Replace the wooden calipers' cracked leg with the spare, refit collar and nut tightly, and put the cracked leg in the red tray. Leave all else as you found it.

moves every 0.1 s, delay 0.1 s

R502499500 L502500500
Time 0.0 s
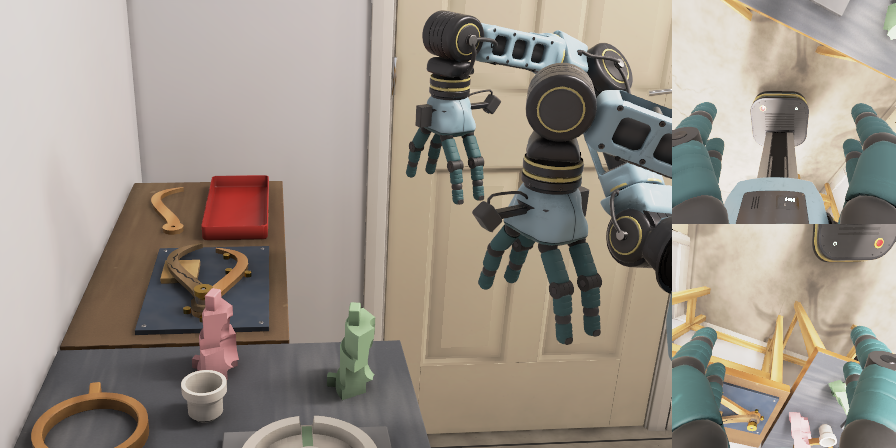C523 R544604542500600500545500411112t519434631i519566631m481566631r481434631e609571576 L556603443500600500455500590111t519566631i519434631m481434631r481566631e626577428

hold
hold
R501499499
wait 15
R502497500 L502497499
R502492500e499492500 L502492499e499493500
R502483500e499484500 L502483499e499484500
R501474499e499475499 L502474499e498477501
R501467499e499471498 L502467500e495477504
R501466499e499470498 L502467500e495477505
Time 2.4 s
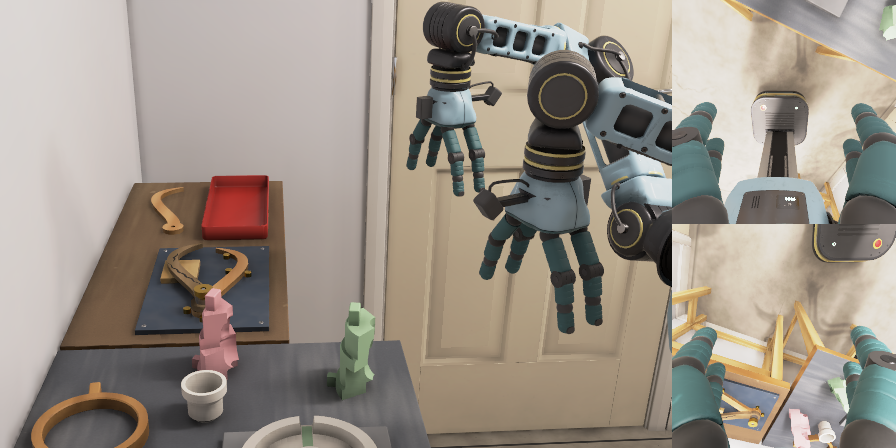C523 R544600542500600500545500411112t519434631i519566631m481566631r481434631e609567576 L556599443500600500455500589111t519566631i519434631m481434631r481566631e626573428

R501468500e499471499 L501469500e497476503
R502471500e499472500 L501471499e498474501
R502471500e499472500 L502471499e499473501
R502471499e499472500 L502471499e499473501
R502470499e499472499 L502471499e499473501
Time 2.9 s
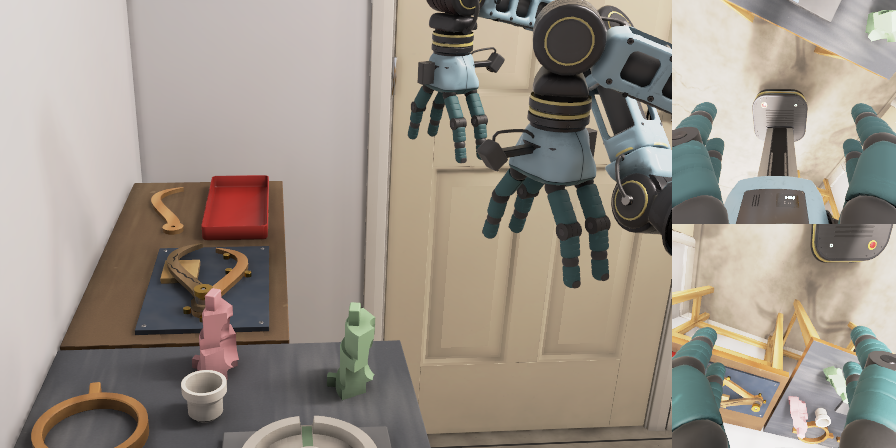C523 R544587542500600500545500411112t519434631i519566631m481566631r481434631e609556576 L556586443500600500455500590111t519566631i519434631m481434631r481566631e625562429

R502472499e499472500 L502473500e500472499
R501478500e500474502 L502478500e503469496
R501486500e500482502 L502486500e503477496
hold
hold
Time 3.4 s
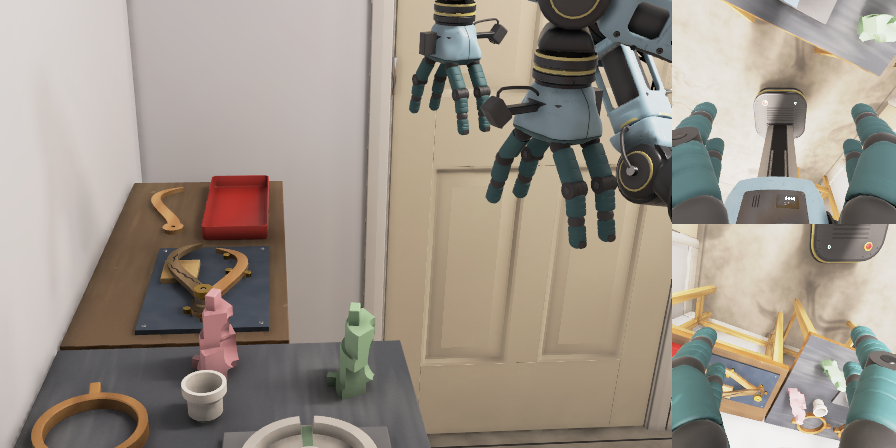C523 R544578542500600500545500411112t519434631i519566631m481566631r481434631e609545576 L556576443500600500455500590111t519566631i519434631m481434631r481566631e626550428

hold
hold
R502498500
R502497502498501502500
R502495506496501503500
R502493511494502505500
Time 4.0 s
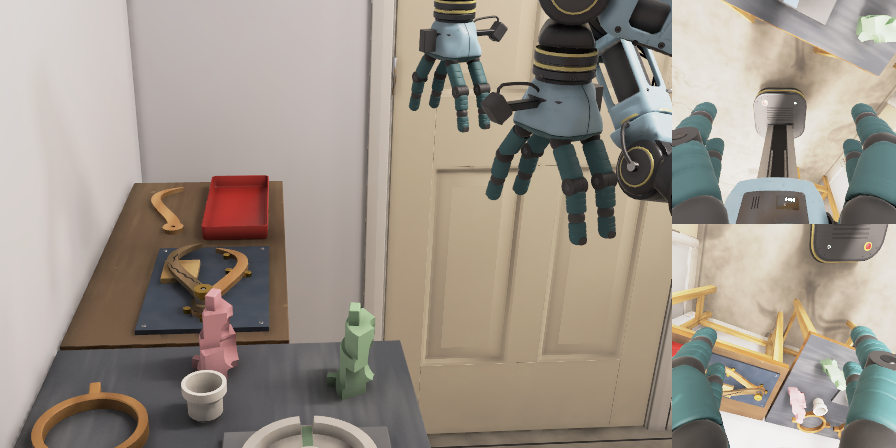C523 R544577542500600500545500410112t519434631i519566631m481566631r481434631e609544576 L556575443500600500455500590111t519566631i519434631m481434631r481566631e626549428

R502491515491502507500
R502489519488502508500
R501488521485502510500
R501488523483502512500e511531530
R500488523481502513500e510538531
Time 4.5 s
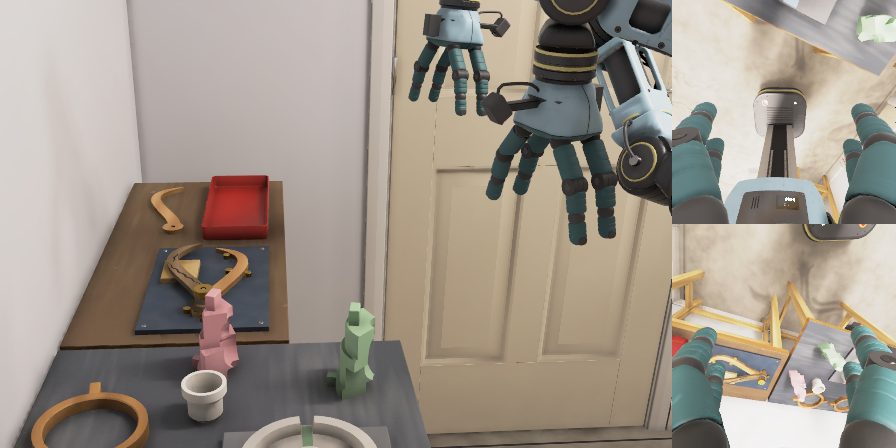C523 R544573548490599486542491410112t519434631i519566631m481566631r481434631e614550584 L556575443500600500455500590111t519566631i519434631m481434631r481566631e626549428

R499489522480501514500e507544531
R498489519478499515500e502549529
R496488513477497516500e497550525
R494485506477495517500e491553521
R493482499477493518500e482551515
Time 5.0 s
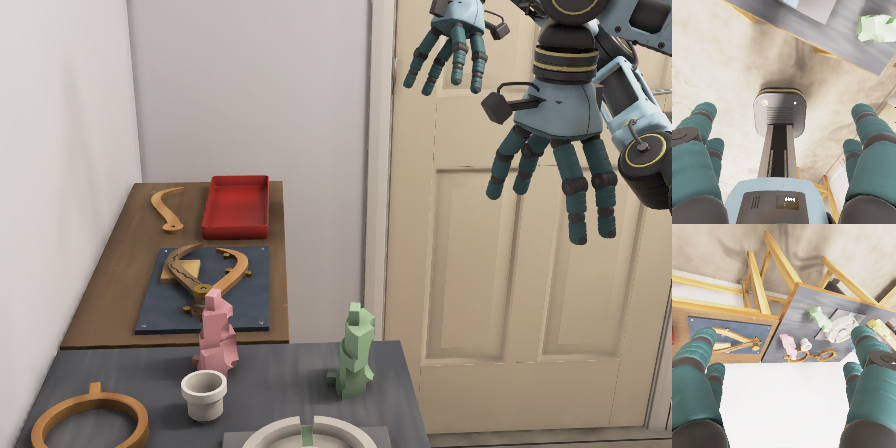C523 R543569556473588461545476414112t519434631i519566631m481566631r481434631e617568596 L556575443500600500455500590111t519566631i519434631m481434631r481566631e626549428

R493477491478491520500e476550510
R494471483480489521500e467544503
R495468473482487520500e462537497
R494484455486485507500e451526489
R493511434494484490500e444515481
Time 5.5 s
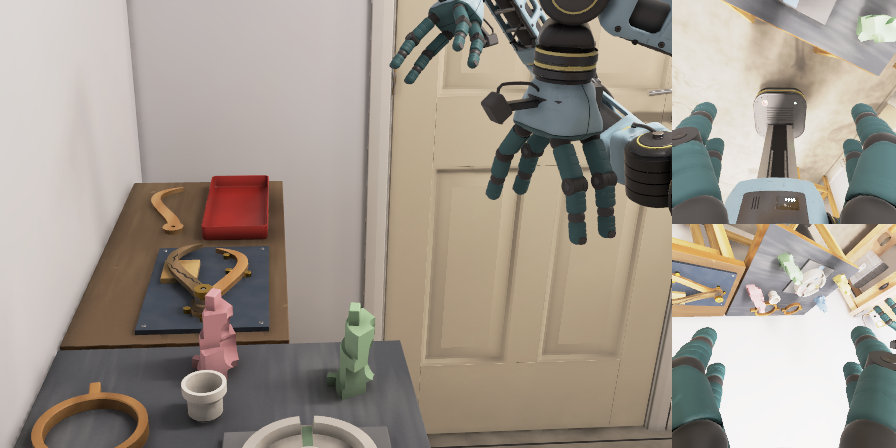C523 R539559553458559431564465431112t519434631i519566631m481566631r481434631e607587600 L556575443500600500455500590111t519566631i519434631m481434631r481566631e626549428

R496533418504484476500e441504473
R504542411514486471500e443496466
R514541415521489473500e448487463
R521537425527492478500e460474465
R525533437531496483500e470464466
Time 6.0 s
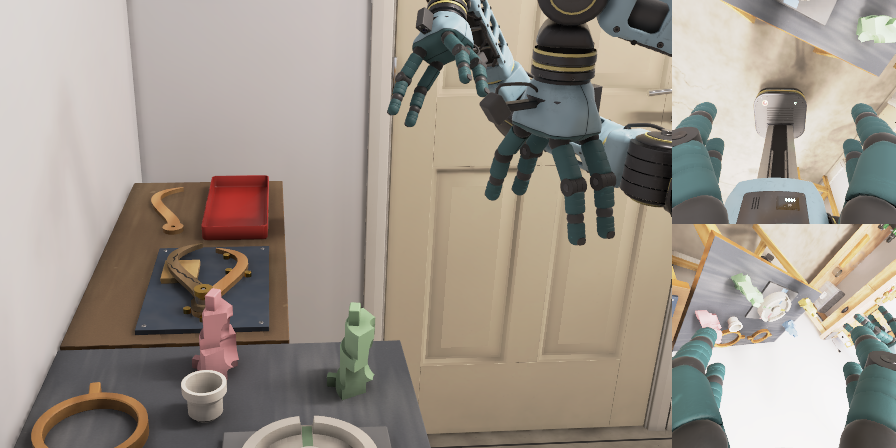C523 R538569522489569428566451443112t519434631i519566631m481566631r481434631e584590590 L556576443500600500455500590111t519566631i519434631m481434631r481566631e626549428

R525530451533500488500e479459468
R523527464533504492500e486459470
R520524476531507496500e492462473
R516520486529509498500e498464477
R512516494526510500500e502467480
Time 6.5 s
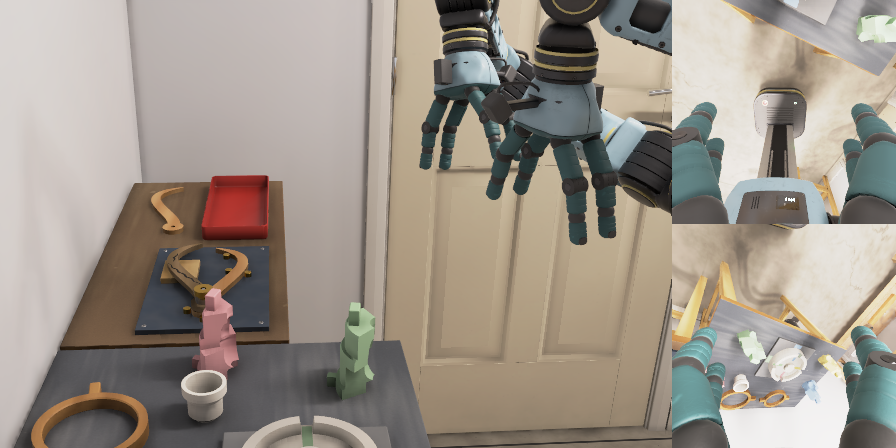C523 R547583502505593465558468425112t519434631i519566631m481566631r481434631e574574577 L556575443500600500455500589111t519566631i519434631m481434631r481566631e626549428

R509512499523510502500e504470483
R506509502519510503500e505476486
R505506503515508503500e505481490
R503504503510506502500e504487493
hold
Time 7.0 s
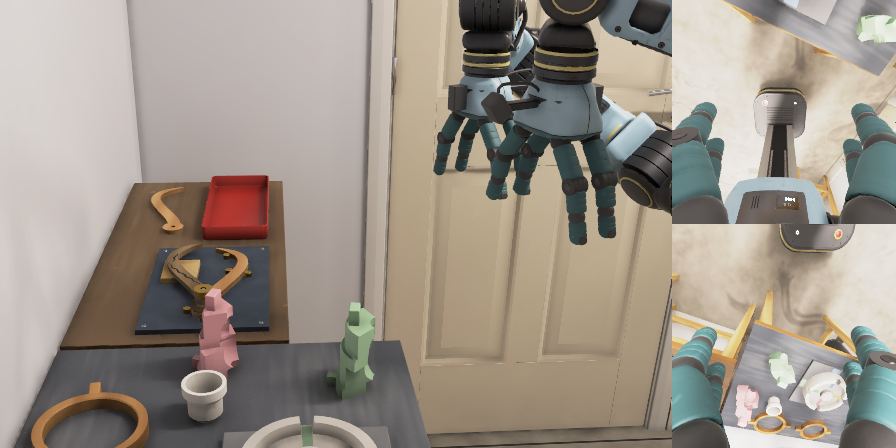C523 R550588502501600495547495412112t519434631i519566631m481566631r481434631e576563570 L556575443500600500455500590111t519566631i519434631m481434631r481566631e626549428

R502500501
hold
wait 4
R503499499
hold
hold
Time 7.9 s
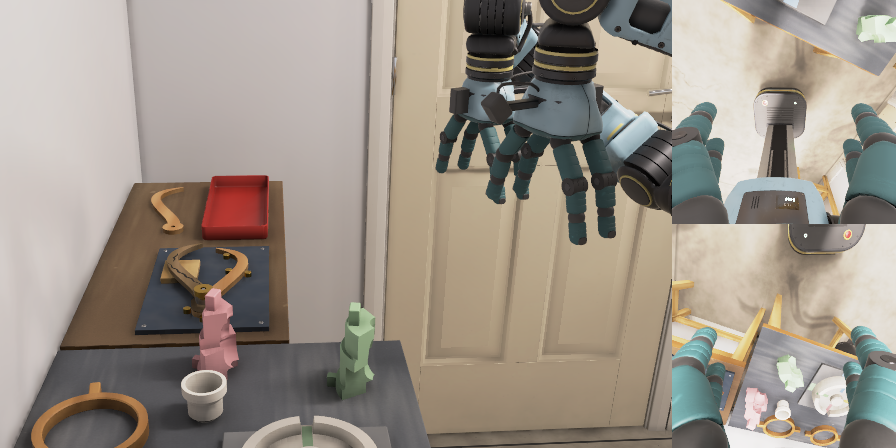C523 R550589503500600500544500410112t519434631i519566631m481566631r481434631e576561569 L556575443500600500455500590111t519566631i519434631m481434631r481566631e626549428

hold
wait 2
Le497504495
Le495506492
Le494508489
hold
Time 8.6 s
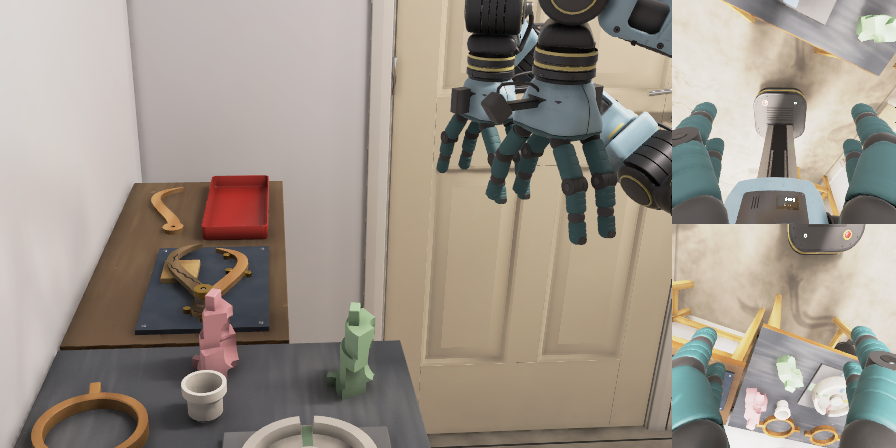C523 R550589503500600500544500410112t519434631i519566631m481566631r481434631e576561569 L556575443500600500455500590111t519566631i519434631m481434631r481566631e626550427

hold
hold
hold
hold
hold
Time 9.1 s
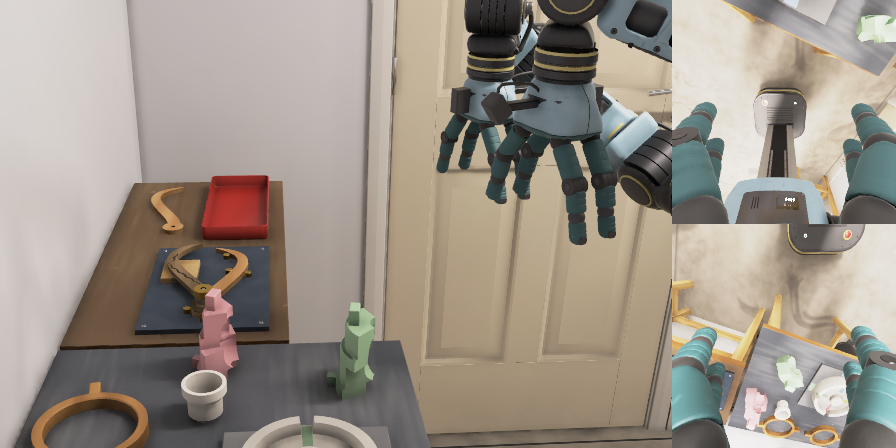C523 R550589503500600500544500410112t519434631i519566631m481566631r481434631e576561569 L556575443500600500455500589111t519566631i519434631m481434631r481566631e625551425

B501497499
B504491497
B509482493
B513473490
B517465487
B520457484
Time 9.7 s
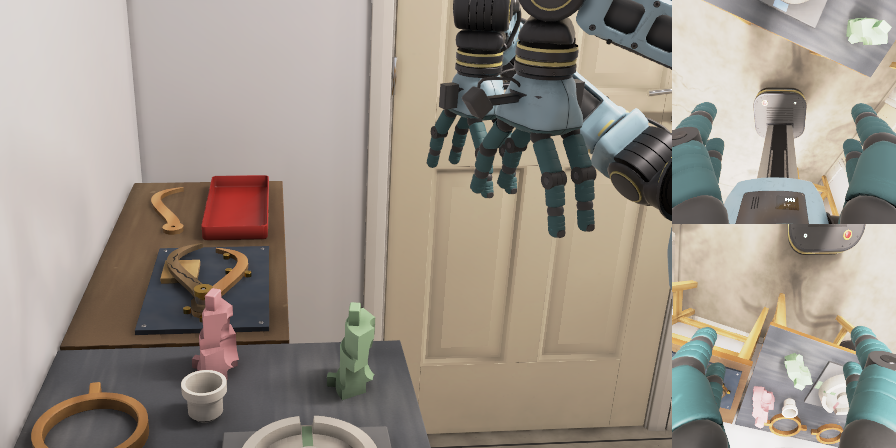C523 R546588508500600500543500409112t519434631i519566631m481566631r481434631e572561575 L551575448500600500457500590111t519566631i519434631m481434631r481566631e618551430

B523451481
B525445480
B527441478
B529438477
B530437476
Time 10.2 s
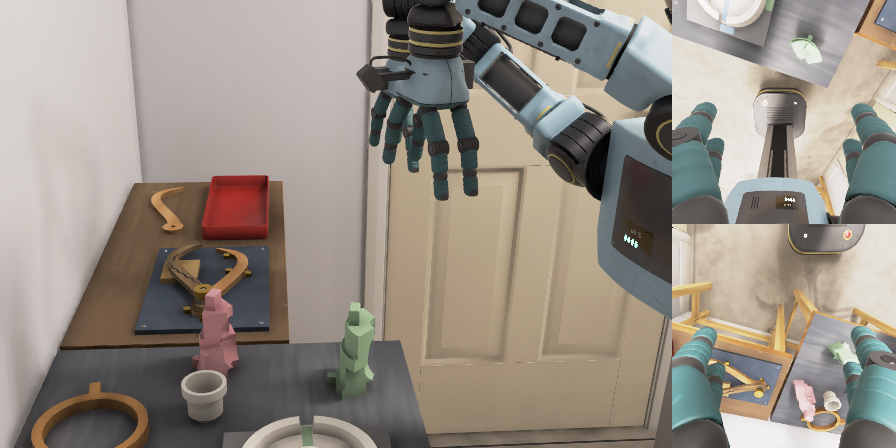C523 R527588532500600500537500407112t519434631i519566631m481566631r481434631e556561600 L528575472500600500462500593111t519566631i519434631m481434631r481566631e592551452

B530436476
B530436476
B529437477
B527441478
B525445480
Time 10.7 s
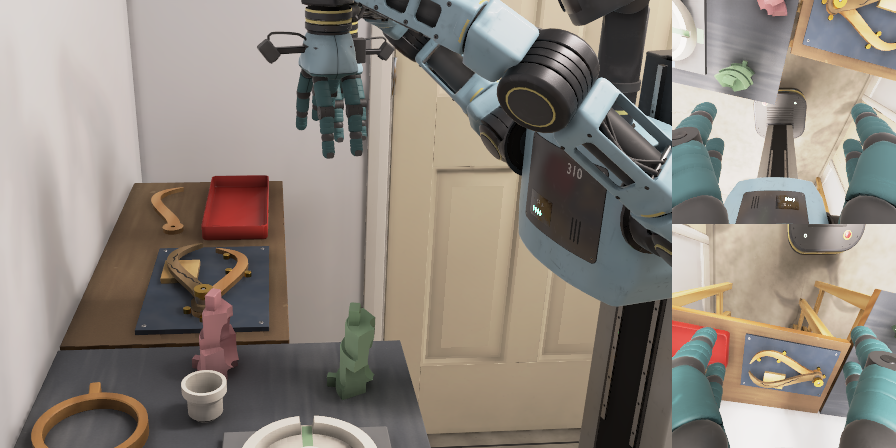C523 R501589571500600500528499404112t519434631i519566631m481566631r481434631e538561632 L496575511500600500471500596111t519566631i519434631m481434631r481566631e561551482

B523451481
B520457484
B517464487
B513472490
B509481492
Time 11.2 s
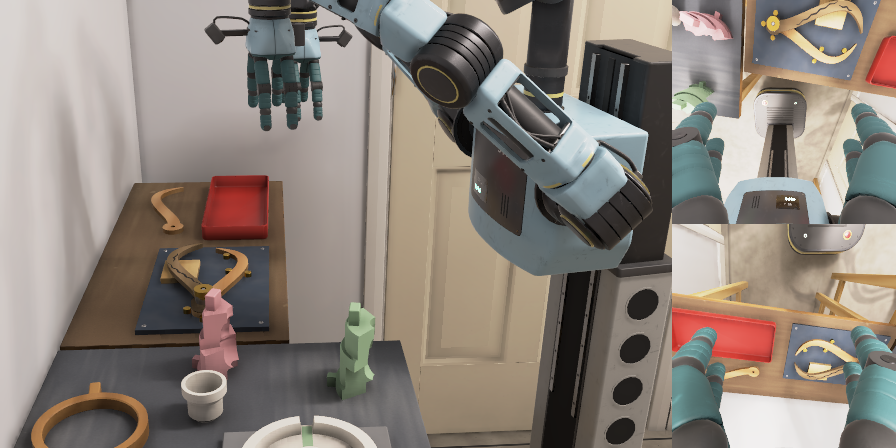C523 R485589599500600499522499402112t519434631i519566631m481566631r481434631e526561657 L477575539500600500477500597111t519566631i519434631m481434631r481566631e540551505

B505490496
B505495499
B513492500
B526484500
B538476500
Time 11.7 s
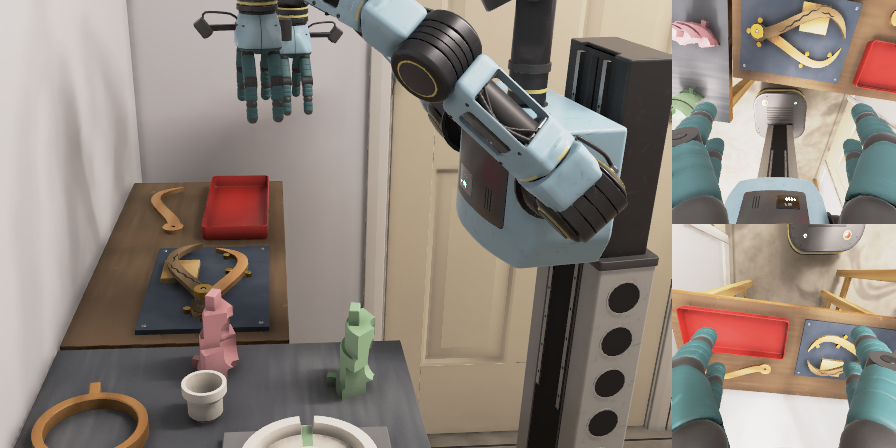C523 R482588605500600500521500402112t519434631i519566631m481566631r481434631e522561663 L473575545499600500479500598111t519566631i519434631m481434631r481566631e533551511

B545472499
B547471499
B543473499
B534479500
B522487500
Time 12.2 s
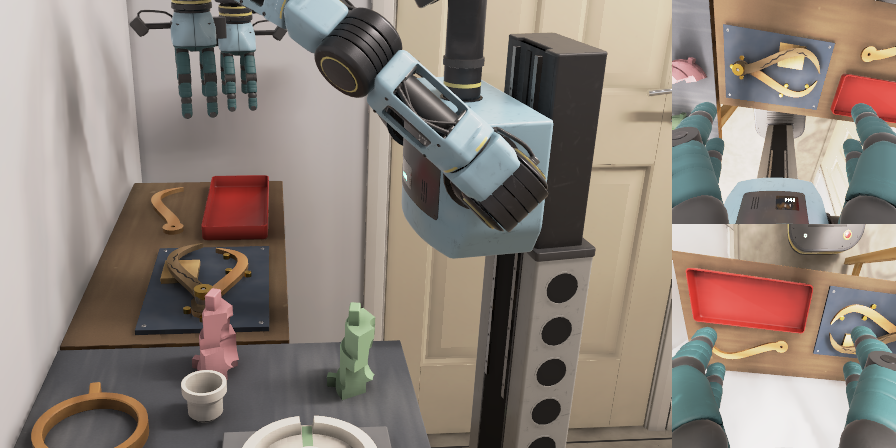C523 R455589615501600499520499402112t519434631i519566631m481566631r481434631e498561672 L446576556500600500479500598111t519566631i519434631m481434631r481566631e509551521

L507498497
hold
hold
hold
hold
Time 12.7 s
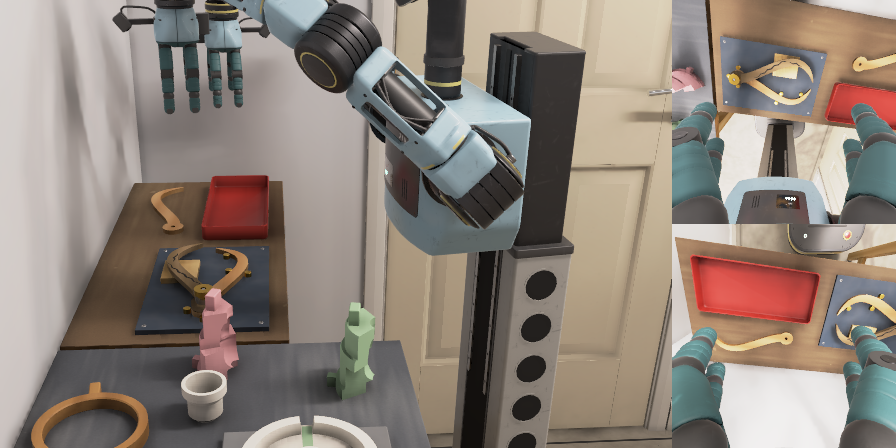C523 R451588616500600500520500402112t519434631i519566631m481566631r481434631e492561675 L442575557500600500479500598111t519566631i519434631m481434631r481566631e503550522

hold
hold
hold
hold
hold
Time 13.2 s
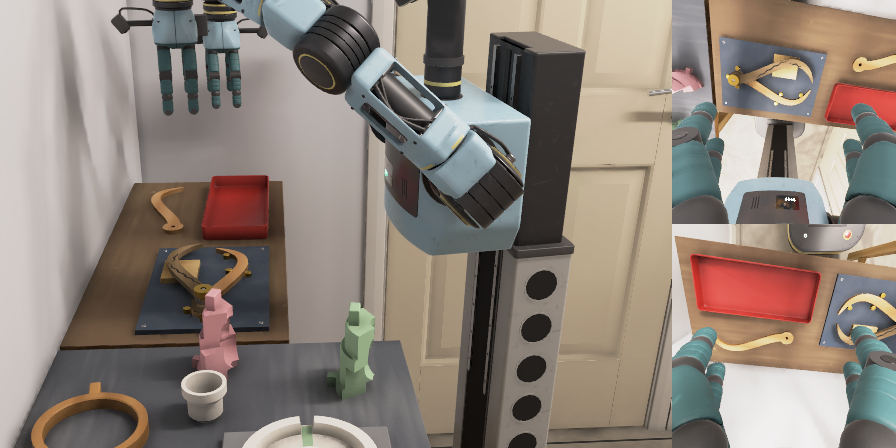C523 R450589617500600500520500402112t519434631i519566631m481566631r481434631e492561675 L441575557500600500479500598111t519566631i519434631m481434631r481566631e503551523

hold
hold
hold
R503502494500497500500t500505500i500495500m500495500r500505500 L503504495500503500500t500492500i500508500m500508500r500492500
R504506489500494500500 L504510491500507500500t500488500i500512500m500512500r500488500
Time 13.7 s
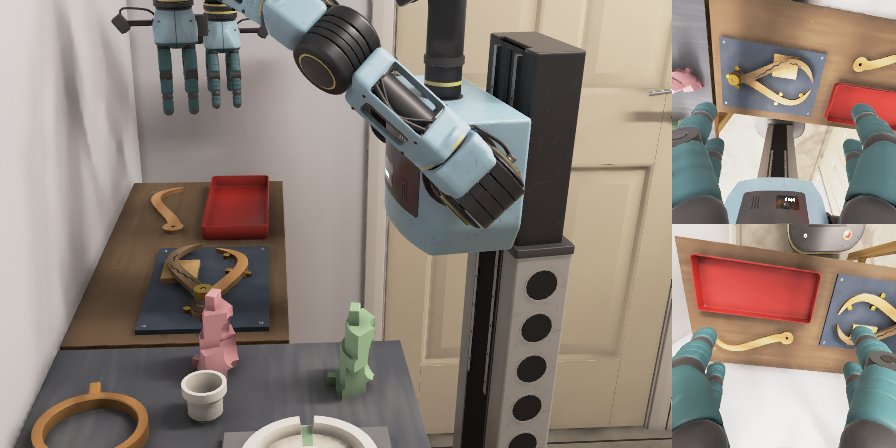C523 R450589617500600500520500402112t519434631i519566631m481566631r481434631e492561675 L441576557500600500479500598111t519566631i519434631m481434631r481566631e503551523

R506513480500488500500t500505500 L506519485500513500500t500488500i500512500m500512500r500488500
R507519472500484500500t500504500i500496500m500496500r500504500 L509526479500519500500t500489500i500511500m500511500r500489500
R509524466500480500500t500505500i500496500m500496500r500504500 L511533474501523500500t500489500i500511500m500511500r500489500
R510526462500477501500i500496500m500496500r500504500 L512537472501526500500t500489495i500511497m500511497r500489497
R510527461500476501500t500504500i500496500m500496500r500504500 L512538471501527500500t500489489i500511492m500511492r500489492
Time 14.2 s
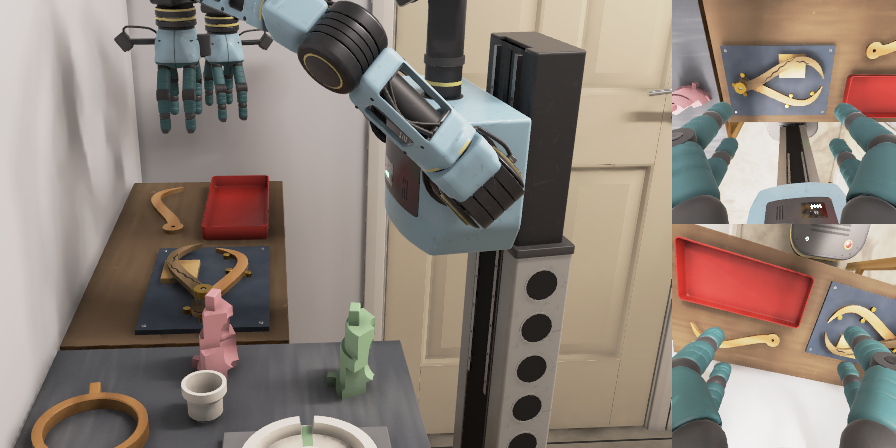C523 R452594609500600500536500407101t519442631i519559631m481559631r481441631e489561672 L443583551500600500498500600084t519550631i519449631m481449631r481551631e505548510

R510528461500476500500t500504500i500496500m500496500r500504500 L512539471500528500500t500484483i500513486m500513486r500487486
R510528461500476500500t500504500i500496500m500496500r500504500 L511539471500528500500t500486484i500516483m500516483r500484483e506508461
R510528461499476500500t500504500i500496500m500496500r500504500 L511539470500528500500t500488488i500513486m500513486r500487486e506510463
R511528460499476500500t500504500i500496500m500496500r500504500 L511539470500528500500t500491493i500510489m500510489r500490489e506512465
R511528460499476500500t500504500i500496500m500496500r500504500 L511540470500529500500t500497497i500508493m500508493r500491493e505515466
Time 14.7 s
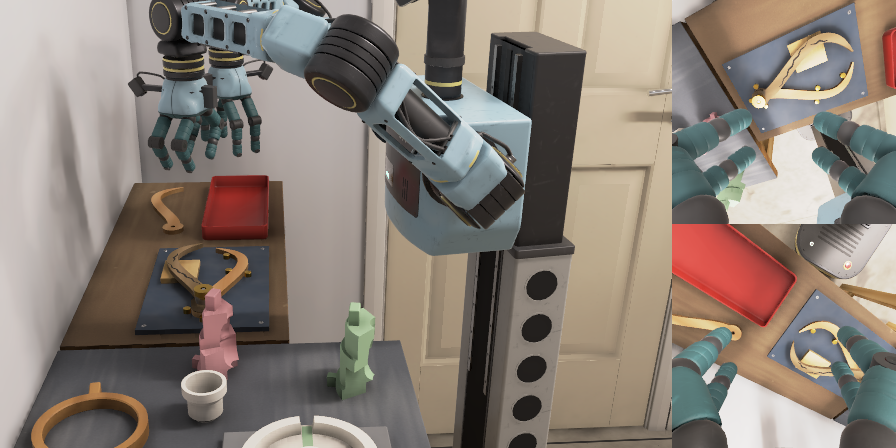C523 R455606593500600501565501424090t519448631i519553631m481553631r481447631e482560664 L447599540500600500536500593042t519528613i519469616m481469616r481531616e507550492

R511528460500476500500t500504500i500496500m500496500r500504500 L511540471500530500500t500497498i500503497m500503497r500497497e505516468
R510529461500475500500t500504500i500496500m500496500r500504500 L510539473500531500500t500498499i500503498m500503498r500497498
R510530462500475500500t500504500i500496500m500496500r500504500e484503468 L509536477500531500500t500497499i500503499m500503499r500498499
R509531465499475500500t500504499i500496500m500496500r500504500 L508532483500531500500t500492496i500511494m500511494r500489494
R508530471499476500500t500504496i500496500m500496500r500504500 L506529488500531500500t500497499i500504498m500504498r500495498
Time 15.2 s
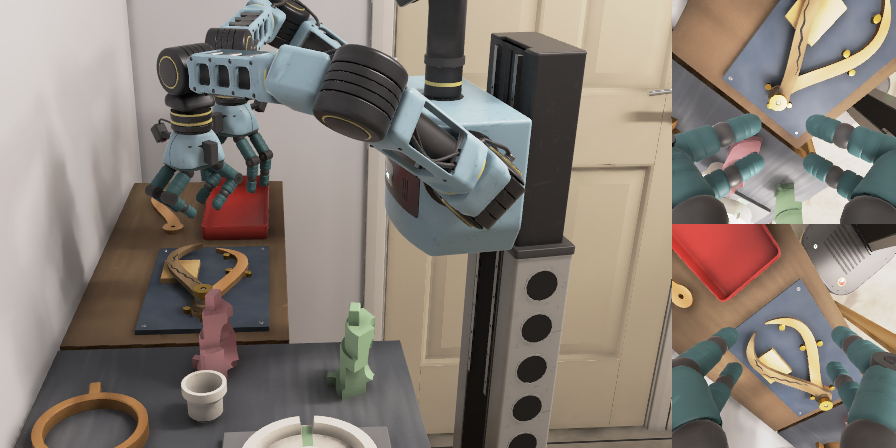C523 R459618577500600501587500451079t519454631i519548631m481548631r481452631e475561651 L450616528500600500571500570030t519523609i519476609m481476609r481524609e509556479

R506529477499478500500t500505493i500496498m500496498r500504498 L504526492500532500500t500501501i500500501m500500501r500500501
R504527484499481500500t500505491i500496496m500496496r500504496 L503526495500536500500i500496503m500496503
R503525489499483500500t500505491i500495493m500495493r500505493 L502526498500539500500e494515494
R503525493499484500500t500506493i500495491m500495491r500505491 L502526499500542500500e493514496
R502525495500484500500t500506493i500495491m500495491r500505491 L501525500500542500500
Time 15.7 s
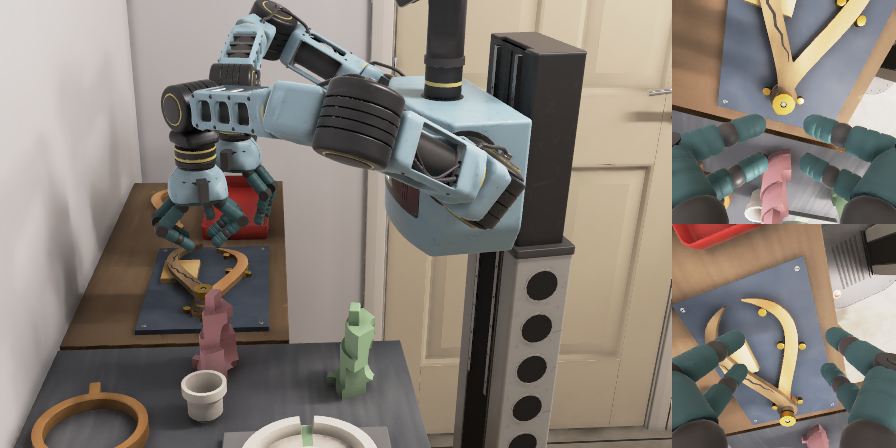C523 R461630567500600501598500479065t519461622i519542628m481542628r481458628e470564642 L451627524500600500596500529026t519522609i519479609m481479609r481521609e508563473

R502525497500484501500t500507494i500495492m500495492r500505492 L501525500500541500500
R501525499500484501500t500506494i500494493m500494493r500506493 L501523500500539500500
R501523500499486500500t500505495i500493494m500493494r500507494 L501519500500532500500
R501519501499489500500t500504496i500493494m500493494r500507494 L501513501500524501500
R501512501500493500500t500503497i500494495m500494495r500506495 L501507501500514501500
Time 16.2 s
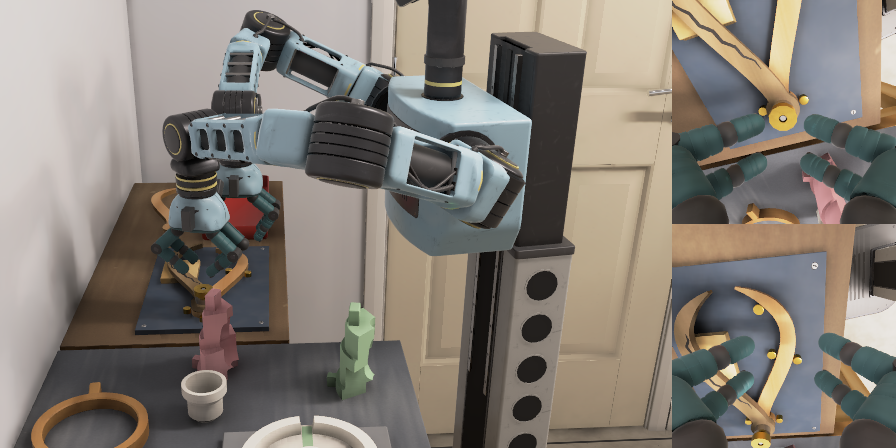C523 R461640566500600501600500501046t519471613i519534617m481534617r481466617e467569640 L451637524500600500597500474027t519522609i519478609m481478609r481521609e506569472

Rt500503498i500496496m500495496r500504496 L501503501
Rt500504499i500497497m500497497r500503497
Rt500504499i500497497m500497497r500503497
Rt500504500
Rt500505499i500497498m500497498r500503498
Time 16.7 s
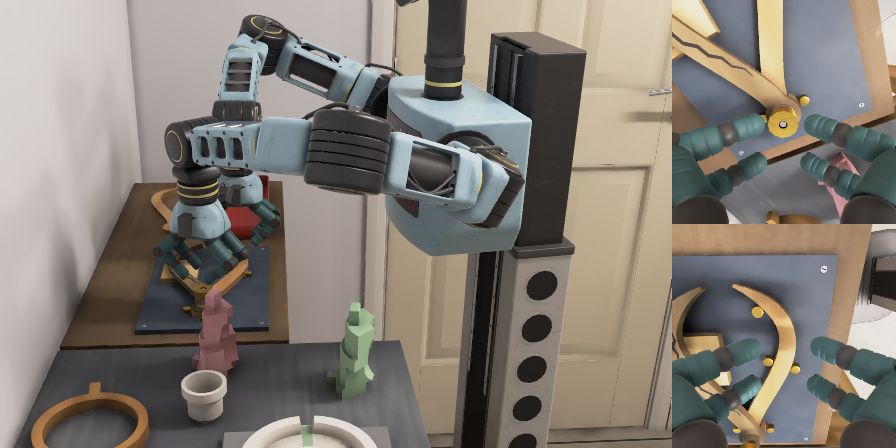C523 R461643566500600501600500507034t519477610i519527611m481527611r481473611e466571640 L451639524500600500593501462027t519522609i519478609m481478609r481521609e506571471

Rt500505500i500496499m500496499r500504499
Rt500505500i500496499m500496499r500504499
R501500501t500505500i500495500m500495500r500505500 L502499501
Rt500505500i500495500m500495500r500505500
Rt500505500i500495500m500495500r500505500
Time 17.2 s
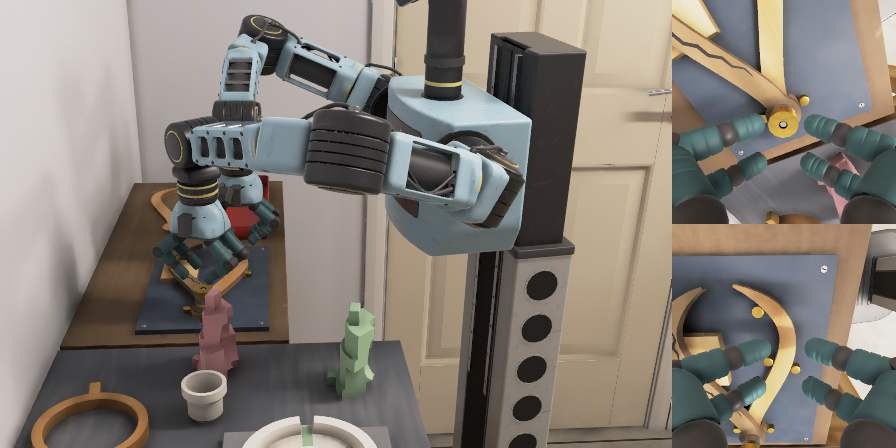C523 R461643566500600501600500507022t519484609i519522609m481522609r481478609e466571640 L452639524500600500593500462027t519522609i519478609m481478609r481521609e506571471

Rt500505500i500495500m500495500r500505500
R500499501t500503500i500495500m500495500r500505500 L501499500
Ri500495500m500495500r500505500
Ri500495500m500495500r500505500
R501501500i500497500m500497500r500503500 L501501500t500499500i500501500m500501500r500499500
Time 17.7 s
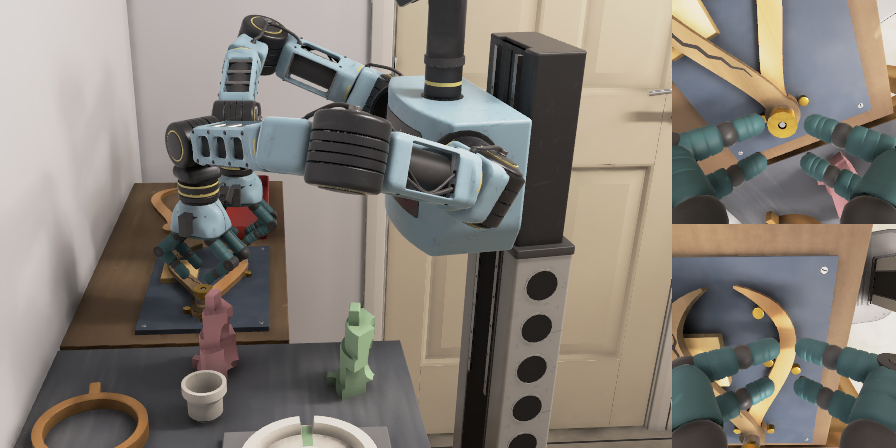C523 R461643566500600501600500507009t519490609i519515609m481515609r481485609e466571640 L452639524500600500593500462027t519522609i519478609m481478609r481521609e506570471

R502506500t500504497i500495496m500495496r500505496 L501507500t500496498i500507497m500507497r500493497
R502511500t500501500i500499500m500499500r500501500 L501513500t500499499i500502499m500502499r500498499
R502517500t500503498i500494497m500494497r500506497 L500519499t500494497i500509495m500509495r500491495
R502520499499501500500t500498502i500499502m500500502r500501502 L500520499t500500501i500499501m500499501r500502501
R502519499t500498501i500500501r500500501 L500519500e495505503
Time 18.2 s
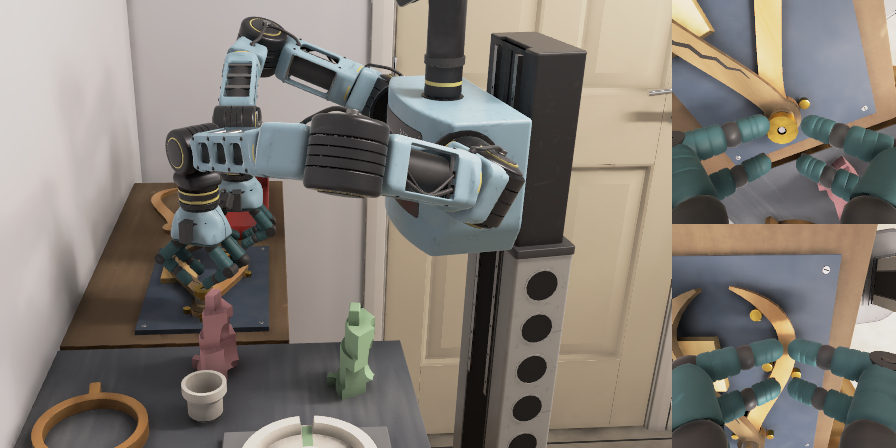C523 R461646566500600501600500507002t519492608i519510608m481510608r481490608e466572640 L452643524500600500593500462020t519519608i519482608m481482608r481517608e505572471

R502515500 L501515500i500496503
R501512500 L501509500
R501509501
R501506501
hold
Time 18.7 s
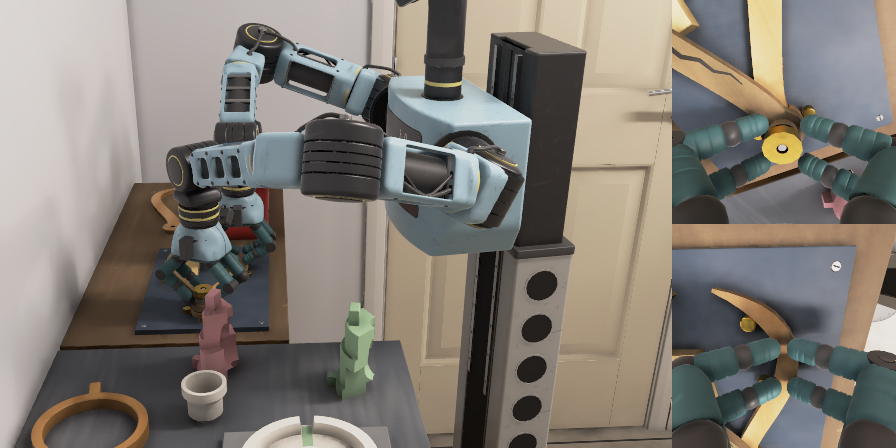C523 R461652566500600500600500506004t519490609i519510609m481510609r481490609e464575639 L451648524500600500593500462022t519519609i519481609m481481609r481519609e504573471

hold
L501499501500499500500t500495500i500505500m500505500r500495500
L501499501500498500500
L501499501500497500500i500505500
R501501500 L501500500500497500500t500495500i500505500m500505500r500495500
L500500500500495500500t500495500i500505499m500505500r500495500
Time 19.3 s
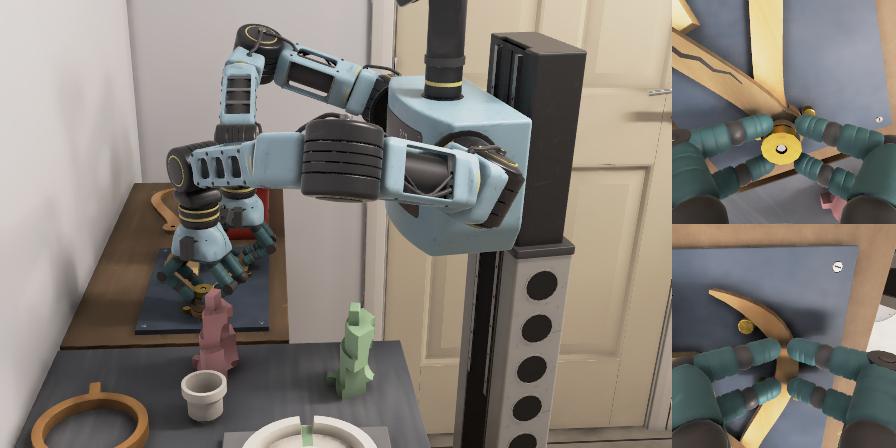C523 R461653566500600500600500506004t519490609i519510609m481510609r481490609e464575639 L452648524500600500593500464014t519515609i519485609m481485609r481516609e504573471

L500500500500492500500t500495500i500500499
Rt500500501i500500501 L501500500500485500500t500501500m500505500r500495500
L501500500500476500500m500505500r500495500
L501500500500464500500t500502500i500499500m500505500
L501500500500454500500m500505500r500495500e499493505
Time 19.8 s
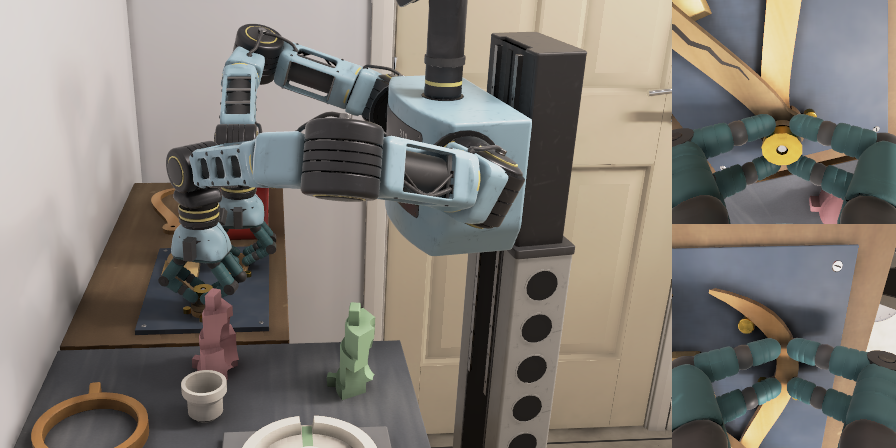C523 R461653566500600500600500506004t519490609i519510609m481510609r481490609e464575639 L452648524500600500598500479010t519512609i519486609m481491609r481509609e504573472

L501500500500444500500t500498499i500502499m500502498r500499499
L501500501500436500500t500495497i500508496m500506495r500495496
L500499501500431500500t500492494i500512492m500510491r500491492e500489507
Rt500499501 L500499500500429500500t500492494i500512492m500511490r500490491
L501498500500429500500t500492495i500510493m500511491r500490492
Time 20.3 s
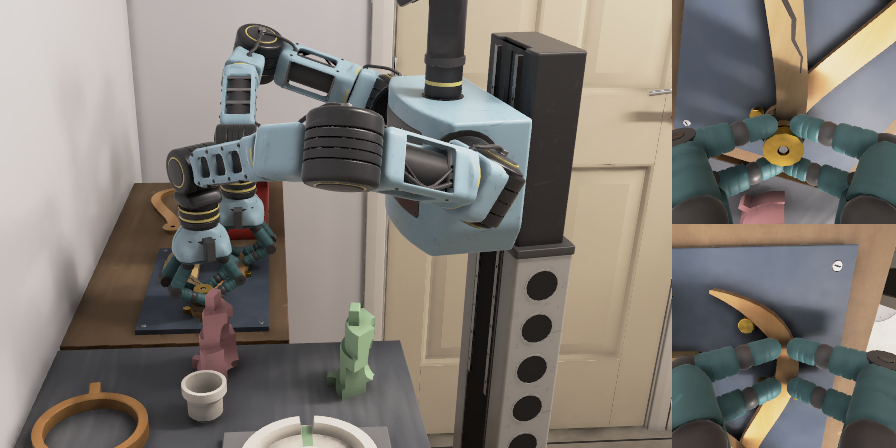C523 R461653566500600500600500506003t519490609i519510609m481510609r481490609e464575639 L452649524500600500585500553006t519511608i519489607m481494608r481506608e504570473

L501499500500428500500e500488509
L501498500500428500500
L500498500500428500500m500511492r500490493e500494505
L501498500500429500500
Ri500501501 L501499500500429500500e499503499
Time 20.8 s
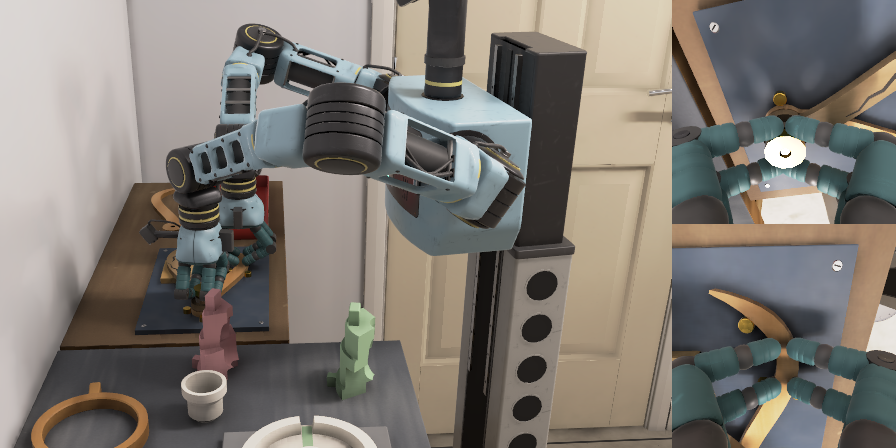C523 R461653566500600500600500506003t519490609i519510609m481510609r481490609e464575639 L452649524500600500501500600001t519509607i519492606m481494608r481505607e505565476

L501499500500429500500
L501499500500428500500e499503499
L500499500500428500500
L500499500500428500500e499501501
Rm500500501 L500499499500428500500e499502499
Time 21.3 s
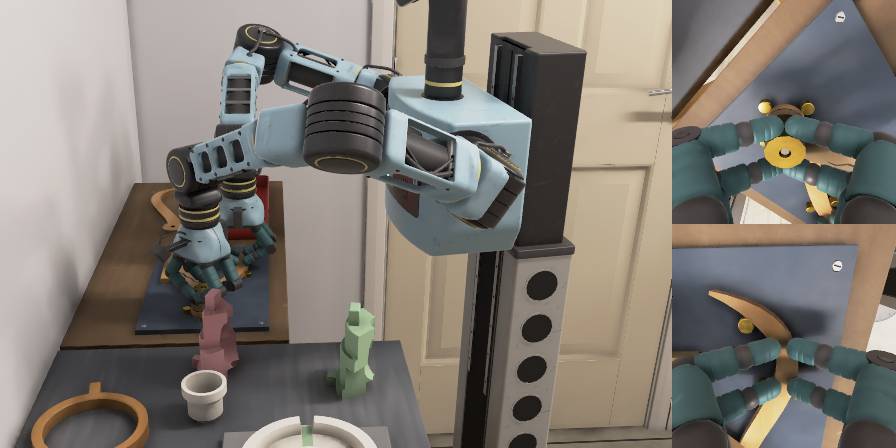C523 R461653566500600500600500506003t519490609i519510609m481510609r481490609e464575639 L452649524500600500416500555000t519508607i519492606m481495608r481505607e505565476

L501499499500428500500
L501499499500428500500e499503498
Rt500498501 L501499499500429499500
Rm500501501 L501499499500429499500
L501499499500429500500e499501501
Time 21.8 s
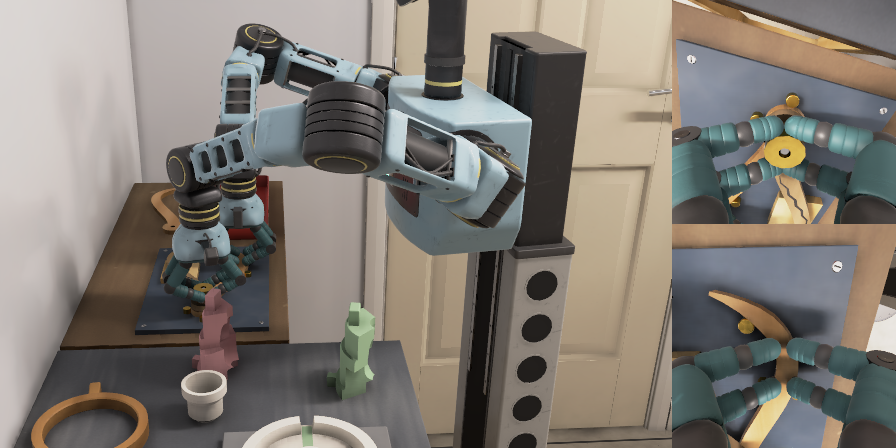C523 R461653566500600500600500506004t519490609i519510609m481510609r481490609e464575639 L451649524500600500409500458000t519508607i519492606m481494608r481505607e505565476

L501499499500428500500
Ri500502501 L501499499500428500500e500504497
L502499499500428500500
L502499499500430500500
L502499499500437500500
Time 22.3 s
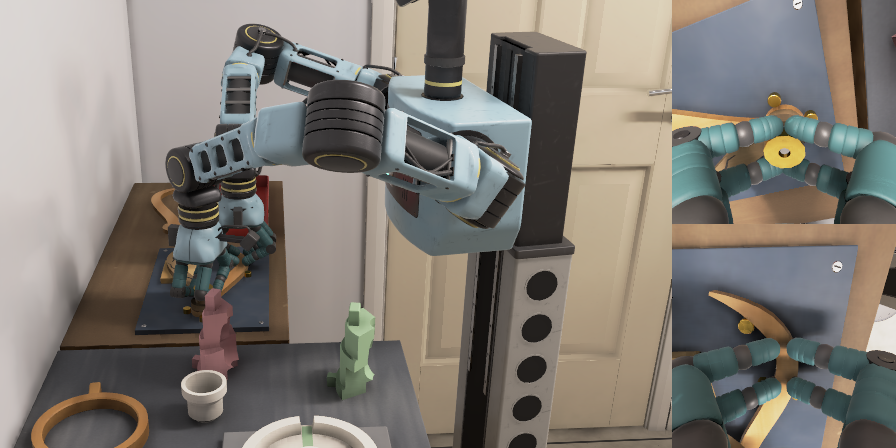C523 R461653566500600500600500506004t519490609i519510609m481510609r481490609e464575639 L451648524500600500486500401000t519508607i519492606m481494608r481505607e505565477

L502499499500448499500
L501499499501466499500
Rt500500502 L501499500501482500500
Ri500501501m500501501
L501499500500498500500
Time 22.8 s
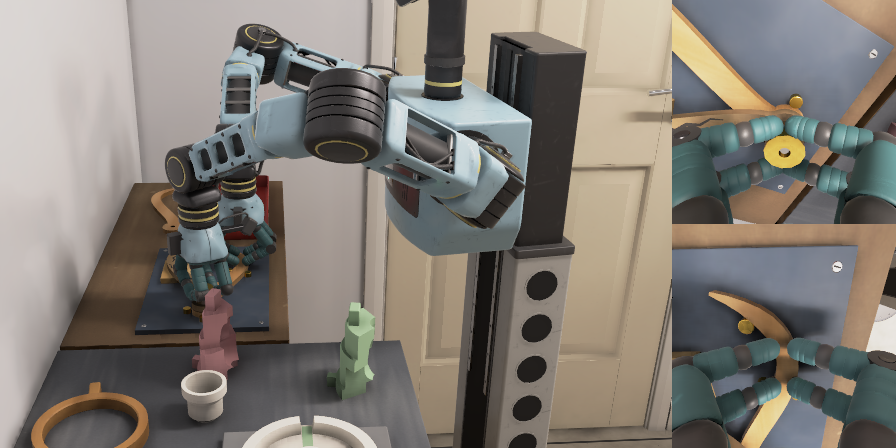C523 R461653566500600500600500506005t519490609i519510609m481510609r481490609e464575639 L451648524500600500550500413000t519508607i519492606m481494608r481505607e505562479

Lt500496498i500505497m500508494r500493495
Rt500499501
L501499499500502500500t500497498i500504497m500507495r500494496
L501499500500505500500t500501500i500500499m500500498r500501499
L501499500500512500500t500505501i500495501m500493500r500508501
L501499500500523500500t500507502i500494502m500491501r500510502
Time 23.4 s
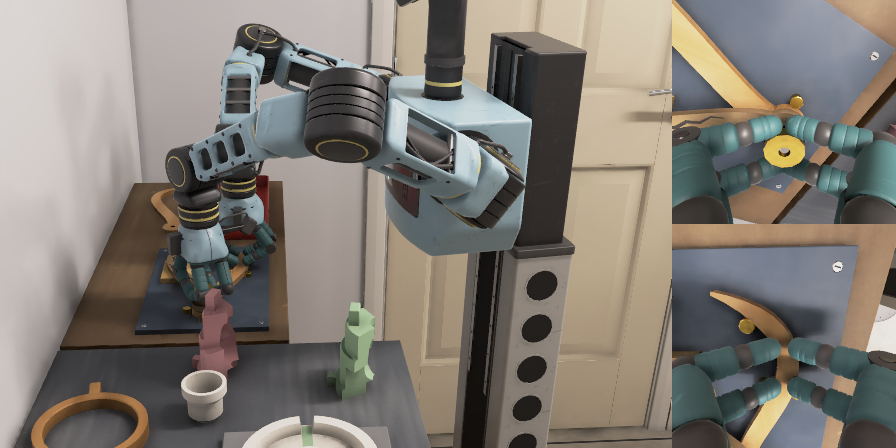C523 R461653566500600500600500506005t519490609i519511609m481510609r481490609e464575639 L451648524500600500550500413002t519509608i519490607m481494609r481506608e505562479

Ri500500501 L501499500500538500500t500507502i500494502m500490501r500510502
Ri500499500 L501499500500553500500t500505501i500495501m500492500r500509501
L501499500500565500500t500502500i500498501m500497500r500504500
L501500500500571500500t500499500r500501500
L501500500500573500500i500501500m500501500r500498500
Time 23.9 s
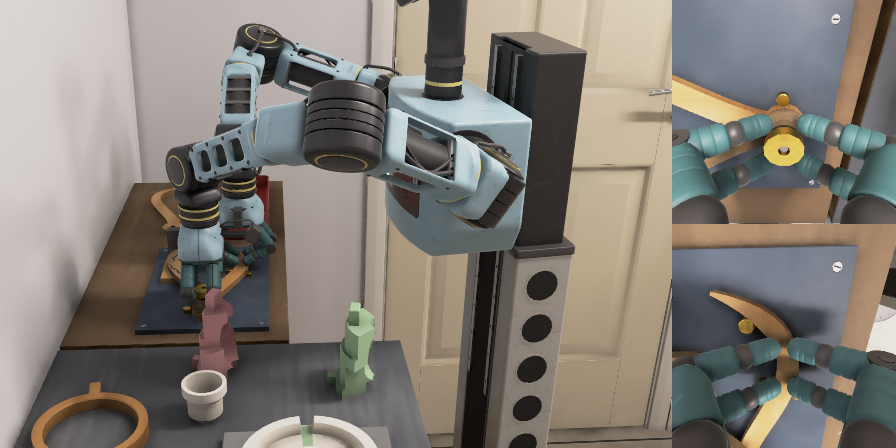C523 R461653566500600500600500506004t519490609i519510609m481510609r481490609e464575639 L451648524500600500498500400017t519517609i519484609m481483609r481517609e505565476

L501500500500573500500t500499500
L501499500500573500500m500501500e499511494
Rt500499500 L501499500500574500500
L501499500500574500500
L501500500500574500500
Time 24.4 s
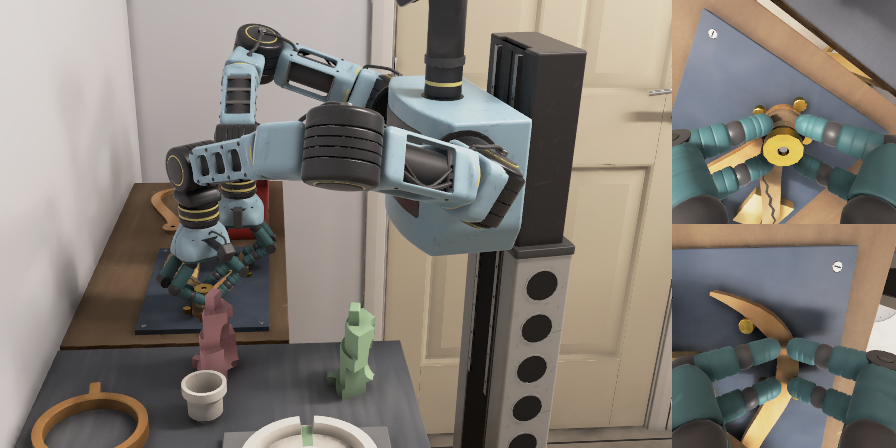C523 R461653566500600500600500506004t519490609i519510609m481510609r481490609e464575639 L452648524500600500413500450015t519516609i519484609m481484609r481515609e504571473

L501500500500574500500
Ri500501500 L500500500501574500500e499509496
L501499500500574500500
L501499500501573501500
Rt500500501 L501500500500574501500
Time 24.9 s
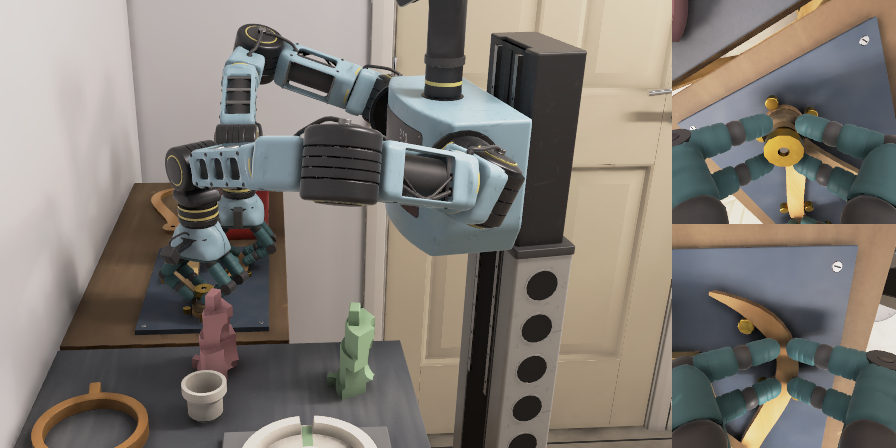C523 R461653566500600500600500506004t519490609i519510609m481510609r481490609e464575639 L451648524500600500413500549015t519516609i519484609m481484609r481515609e504575471

L500500500500574500500
L501500500500574500500e498507499
L500499501500573500500
L501499500500573500500
L501499500500574500500
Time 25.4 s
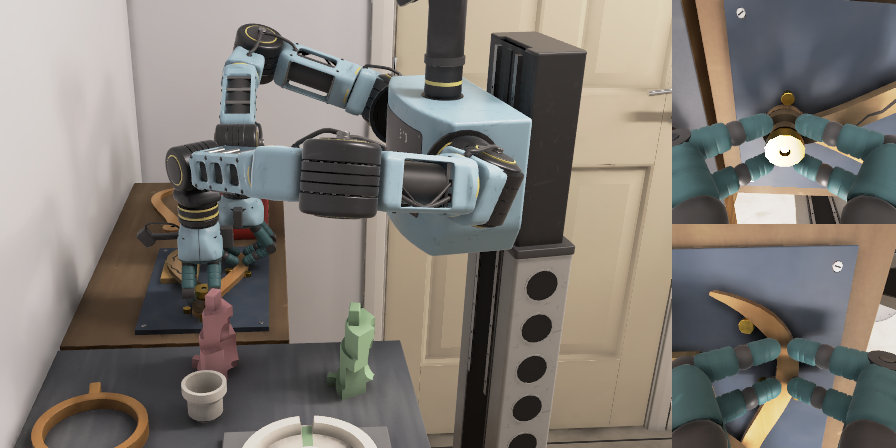C523 R461653566500600500600500506004t519490609i519510609m481510609r481490609e464575639 L451648524500600500498500600015t519516609i519484609m481484609r481515609e503578470

L501499500501574500500
L501500500501574500500e500506498
L501500500500574500500
L501500501500574501500
L501499501500574500500
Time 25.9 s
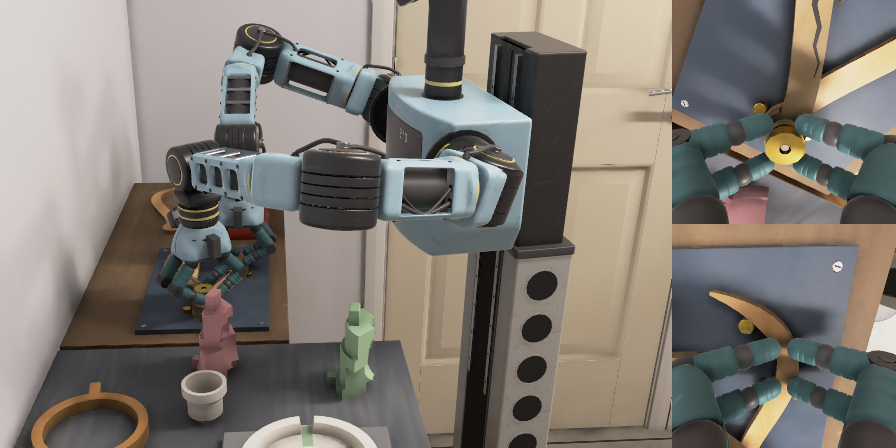C523 R461653566500600500600500506004t519490609i519510609m481510609r481490609e464575639 L452648524500600500585500553015t519516609i519484609m481484609r481515609e503581469

L501499500500574500500
L500499500500569500500e499504500
L500500500500561500500
L500500500500545500500
Rm500500501 L501500500500527500500
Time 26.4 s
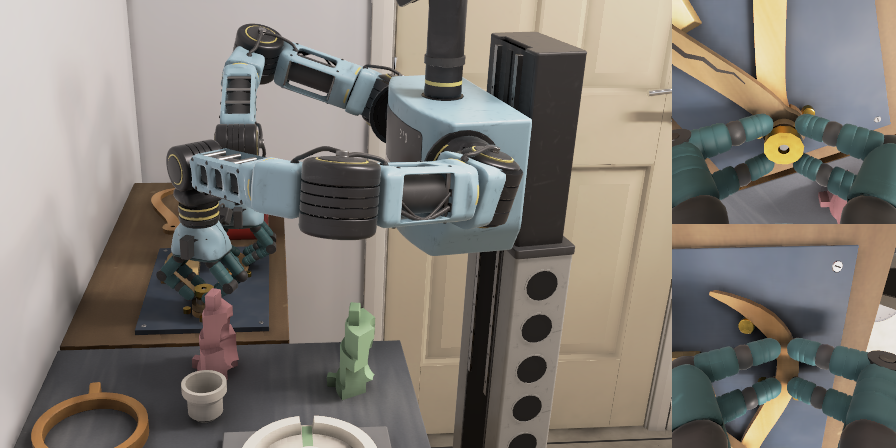C523 R461653566500600500600500506004t519490609i519510609m481510609r481490609e464575639 L451648524500600500591500457015t519516609i519484609m481484609r481515609e503583468

hold
hold
hold
Rt500499501
Rt500499502 Lt500495500i500505500m500505500r500495500
L501499501500499500500
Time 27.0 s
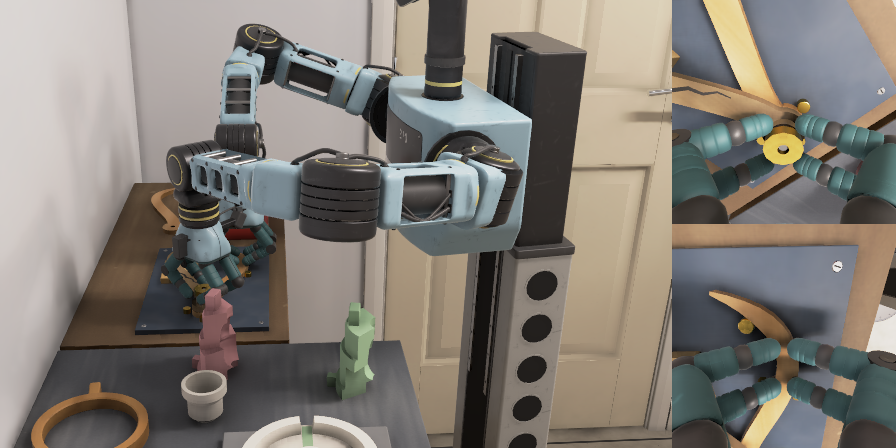C523 R461653566500600500600500506004t519490609i519510609m481510609r481490609e464575639 L452648524500600500578500437015t519516609i519484609m481485609r481515609e503584468

L500499501500498500500t500495500i500505500m500505500r500495500
L500499500500495500500t500499500i500500499m500505500r500495500
L500499500500492500500t500499499i500502499m500501499r500499499
Rt500499501 L501500500500485500500t500497497i500505497m500504497r500496497
L501500500500476500500t500495496i500508495m500505495r500494495
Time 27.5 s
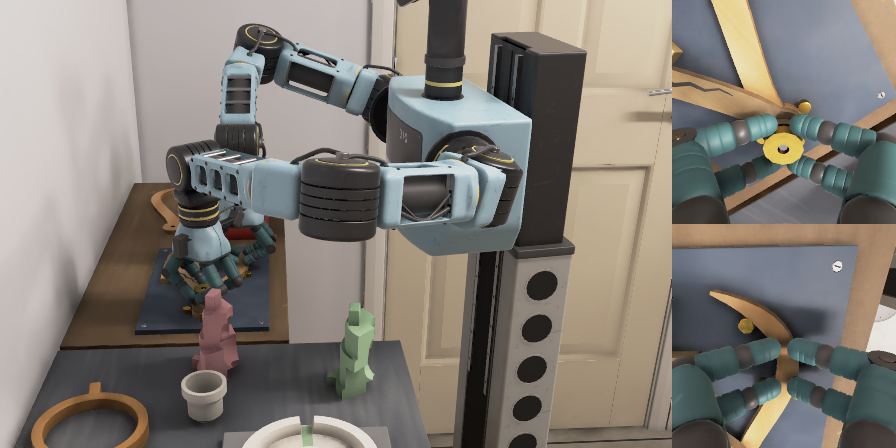C523 R461653566500600500600500506004t519490609i519510609m481510609r481490609e464575639 L451648524500600500582500442007t519512610i519488609m481490609r481510609e503584468

L501500500500464500500t500496497i500506496m500505496r500495496
L501500500500454500500e500496501
L501499500500444500500t500497499i500505497
L501499500500437500500t500497498i500505496m500504497r500496496
L501499500500433500500m500505497e500494502
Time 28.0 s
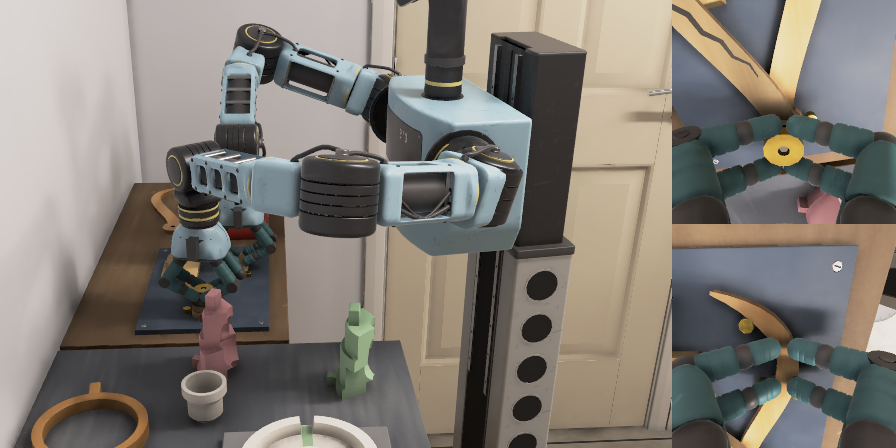C523 R461653566500600500600500506004t519490609i519510609m481510609r481490609e464575639 L452648524500600500600500496001t519509608i519491608m481492607r481508608e503583468

Rm500501500 L501499500500431500500i500505496
L501499500500430500500r500496497
L501499500500430500500m500504497
L501499500500430500500e500492503
L501499500500430500500
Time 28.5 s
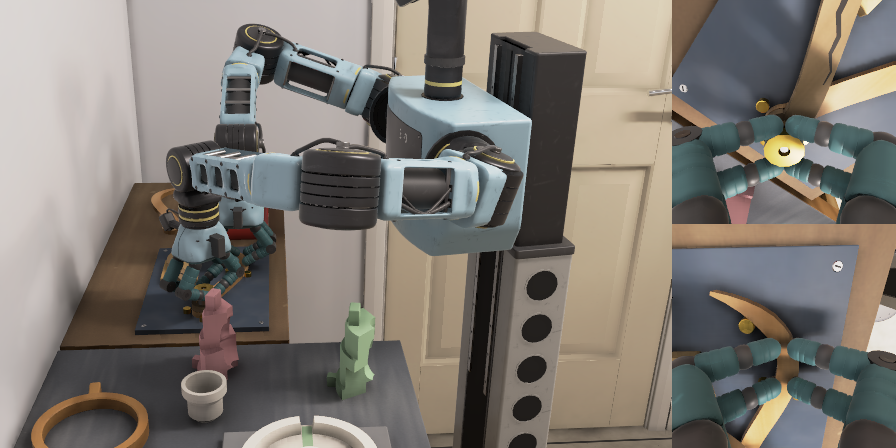C523 R461653566500600500600500506004t519490609i519510609m481510609r481490609e464575639 L452648524500600500560500580001t519509607i519491607m481492607r481508607e503581469

L501498500500430500500
L500499500500430500500
L500498500500430500500
L501499500500430500500e500491504
L501499500500430500500
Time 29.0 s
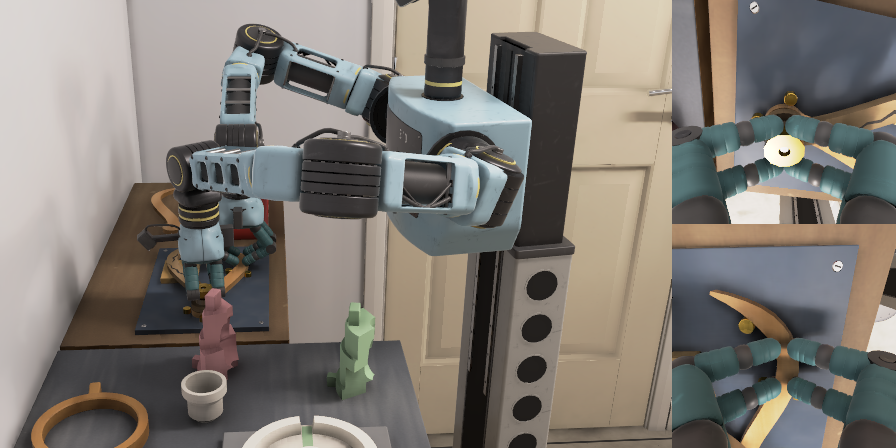C523 R461653566500600500600500506004t519490609i519510609m481510609r481490609e464575639 L451648524500600500467500594001t519509607i519492607m481492607r481508607e504578470

L501499500500430500500
Rt500498501 L501499500500430499500
L501498500500431499500
L501499500500431500500e500490505
Rm500500501 L501499500500430500500
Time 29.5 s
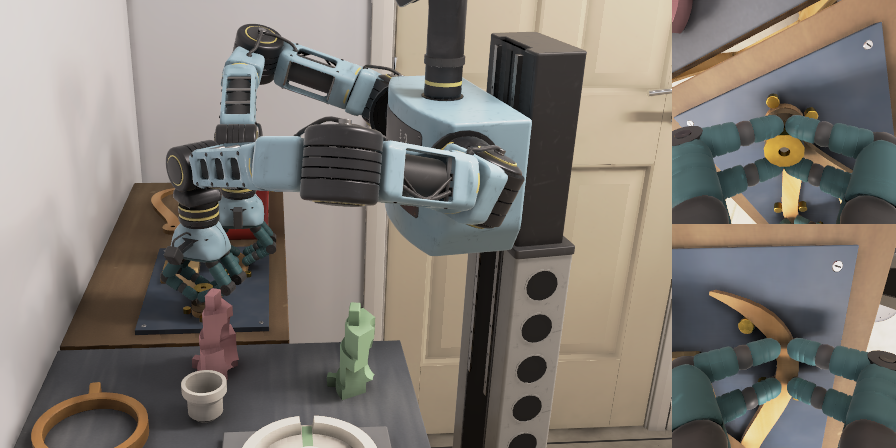C523 R461653566500600500600500506004t519490609i519510609m481510609r481490609e464575639 L451648524500600500403500525001t519509607i519492607m481492607r481508607e504575471

L501498500500430500500
Rt500499502 L501499500500430500500
L501499499500430500500e500489507
L501499500500430500500
L501498499500430500500
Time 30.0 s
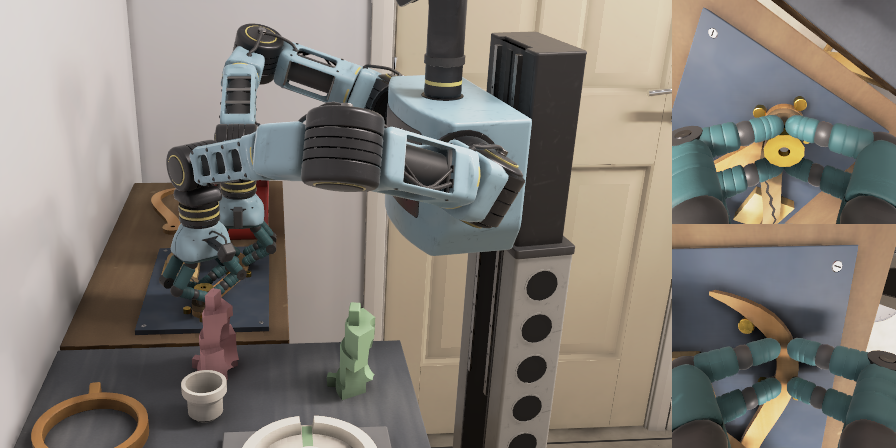C523 R461653566500600500600500506004t519490609i519510609m481510609r481490609e464575639 L451648524500600500425500434001t519509607i519492607m481492607r481508607e504570473

L501498500500430499500
L501498500500430500500
L501499500500432500500
L501499500500439500500e501488509
L501499500501449500500
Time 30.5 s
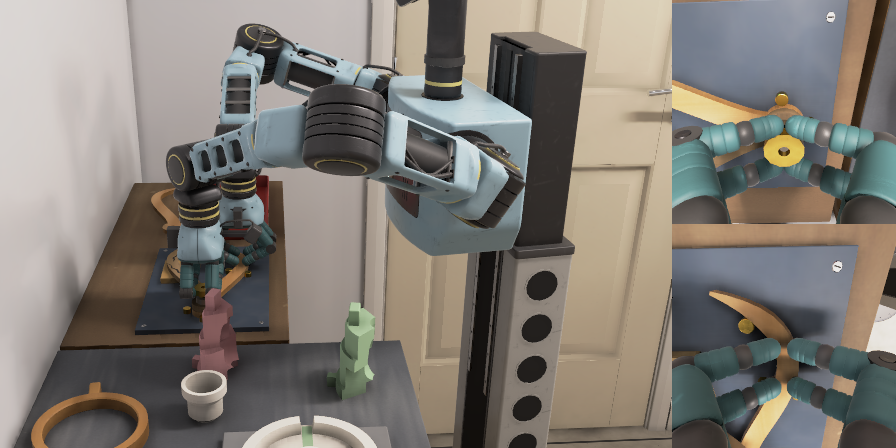C523 R461653566500600500600500506004t519490609i519510609m481510609r481490609e464575639 L452648524500600500512500401001t519509607i519492607m481492607r481508607e505566476

L500499500500466500500
L501499500500482500500
Lt500498499i500503497m500503498r500497497
Lt500499500i500502499m500502499r500498499
hold
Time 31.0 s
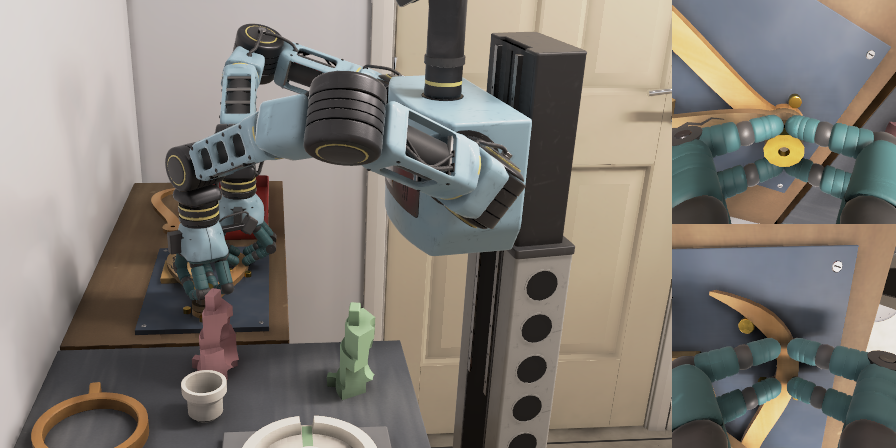C523 R461653566500600500600500506004t519490609i519510609m481510609r481490609e464575639 L452648524500600500549500413001t519509607i519491607m481492607r481508607e505563478

Li500503498
L500499500500502500500t500499499i500502498m500501499r500498498
L500499500500504500500t500502500i500499499m500498500r500502499
L501499500500512500500t500505501i500495501m500494501r500506501
L501499500500523500500t500506501i500494501m500493501r500507501
L501499500500538500500t500506501i500494501m500493502r500507502
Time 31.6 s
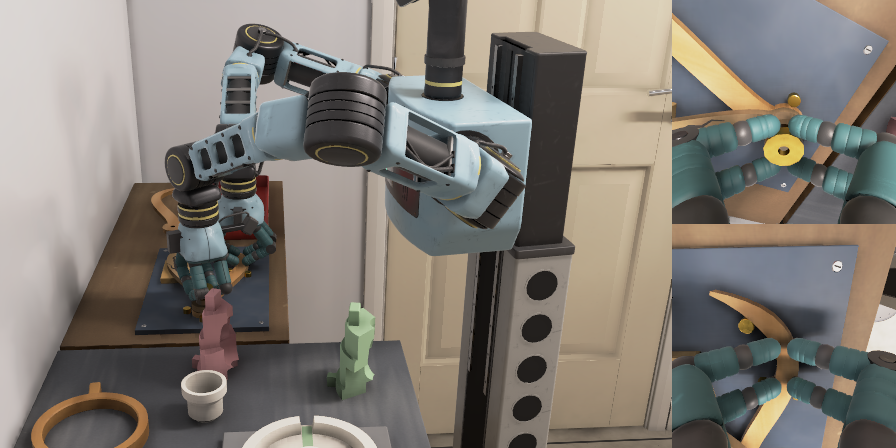C523 R461653566500600500600500506004t519490609i519510609m481510609r481490609e464575639 L451648524500600500542500409007t519512608i519488608m481489608r481511608e505563478

L501500500500553500500m500495502r500504501
L501500500501564500500t500501500i500498500m500498501
L501500500501571500500r500500501
L500500500500573500500t500499500i500501500m500501500r500499500e498512493
Rt500498501 L500499500500574501500
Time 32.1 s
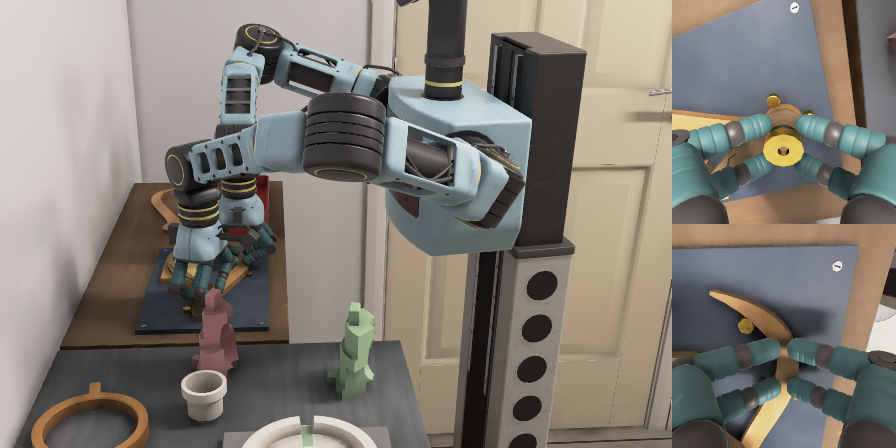C523 R461653566500600500600500506004t519490609i519510609m481510609r481490609e464575639 L452648524500600500465501406016t519516609i519484609m481484609r481516609e505567475

L500499501500574501500
L501500500500574500500
L501500500500574500500
L501500500500573500500e499509497
Rm500501501 L501499501500573501500
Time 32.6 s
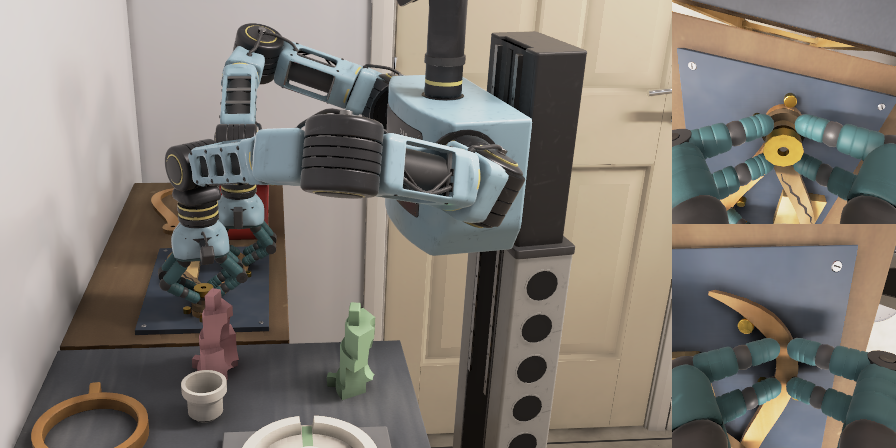C523 R461653566500600500600500506005t519490609i519510609m481510609r481490609e464575639 L451648524500600500402500483014t519515609i519485609m481485609r481515609e504572472

L501499500500574501500
Rt500499502 L501499500500574500500
L500499500500574500500
L500500500500574500500e498508498
L501500501500574500500
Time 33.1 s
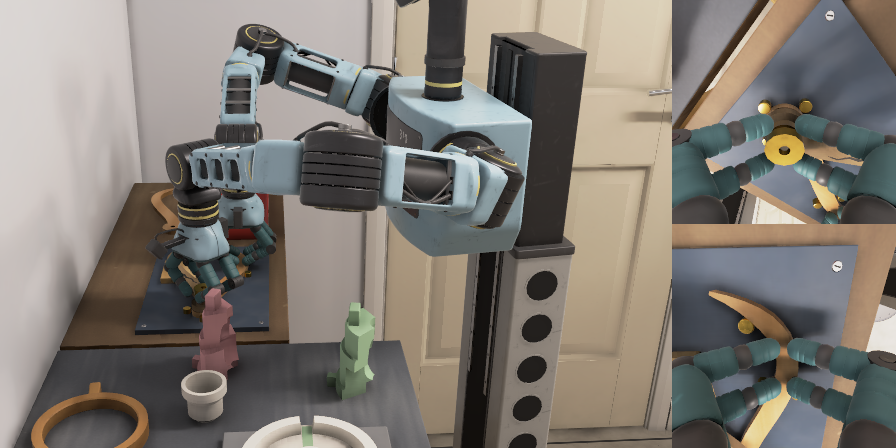C523 R461653566500600500600500506004t519490609i519510609m481510609r481490609e464575639 L451648524500600500435500576014t519515609i519485609m481485609r481515609e504576470

L501500501500574500500
L501499500500574500500
L501499500501573500500e499508498
Rm500502500 L500499500501573500500
L500500500500574500500
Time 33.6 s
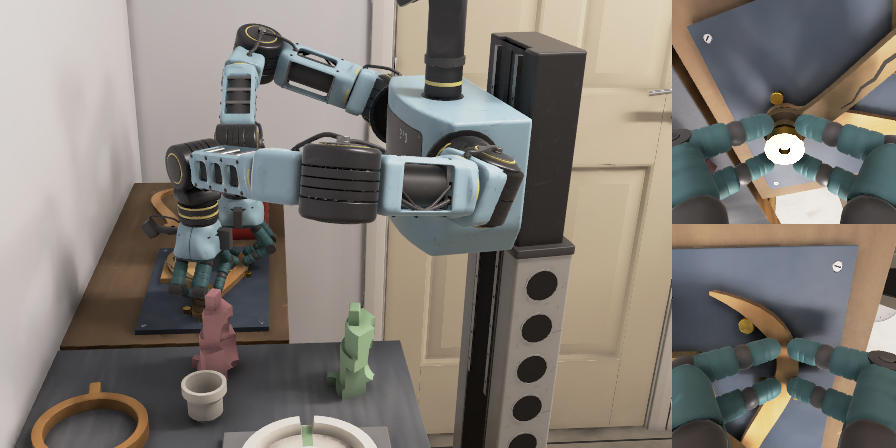C523 R461653566500600500600500506004t519490609i519510609m481510609r481490609e464575639 L451647524500600500532500595014t519515609i519485609m481485609r481515609e503579469

L501500500500574500500e499506499
Rt500499501m500500501 L501500500500574500500
Rm500499500 L501499501500574500500
L501499501500574500500
L500499500500574500500e499504500
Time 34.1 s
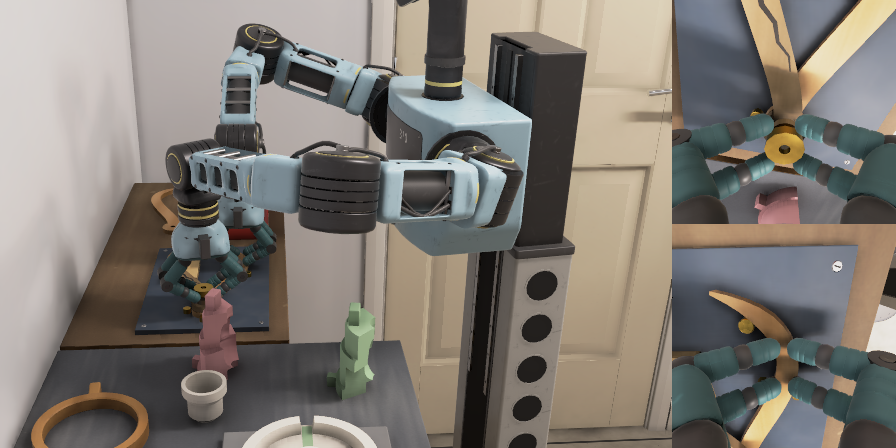C523 R461653566500600500600500506004t519490609i519510609m481511609r481490609e464575639 L451648524500600500598500521014t519515609i519485609m481485609r481515609e503582469

L500500500501569500500
L501500500500561500500
L501500500500545500500
L501499500500527500500
hold
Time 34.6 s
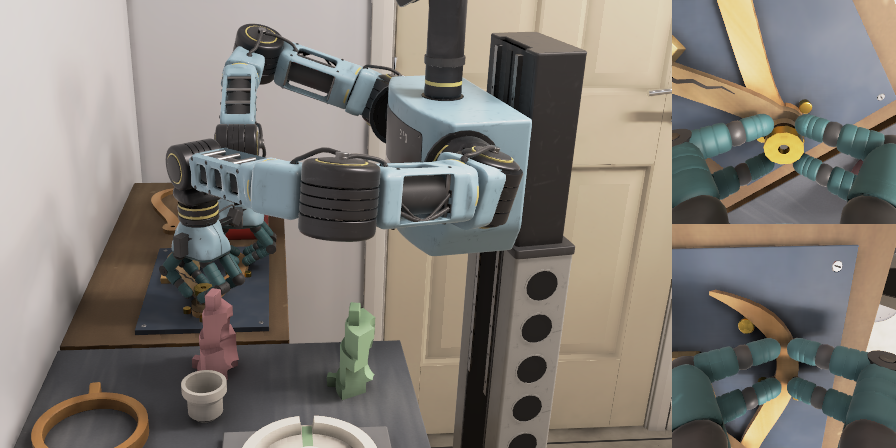C523 R461653566500600500600500506004t519490609i519510609m481510609r481490609e464575639 L451648524500600500580500440014t519515609i519485609m481485609r481515609e503584468

hold
hold
hold
Rt500499502m500499501 L501501501500499500500t500495500i500505500m500505500r500495500
L501501501500498500500
L501501501500495500500t500495500i500505500m500505500r500495500
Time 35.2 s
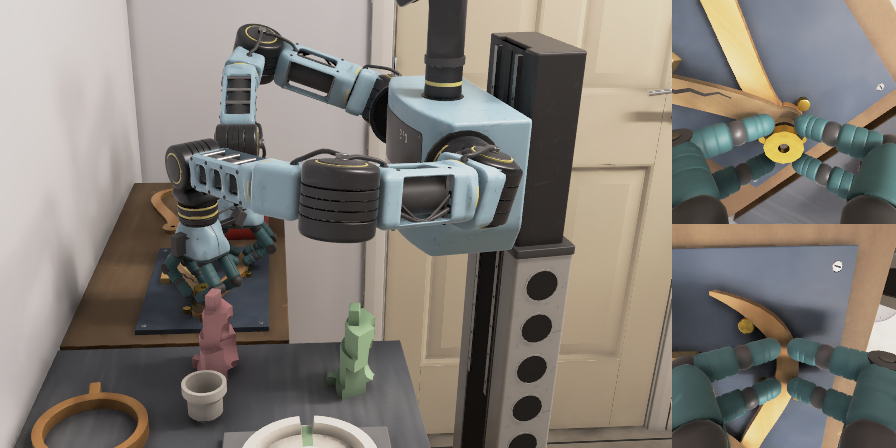C523 R461653566500600500600500506004t519490609i519510609m481510609r481490609e464575639 L451648524500600500576500435011t519513609i519486609m481486609r481514609e503584468

L500500500500492500500t500501500i500501500m500505500r500495500
L500500500500485500500t500499499i500501499m500502499r500499499
L500500500500476500500t500497498i500504497m500504497r500496497
Rm500501500 L501501500500465500500i500506496m500504496r500495496
L501500500500454500500t500496498e500496501
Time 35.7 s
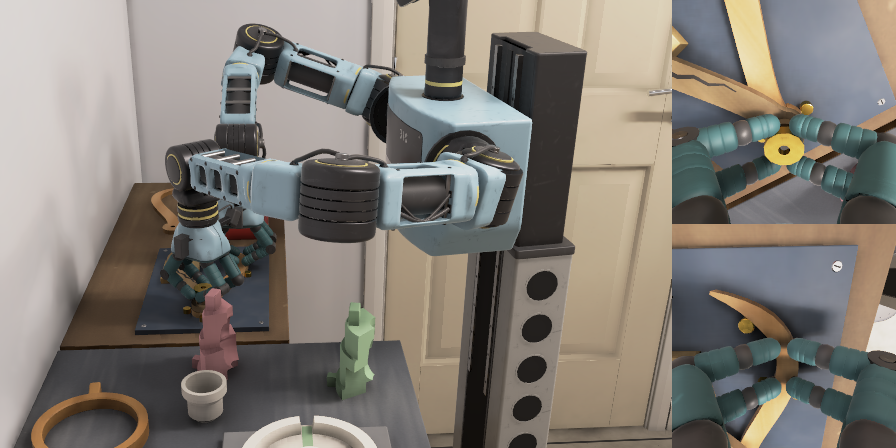C523 R461653566500600500600500506004t519490609i519510609m481509609r481490609e464575639 L451648524500600500585500447006t519511609i519489609m481490609r481510609e503584468

Rt500499501 L501500500500444500500i500505497m500505497r500496497
L501499500500436500500t500497498i500505497m500505497r500496497
L501499500500432500500t500496497m500505496r500495496e500493502
L501499500500430500500i500505496m500505496
L501499500500430500500i500506496m500506496r500494496
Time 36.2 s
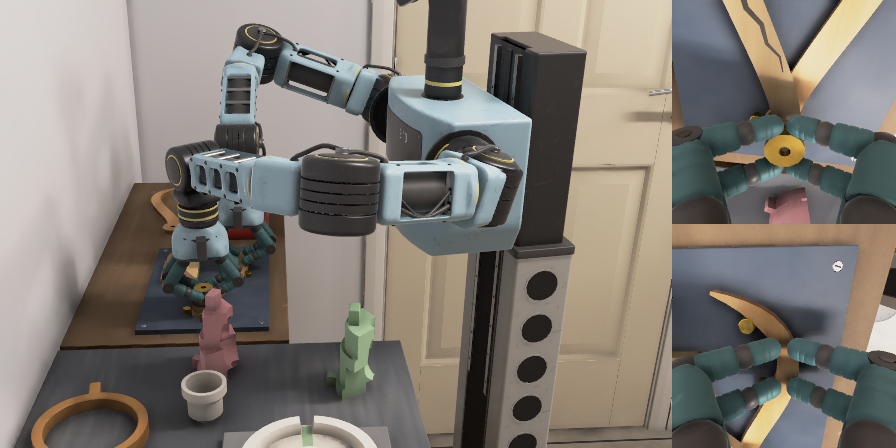C523 R461653566500600500600500506004t519490609i519510609m481510609r481490609e464575639 L451648524500600500595500530001t519509608i519492607m481492607r481508607e503582468

L500499500500430500500t500496498
L500499500500430500500m500505497e499493504
Rm500501500 L500499500499430500500
L501499500499430500500
L501499500500430500500
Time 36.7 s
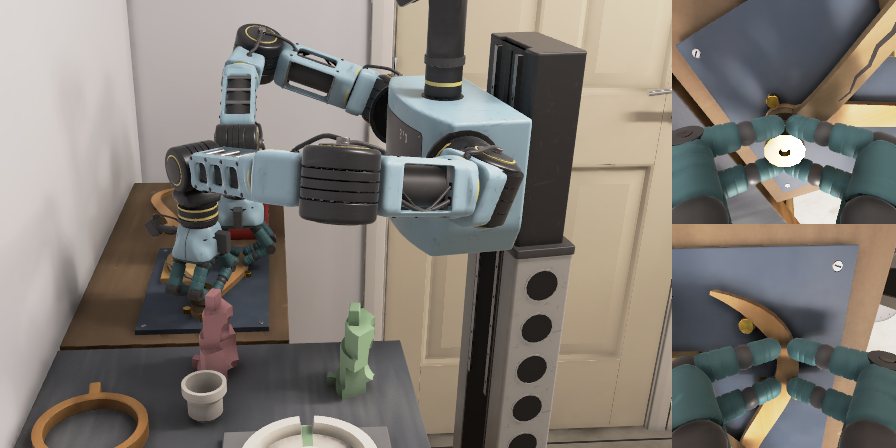C523 R461653566500600500600500506004t519490609i519510609m481510609r481490609e464575639 L451648524500600500528500596000t519509608i519492607m481493607r481507607e503579469

L501499500500429500500
L501499500500429500500e500492503
L501499500500429500500
L501499500500430500500
L501499500500430500500
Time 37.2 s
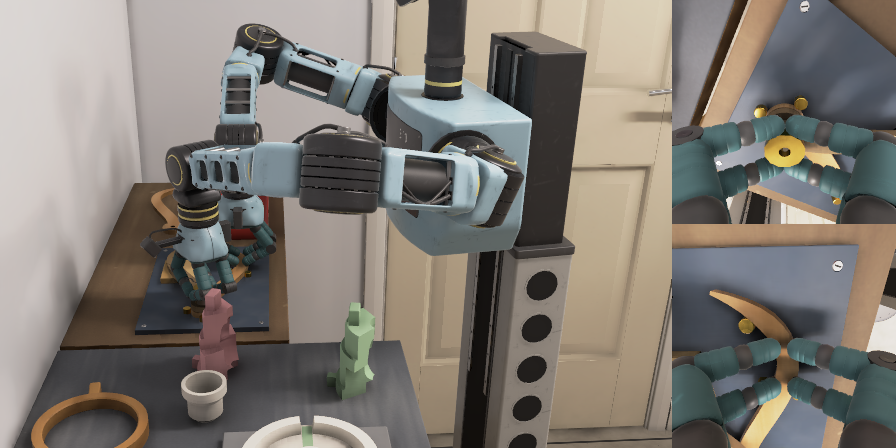C523 R461653566500600500600500506004t519490609i519510609m481510609r481490609e464575639 L451648524500600500435500576000t519509608i519492607m481493607r481507607e504577470

L501499500500430500500e500491505
L501499500500430500500
L501499500500430500500
L501499500500429500500
L501499500500429499500e500490506
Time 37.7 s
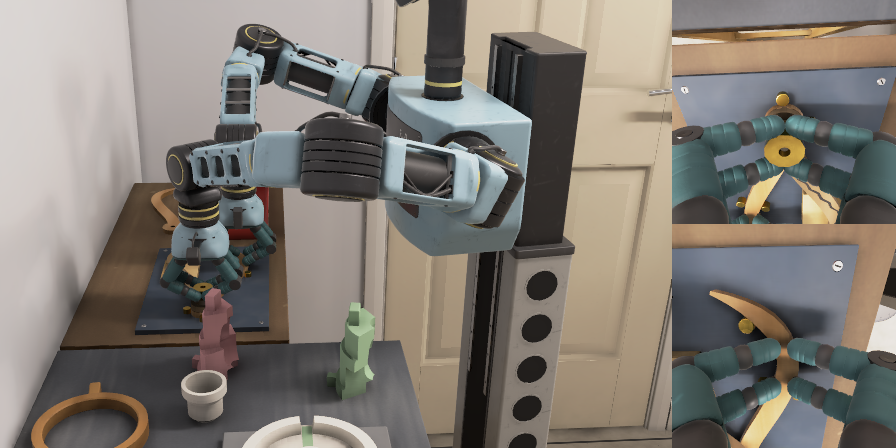C523 R461653566500600500600500506004t519490609i519510609m481510609r481490609e464575639 L451648524500600500401500488000t519509608i519492607m481493607r481507607e504573472

L501499500500429500500
Rm500499500 L501499500500430500500
L501499500500430500500
L501499500500430500500
L501499500500430500500e501487508
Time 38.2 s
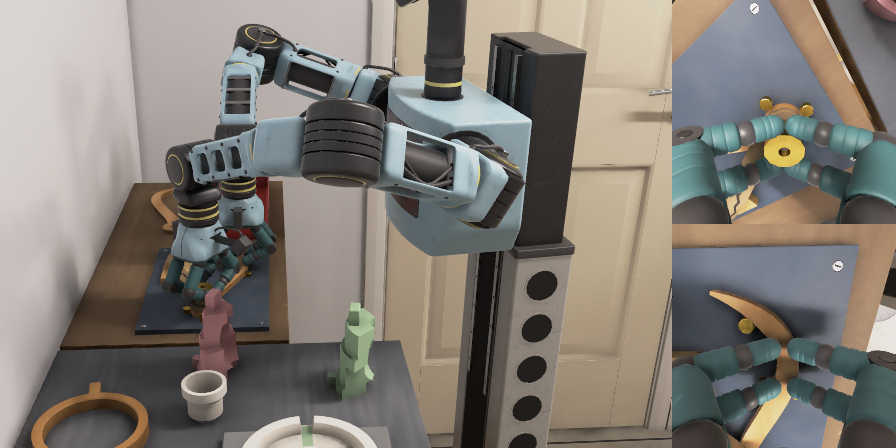C523 R461653566500600500600500506004t519490609i519510609m481510609r481490609e464575639 L451648524500600500447500415000t519509608i519492607m481493608r481507607e504569474

Rt500498502 L501499500500431500500
L501499500500438500500
L501499500500448500500
Rm500501500 L501499500500466500500
hold
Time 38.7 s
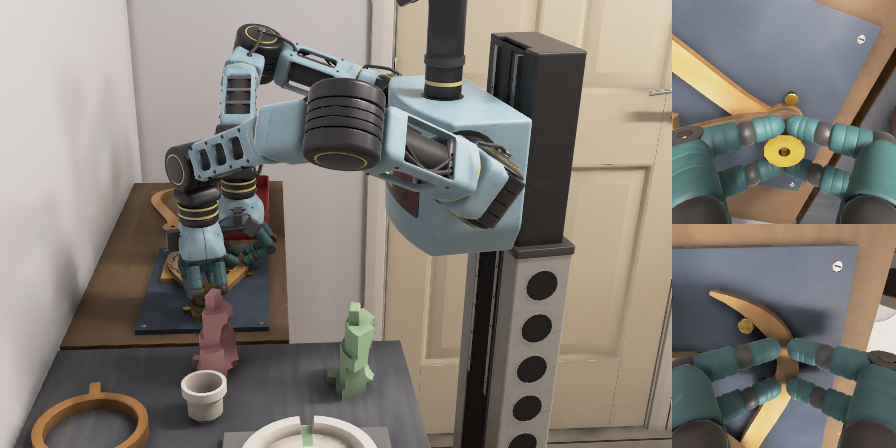C523 R461653566500600500600500506004t519490609i519510609m481510609r481490609e464575639 L451648524500600500540500408000t519508608i519492607m481493608r481507607e505564477

Lt500497499i500504498m500504497r500496497
Lt500498499i500503498m500503498r500497498
hold
hold
L501499500500503500500t500499500i500502499m500502499r500498499
L501499500500507500500t500499500i500501500m500501500r500500499
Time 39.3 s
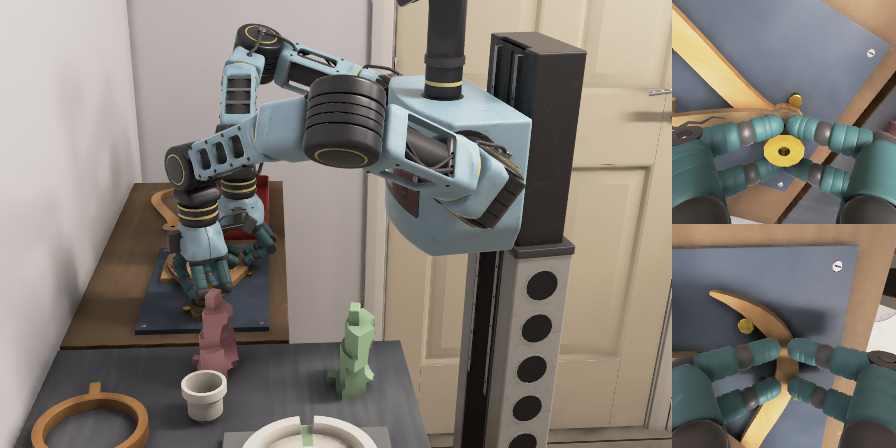C523 R461653566500600500600500506004t519490609i519510609m481510609r481490609e464575639 L451648524500600500548500412001t519509608i519492608m481492608r481508608e505563478

L501499500500517500500t500502500i500498500m500498500r500502500
L501500500500529500500t500504500i500496500m500496500r500504500
L501500500501546500500t500506500i500494500m500493500r500506500
L501500500501560500500t500507500i500494500m500493500r500507500
L501499500500569501500t500506500i500495500m500493500r500506500
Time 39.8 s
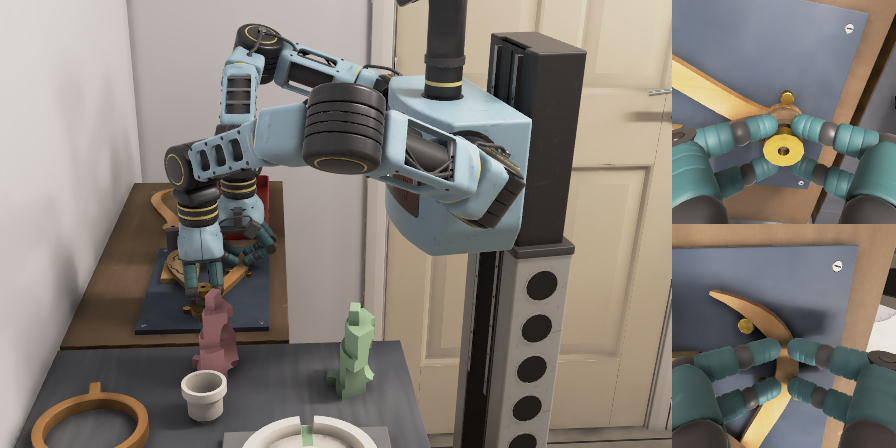C523 R461653566500600500600500506004t519490609i519510609m481510609r481490609e464575639 L451648524500600500514500401010t519513609i519487609m481488608r481512608e505565476

L500499500500572501500t500502500i500498500m500497500r500503500e499510494
L501500500500573501500t500499501m500500501r500500501
L500499501500574500500
L501500500500574500500
L501499500500574500500
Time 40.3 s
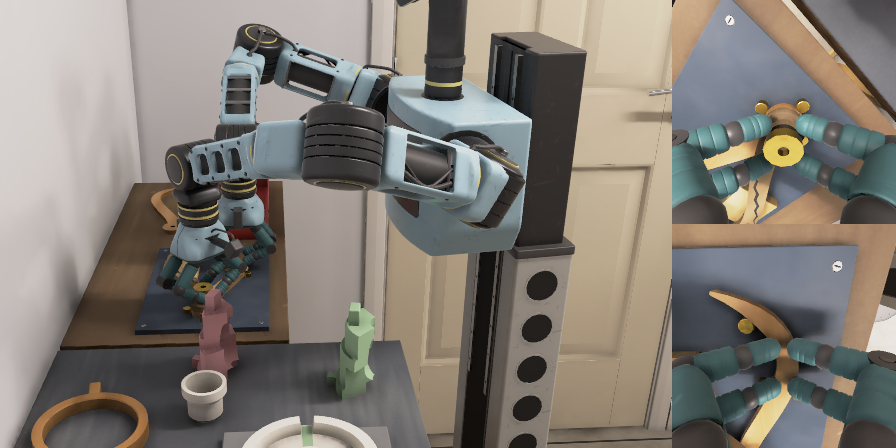C523 R461653566500600500600500506004t519490609i519510609m481510609r481490609e464575639 L451648524500600500423500436016t519516609i519484609m481484609r481516609e504570473

L501500500500574500500
L501499501500574501500e499508497
L501500500500573501500
L501499501500573501500
L501500500500573500500
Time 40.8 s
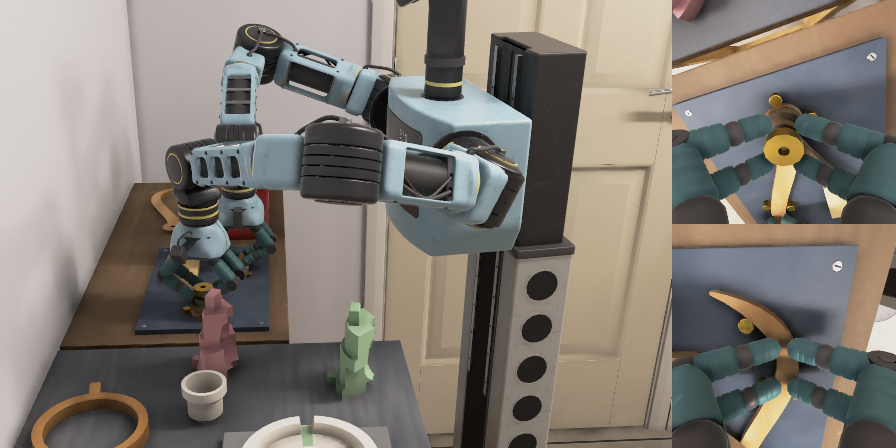C523 R461653566500600500600500506004t519490609i519510609m481510609r481490609e464575639 L451647524500600500406500533015t519516609i519484609m481484609r481516609e504574471

L500500500500574500500
L500500500500574500500e498507499
L500499500500574500500
L501499500500574500500
L501499500500574500500
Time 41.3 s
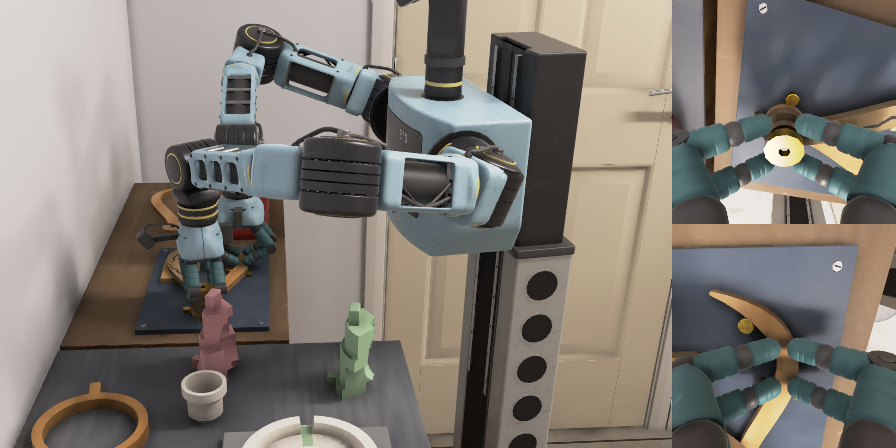C523 R461653566500600500600500506004t519490609i519510609m481510609r481490609e464575639 L451647524500600500481500598015t519516609i519484609m481484609r481516609e503578470

L501500501501574500500
L501500500500574500500e500505498
L501500500500574500500
L501499501500574500500
L501499501501573500500
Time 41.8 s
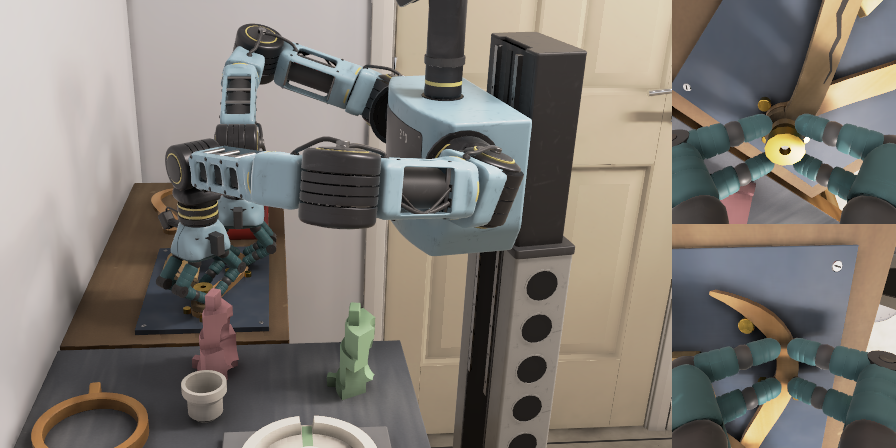C523 R461653566500600500600500506004t519490609i519510609m481510609r481490609e464575639 L451647524500600500575500566015t519516609i519484609m481484609r481516609e503580469

L501499500501573500500
L500500500500574500500e499504500
L500499500500573500500
L500500501500565500500
L501499501500555500500
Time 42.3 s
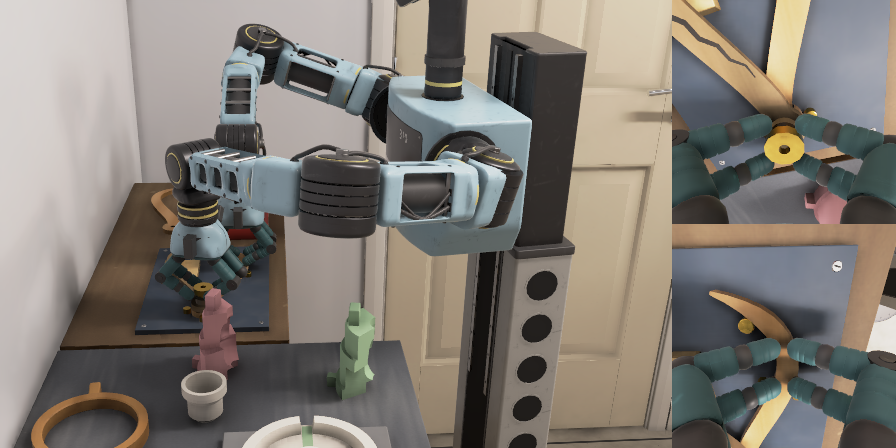C523 R461653566500600500600500506004t519490609i519510609m481510609r481490609e464575639 L451647524500600500595500470015t519516609i519484609m481484609r481516609e503583468

L501500500500536500500
hold
hold
hold
hold
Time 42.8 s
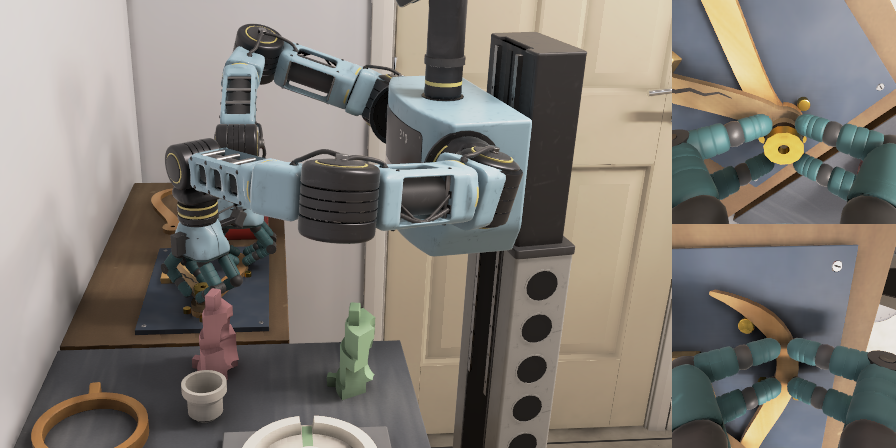C523 R461653566500600500600500506004t519490609i519510609m481510609r481490609e464575639 L451647524500600500576500435015t519516609i519484609m481484609r481516609e503584468

hold
Lt500495500i500504501m500505500r500495500
L501499501500498500500
L501499501500495500500t500495500i500505501m500505500r500495500
L501499501500492500500t500500499i500505500m500505500r500495500
L501500500500485500500i500505500m500505500r500495500
L501500500500477500500i500501500m500506500r500500499
L501501500500465500500i500501499m500504499r500499499
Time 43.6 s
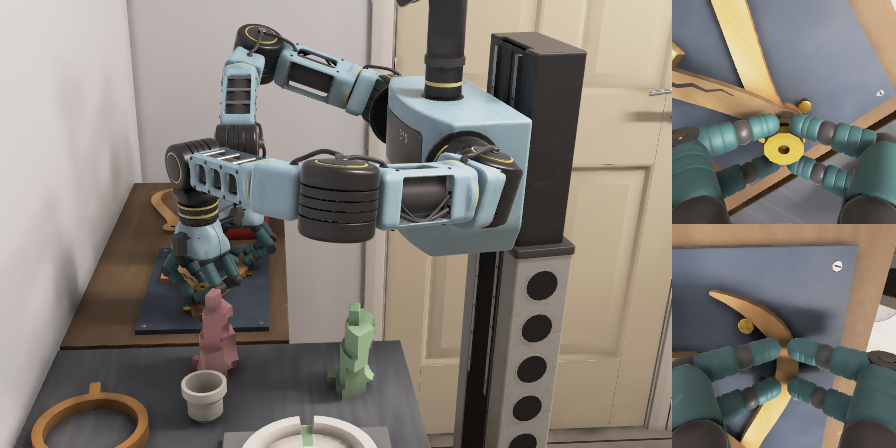C523 R461653566500600500600500506004t519490609i519510609m481510609r481490609e464575639 L451647524500600500581500442006t519512609i519489610m481490610r481510610e503584468

L501501500500454500500t500497499i500503498m500503497r500497498e500495501
Rt500498502 L501500500500443500500t500495497i500506495m500505494r500493495
L501500500500436500500t500494496i500508494m500507493r500491494
L501500500500432500500t500495497i500507495m500507494
L501499500500431500500r500493496
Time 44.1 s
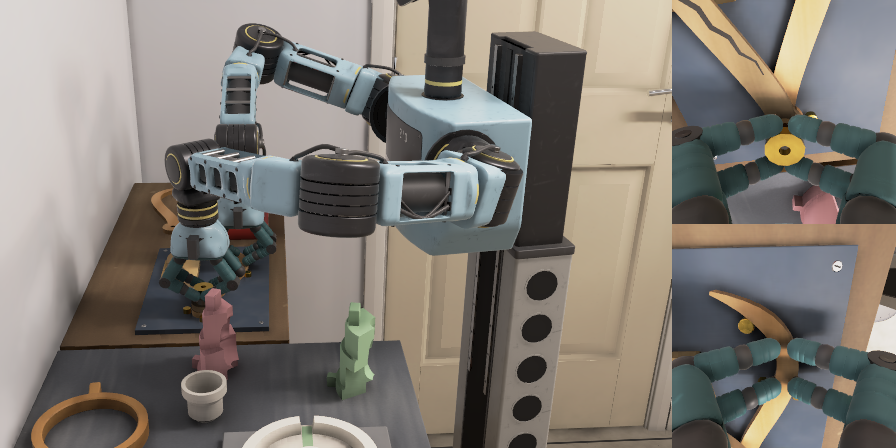C523 R461653566500600500600500506004t519490609i519510609m481510609r481490609e464575639 L451648524500600500600500493003t519511608i519491608m481492609r481508608e503582468

L501499500499430500500i500506496e500492503
L500499500499430500500
Rt500498502 L500499500499430500500
L500499501500430501500
Rt500499502 L501499500500430501500
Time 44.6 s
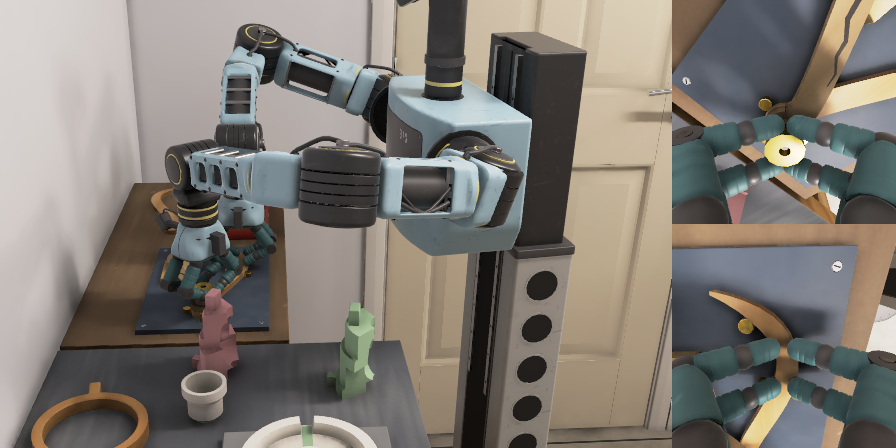C523 R461653566500600500600500506004t519490609i519510609m481510609r481490609e464575639 L451648524501600500554500584001t519510607i519492608m481493608r481507608e503580469

L501499500500429500500e501492502
L501499500500429500500
L500499500500429500500
L501499500500430500500
L501499500500430500500
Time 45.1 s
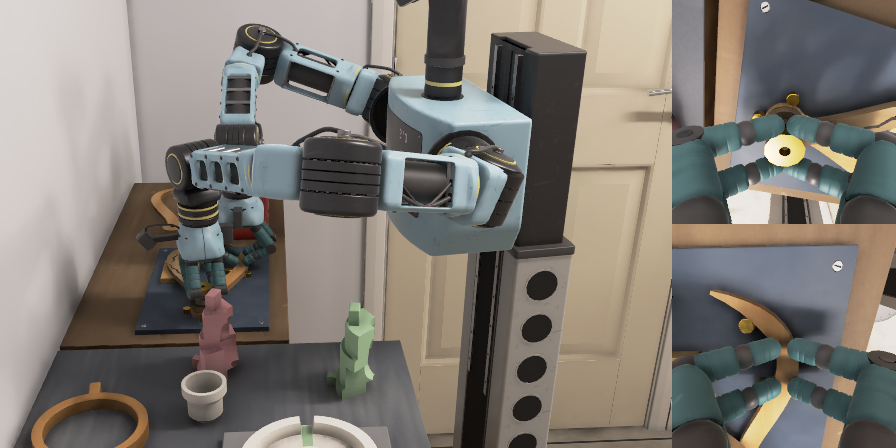C523 R461653566500600500600500506004t519490609i519510609m481510609r481490609e464575639 L451648524500600500460500592001t519510607i519492608m481493608r481507608e504577470

Rt500498502 L501499500500430500500e500491504
L500499500500430500500
L501499500500430500500
L501499500500430500500
L501499500500429499500e500490506
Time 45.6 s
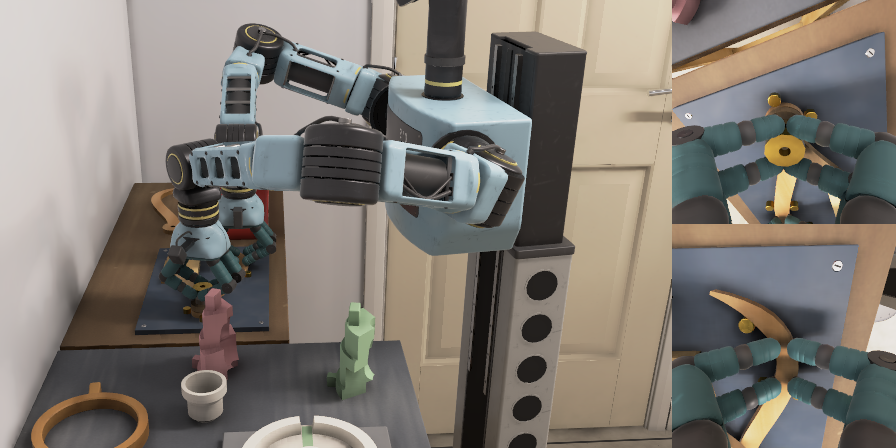C523 R461653566500600500600500506004t519490609i519510609m481510609r481490609e464575639 L451648524500600500402500517001t519510607i519493608m481493608r481507608e504574471

L501498500500429499500
R501501501500500500500 L501499499500429500500
L501499499500430500500
L501499499500430500500
L501499500500430500500
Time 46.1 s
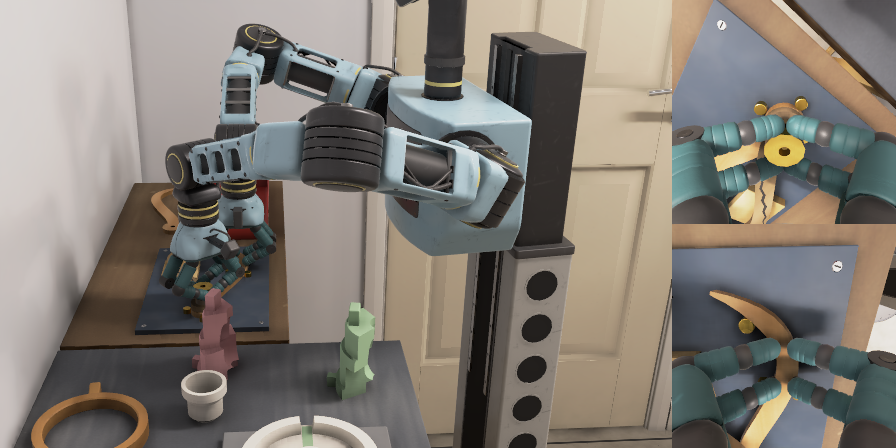C523 R461653566500600500600500506004t519490609i519510609m481510609r481490609e464575639 L451648524500600500431500427001t519509607i519492608m481493608r481507608e504570473

L501499500500430500500e501487508
L501499500500431500500
L501499500500438500500
L501498500500448500500
L501499500500466500500
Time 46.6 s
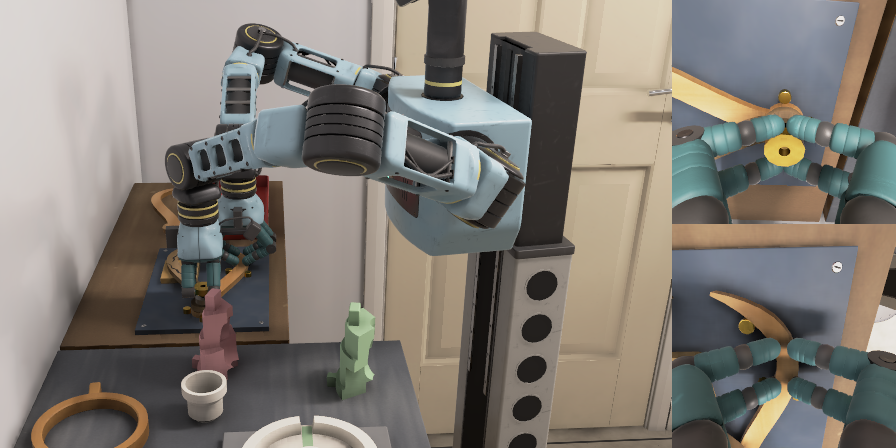C523 R461653566500600500600500506004t519490609i519510609m481510609r481490609e464575639 L451647524500600500521500402001t519509607i519492608m481493608r481507608e505565476

hold
Lm500506496r500495496
Lt500498499i500504497m500505497r500496497
hold
hold
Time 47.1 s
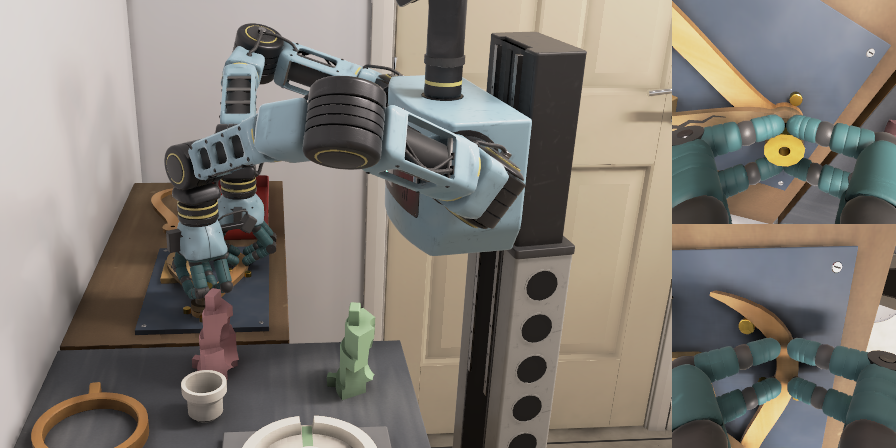C523 R461653566500600500600500506004t519490609i519510609m481510609r481490609e464575639 L451647524500600500548500413001t519510608i519492608m481493608r481507608e505564477

L501499500500503500500t500498499i500503498m500504497r500497498
L501499500500507500500t500501500i500499499m500499499r500501499
L501499500500517500500t500505501i500494501m500494500r500507501
L501499500501530500500t500506501i500493501m500492501r500508501
L501499500501546500500i500493501m500492501r500508501
L501500500500560500500
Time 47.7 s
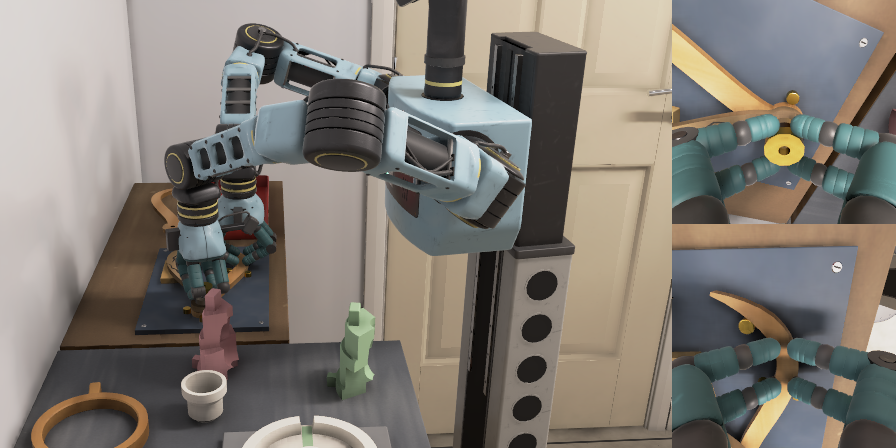C523 R461653566500600500600500506004t519490609i519510609m481510609r481490609e464575639 L451647524500600500534500406009t519513609i519488609m481488609r481512609e505565476

L501500500500568500500i500498500m500498500r500502500
L501500500500572501500e498511494
Rt500499501 L501499500500573500500i500501500r500499500
L501499500500574500500m500501500
L501499500500574500500
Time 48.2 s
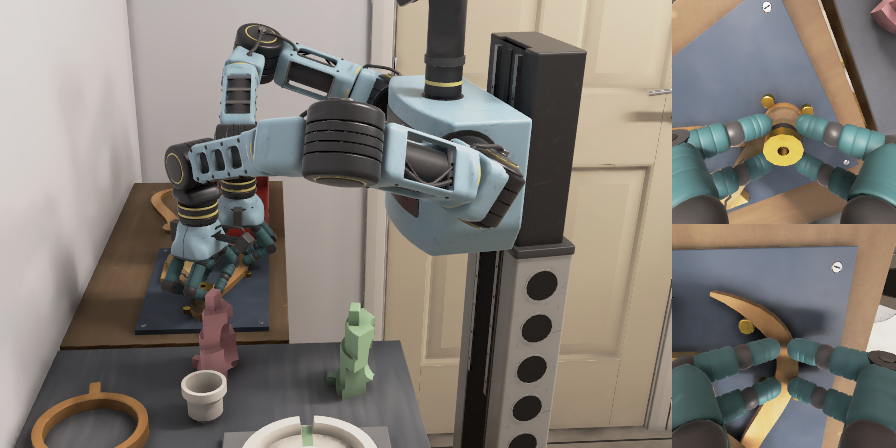C523 R461653566500600500600500506004t519490609i519510609m481510609r481490609e464575639 L451647524500600500447500416016t519516609i519484609m481484609r481516609e504569473

L501500500500574501500
L501500501500574501500e499510496
L501500501500574500500
L500499500500573500500
L500499500500573500500
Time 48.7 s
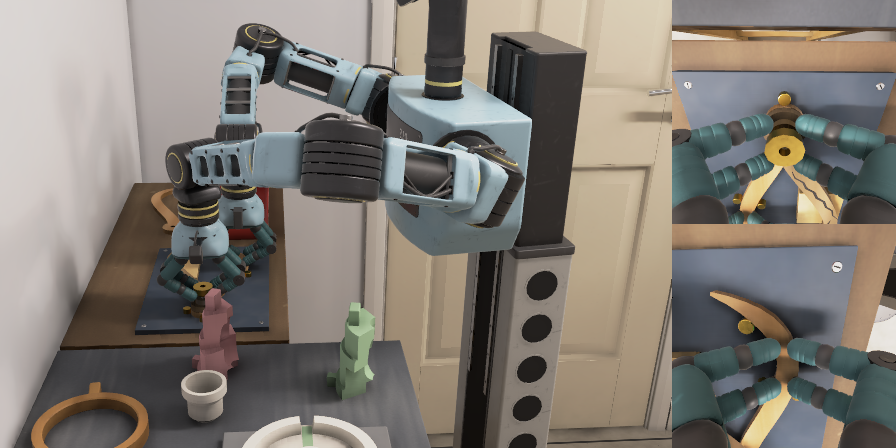C523 R461653566500600500600500506004t519490609i519510609m481510609r481490609e464575639 L451647524500600500400500503015t519516609i519484609m481485609r481516609e504574471

L501499500500574500500e499508497
L501500501500574500500
L501500501500574500500
L501500500501574500500
L501499500501574500500e500506498
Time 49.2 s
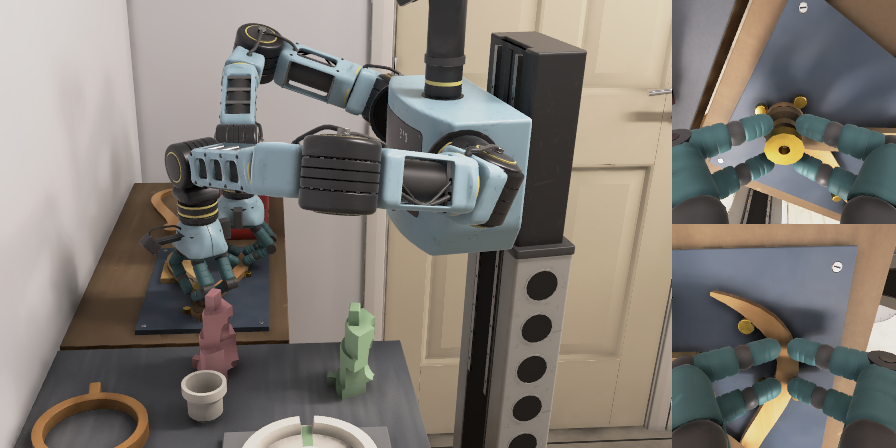C523 R461653566500600500600500506004t519490609i519510609m481510609r481490609e464575639 L451647524500600500452501588015t519516609i519484609m481485609r481516609e503577470

L501499500501574500500
L501499500500574501500
L501499500500573501500
L501500500500573501500
L500500501500573500500e499506499
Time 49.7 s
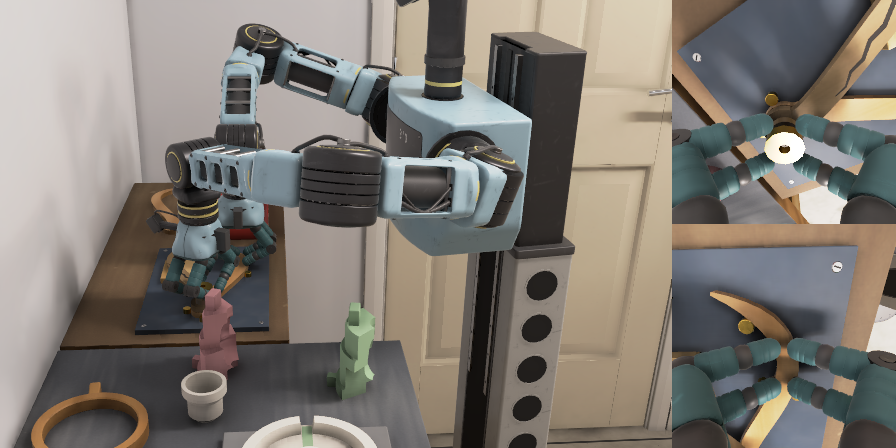C523 R461653566500600500600500506004t519490609i519510609m481510609r481490609e464575639 L451647524500600500551500586015t519516609i519484609m481485609r481516609e504580469

L500500501500574500500
L500499501500574500500
L501499500500574500500
L501500500500572500500e499504500
L501500500500565500500
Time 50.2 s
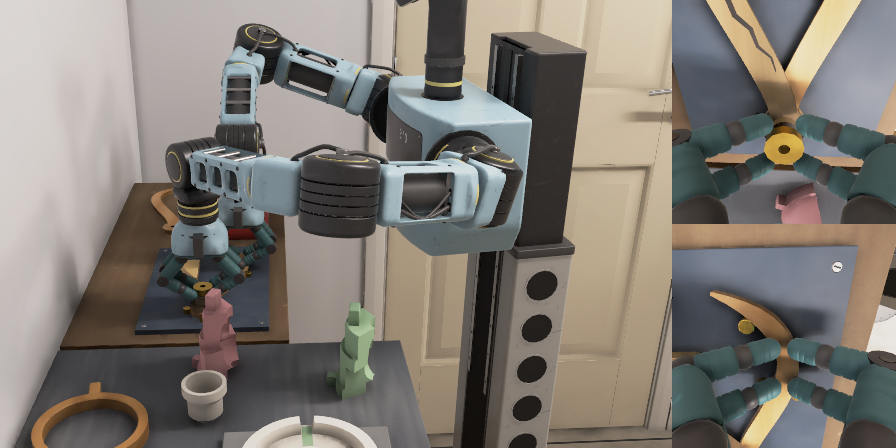C523 R461653566500600500600500506004t519490609i519510609m481510609r481490609e464575639 L451647524500600500600500500015t519516609i519484609m481485609r481516609e503583468

L501499500500555500500
Rt500498502 L501499500500536500500
L501499500500519500500
hold
L500500501500502500500
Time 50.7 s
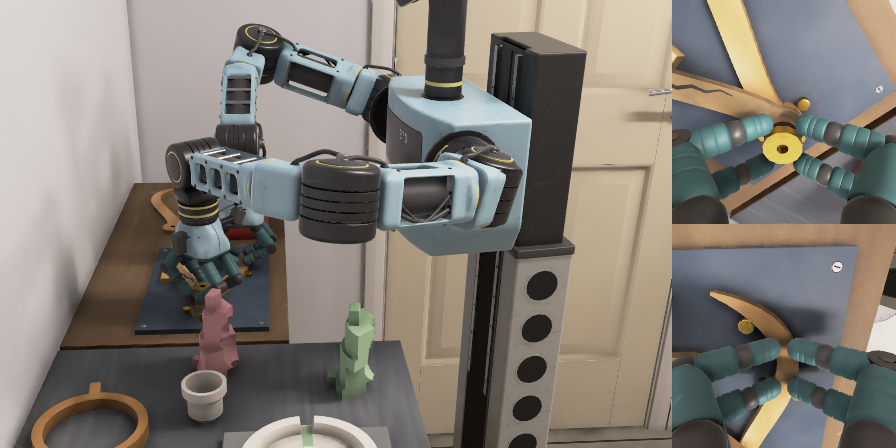C523 R461653566500600500600500506004t519490609i519510609m481510609r481490609e464575639 L451647524500600500577500436015t519516609i519484609m481485609r481516609e503584468

hold
hold
hold
L501500500500499500500t500495500i500505500m500505500r500495500
L501500500500498500500
L501500500500495500500t500495500i500505500m500505500r500495500
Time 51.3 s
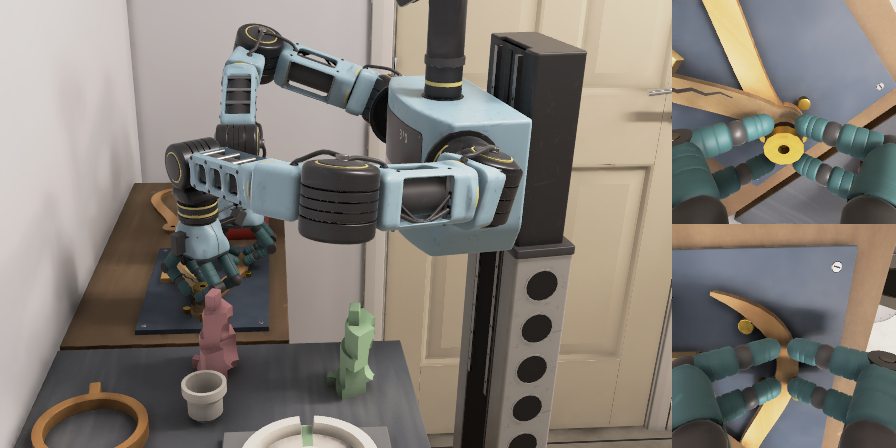C523 R461653566500600500600500506004t519490609i519510609m481510609r481490609e464575639 L451647524500600500576500435011t519514609i519486609m481486609r481514609e503584468

L501500500500492500500t500495500m500505500r500495500
L501500500500485500500t500495500i500500499m500505500r500495500
L501500500500476500500t500495500m500505500r500499500
L501500500500464500500i500501499m500504499r500499499
L501501501500454500500t500498498i500505498m500504497r500497497e499496502
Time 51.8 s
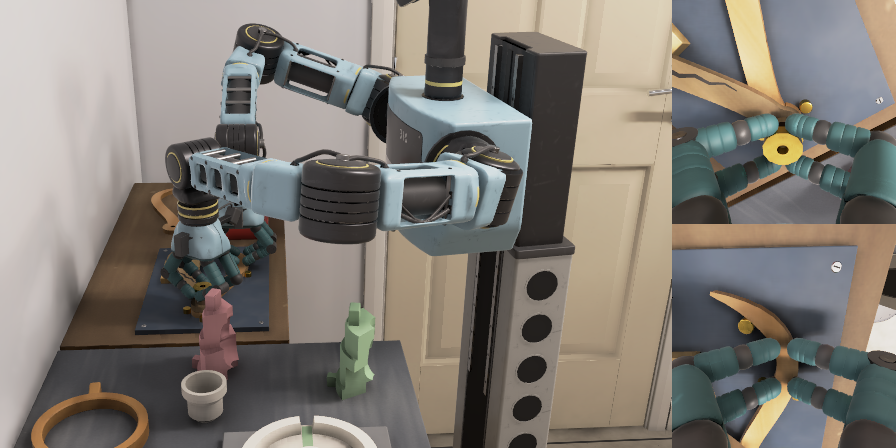C523 R461653566500600500600500506004t519490609i519510609m481510609r481490609e464575639 L451647524500600500587500451004t519508610i519488609m481491610r481509610e503584468

L500501501500444500500t500497496i500508496m500506494r500493495
L500501500500437500500t500496495i500509494m500508493r500491494
L500500500500433500500
L501499500500431500500r500493495e500494502
L501499500500430500500i500506496
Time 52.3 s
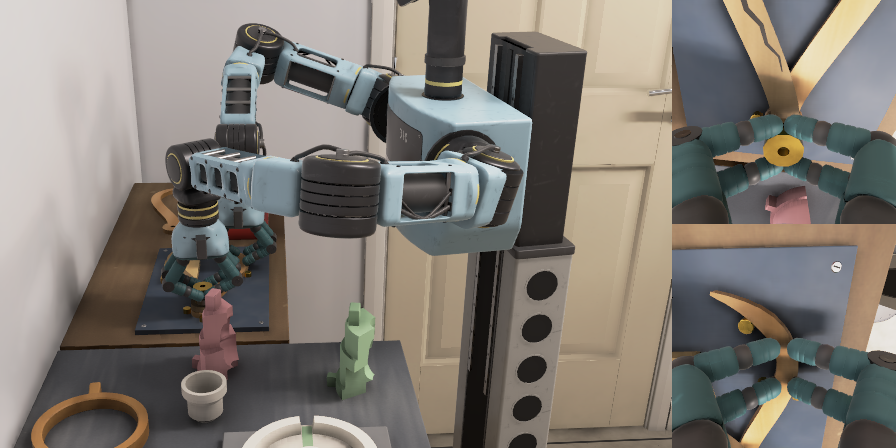C523 R461653566500600500600500506004t519490609i519510609m481510609r481490609e464575639 L451647524500600500595500530000t519508608i519491608m481492608r481507608e503583468

L501499500500430500500
L501499500500430500500
L501499500500430500500e500492503
L501499500500430500500
Rt500499501 L501499500500431500500
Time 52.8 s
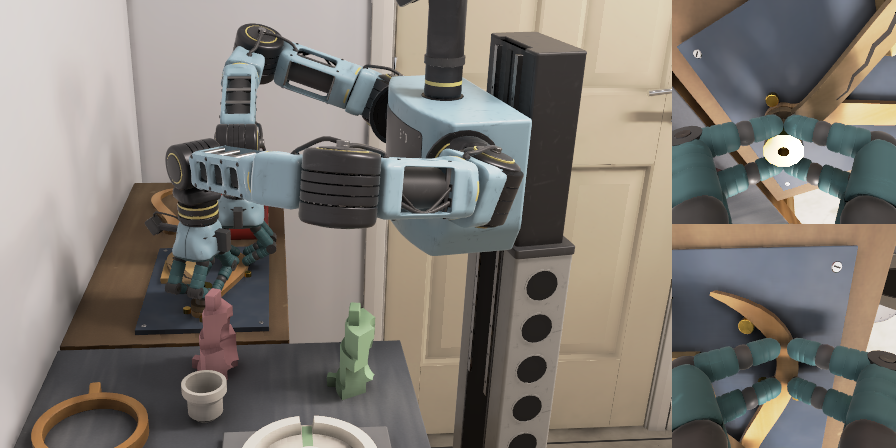C523 R461653566500600500600500506004t519490609i519510609m481510609r481490609e464575639 L451647524500600500528500596000t519508608i519491608m481492608r481507608e503580469

L501499500500431500500
L501499500500430500500
L501499500500430500500e499493504
L501499500500430500500
Rt500499502 L501499500500430500500
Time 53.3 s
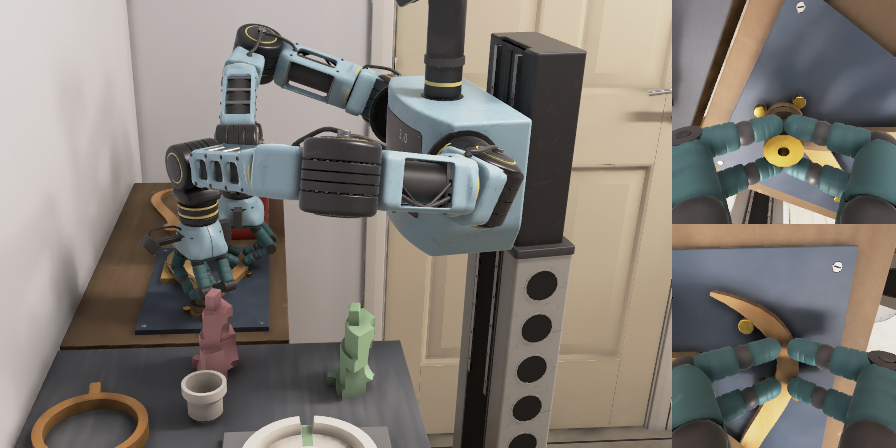C523 R461653566500600500600500506004t519490609i519510609m481510609r481490609e464575639 L451647524500600500436500577000t519508608i519492608m481492608r481507608e504578470

R501501500 L501499500500430500500e500490505
L501499500500430500500
L501499500500431500500
L501499500500431500500
L501499500500431500500
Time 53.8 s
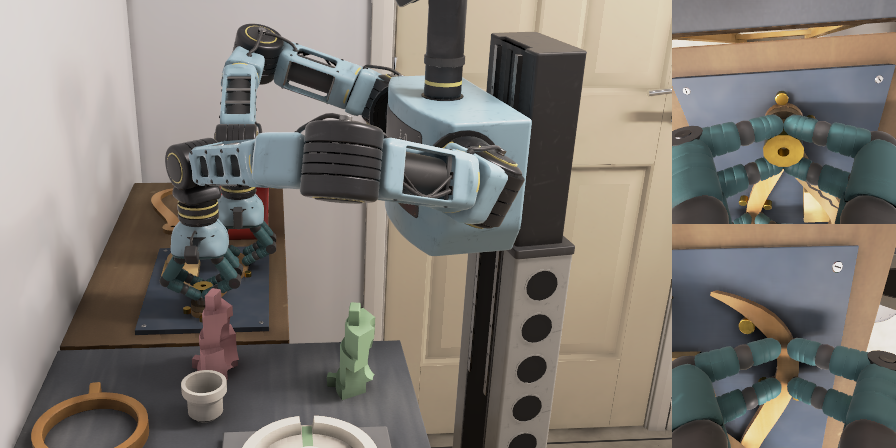C523 R461653566500600500600500506004t519490609i519510609m481510609r481490609e464575639 L451647524500600500400500490000t519508608i519492608m481492608r481507608e504574471

L501499500500430500500e500490506
L501499500500430500500
L501499500500430500500
L501499500500432500500
L501499500500438500500
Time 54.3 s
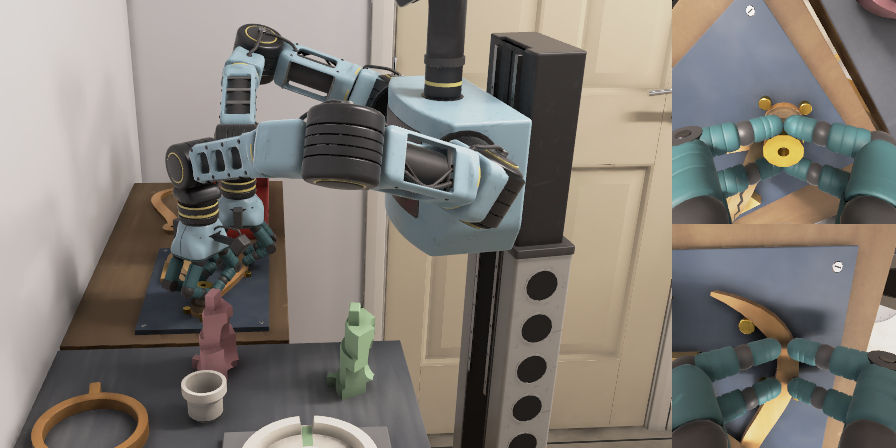C523 R461653566500600500600500506004t519490609i519510609m481510609r481490609e464575639 L451647524500600500452500412000t519508608i519492608m481492608r481507608e504570473

Rt500498501 L501499500500449500500e500490507
L501498500500466500500
L501496500
Rt500498502 L501495500
L501495500
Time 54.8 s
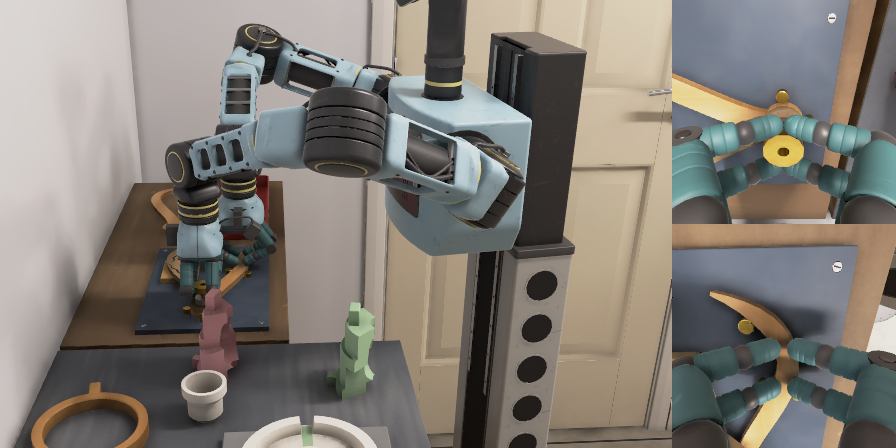C523 R461653566500600500600500506004t519490609i519510609m481510609r481490609e464575639 L451647524500600500507500400000t519508608i519492608m481492608r481507608e505566475

hold
hold
hold
hold
L499493500
L497489500
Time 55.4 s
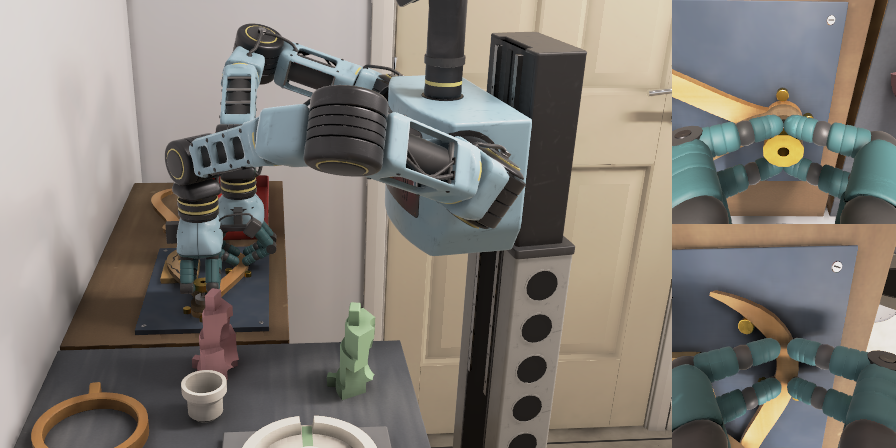C523 R461653566500600500600500506004t519490609i519510609m481510609r481490609e464575639 L451646524500600500507500400000t519508608i519492608m481492608r481507608e505566475

L488488499
L478493499
L468498498
L463504497
L467512497
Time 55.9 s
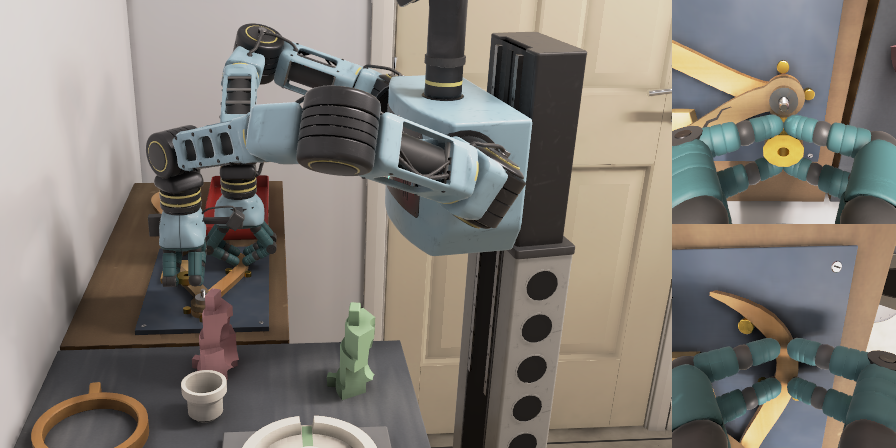C523 R461653566500600500600500506004t519490609i519510609m481510609r481490609e464575639 L444643523500600500508500400000t519508608i519492608m481492608r481507608e503566478

L476520498
L486526499
L494528500
L499524500
L501518500
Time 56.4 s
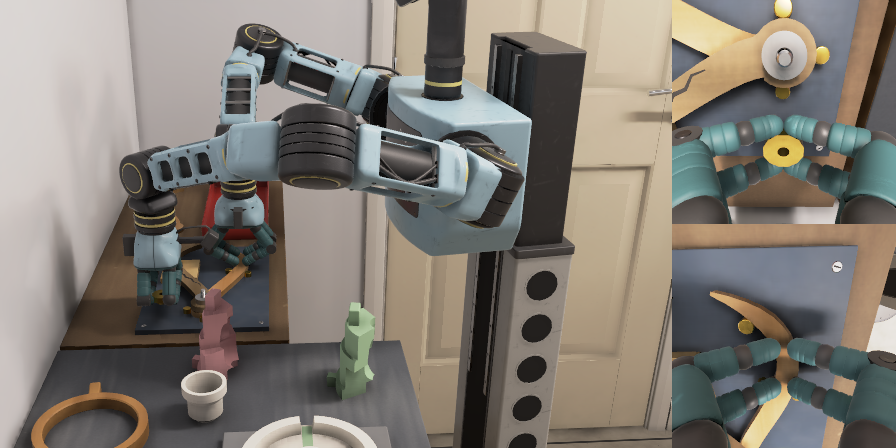C523 R461653566500600500600500506004t519490609i519510609m481510609r481490609e464575639 L435651523500600500507500400000t519508608i519492608m481492608r481507608e497573483

hold
L501505500
hold
hold
hold
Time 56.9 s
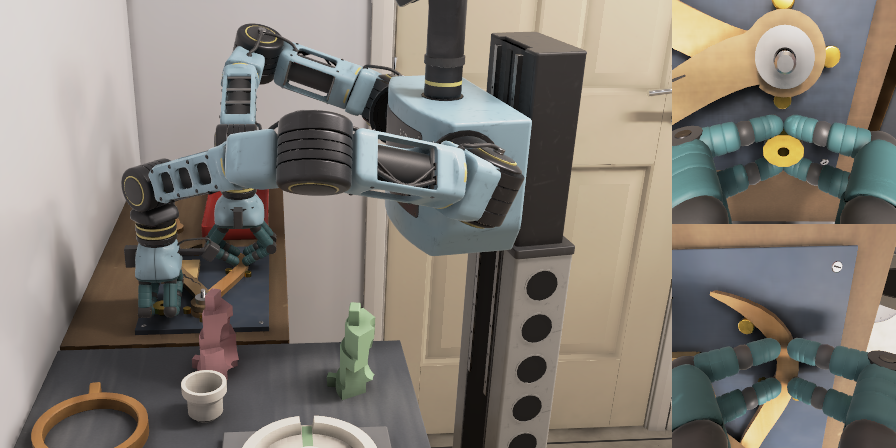C523 R461653566500600500600500506004t519490609i519510609m481510609r481490609e464575639 L435655523500600500507500400000t519508608i519492608m481493608r481507608e496575483

Lt500498498i500505497m500505496r500495496
Lt500504500i500497499m500497499r500503499
Lt500512501i500489501m500488501r500512501
Lt500514501i500486501m500485501r500515501
Lt500513501i500486501m500485501r500515501
Rt500498502 Lt500510501i500492501m500488501r500512501
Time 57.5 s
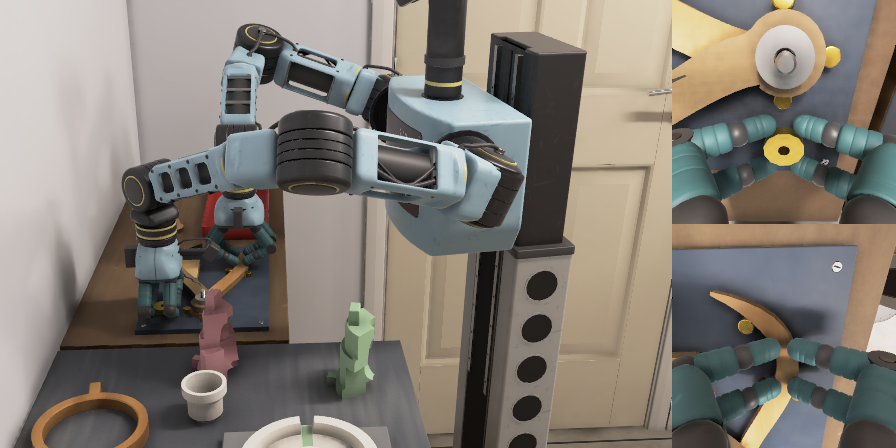C523 R461653566500600500600500506004t519490609i519510609m481510609r481490609e464575639 L435655523500600500507500400016t519517608i519484608m481485608r481515608e496575483

Li500495500m500491500r500509500
Li500498500r500506500
Lt500499499i500502499m500502499r500498499
Lt500496498i500507497m500507497r500493497
Lt500493497i500510496m500510496r500489496
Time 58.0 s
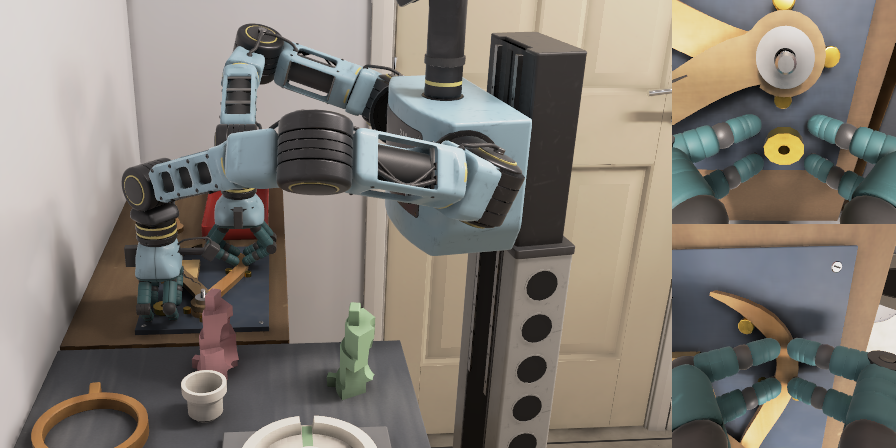C523 R461653566500600500600500506004t519490609i519510609m481510609r481490609e464575639 L436655523500600500507500400031t519524608i519477608m481476608r481524608e496575483

hold
L501499500t500501501i500496502m500497502r500503502
Lt500503502
L501495500
Rt500499502 L501490500i500497502m500497502
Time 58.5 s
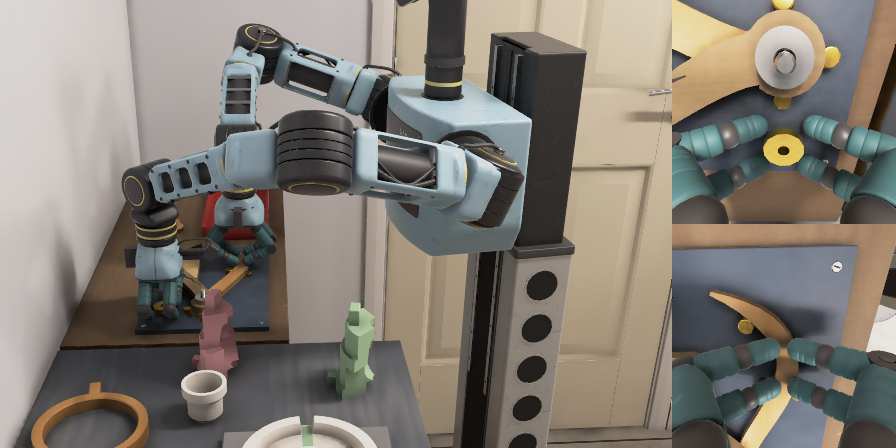C523 R461653566500600500600500506004t519490609i519510609m481510609r481490609e464575639 L436655523500600500507500400026t519521608i519479608m481479608r481520608e496575483

L502483500
L503478500
L509478501
L519484502
L526491503
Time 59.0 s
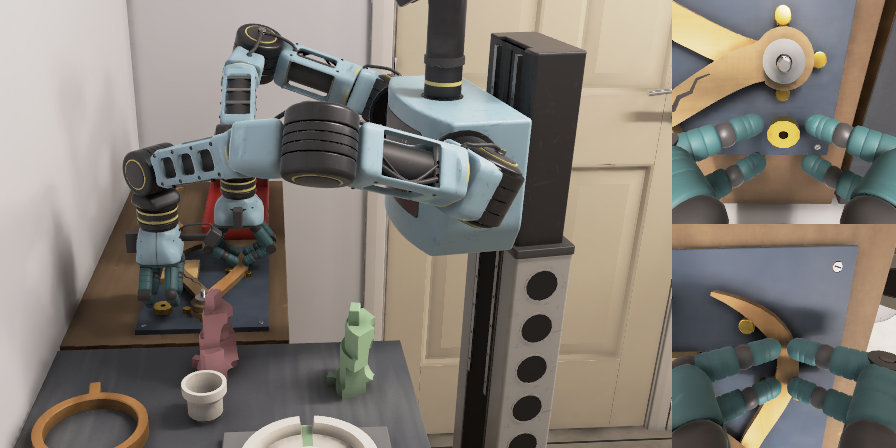C523 R461653566500600500600500506004t519490609i519510609m481510609r481490609e464575639 L437648523500600500507500400028t519522609i519478609m481477609r481522609e498572482

L529497504
L524502503
Rt500498502 L516506502
L508507501
hold
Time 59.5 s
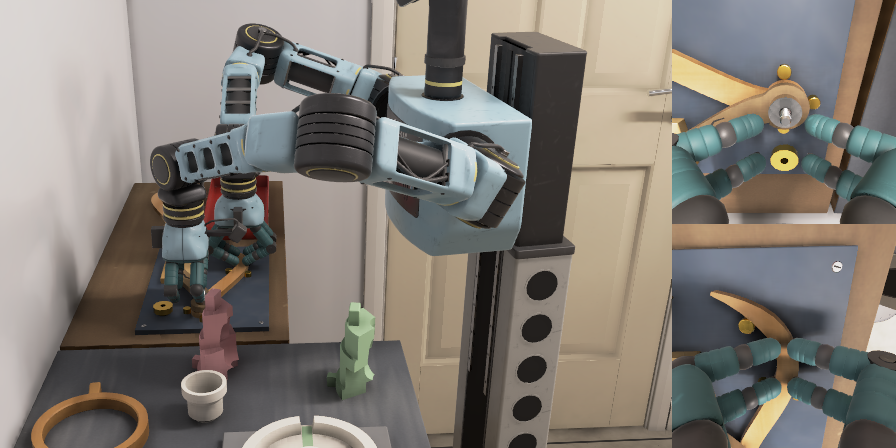C523 R461653566500600500600500506004t519490609i519510609m481510609r481490609e464575639 L446648524499600500507500400028t519522609i519478609m481477609r481522609e502568477

hold
L501501500
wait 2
Lt500495500i500505500m500505500r500495500
hold
Lt500495500i500505500m500505500
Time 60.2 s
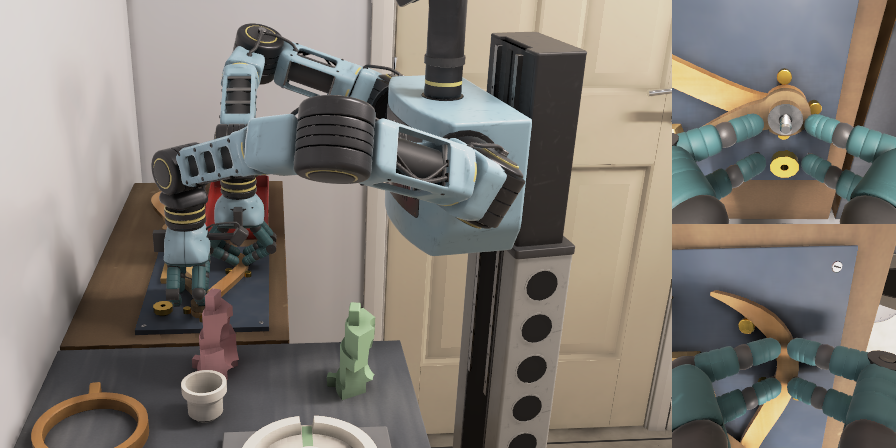C523 R461653566500600500600500506004t519490609i519510609m481510609r481490609e464575639 L446649524500600500507500400027t519522609i519478609m481478609r481522609e502569477

Lt500497500i500505500m500505500r500495500
Lt500501500i500501500m500505500r500496501
Lm500505500r500496501
Li500499499m500505500r500495500
Lm500505500r500495500
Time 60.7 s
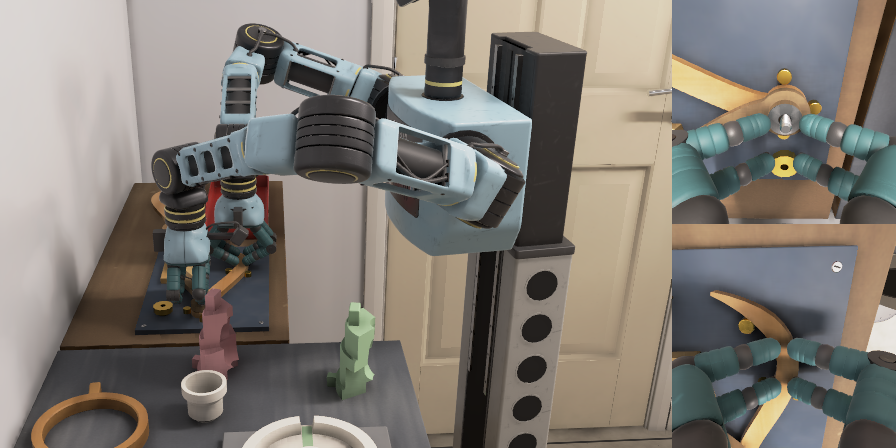C523 R461653566500600500600500506004t519490609i519510609m481510609r481490609e464575639 L446649524500600500507500400020t519519609i519482609m481486609r481515609e502569477

Lm500505500r500495500
Lm500505500r500495500
Lm500505500r500495500
Lm500505500r500495500
Lt500498499i500503499m500502498r500498498
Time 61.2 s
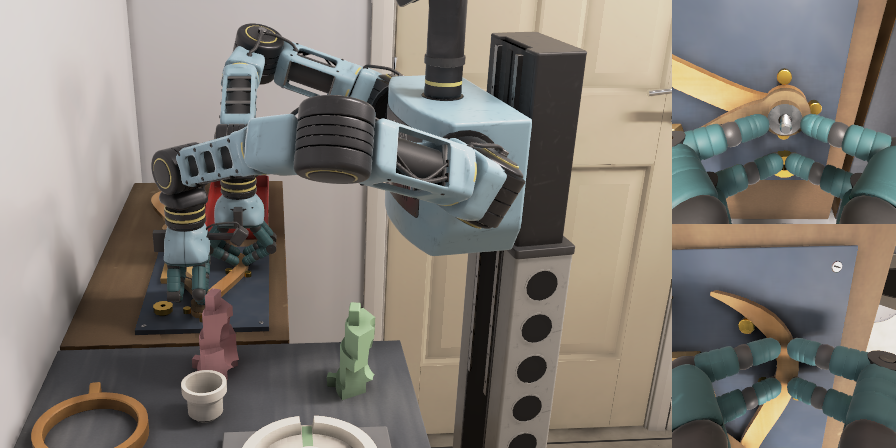C523 R461653566500600500600500506004t519490609i519510609m481510609r481490609e464575639 L446649524500600500507500400021t519519609i519482609m481492609r481508609e502569477

Lt500497498i500504498m500502497r500497497
Lt500496498i500505498m500503497
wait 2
Lt500498500i500503499m500504498r500496498
Lm500504497r500496497
Lt500497499i500504498m500505497r500495497
Rt500498501 Li500505497m500506496r500494496
R501499500t500484500i500512500m500512500r500488500 L501498500t500496498i500506497
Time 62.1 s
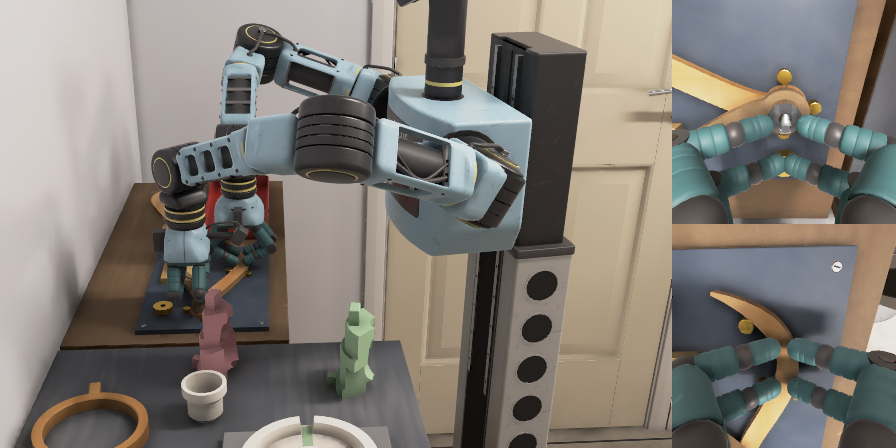C523 R461653566500600500600500506004t519490609i519510609m481510609r481490609e464575639 L446649524500600500507500400015t519516608i519485608m481494608r481506608e502569477

R501495500t500478501i500515501m500515501r500485501 L501493500i500507497m500507496r500493496
R500490500t500478500 L501488500t500495498i500508496m500507495r500493495
R501487501t500491499 L501484501501500500500t500495497i500508495m500508494r500492494
R501485501t500499500 L501480501t500494497i500509494r500491494
R501484500t500500499 L501476500t500493496i500510493m500509493r500491493
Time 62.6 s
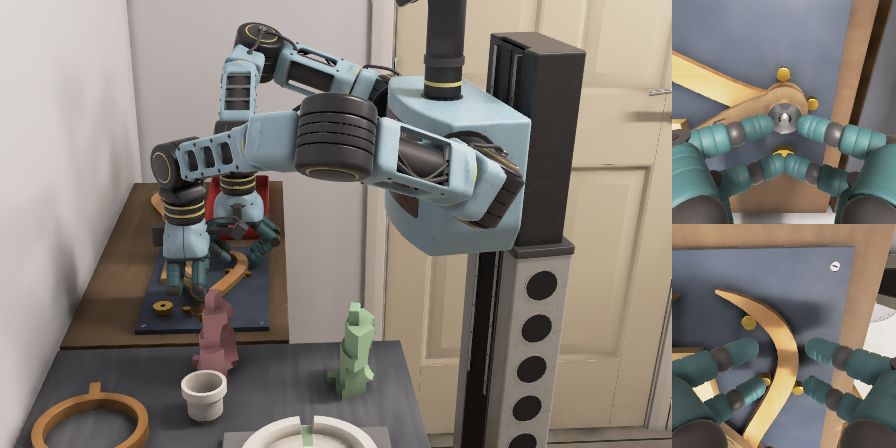C523 R461651566500600500600500506033t519474610i519524610m481524610r481476610e465574639 L446646524500600500507500400015t519516608i519485608m481495608r481506608e503568477

R501484500t500500501 L499470498
R501485500 L495465494t500493495i500511492m500510492r500490492
R500485499500499500500 L491460486e506488502
R498486497500498500500 L487457476t500492495i500512491m500511491r500489491
R495487492500495500500 L488461463
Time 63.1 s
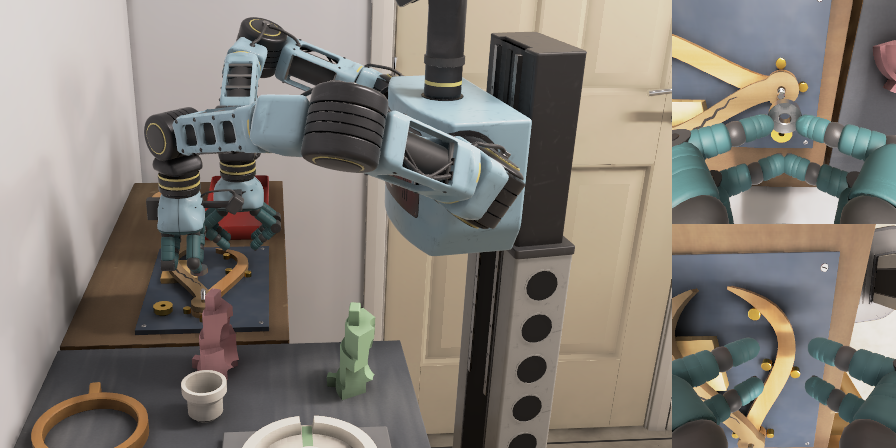C523 R461645566500600500600500507034t519475610i519525610m481525610r481475610e466572640 L445634522500600501507501400015t519516608i519485608m481495608r481506608e505564476

R492489486500492500500 L491468450t500491494i500514490m500512490r500488490
R488491479500488500500 L494476443
R484492473500485500500t500500499 L496482443
R482494470500483500500 L498487451
R480495469500482501500 L499491463
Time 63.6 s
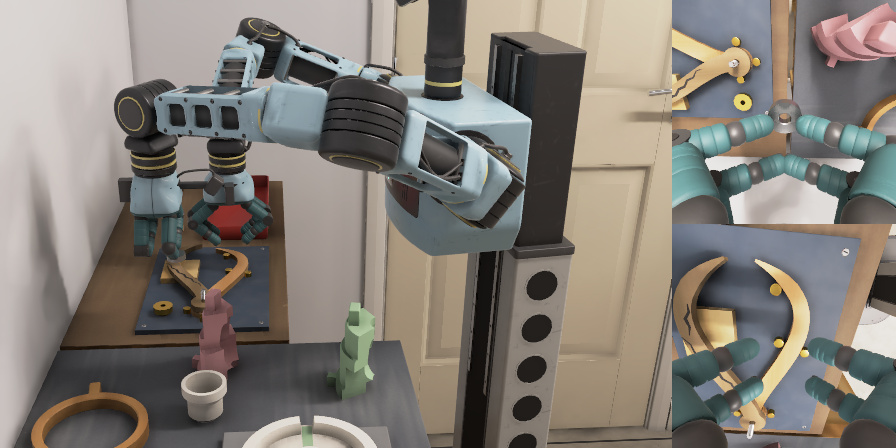C523 R457640560500600500598500519034t519475610i519525610m481525610r481475610e465572635 L440621503500600501507501400015t519516608i519485608m481495608r481505608e511563471

R480496469500482501500 L500494477
R480496468499482501500
R481498469499482500500 L501498496
R482501471499483501500
R485509477499486501500 L501499501499500500500
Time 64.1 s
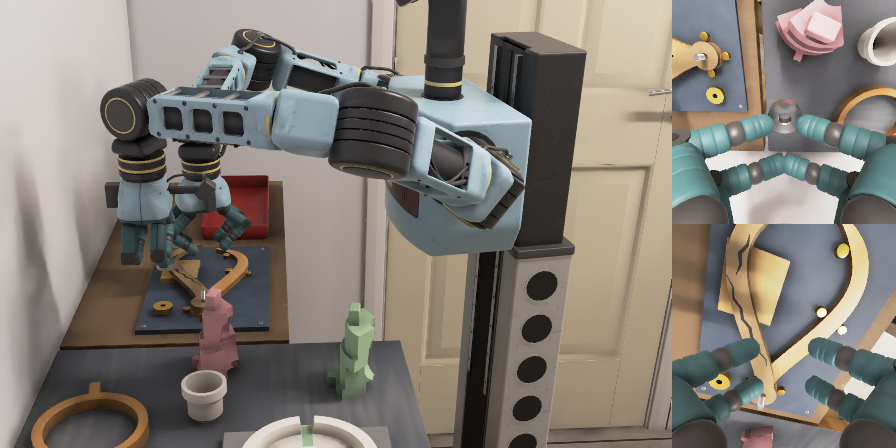C523 R449638547501600501590499543034t519475609i519525610m481525610r481475610e464575621 L440619493500600501507501400015t519516608i519485608m481495608r481505608e513564468

R490519484499490501500
R494527492
R498530497
R499528500
R501523501
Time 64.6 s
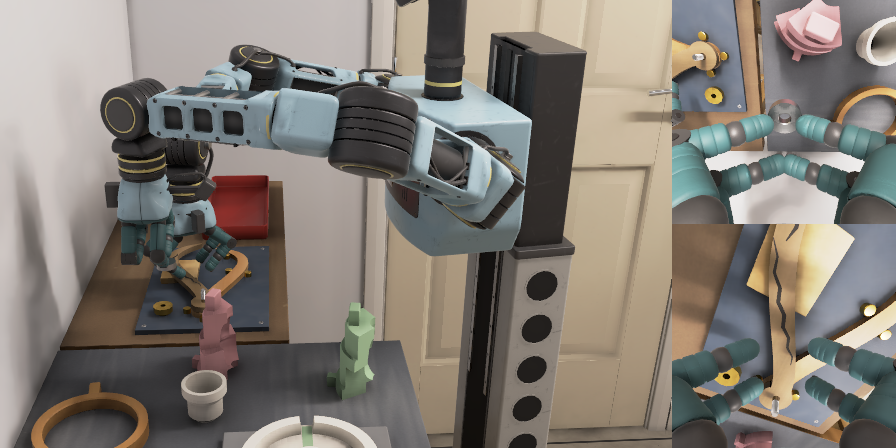C523 R444646540500600500584500555034t519475609i519525610m481525610r481475610e464581613 L440619493500600500507500400015t519516608i519485608m481495608r481505608e513564468

R501516501e500504498
hold
hold
hold
hold
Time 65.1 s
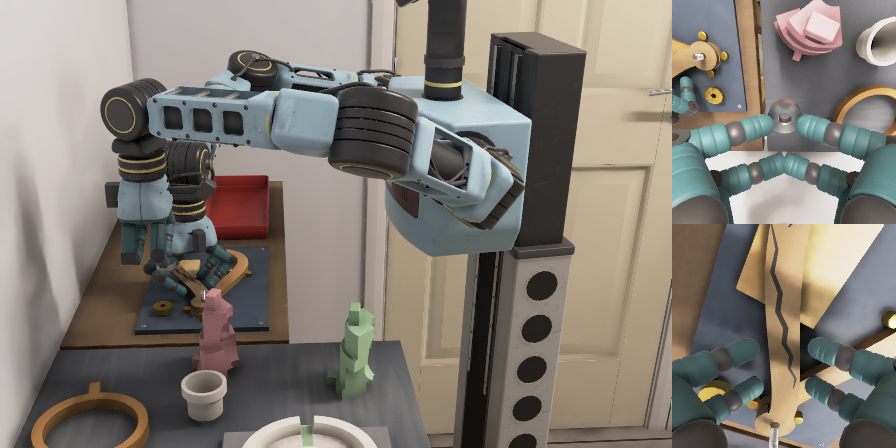C523 R444652540500600500584500555034t519475609i519525610m481525610r481475610e464582613 L440619493500600500507500400015t519516608i519485608m481495608r481505608e513564468

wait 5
R501500501t500505499i500496499m500496499r500504499 L500499502
Rt500505499
R501501501t500505500i500496499m500496499r500504499
Rt500505501i500495500m500495500r500505500
Rt500504500i500495500m500495500r500505500
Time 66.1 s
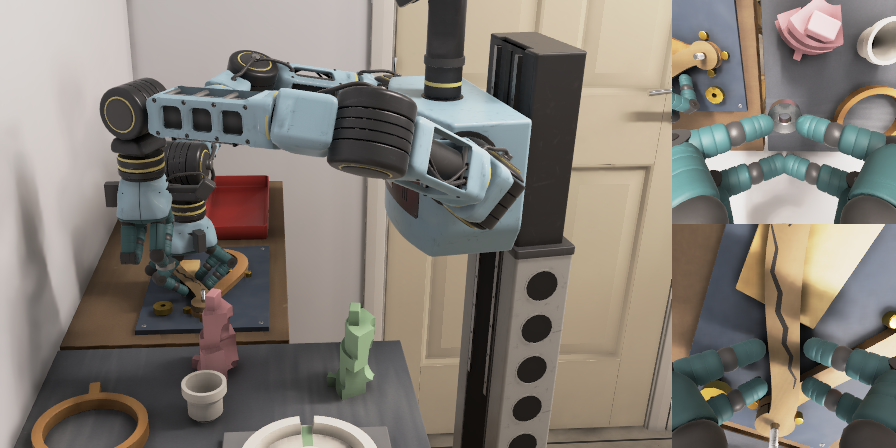C523 R444653540500600500584500554026t519480609i519522609m481522609r481479609e464582613 L440619493500600500507500400015t519516608i519485608m481495608r481505608e513564469

Rt500505500i500495500m500495500r500505500
Rt500501500i500495500m500501500r500505500
Rt500501499i500498499m500498499r500502499
Rt500504497i500494496m500493496r500506496
Rt500507495i500490493m500488493r500509493
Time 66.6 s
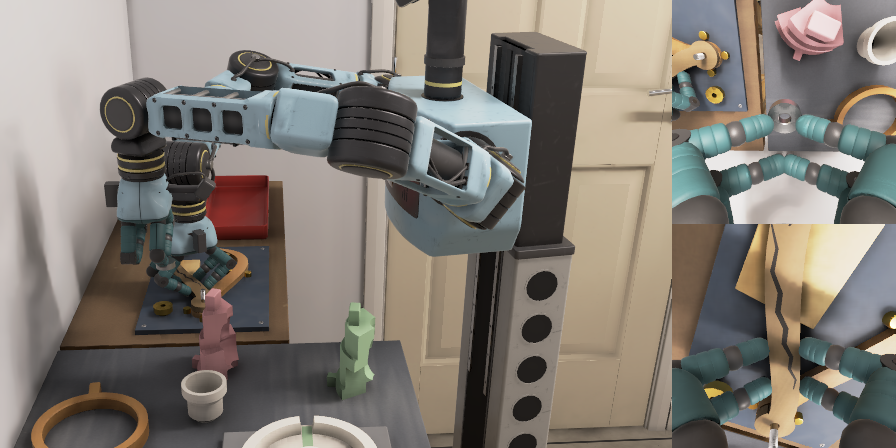C523 R444653540500600500584500554019t519483609i519518610m481519609r481483609e464583613 L440619493500600500507500400015t519516608i519485608m481495608r481505608e513564469

Rt500508495i500489492m500488492r500511492
Rm500489493r500510493
R500500501
Rt500506496
R500501501
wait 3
R501495502
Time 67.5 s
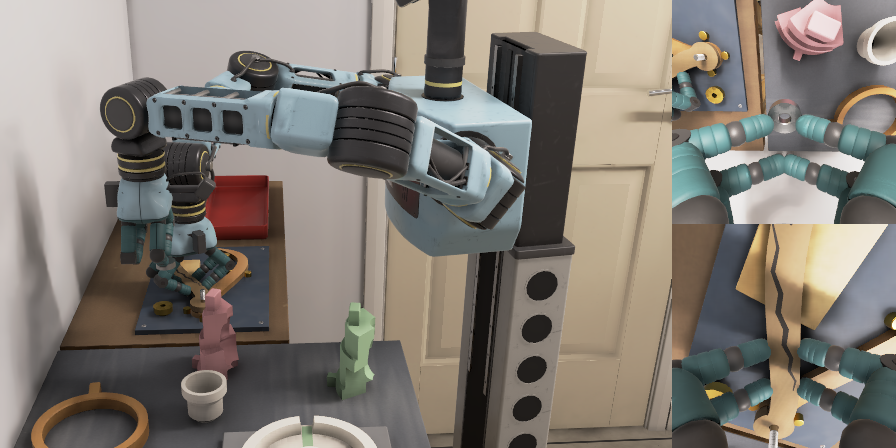C523 R444653540500600500584500555017t519484608i519517608m481517608r481484608e464583613 L440619493500600500507500400015t519516608i519485608m481495608r481505608e513564469

R501489502
R501483501
R501479501 L502499501
R501477501
R501475502
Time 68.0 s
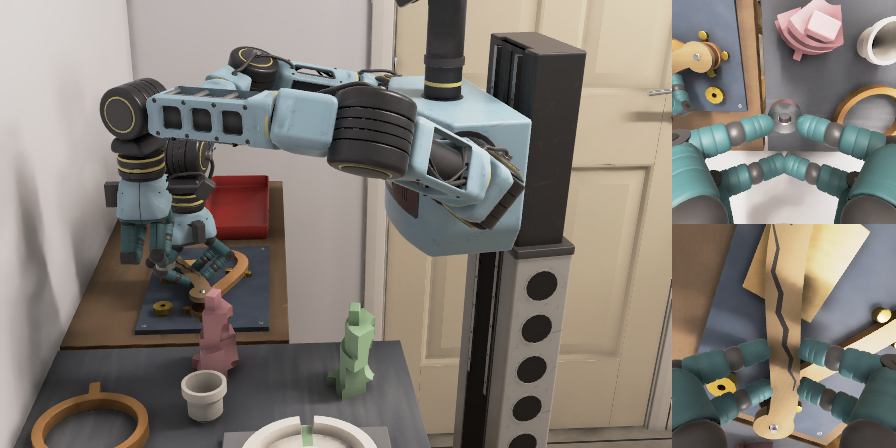C523 R444648540500600500584500555017t519484608i519517608m481517608r481484608e464581613 L440619493500600500507500400015t519516608i519485608m481495608r481505608e513564469

R501472504
R502471509
R503478521501501500500
R504486533501502500500 Lt500491495i500514489
R505495550500504500500
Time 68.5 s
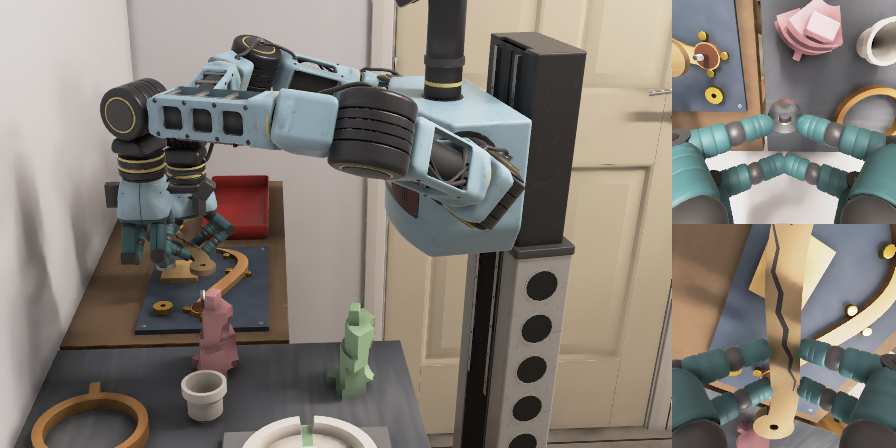C523 R444638543500600500584500554017t519484608i519517608m481517608r481484608e465576616 L440619493500600500507500400015t519516608i519485608m481495608r481505608e513564468

R506499563500505500500
R508501574500506500500
R508501579501506499500
R509502582501507499500
R509502583501507499500e523505575
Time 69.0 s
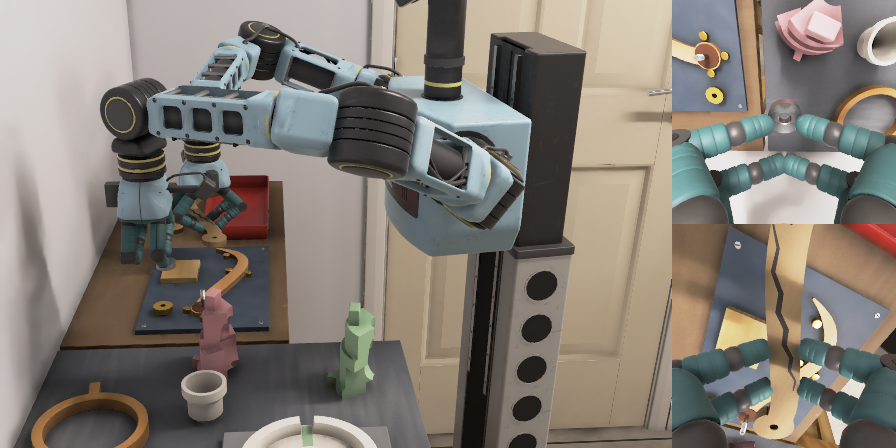C523 R447638569499600500588501548017t519484608i519517608m481517608r481484608e465573641 L440619493500600500507500400014t519516609i519485608m481495608r481505608e513564468

R510503583501507499500e530508574
R509503583501507499500e537511571
R510503582501506499500
R509502579501506499500
R508502571501505499500
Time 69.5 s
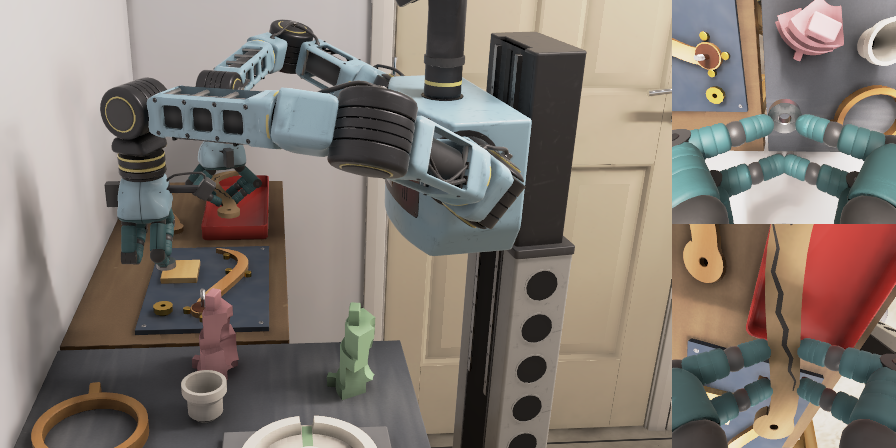C523 R450639603499600499592501539017t519484608i519517608m481517608r481484608e478577671 L440619493500600500507500400014t519516609i519485608m481495608r481505608e513564468

R507502561501505499500
R506502546
R505501533502503500500
R503501519
hold
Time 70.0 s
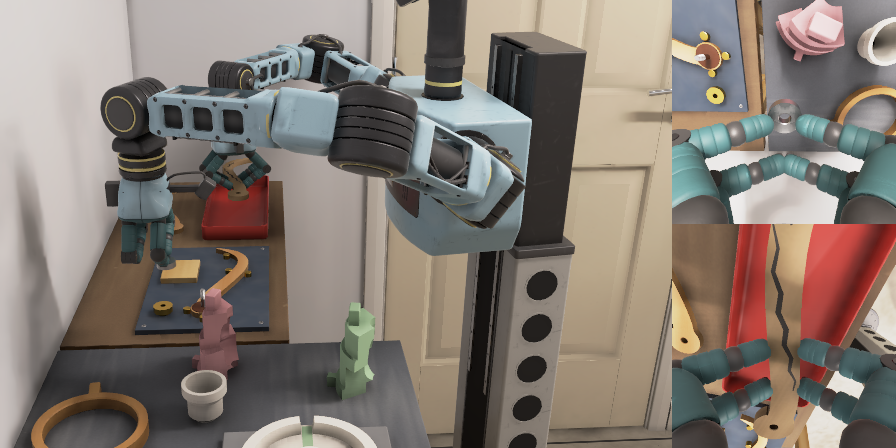C523 R453639624500600499594500534017t519484608i519517608m481517608r481484608e495587687 L440619494500600500507500400014t519516609i519485608m481495608r481505608e513564469

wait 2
R501499500
hold
R501502501
R501509503
R500518505
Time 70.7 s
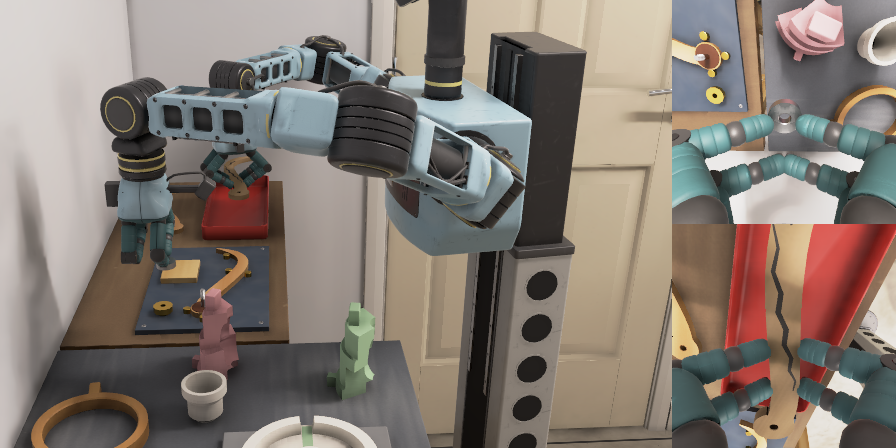C523 R453640625500600500594500533017t519484608i519517608m481517608r481484608e496588688 L440619493500600500507500400014t519516609i519485608m481495608r481505608e513564469

R500527507
R500532506
R501533504
R501529501
R501522500
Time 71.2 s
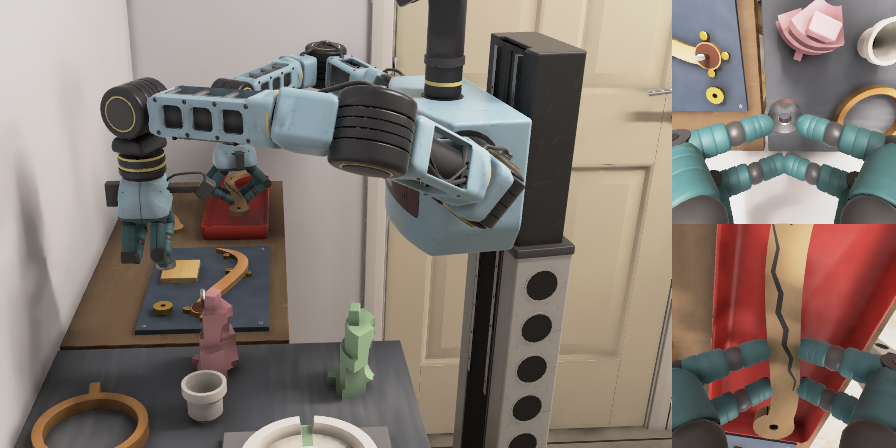C523 R453650627500600501594500533017t519484608i519517608m481517608r481484608e497591689 L440619494500600500507500400014t519516609i519485608m481495608r481505608e513564469

R501514500
hold
hold
hold
hold
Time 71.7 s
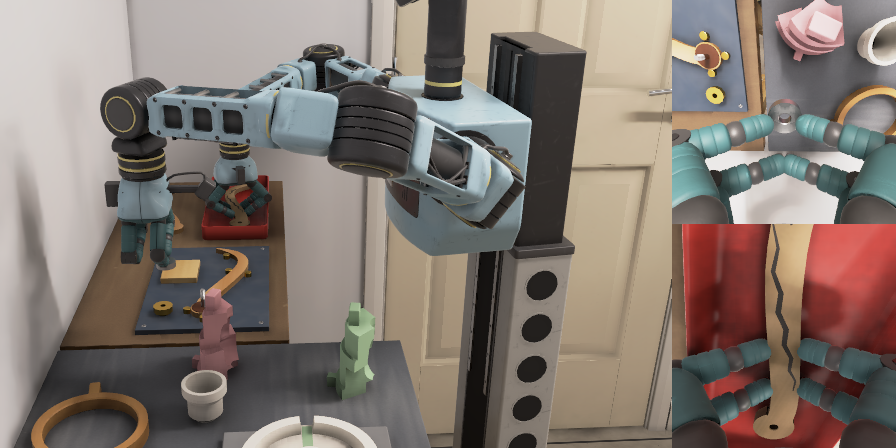C523 R453656628500600501594500533017t519484608i519517608m481517608r481484608e497592689 L440619493500600500507500400014t519516609i519485608m481495608r481505608e513564469

Rt500503499i500495497m500494497r500505497
Rt500500501i500499500m500500501r500500501
Rt500498500i500502500m500502500r500498500
Rt500496500i500504500m500504500r500496500
Rt500497499r500497499
hold
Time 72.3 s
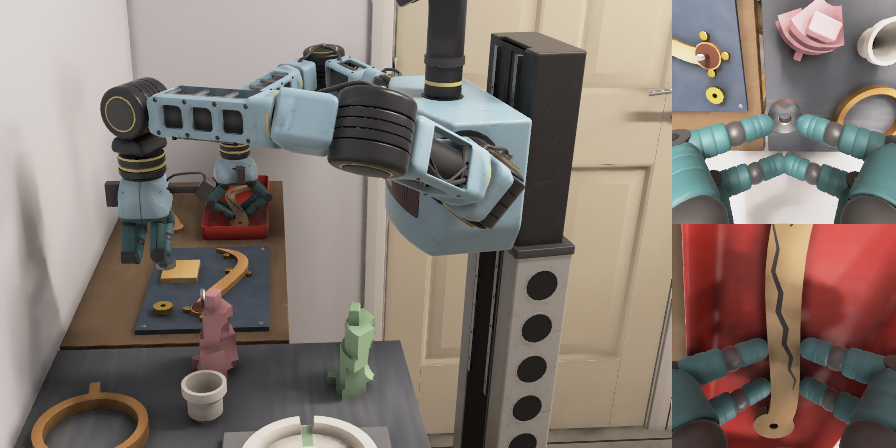C523 R453656628500600500594500533023t519481609i519520609m481520609r481481609e497592689 L440619493500600500507500400014t519516609i519485608m481495608r481505608e513564469

Rt500498500r500498500
Ri500501500
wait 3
R501499500
R501495500
R501489500
R501483500499498500500
R501478500499497500500
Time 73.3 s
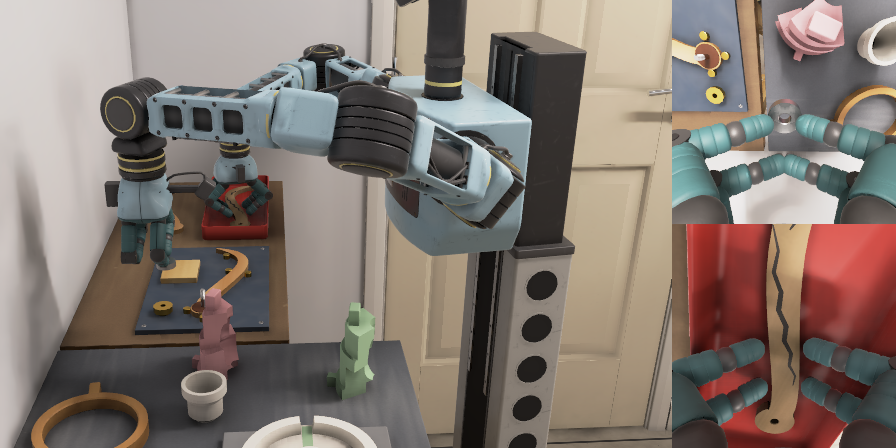C523 R453655628500600500594500533027t519479609i519522609m481522609r481479609e497592689 L440619493500600500507500400014t519516609i519485608m481495608r481505608e513564469

R501473499500492500500
R501469500500485500500
R499468499500476500500e498490498
R497470499500466500500e497488497
R492476499500455500500
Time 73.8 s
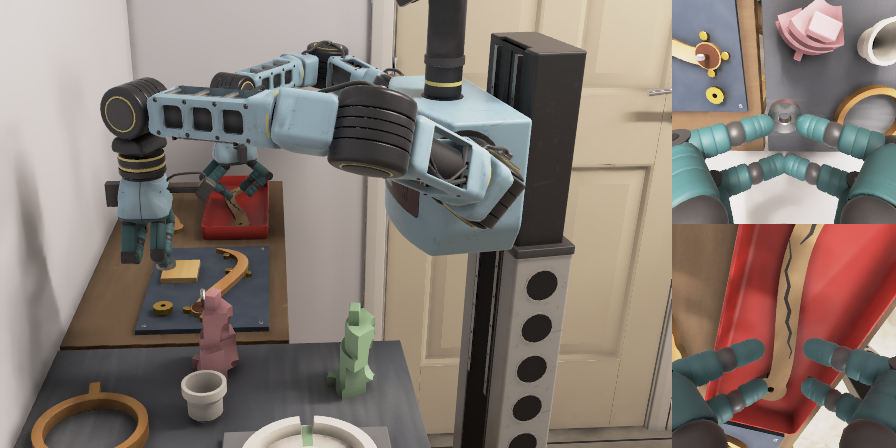C523 R453644628500600500588501547027t519479609i519522609m481522609r481478609e498590690 L440619493500600500507500400014t519516609i519485608m481495608r481505608e512564469

R488485498501446500500
R484492498501439500500
R482496497500434500500
R480497497500431500500
R480497497500430500500e487492490
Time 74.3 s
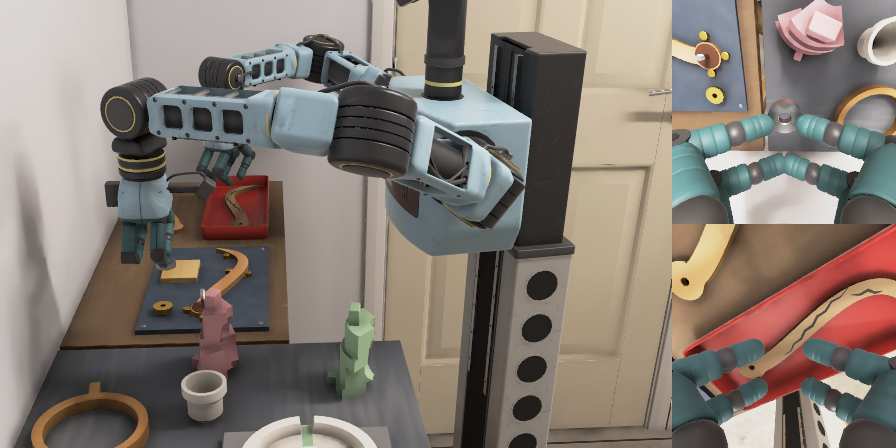C523 R447638627500600500534500594027t519479609i519522609m481522609r481478609e494587687 L440619493500600500507500400014t519516609i519485608m481495608r481505608e512564469

R480498497500429501500
R480497497500429501500
R480497497500429501500
R480497497500429500500
R480499497500430500500e487496489
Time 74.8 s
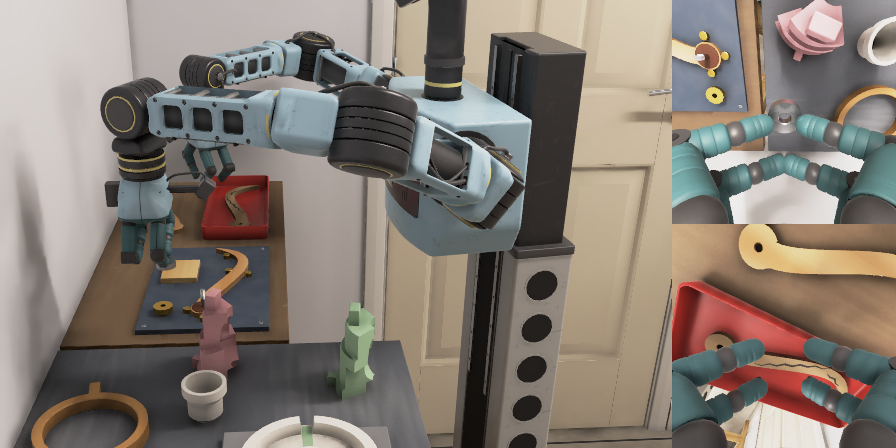C523 R439637626500600500440500580027t519479609i519522609m481522609r481478609e489584683 L440619493500600500507500400014t519516609i519485608m481495608r481505608e513564469

R479501497500432500500e487495488
R476505497499437501500
R473510496499442501500
R472515496500450501500
R473518496500458501500
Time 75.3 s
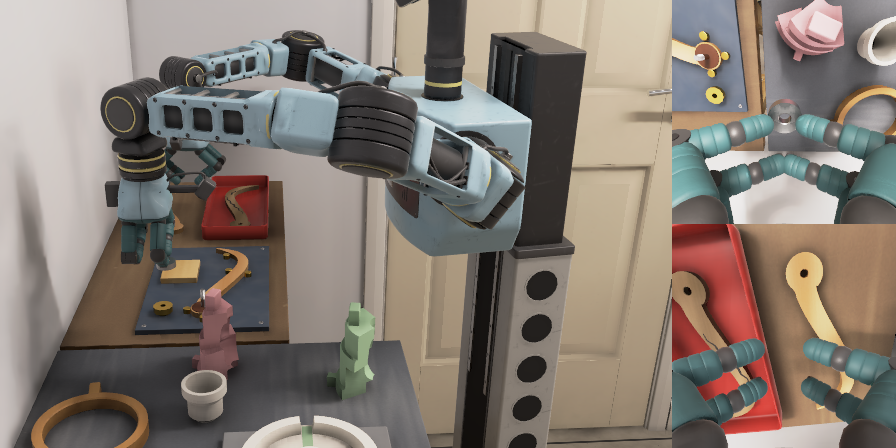C523 R429638625500600500400500500027t519479609i519522609m481522609r481478609e484583679 L440619493500600500507500400014t519516609i519485608m481495608r481505608e513564469

R477517497500467501500
R482513498500475501500
R489508499500484501500
R495504499
hold
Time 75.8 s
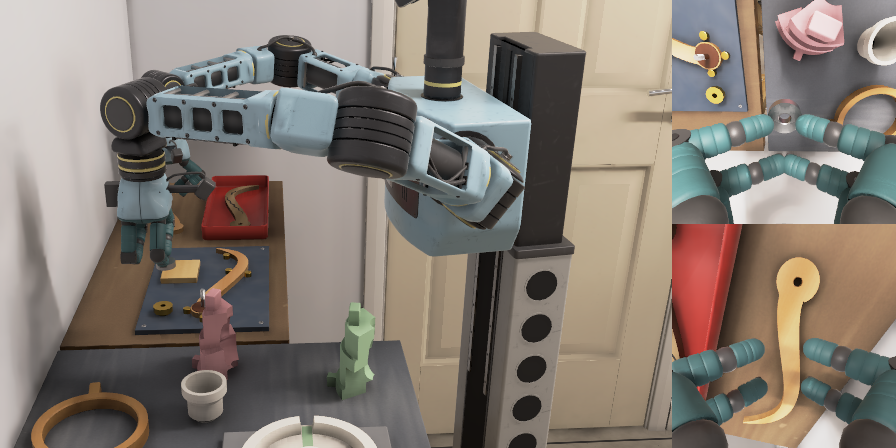C523 R420645624500600500411500455027t519479609i519522609m481522609r481478609e478585674 L440619493500600500507500400014t519516609i519485608m481495608r481505608e513564469

hold
hold
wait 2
R501504500t500497500i500502500m500502500r500497500
R501510500
R501518500
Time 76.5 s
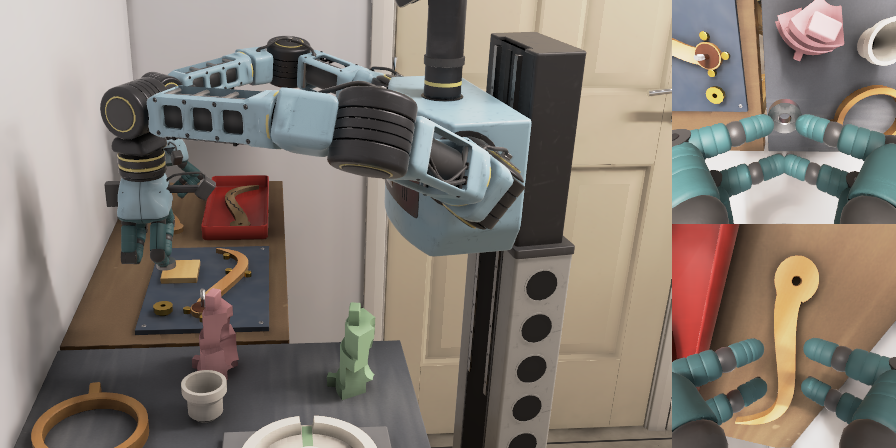C523 R419646624500600500412500453029t519477609i519522609m481522609r481477609e478585673 L440619493500600500507500400014t519516609i519485608m481495608r481505608e513564469

R500522500
R501523500i500501500
R501521500e497503497
R501517500
R501512500
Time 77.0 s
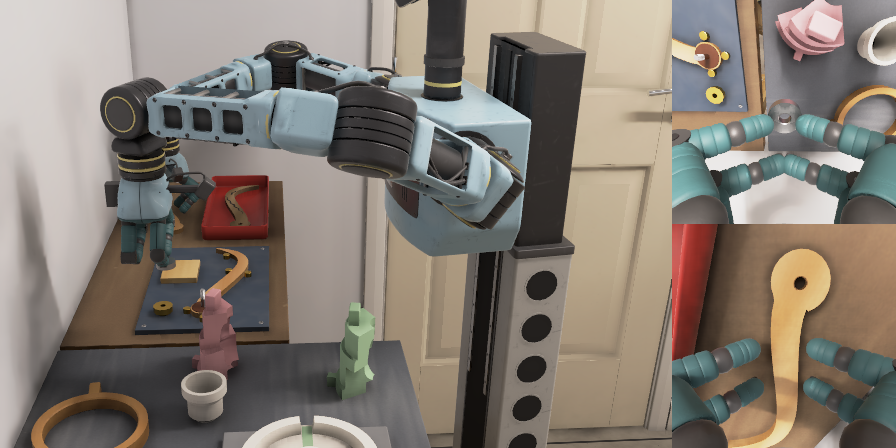C523 R419655624500600500412500453032t519476609i519524609m481524609r481476609e477588673 L440619493500600500507500400014t519516609i519485608m481495608r481505608e513564469

R501507500
hold
hold
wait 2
R501500500t500505500i500495500m500495500r500505500
hold
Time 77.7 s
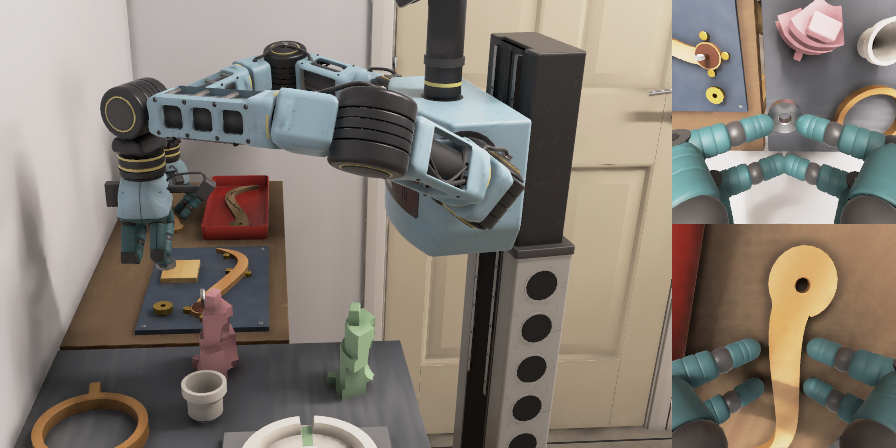C523 R419657624500600500412500453032t519476609i519524609m481524609r481476609e477588673 L440619493500600500507500400014t519516609i519485608m481495608r481505608e513564469

R501501500
R501501500t500505500i500495500m500495500r500505500
R501502500t500505500i500495500m500495500r500505500
Rt500502500
Ri500498499m500499499r500501499
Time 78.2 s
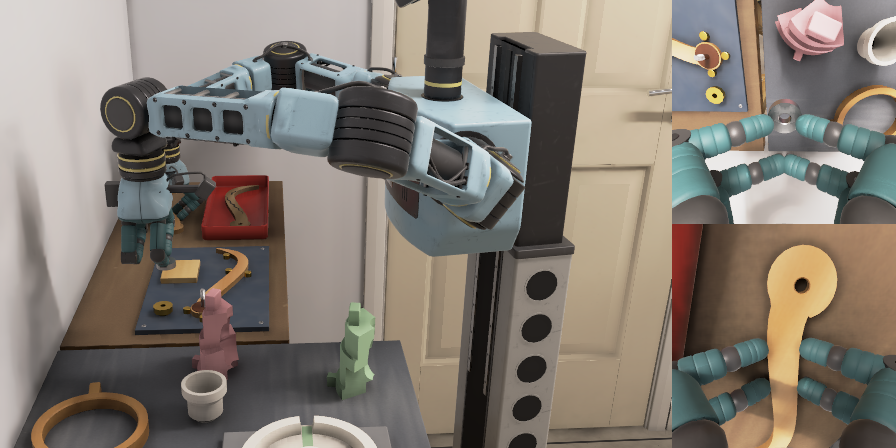C523 R419657624500600500412500453020t519482609i519518609m481518609r481482609e477588673 L440619493500600500507500400014t519516609i519485608m481495608r481505608e513564469

Rt500503497i500494496m500494496r500505496
Rt500506495i500490493m500490493r500509493
Rt500507495i500489493m500489493r500511493
Rr500510494
Rt500506497
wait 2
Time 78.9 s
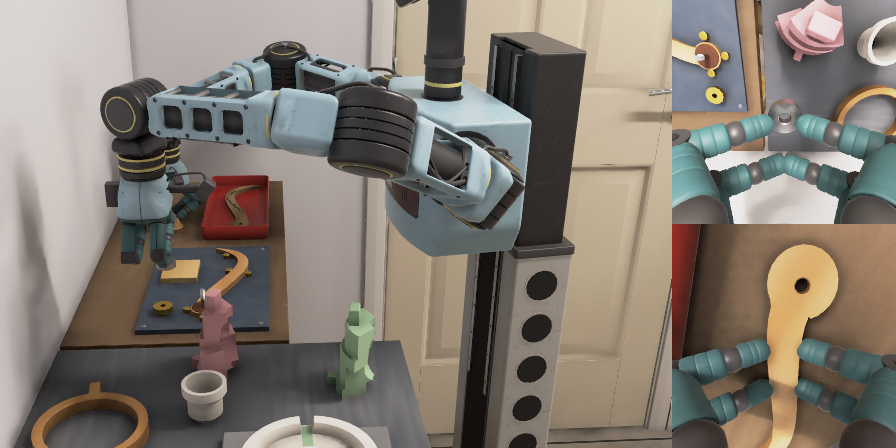C523 R419658624500600500412500453018t519483608i519517608m481516608r481483607e477588673 L440619493500600500507500400014t519516609i519485608m481495608r481505608e513564469

R502495500
R502489500
R501480500
R501472500
R502464497
R504460493
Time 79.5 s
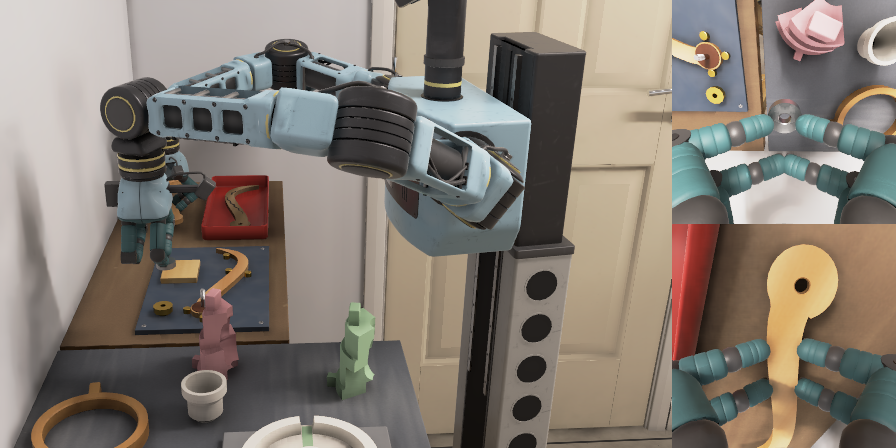C523 R419651624500600500412500453018t519483608i519517608m481516608r481483608e477587673 L440619493500600500507500400014t519516609i519485608m481495608r481505608e513564469

R507465482500499500500
R510475470
R515486454501498499500
R519493441500498499500e481489469
R523498431500497500500e479489463
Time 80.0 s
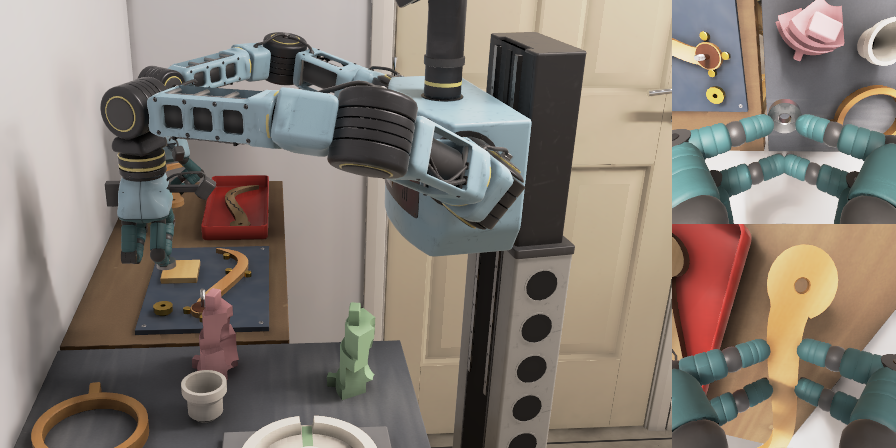C523 R422640613500600500413500451018t519483608i519517608m481516608r481483608e476583670 L440619494500600500507500400014t519516609i519485608m481495608r481505608e513564469

R525499426e478490457
R526500424500497500500e478492450
R526500423e480494446
R526500422499497500500e483495443
R526500422499497500500
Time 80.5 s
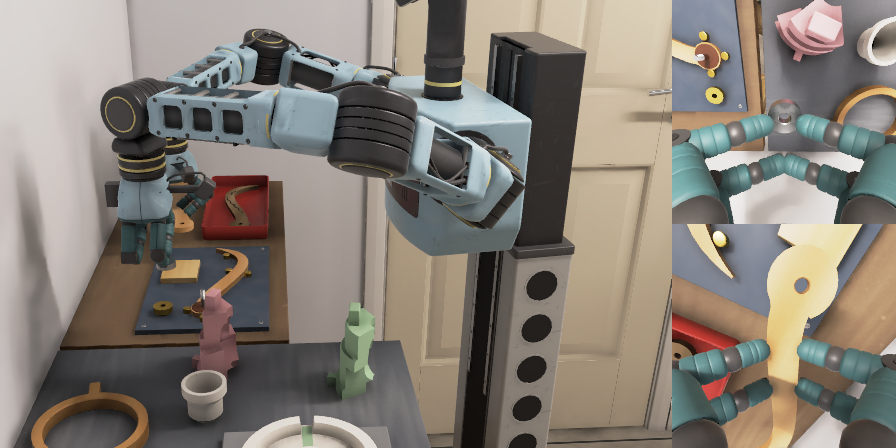C523 R431640583500600501414501448018t519483608i519517608m481516608r481483608e467579653 L440619493500600500507500400014t519516609i519485608m481495608r481505608e513564468

R526499422499497500500
R526499423499497500500
R525500427
R523500434499498500500
R518502446499498501500
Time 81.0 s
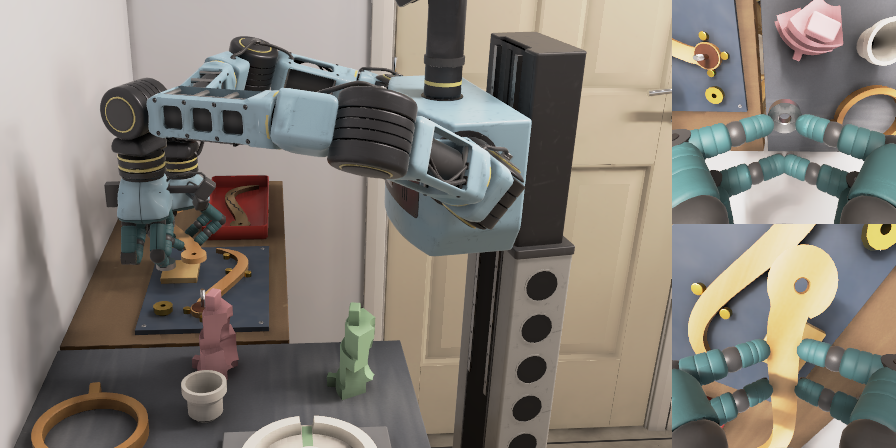C523 R440640552501600501416501445018t519483608i519517608m481516608r481483608e463578627 L440619493500600500507500400014t519516609i519485608m481495608r481505608e513564468

R514504459
R509508474
R505511487
R502510496
hold
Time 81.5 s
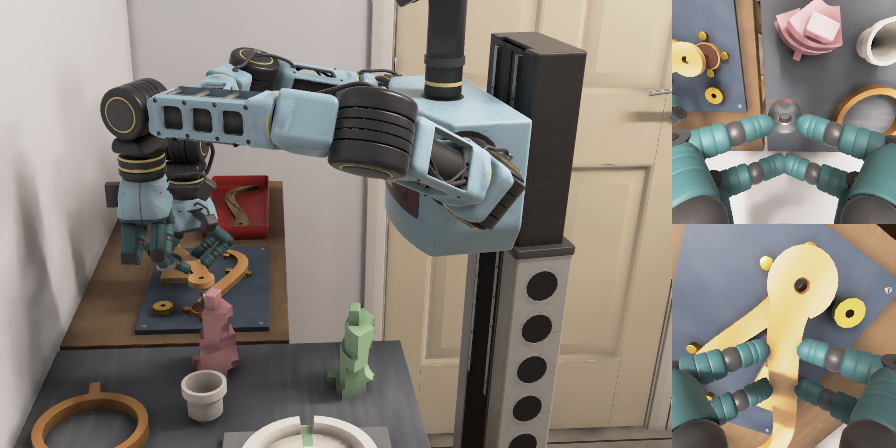C523 R445643538500600501417500444018t519483608i519517608m481516608r481483608e464581612 L440619493500600500507500400014t519516609i519485608m481495608r481505608e513564468

R501501501499500500500
hold
R501499501
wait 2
R501500502
R501501503
R501502503
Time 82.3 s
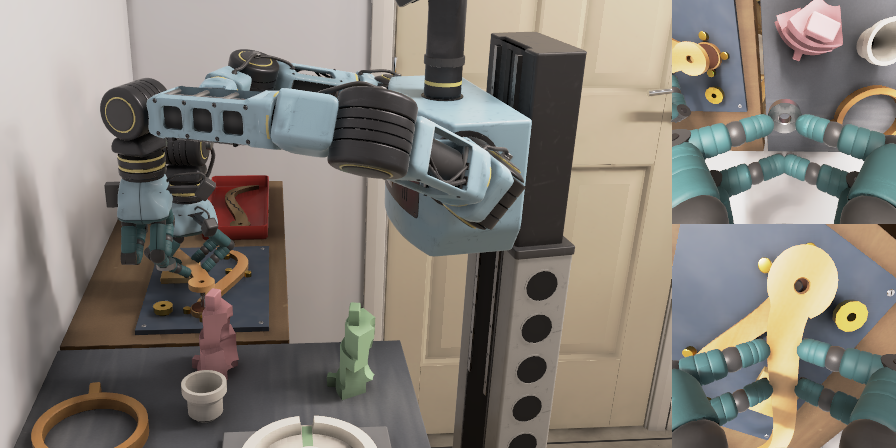C523 R445644538500600500417500444018t519483608i519517608m481516608r481483608e464581612 L440619493500600500507500400014t519516609i519485608m481495608r481505608e513564468

R501503502
R501503501
R501503501
R501503501
hold
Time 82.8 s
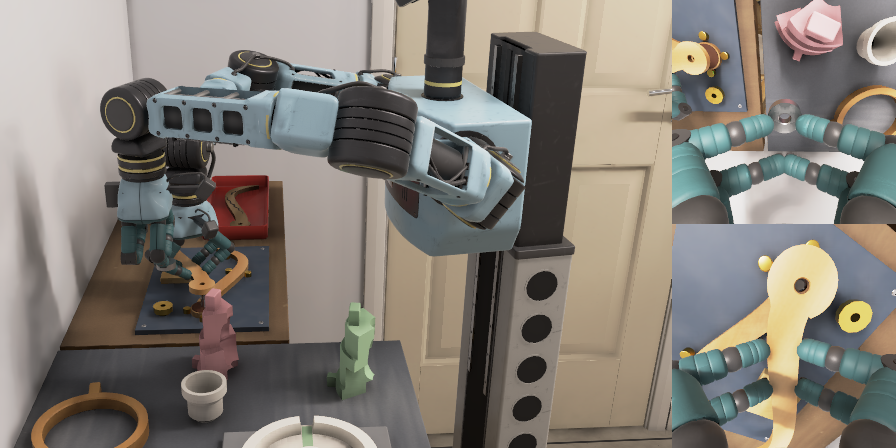C523 R445645538500600500417500444018t519483608i519517608m481516608r481483608e464582612 L440619493500600500507500400014t519516609i519485608m481495608r481505608e513564468

R501503501
R501503501e501499498
R501505501
R500506501
R501506501
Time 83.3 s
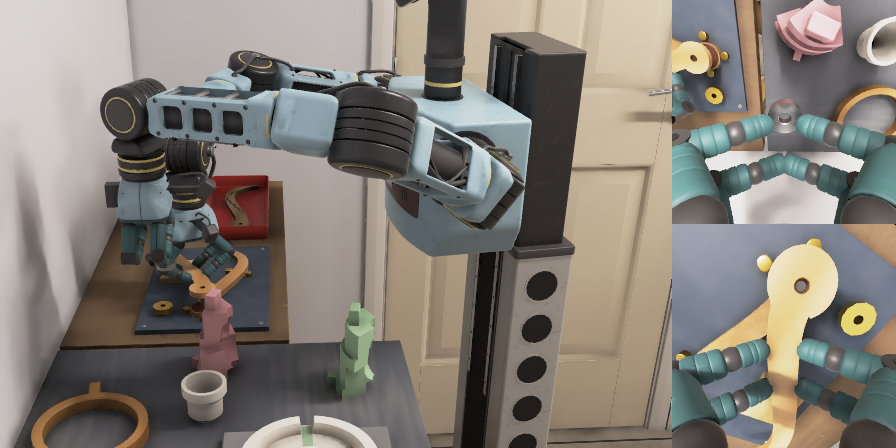C523 R445647538500600500417500444018t519483608i519517608m481516608r481483608e464582612 L440619493500600500507500400014t519516609i519485608m481495608r481505608e513564468

R501507502
R501507502
R501507502
R501507501
R501507501
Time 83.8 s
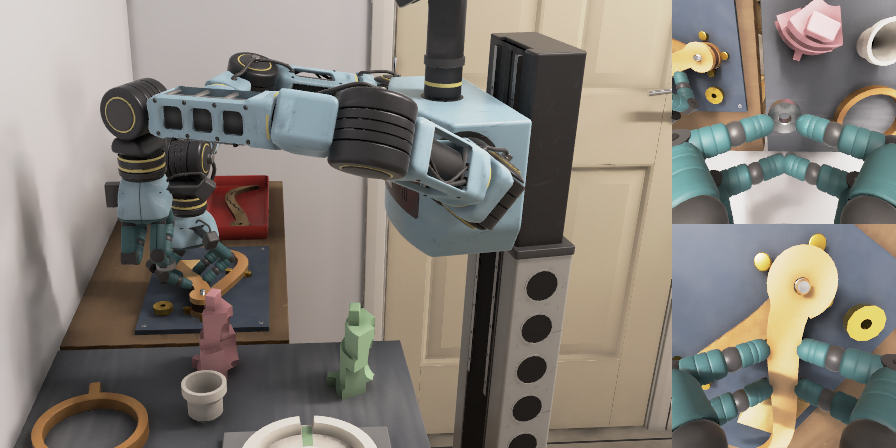C523 R445650538500600500417500444018t519483608i519517608m481516608r481483608e464583612 L440619493500600500507500400014t519516609i519485608m481495608r481505608e513564468

R501507501
R500506501
R500504501
R500502501
R501501501
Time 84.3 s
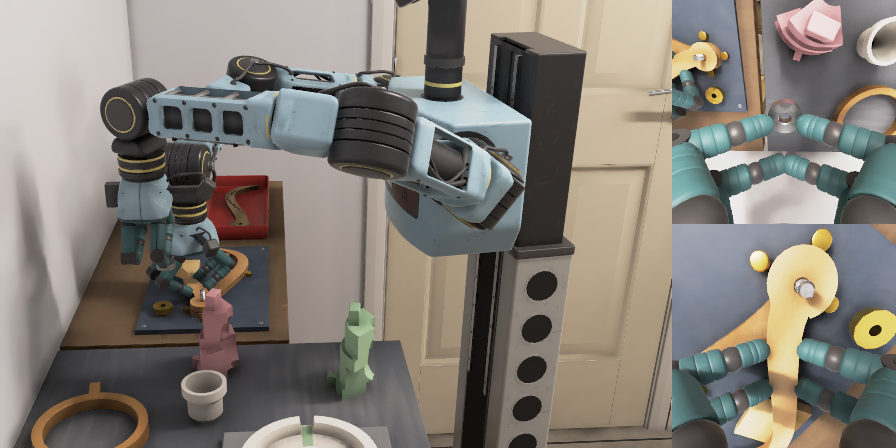C523 R445653538500600500417500444018t519483608i519517608m481516608r481483608e463585611 L440619493500600500507500400014t519516609i519485608m481495608r481505608e513564468

hold
hold
Rt500503498i500495497m500495497r500505497
Rt500500501i500500501m500500501r500500501
Rt500498500i500502500m500502500r500498500
Rt500496500i500504500m500504500r500496500
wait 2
Rt500498500
hold
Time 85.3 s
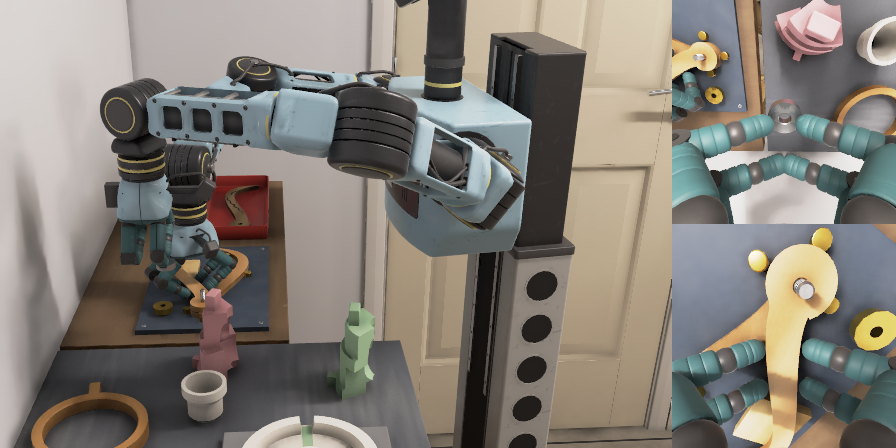C523 R445653538500600500417500444026t519479607i519521608m481520608r481479608e463585611 L440619493500600500507500400014t519516609i519485608m481495608r481505608e513564469

hold
Rt500499501
hold
R501499501
R501495501
R501489501 Lt500491493i500514490
R501480501i500501500m500501500r500499500
R501470502i500501501m500502501r500499501
R501465503500502500500i500502501
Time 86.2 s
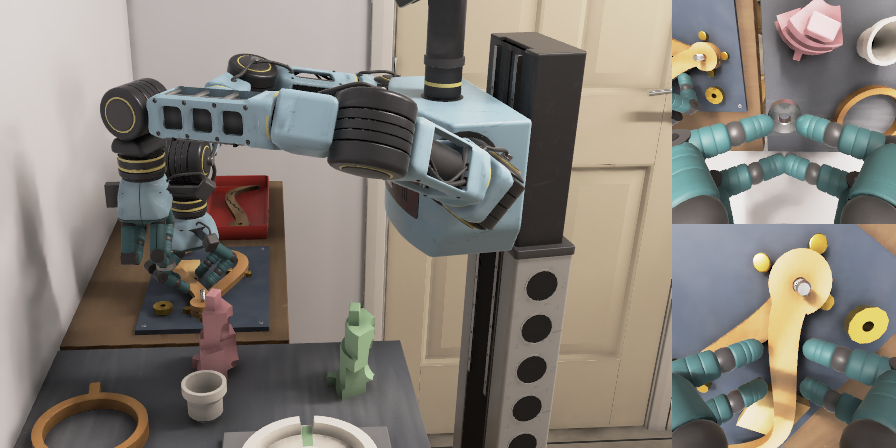C523 R445649538500600500417500444028t519478608i519521608m481521608r481479608e464584612 L440619493500600500507500400014t519516608i519485609m481495608r481505608e513564468

R501463506500505500500m500502501r500499501
R502469513500513500500t500499501 L501500504
R503478521500523500500 L502502510
R504486530500534500500 L503505520
R505491539500544500500r500499500e499485536 L504509532
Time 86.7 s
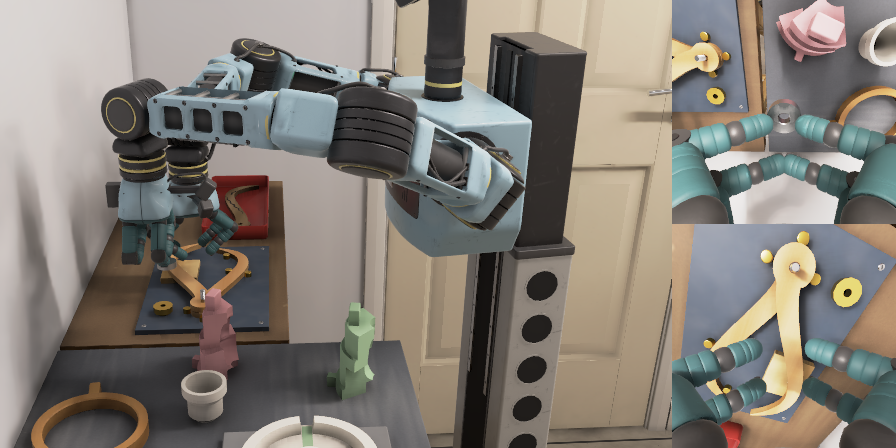C523 R445637542500600500409500458030t519477609i519523609m481523609r481478609e464577616 L440620494500600500507500400014t519515608i519484609m481495608r481505608e512564469

R506493547500554500500e501484543 L505512542
R507493554500562499500e505482550 L507514549
R508493557500567499500e508483552 L508516551
R508493557500569499500e511485550 L508519550
R509496548500570499500e512487542 L508523543
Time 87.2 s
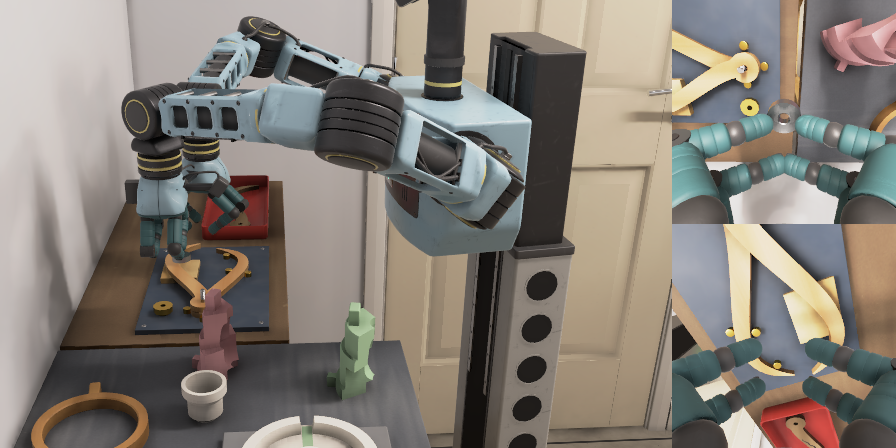C523 R448634562499600499407500536030t519477609i519523609m481523609r481477609e465571634 L442625512500600500507500400014t519515608i519484609m481495608r481505608e509563473

R511500534500570499500e511489529 L509529533
R512504518501571499500e509488513 L509532523
R513507504501571499500e506488499 L509533514
R513510495501571499500e504487490 L507529508
R514511492500571500500 L504523503t500492495i500515488
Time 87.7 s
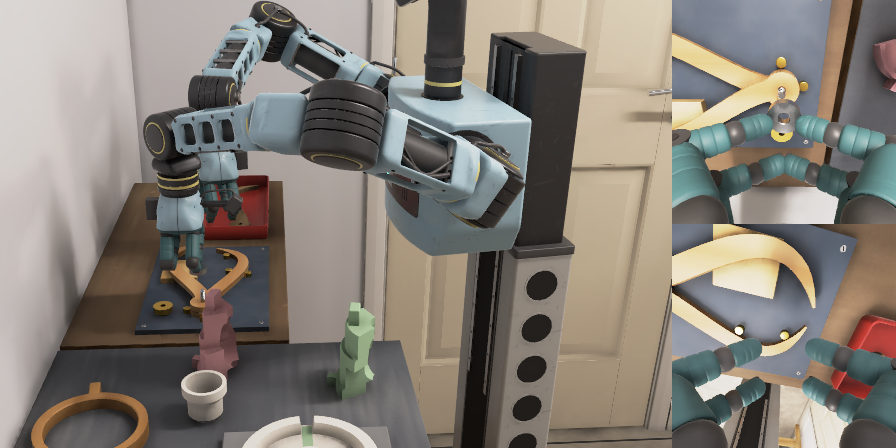C523 R452635572500600500479500598030t519477609i519523609m481523609r481477609e470565645 L445637523500600500507500400014t519515608i519484609m481495608r481505608e504564477

R514511491500571500500 L503515502
R515511491500571500500 L501508500
R515511491500570500500e506486482
R514510491500568500500e507485481
R512509492500562500500e508485482 L501499500
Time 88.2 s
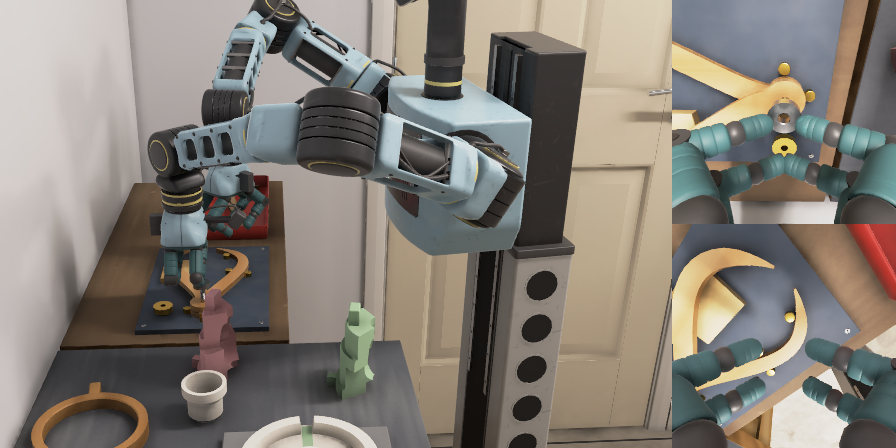C523 R458640568500600500570500571030t519477609i519523609m481523609r481477609e472560640 L446642524500600500507500400014t519515608i519485609m481495608r481505608e503566477

R510508494500554500500
R509507496500543500500
R507505497500531500500
R505503498500520500500
hold
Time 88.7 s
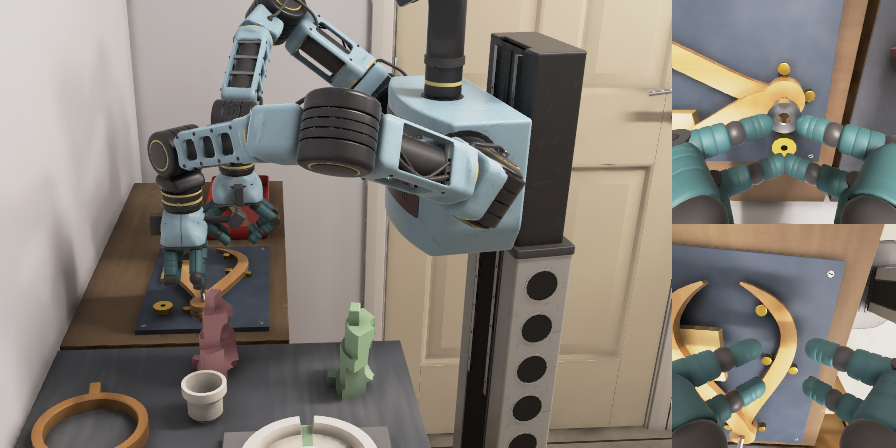C523 R461643566500600500599500513030t519477609i519523609m481523609r481477609e475555634 L446642524500600500507500400014t519515608i519485609m481495608r481505608e503567477

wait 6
L501500500
hold
hold
Rt500505500i500495500m500495500r500505500
L502500500
Rt500505500m500495500 L502501499
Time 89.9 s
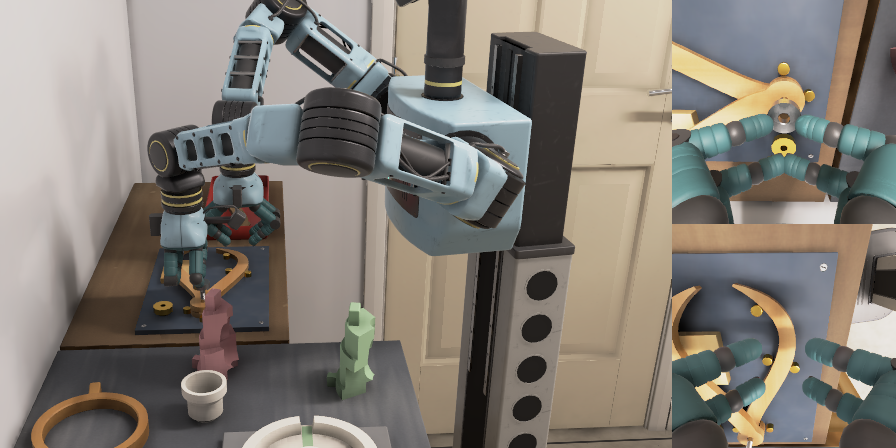C523 R461643566500600500600500507029t519477609i519522609m481522609r481477609e475554633 L446642524500600500507500400014t519515608i519485609m481495608r481505608e503567477

Rt500505500i500495500m500495500r500505500 L502502499t500492496i500515487
Rt500505500i500495500m500495500r500505500 L502502500
Rt500505500i500495500m500495500r500505500 L501503501
Rt500505500i500495500m500495500r500505500 L501503501
Rt500504500i500495500m500495500r500505500 L501503501
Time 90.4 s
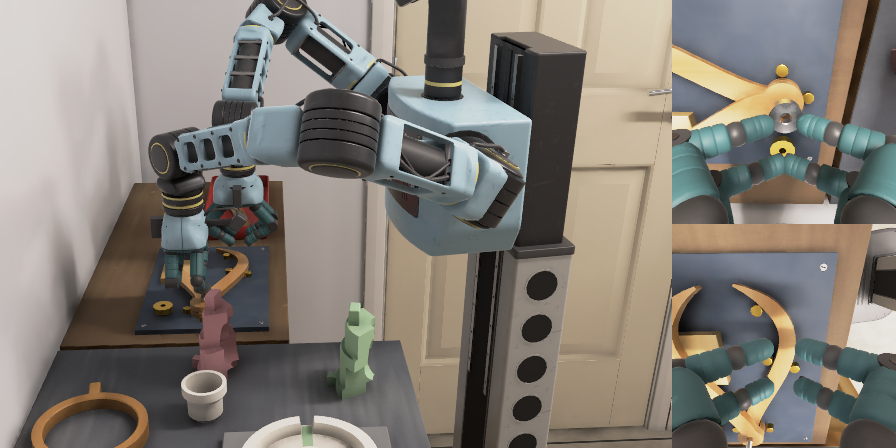C523 R461643566500600500600500507013t519486609i519515609m481515609r481485609e475554633 L446643523500600500507500400014t519517610i519486607m481495608r481505608e503567477

Rt500501499i500499499m500499499r500501499 L501503500t500490493i500513491
Rt500503498i500495497m500495497r500505497 L501504500
Rt500502499i500498499m500498499r500502499 L501499500t500489492i500511493
Rt500504498i500494497m500494497r500506497 L501499500
Rt500505496i500492495m500492495r500508495 Lt500489491i500510495
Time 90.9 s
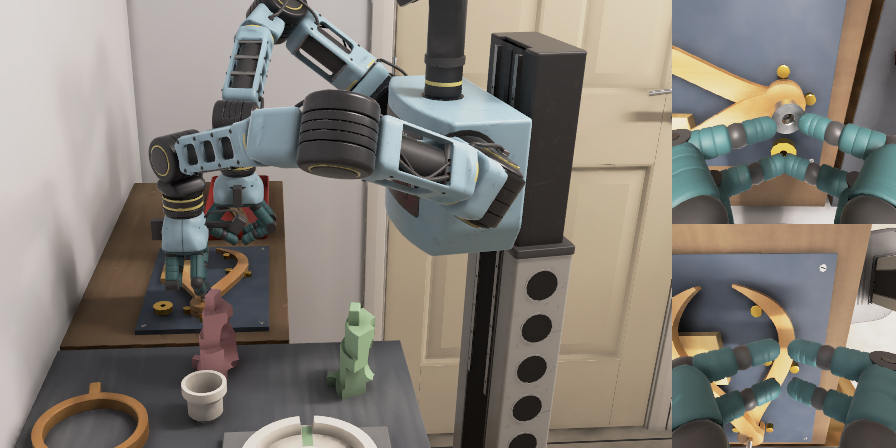C523 R461643566500600500600500507003t519490608i519510607m481509607r481490607e475554633 L446644524500600500507500400014t519518611i519487605m481495608r481505608e503567477

Rt500506496i500491494m500491494r500509494
Ri500493496m500493496r500507496
hold
Rt500496503i500506504m500505504r500495504 Li500513491
Rt500495503m500506503 L501500500499500500500
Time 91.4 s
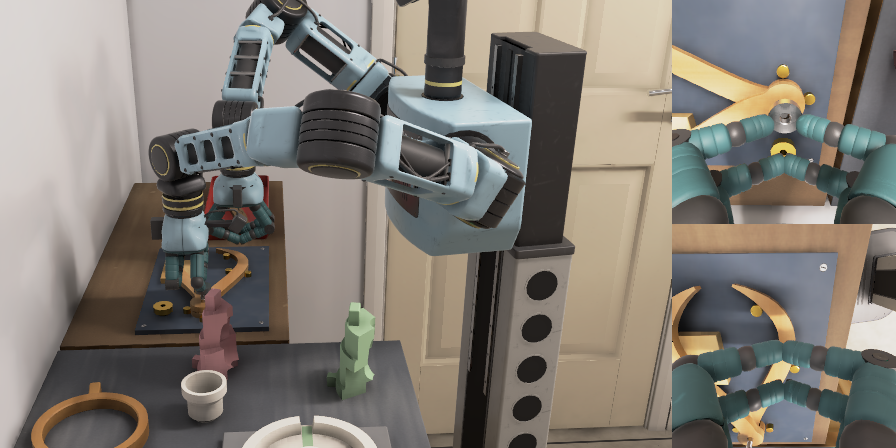C523 R461643566500600500600500507000t519494606i519505605m481505606r481494605e475554633 L446644524500600500507500400014t519516609i519485608m481495608r481505608e503567477

Rr500495503 L501499501498500501500
L501499501496500501500
L501499502495500502500
hold
Rt500501500m500499500 L501500501497500501500t500492495i500514489
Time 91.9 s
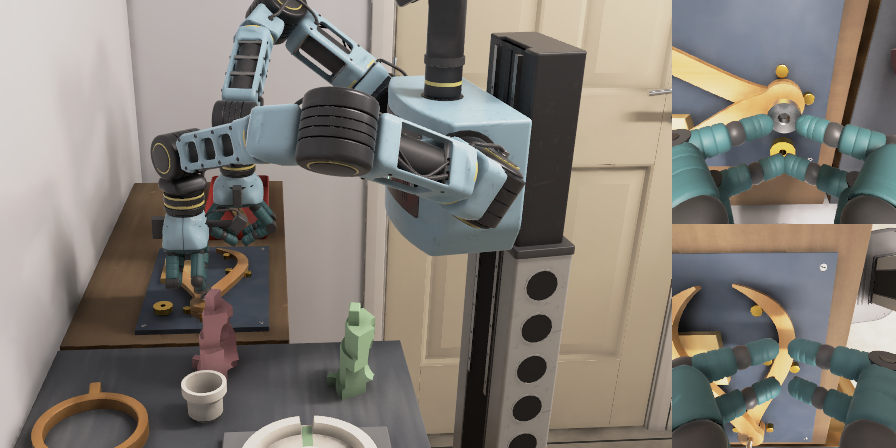C523 R461643566500600500600500507006t519489609i519511609m481511609r481489609e475554633 L446644524499600497507497400014t519516608i519485609m481495608r481505608e503566478

Ri500499500r500501500 L501501500498500501500
L501502500
L500502500
L500502501
L501503500
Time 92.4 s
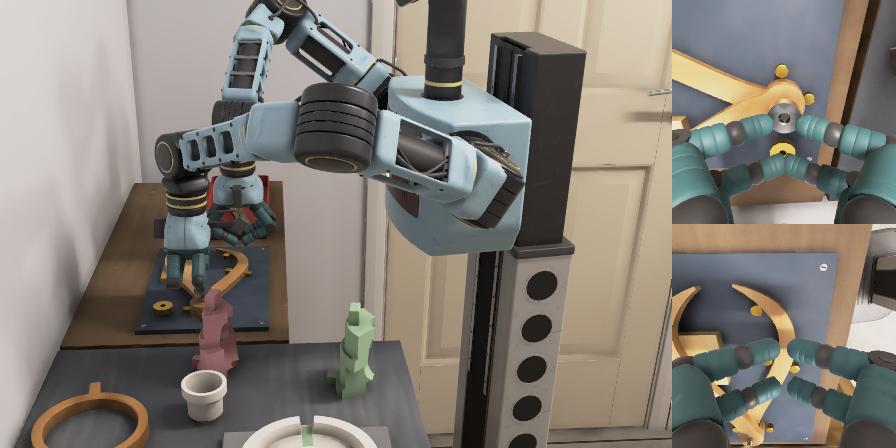C523 R461643566500600500600500507004t519490609i519510609m481510609r481490609e475554633 L446645524498600494507494400014t519516608i519485609m481495608r481505608e502566479

L501504500
L501505500
L501505500
L501506501
L501506501
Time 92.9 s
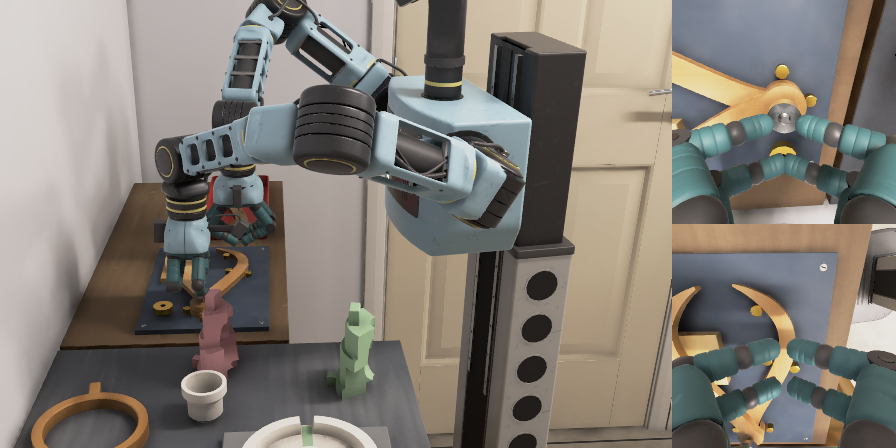C523 R461643566500600500600500507004t519490609i519510609m481510609r481490609e475554633 L446646524498600494508494400014t519516608i519485609m481495608r481505608e502567479

L501506500i500515488
L501504500
L501503500
hold
hold
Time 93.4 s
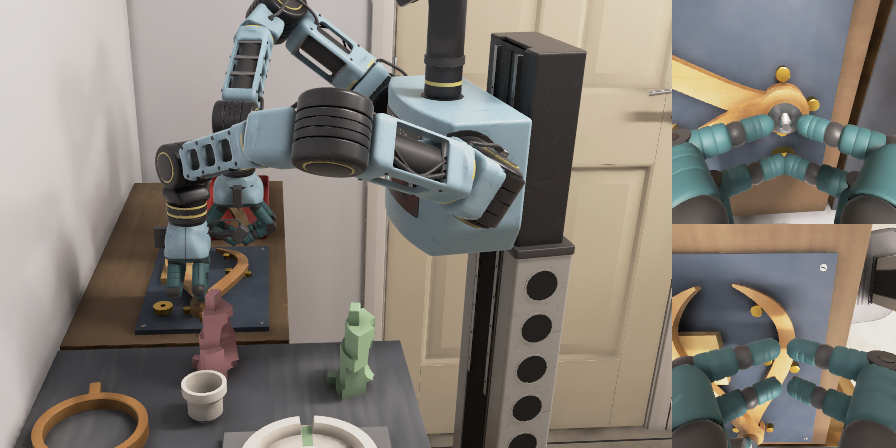C523 R461643566500600500600500507004t519490609i519510609m481510609r481490609e475554633 L446648524498600494508494400014t519516609i519485608m481495608r481505608e501567479

hold
L501500500i500513490
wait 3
R501505500 Lt500492495i500511493m500510492r500490492
R501510500500501500500 Lt500497498i500504497m500504497r500496497
R501517500500502500500 Lt500501500i500499500m500498500r500502500
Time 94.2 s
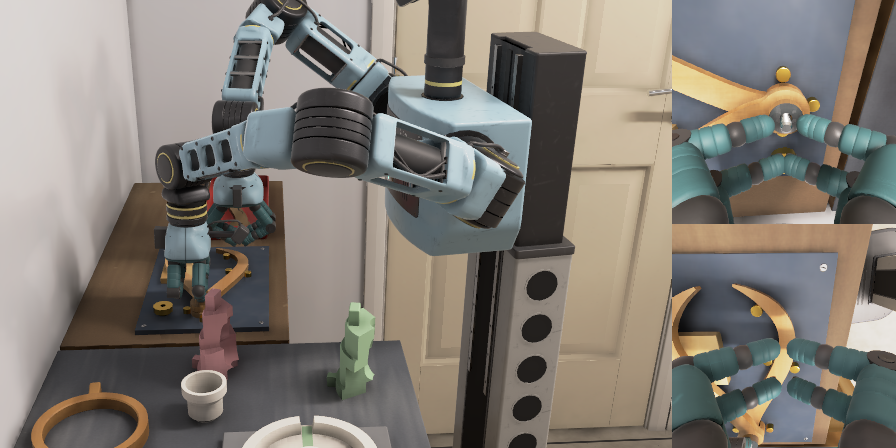C523 R461643566500600500600500507004t519490609i519510609m481510609r481490609e475554633 L446649524498600494508494400014t519516609i519486607m481495608r481505608e501567479

R501520500 Lt500503500i500497500m500496500r500504500
R501518500 Lt500506500i500495500m500494500r500506500
R501515500 L501499500500500500500t500509501i500490502m500484500r500515500
R501512500 L500495500503500499500t500505500
R501510500 L499491500505500499500t500501500i500497501
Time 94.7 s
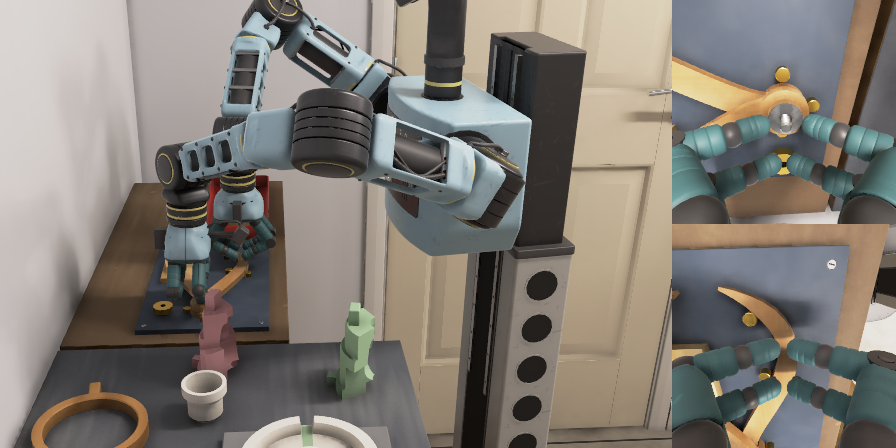C523 R461650565500600500600500506004t519490609i519510609m481510609r481490609e473556630 L446649524498600494508494400024t519522609i519481608m481489608r481512609e501567479

R501506500 L493491499506500498500m500495500r500505500
L486494498t500498500r500501500
L477497498
L472500498501500500500
L476504498
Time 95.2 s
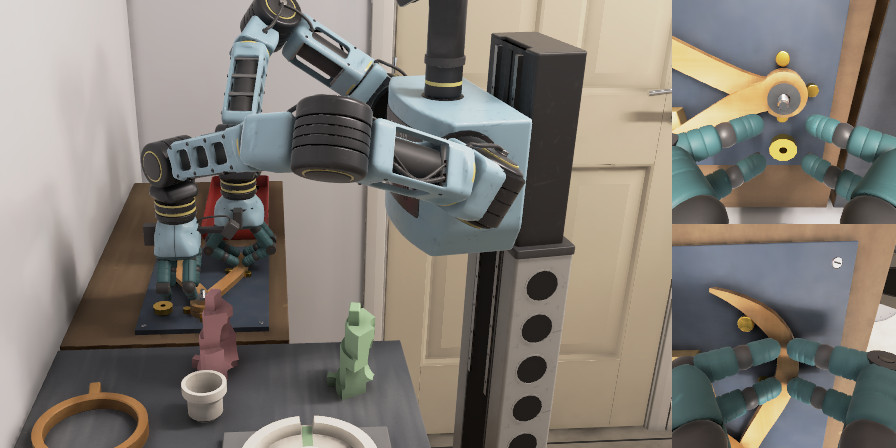C523 R461653565500600500600500506004t519490609i519510609m481510609r481490609e472557629 L442646523500600500507500400028t519522609i519478609m481478609r481522609e500569479

Rm500500501 L485508498
Rt500500501 L493507499
L498504500
hold
hold
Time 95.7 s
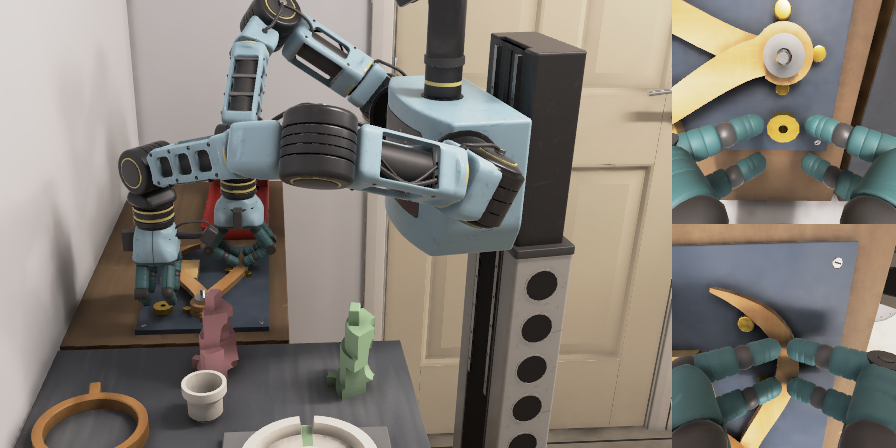C523 R461653565500600500600500506004t519490609i519510609m481510609r481490609e472557629 L435648523500600500507500400028t519522609i519478609m481478609r481522609e497573482

R501501501
hold
L501502500t500499499i500502499m500502499r500498499
L501506500t500495498i500507497m500507497r500493497
L501511500t500498499i500502499m500503499r500498499
L501513501t500495498i500507497m500507497r500493497
L501513501t500500501i500499502m500499502r500502502
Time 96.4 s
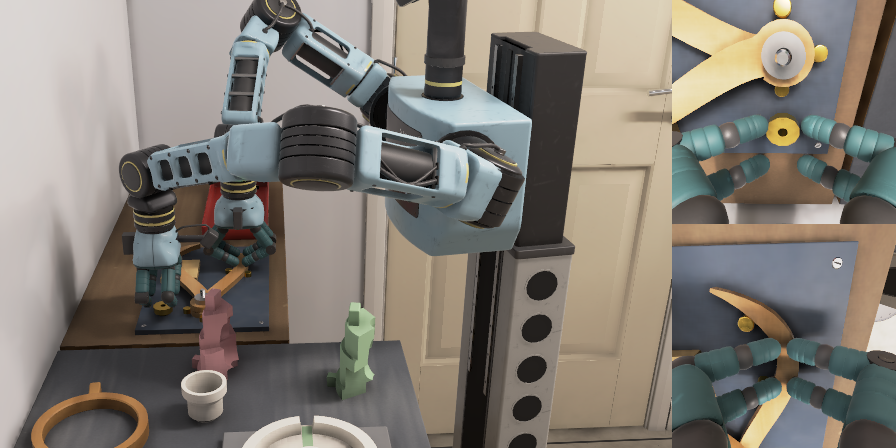C523 R461653565500600500600500506004t519490609i519510609m481510609r481490609e472557629 L435650523500600500508500400021t519519608i519482607m481482607r481518607e497573482

Rm500501501 L501512501
Rt500499501 L501509500t500502502
hold
hold
hold
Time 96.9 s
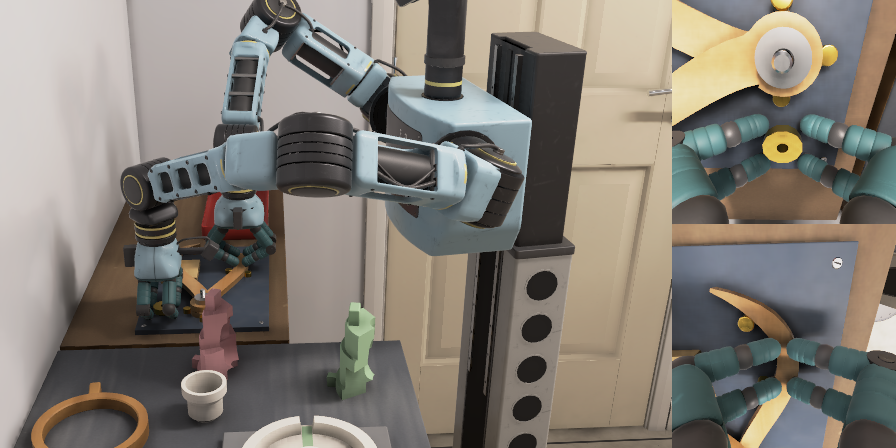C523 R461653565500600500600500506004t519490609i519510609m481510609r481490609e472557629 L435655523500600500508500400022t519519609i519481609m481481609r481519609e496575482

Lt500495500i500505500m500505500r500495500
hold
Lt500495500
L500500501t500495500i500505500m500505500r500495500
Lt500495500i500505500m500505500r500495500
Lt500495500i500505500m500505500r500495500
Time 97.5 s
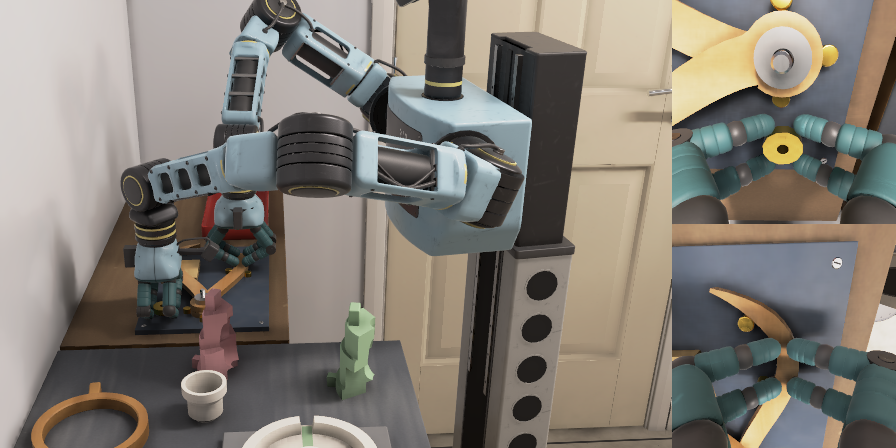C523 R461653565500600500600500506004t519490609i519510609m481510609r481490609e472557629 L435655523500600500508500400011t519514609i519486609m481486609r481515609e496575482

Lt500495500i500505500m500505500r500495500
Lt500495500i500499500m500505500r500500501
Lt500495500i500499500m500505500r500501500
Rm500502501 Lt500495500m500505500
L501501500t500499498i500503498m500502498r500497498
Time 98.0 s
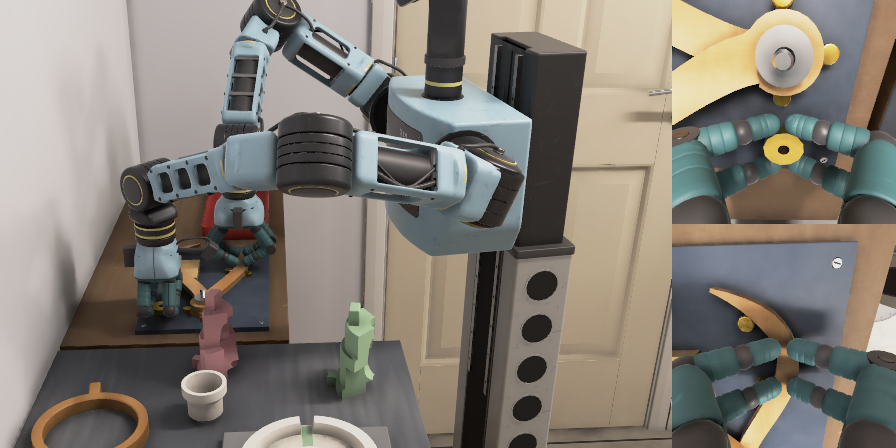C523 R461653565500600500600500506004t519490609i519510609m481510609r481490609e472557629 L435655523500600500507500400003t519508610i519489610m481491610r481511610e496575482

Lt500498497i500507496m500505496r500493496
Lt500496495i500510494m500507493r500491494
hold
Lm500507495r500493495
hold
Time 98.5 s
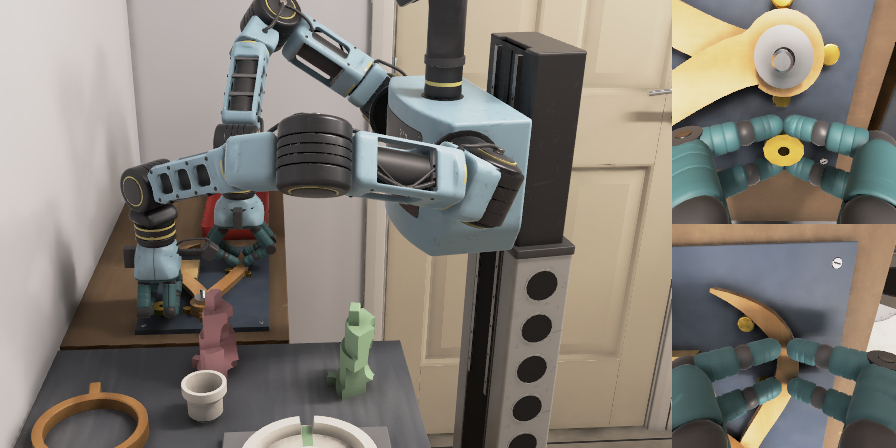C523 R461653565500600500600500506004t519490609i519510609m481510609r481490609e472557629 L435655523500600500508500400000t519507608i519492608m481492608r481509608e496576482

hold
hold
hold
Rt500498500
Rt500498501m500501502 L501500501
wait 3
Rt500500501 L501492500
L501484500
L502473500
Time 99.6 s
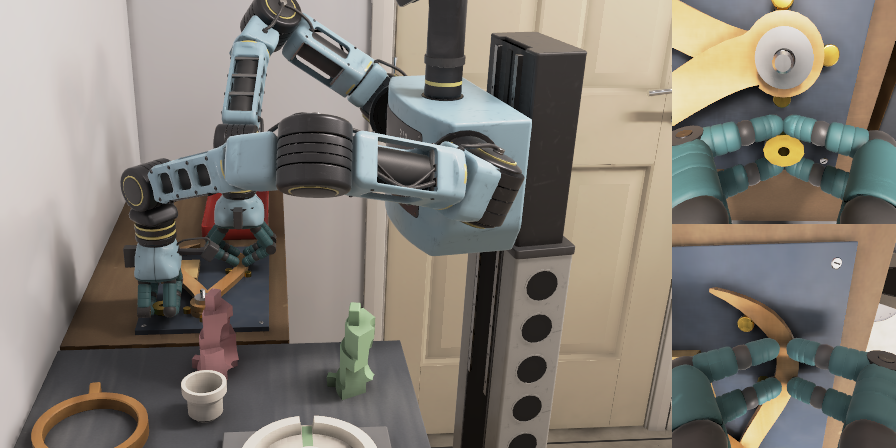C523 R461653565500600500600500506005t519489609i519510609m481510609r481490609e472557629 L435654523500600500508500400000t519507608i519492608m481493608r481509608e496575482

L506467501
L515470502
R501501501500501500500 L526478503
Rm500501501 L535487504
L538494504
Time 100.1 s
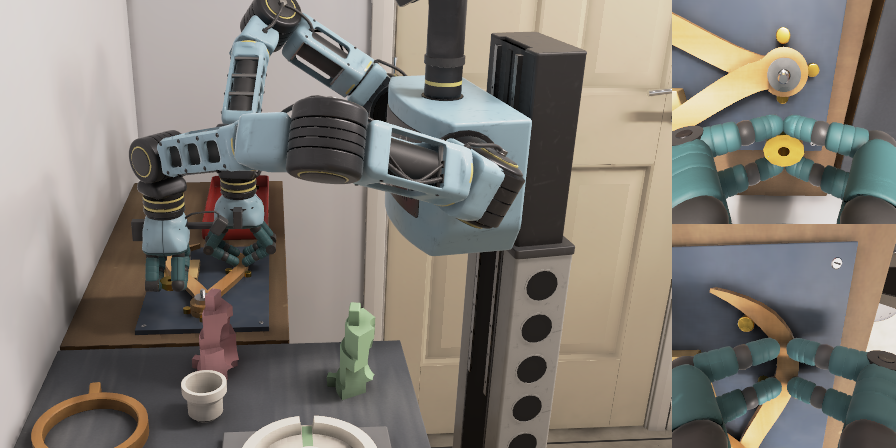C523 R461653565500600500600500505004t519489609i519510609m481510609r481490609e472557629 L440644523499600500508500400000t519507608i519492608m481493608r481509608e500570480

L533500504
L524504503
Rt500501500 L514504502
hold
hold
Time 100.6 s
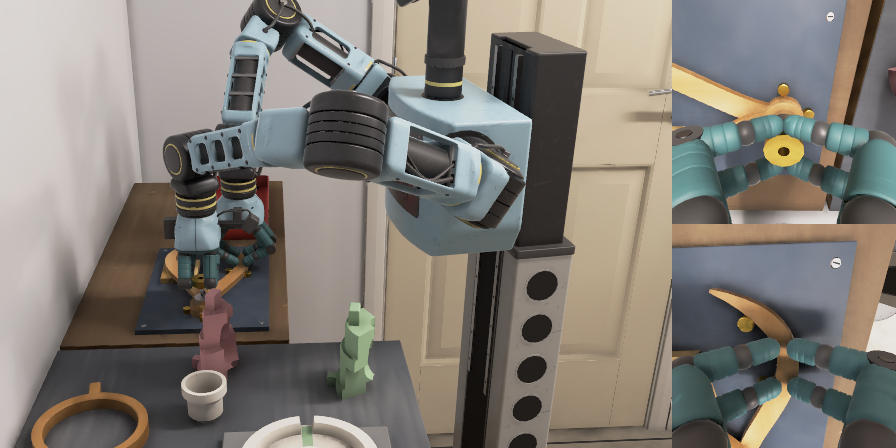C523 R461653565500600500600500505004t519490609i519510609m481510609r481490609e472557630 L451644524499600500508500400000t519507608i519492608m481493608r481509608e505567475

hold
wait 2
L501501501
Rt500499500 L501502501
L501503501
hold
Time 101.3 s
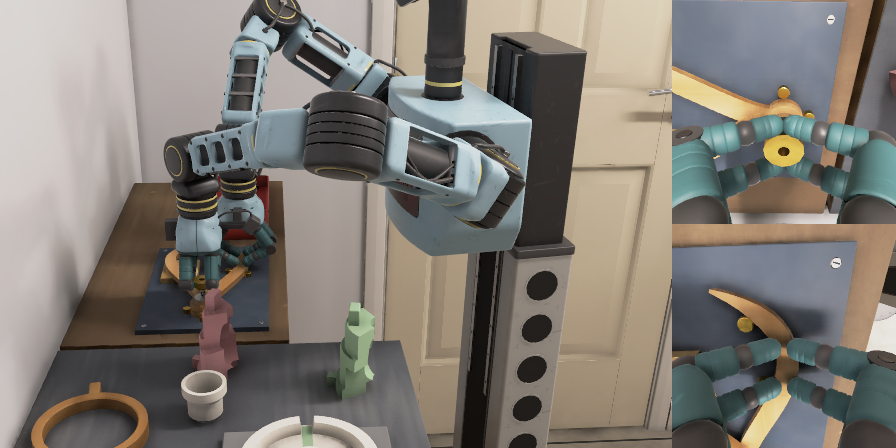C523 R461653565500600500600500505004t519490609i519510609m481510609r481490609e472557630 L451645524500600500508500400000t519507608i519492608m481493608r481509608e505567474

L501502500
L501503500
L501503500
L500503501
L500503501
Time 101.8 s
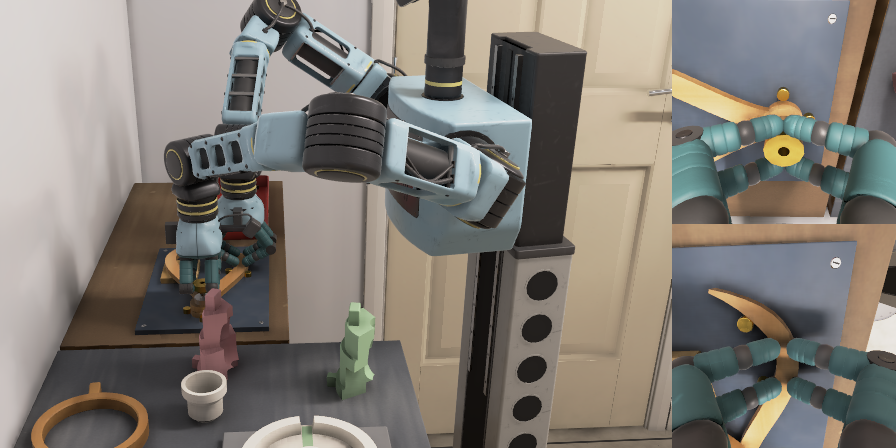C523 R461653565500600500600500505004t519490609i519510609m481510609r481490609e472557630 L451646524500600500508500400000t519507608i519492608m481493608r481509608e505567474

L500503501
L501503501
hold
hold
hold
L501500500500506500500
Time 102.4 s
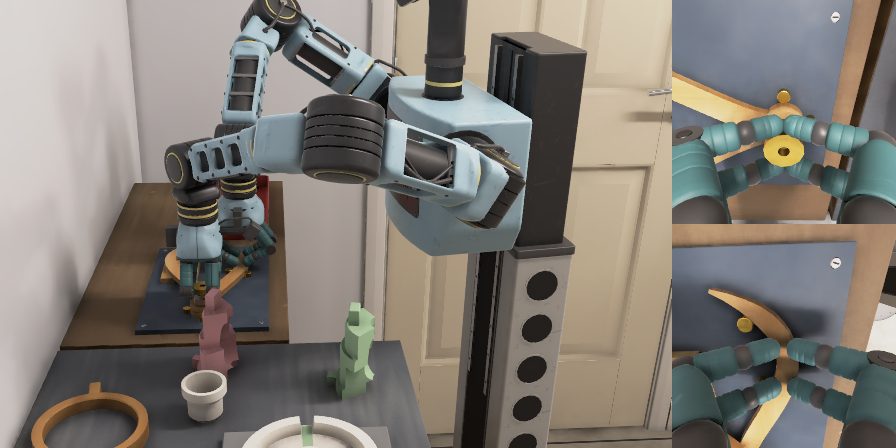C523 R461653565500600500600500505004t519490609i519510609m481510609r481490609e472557630 L451647524500600500508500400000t519507608i519492608m481493608r481508608e504568475

L501500500500513500500e499500501
Rt500500501 L501500500500526500500
L500500501500538500500
L500500501500552500500
L501500500500562500500
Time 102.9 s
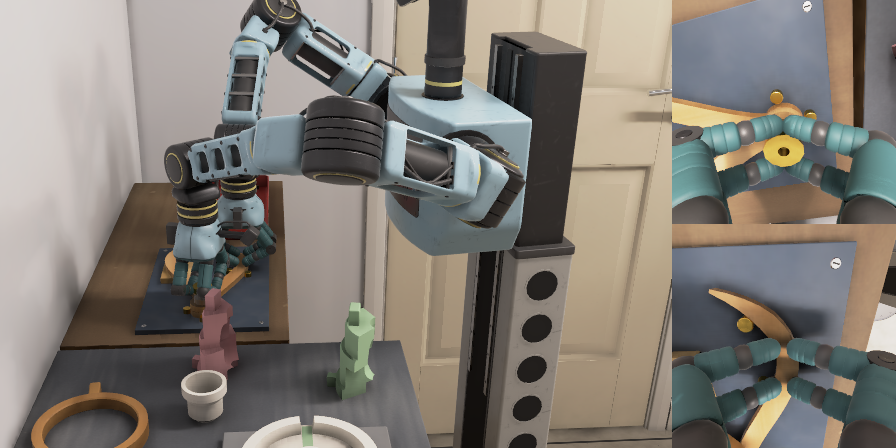C523 R461653565500600500600500505004t519490609i519510609m481510609r481490609e472557629 L451647524500600500477500403000t519506608i519492608m481493608r481508608e504568474

L501500500500568500500
L501500500500571500500
L501500500500572501500e498509497
L501500501500572501500
Rm500500501 L501500500500572501500
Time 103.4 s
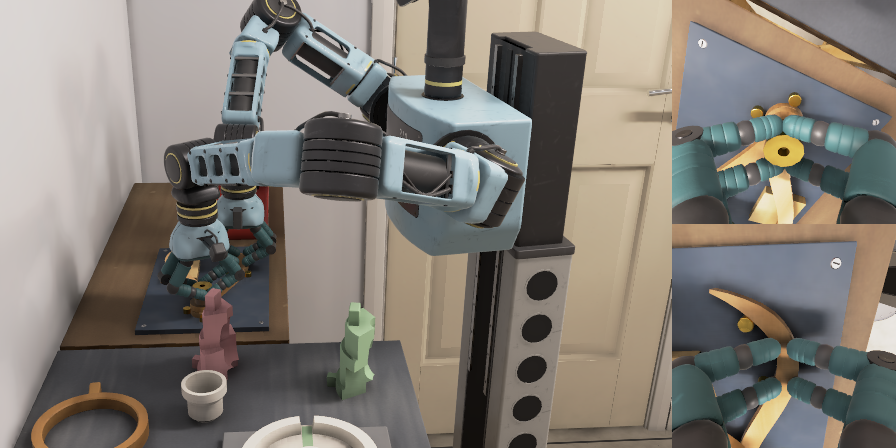C523 R461653565500600500600500505004t519490609i519510609m481510609r481490609e472557629 L451647524500600500407500462000t519506608i519492608m481493608r481508608e504573472

L501500500500572500500
L501500500500572500500
L500500500500573500500e498508499
L500500500500572500500
L500500500500572501500
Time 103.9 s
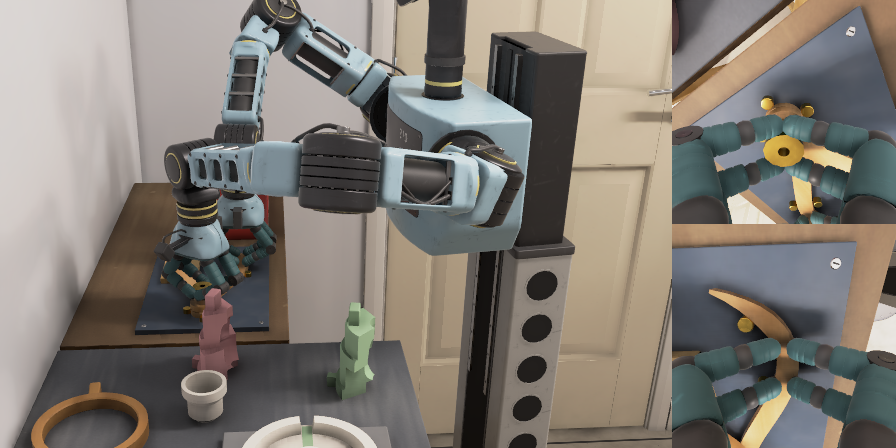C523 R461653565500600500600500505004t519490609i519510609m481510609r481490609e472557629 L451647524500600500419500559000t519506608i519492608m481493608r481508608e503577470

Rm500501501 L501500500500572501500
L501500500500573500500
L501500500500573500500e499506499
L501500500500572500500
Rt500499500 L501500500500572500500
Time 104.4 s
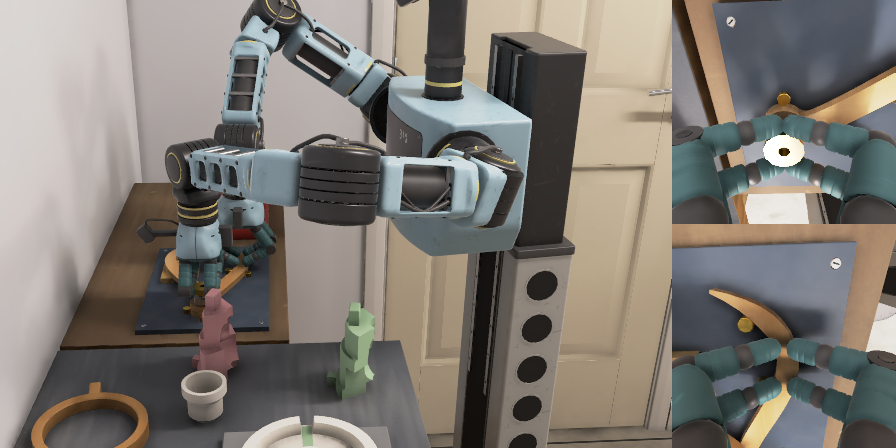C523 R461653565500600500600500505004t519490609i519510609m481510609r481490609e472557630 L451647524500600500507500600000t519506608i519492608m481493608r481508608e503580470

L501500500500572500500
L500500501500572500500
L500500501500572500500e498506500
L501500501500572500500
L501500500500572500500
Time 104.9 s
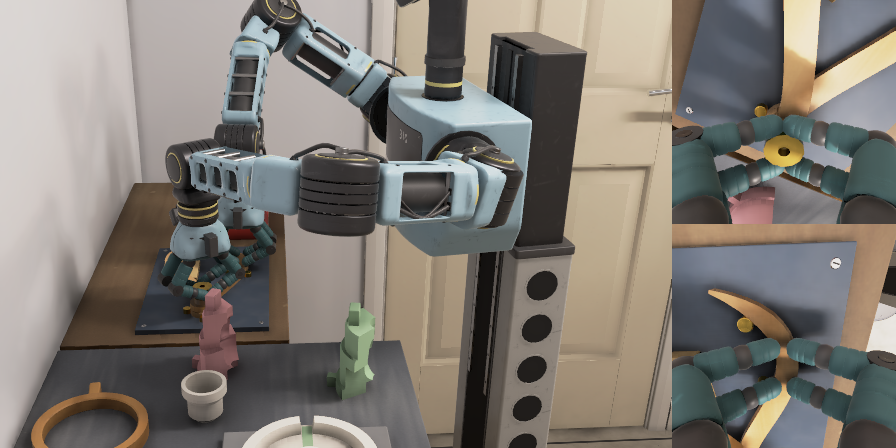C523 R461653565500600500600500505004t519490609i519510609m481510609r481490609e472557630 L451647524500600500588501547000t519506608i519492608m481493608r481508608e503582469

L501500500500573500500e499504500
L500500500500571500500
Rm500502501 L500500500500564500500
L500500500500552500500
Rt500500501 L501500500499534500500
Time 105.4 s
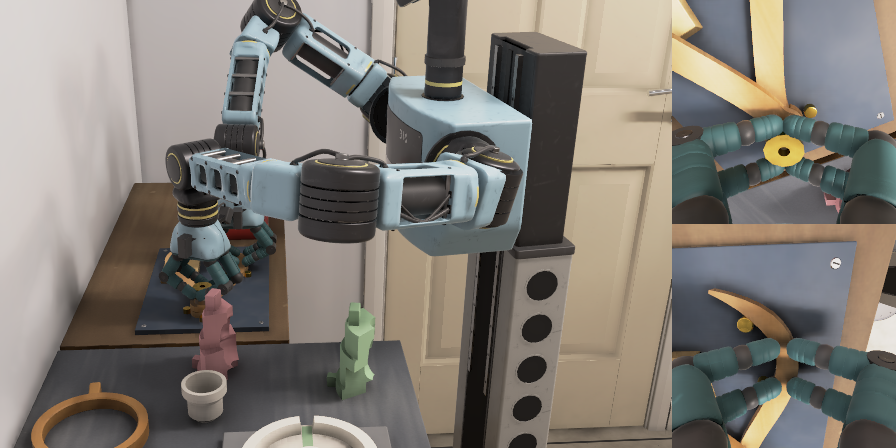C523 R461653565500600500600500505004t519490609i519510609m481510609r481490609e472557630 L451648524499600500589501454000t519506608i519492608m481493608r481508608e503584468

hold
L501500501500507500500
hold
hold
hold
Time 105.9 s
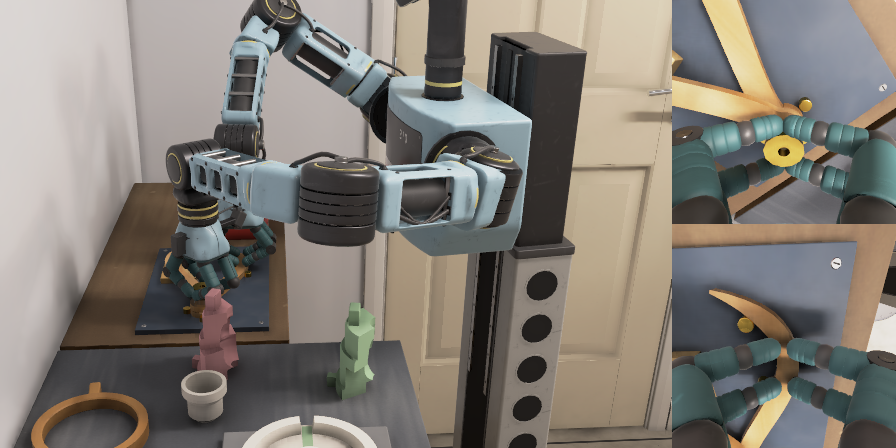C523 R461653565500600500600500505004t519490609i519510609m481510609r481490609e472557630 L451648524499600500576500435000t519506608i519492608m481493608r481508608e503585468

Rm500501502 L500500500500497500500t500497498i500505496m500505496r500495496
R501501500 L500500500500492500500t500502500i500500499m500499499r500499499
L501500500500482500500t500507501i500495501m500493501r500505501
L501500500500470500500t500509501i500493501m500492501r500507501
L501500500500454500500t500508501i500493501m500492501r500507501e499496502
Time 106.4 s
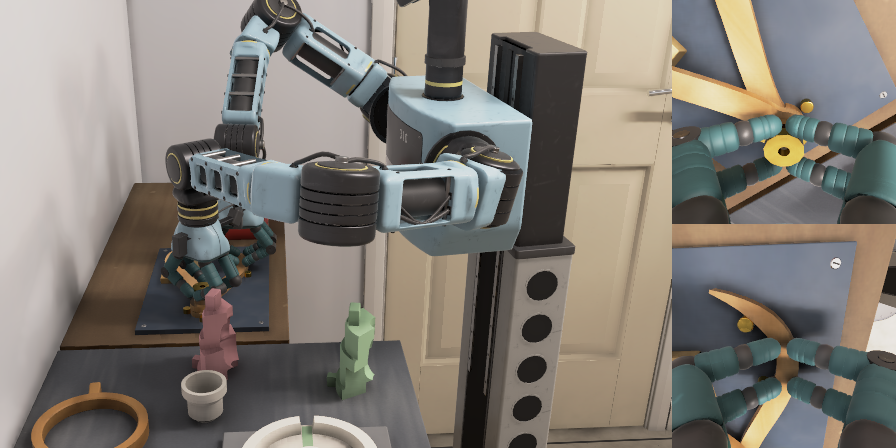C523 R461653565500600500600500505004t519490609i519510609m481510609r481490609e472557629 L451648524499600500583501444004t519510608i519490608m481490608r481510608e503585468

L500500501500441500500t500506501i500494501m500493501r500506501
L500500501500432500500t500502501i500497501m500497501r500502501
L501500500500428500500t500499500i500499500m500500501e499493503
Rm500501501 L501499500500426500500i500501500m500501500r500499500
L501499500500426500500
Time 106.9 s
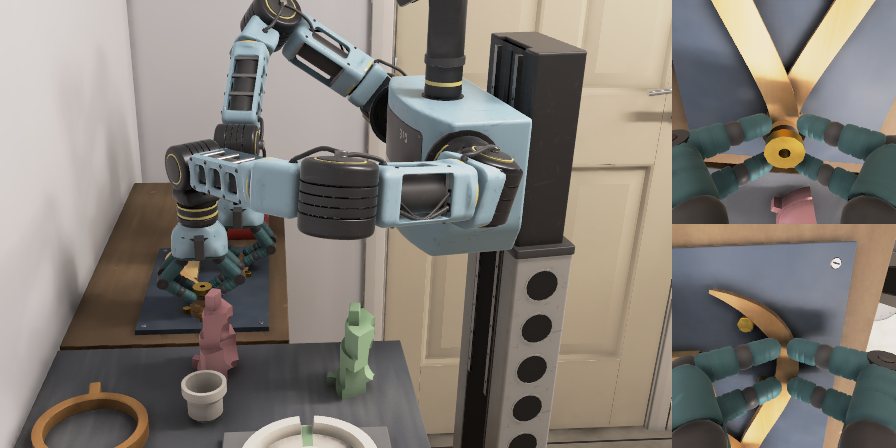C523 R461653565500600500600500505004t519490609i519510609m481510609r481490609e472557629 L451648524500600500597500526016t519516609i519483609m481483609r481516609e503583469

L501499501500426500500
L500499501500426500500
L500499500500426500500e500492503
L500500500500426500500
L501500500500427500500
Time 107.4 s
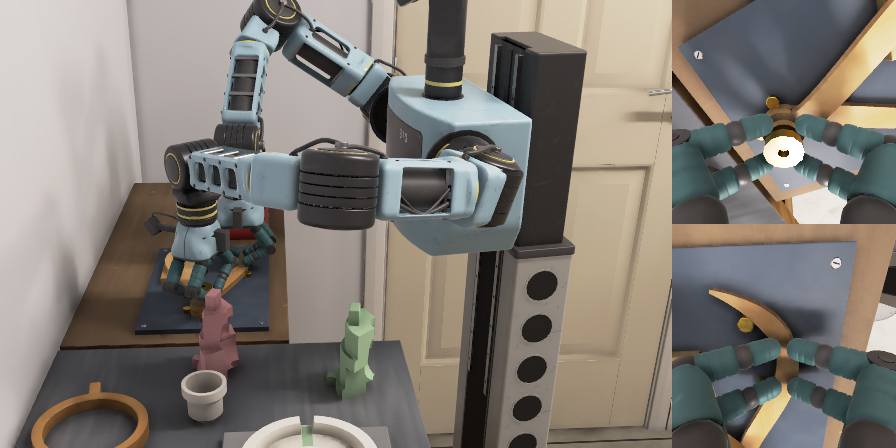C523 R461653565500600500600500505004t519490609i519510609m481510609r481490609e472557629 L451648524500600500526500596014t519515609i519484609m481484609r481516609e503581469

Rt500499500 L501499500500427500500
L501499500500426500500
L501499500499426500500e500491504
L501499500499426500500
L500499501499426500500
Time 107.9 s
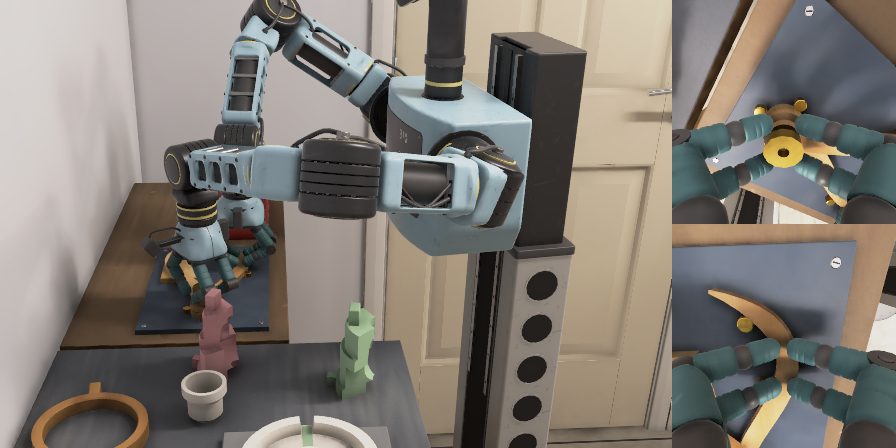C523 R461653565500600500600500505004t519490609i519510609m481510609r481490609e472557629 L451648524500600500431500572014t519515609i519484609m481484609r481516609e503578470

L500500501500426500500
L500500501500426501500
Rt500500501 L501500500500426500500e500490505
L501499500500427500500
L501499500500427500500
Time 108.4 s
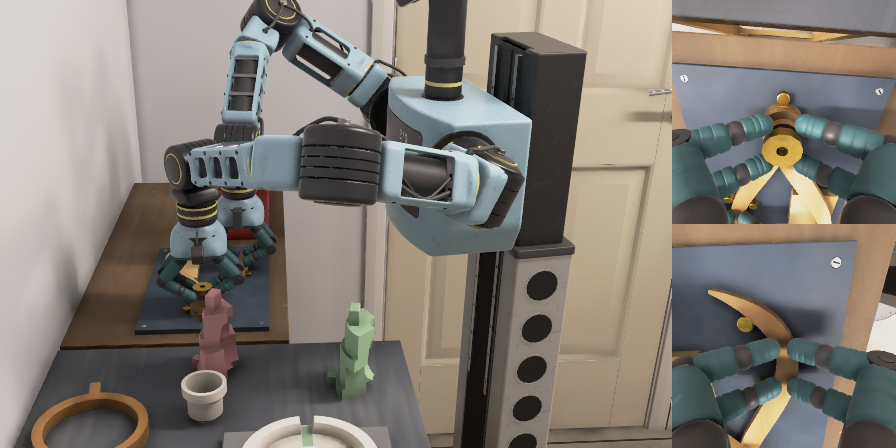C523 R461653565500600500600500505004t519490609i519510609m481510609r481490609e472557629 L451648524500600500403500477014t519515609i519484609m481484609r481516609e503575471

L501499500500426500500
L501499500500426500500
Rm500501502 L500499501500426500500e500488508
L500499501500426500500
L500499501500428500500
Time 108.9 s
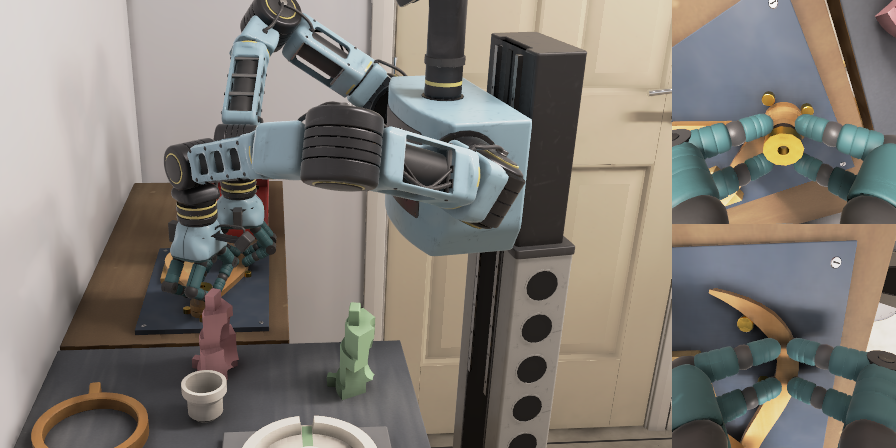C523 R461653565500600500600500505004t519490609i519510609m481510609r481490609e472557629 L451647524500600500470500405014t519515609i519484609m481484609r481516609e504570473

L501499500500435500500
L501499500500445500500
L501500500500464500500
L500500501500481500500
L500500500
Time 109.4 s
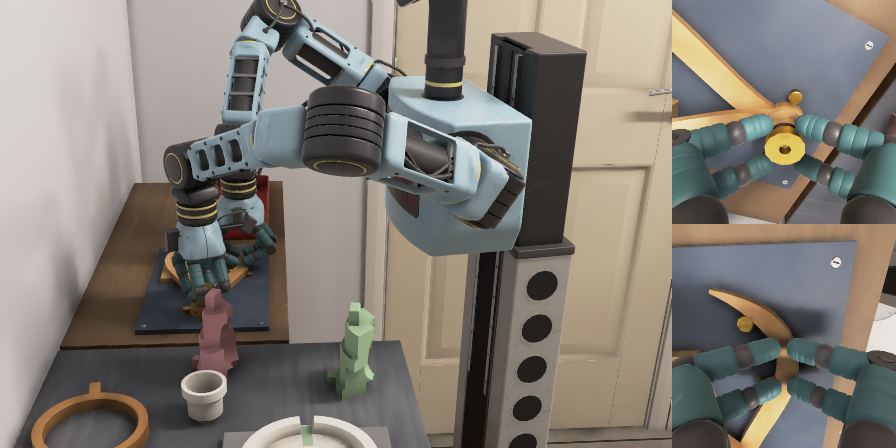C523 R461653565500600500600500505004t519490609i519510609m481510609r481490609e472557629 L451647524500600500546500411014t519515609i519484609m481484609r481516609e504566476

hold
hold
hold
L501500501500501500500t500495500i500505500m500505500r500495500
Rm500501501 L501500501500502500500
L501500501500505500500t500501500i500505500m500505500r500495500
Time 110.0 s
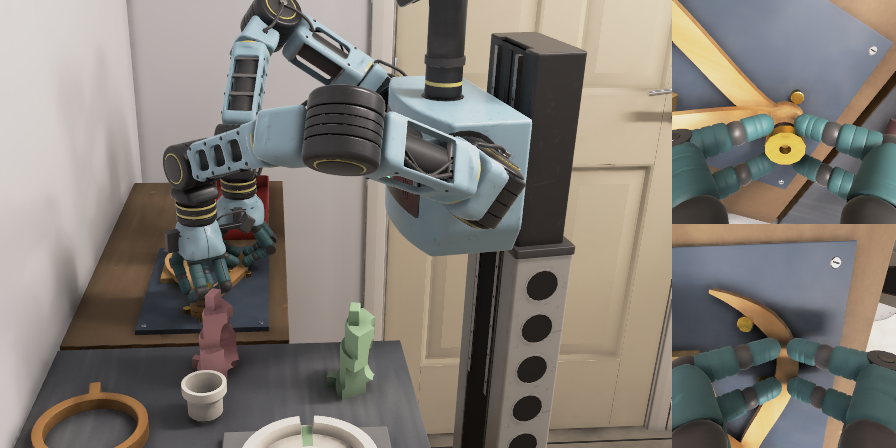C523 R461653565500600500600500505004t519490609i519510609m481510609r481490609e472557629 L451647524500600500549500413011t519514609i519486609m481486609r481514609e504566476

L500499500500508500500t500502500i500505500m500505500r500495500
L500500500500515500500i500499500m500505500r500495500
L500500500500524500500i500499500m500505500r500501500
L501500500500536500500m500505500r500501500
L501500500500546500500t500498498i500505497m500502498r500497497
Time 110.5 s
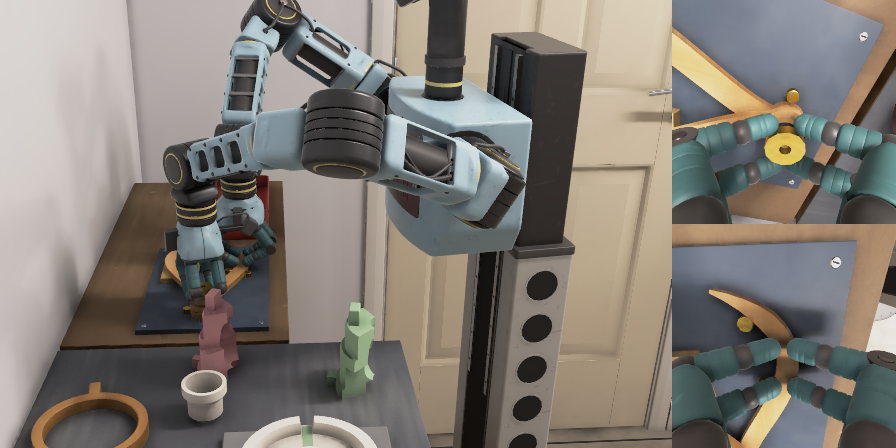C523 R461653565500600500600500505004t519490609i519510609m481510609r481490609e472557629 L451647524500600500531500405010t519515609i519488610m481493609r481510610e504567476

L501501500500556500500t500496497i500508495m500503496r500493495
L501500500500563500500t500494496i500511493m500504495r500491494e498509496
L501500500500567500500
L500499500500569500500t500496498m500505496
L500499500500570500500i500508495r500496498
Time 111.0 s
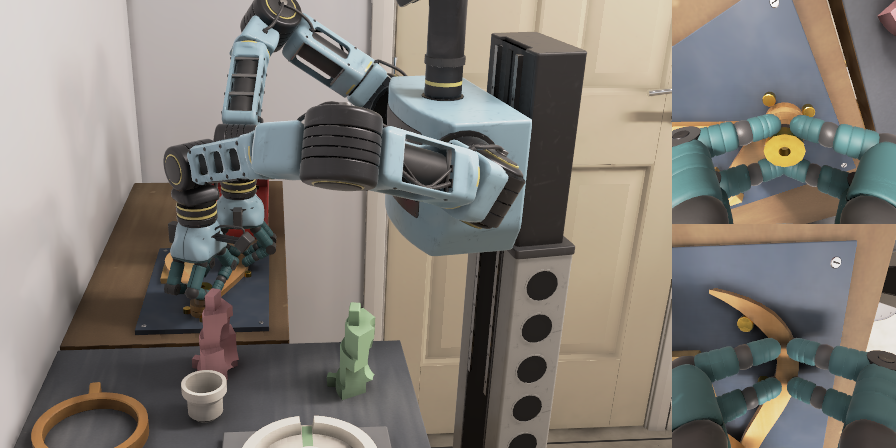C523 R461653565500600500600500505004t519490609i519510609m481510609r481490609e472557629 L451648524500600500452500412005t519512607i519490609m481495607r481505606e504570474

L500499500500570500500
Rt500499500 L500499500500570500500t500496498i500509494m500504497r500495497
L500499500500570500500e499508497
L499499500500570500500
L499499500501570500500
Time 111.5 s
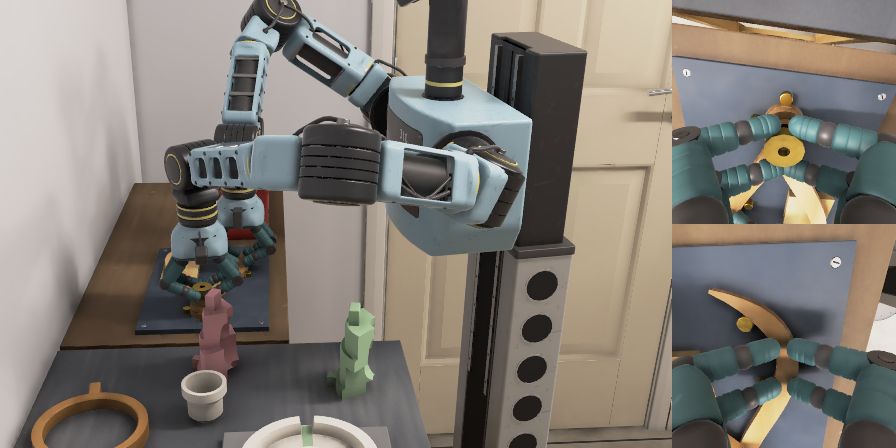C523 R461653565500600500600500505004t519490609i519510609m481510609r481490609e472557629 L451648524500600499400500491004t519511607i519490609m481496607r481505607e503575472

L499499500501570500500m500505497r500495497
L500499500501570500500i500509495e500507497
Rt500500501 L499499500500570500500
L499499500500570500500
L499499500500570500500t500497499
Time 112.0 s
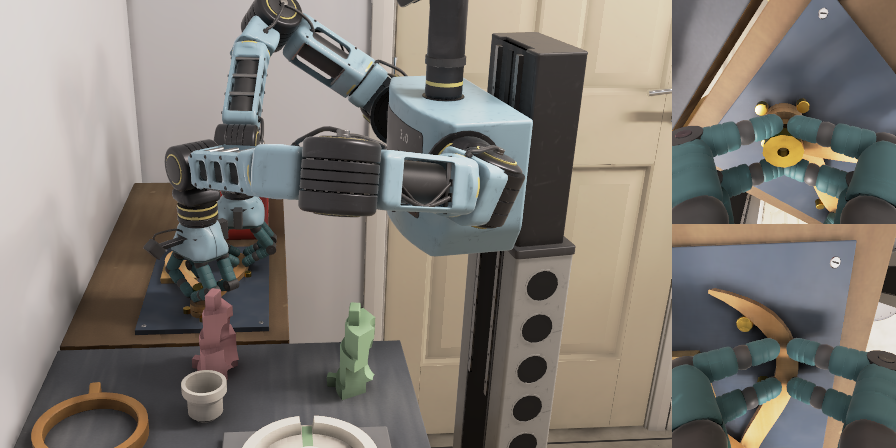C523 R462653565500600500600500505004t519490609i519510609m481510609r481490609e472557629 L451648524500600499437500578002t519510607i519491609m481496607r481505607e503578471

L499499500501570500500
L499499500501570500500e499505499
L499499500500570500500
L499499500500570500500
Rm500501502 L499499501500570500500
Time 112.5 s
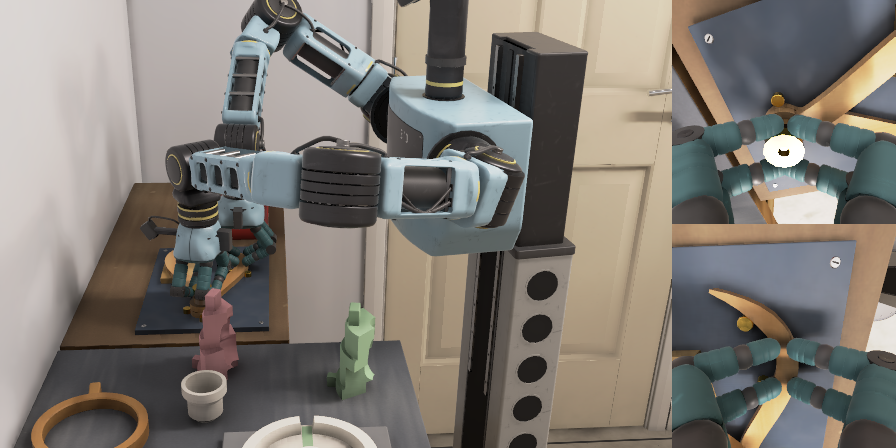C523 R461653565500600500600500505004t519490609i519510609m481510609r481490609e472557629 L451648524500600500530500595002t519510608i519492609m481496607r481505607e503580469

L499499501500570500500
L499500501500570500500e498504501
L499499501500570499500
L499499501500570499500
L499499501500570499500
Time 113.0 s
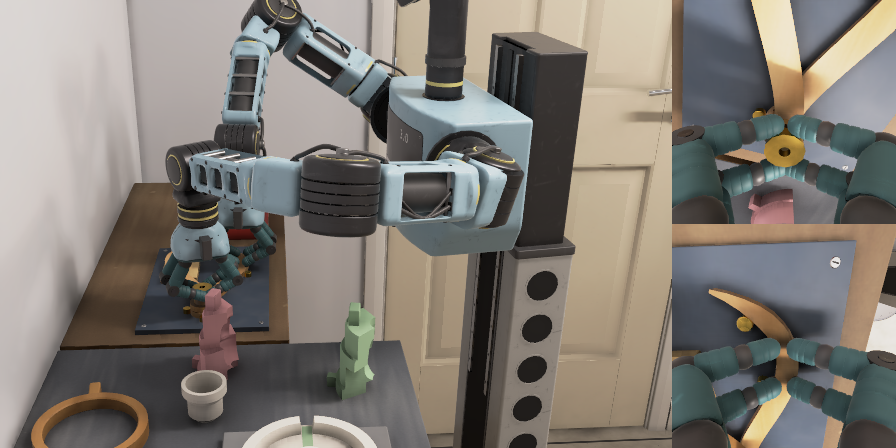C523 R461653565500600500600500505004t519490609i519510609m481510609r481490609e472557629 L451648524500600500596500528002t519510608i519492609m481497607r481505607e503583469

L499500501500569500500
L500499501500562500500
L500499501499552500500e499500501
L500499501499534500500
hold
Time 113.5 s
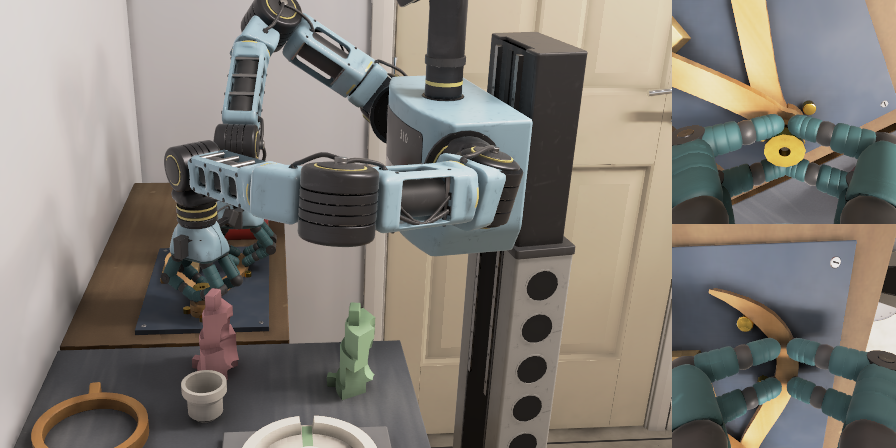C523 R461653565500600500600500505004t519490609i519510609m481510609r481490609e472557629 L451648524500600500583500445002t519510608i519492609m481497607r481505607e503585468

hold
L500499501500502500500
hold
hold
Rm500502501
L500499501500498500500i500507495m500503498r500495497
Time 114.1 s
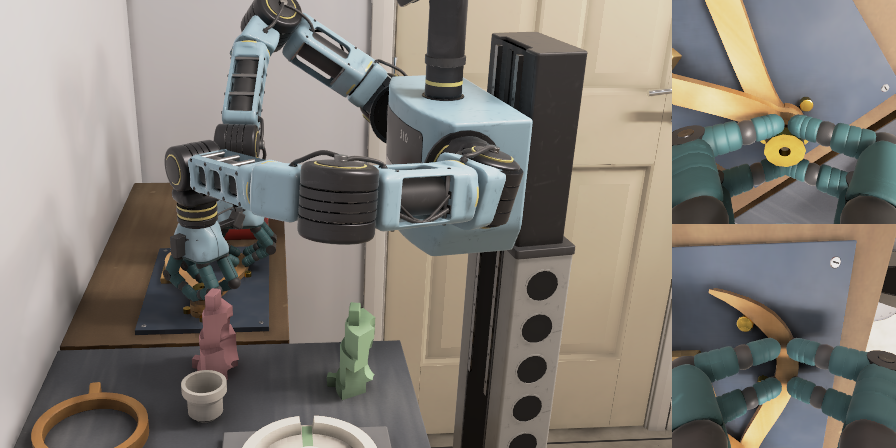C523 R461653565500600500600500505004t519490609i519510609m481510609r481490609e472557629 L451648524500600500577500436002t519510608i519492609m481497607r481505607e503584468

L500499501500495500500t500500499i500501498m500497500r500501499
L500499501500487500500t500504501i500495500m500490502r500508501
Rm500501501 L500499501500476500500t500505501i500492500m500488502r500510501
L500500501500461500500t500504501i500492500m500488502r500510502
L501500501500446500500t500503500i500494500m500491501r500509501
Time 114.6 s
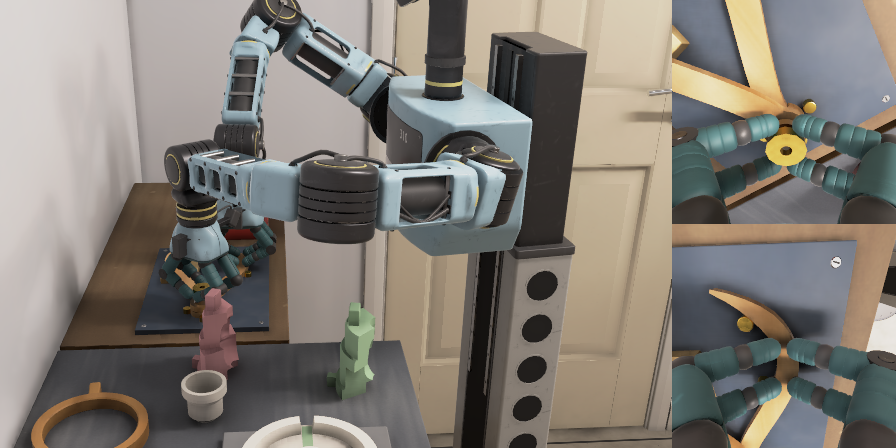C523 R461653565500600500600500505004t519490609i519510609m481510609r481490609e472557629 L450648524500600500586500450011t519514609i519487609m481489609r481512608e503584468

L501500500500435500500t500502500i500498500m500497500r500506501
L501499500500429500500t500501500r500501500e500494502
L501499500500427500500t500499500i500501500m500501500
L501499501500426500500r500498500
L501499501500426500500m500501500r500498500
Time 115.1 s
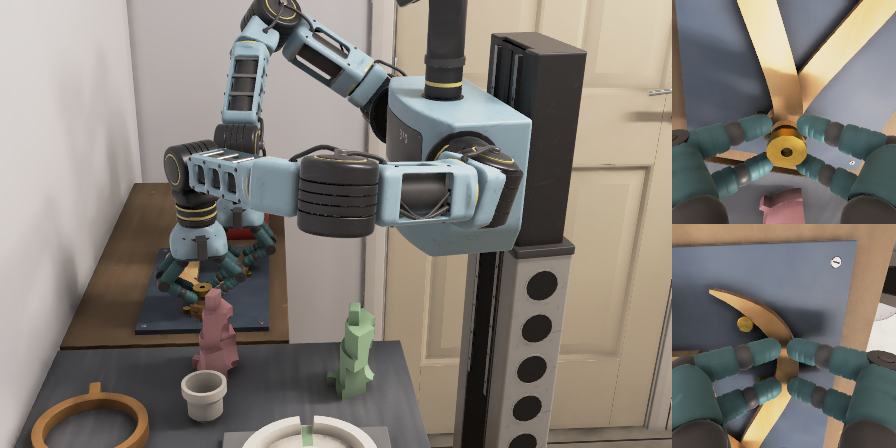C523 R461653565500600500600500505004t519490609i519510609m481510609r481490609e472557629 L451648524500600500592500538016t519516609i519484609m481484609r481517609e503583469

L501499501500426500500e500494502
Rt500499500 L501499500500427500500
L501500500500427500500
L501500501500426500500
L500499501500426500500e500491503
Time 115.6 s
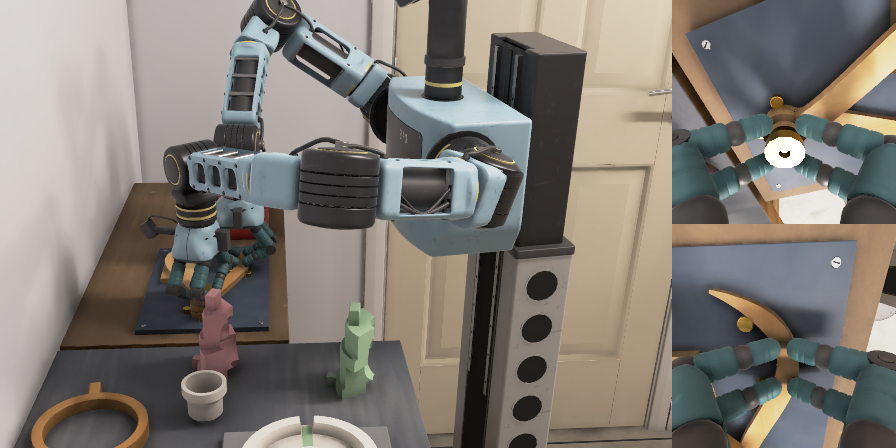C523 R461653565500600500600500505004t519490609i519510609m481510609r481490609e472557629 L451648524500600500515500599015t519515609i519484609m481484609r481516609e503581469

L500499501499426500500
Rm500501502 L500499500499426500500
Rt500500501 L501500500499426500500
L501499500500426501500
L501499501500426500500e500492504
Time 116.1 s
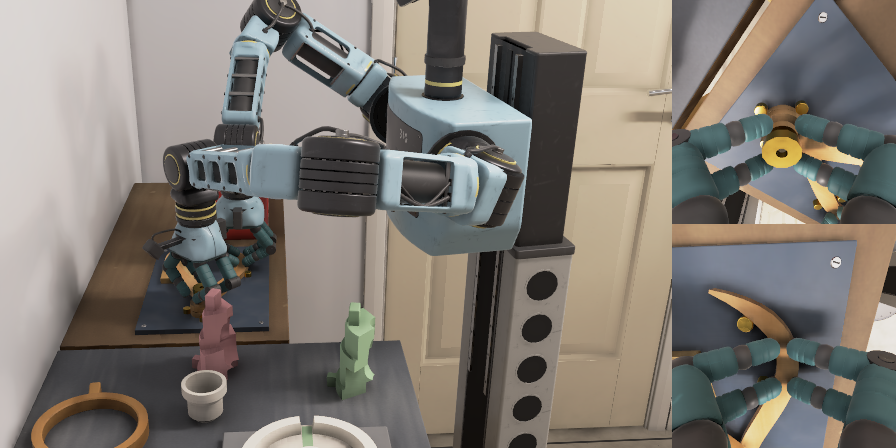C523 R461653565500600500600500505004t519490609i519510609m481510609r481490609e472557629 L451648524500600500422500563015t519515609i519484609m481484609r481515609e503578470

L501499501500426500500
L501499501500427500500
L501500500500427500500
L500499500500426500500e500490505
L501500500500426500500
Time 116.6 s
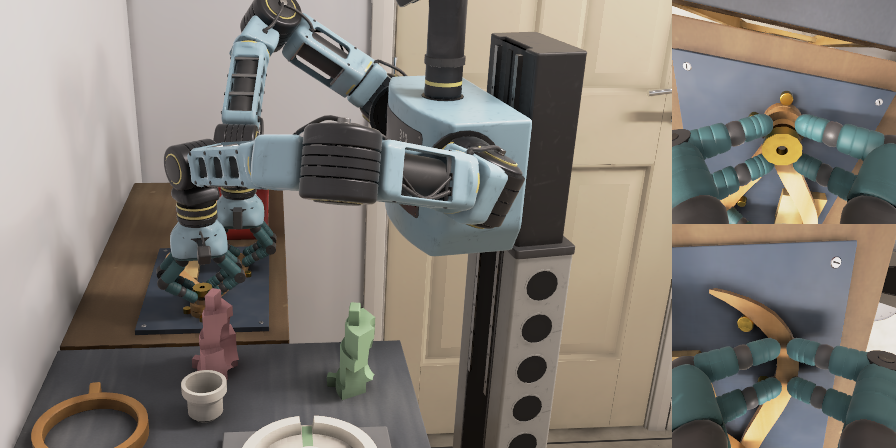C523 R461653565500600500600500505004t519490609i519510609m481510609r481490609e472557629 L451648524500600500406500465015t519515609i519484609m481484609r481515609e503574472

L501499501500426500500
L501500501500426500500
L501499500500426500500
L500499500500426500500e500488508
L500499500500431500500
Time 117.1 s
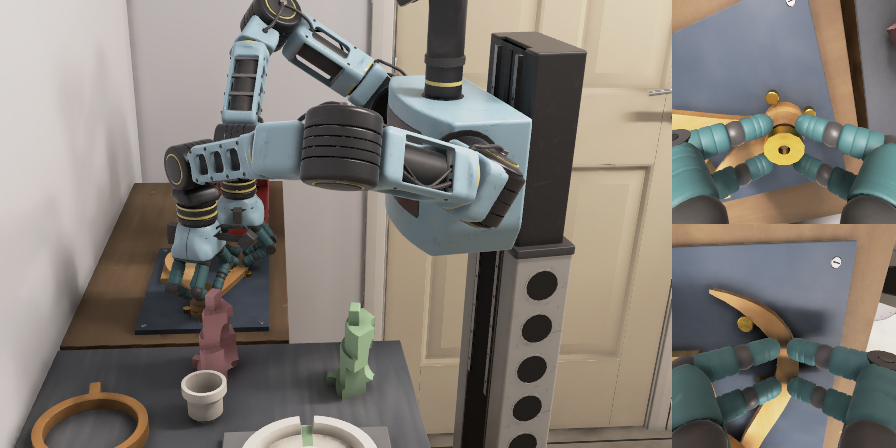C523 R461653565500600500600500505004t519490609i519510609m481510609r481490609e472557629 L451648524500600500482500402015t519515609i519484609m481484609r481515609e504570474

L500499501500439500500
Rm500500501 L501499501500455500500
L501500500500473500500
hold
hold
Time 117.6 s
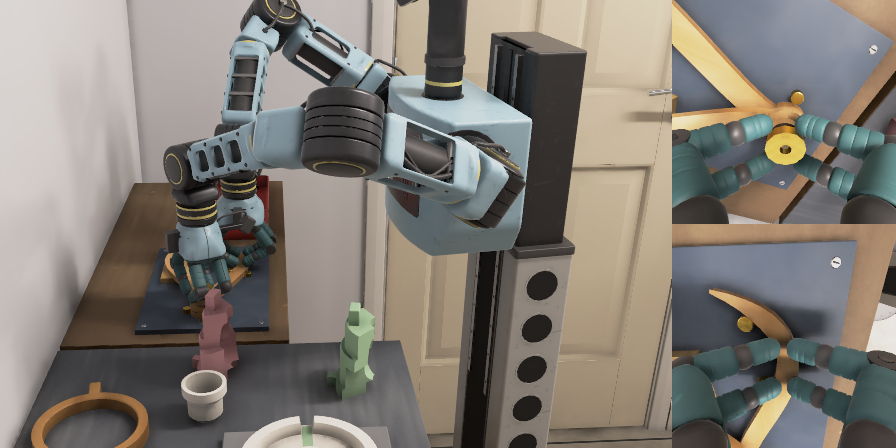C523 R461653565500600500600500505004t519490609i519510609m481510609r481490609e472557629 L451648524500600500550500413015t519515609i519484609m481484609r481515609e504566476

hold
Rm500501501
Lt500495500i500505500m500505500r500495500
Rt500501500 L501499500500501500500
L501499500500502500500t500497500i500505500m500505500r500495500
L500499501500505500500t500502500i500501500m500505500r500495500
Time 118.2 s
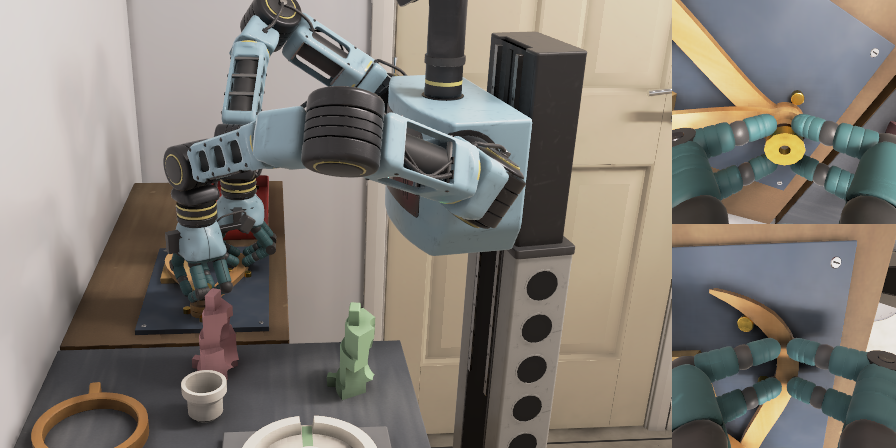C523 R461653565500600500600500505004t519490609i519510609m481510609r481490609e472557629 L451648524500600500551500414009t519513610i519487609m481488609r481512609e504566476

L500500501500508500500i500499500m500505500r500495500
Rt500499500 L500500501500515500500m500505500r500495500
L501500500500524500500t500499500i500501500
L501500500500535500500t500497498i500505497m500502498r500498498
L501501500500546500500t500495496i500508495m500504495r500496495
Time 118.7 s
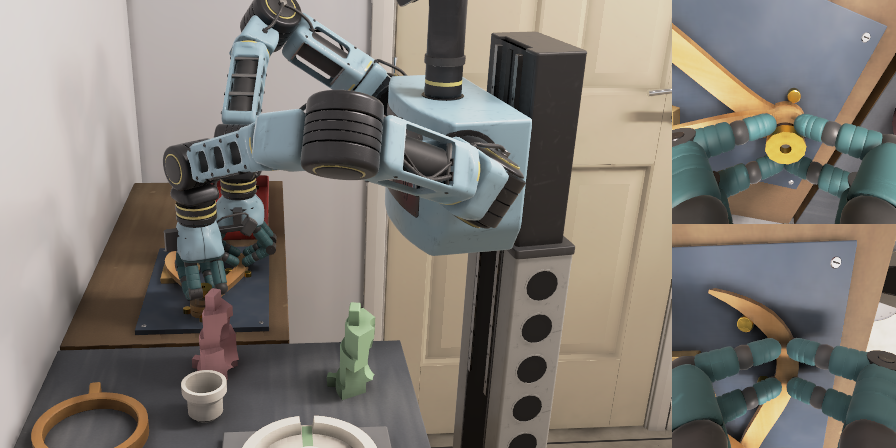C523 R461653565500600500600500505003t519490609i519510609m481510609r481490609e472557629 L450648524500600500537500407012t519515610i519487610m481493610r481507610e504567476

L501501500500556500500t500494496i500510494m500506494r500494494
L501500500500564500500i500508495
L501499500500568500500r500494495e498509497
L500499500500570500500t500496498i500507495m500506496
Rt500499501 L500499500500570500500r500493496
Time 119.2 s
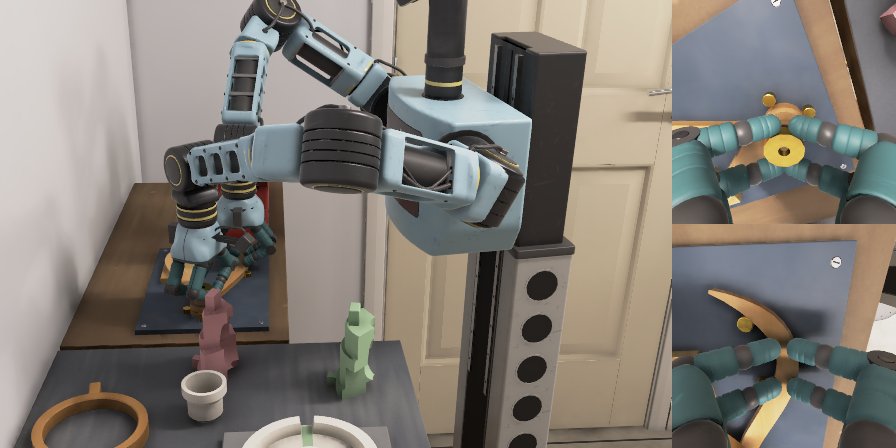C523 R461653565500600500600500505004t519490609i519510609m481510609r481490609e472557629 L451648524500600500453500412004t519511607i519490608m481494607r481507608e504571473

L500499500500570500500
Rr500499501 L500499500500570500500
Rm500502502 L500499500500570500500
L500499500500570500500e499508497
L500499500500571500500
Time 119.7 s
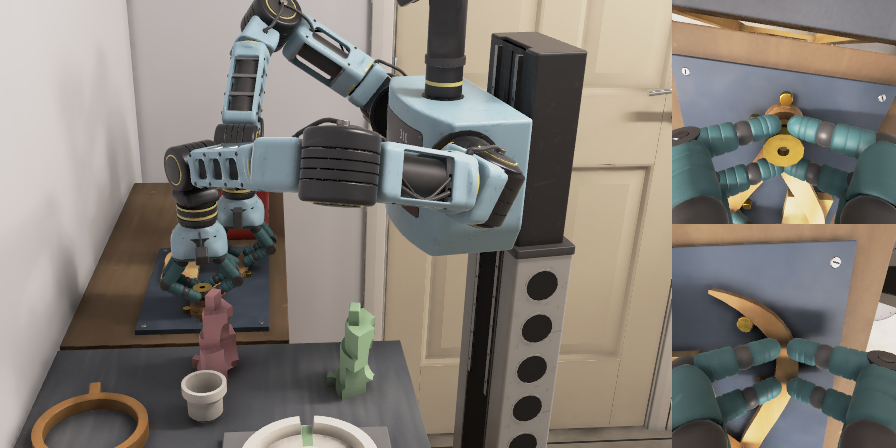C523 R461653565500600500600500505004t519490609i519510609m481510609r481490609e472557629 L451648524500600500401500490003t519510607i519490608m481494608r481506608e503575472

L500499500500571500500
L499499500500571500500
L499499500500570500500e500505498
L499499499500570500500
Rt500500501 L499499500500570500500i500508495
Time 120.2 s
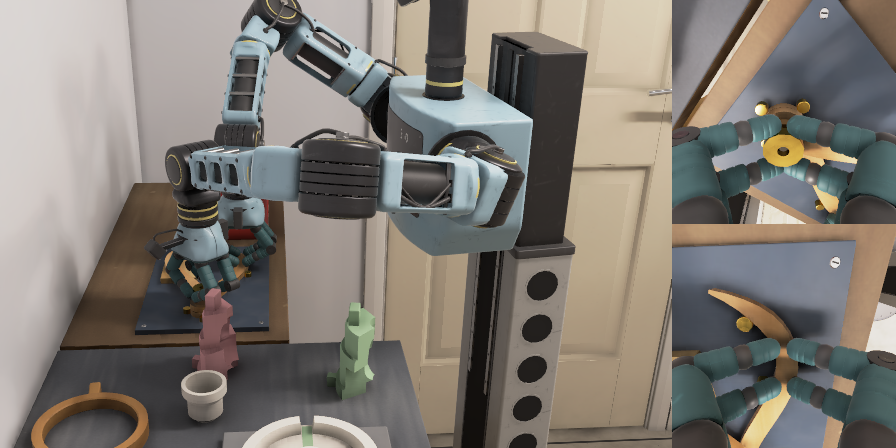C523 R462653565500600500600500505004t519490609i519510609m481510609r481490609e472557629 L451648524500600499437500578003t519510607i519490608m481494608r481506608e503578470

L499499500501570500500
L499499500501570500500
L499499500500571500500t500497498m500507495e499505499
L498499501500571500500
L498499501500571500500
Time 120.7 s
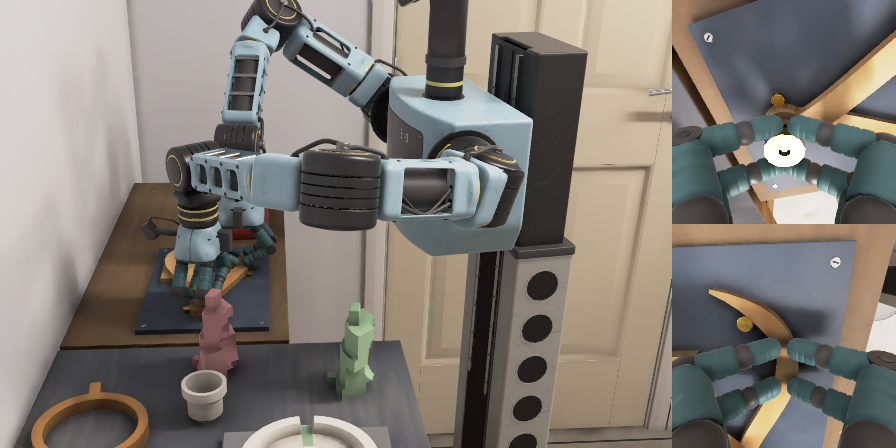C523 R461653565500600500600500505004t519490609i519510609m481510609r481490609e472557629 L451648524500600500530500595002t519510607i519491608m481494608r481506608e503581469

L499499501500570500500
L499499501500570500500
L499499501500570500500e498504501
L499499501500571499500
Rt500499500 L499499502500571500500
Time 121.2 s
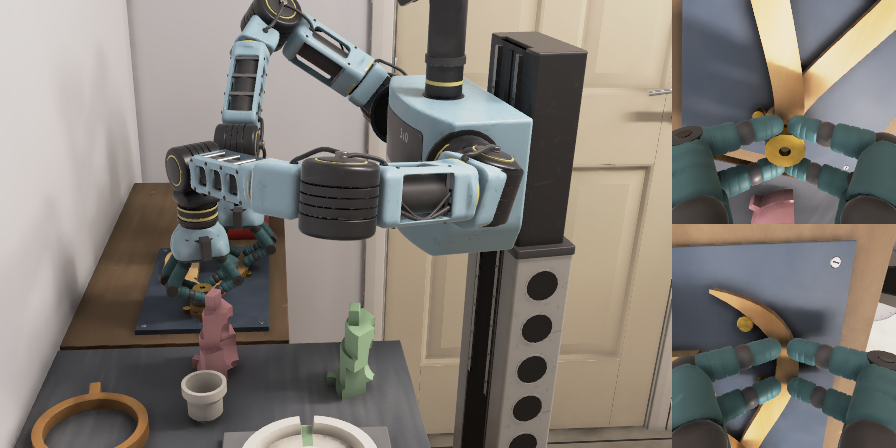C523 R461653565500600500600500505003t519490609i519510609m481510609r481490609e472557629 L451648524500600500596500528002t519510607i519492608m481494608r481506608e503583468

L500499502500569500500
L500499501500562500500
L500499501500552500500
L500499501500534500500
hold
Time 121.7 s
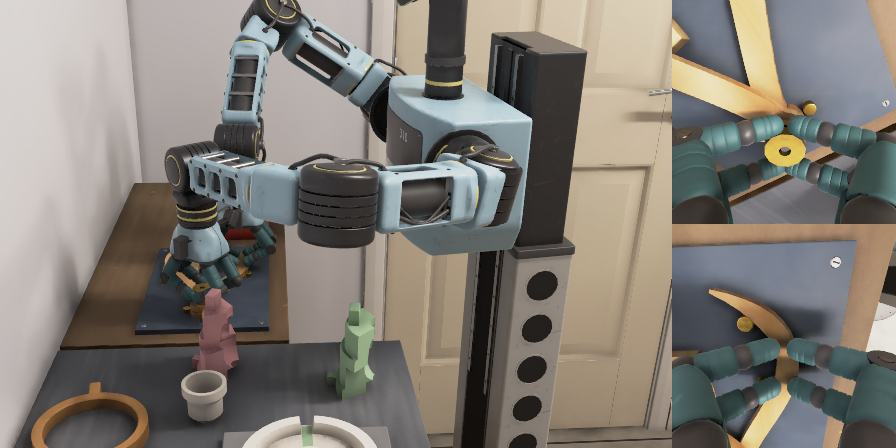C523 R461653565500600500600500505004t519490609i519510609m481510609r481490609e472557629 L451648524500600500583500444002t519510607i519492608m481494608r481506608e503585468

hold
hold
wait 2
Rm500501501 L500499501500497500500t500497498i500505496m500505496r500494495e499497502
L500499501500493500500t500501500i500500499m500499499r500500498e499497502
L500499501500482500500t500504501i500495501m500492501r500507500
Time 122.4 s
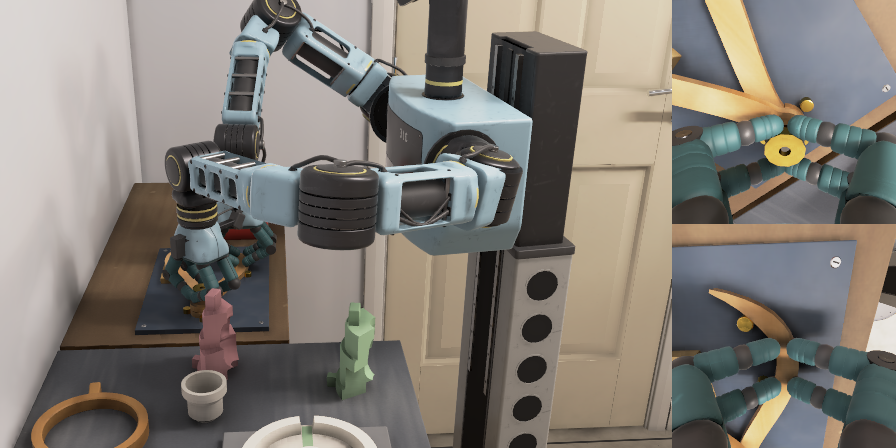C523 R461653565500600500600500505004t519490609i519510609m481510609r481490609e472557629 L451648524500600500577500437002t519510607i519492608m481494608r481506608e503586468

L500499501500470500500t500505502i500493501m500490501r500509501
L501499501500454500500i500493501m500490501r500509501
L501500500500440500500t500503501i500494501m500494501r500507501e499496502
L501500500500431500500i500498500m500498500
L501500500500428500500r500501500
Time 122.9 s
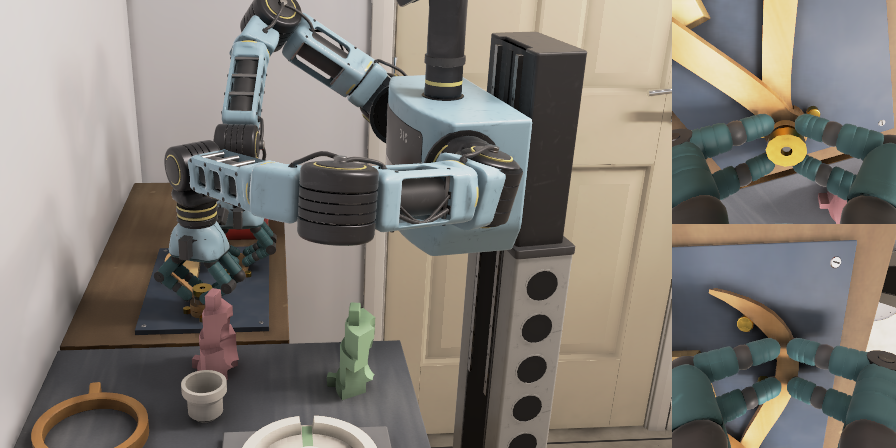C523 R461653565500600500600500505004t519490609i519510609m481510609r481490609e472557629 L451648524499600500597501477015t519516609i519484609m481484609r481516609e503585468

L501499501500427500500t500499500r500499500e499494503
L501499501500426500500i500501500
L501499501500426500500
L501500501500426500500r500499500e500494502
L501499500500426500500
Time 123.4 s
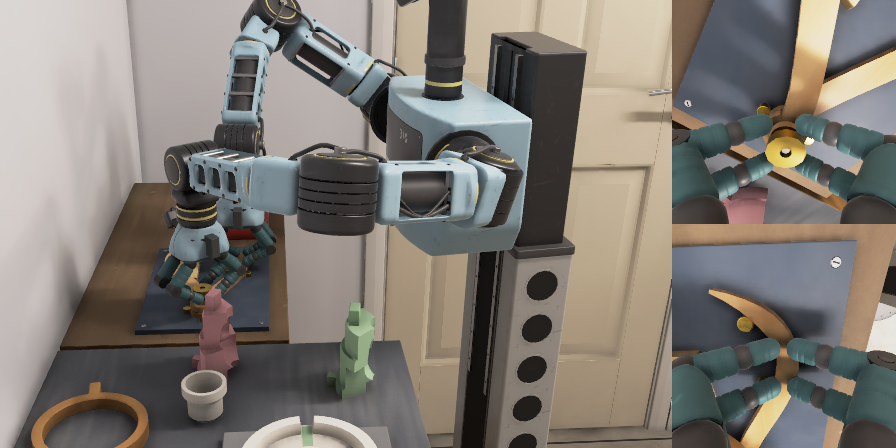C523 R461653565500600500600500505004t519490609i519510609m481510609r481490609e472557629 L451648524500600500570500572015t519515609i519484609m481484609r481516609e503582469

Rr500500501 L500499500500426500500
L500499500500426500500e500492503
Rt500500501 L501500501500426500500
L501499501500426500500
L501499501500427501500
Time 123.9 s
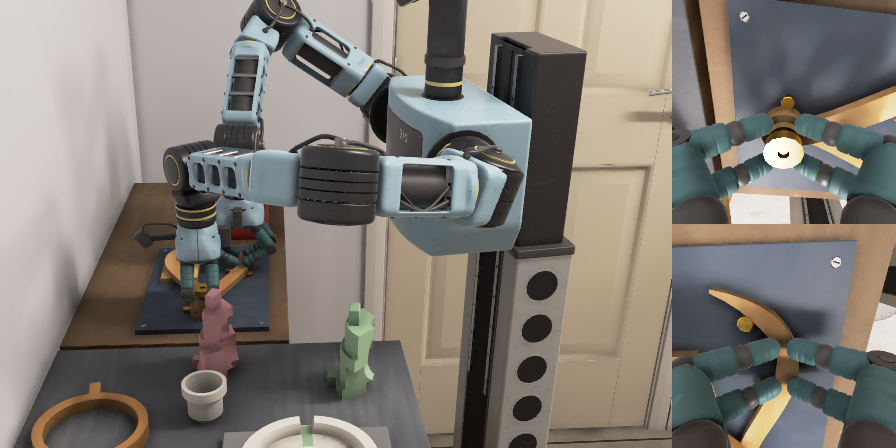C523 R461653565500600500600500505004t519490609i519510609m481510609r481490609e472557629 L451648524500600500474500597014t519515609i519484609m481484609r481516609e503579470

L501499500500427500500
Rr500499500 L501499500500426500500e500491504
Rm500500501 L501500500500426500500
L500500501499426500500
L501499501499426500500
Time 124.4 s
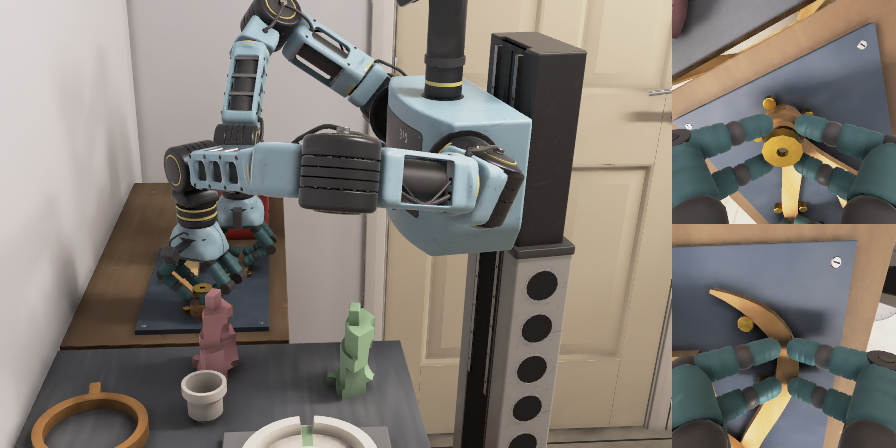C523 R461653565500600500600500505004t519490609i519510609m481510609r481490609e472557629 L451648524500600500404500527014t519515609i519484609m481484609r481516609e503576471

L501499501500426500500
L500499500500426500500e500490505
L501500500500427500500
L500499500500427500500
L501499501500426500500
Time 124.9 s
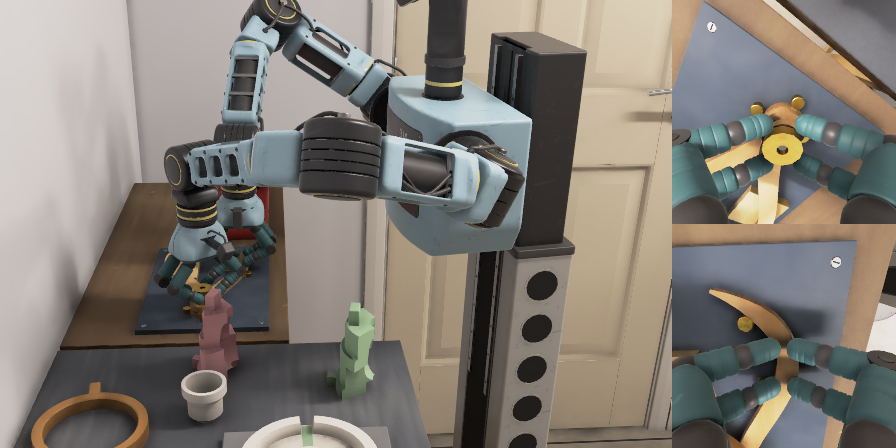C523 R461653565500600500600500505004t519490609i519510609m481510609r481490609e472557629 L451648524500600500428500431014t519515609i519484609m481484609r481516609e503572472

Rt500501500 L501499500500426500500
Rt500500499 L501499500500427500500e501488508
Rt500500499 L501500500500435500500
Rt500499500r500501500 L500499501500445500500
Rm500500501 L500499501500464500500
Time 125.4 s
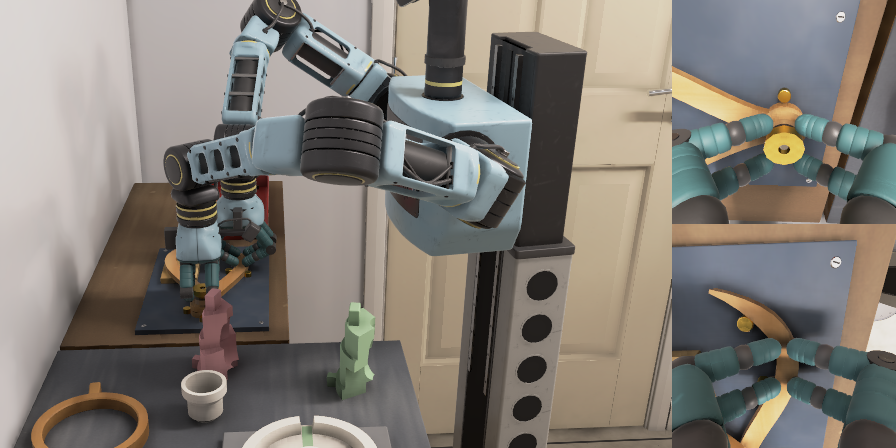C523 R461653565500600500600500505003t519490609i519510609m481510609r481490609e472557629 L451648524500600500521500402014t519515609i519484609m481484609r481516609e504568475

L500499500500481500500
hold
hold
Rm500501501
L501500501
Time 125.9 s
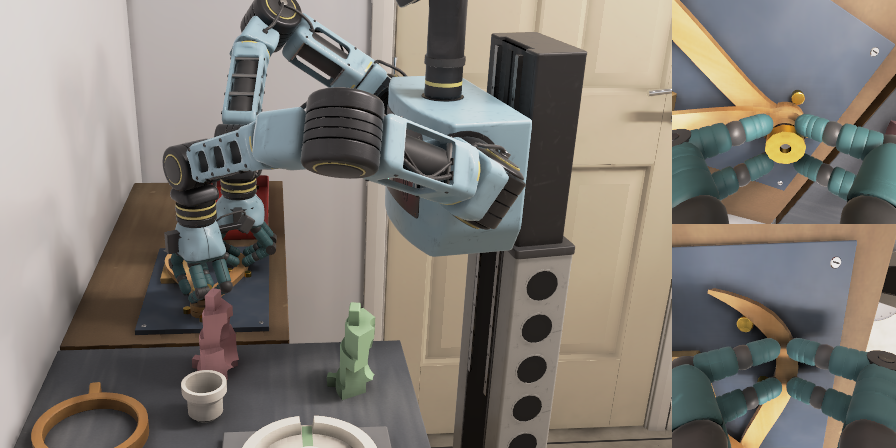C523 R461653565500600500600500505004t519490609i519510609m481510609r481490609e472557630 L451648524500600500550500414014t519515609i519484609m481484609r481516609e504566476

Lt500495500i500505500m500505500r500495500
L501500501500502500500
Rt500500501r500499501 L501500500500504500500t500499500i500505500r500495500
L501499500500506500500i500501500m500505500r500495500
L500500500500511500500t500502499i500499500m500505500r500495500
L500500500500519500500m500505500r500495499
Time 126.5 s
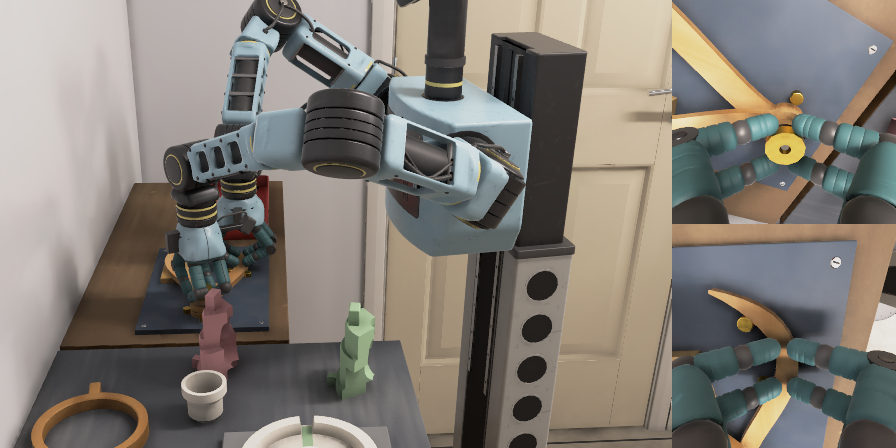C523 R461653565500600500600500505004t519490609i519510609m481510609r481490609e472557629 L451648524500600500546500411009t519513610i519488610m481490609r481510609e504567476

L500500500500529500500m500505500r500495499
L501500500500541500500t500499499i500503498m500501499r500499498
L501501500500551500500t500496498i500506496m500503497r500496496
L501501501500560500500t500495497i500508495m500504496r500495495
L501500501500566500500i500508495m500505496r500494496
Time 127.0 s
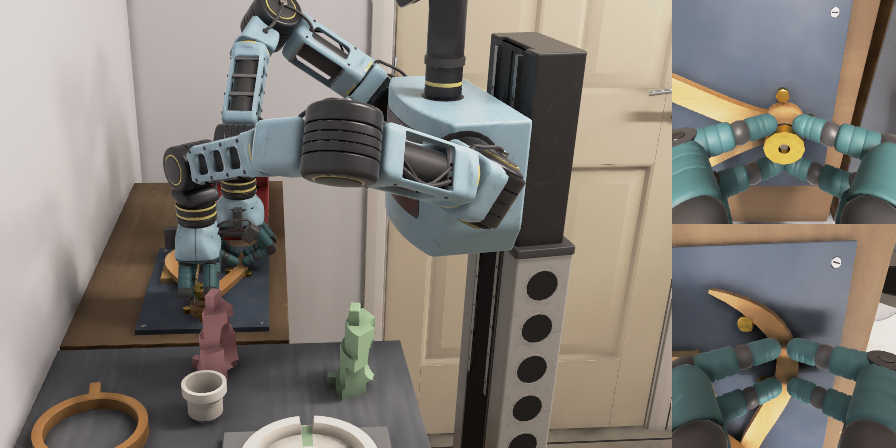C523 R461653565500600500600500505004t519490609i519510609m481510609r481490609e472557629 L451648524500600500498500400009t519513608i519488609m481493608r481507608e504569474

L501500500500569500500t500496498m500505496r500494496e498509496
Rr500498501 L500500500500570500500i500507495
L500499500500570500500t500496498i500508495m500506496r500494496
L500499500500570500500
L500499500500570500500r500494496
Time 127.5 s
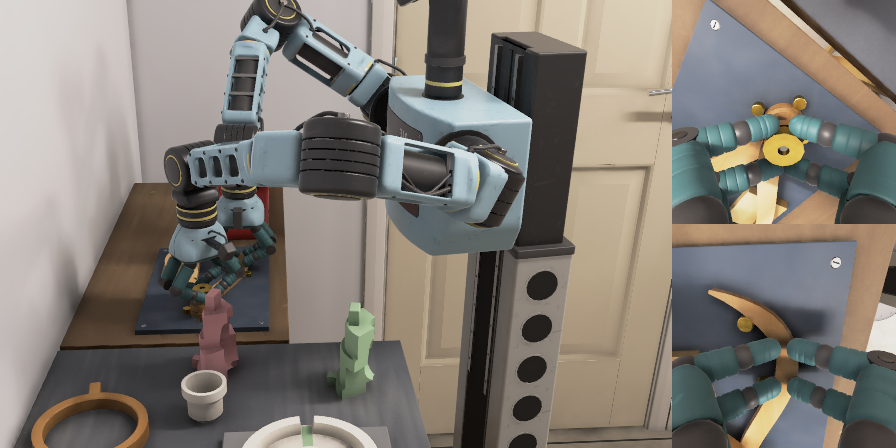C523 R461653565500600500600500505004t519490609i519510609m481510609r481490609e472557629 L451648524500600500417500445006t519511608i519489609m481494607r481506608e503573472

L500500500500570500500e499508497
L500500500500570500500
L500499500500571500500
Rm500501501 L499499500500571500500
L499499500500570500500
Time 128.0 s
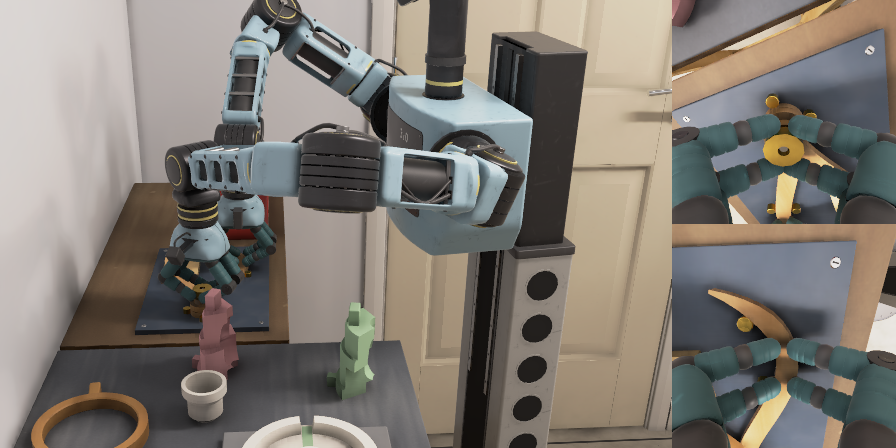C523 R461653565500600500600500505004t519490609i519510609m481510609r481490609e472557629 L451648524500600499408500539005t519511607i519490608m481494608r481506608e503577471

L499500500500570500500e499506499
L499500500500570500500
Rr500500501 L499500500500570500500
L499499500500570500500
L499499500500570499500
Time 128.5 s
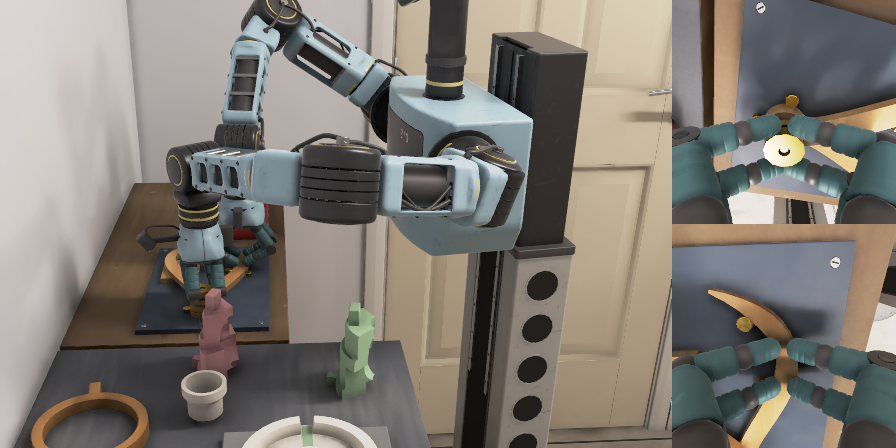C523 R462653565500600500600500505004t519490609i519510609m481510609r481490609e472557629 L451648524500600499481501598004t519510607i519490608m481494608r481506608e503580470

L498499501500571499500e499504500
L498500501500571499500
L499499501500570500500
L499499502500570500500
L499499502500570500500
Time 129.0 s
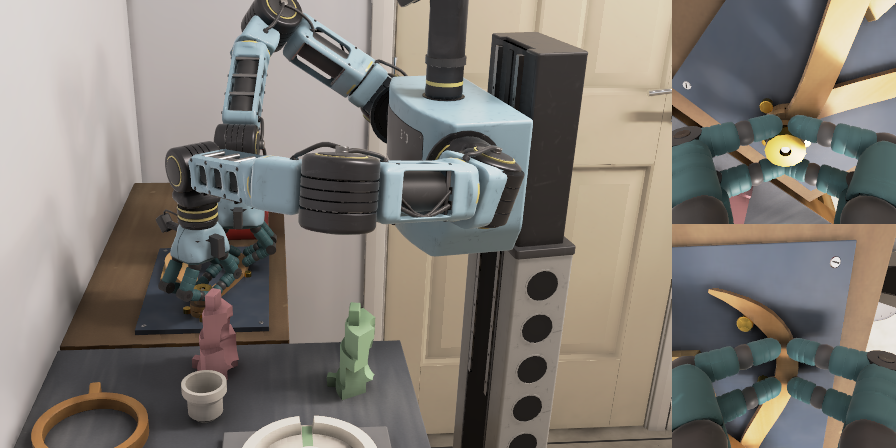C523 R461653565500600500600500505004t519490609i519510609m481510609r481490609e472557629 L451648524500600500572501570003t519511607i519491608m481496607r481505607e503582469

Rt500499500 L499499502500571499500e498504501
L500499502500571499500
L500499502500570500500
L500499502500566500500
L500499501500558500500
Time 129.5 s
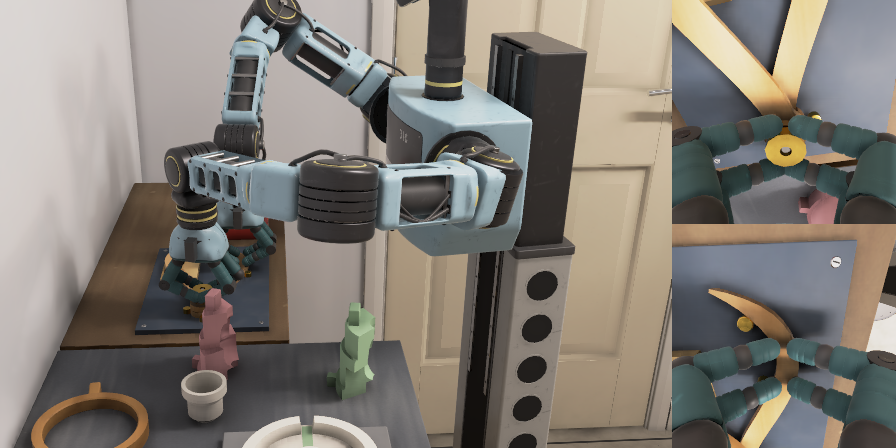C523 R461653565500600500600500505004t519490609i519510609m481510609r481490609e472557629 L451649524500600500598500479003t519511607i519491608m481496607r481505607e503584469

L501499501500543500500
Rr500499500 L501499501500525500500
hold
hold
hold
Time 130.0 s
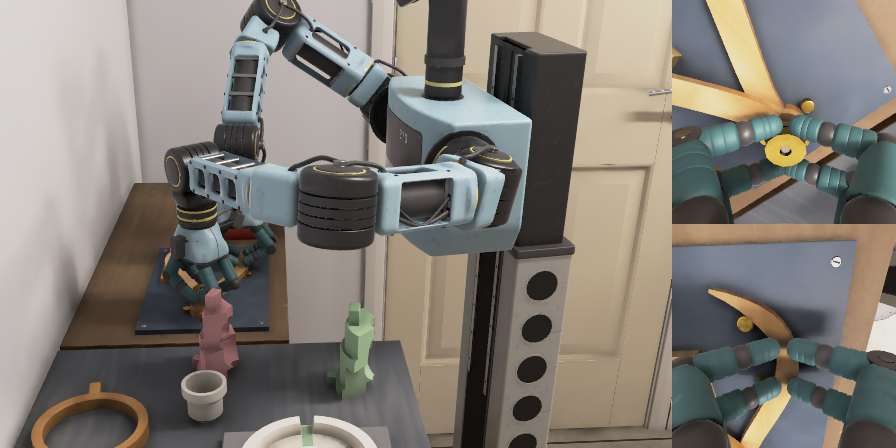C523 R461653565500600500600500505004t519490609i519510609m481510609r481490609e472557629 L451649524500600500577500437003t519511607i519491608m481496607r481505607e503586468

hold
Rt500500501 L500499501499497500500t500496498i500507496r500494497
Rr500500501 L500499501499493500500t500498499i500504497m500501498r500498498
L500499500500483500500t500502501i500498500m500494501r500505501e499496502
L501499500500471500500t500504502i500494501m500489502r500511502
L501499501500454500500t500504501i500493501m500489502r500511502
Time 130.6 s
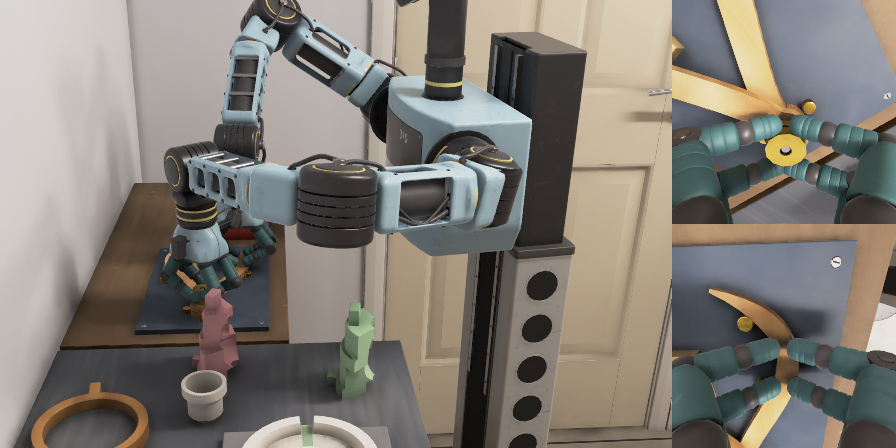C523 R461653565500600500600500505004t519490609i519510609m481510609r481490609e472557629 L451648524500600500584500445006t519512608i519490608m481493607r481506608e502586468

L501500501500440500500t500504501i500494501m500491502r500511502
L501500501500431500500m500496501r500508501
Rm500500501 L501500500500428500500t500501500i500499500m500499500r500502500e500493502
L501499500500427500500
L501499500500426500500t500499500r500498500
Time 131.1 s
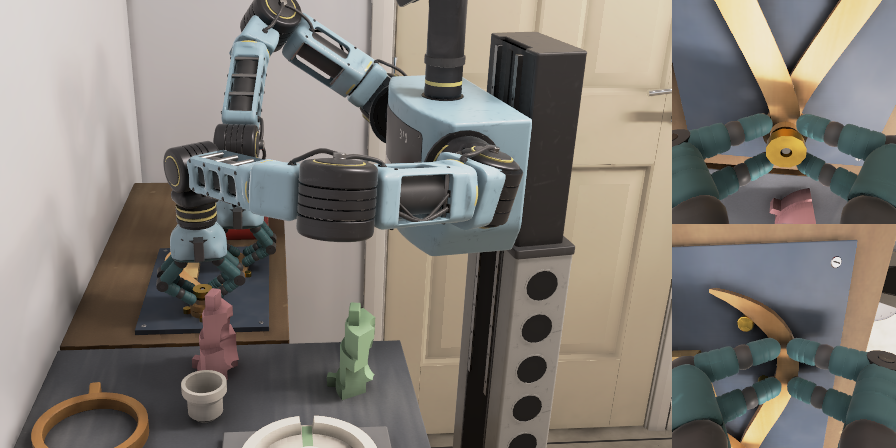C523 R461653565500600500600500505004t519490609i519510609m481510609r481490609e472557629 L451649524500600500596500528016t519516609i519484609m481484609r481518610e503584469

Rr500500499 L501499501500426500500
Rr500500499 L501499501500426500500r500499500
L500499501499426500500
Rt500501500r500500501 L500499500499426500500e500492503
Rr500500501 L500500500499426501500
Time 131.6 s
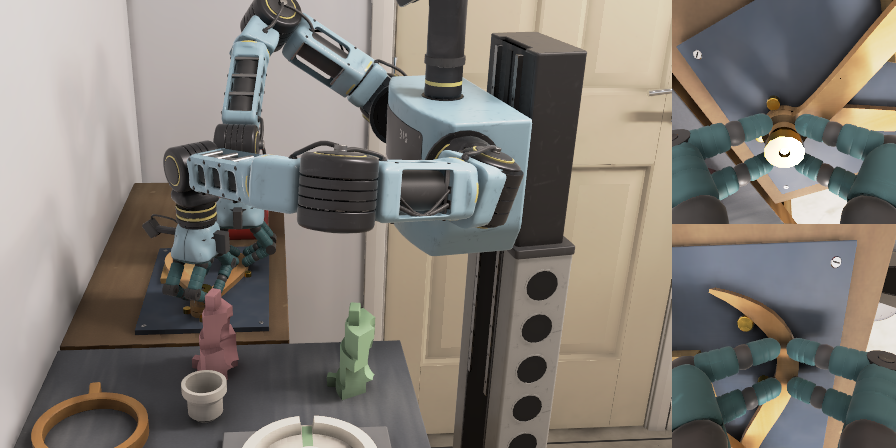C523 R461653565500600500600500505004t519490609i519510609m481510609r481490608e472557629 L451648524500600500525500597015t519515609i519484609m481484609r481516610e503582469

L501499500500426501500
L501499501500426500500
Rt500499500 L501499501500426500500
L501500501500427500500e499492504
L501500500500427500500
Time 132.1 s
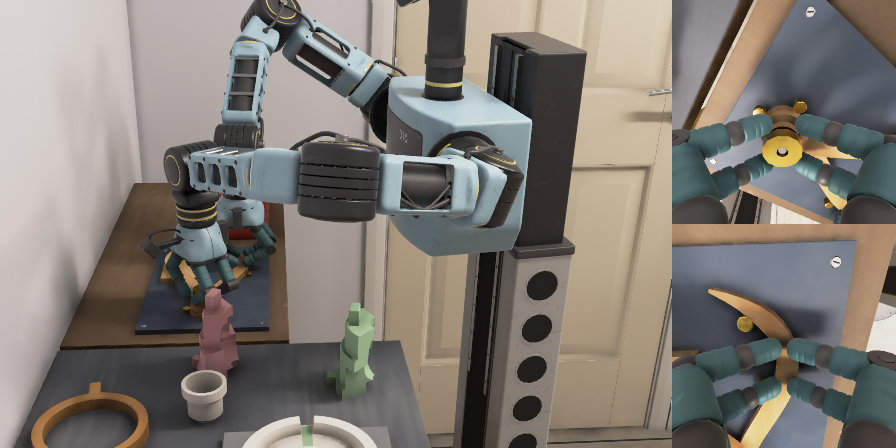C523 R461653565500600500600500505003t519491609i519510609m481510609r481490609e472557629 L451648524500600500429500571015t519515609i519484609m481484609r481516610e503579470

L501499500500427500500
L501500500500426500500
L500499501500426500500e500490505
L501499501500426500500
L501499501500426500500
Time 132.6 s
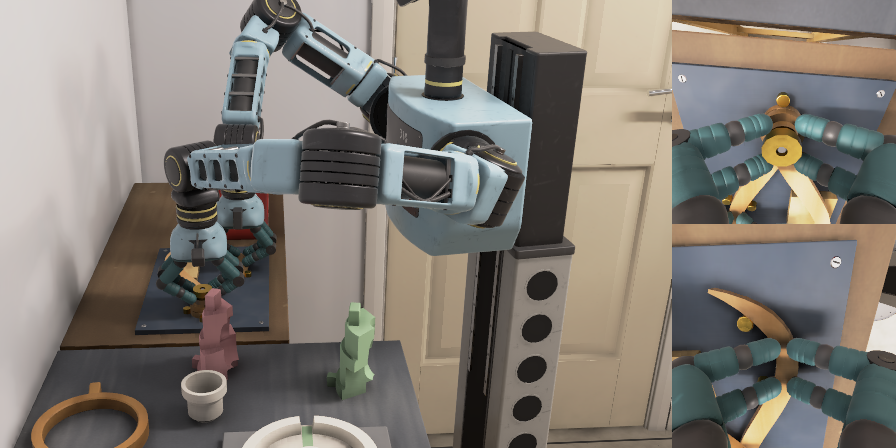C523 R461653565500600500600500505004t519490609i519510609m481510609r481490609e472557629 L451648524500600500403500476015t519515609i519484609m481484609r481516610e503576471

L501499500500426500500
Rm500501501 L500499500500426500500
L500499500500426500500e499489508
L500500501500426500500
L501500501500428500500
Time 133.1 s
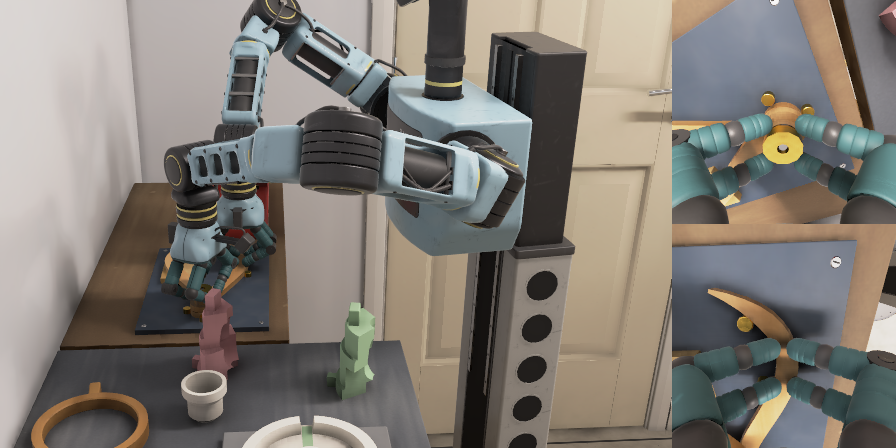C523 R461653565500600500600500505004t519490609i519510609m481510609r481490609e472557629 L451648524500600500472500404015t519515609i519484609m481484609r481516610e504571473

L501500500500435500500
L501499500500446500500
L501499500500464500500
hold
L501500500500493500500
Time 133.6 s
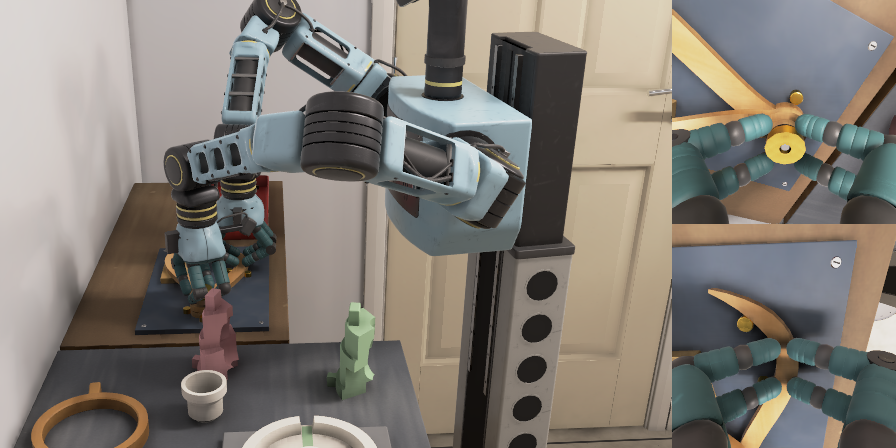C523 R461653565500600500600500505004t519490609i519510609m481510609r481490609e472557629 L451648524500600500547500412015t519516609i519484609m481484609r481516610e504567475

hold
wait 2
L501499501500501500500t500495500i500505500m500505500r500494500
L501499501500502500500
Rt500500501 L501499501500505500500t500497500i500505500m500505500
L500499500500508500500t500501500i500505500m500505500r500494500
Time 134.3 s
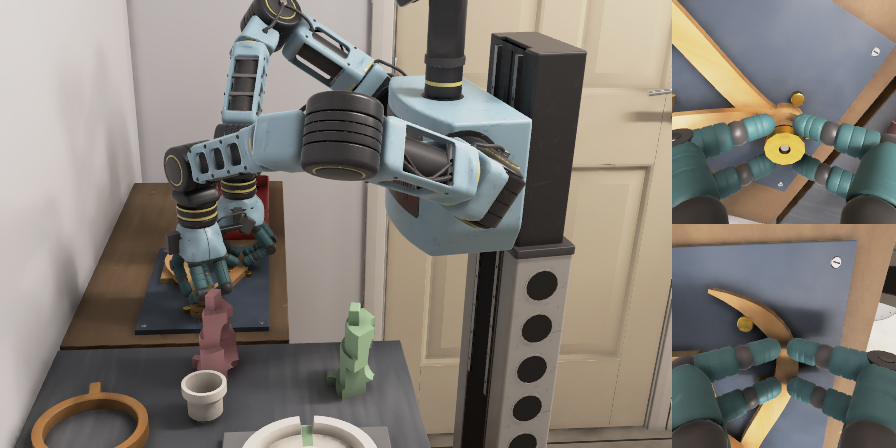C523 R461653565500600500600500505004t519490609i519510609m481510609r481490609e472557629 L451648524500600500550500413010t519513610i519487609m481487609r481513610e504567475

L500500500500515500500t500502499i500501500m500505500r500499499
Rr500499500 L500500500500524500500m500505500
Rm500501501 L500501500500536500500i500499499m500505500
L501501500500546500500t500497498i500505497m500502498r500495497
L501501500500555500500t500493496i500512492m500506494r500490493
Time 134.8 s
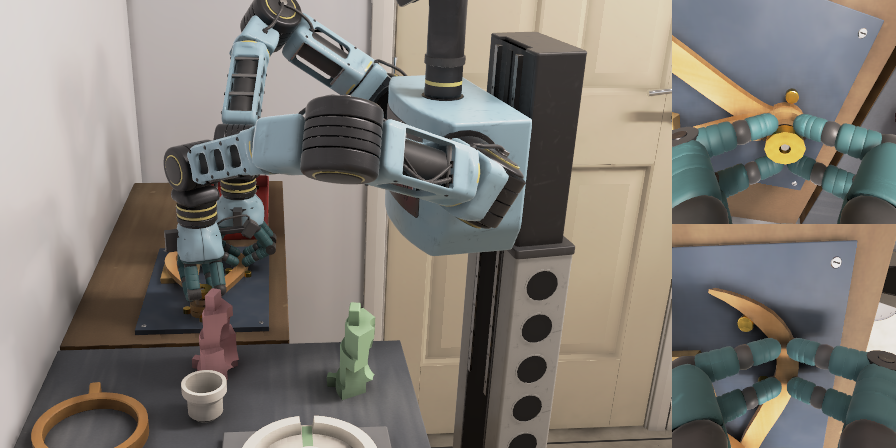C523 R461653565500600500600500505003t519490609i519510609m481510609r481490609e472557629 L451648524500600500527500404010t519514609i519488610m481493609r481510609e504569475

Rr500501500 L501501500500561500500t500490493i500517487m500510490r500485489e498508497
L500501500500565500500t500491493m500512489r500487489
L500500500500567500500t500492495i500514489r500487490
Rt500499500 L500499500500567500500r500488491
L500499500500567500500
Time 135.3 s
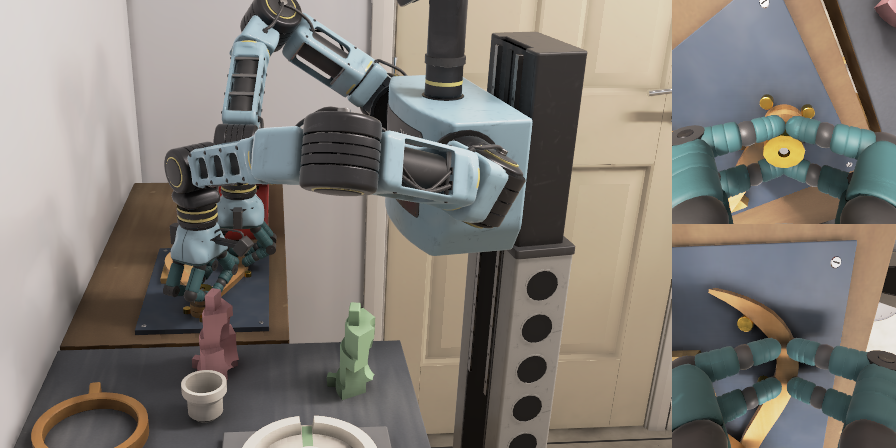C523 R461653565500600500600500505003t519490609i519510609m481510609r481490609e472557629 L451649524500600500447500416000t519509606i519493607m481495607r481506606e503572473

L500499500500567500500m500512491r500488491
L500499500500567500500i500513490
Rt500499501r500499500 L499499500500567500500e499507498
L499499500500567500500
L499500500500568500500
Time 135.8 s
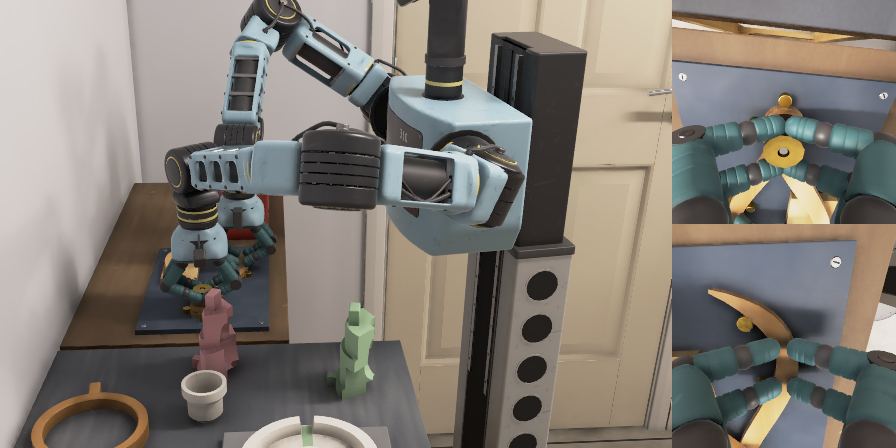C523 R461653565500600500600500505004t519490609i519510609m481510609r481490609e472557629 L451649524500600500400500493000t519508606i519494607m481495607r481505607e503576471

L499500500500566500500
L499500500500556500500
Rm500502502 L499499500500545500500
L499499500500536500500e500500500
Rt500500501 L499499500500533500500
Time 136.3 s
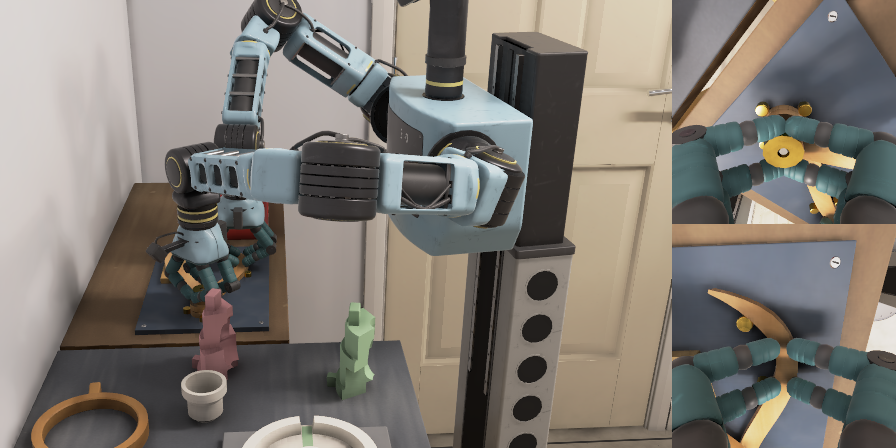C523 R462653565500600500600500505004t519490609i519510609m481510609r481490609e472557629 L451649524500600500429500571000t519508606i519494607m481496607r481504606e503579470

L499499500500531500500
L499499500500531500500
L499499500500531500500
L499499500501531500500
L499499500501531500500
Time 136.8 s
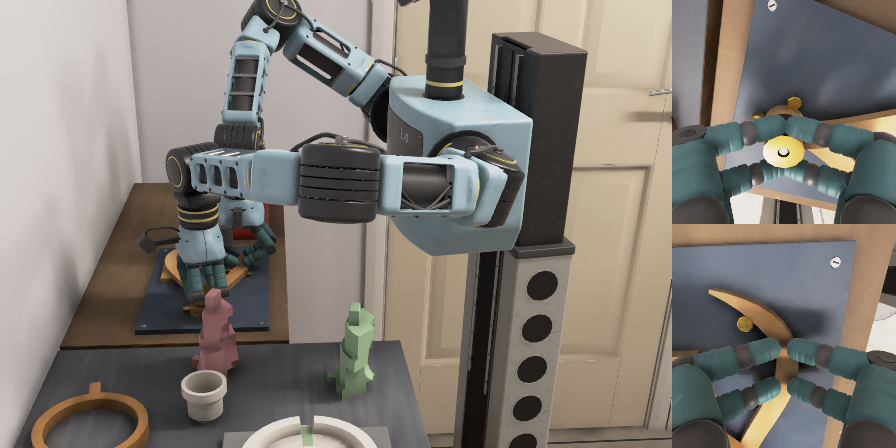C523 R461653565500600500600500505004t519490609i519510609m481510609r481490609e472557629 L451649524500600499467501594000t519508606i519494607m481496607r481504607e503580470

L499499500501531500500
L499499500500531500500
L499499500500531500500t500493496m500511491r500488491
L499499500500531500500
L499499501500531500500
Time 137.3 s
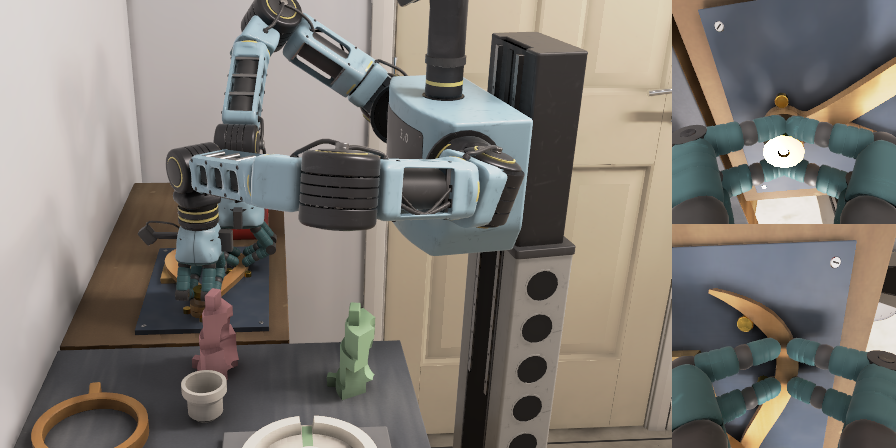C523 R461653565500600500600500505004t519490609i519510609m481510609r481490609e472557629 L451649524500600500510500599000t519508606i519494607m481496607r481504607e503581469

L499499501500531500500
L499499501500530500500e499500501
L499500501500531500500
Rt500499500 L499500501500531500500
Rm500501501 L499500501500531499500
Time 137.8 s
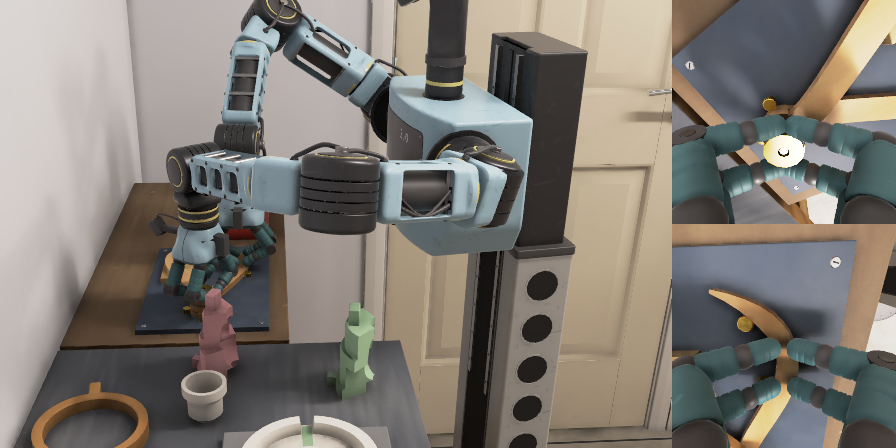C523 R461653565500600500600500505004t519490609i519510609m481510609r481490609e472557629 L451649524499600500551501586000t519508607i519494608m481497607r481505607e503582469

L499499501500531499500
L499499501500531499500
L499500501500531500500t500493495i500514489m500511490r500486489
L499500501500532500500
L499500501500531500500
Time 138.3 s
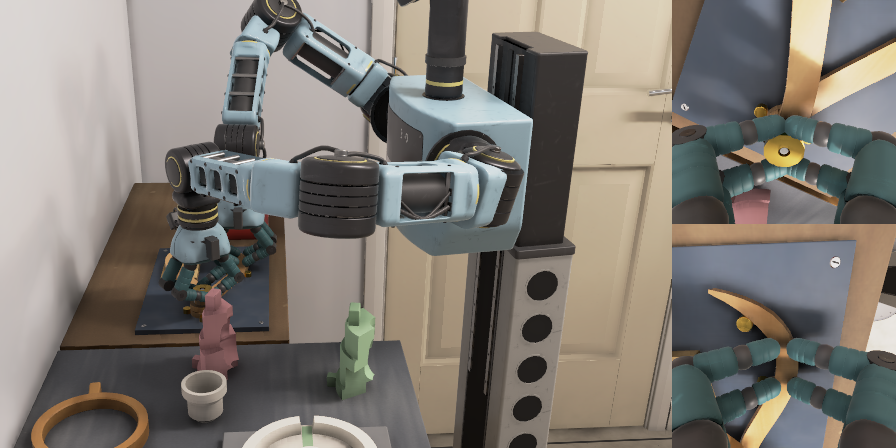C523 R462653565500600500600500505004t519490609i519510609m481510609r481490609e472557629 L451649524500600500582500557000t519507607i519494608m481497607r481506608e503583469

L499500501500525500500
Rt500500501 L499500501500519500500
L499500501500514500500e500497501
L499500501500512500500
L499500501500512500500
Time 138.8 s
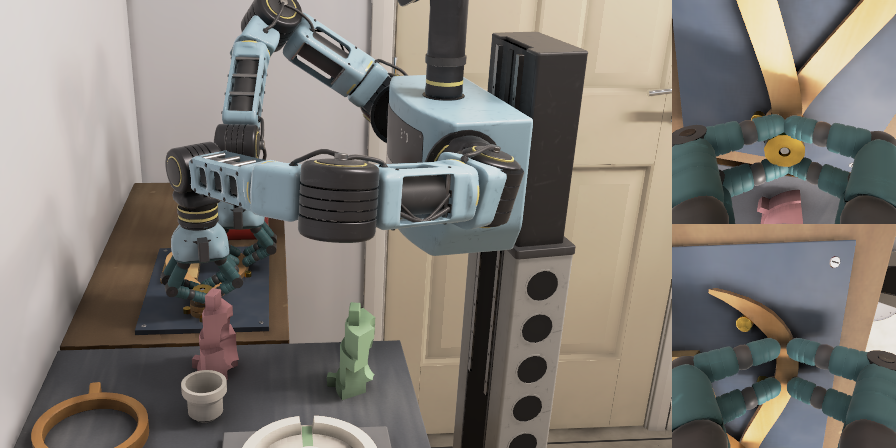C523 R462653565500600500600500505004t519490609i519510609m481510609r481490609e472557629 L451649524500600499596501528000t519507606i519493608m481498607r481507609e503584469

L500500501500512500500
L500500501500512499500
L500500501500511499500
L501499501500511500500m500511490r500483486
L500499501500511500500t500494497i500512490m500510492r500488491
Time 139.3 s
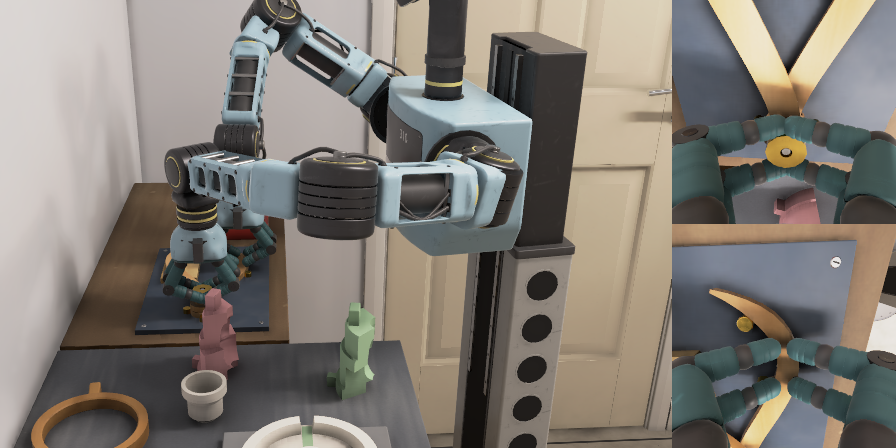C523 R461653565500600500600500505003t519490609i519510609m481510609r481490609e472557629 L451649524500600499599500512000t519506606i519495608m481498607r481504607e503584469

L500499501500511500500t500494497i500512490m500511491r500487490
L500499501501512500500r500486489
L500499501501517500500t500494496i500513489m500511490
Rt500499501 L500499501501522500500
L500499501500519500500
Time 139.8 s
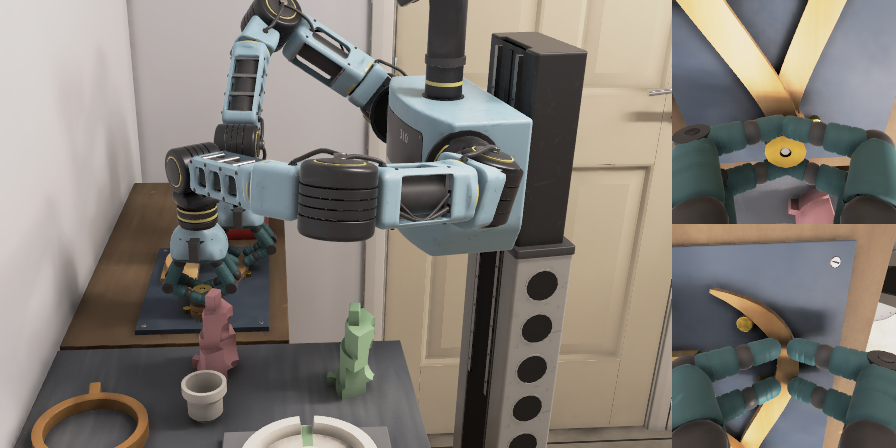C523 R462653565500600500600500505003t519490609i519510609m481510609r481490609e472557629 L451649524500600500600500496000t519504606i519496608m481500607r481505608e503584469

hold
R500500501 L501500501500500500500
hold
hold
R501500500m500500501
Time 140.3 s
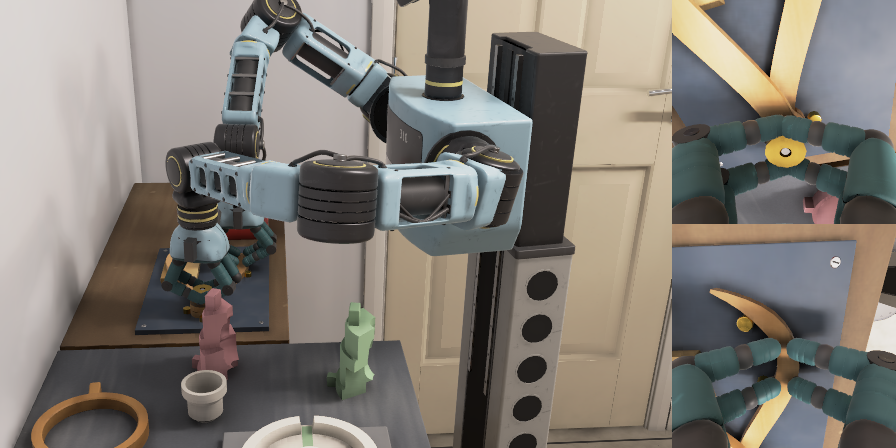C523 R461653565500600500600500505004t519490609i519510609m481511609r481490609e472557629 L451649524499600499599501485000t519504606i519496608m481500608r481505608e503584469

hold
Rt500497500i500501500m500501501r500499500 Lt500494496i500514489
Rt500484500i500513501m500515501r500487501 Lt500497497i500511491m500506491r500488490
Rt500480500i500515501m500520501r500485501 Lt500507501i500498498m500493498r500501497
Rt500480499m500521500 Lt500518503i500483502m500479502r500515501
Rt500494500m500511500r500493500 L500499500i500480502m500475503r500520502
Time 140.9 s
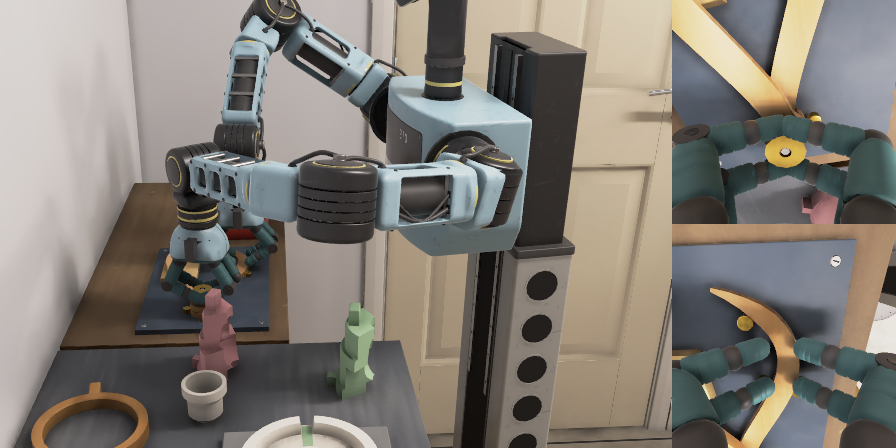C523 R461653565500600500600500505024t519478610i519518610m481519610r481482610e472557629 L451649524499600499599500485000t519504606i519495608m481500607r481505607e503584469

Rt500499500m500501499r500496500 Lt500521504i500479502m500474503r500521502
Rt500500501m500500499 Lt500511501i500486501r500513501
Rm500499500r500498500 Lt500505500i500495500m500494500r500505500
Rr500499500 Lm500499500r500500501
Rr500500501 Lt499500500i500501500m500500501r500499500
Rr500501500 Li500501500r500499500
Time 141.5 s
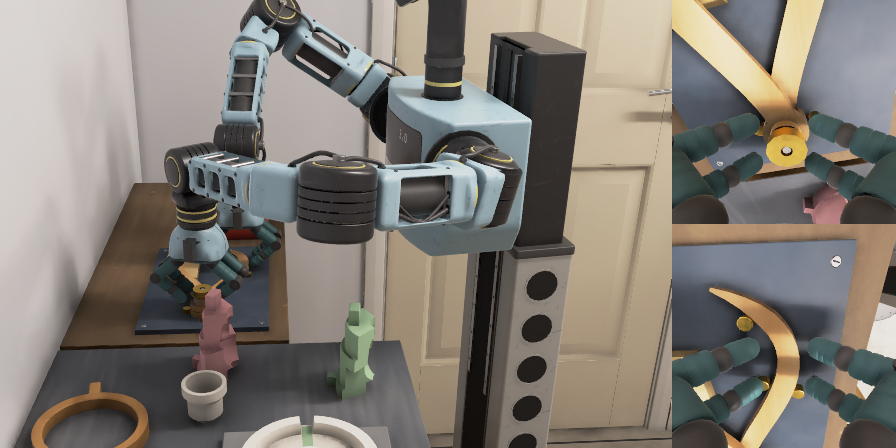C523 R461653565500600500600500505034t519475610i519525610m481525610r481475610e472557629 L451649524500600500599500485034t518525609i519475609m481475610r481525610e503584468

Rr500501500 Li500501500r500500499
Li500499500
R501496501 Lt501500500i500499500m500500499
R501490501
R501480501 L501496501
R501470501 L501489501r500500501
R501463501r500499500 L501481501
R501458503 L501474500501500500500
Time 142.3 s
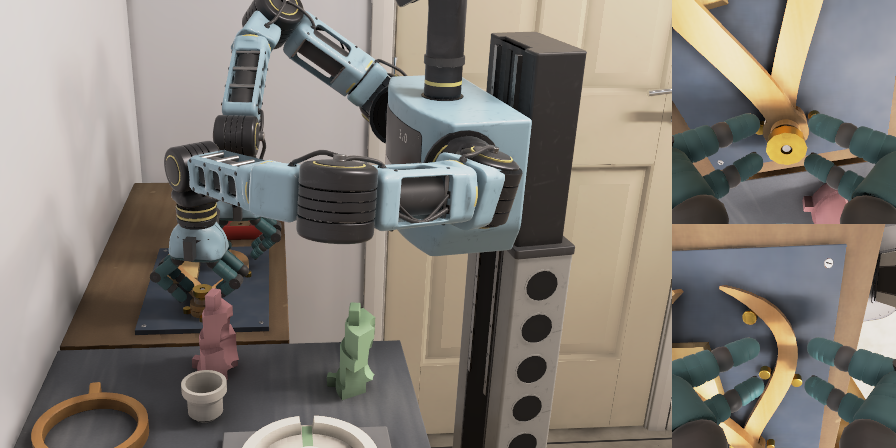C523 R461648565500600500600500505034t519475610i519525610m481525610r481475610e474556631 L450648524500600500599500485034t519525609i519475610m481475609r481525609e503584469

R501457507 L501466500
R501455511 L501458500
R501455517 L503451498500500499500
R501454523 L506446494
R501456527 L510447489e512479497
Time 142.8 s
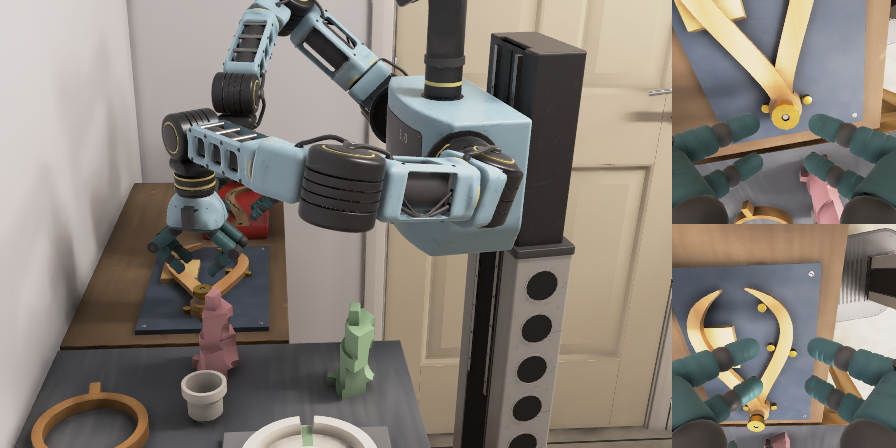C523 R461630568500600500600500505034t519475610i519525610m481525610r481475610e479551639 L451634524500600501599501484034t519525609i519475610m481475609r481525610e504579468

R501458528 L514451484
R501465525 L514459484
R501473520e512496517 L512469486
R501483513 L509480491
hold
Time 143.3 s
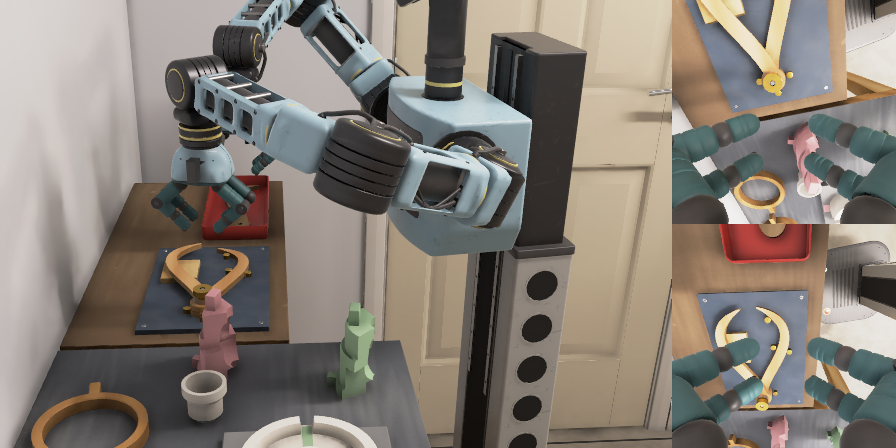C523 R462614578500600500600500505034t519475610i519525610m481525610r481475610e485549651 L455615518500600501599500485034t519525609i519475610m481475609r481525610e510573466

L503496498
hold
hold
hold
hold
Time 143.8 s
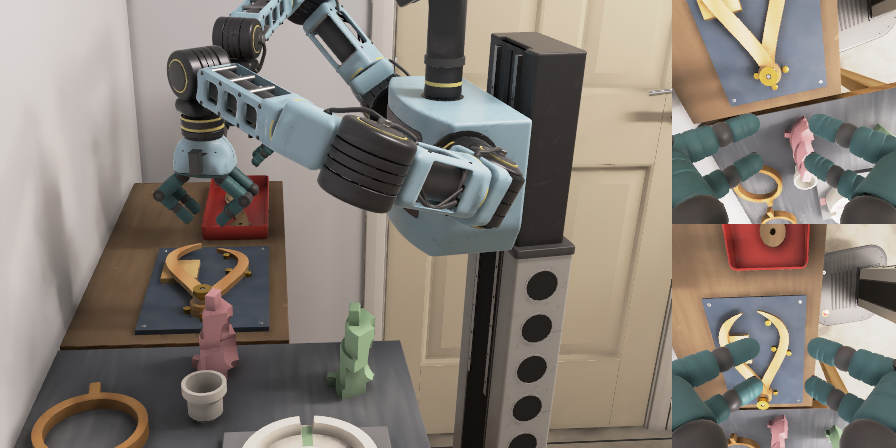C523 R462612580500600500600500505034t519475610i519525610m481525610r481475610e486548652 L456613517500600500599500485034t519525609i519475610m481475609r481525610e511572465

hold
hold
hold
hold
hold
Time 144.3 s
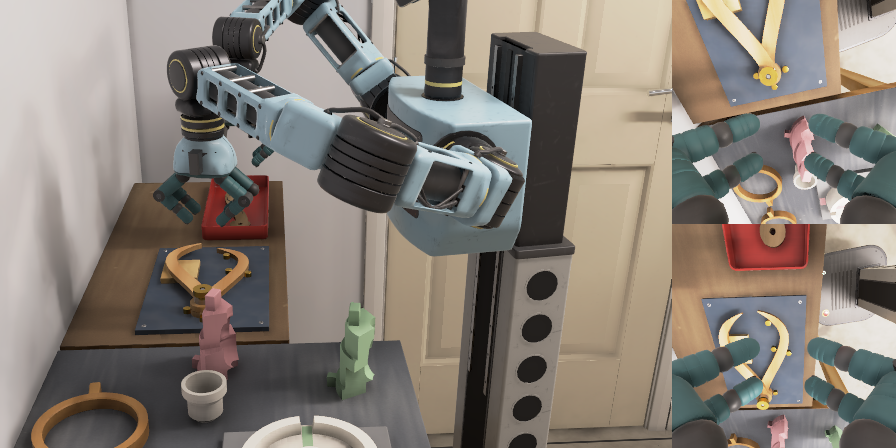C523 R462612580500600500600500505034t519475610i519525610m481525610r481475610e486548652 L456613517500600500599500485034t519525609i519475610m481475609r481525610e511572465

done
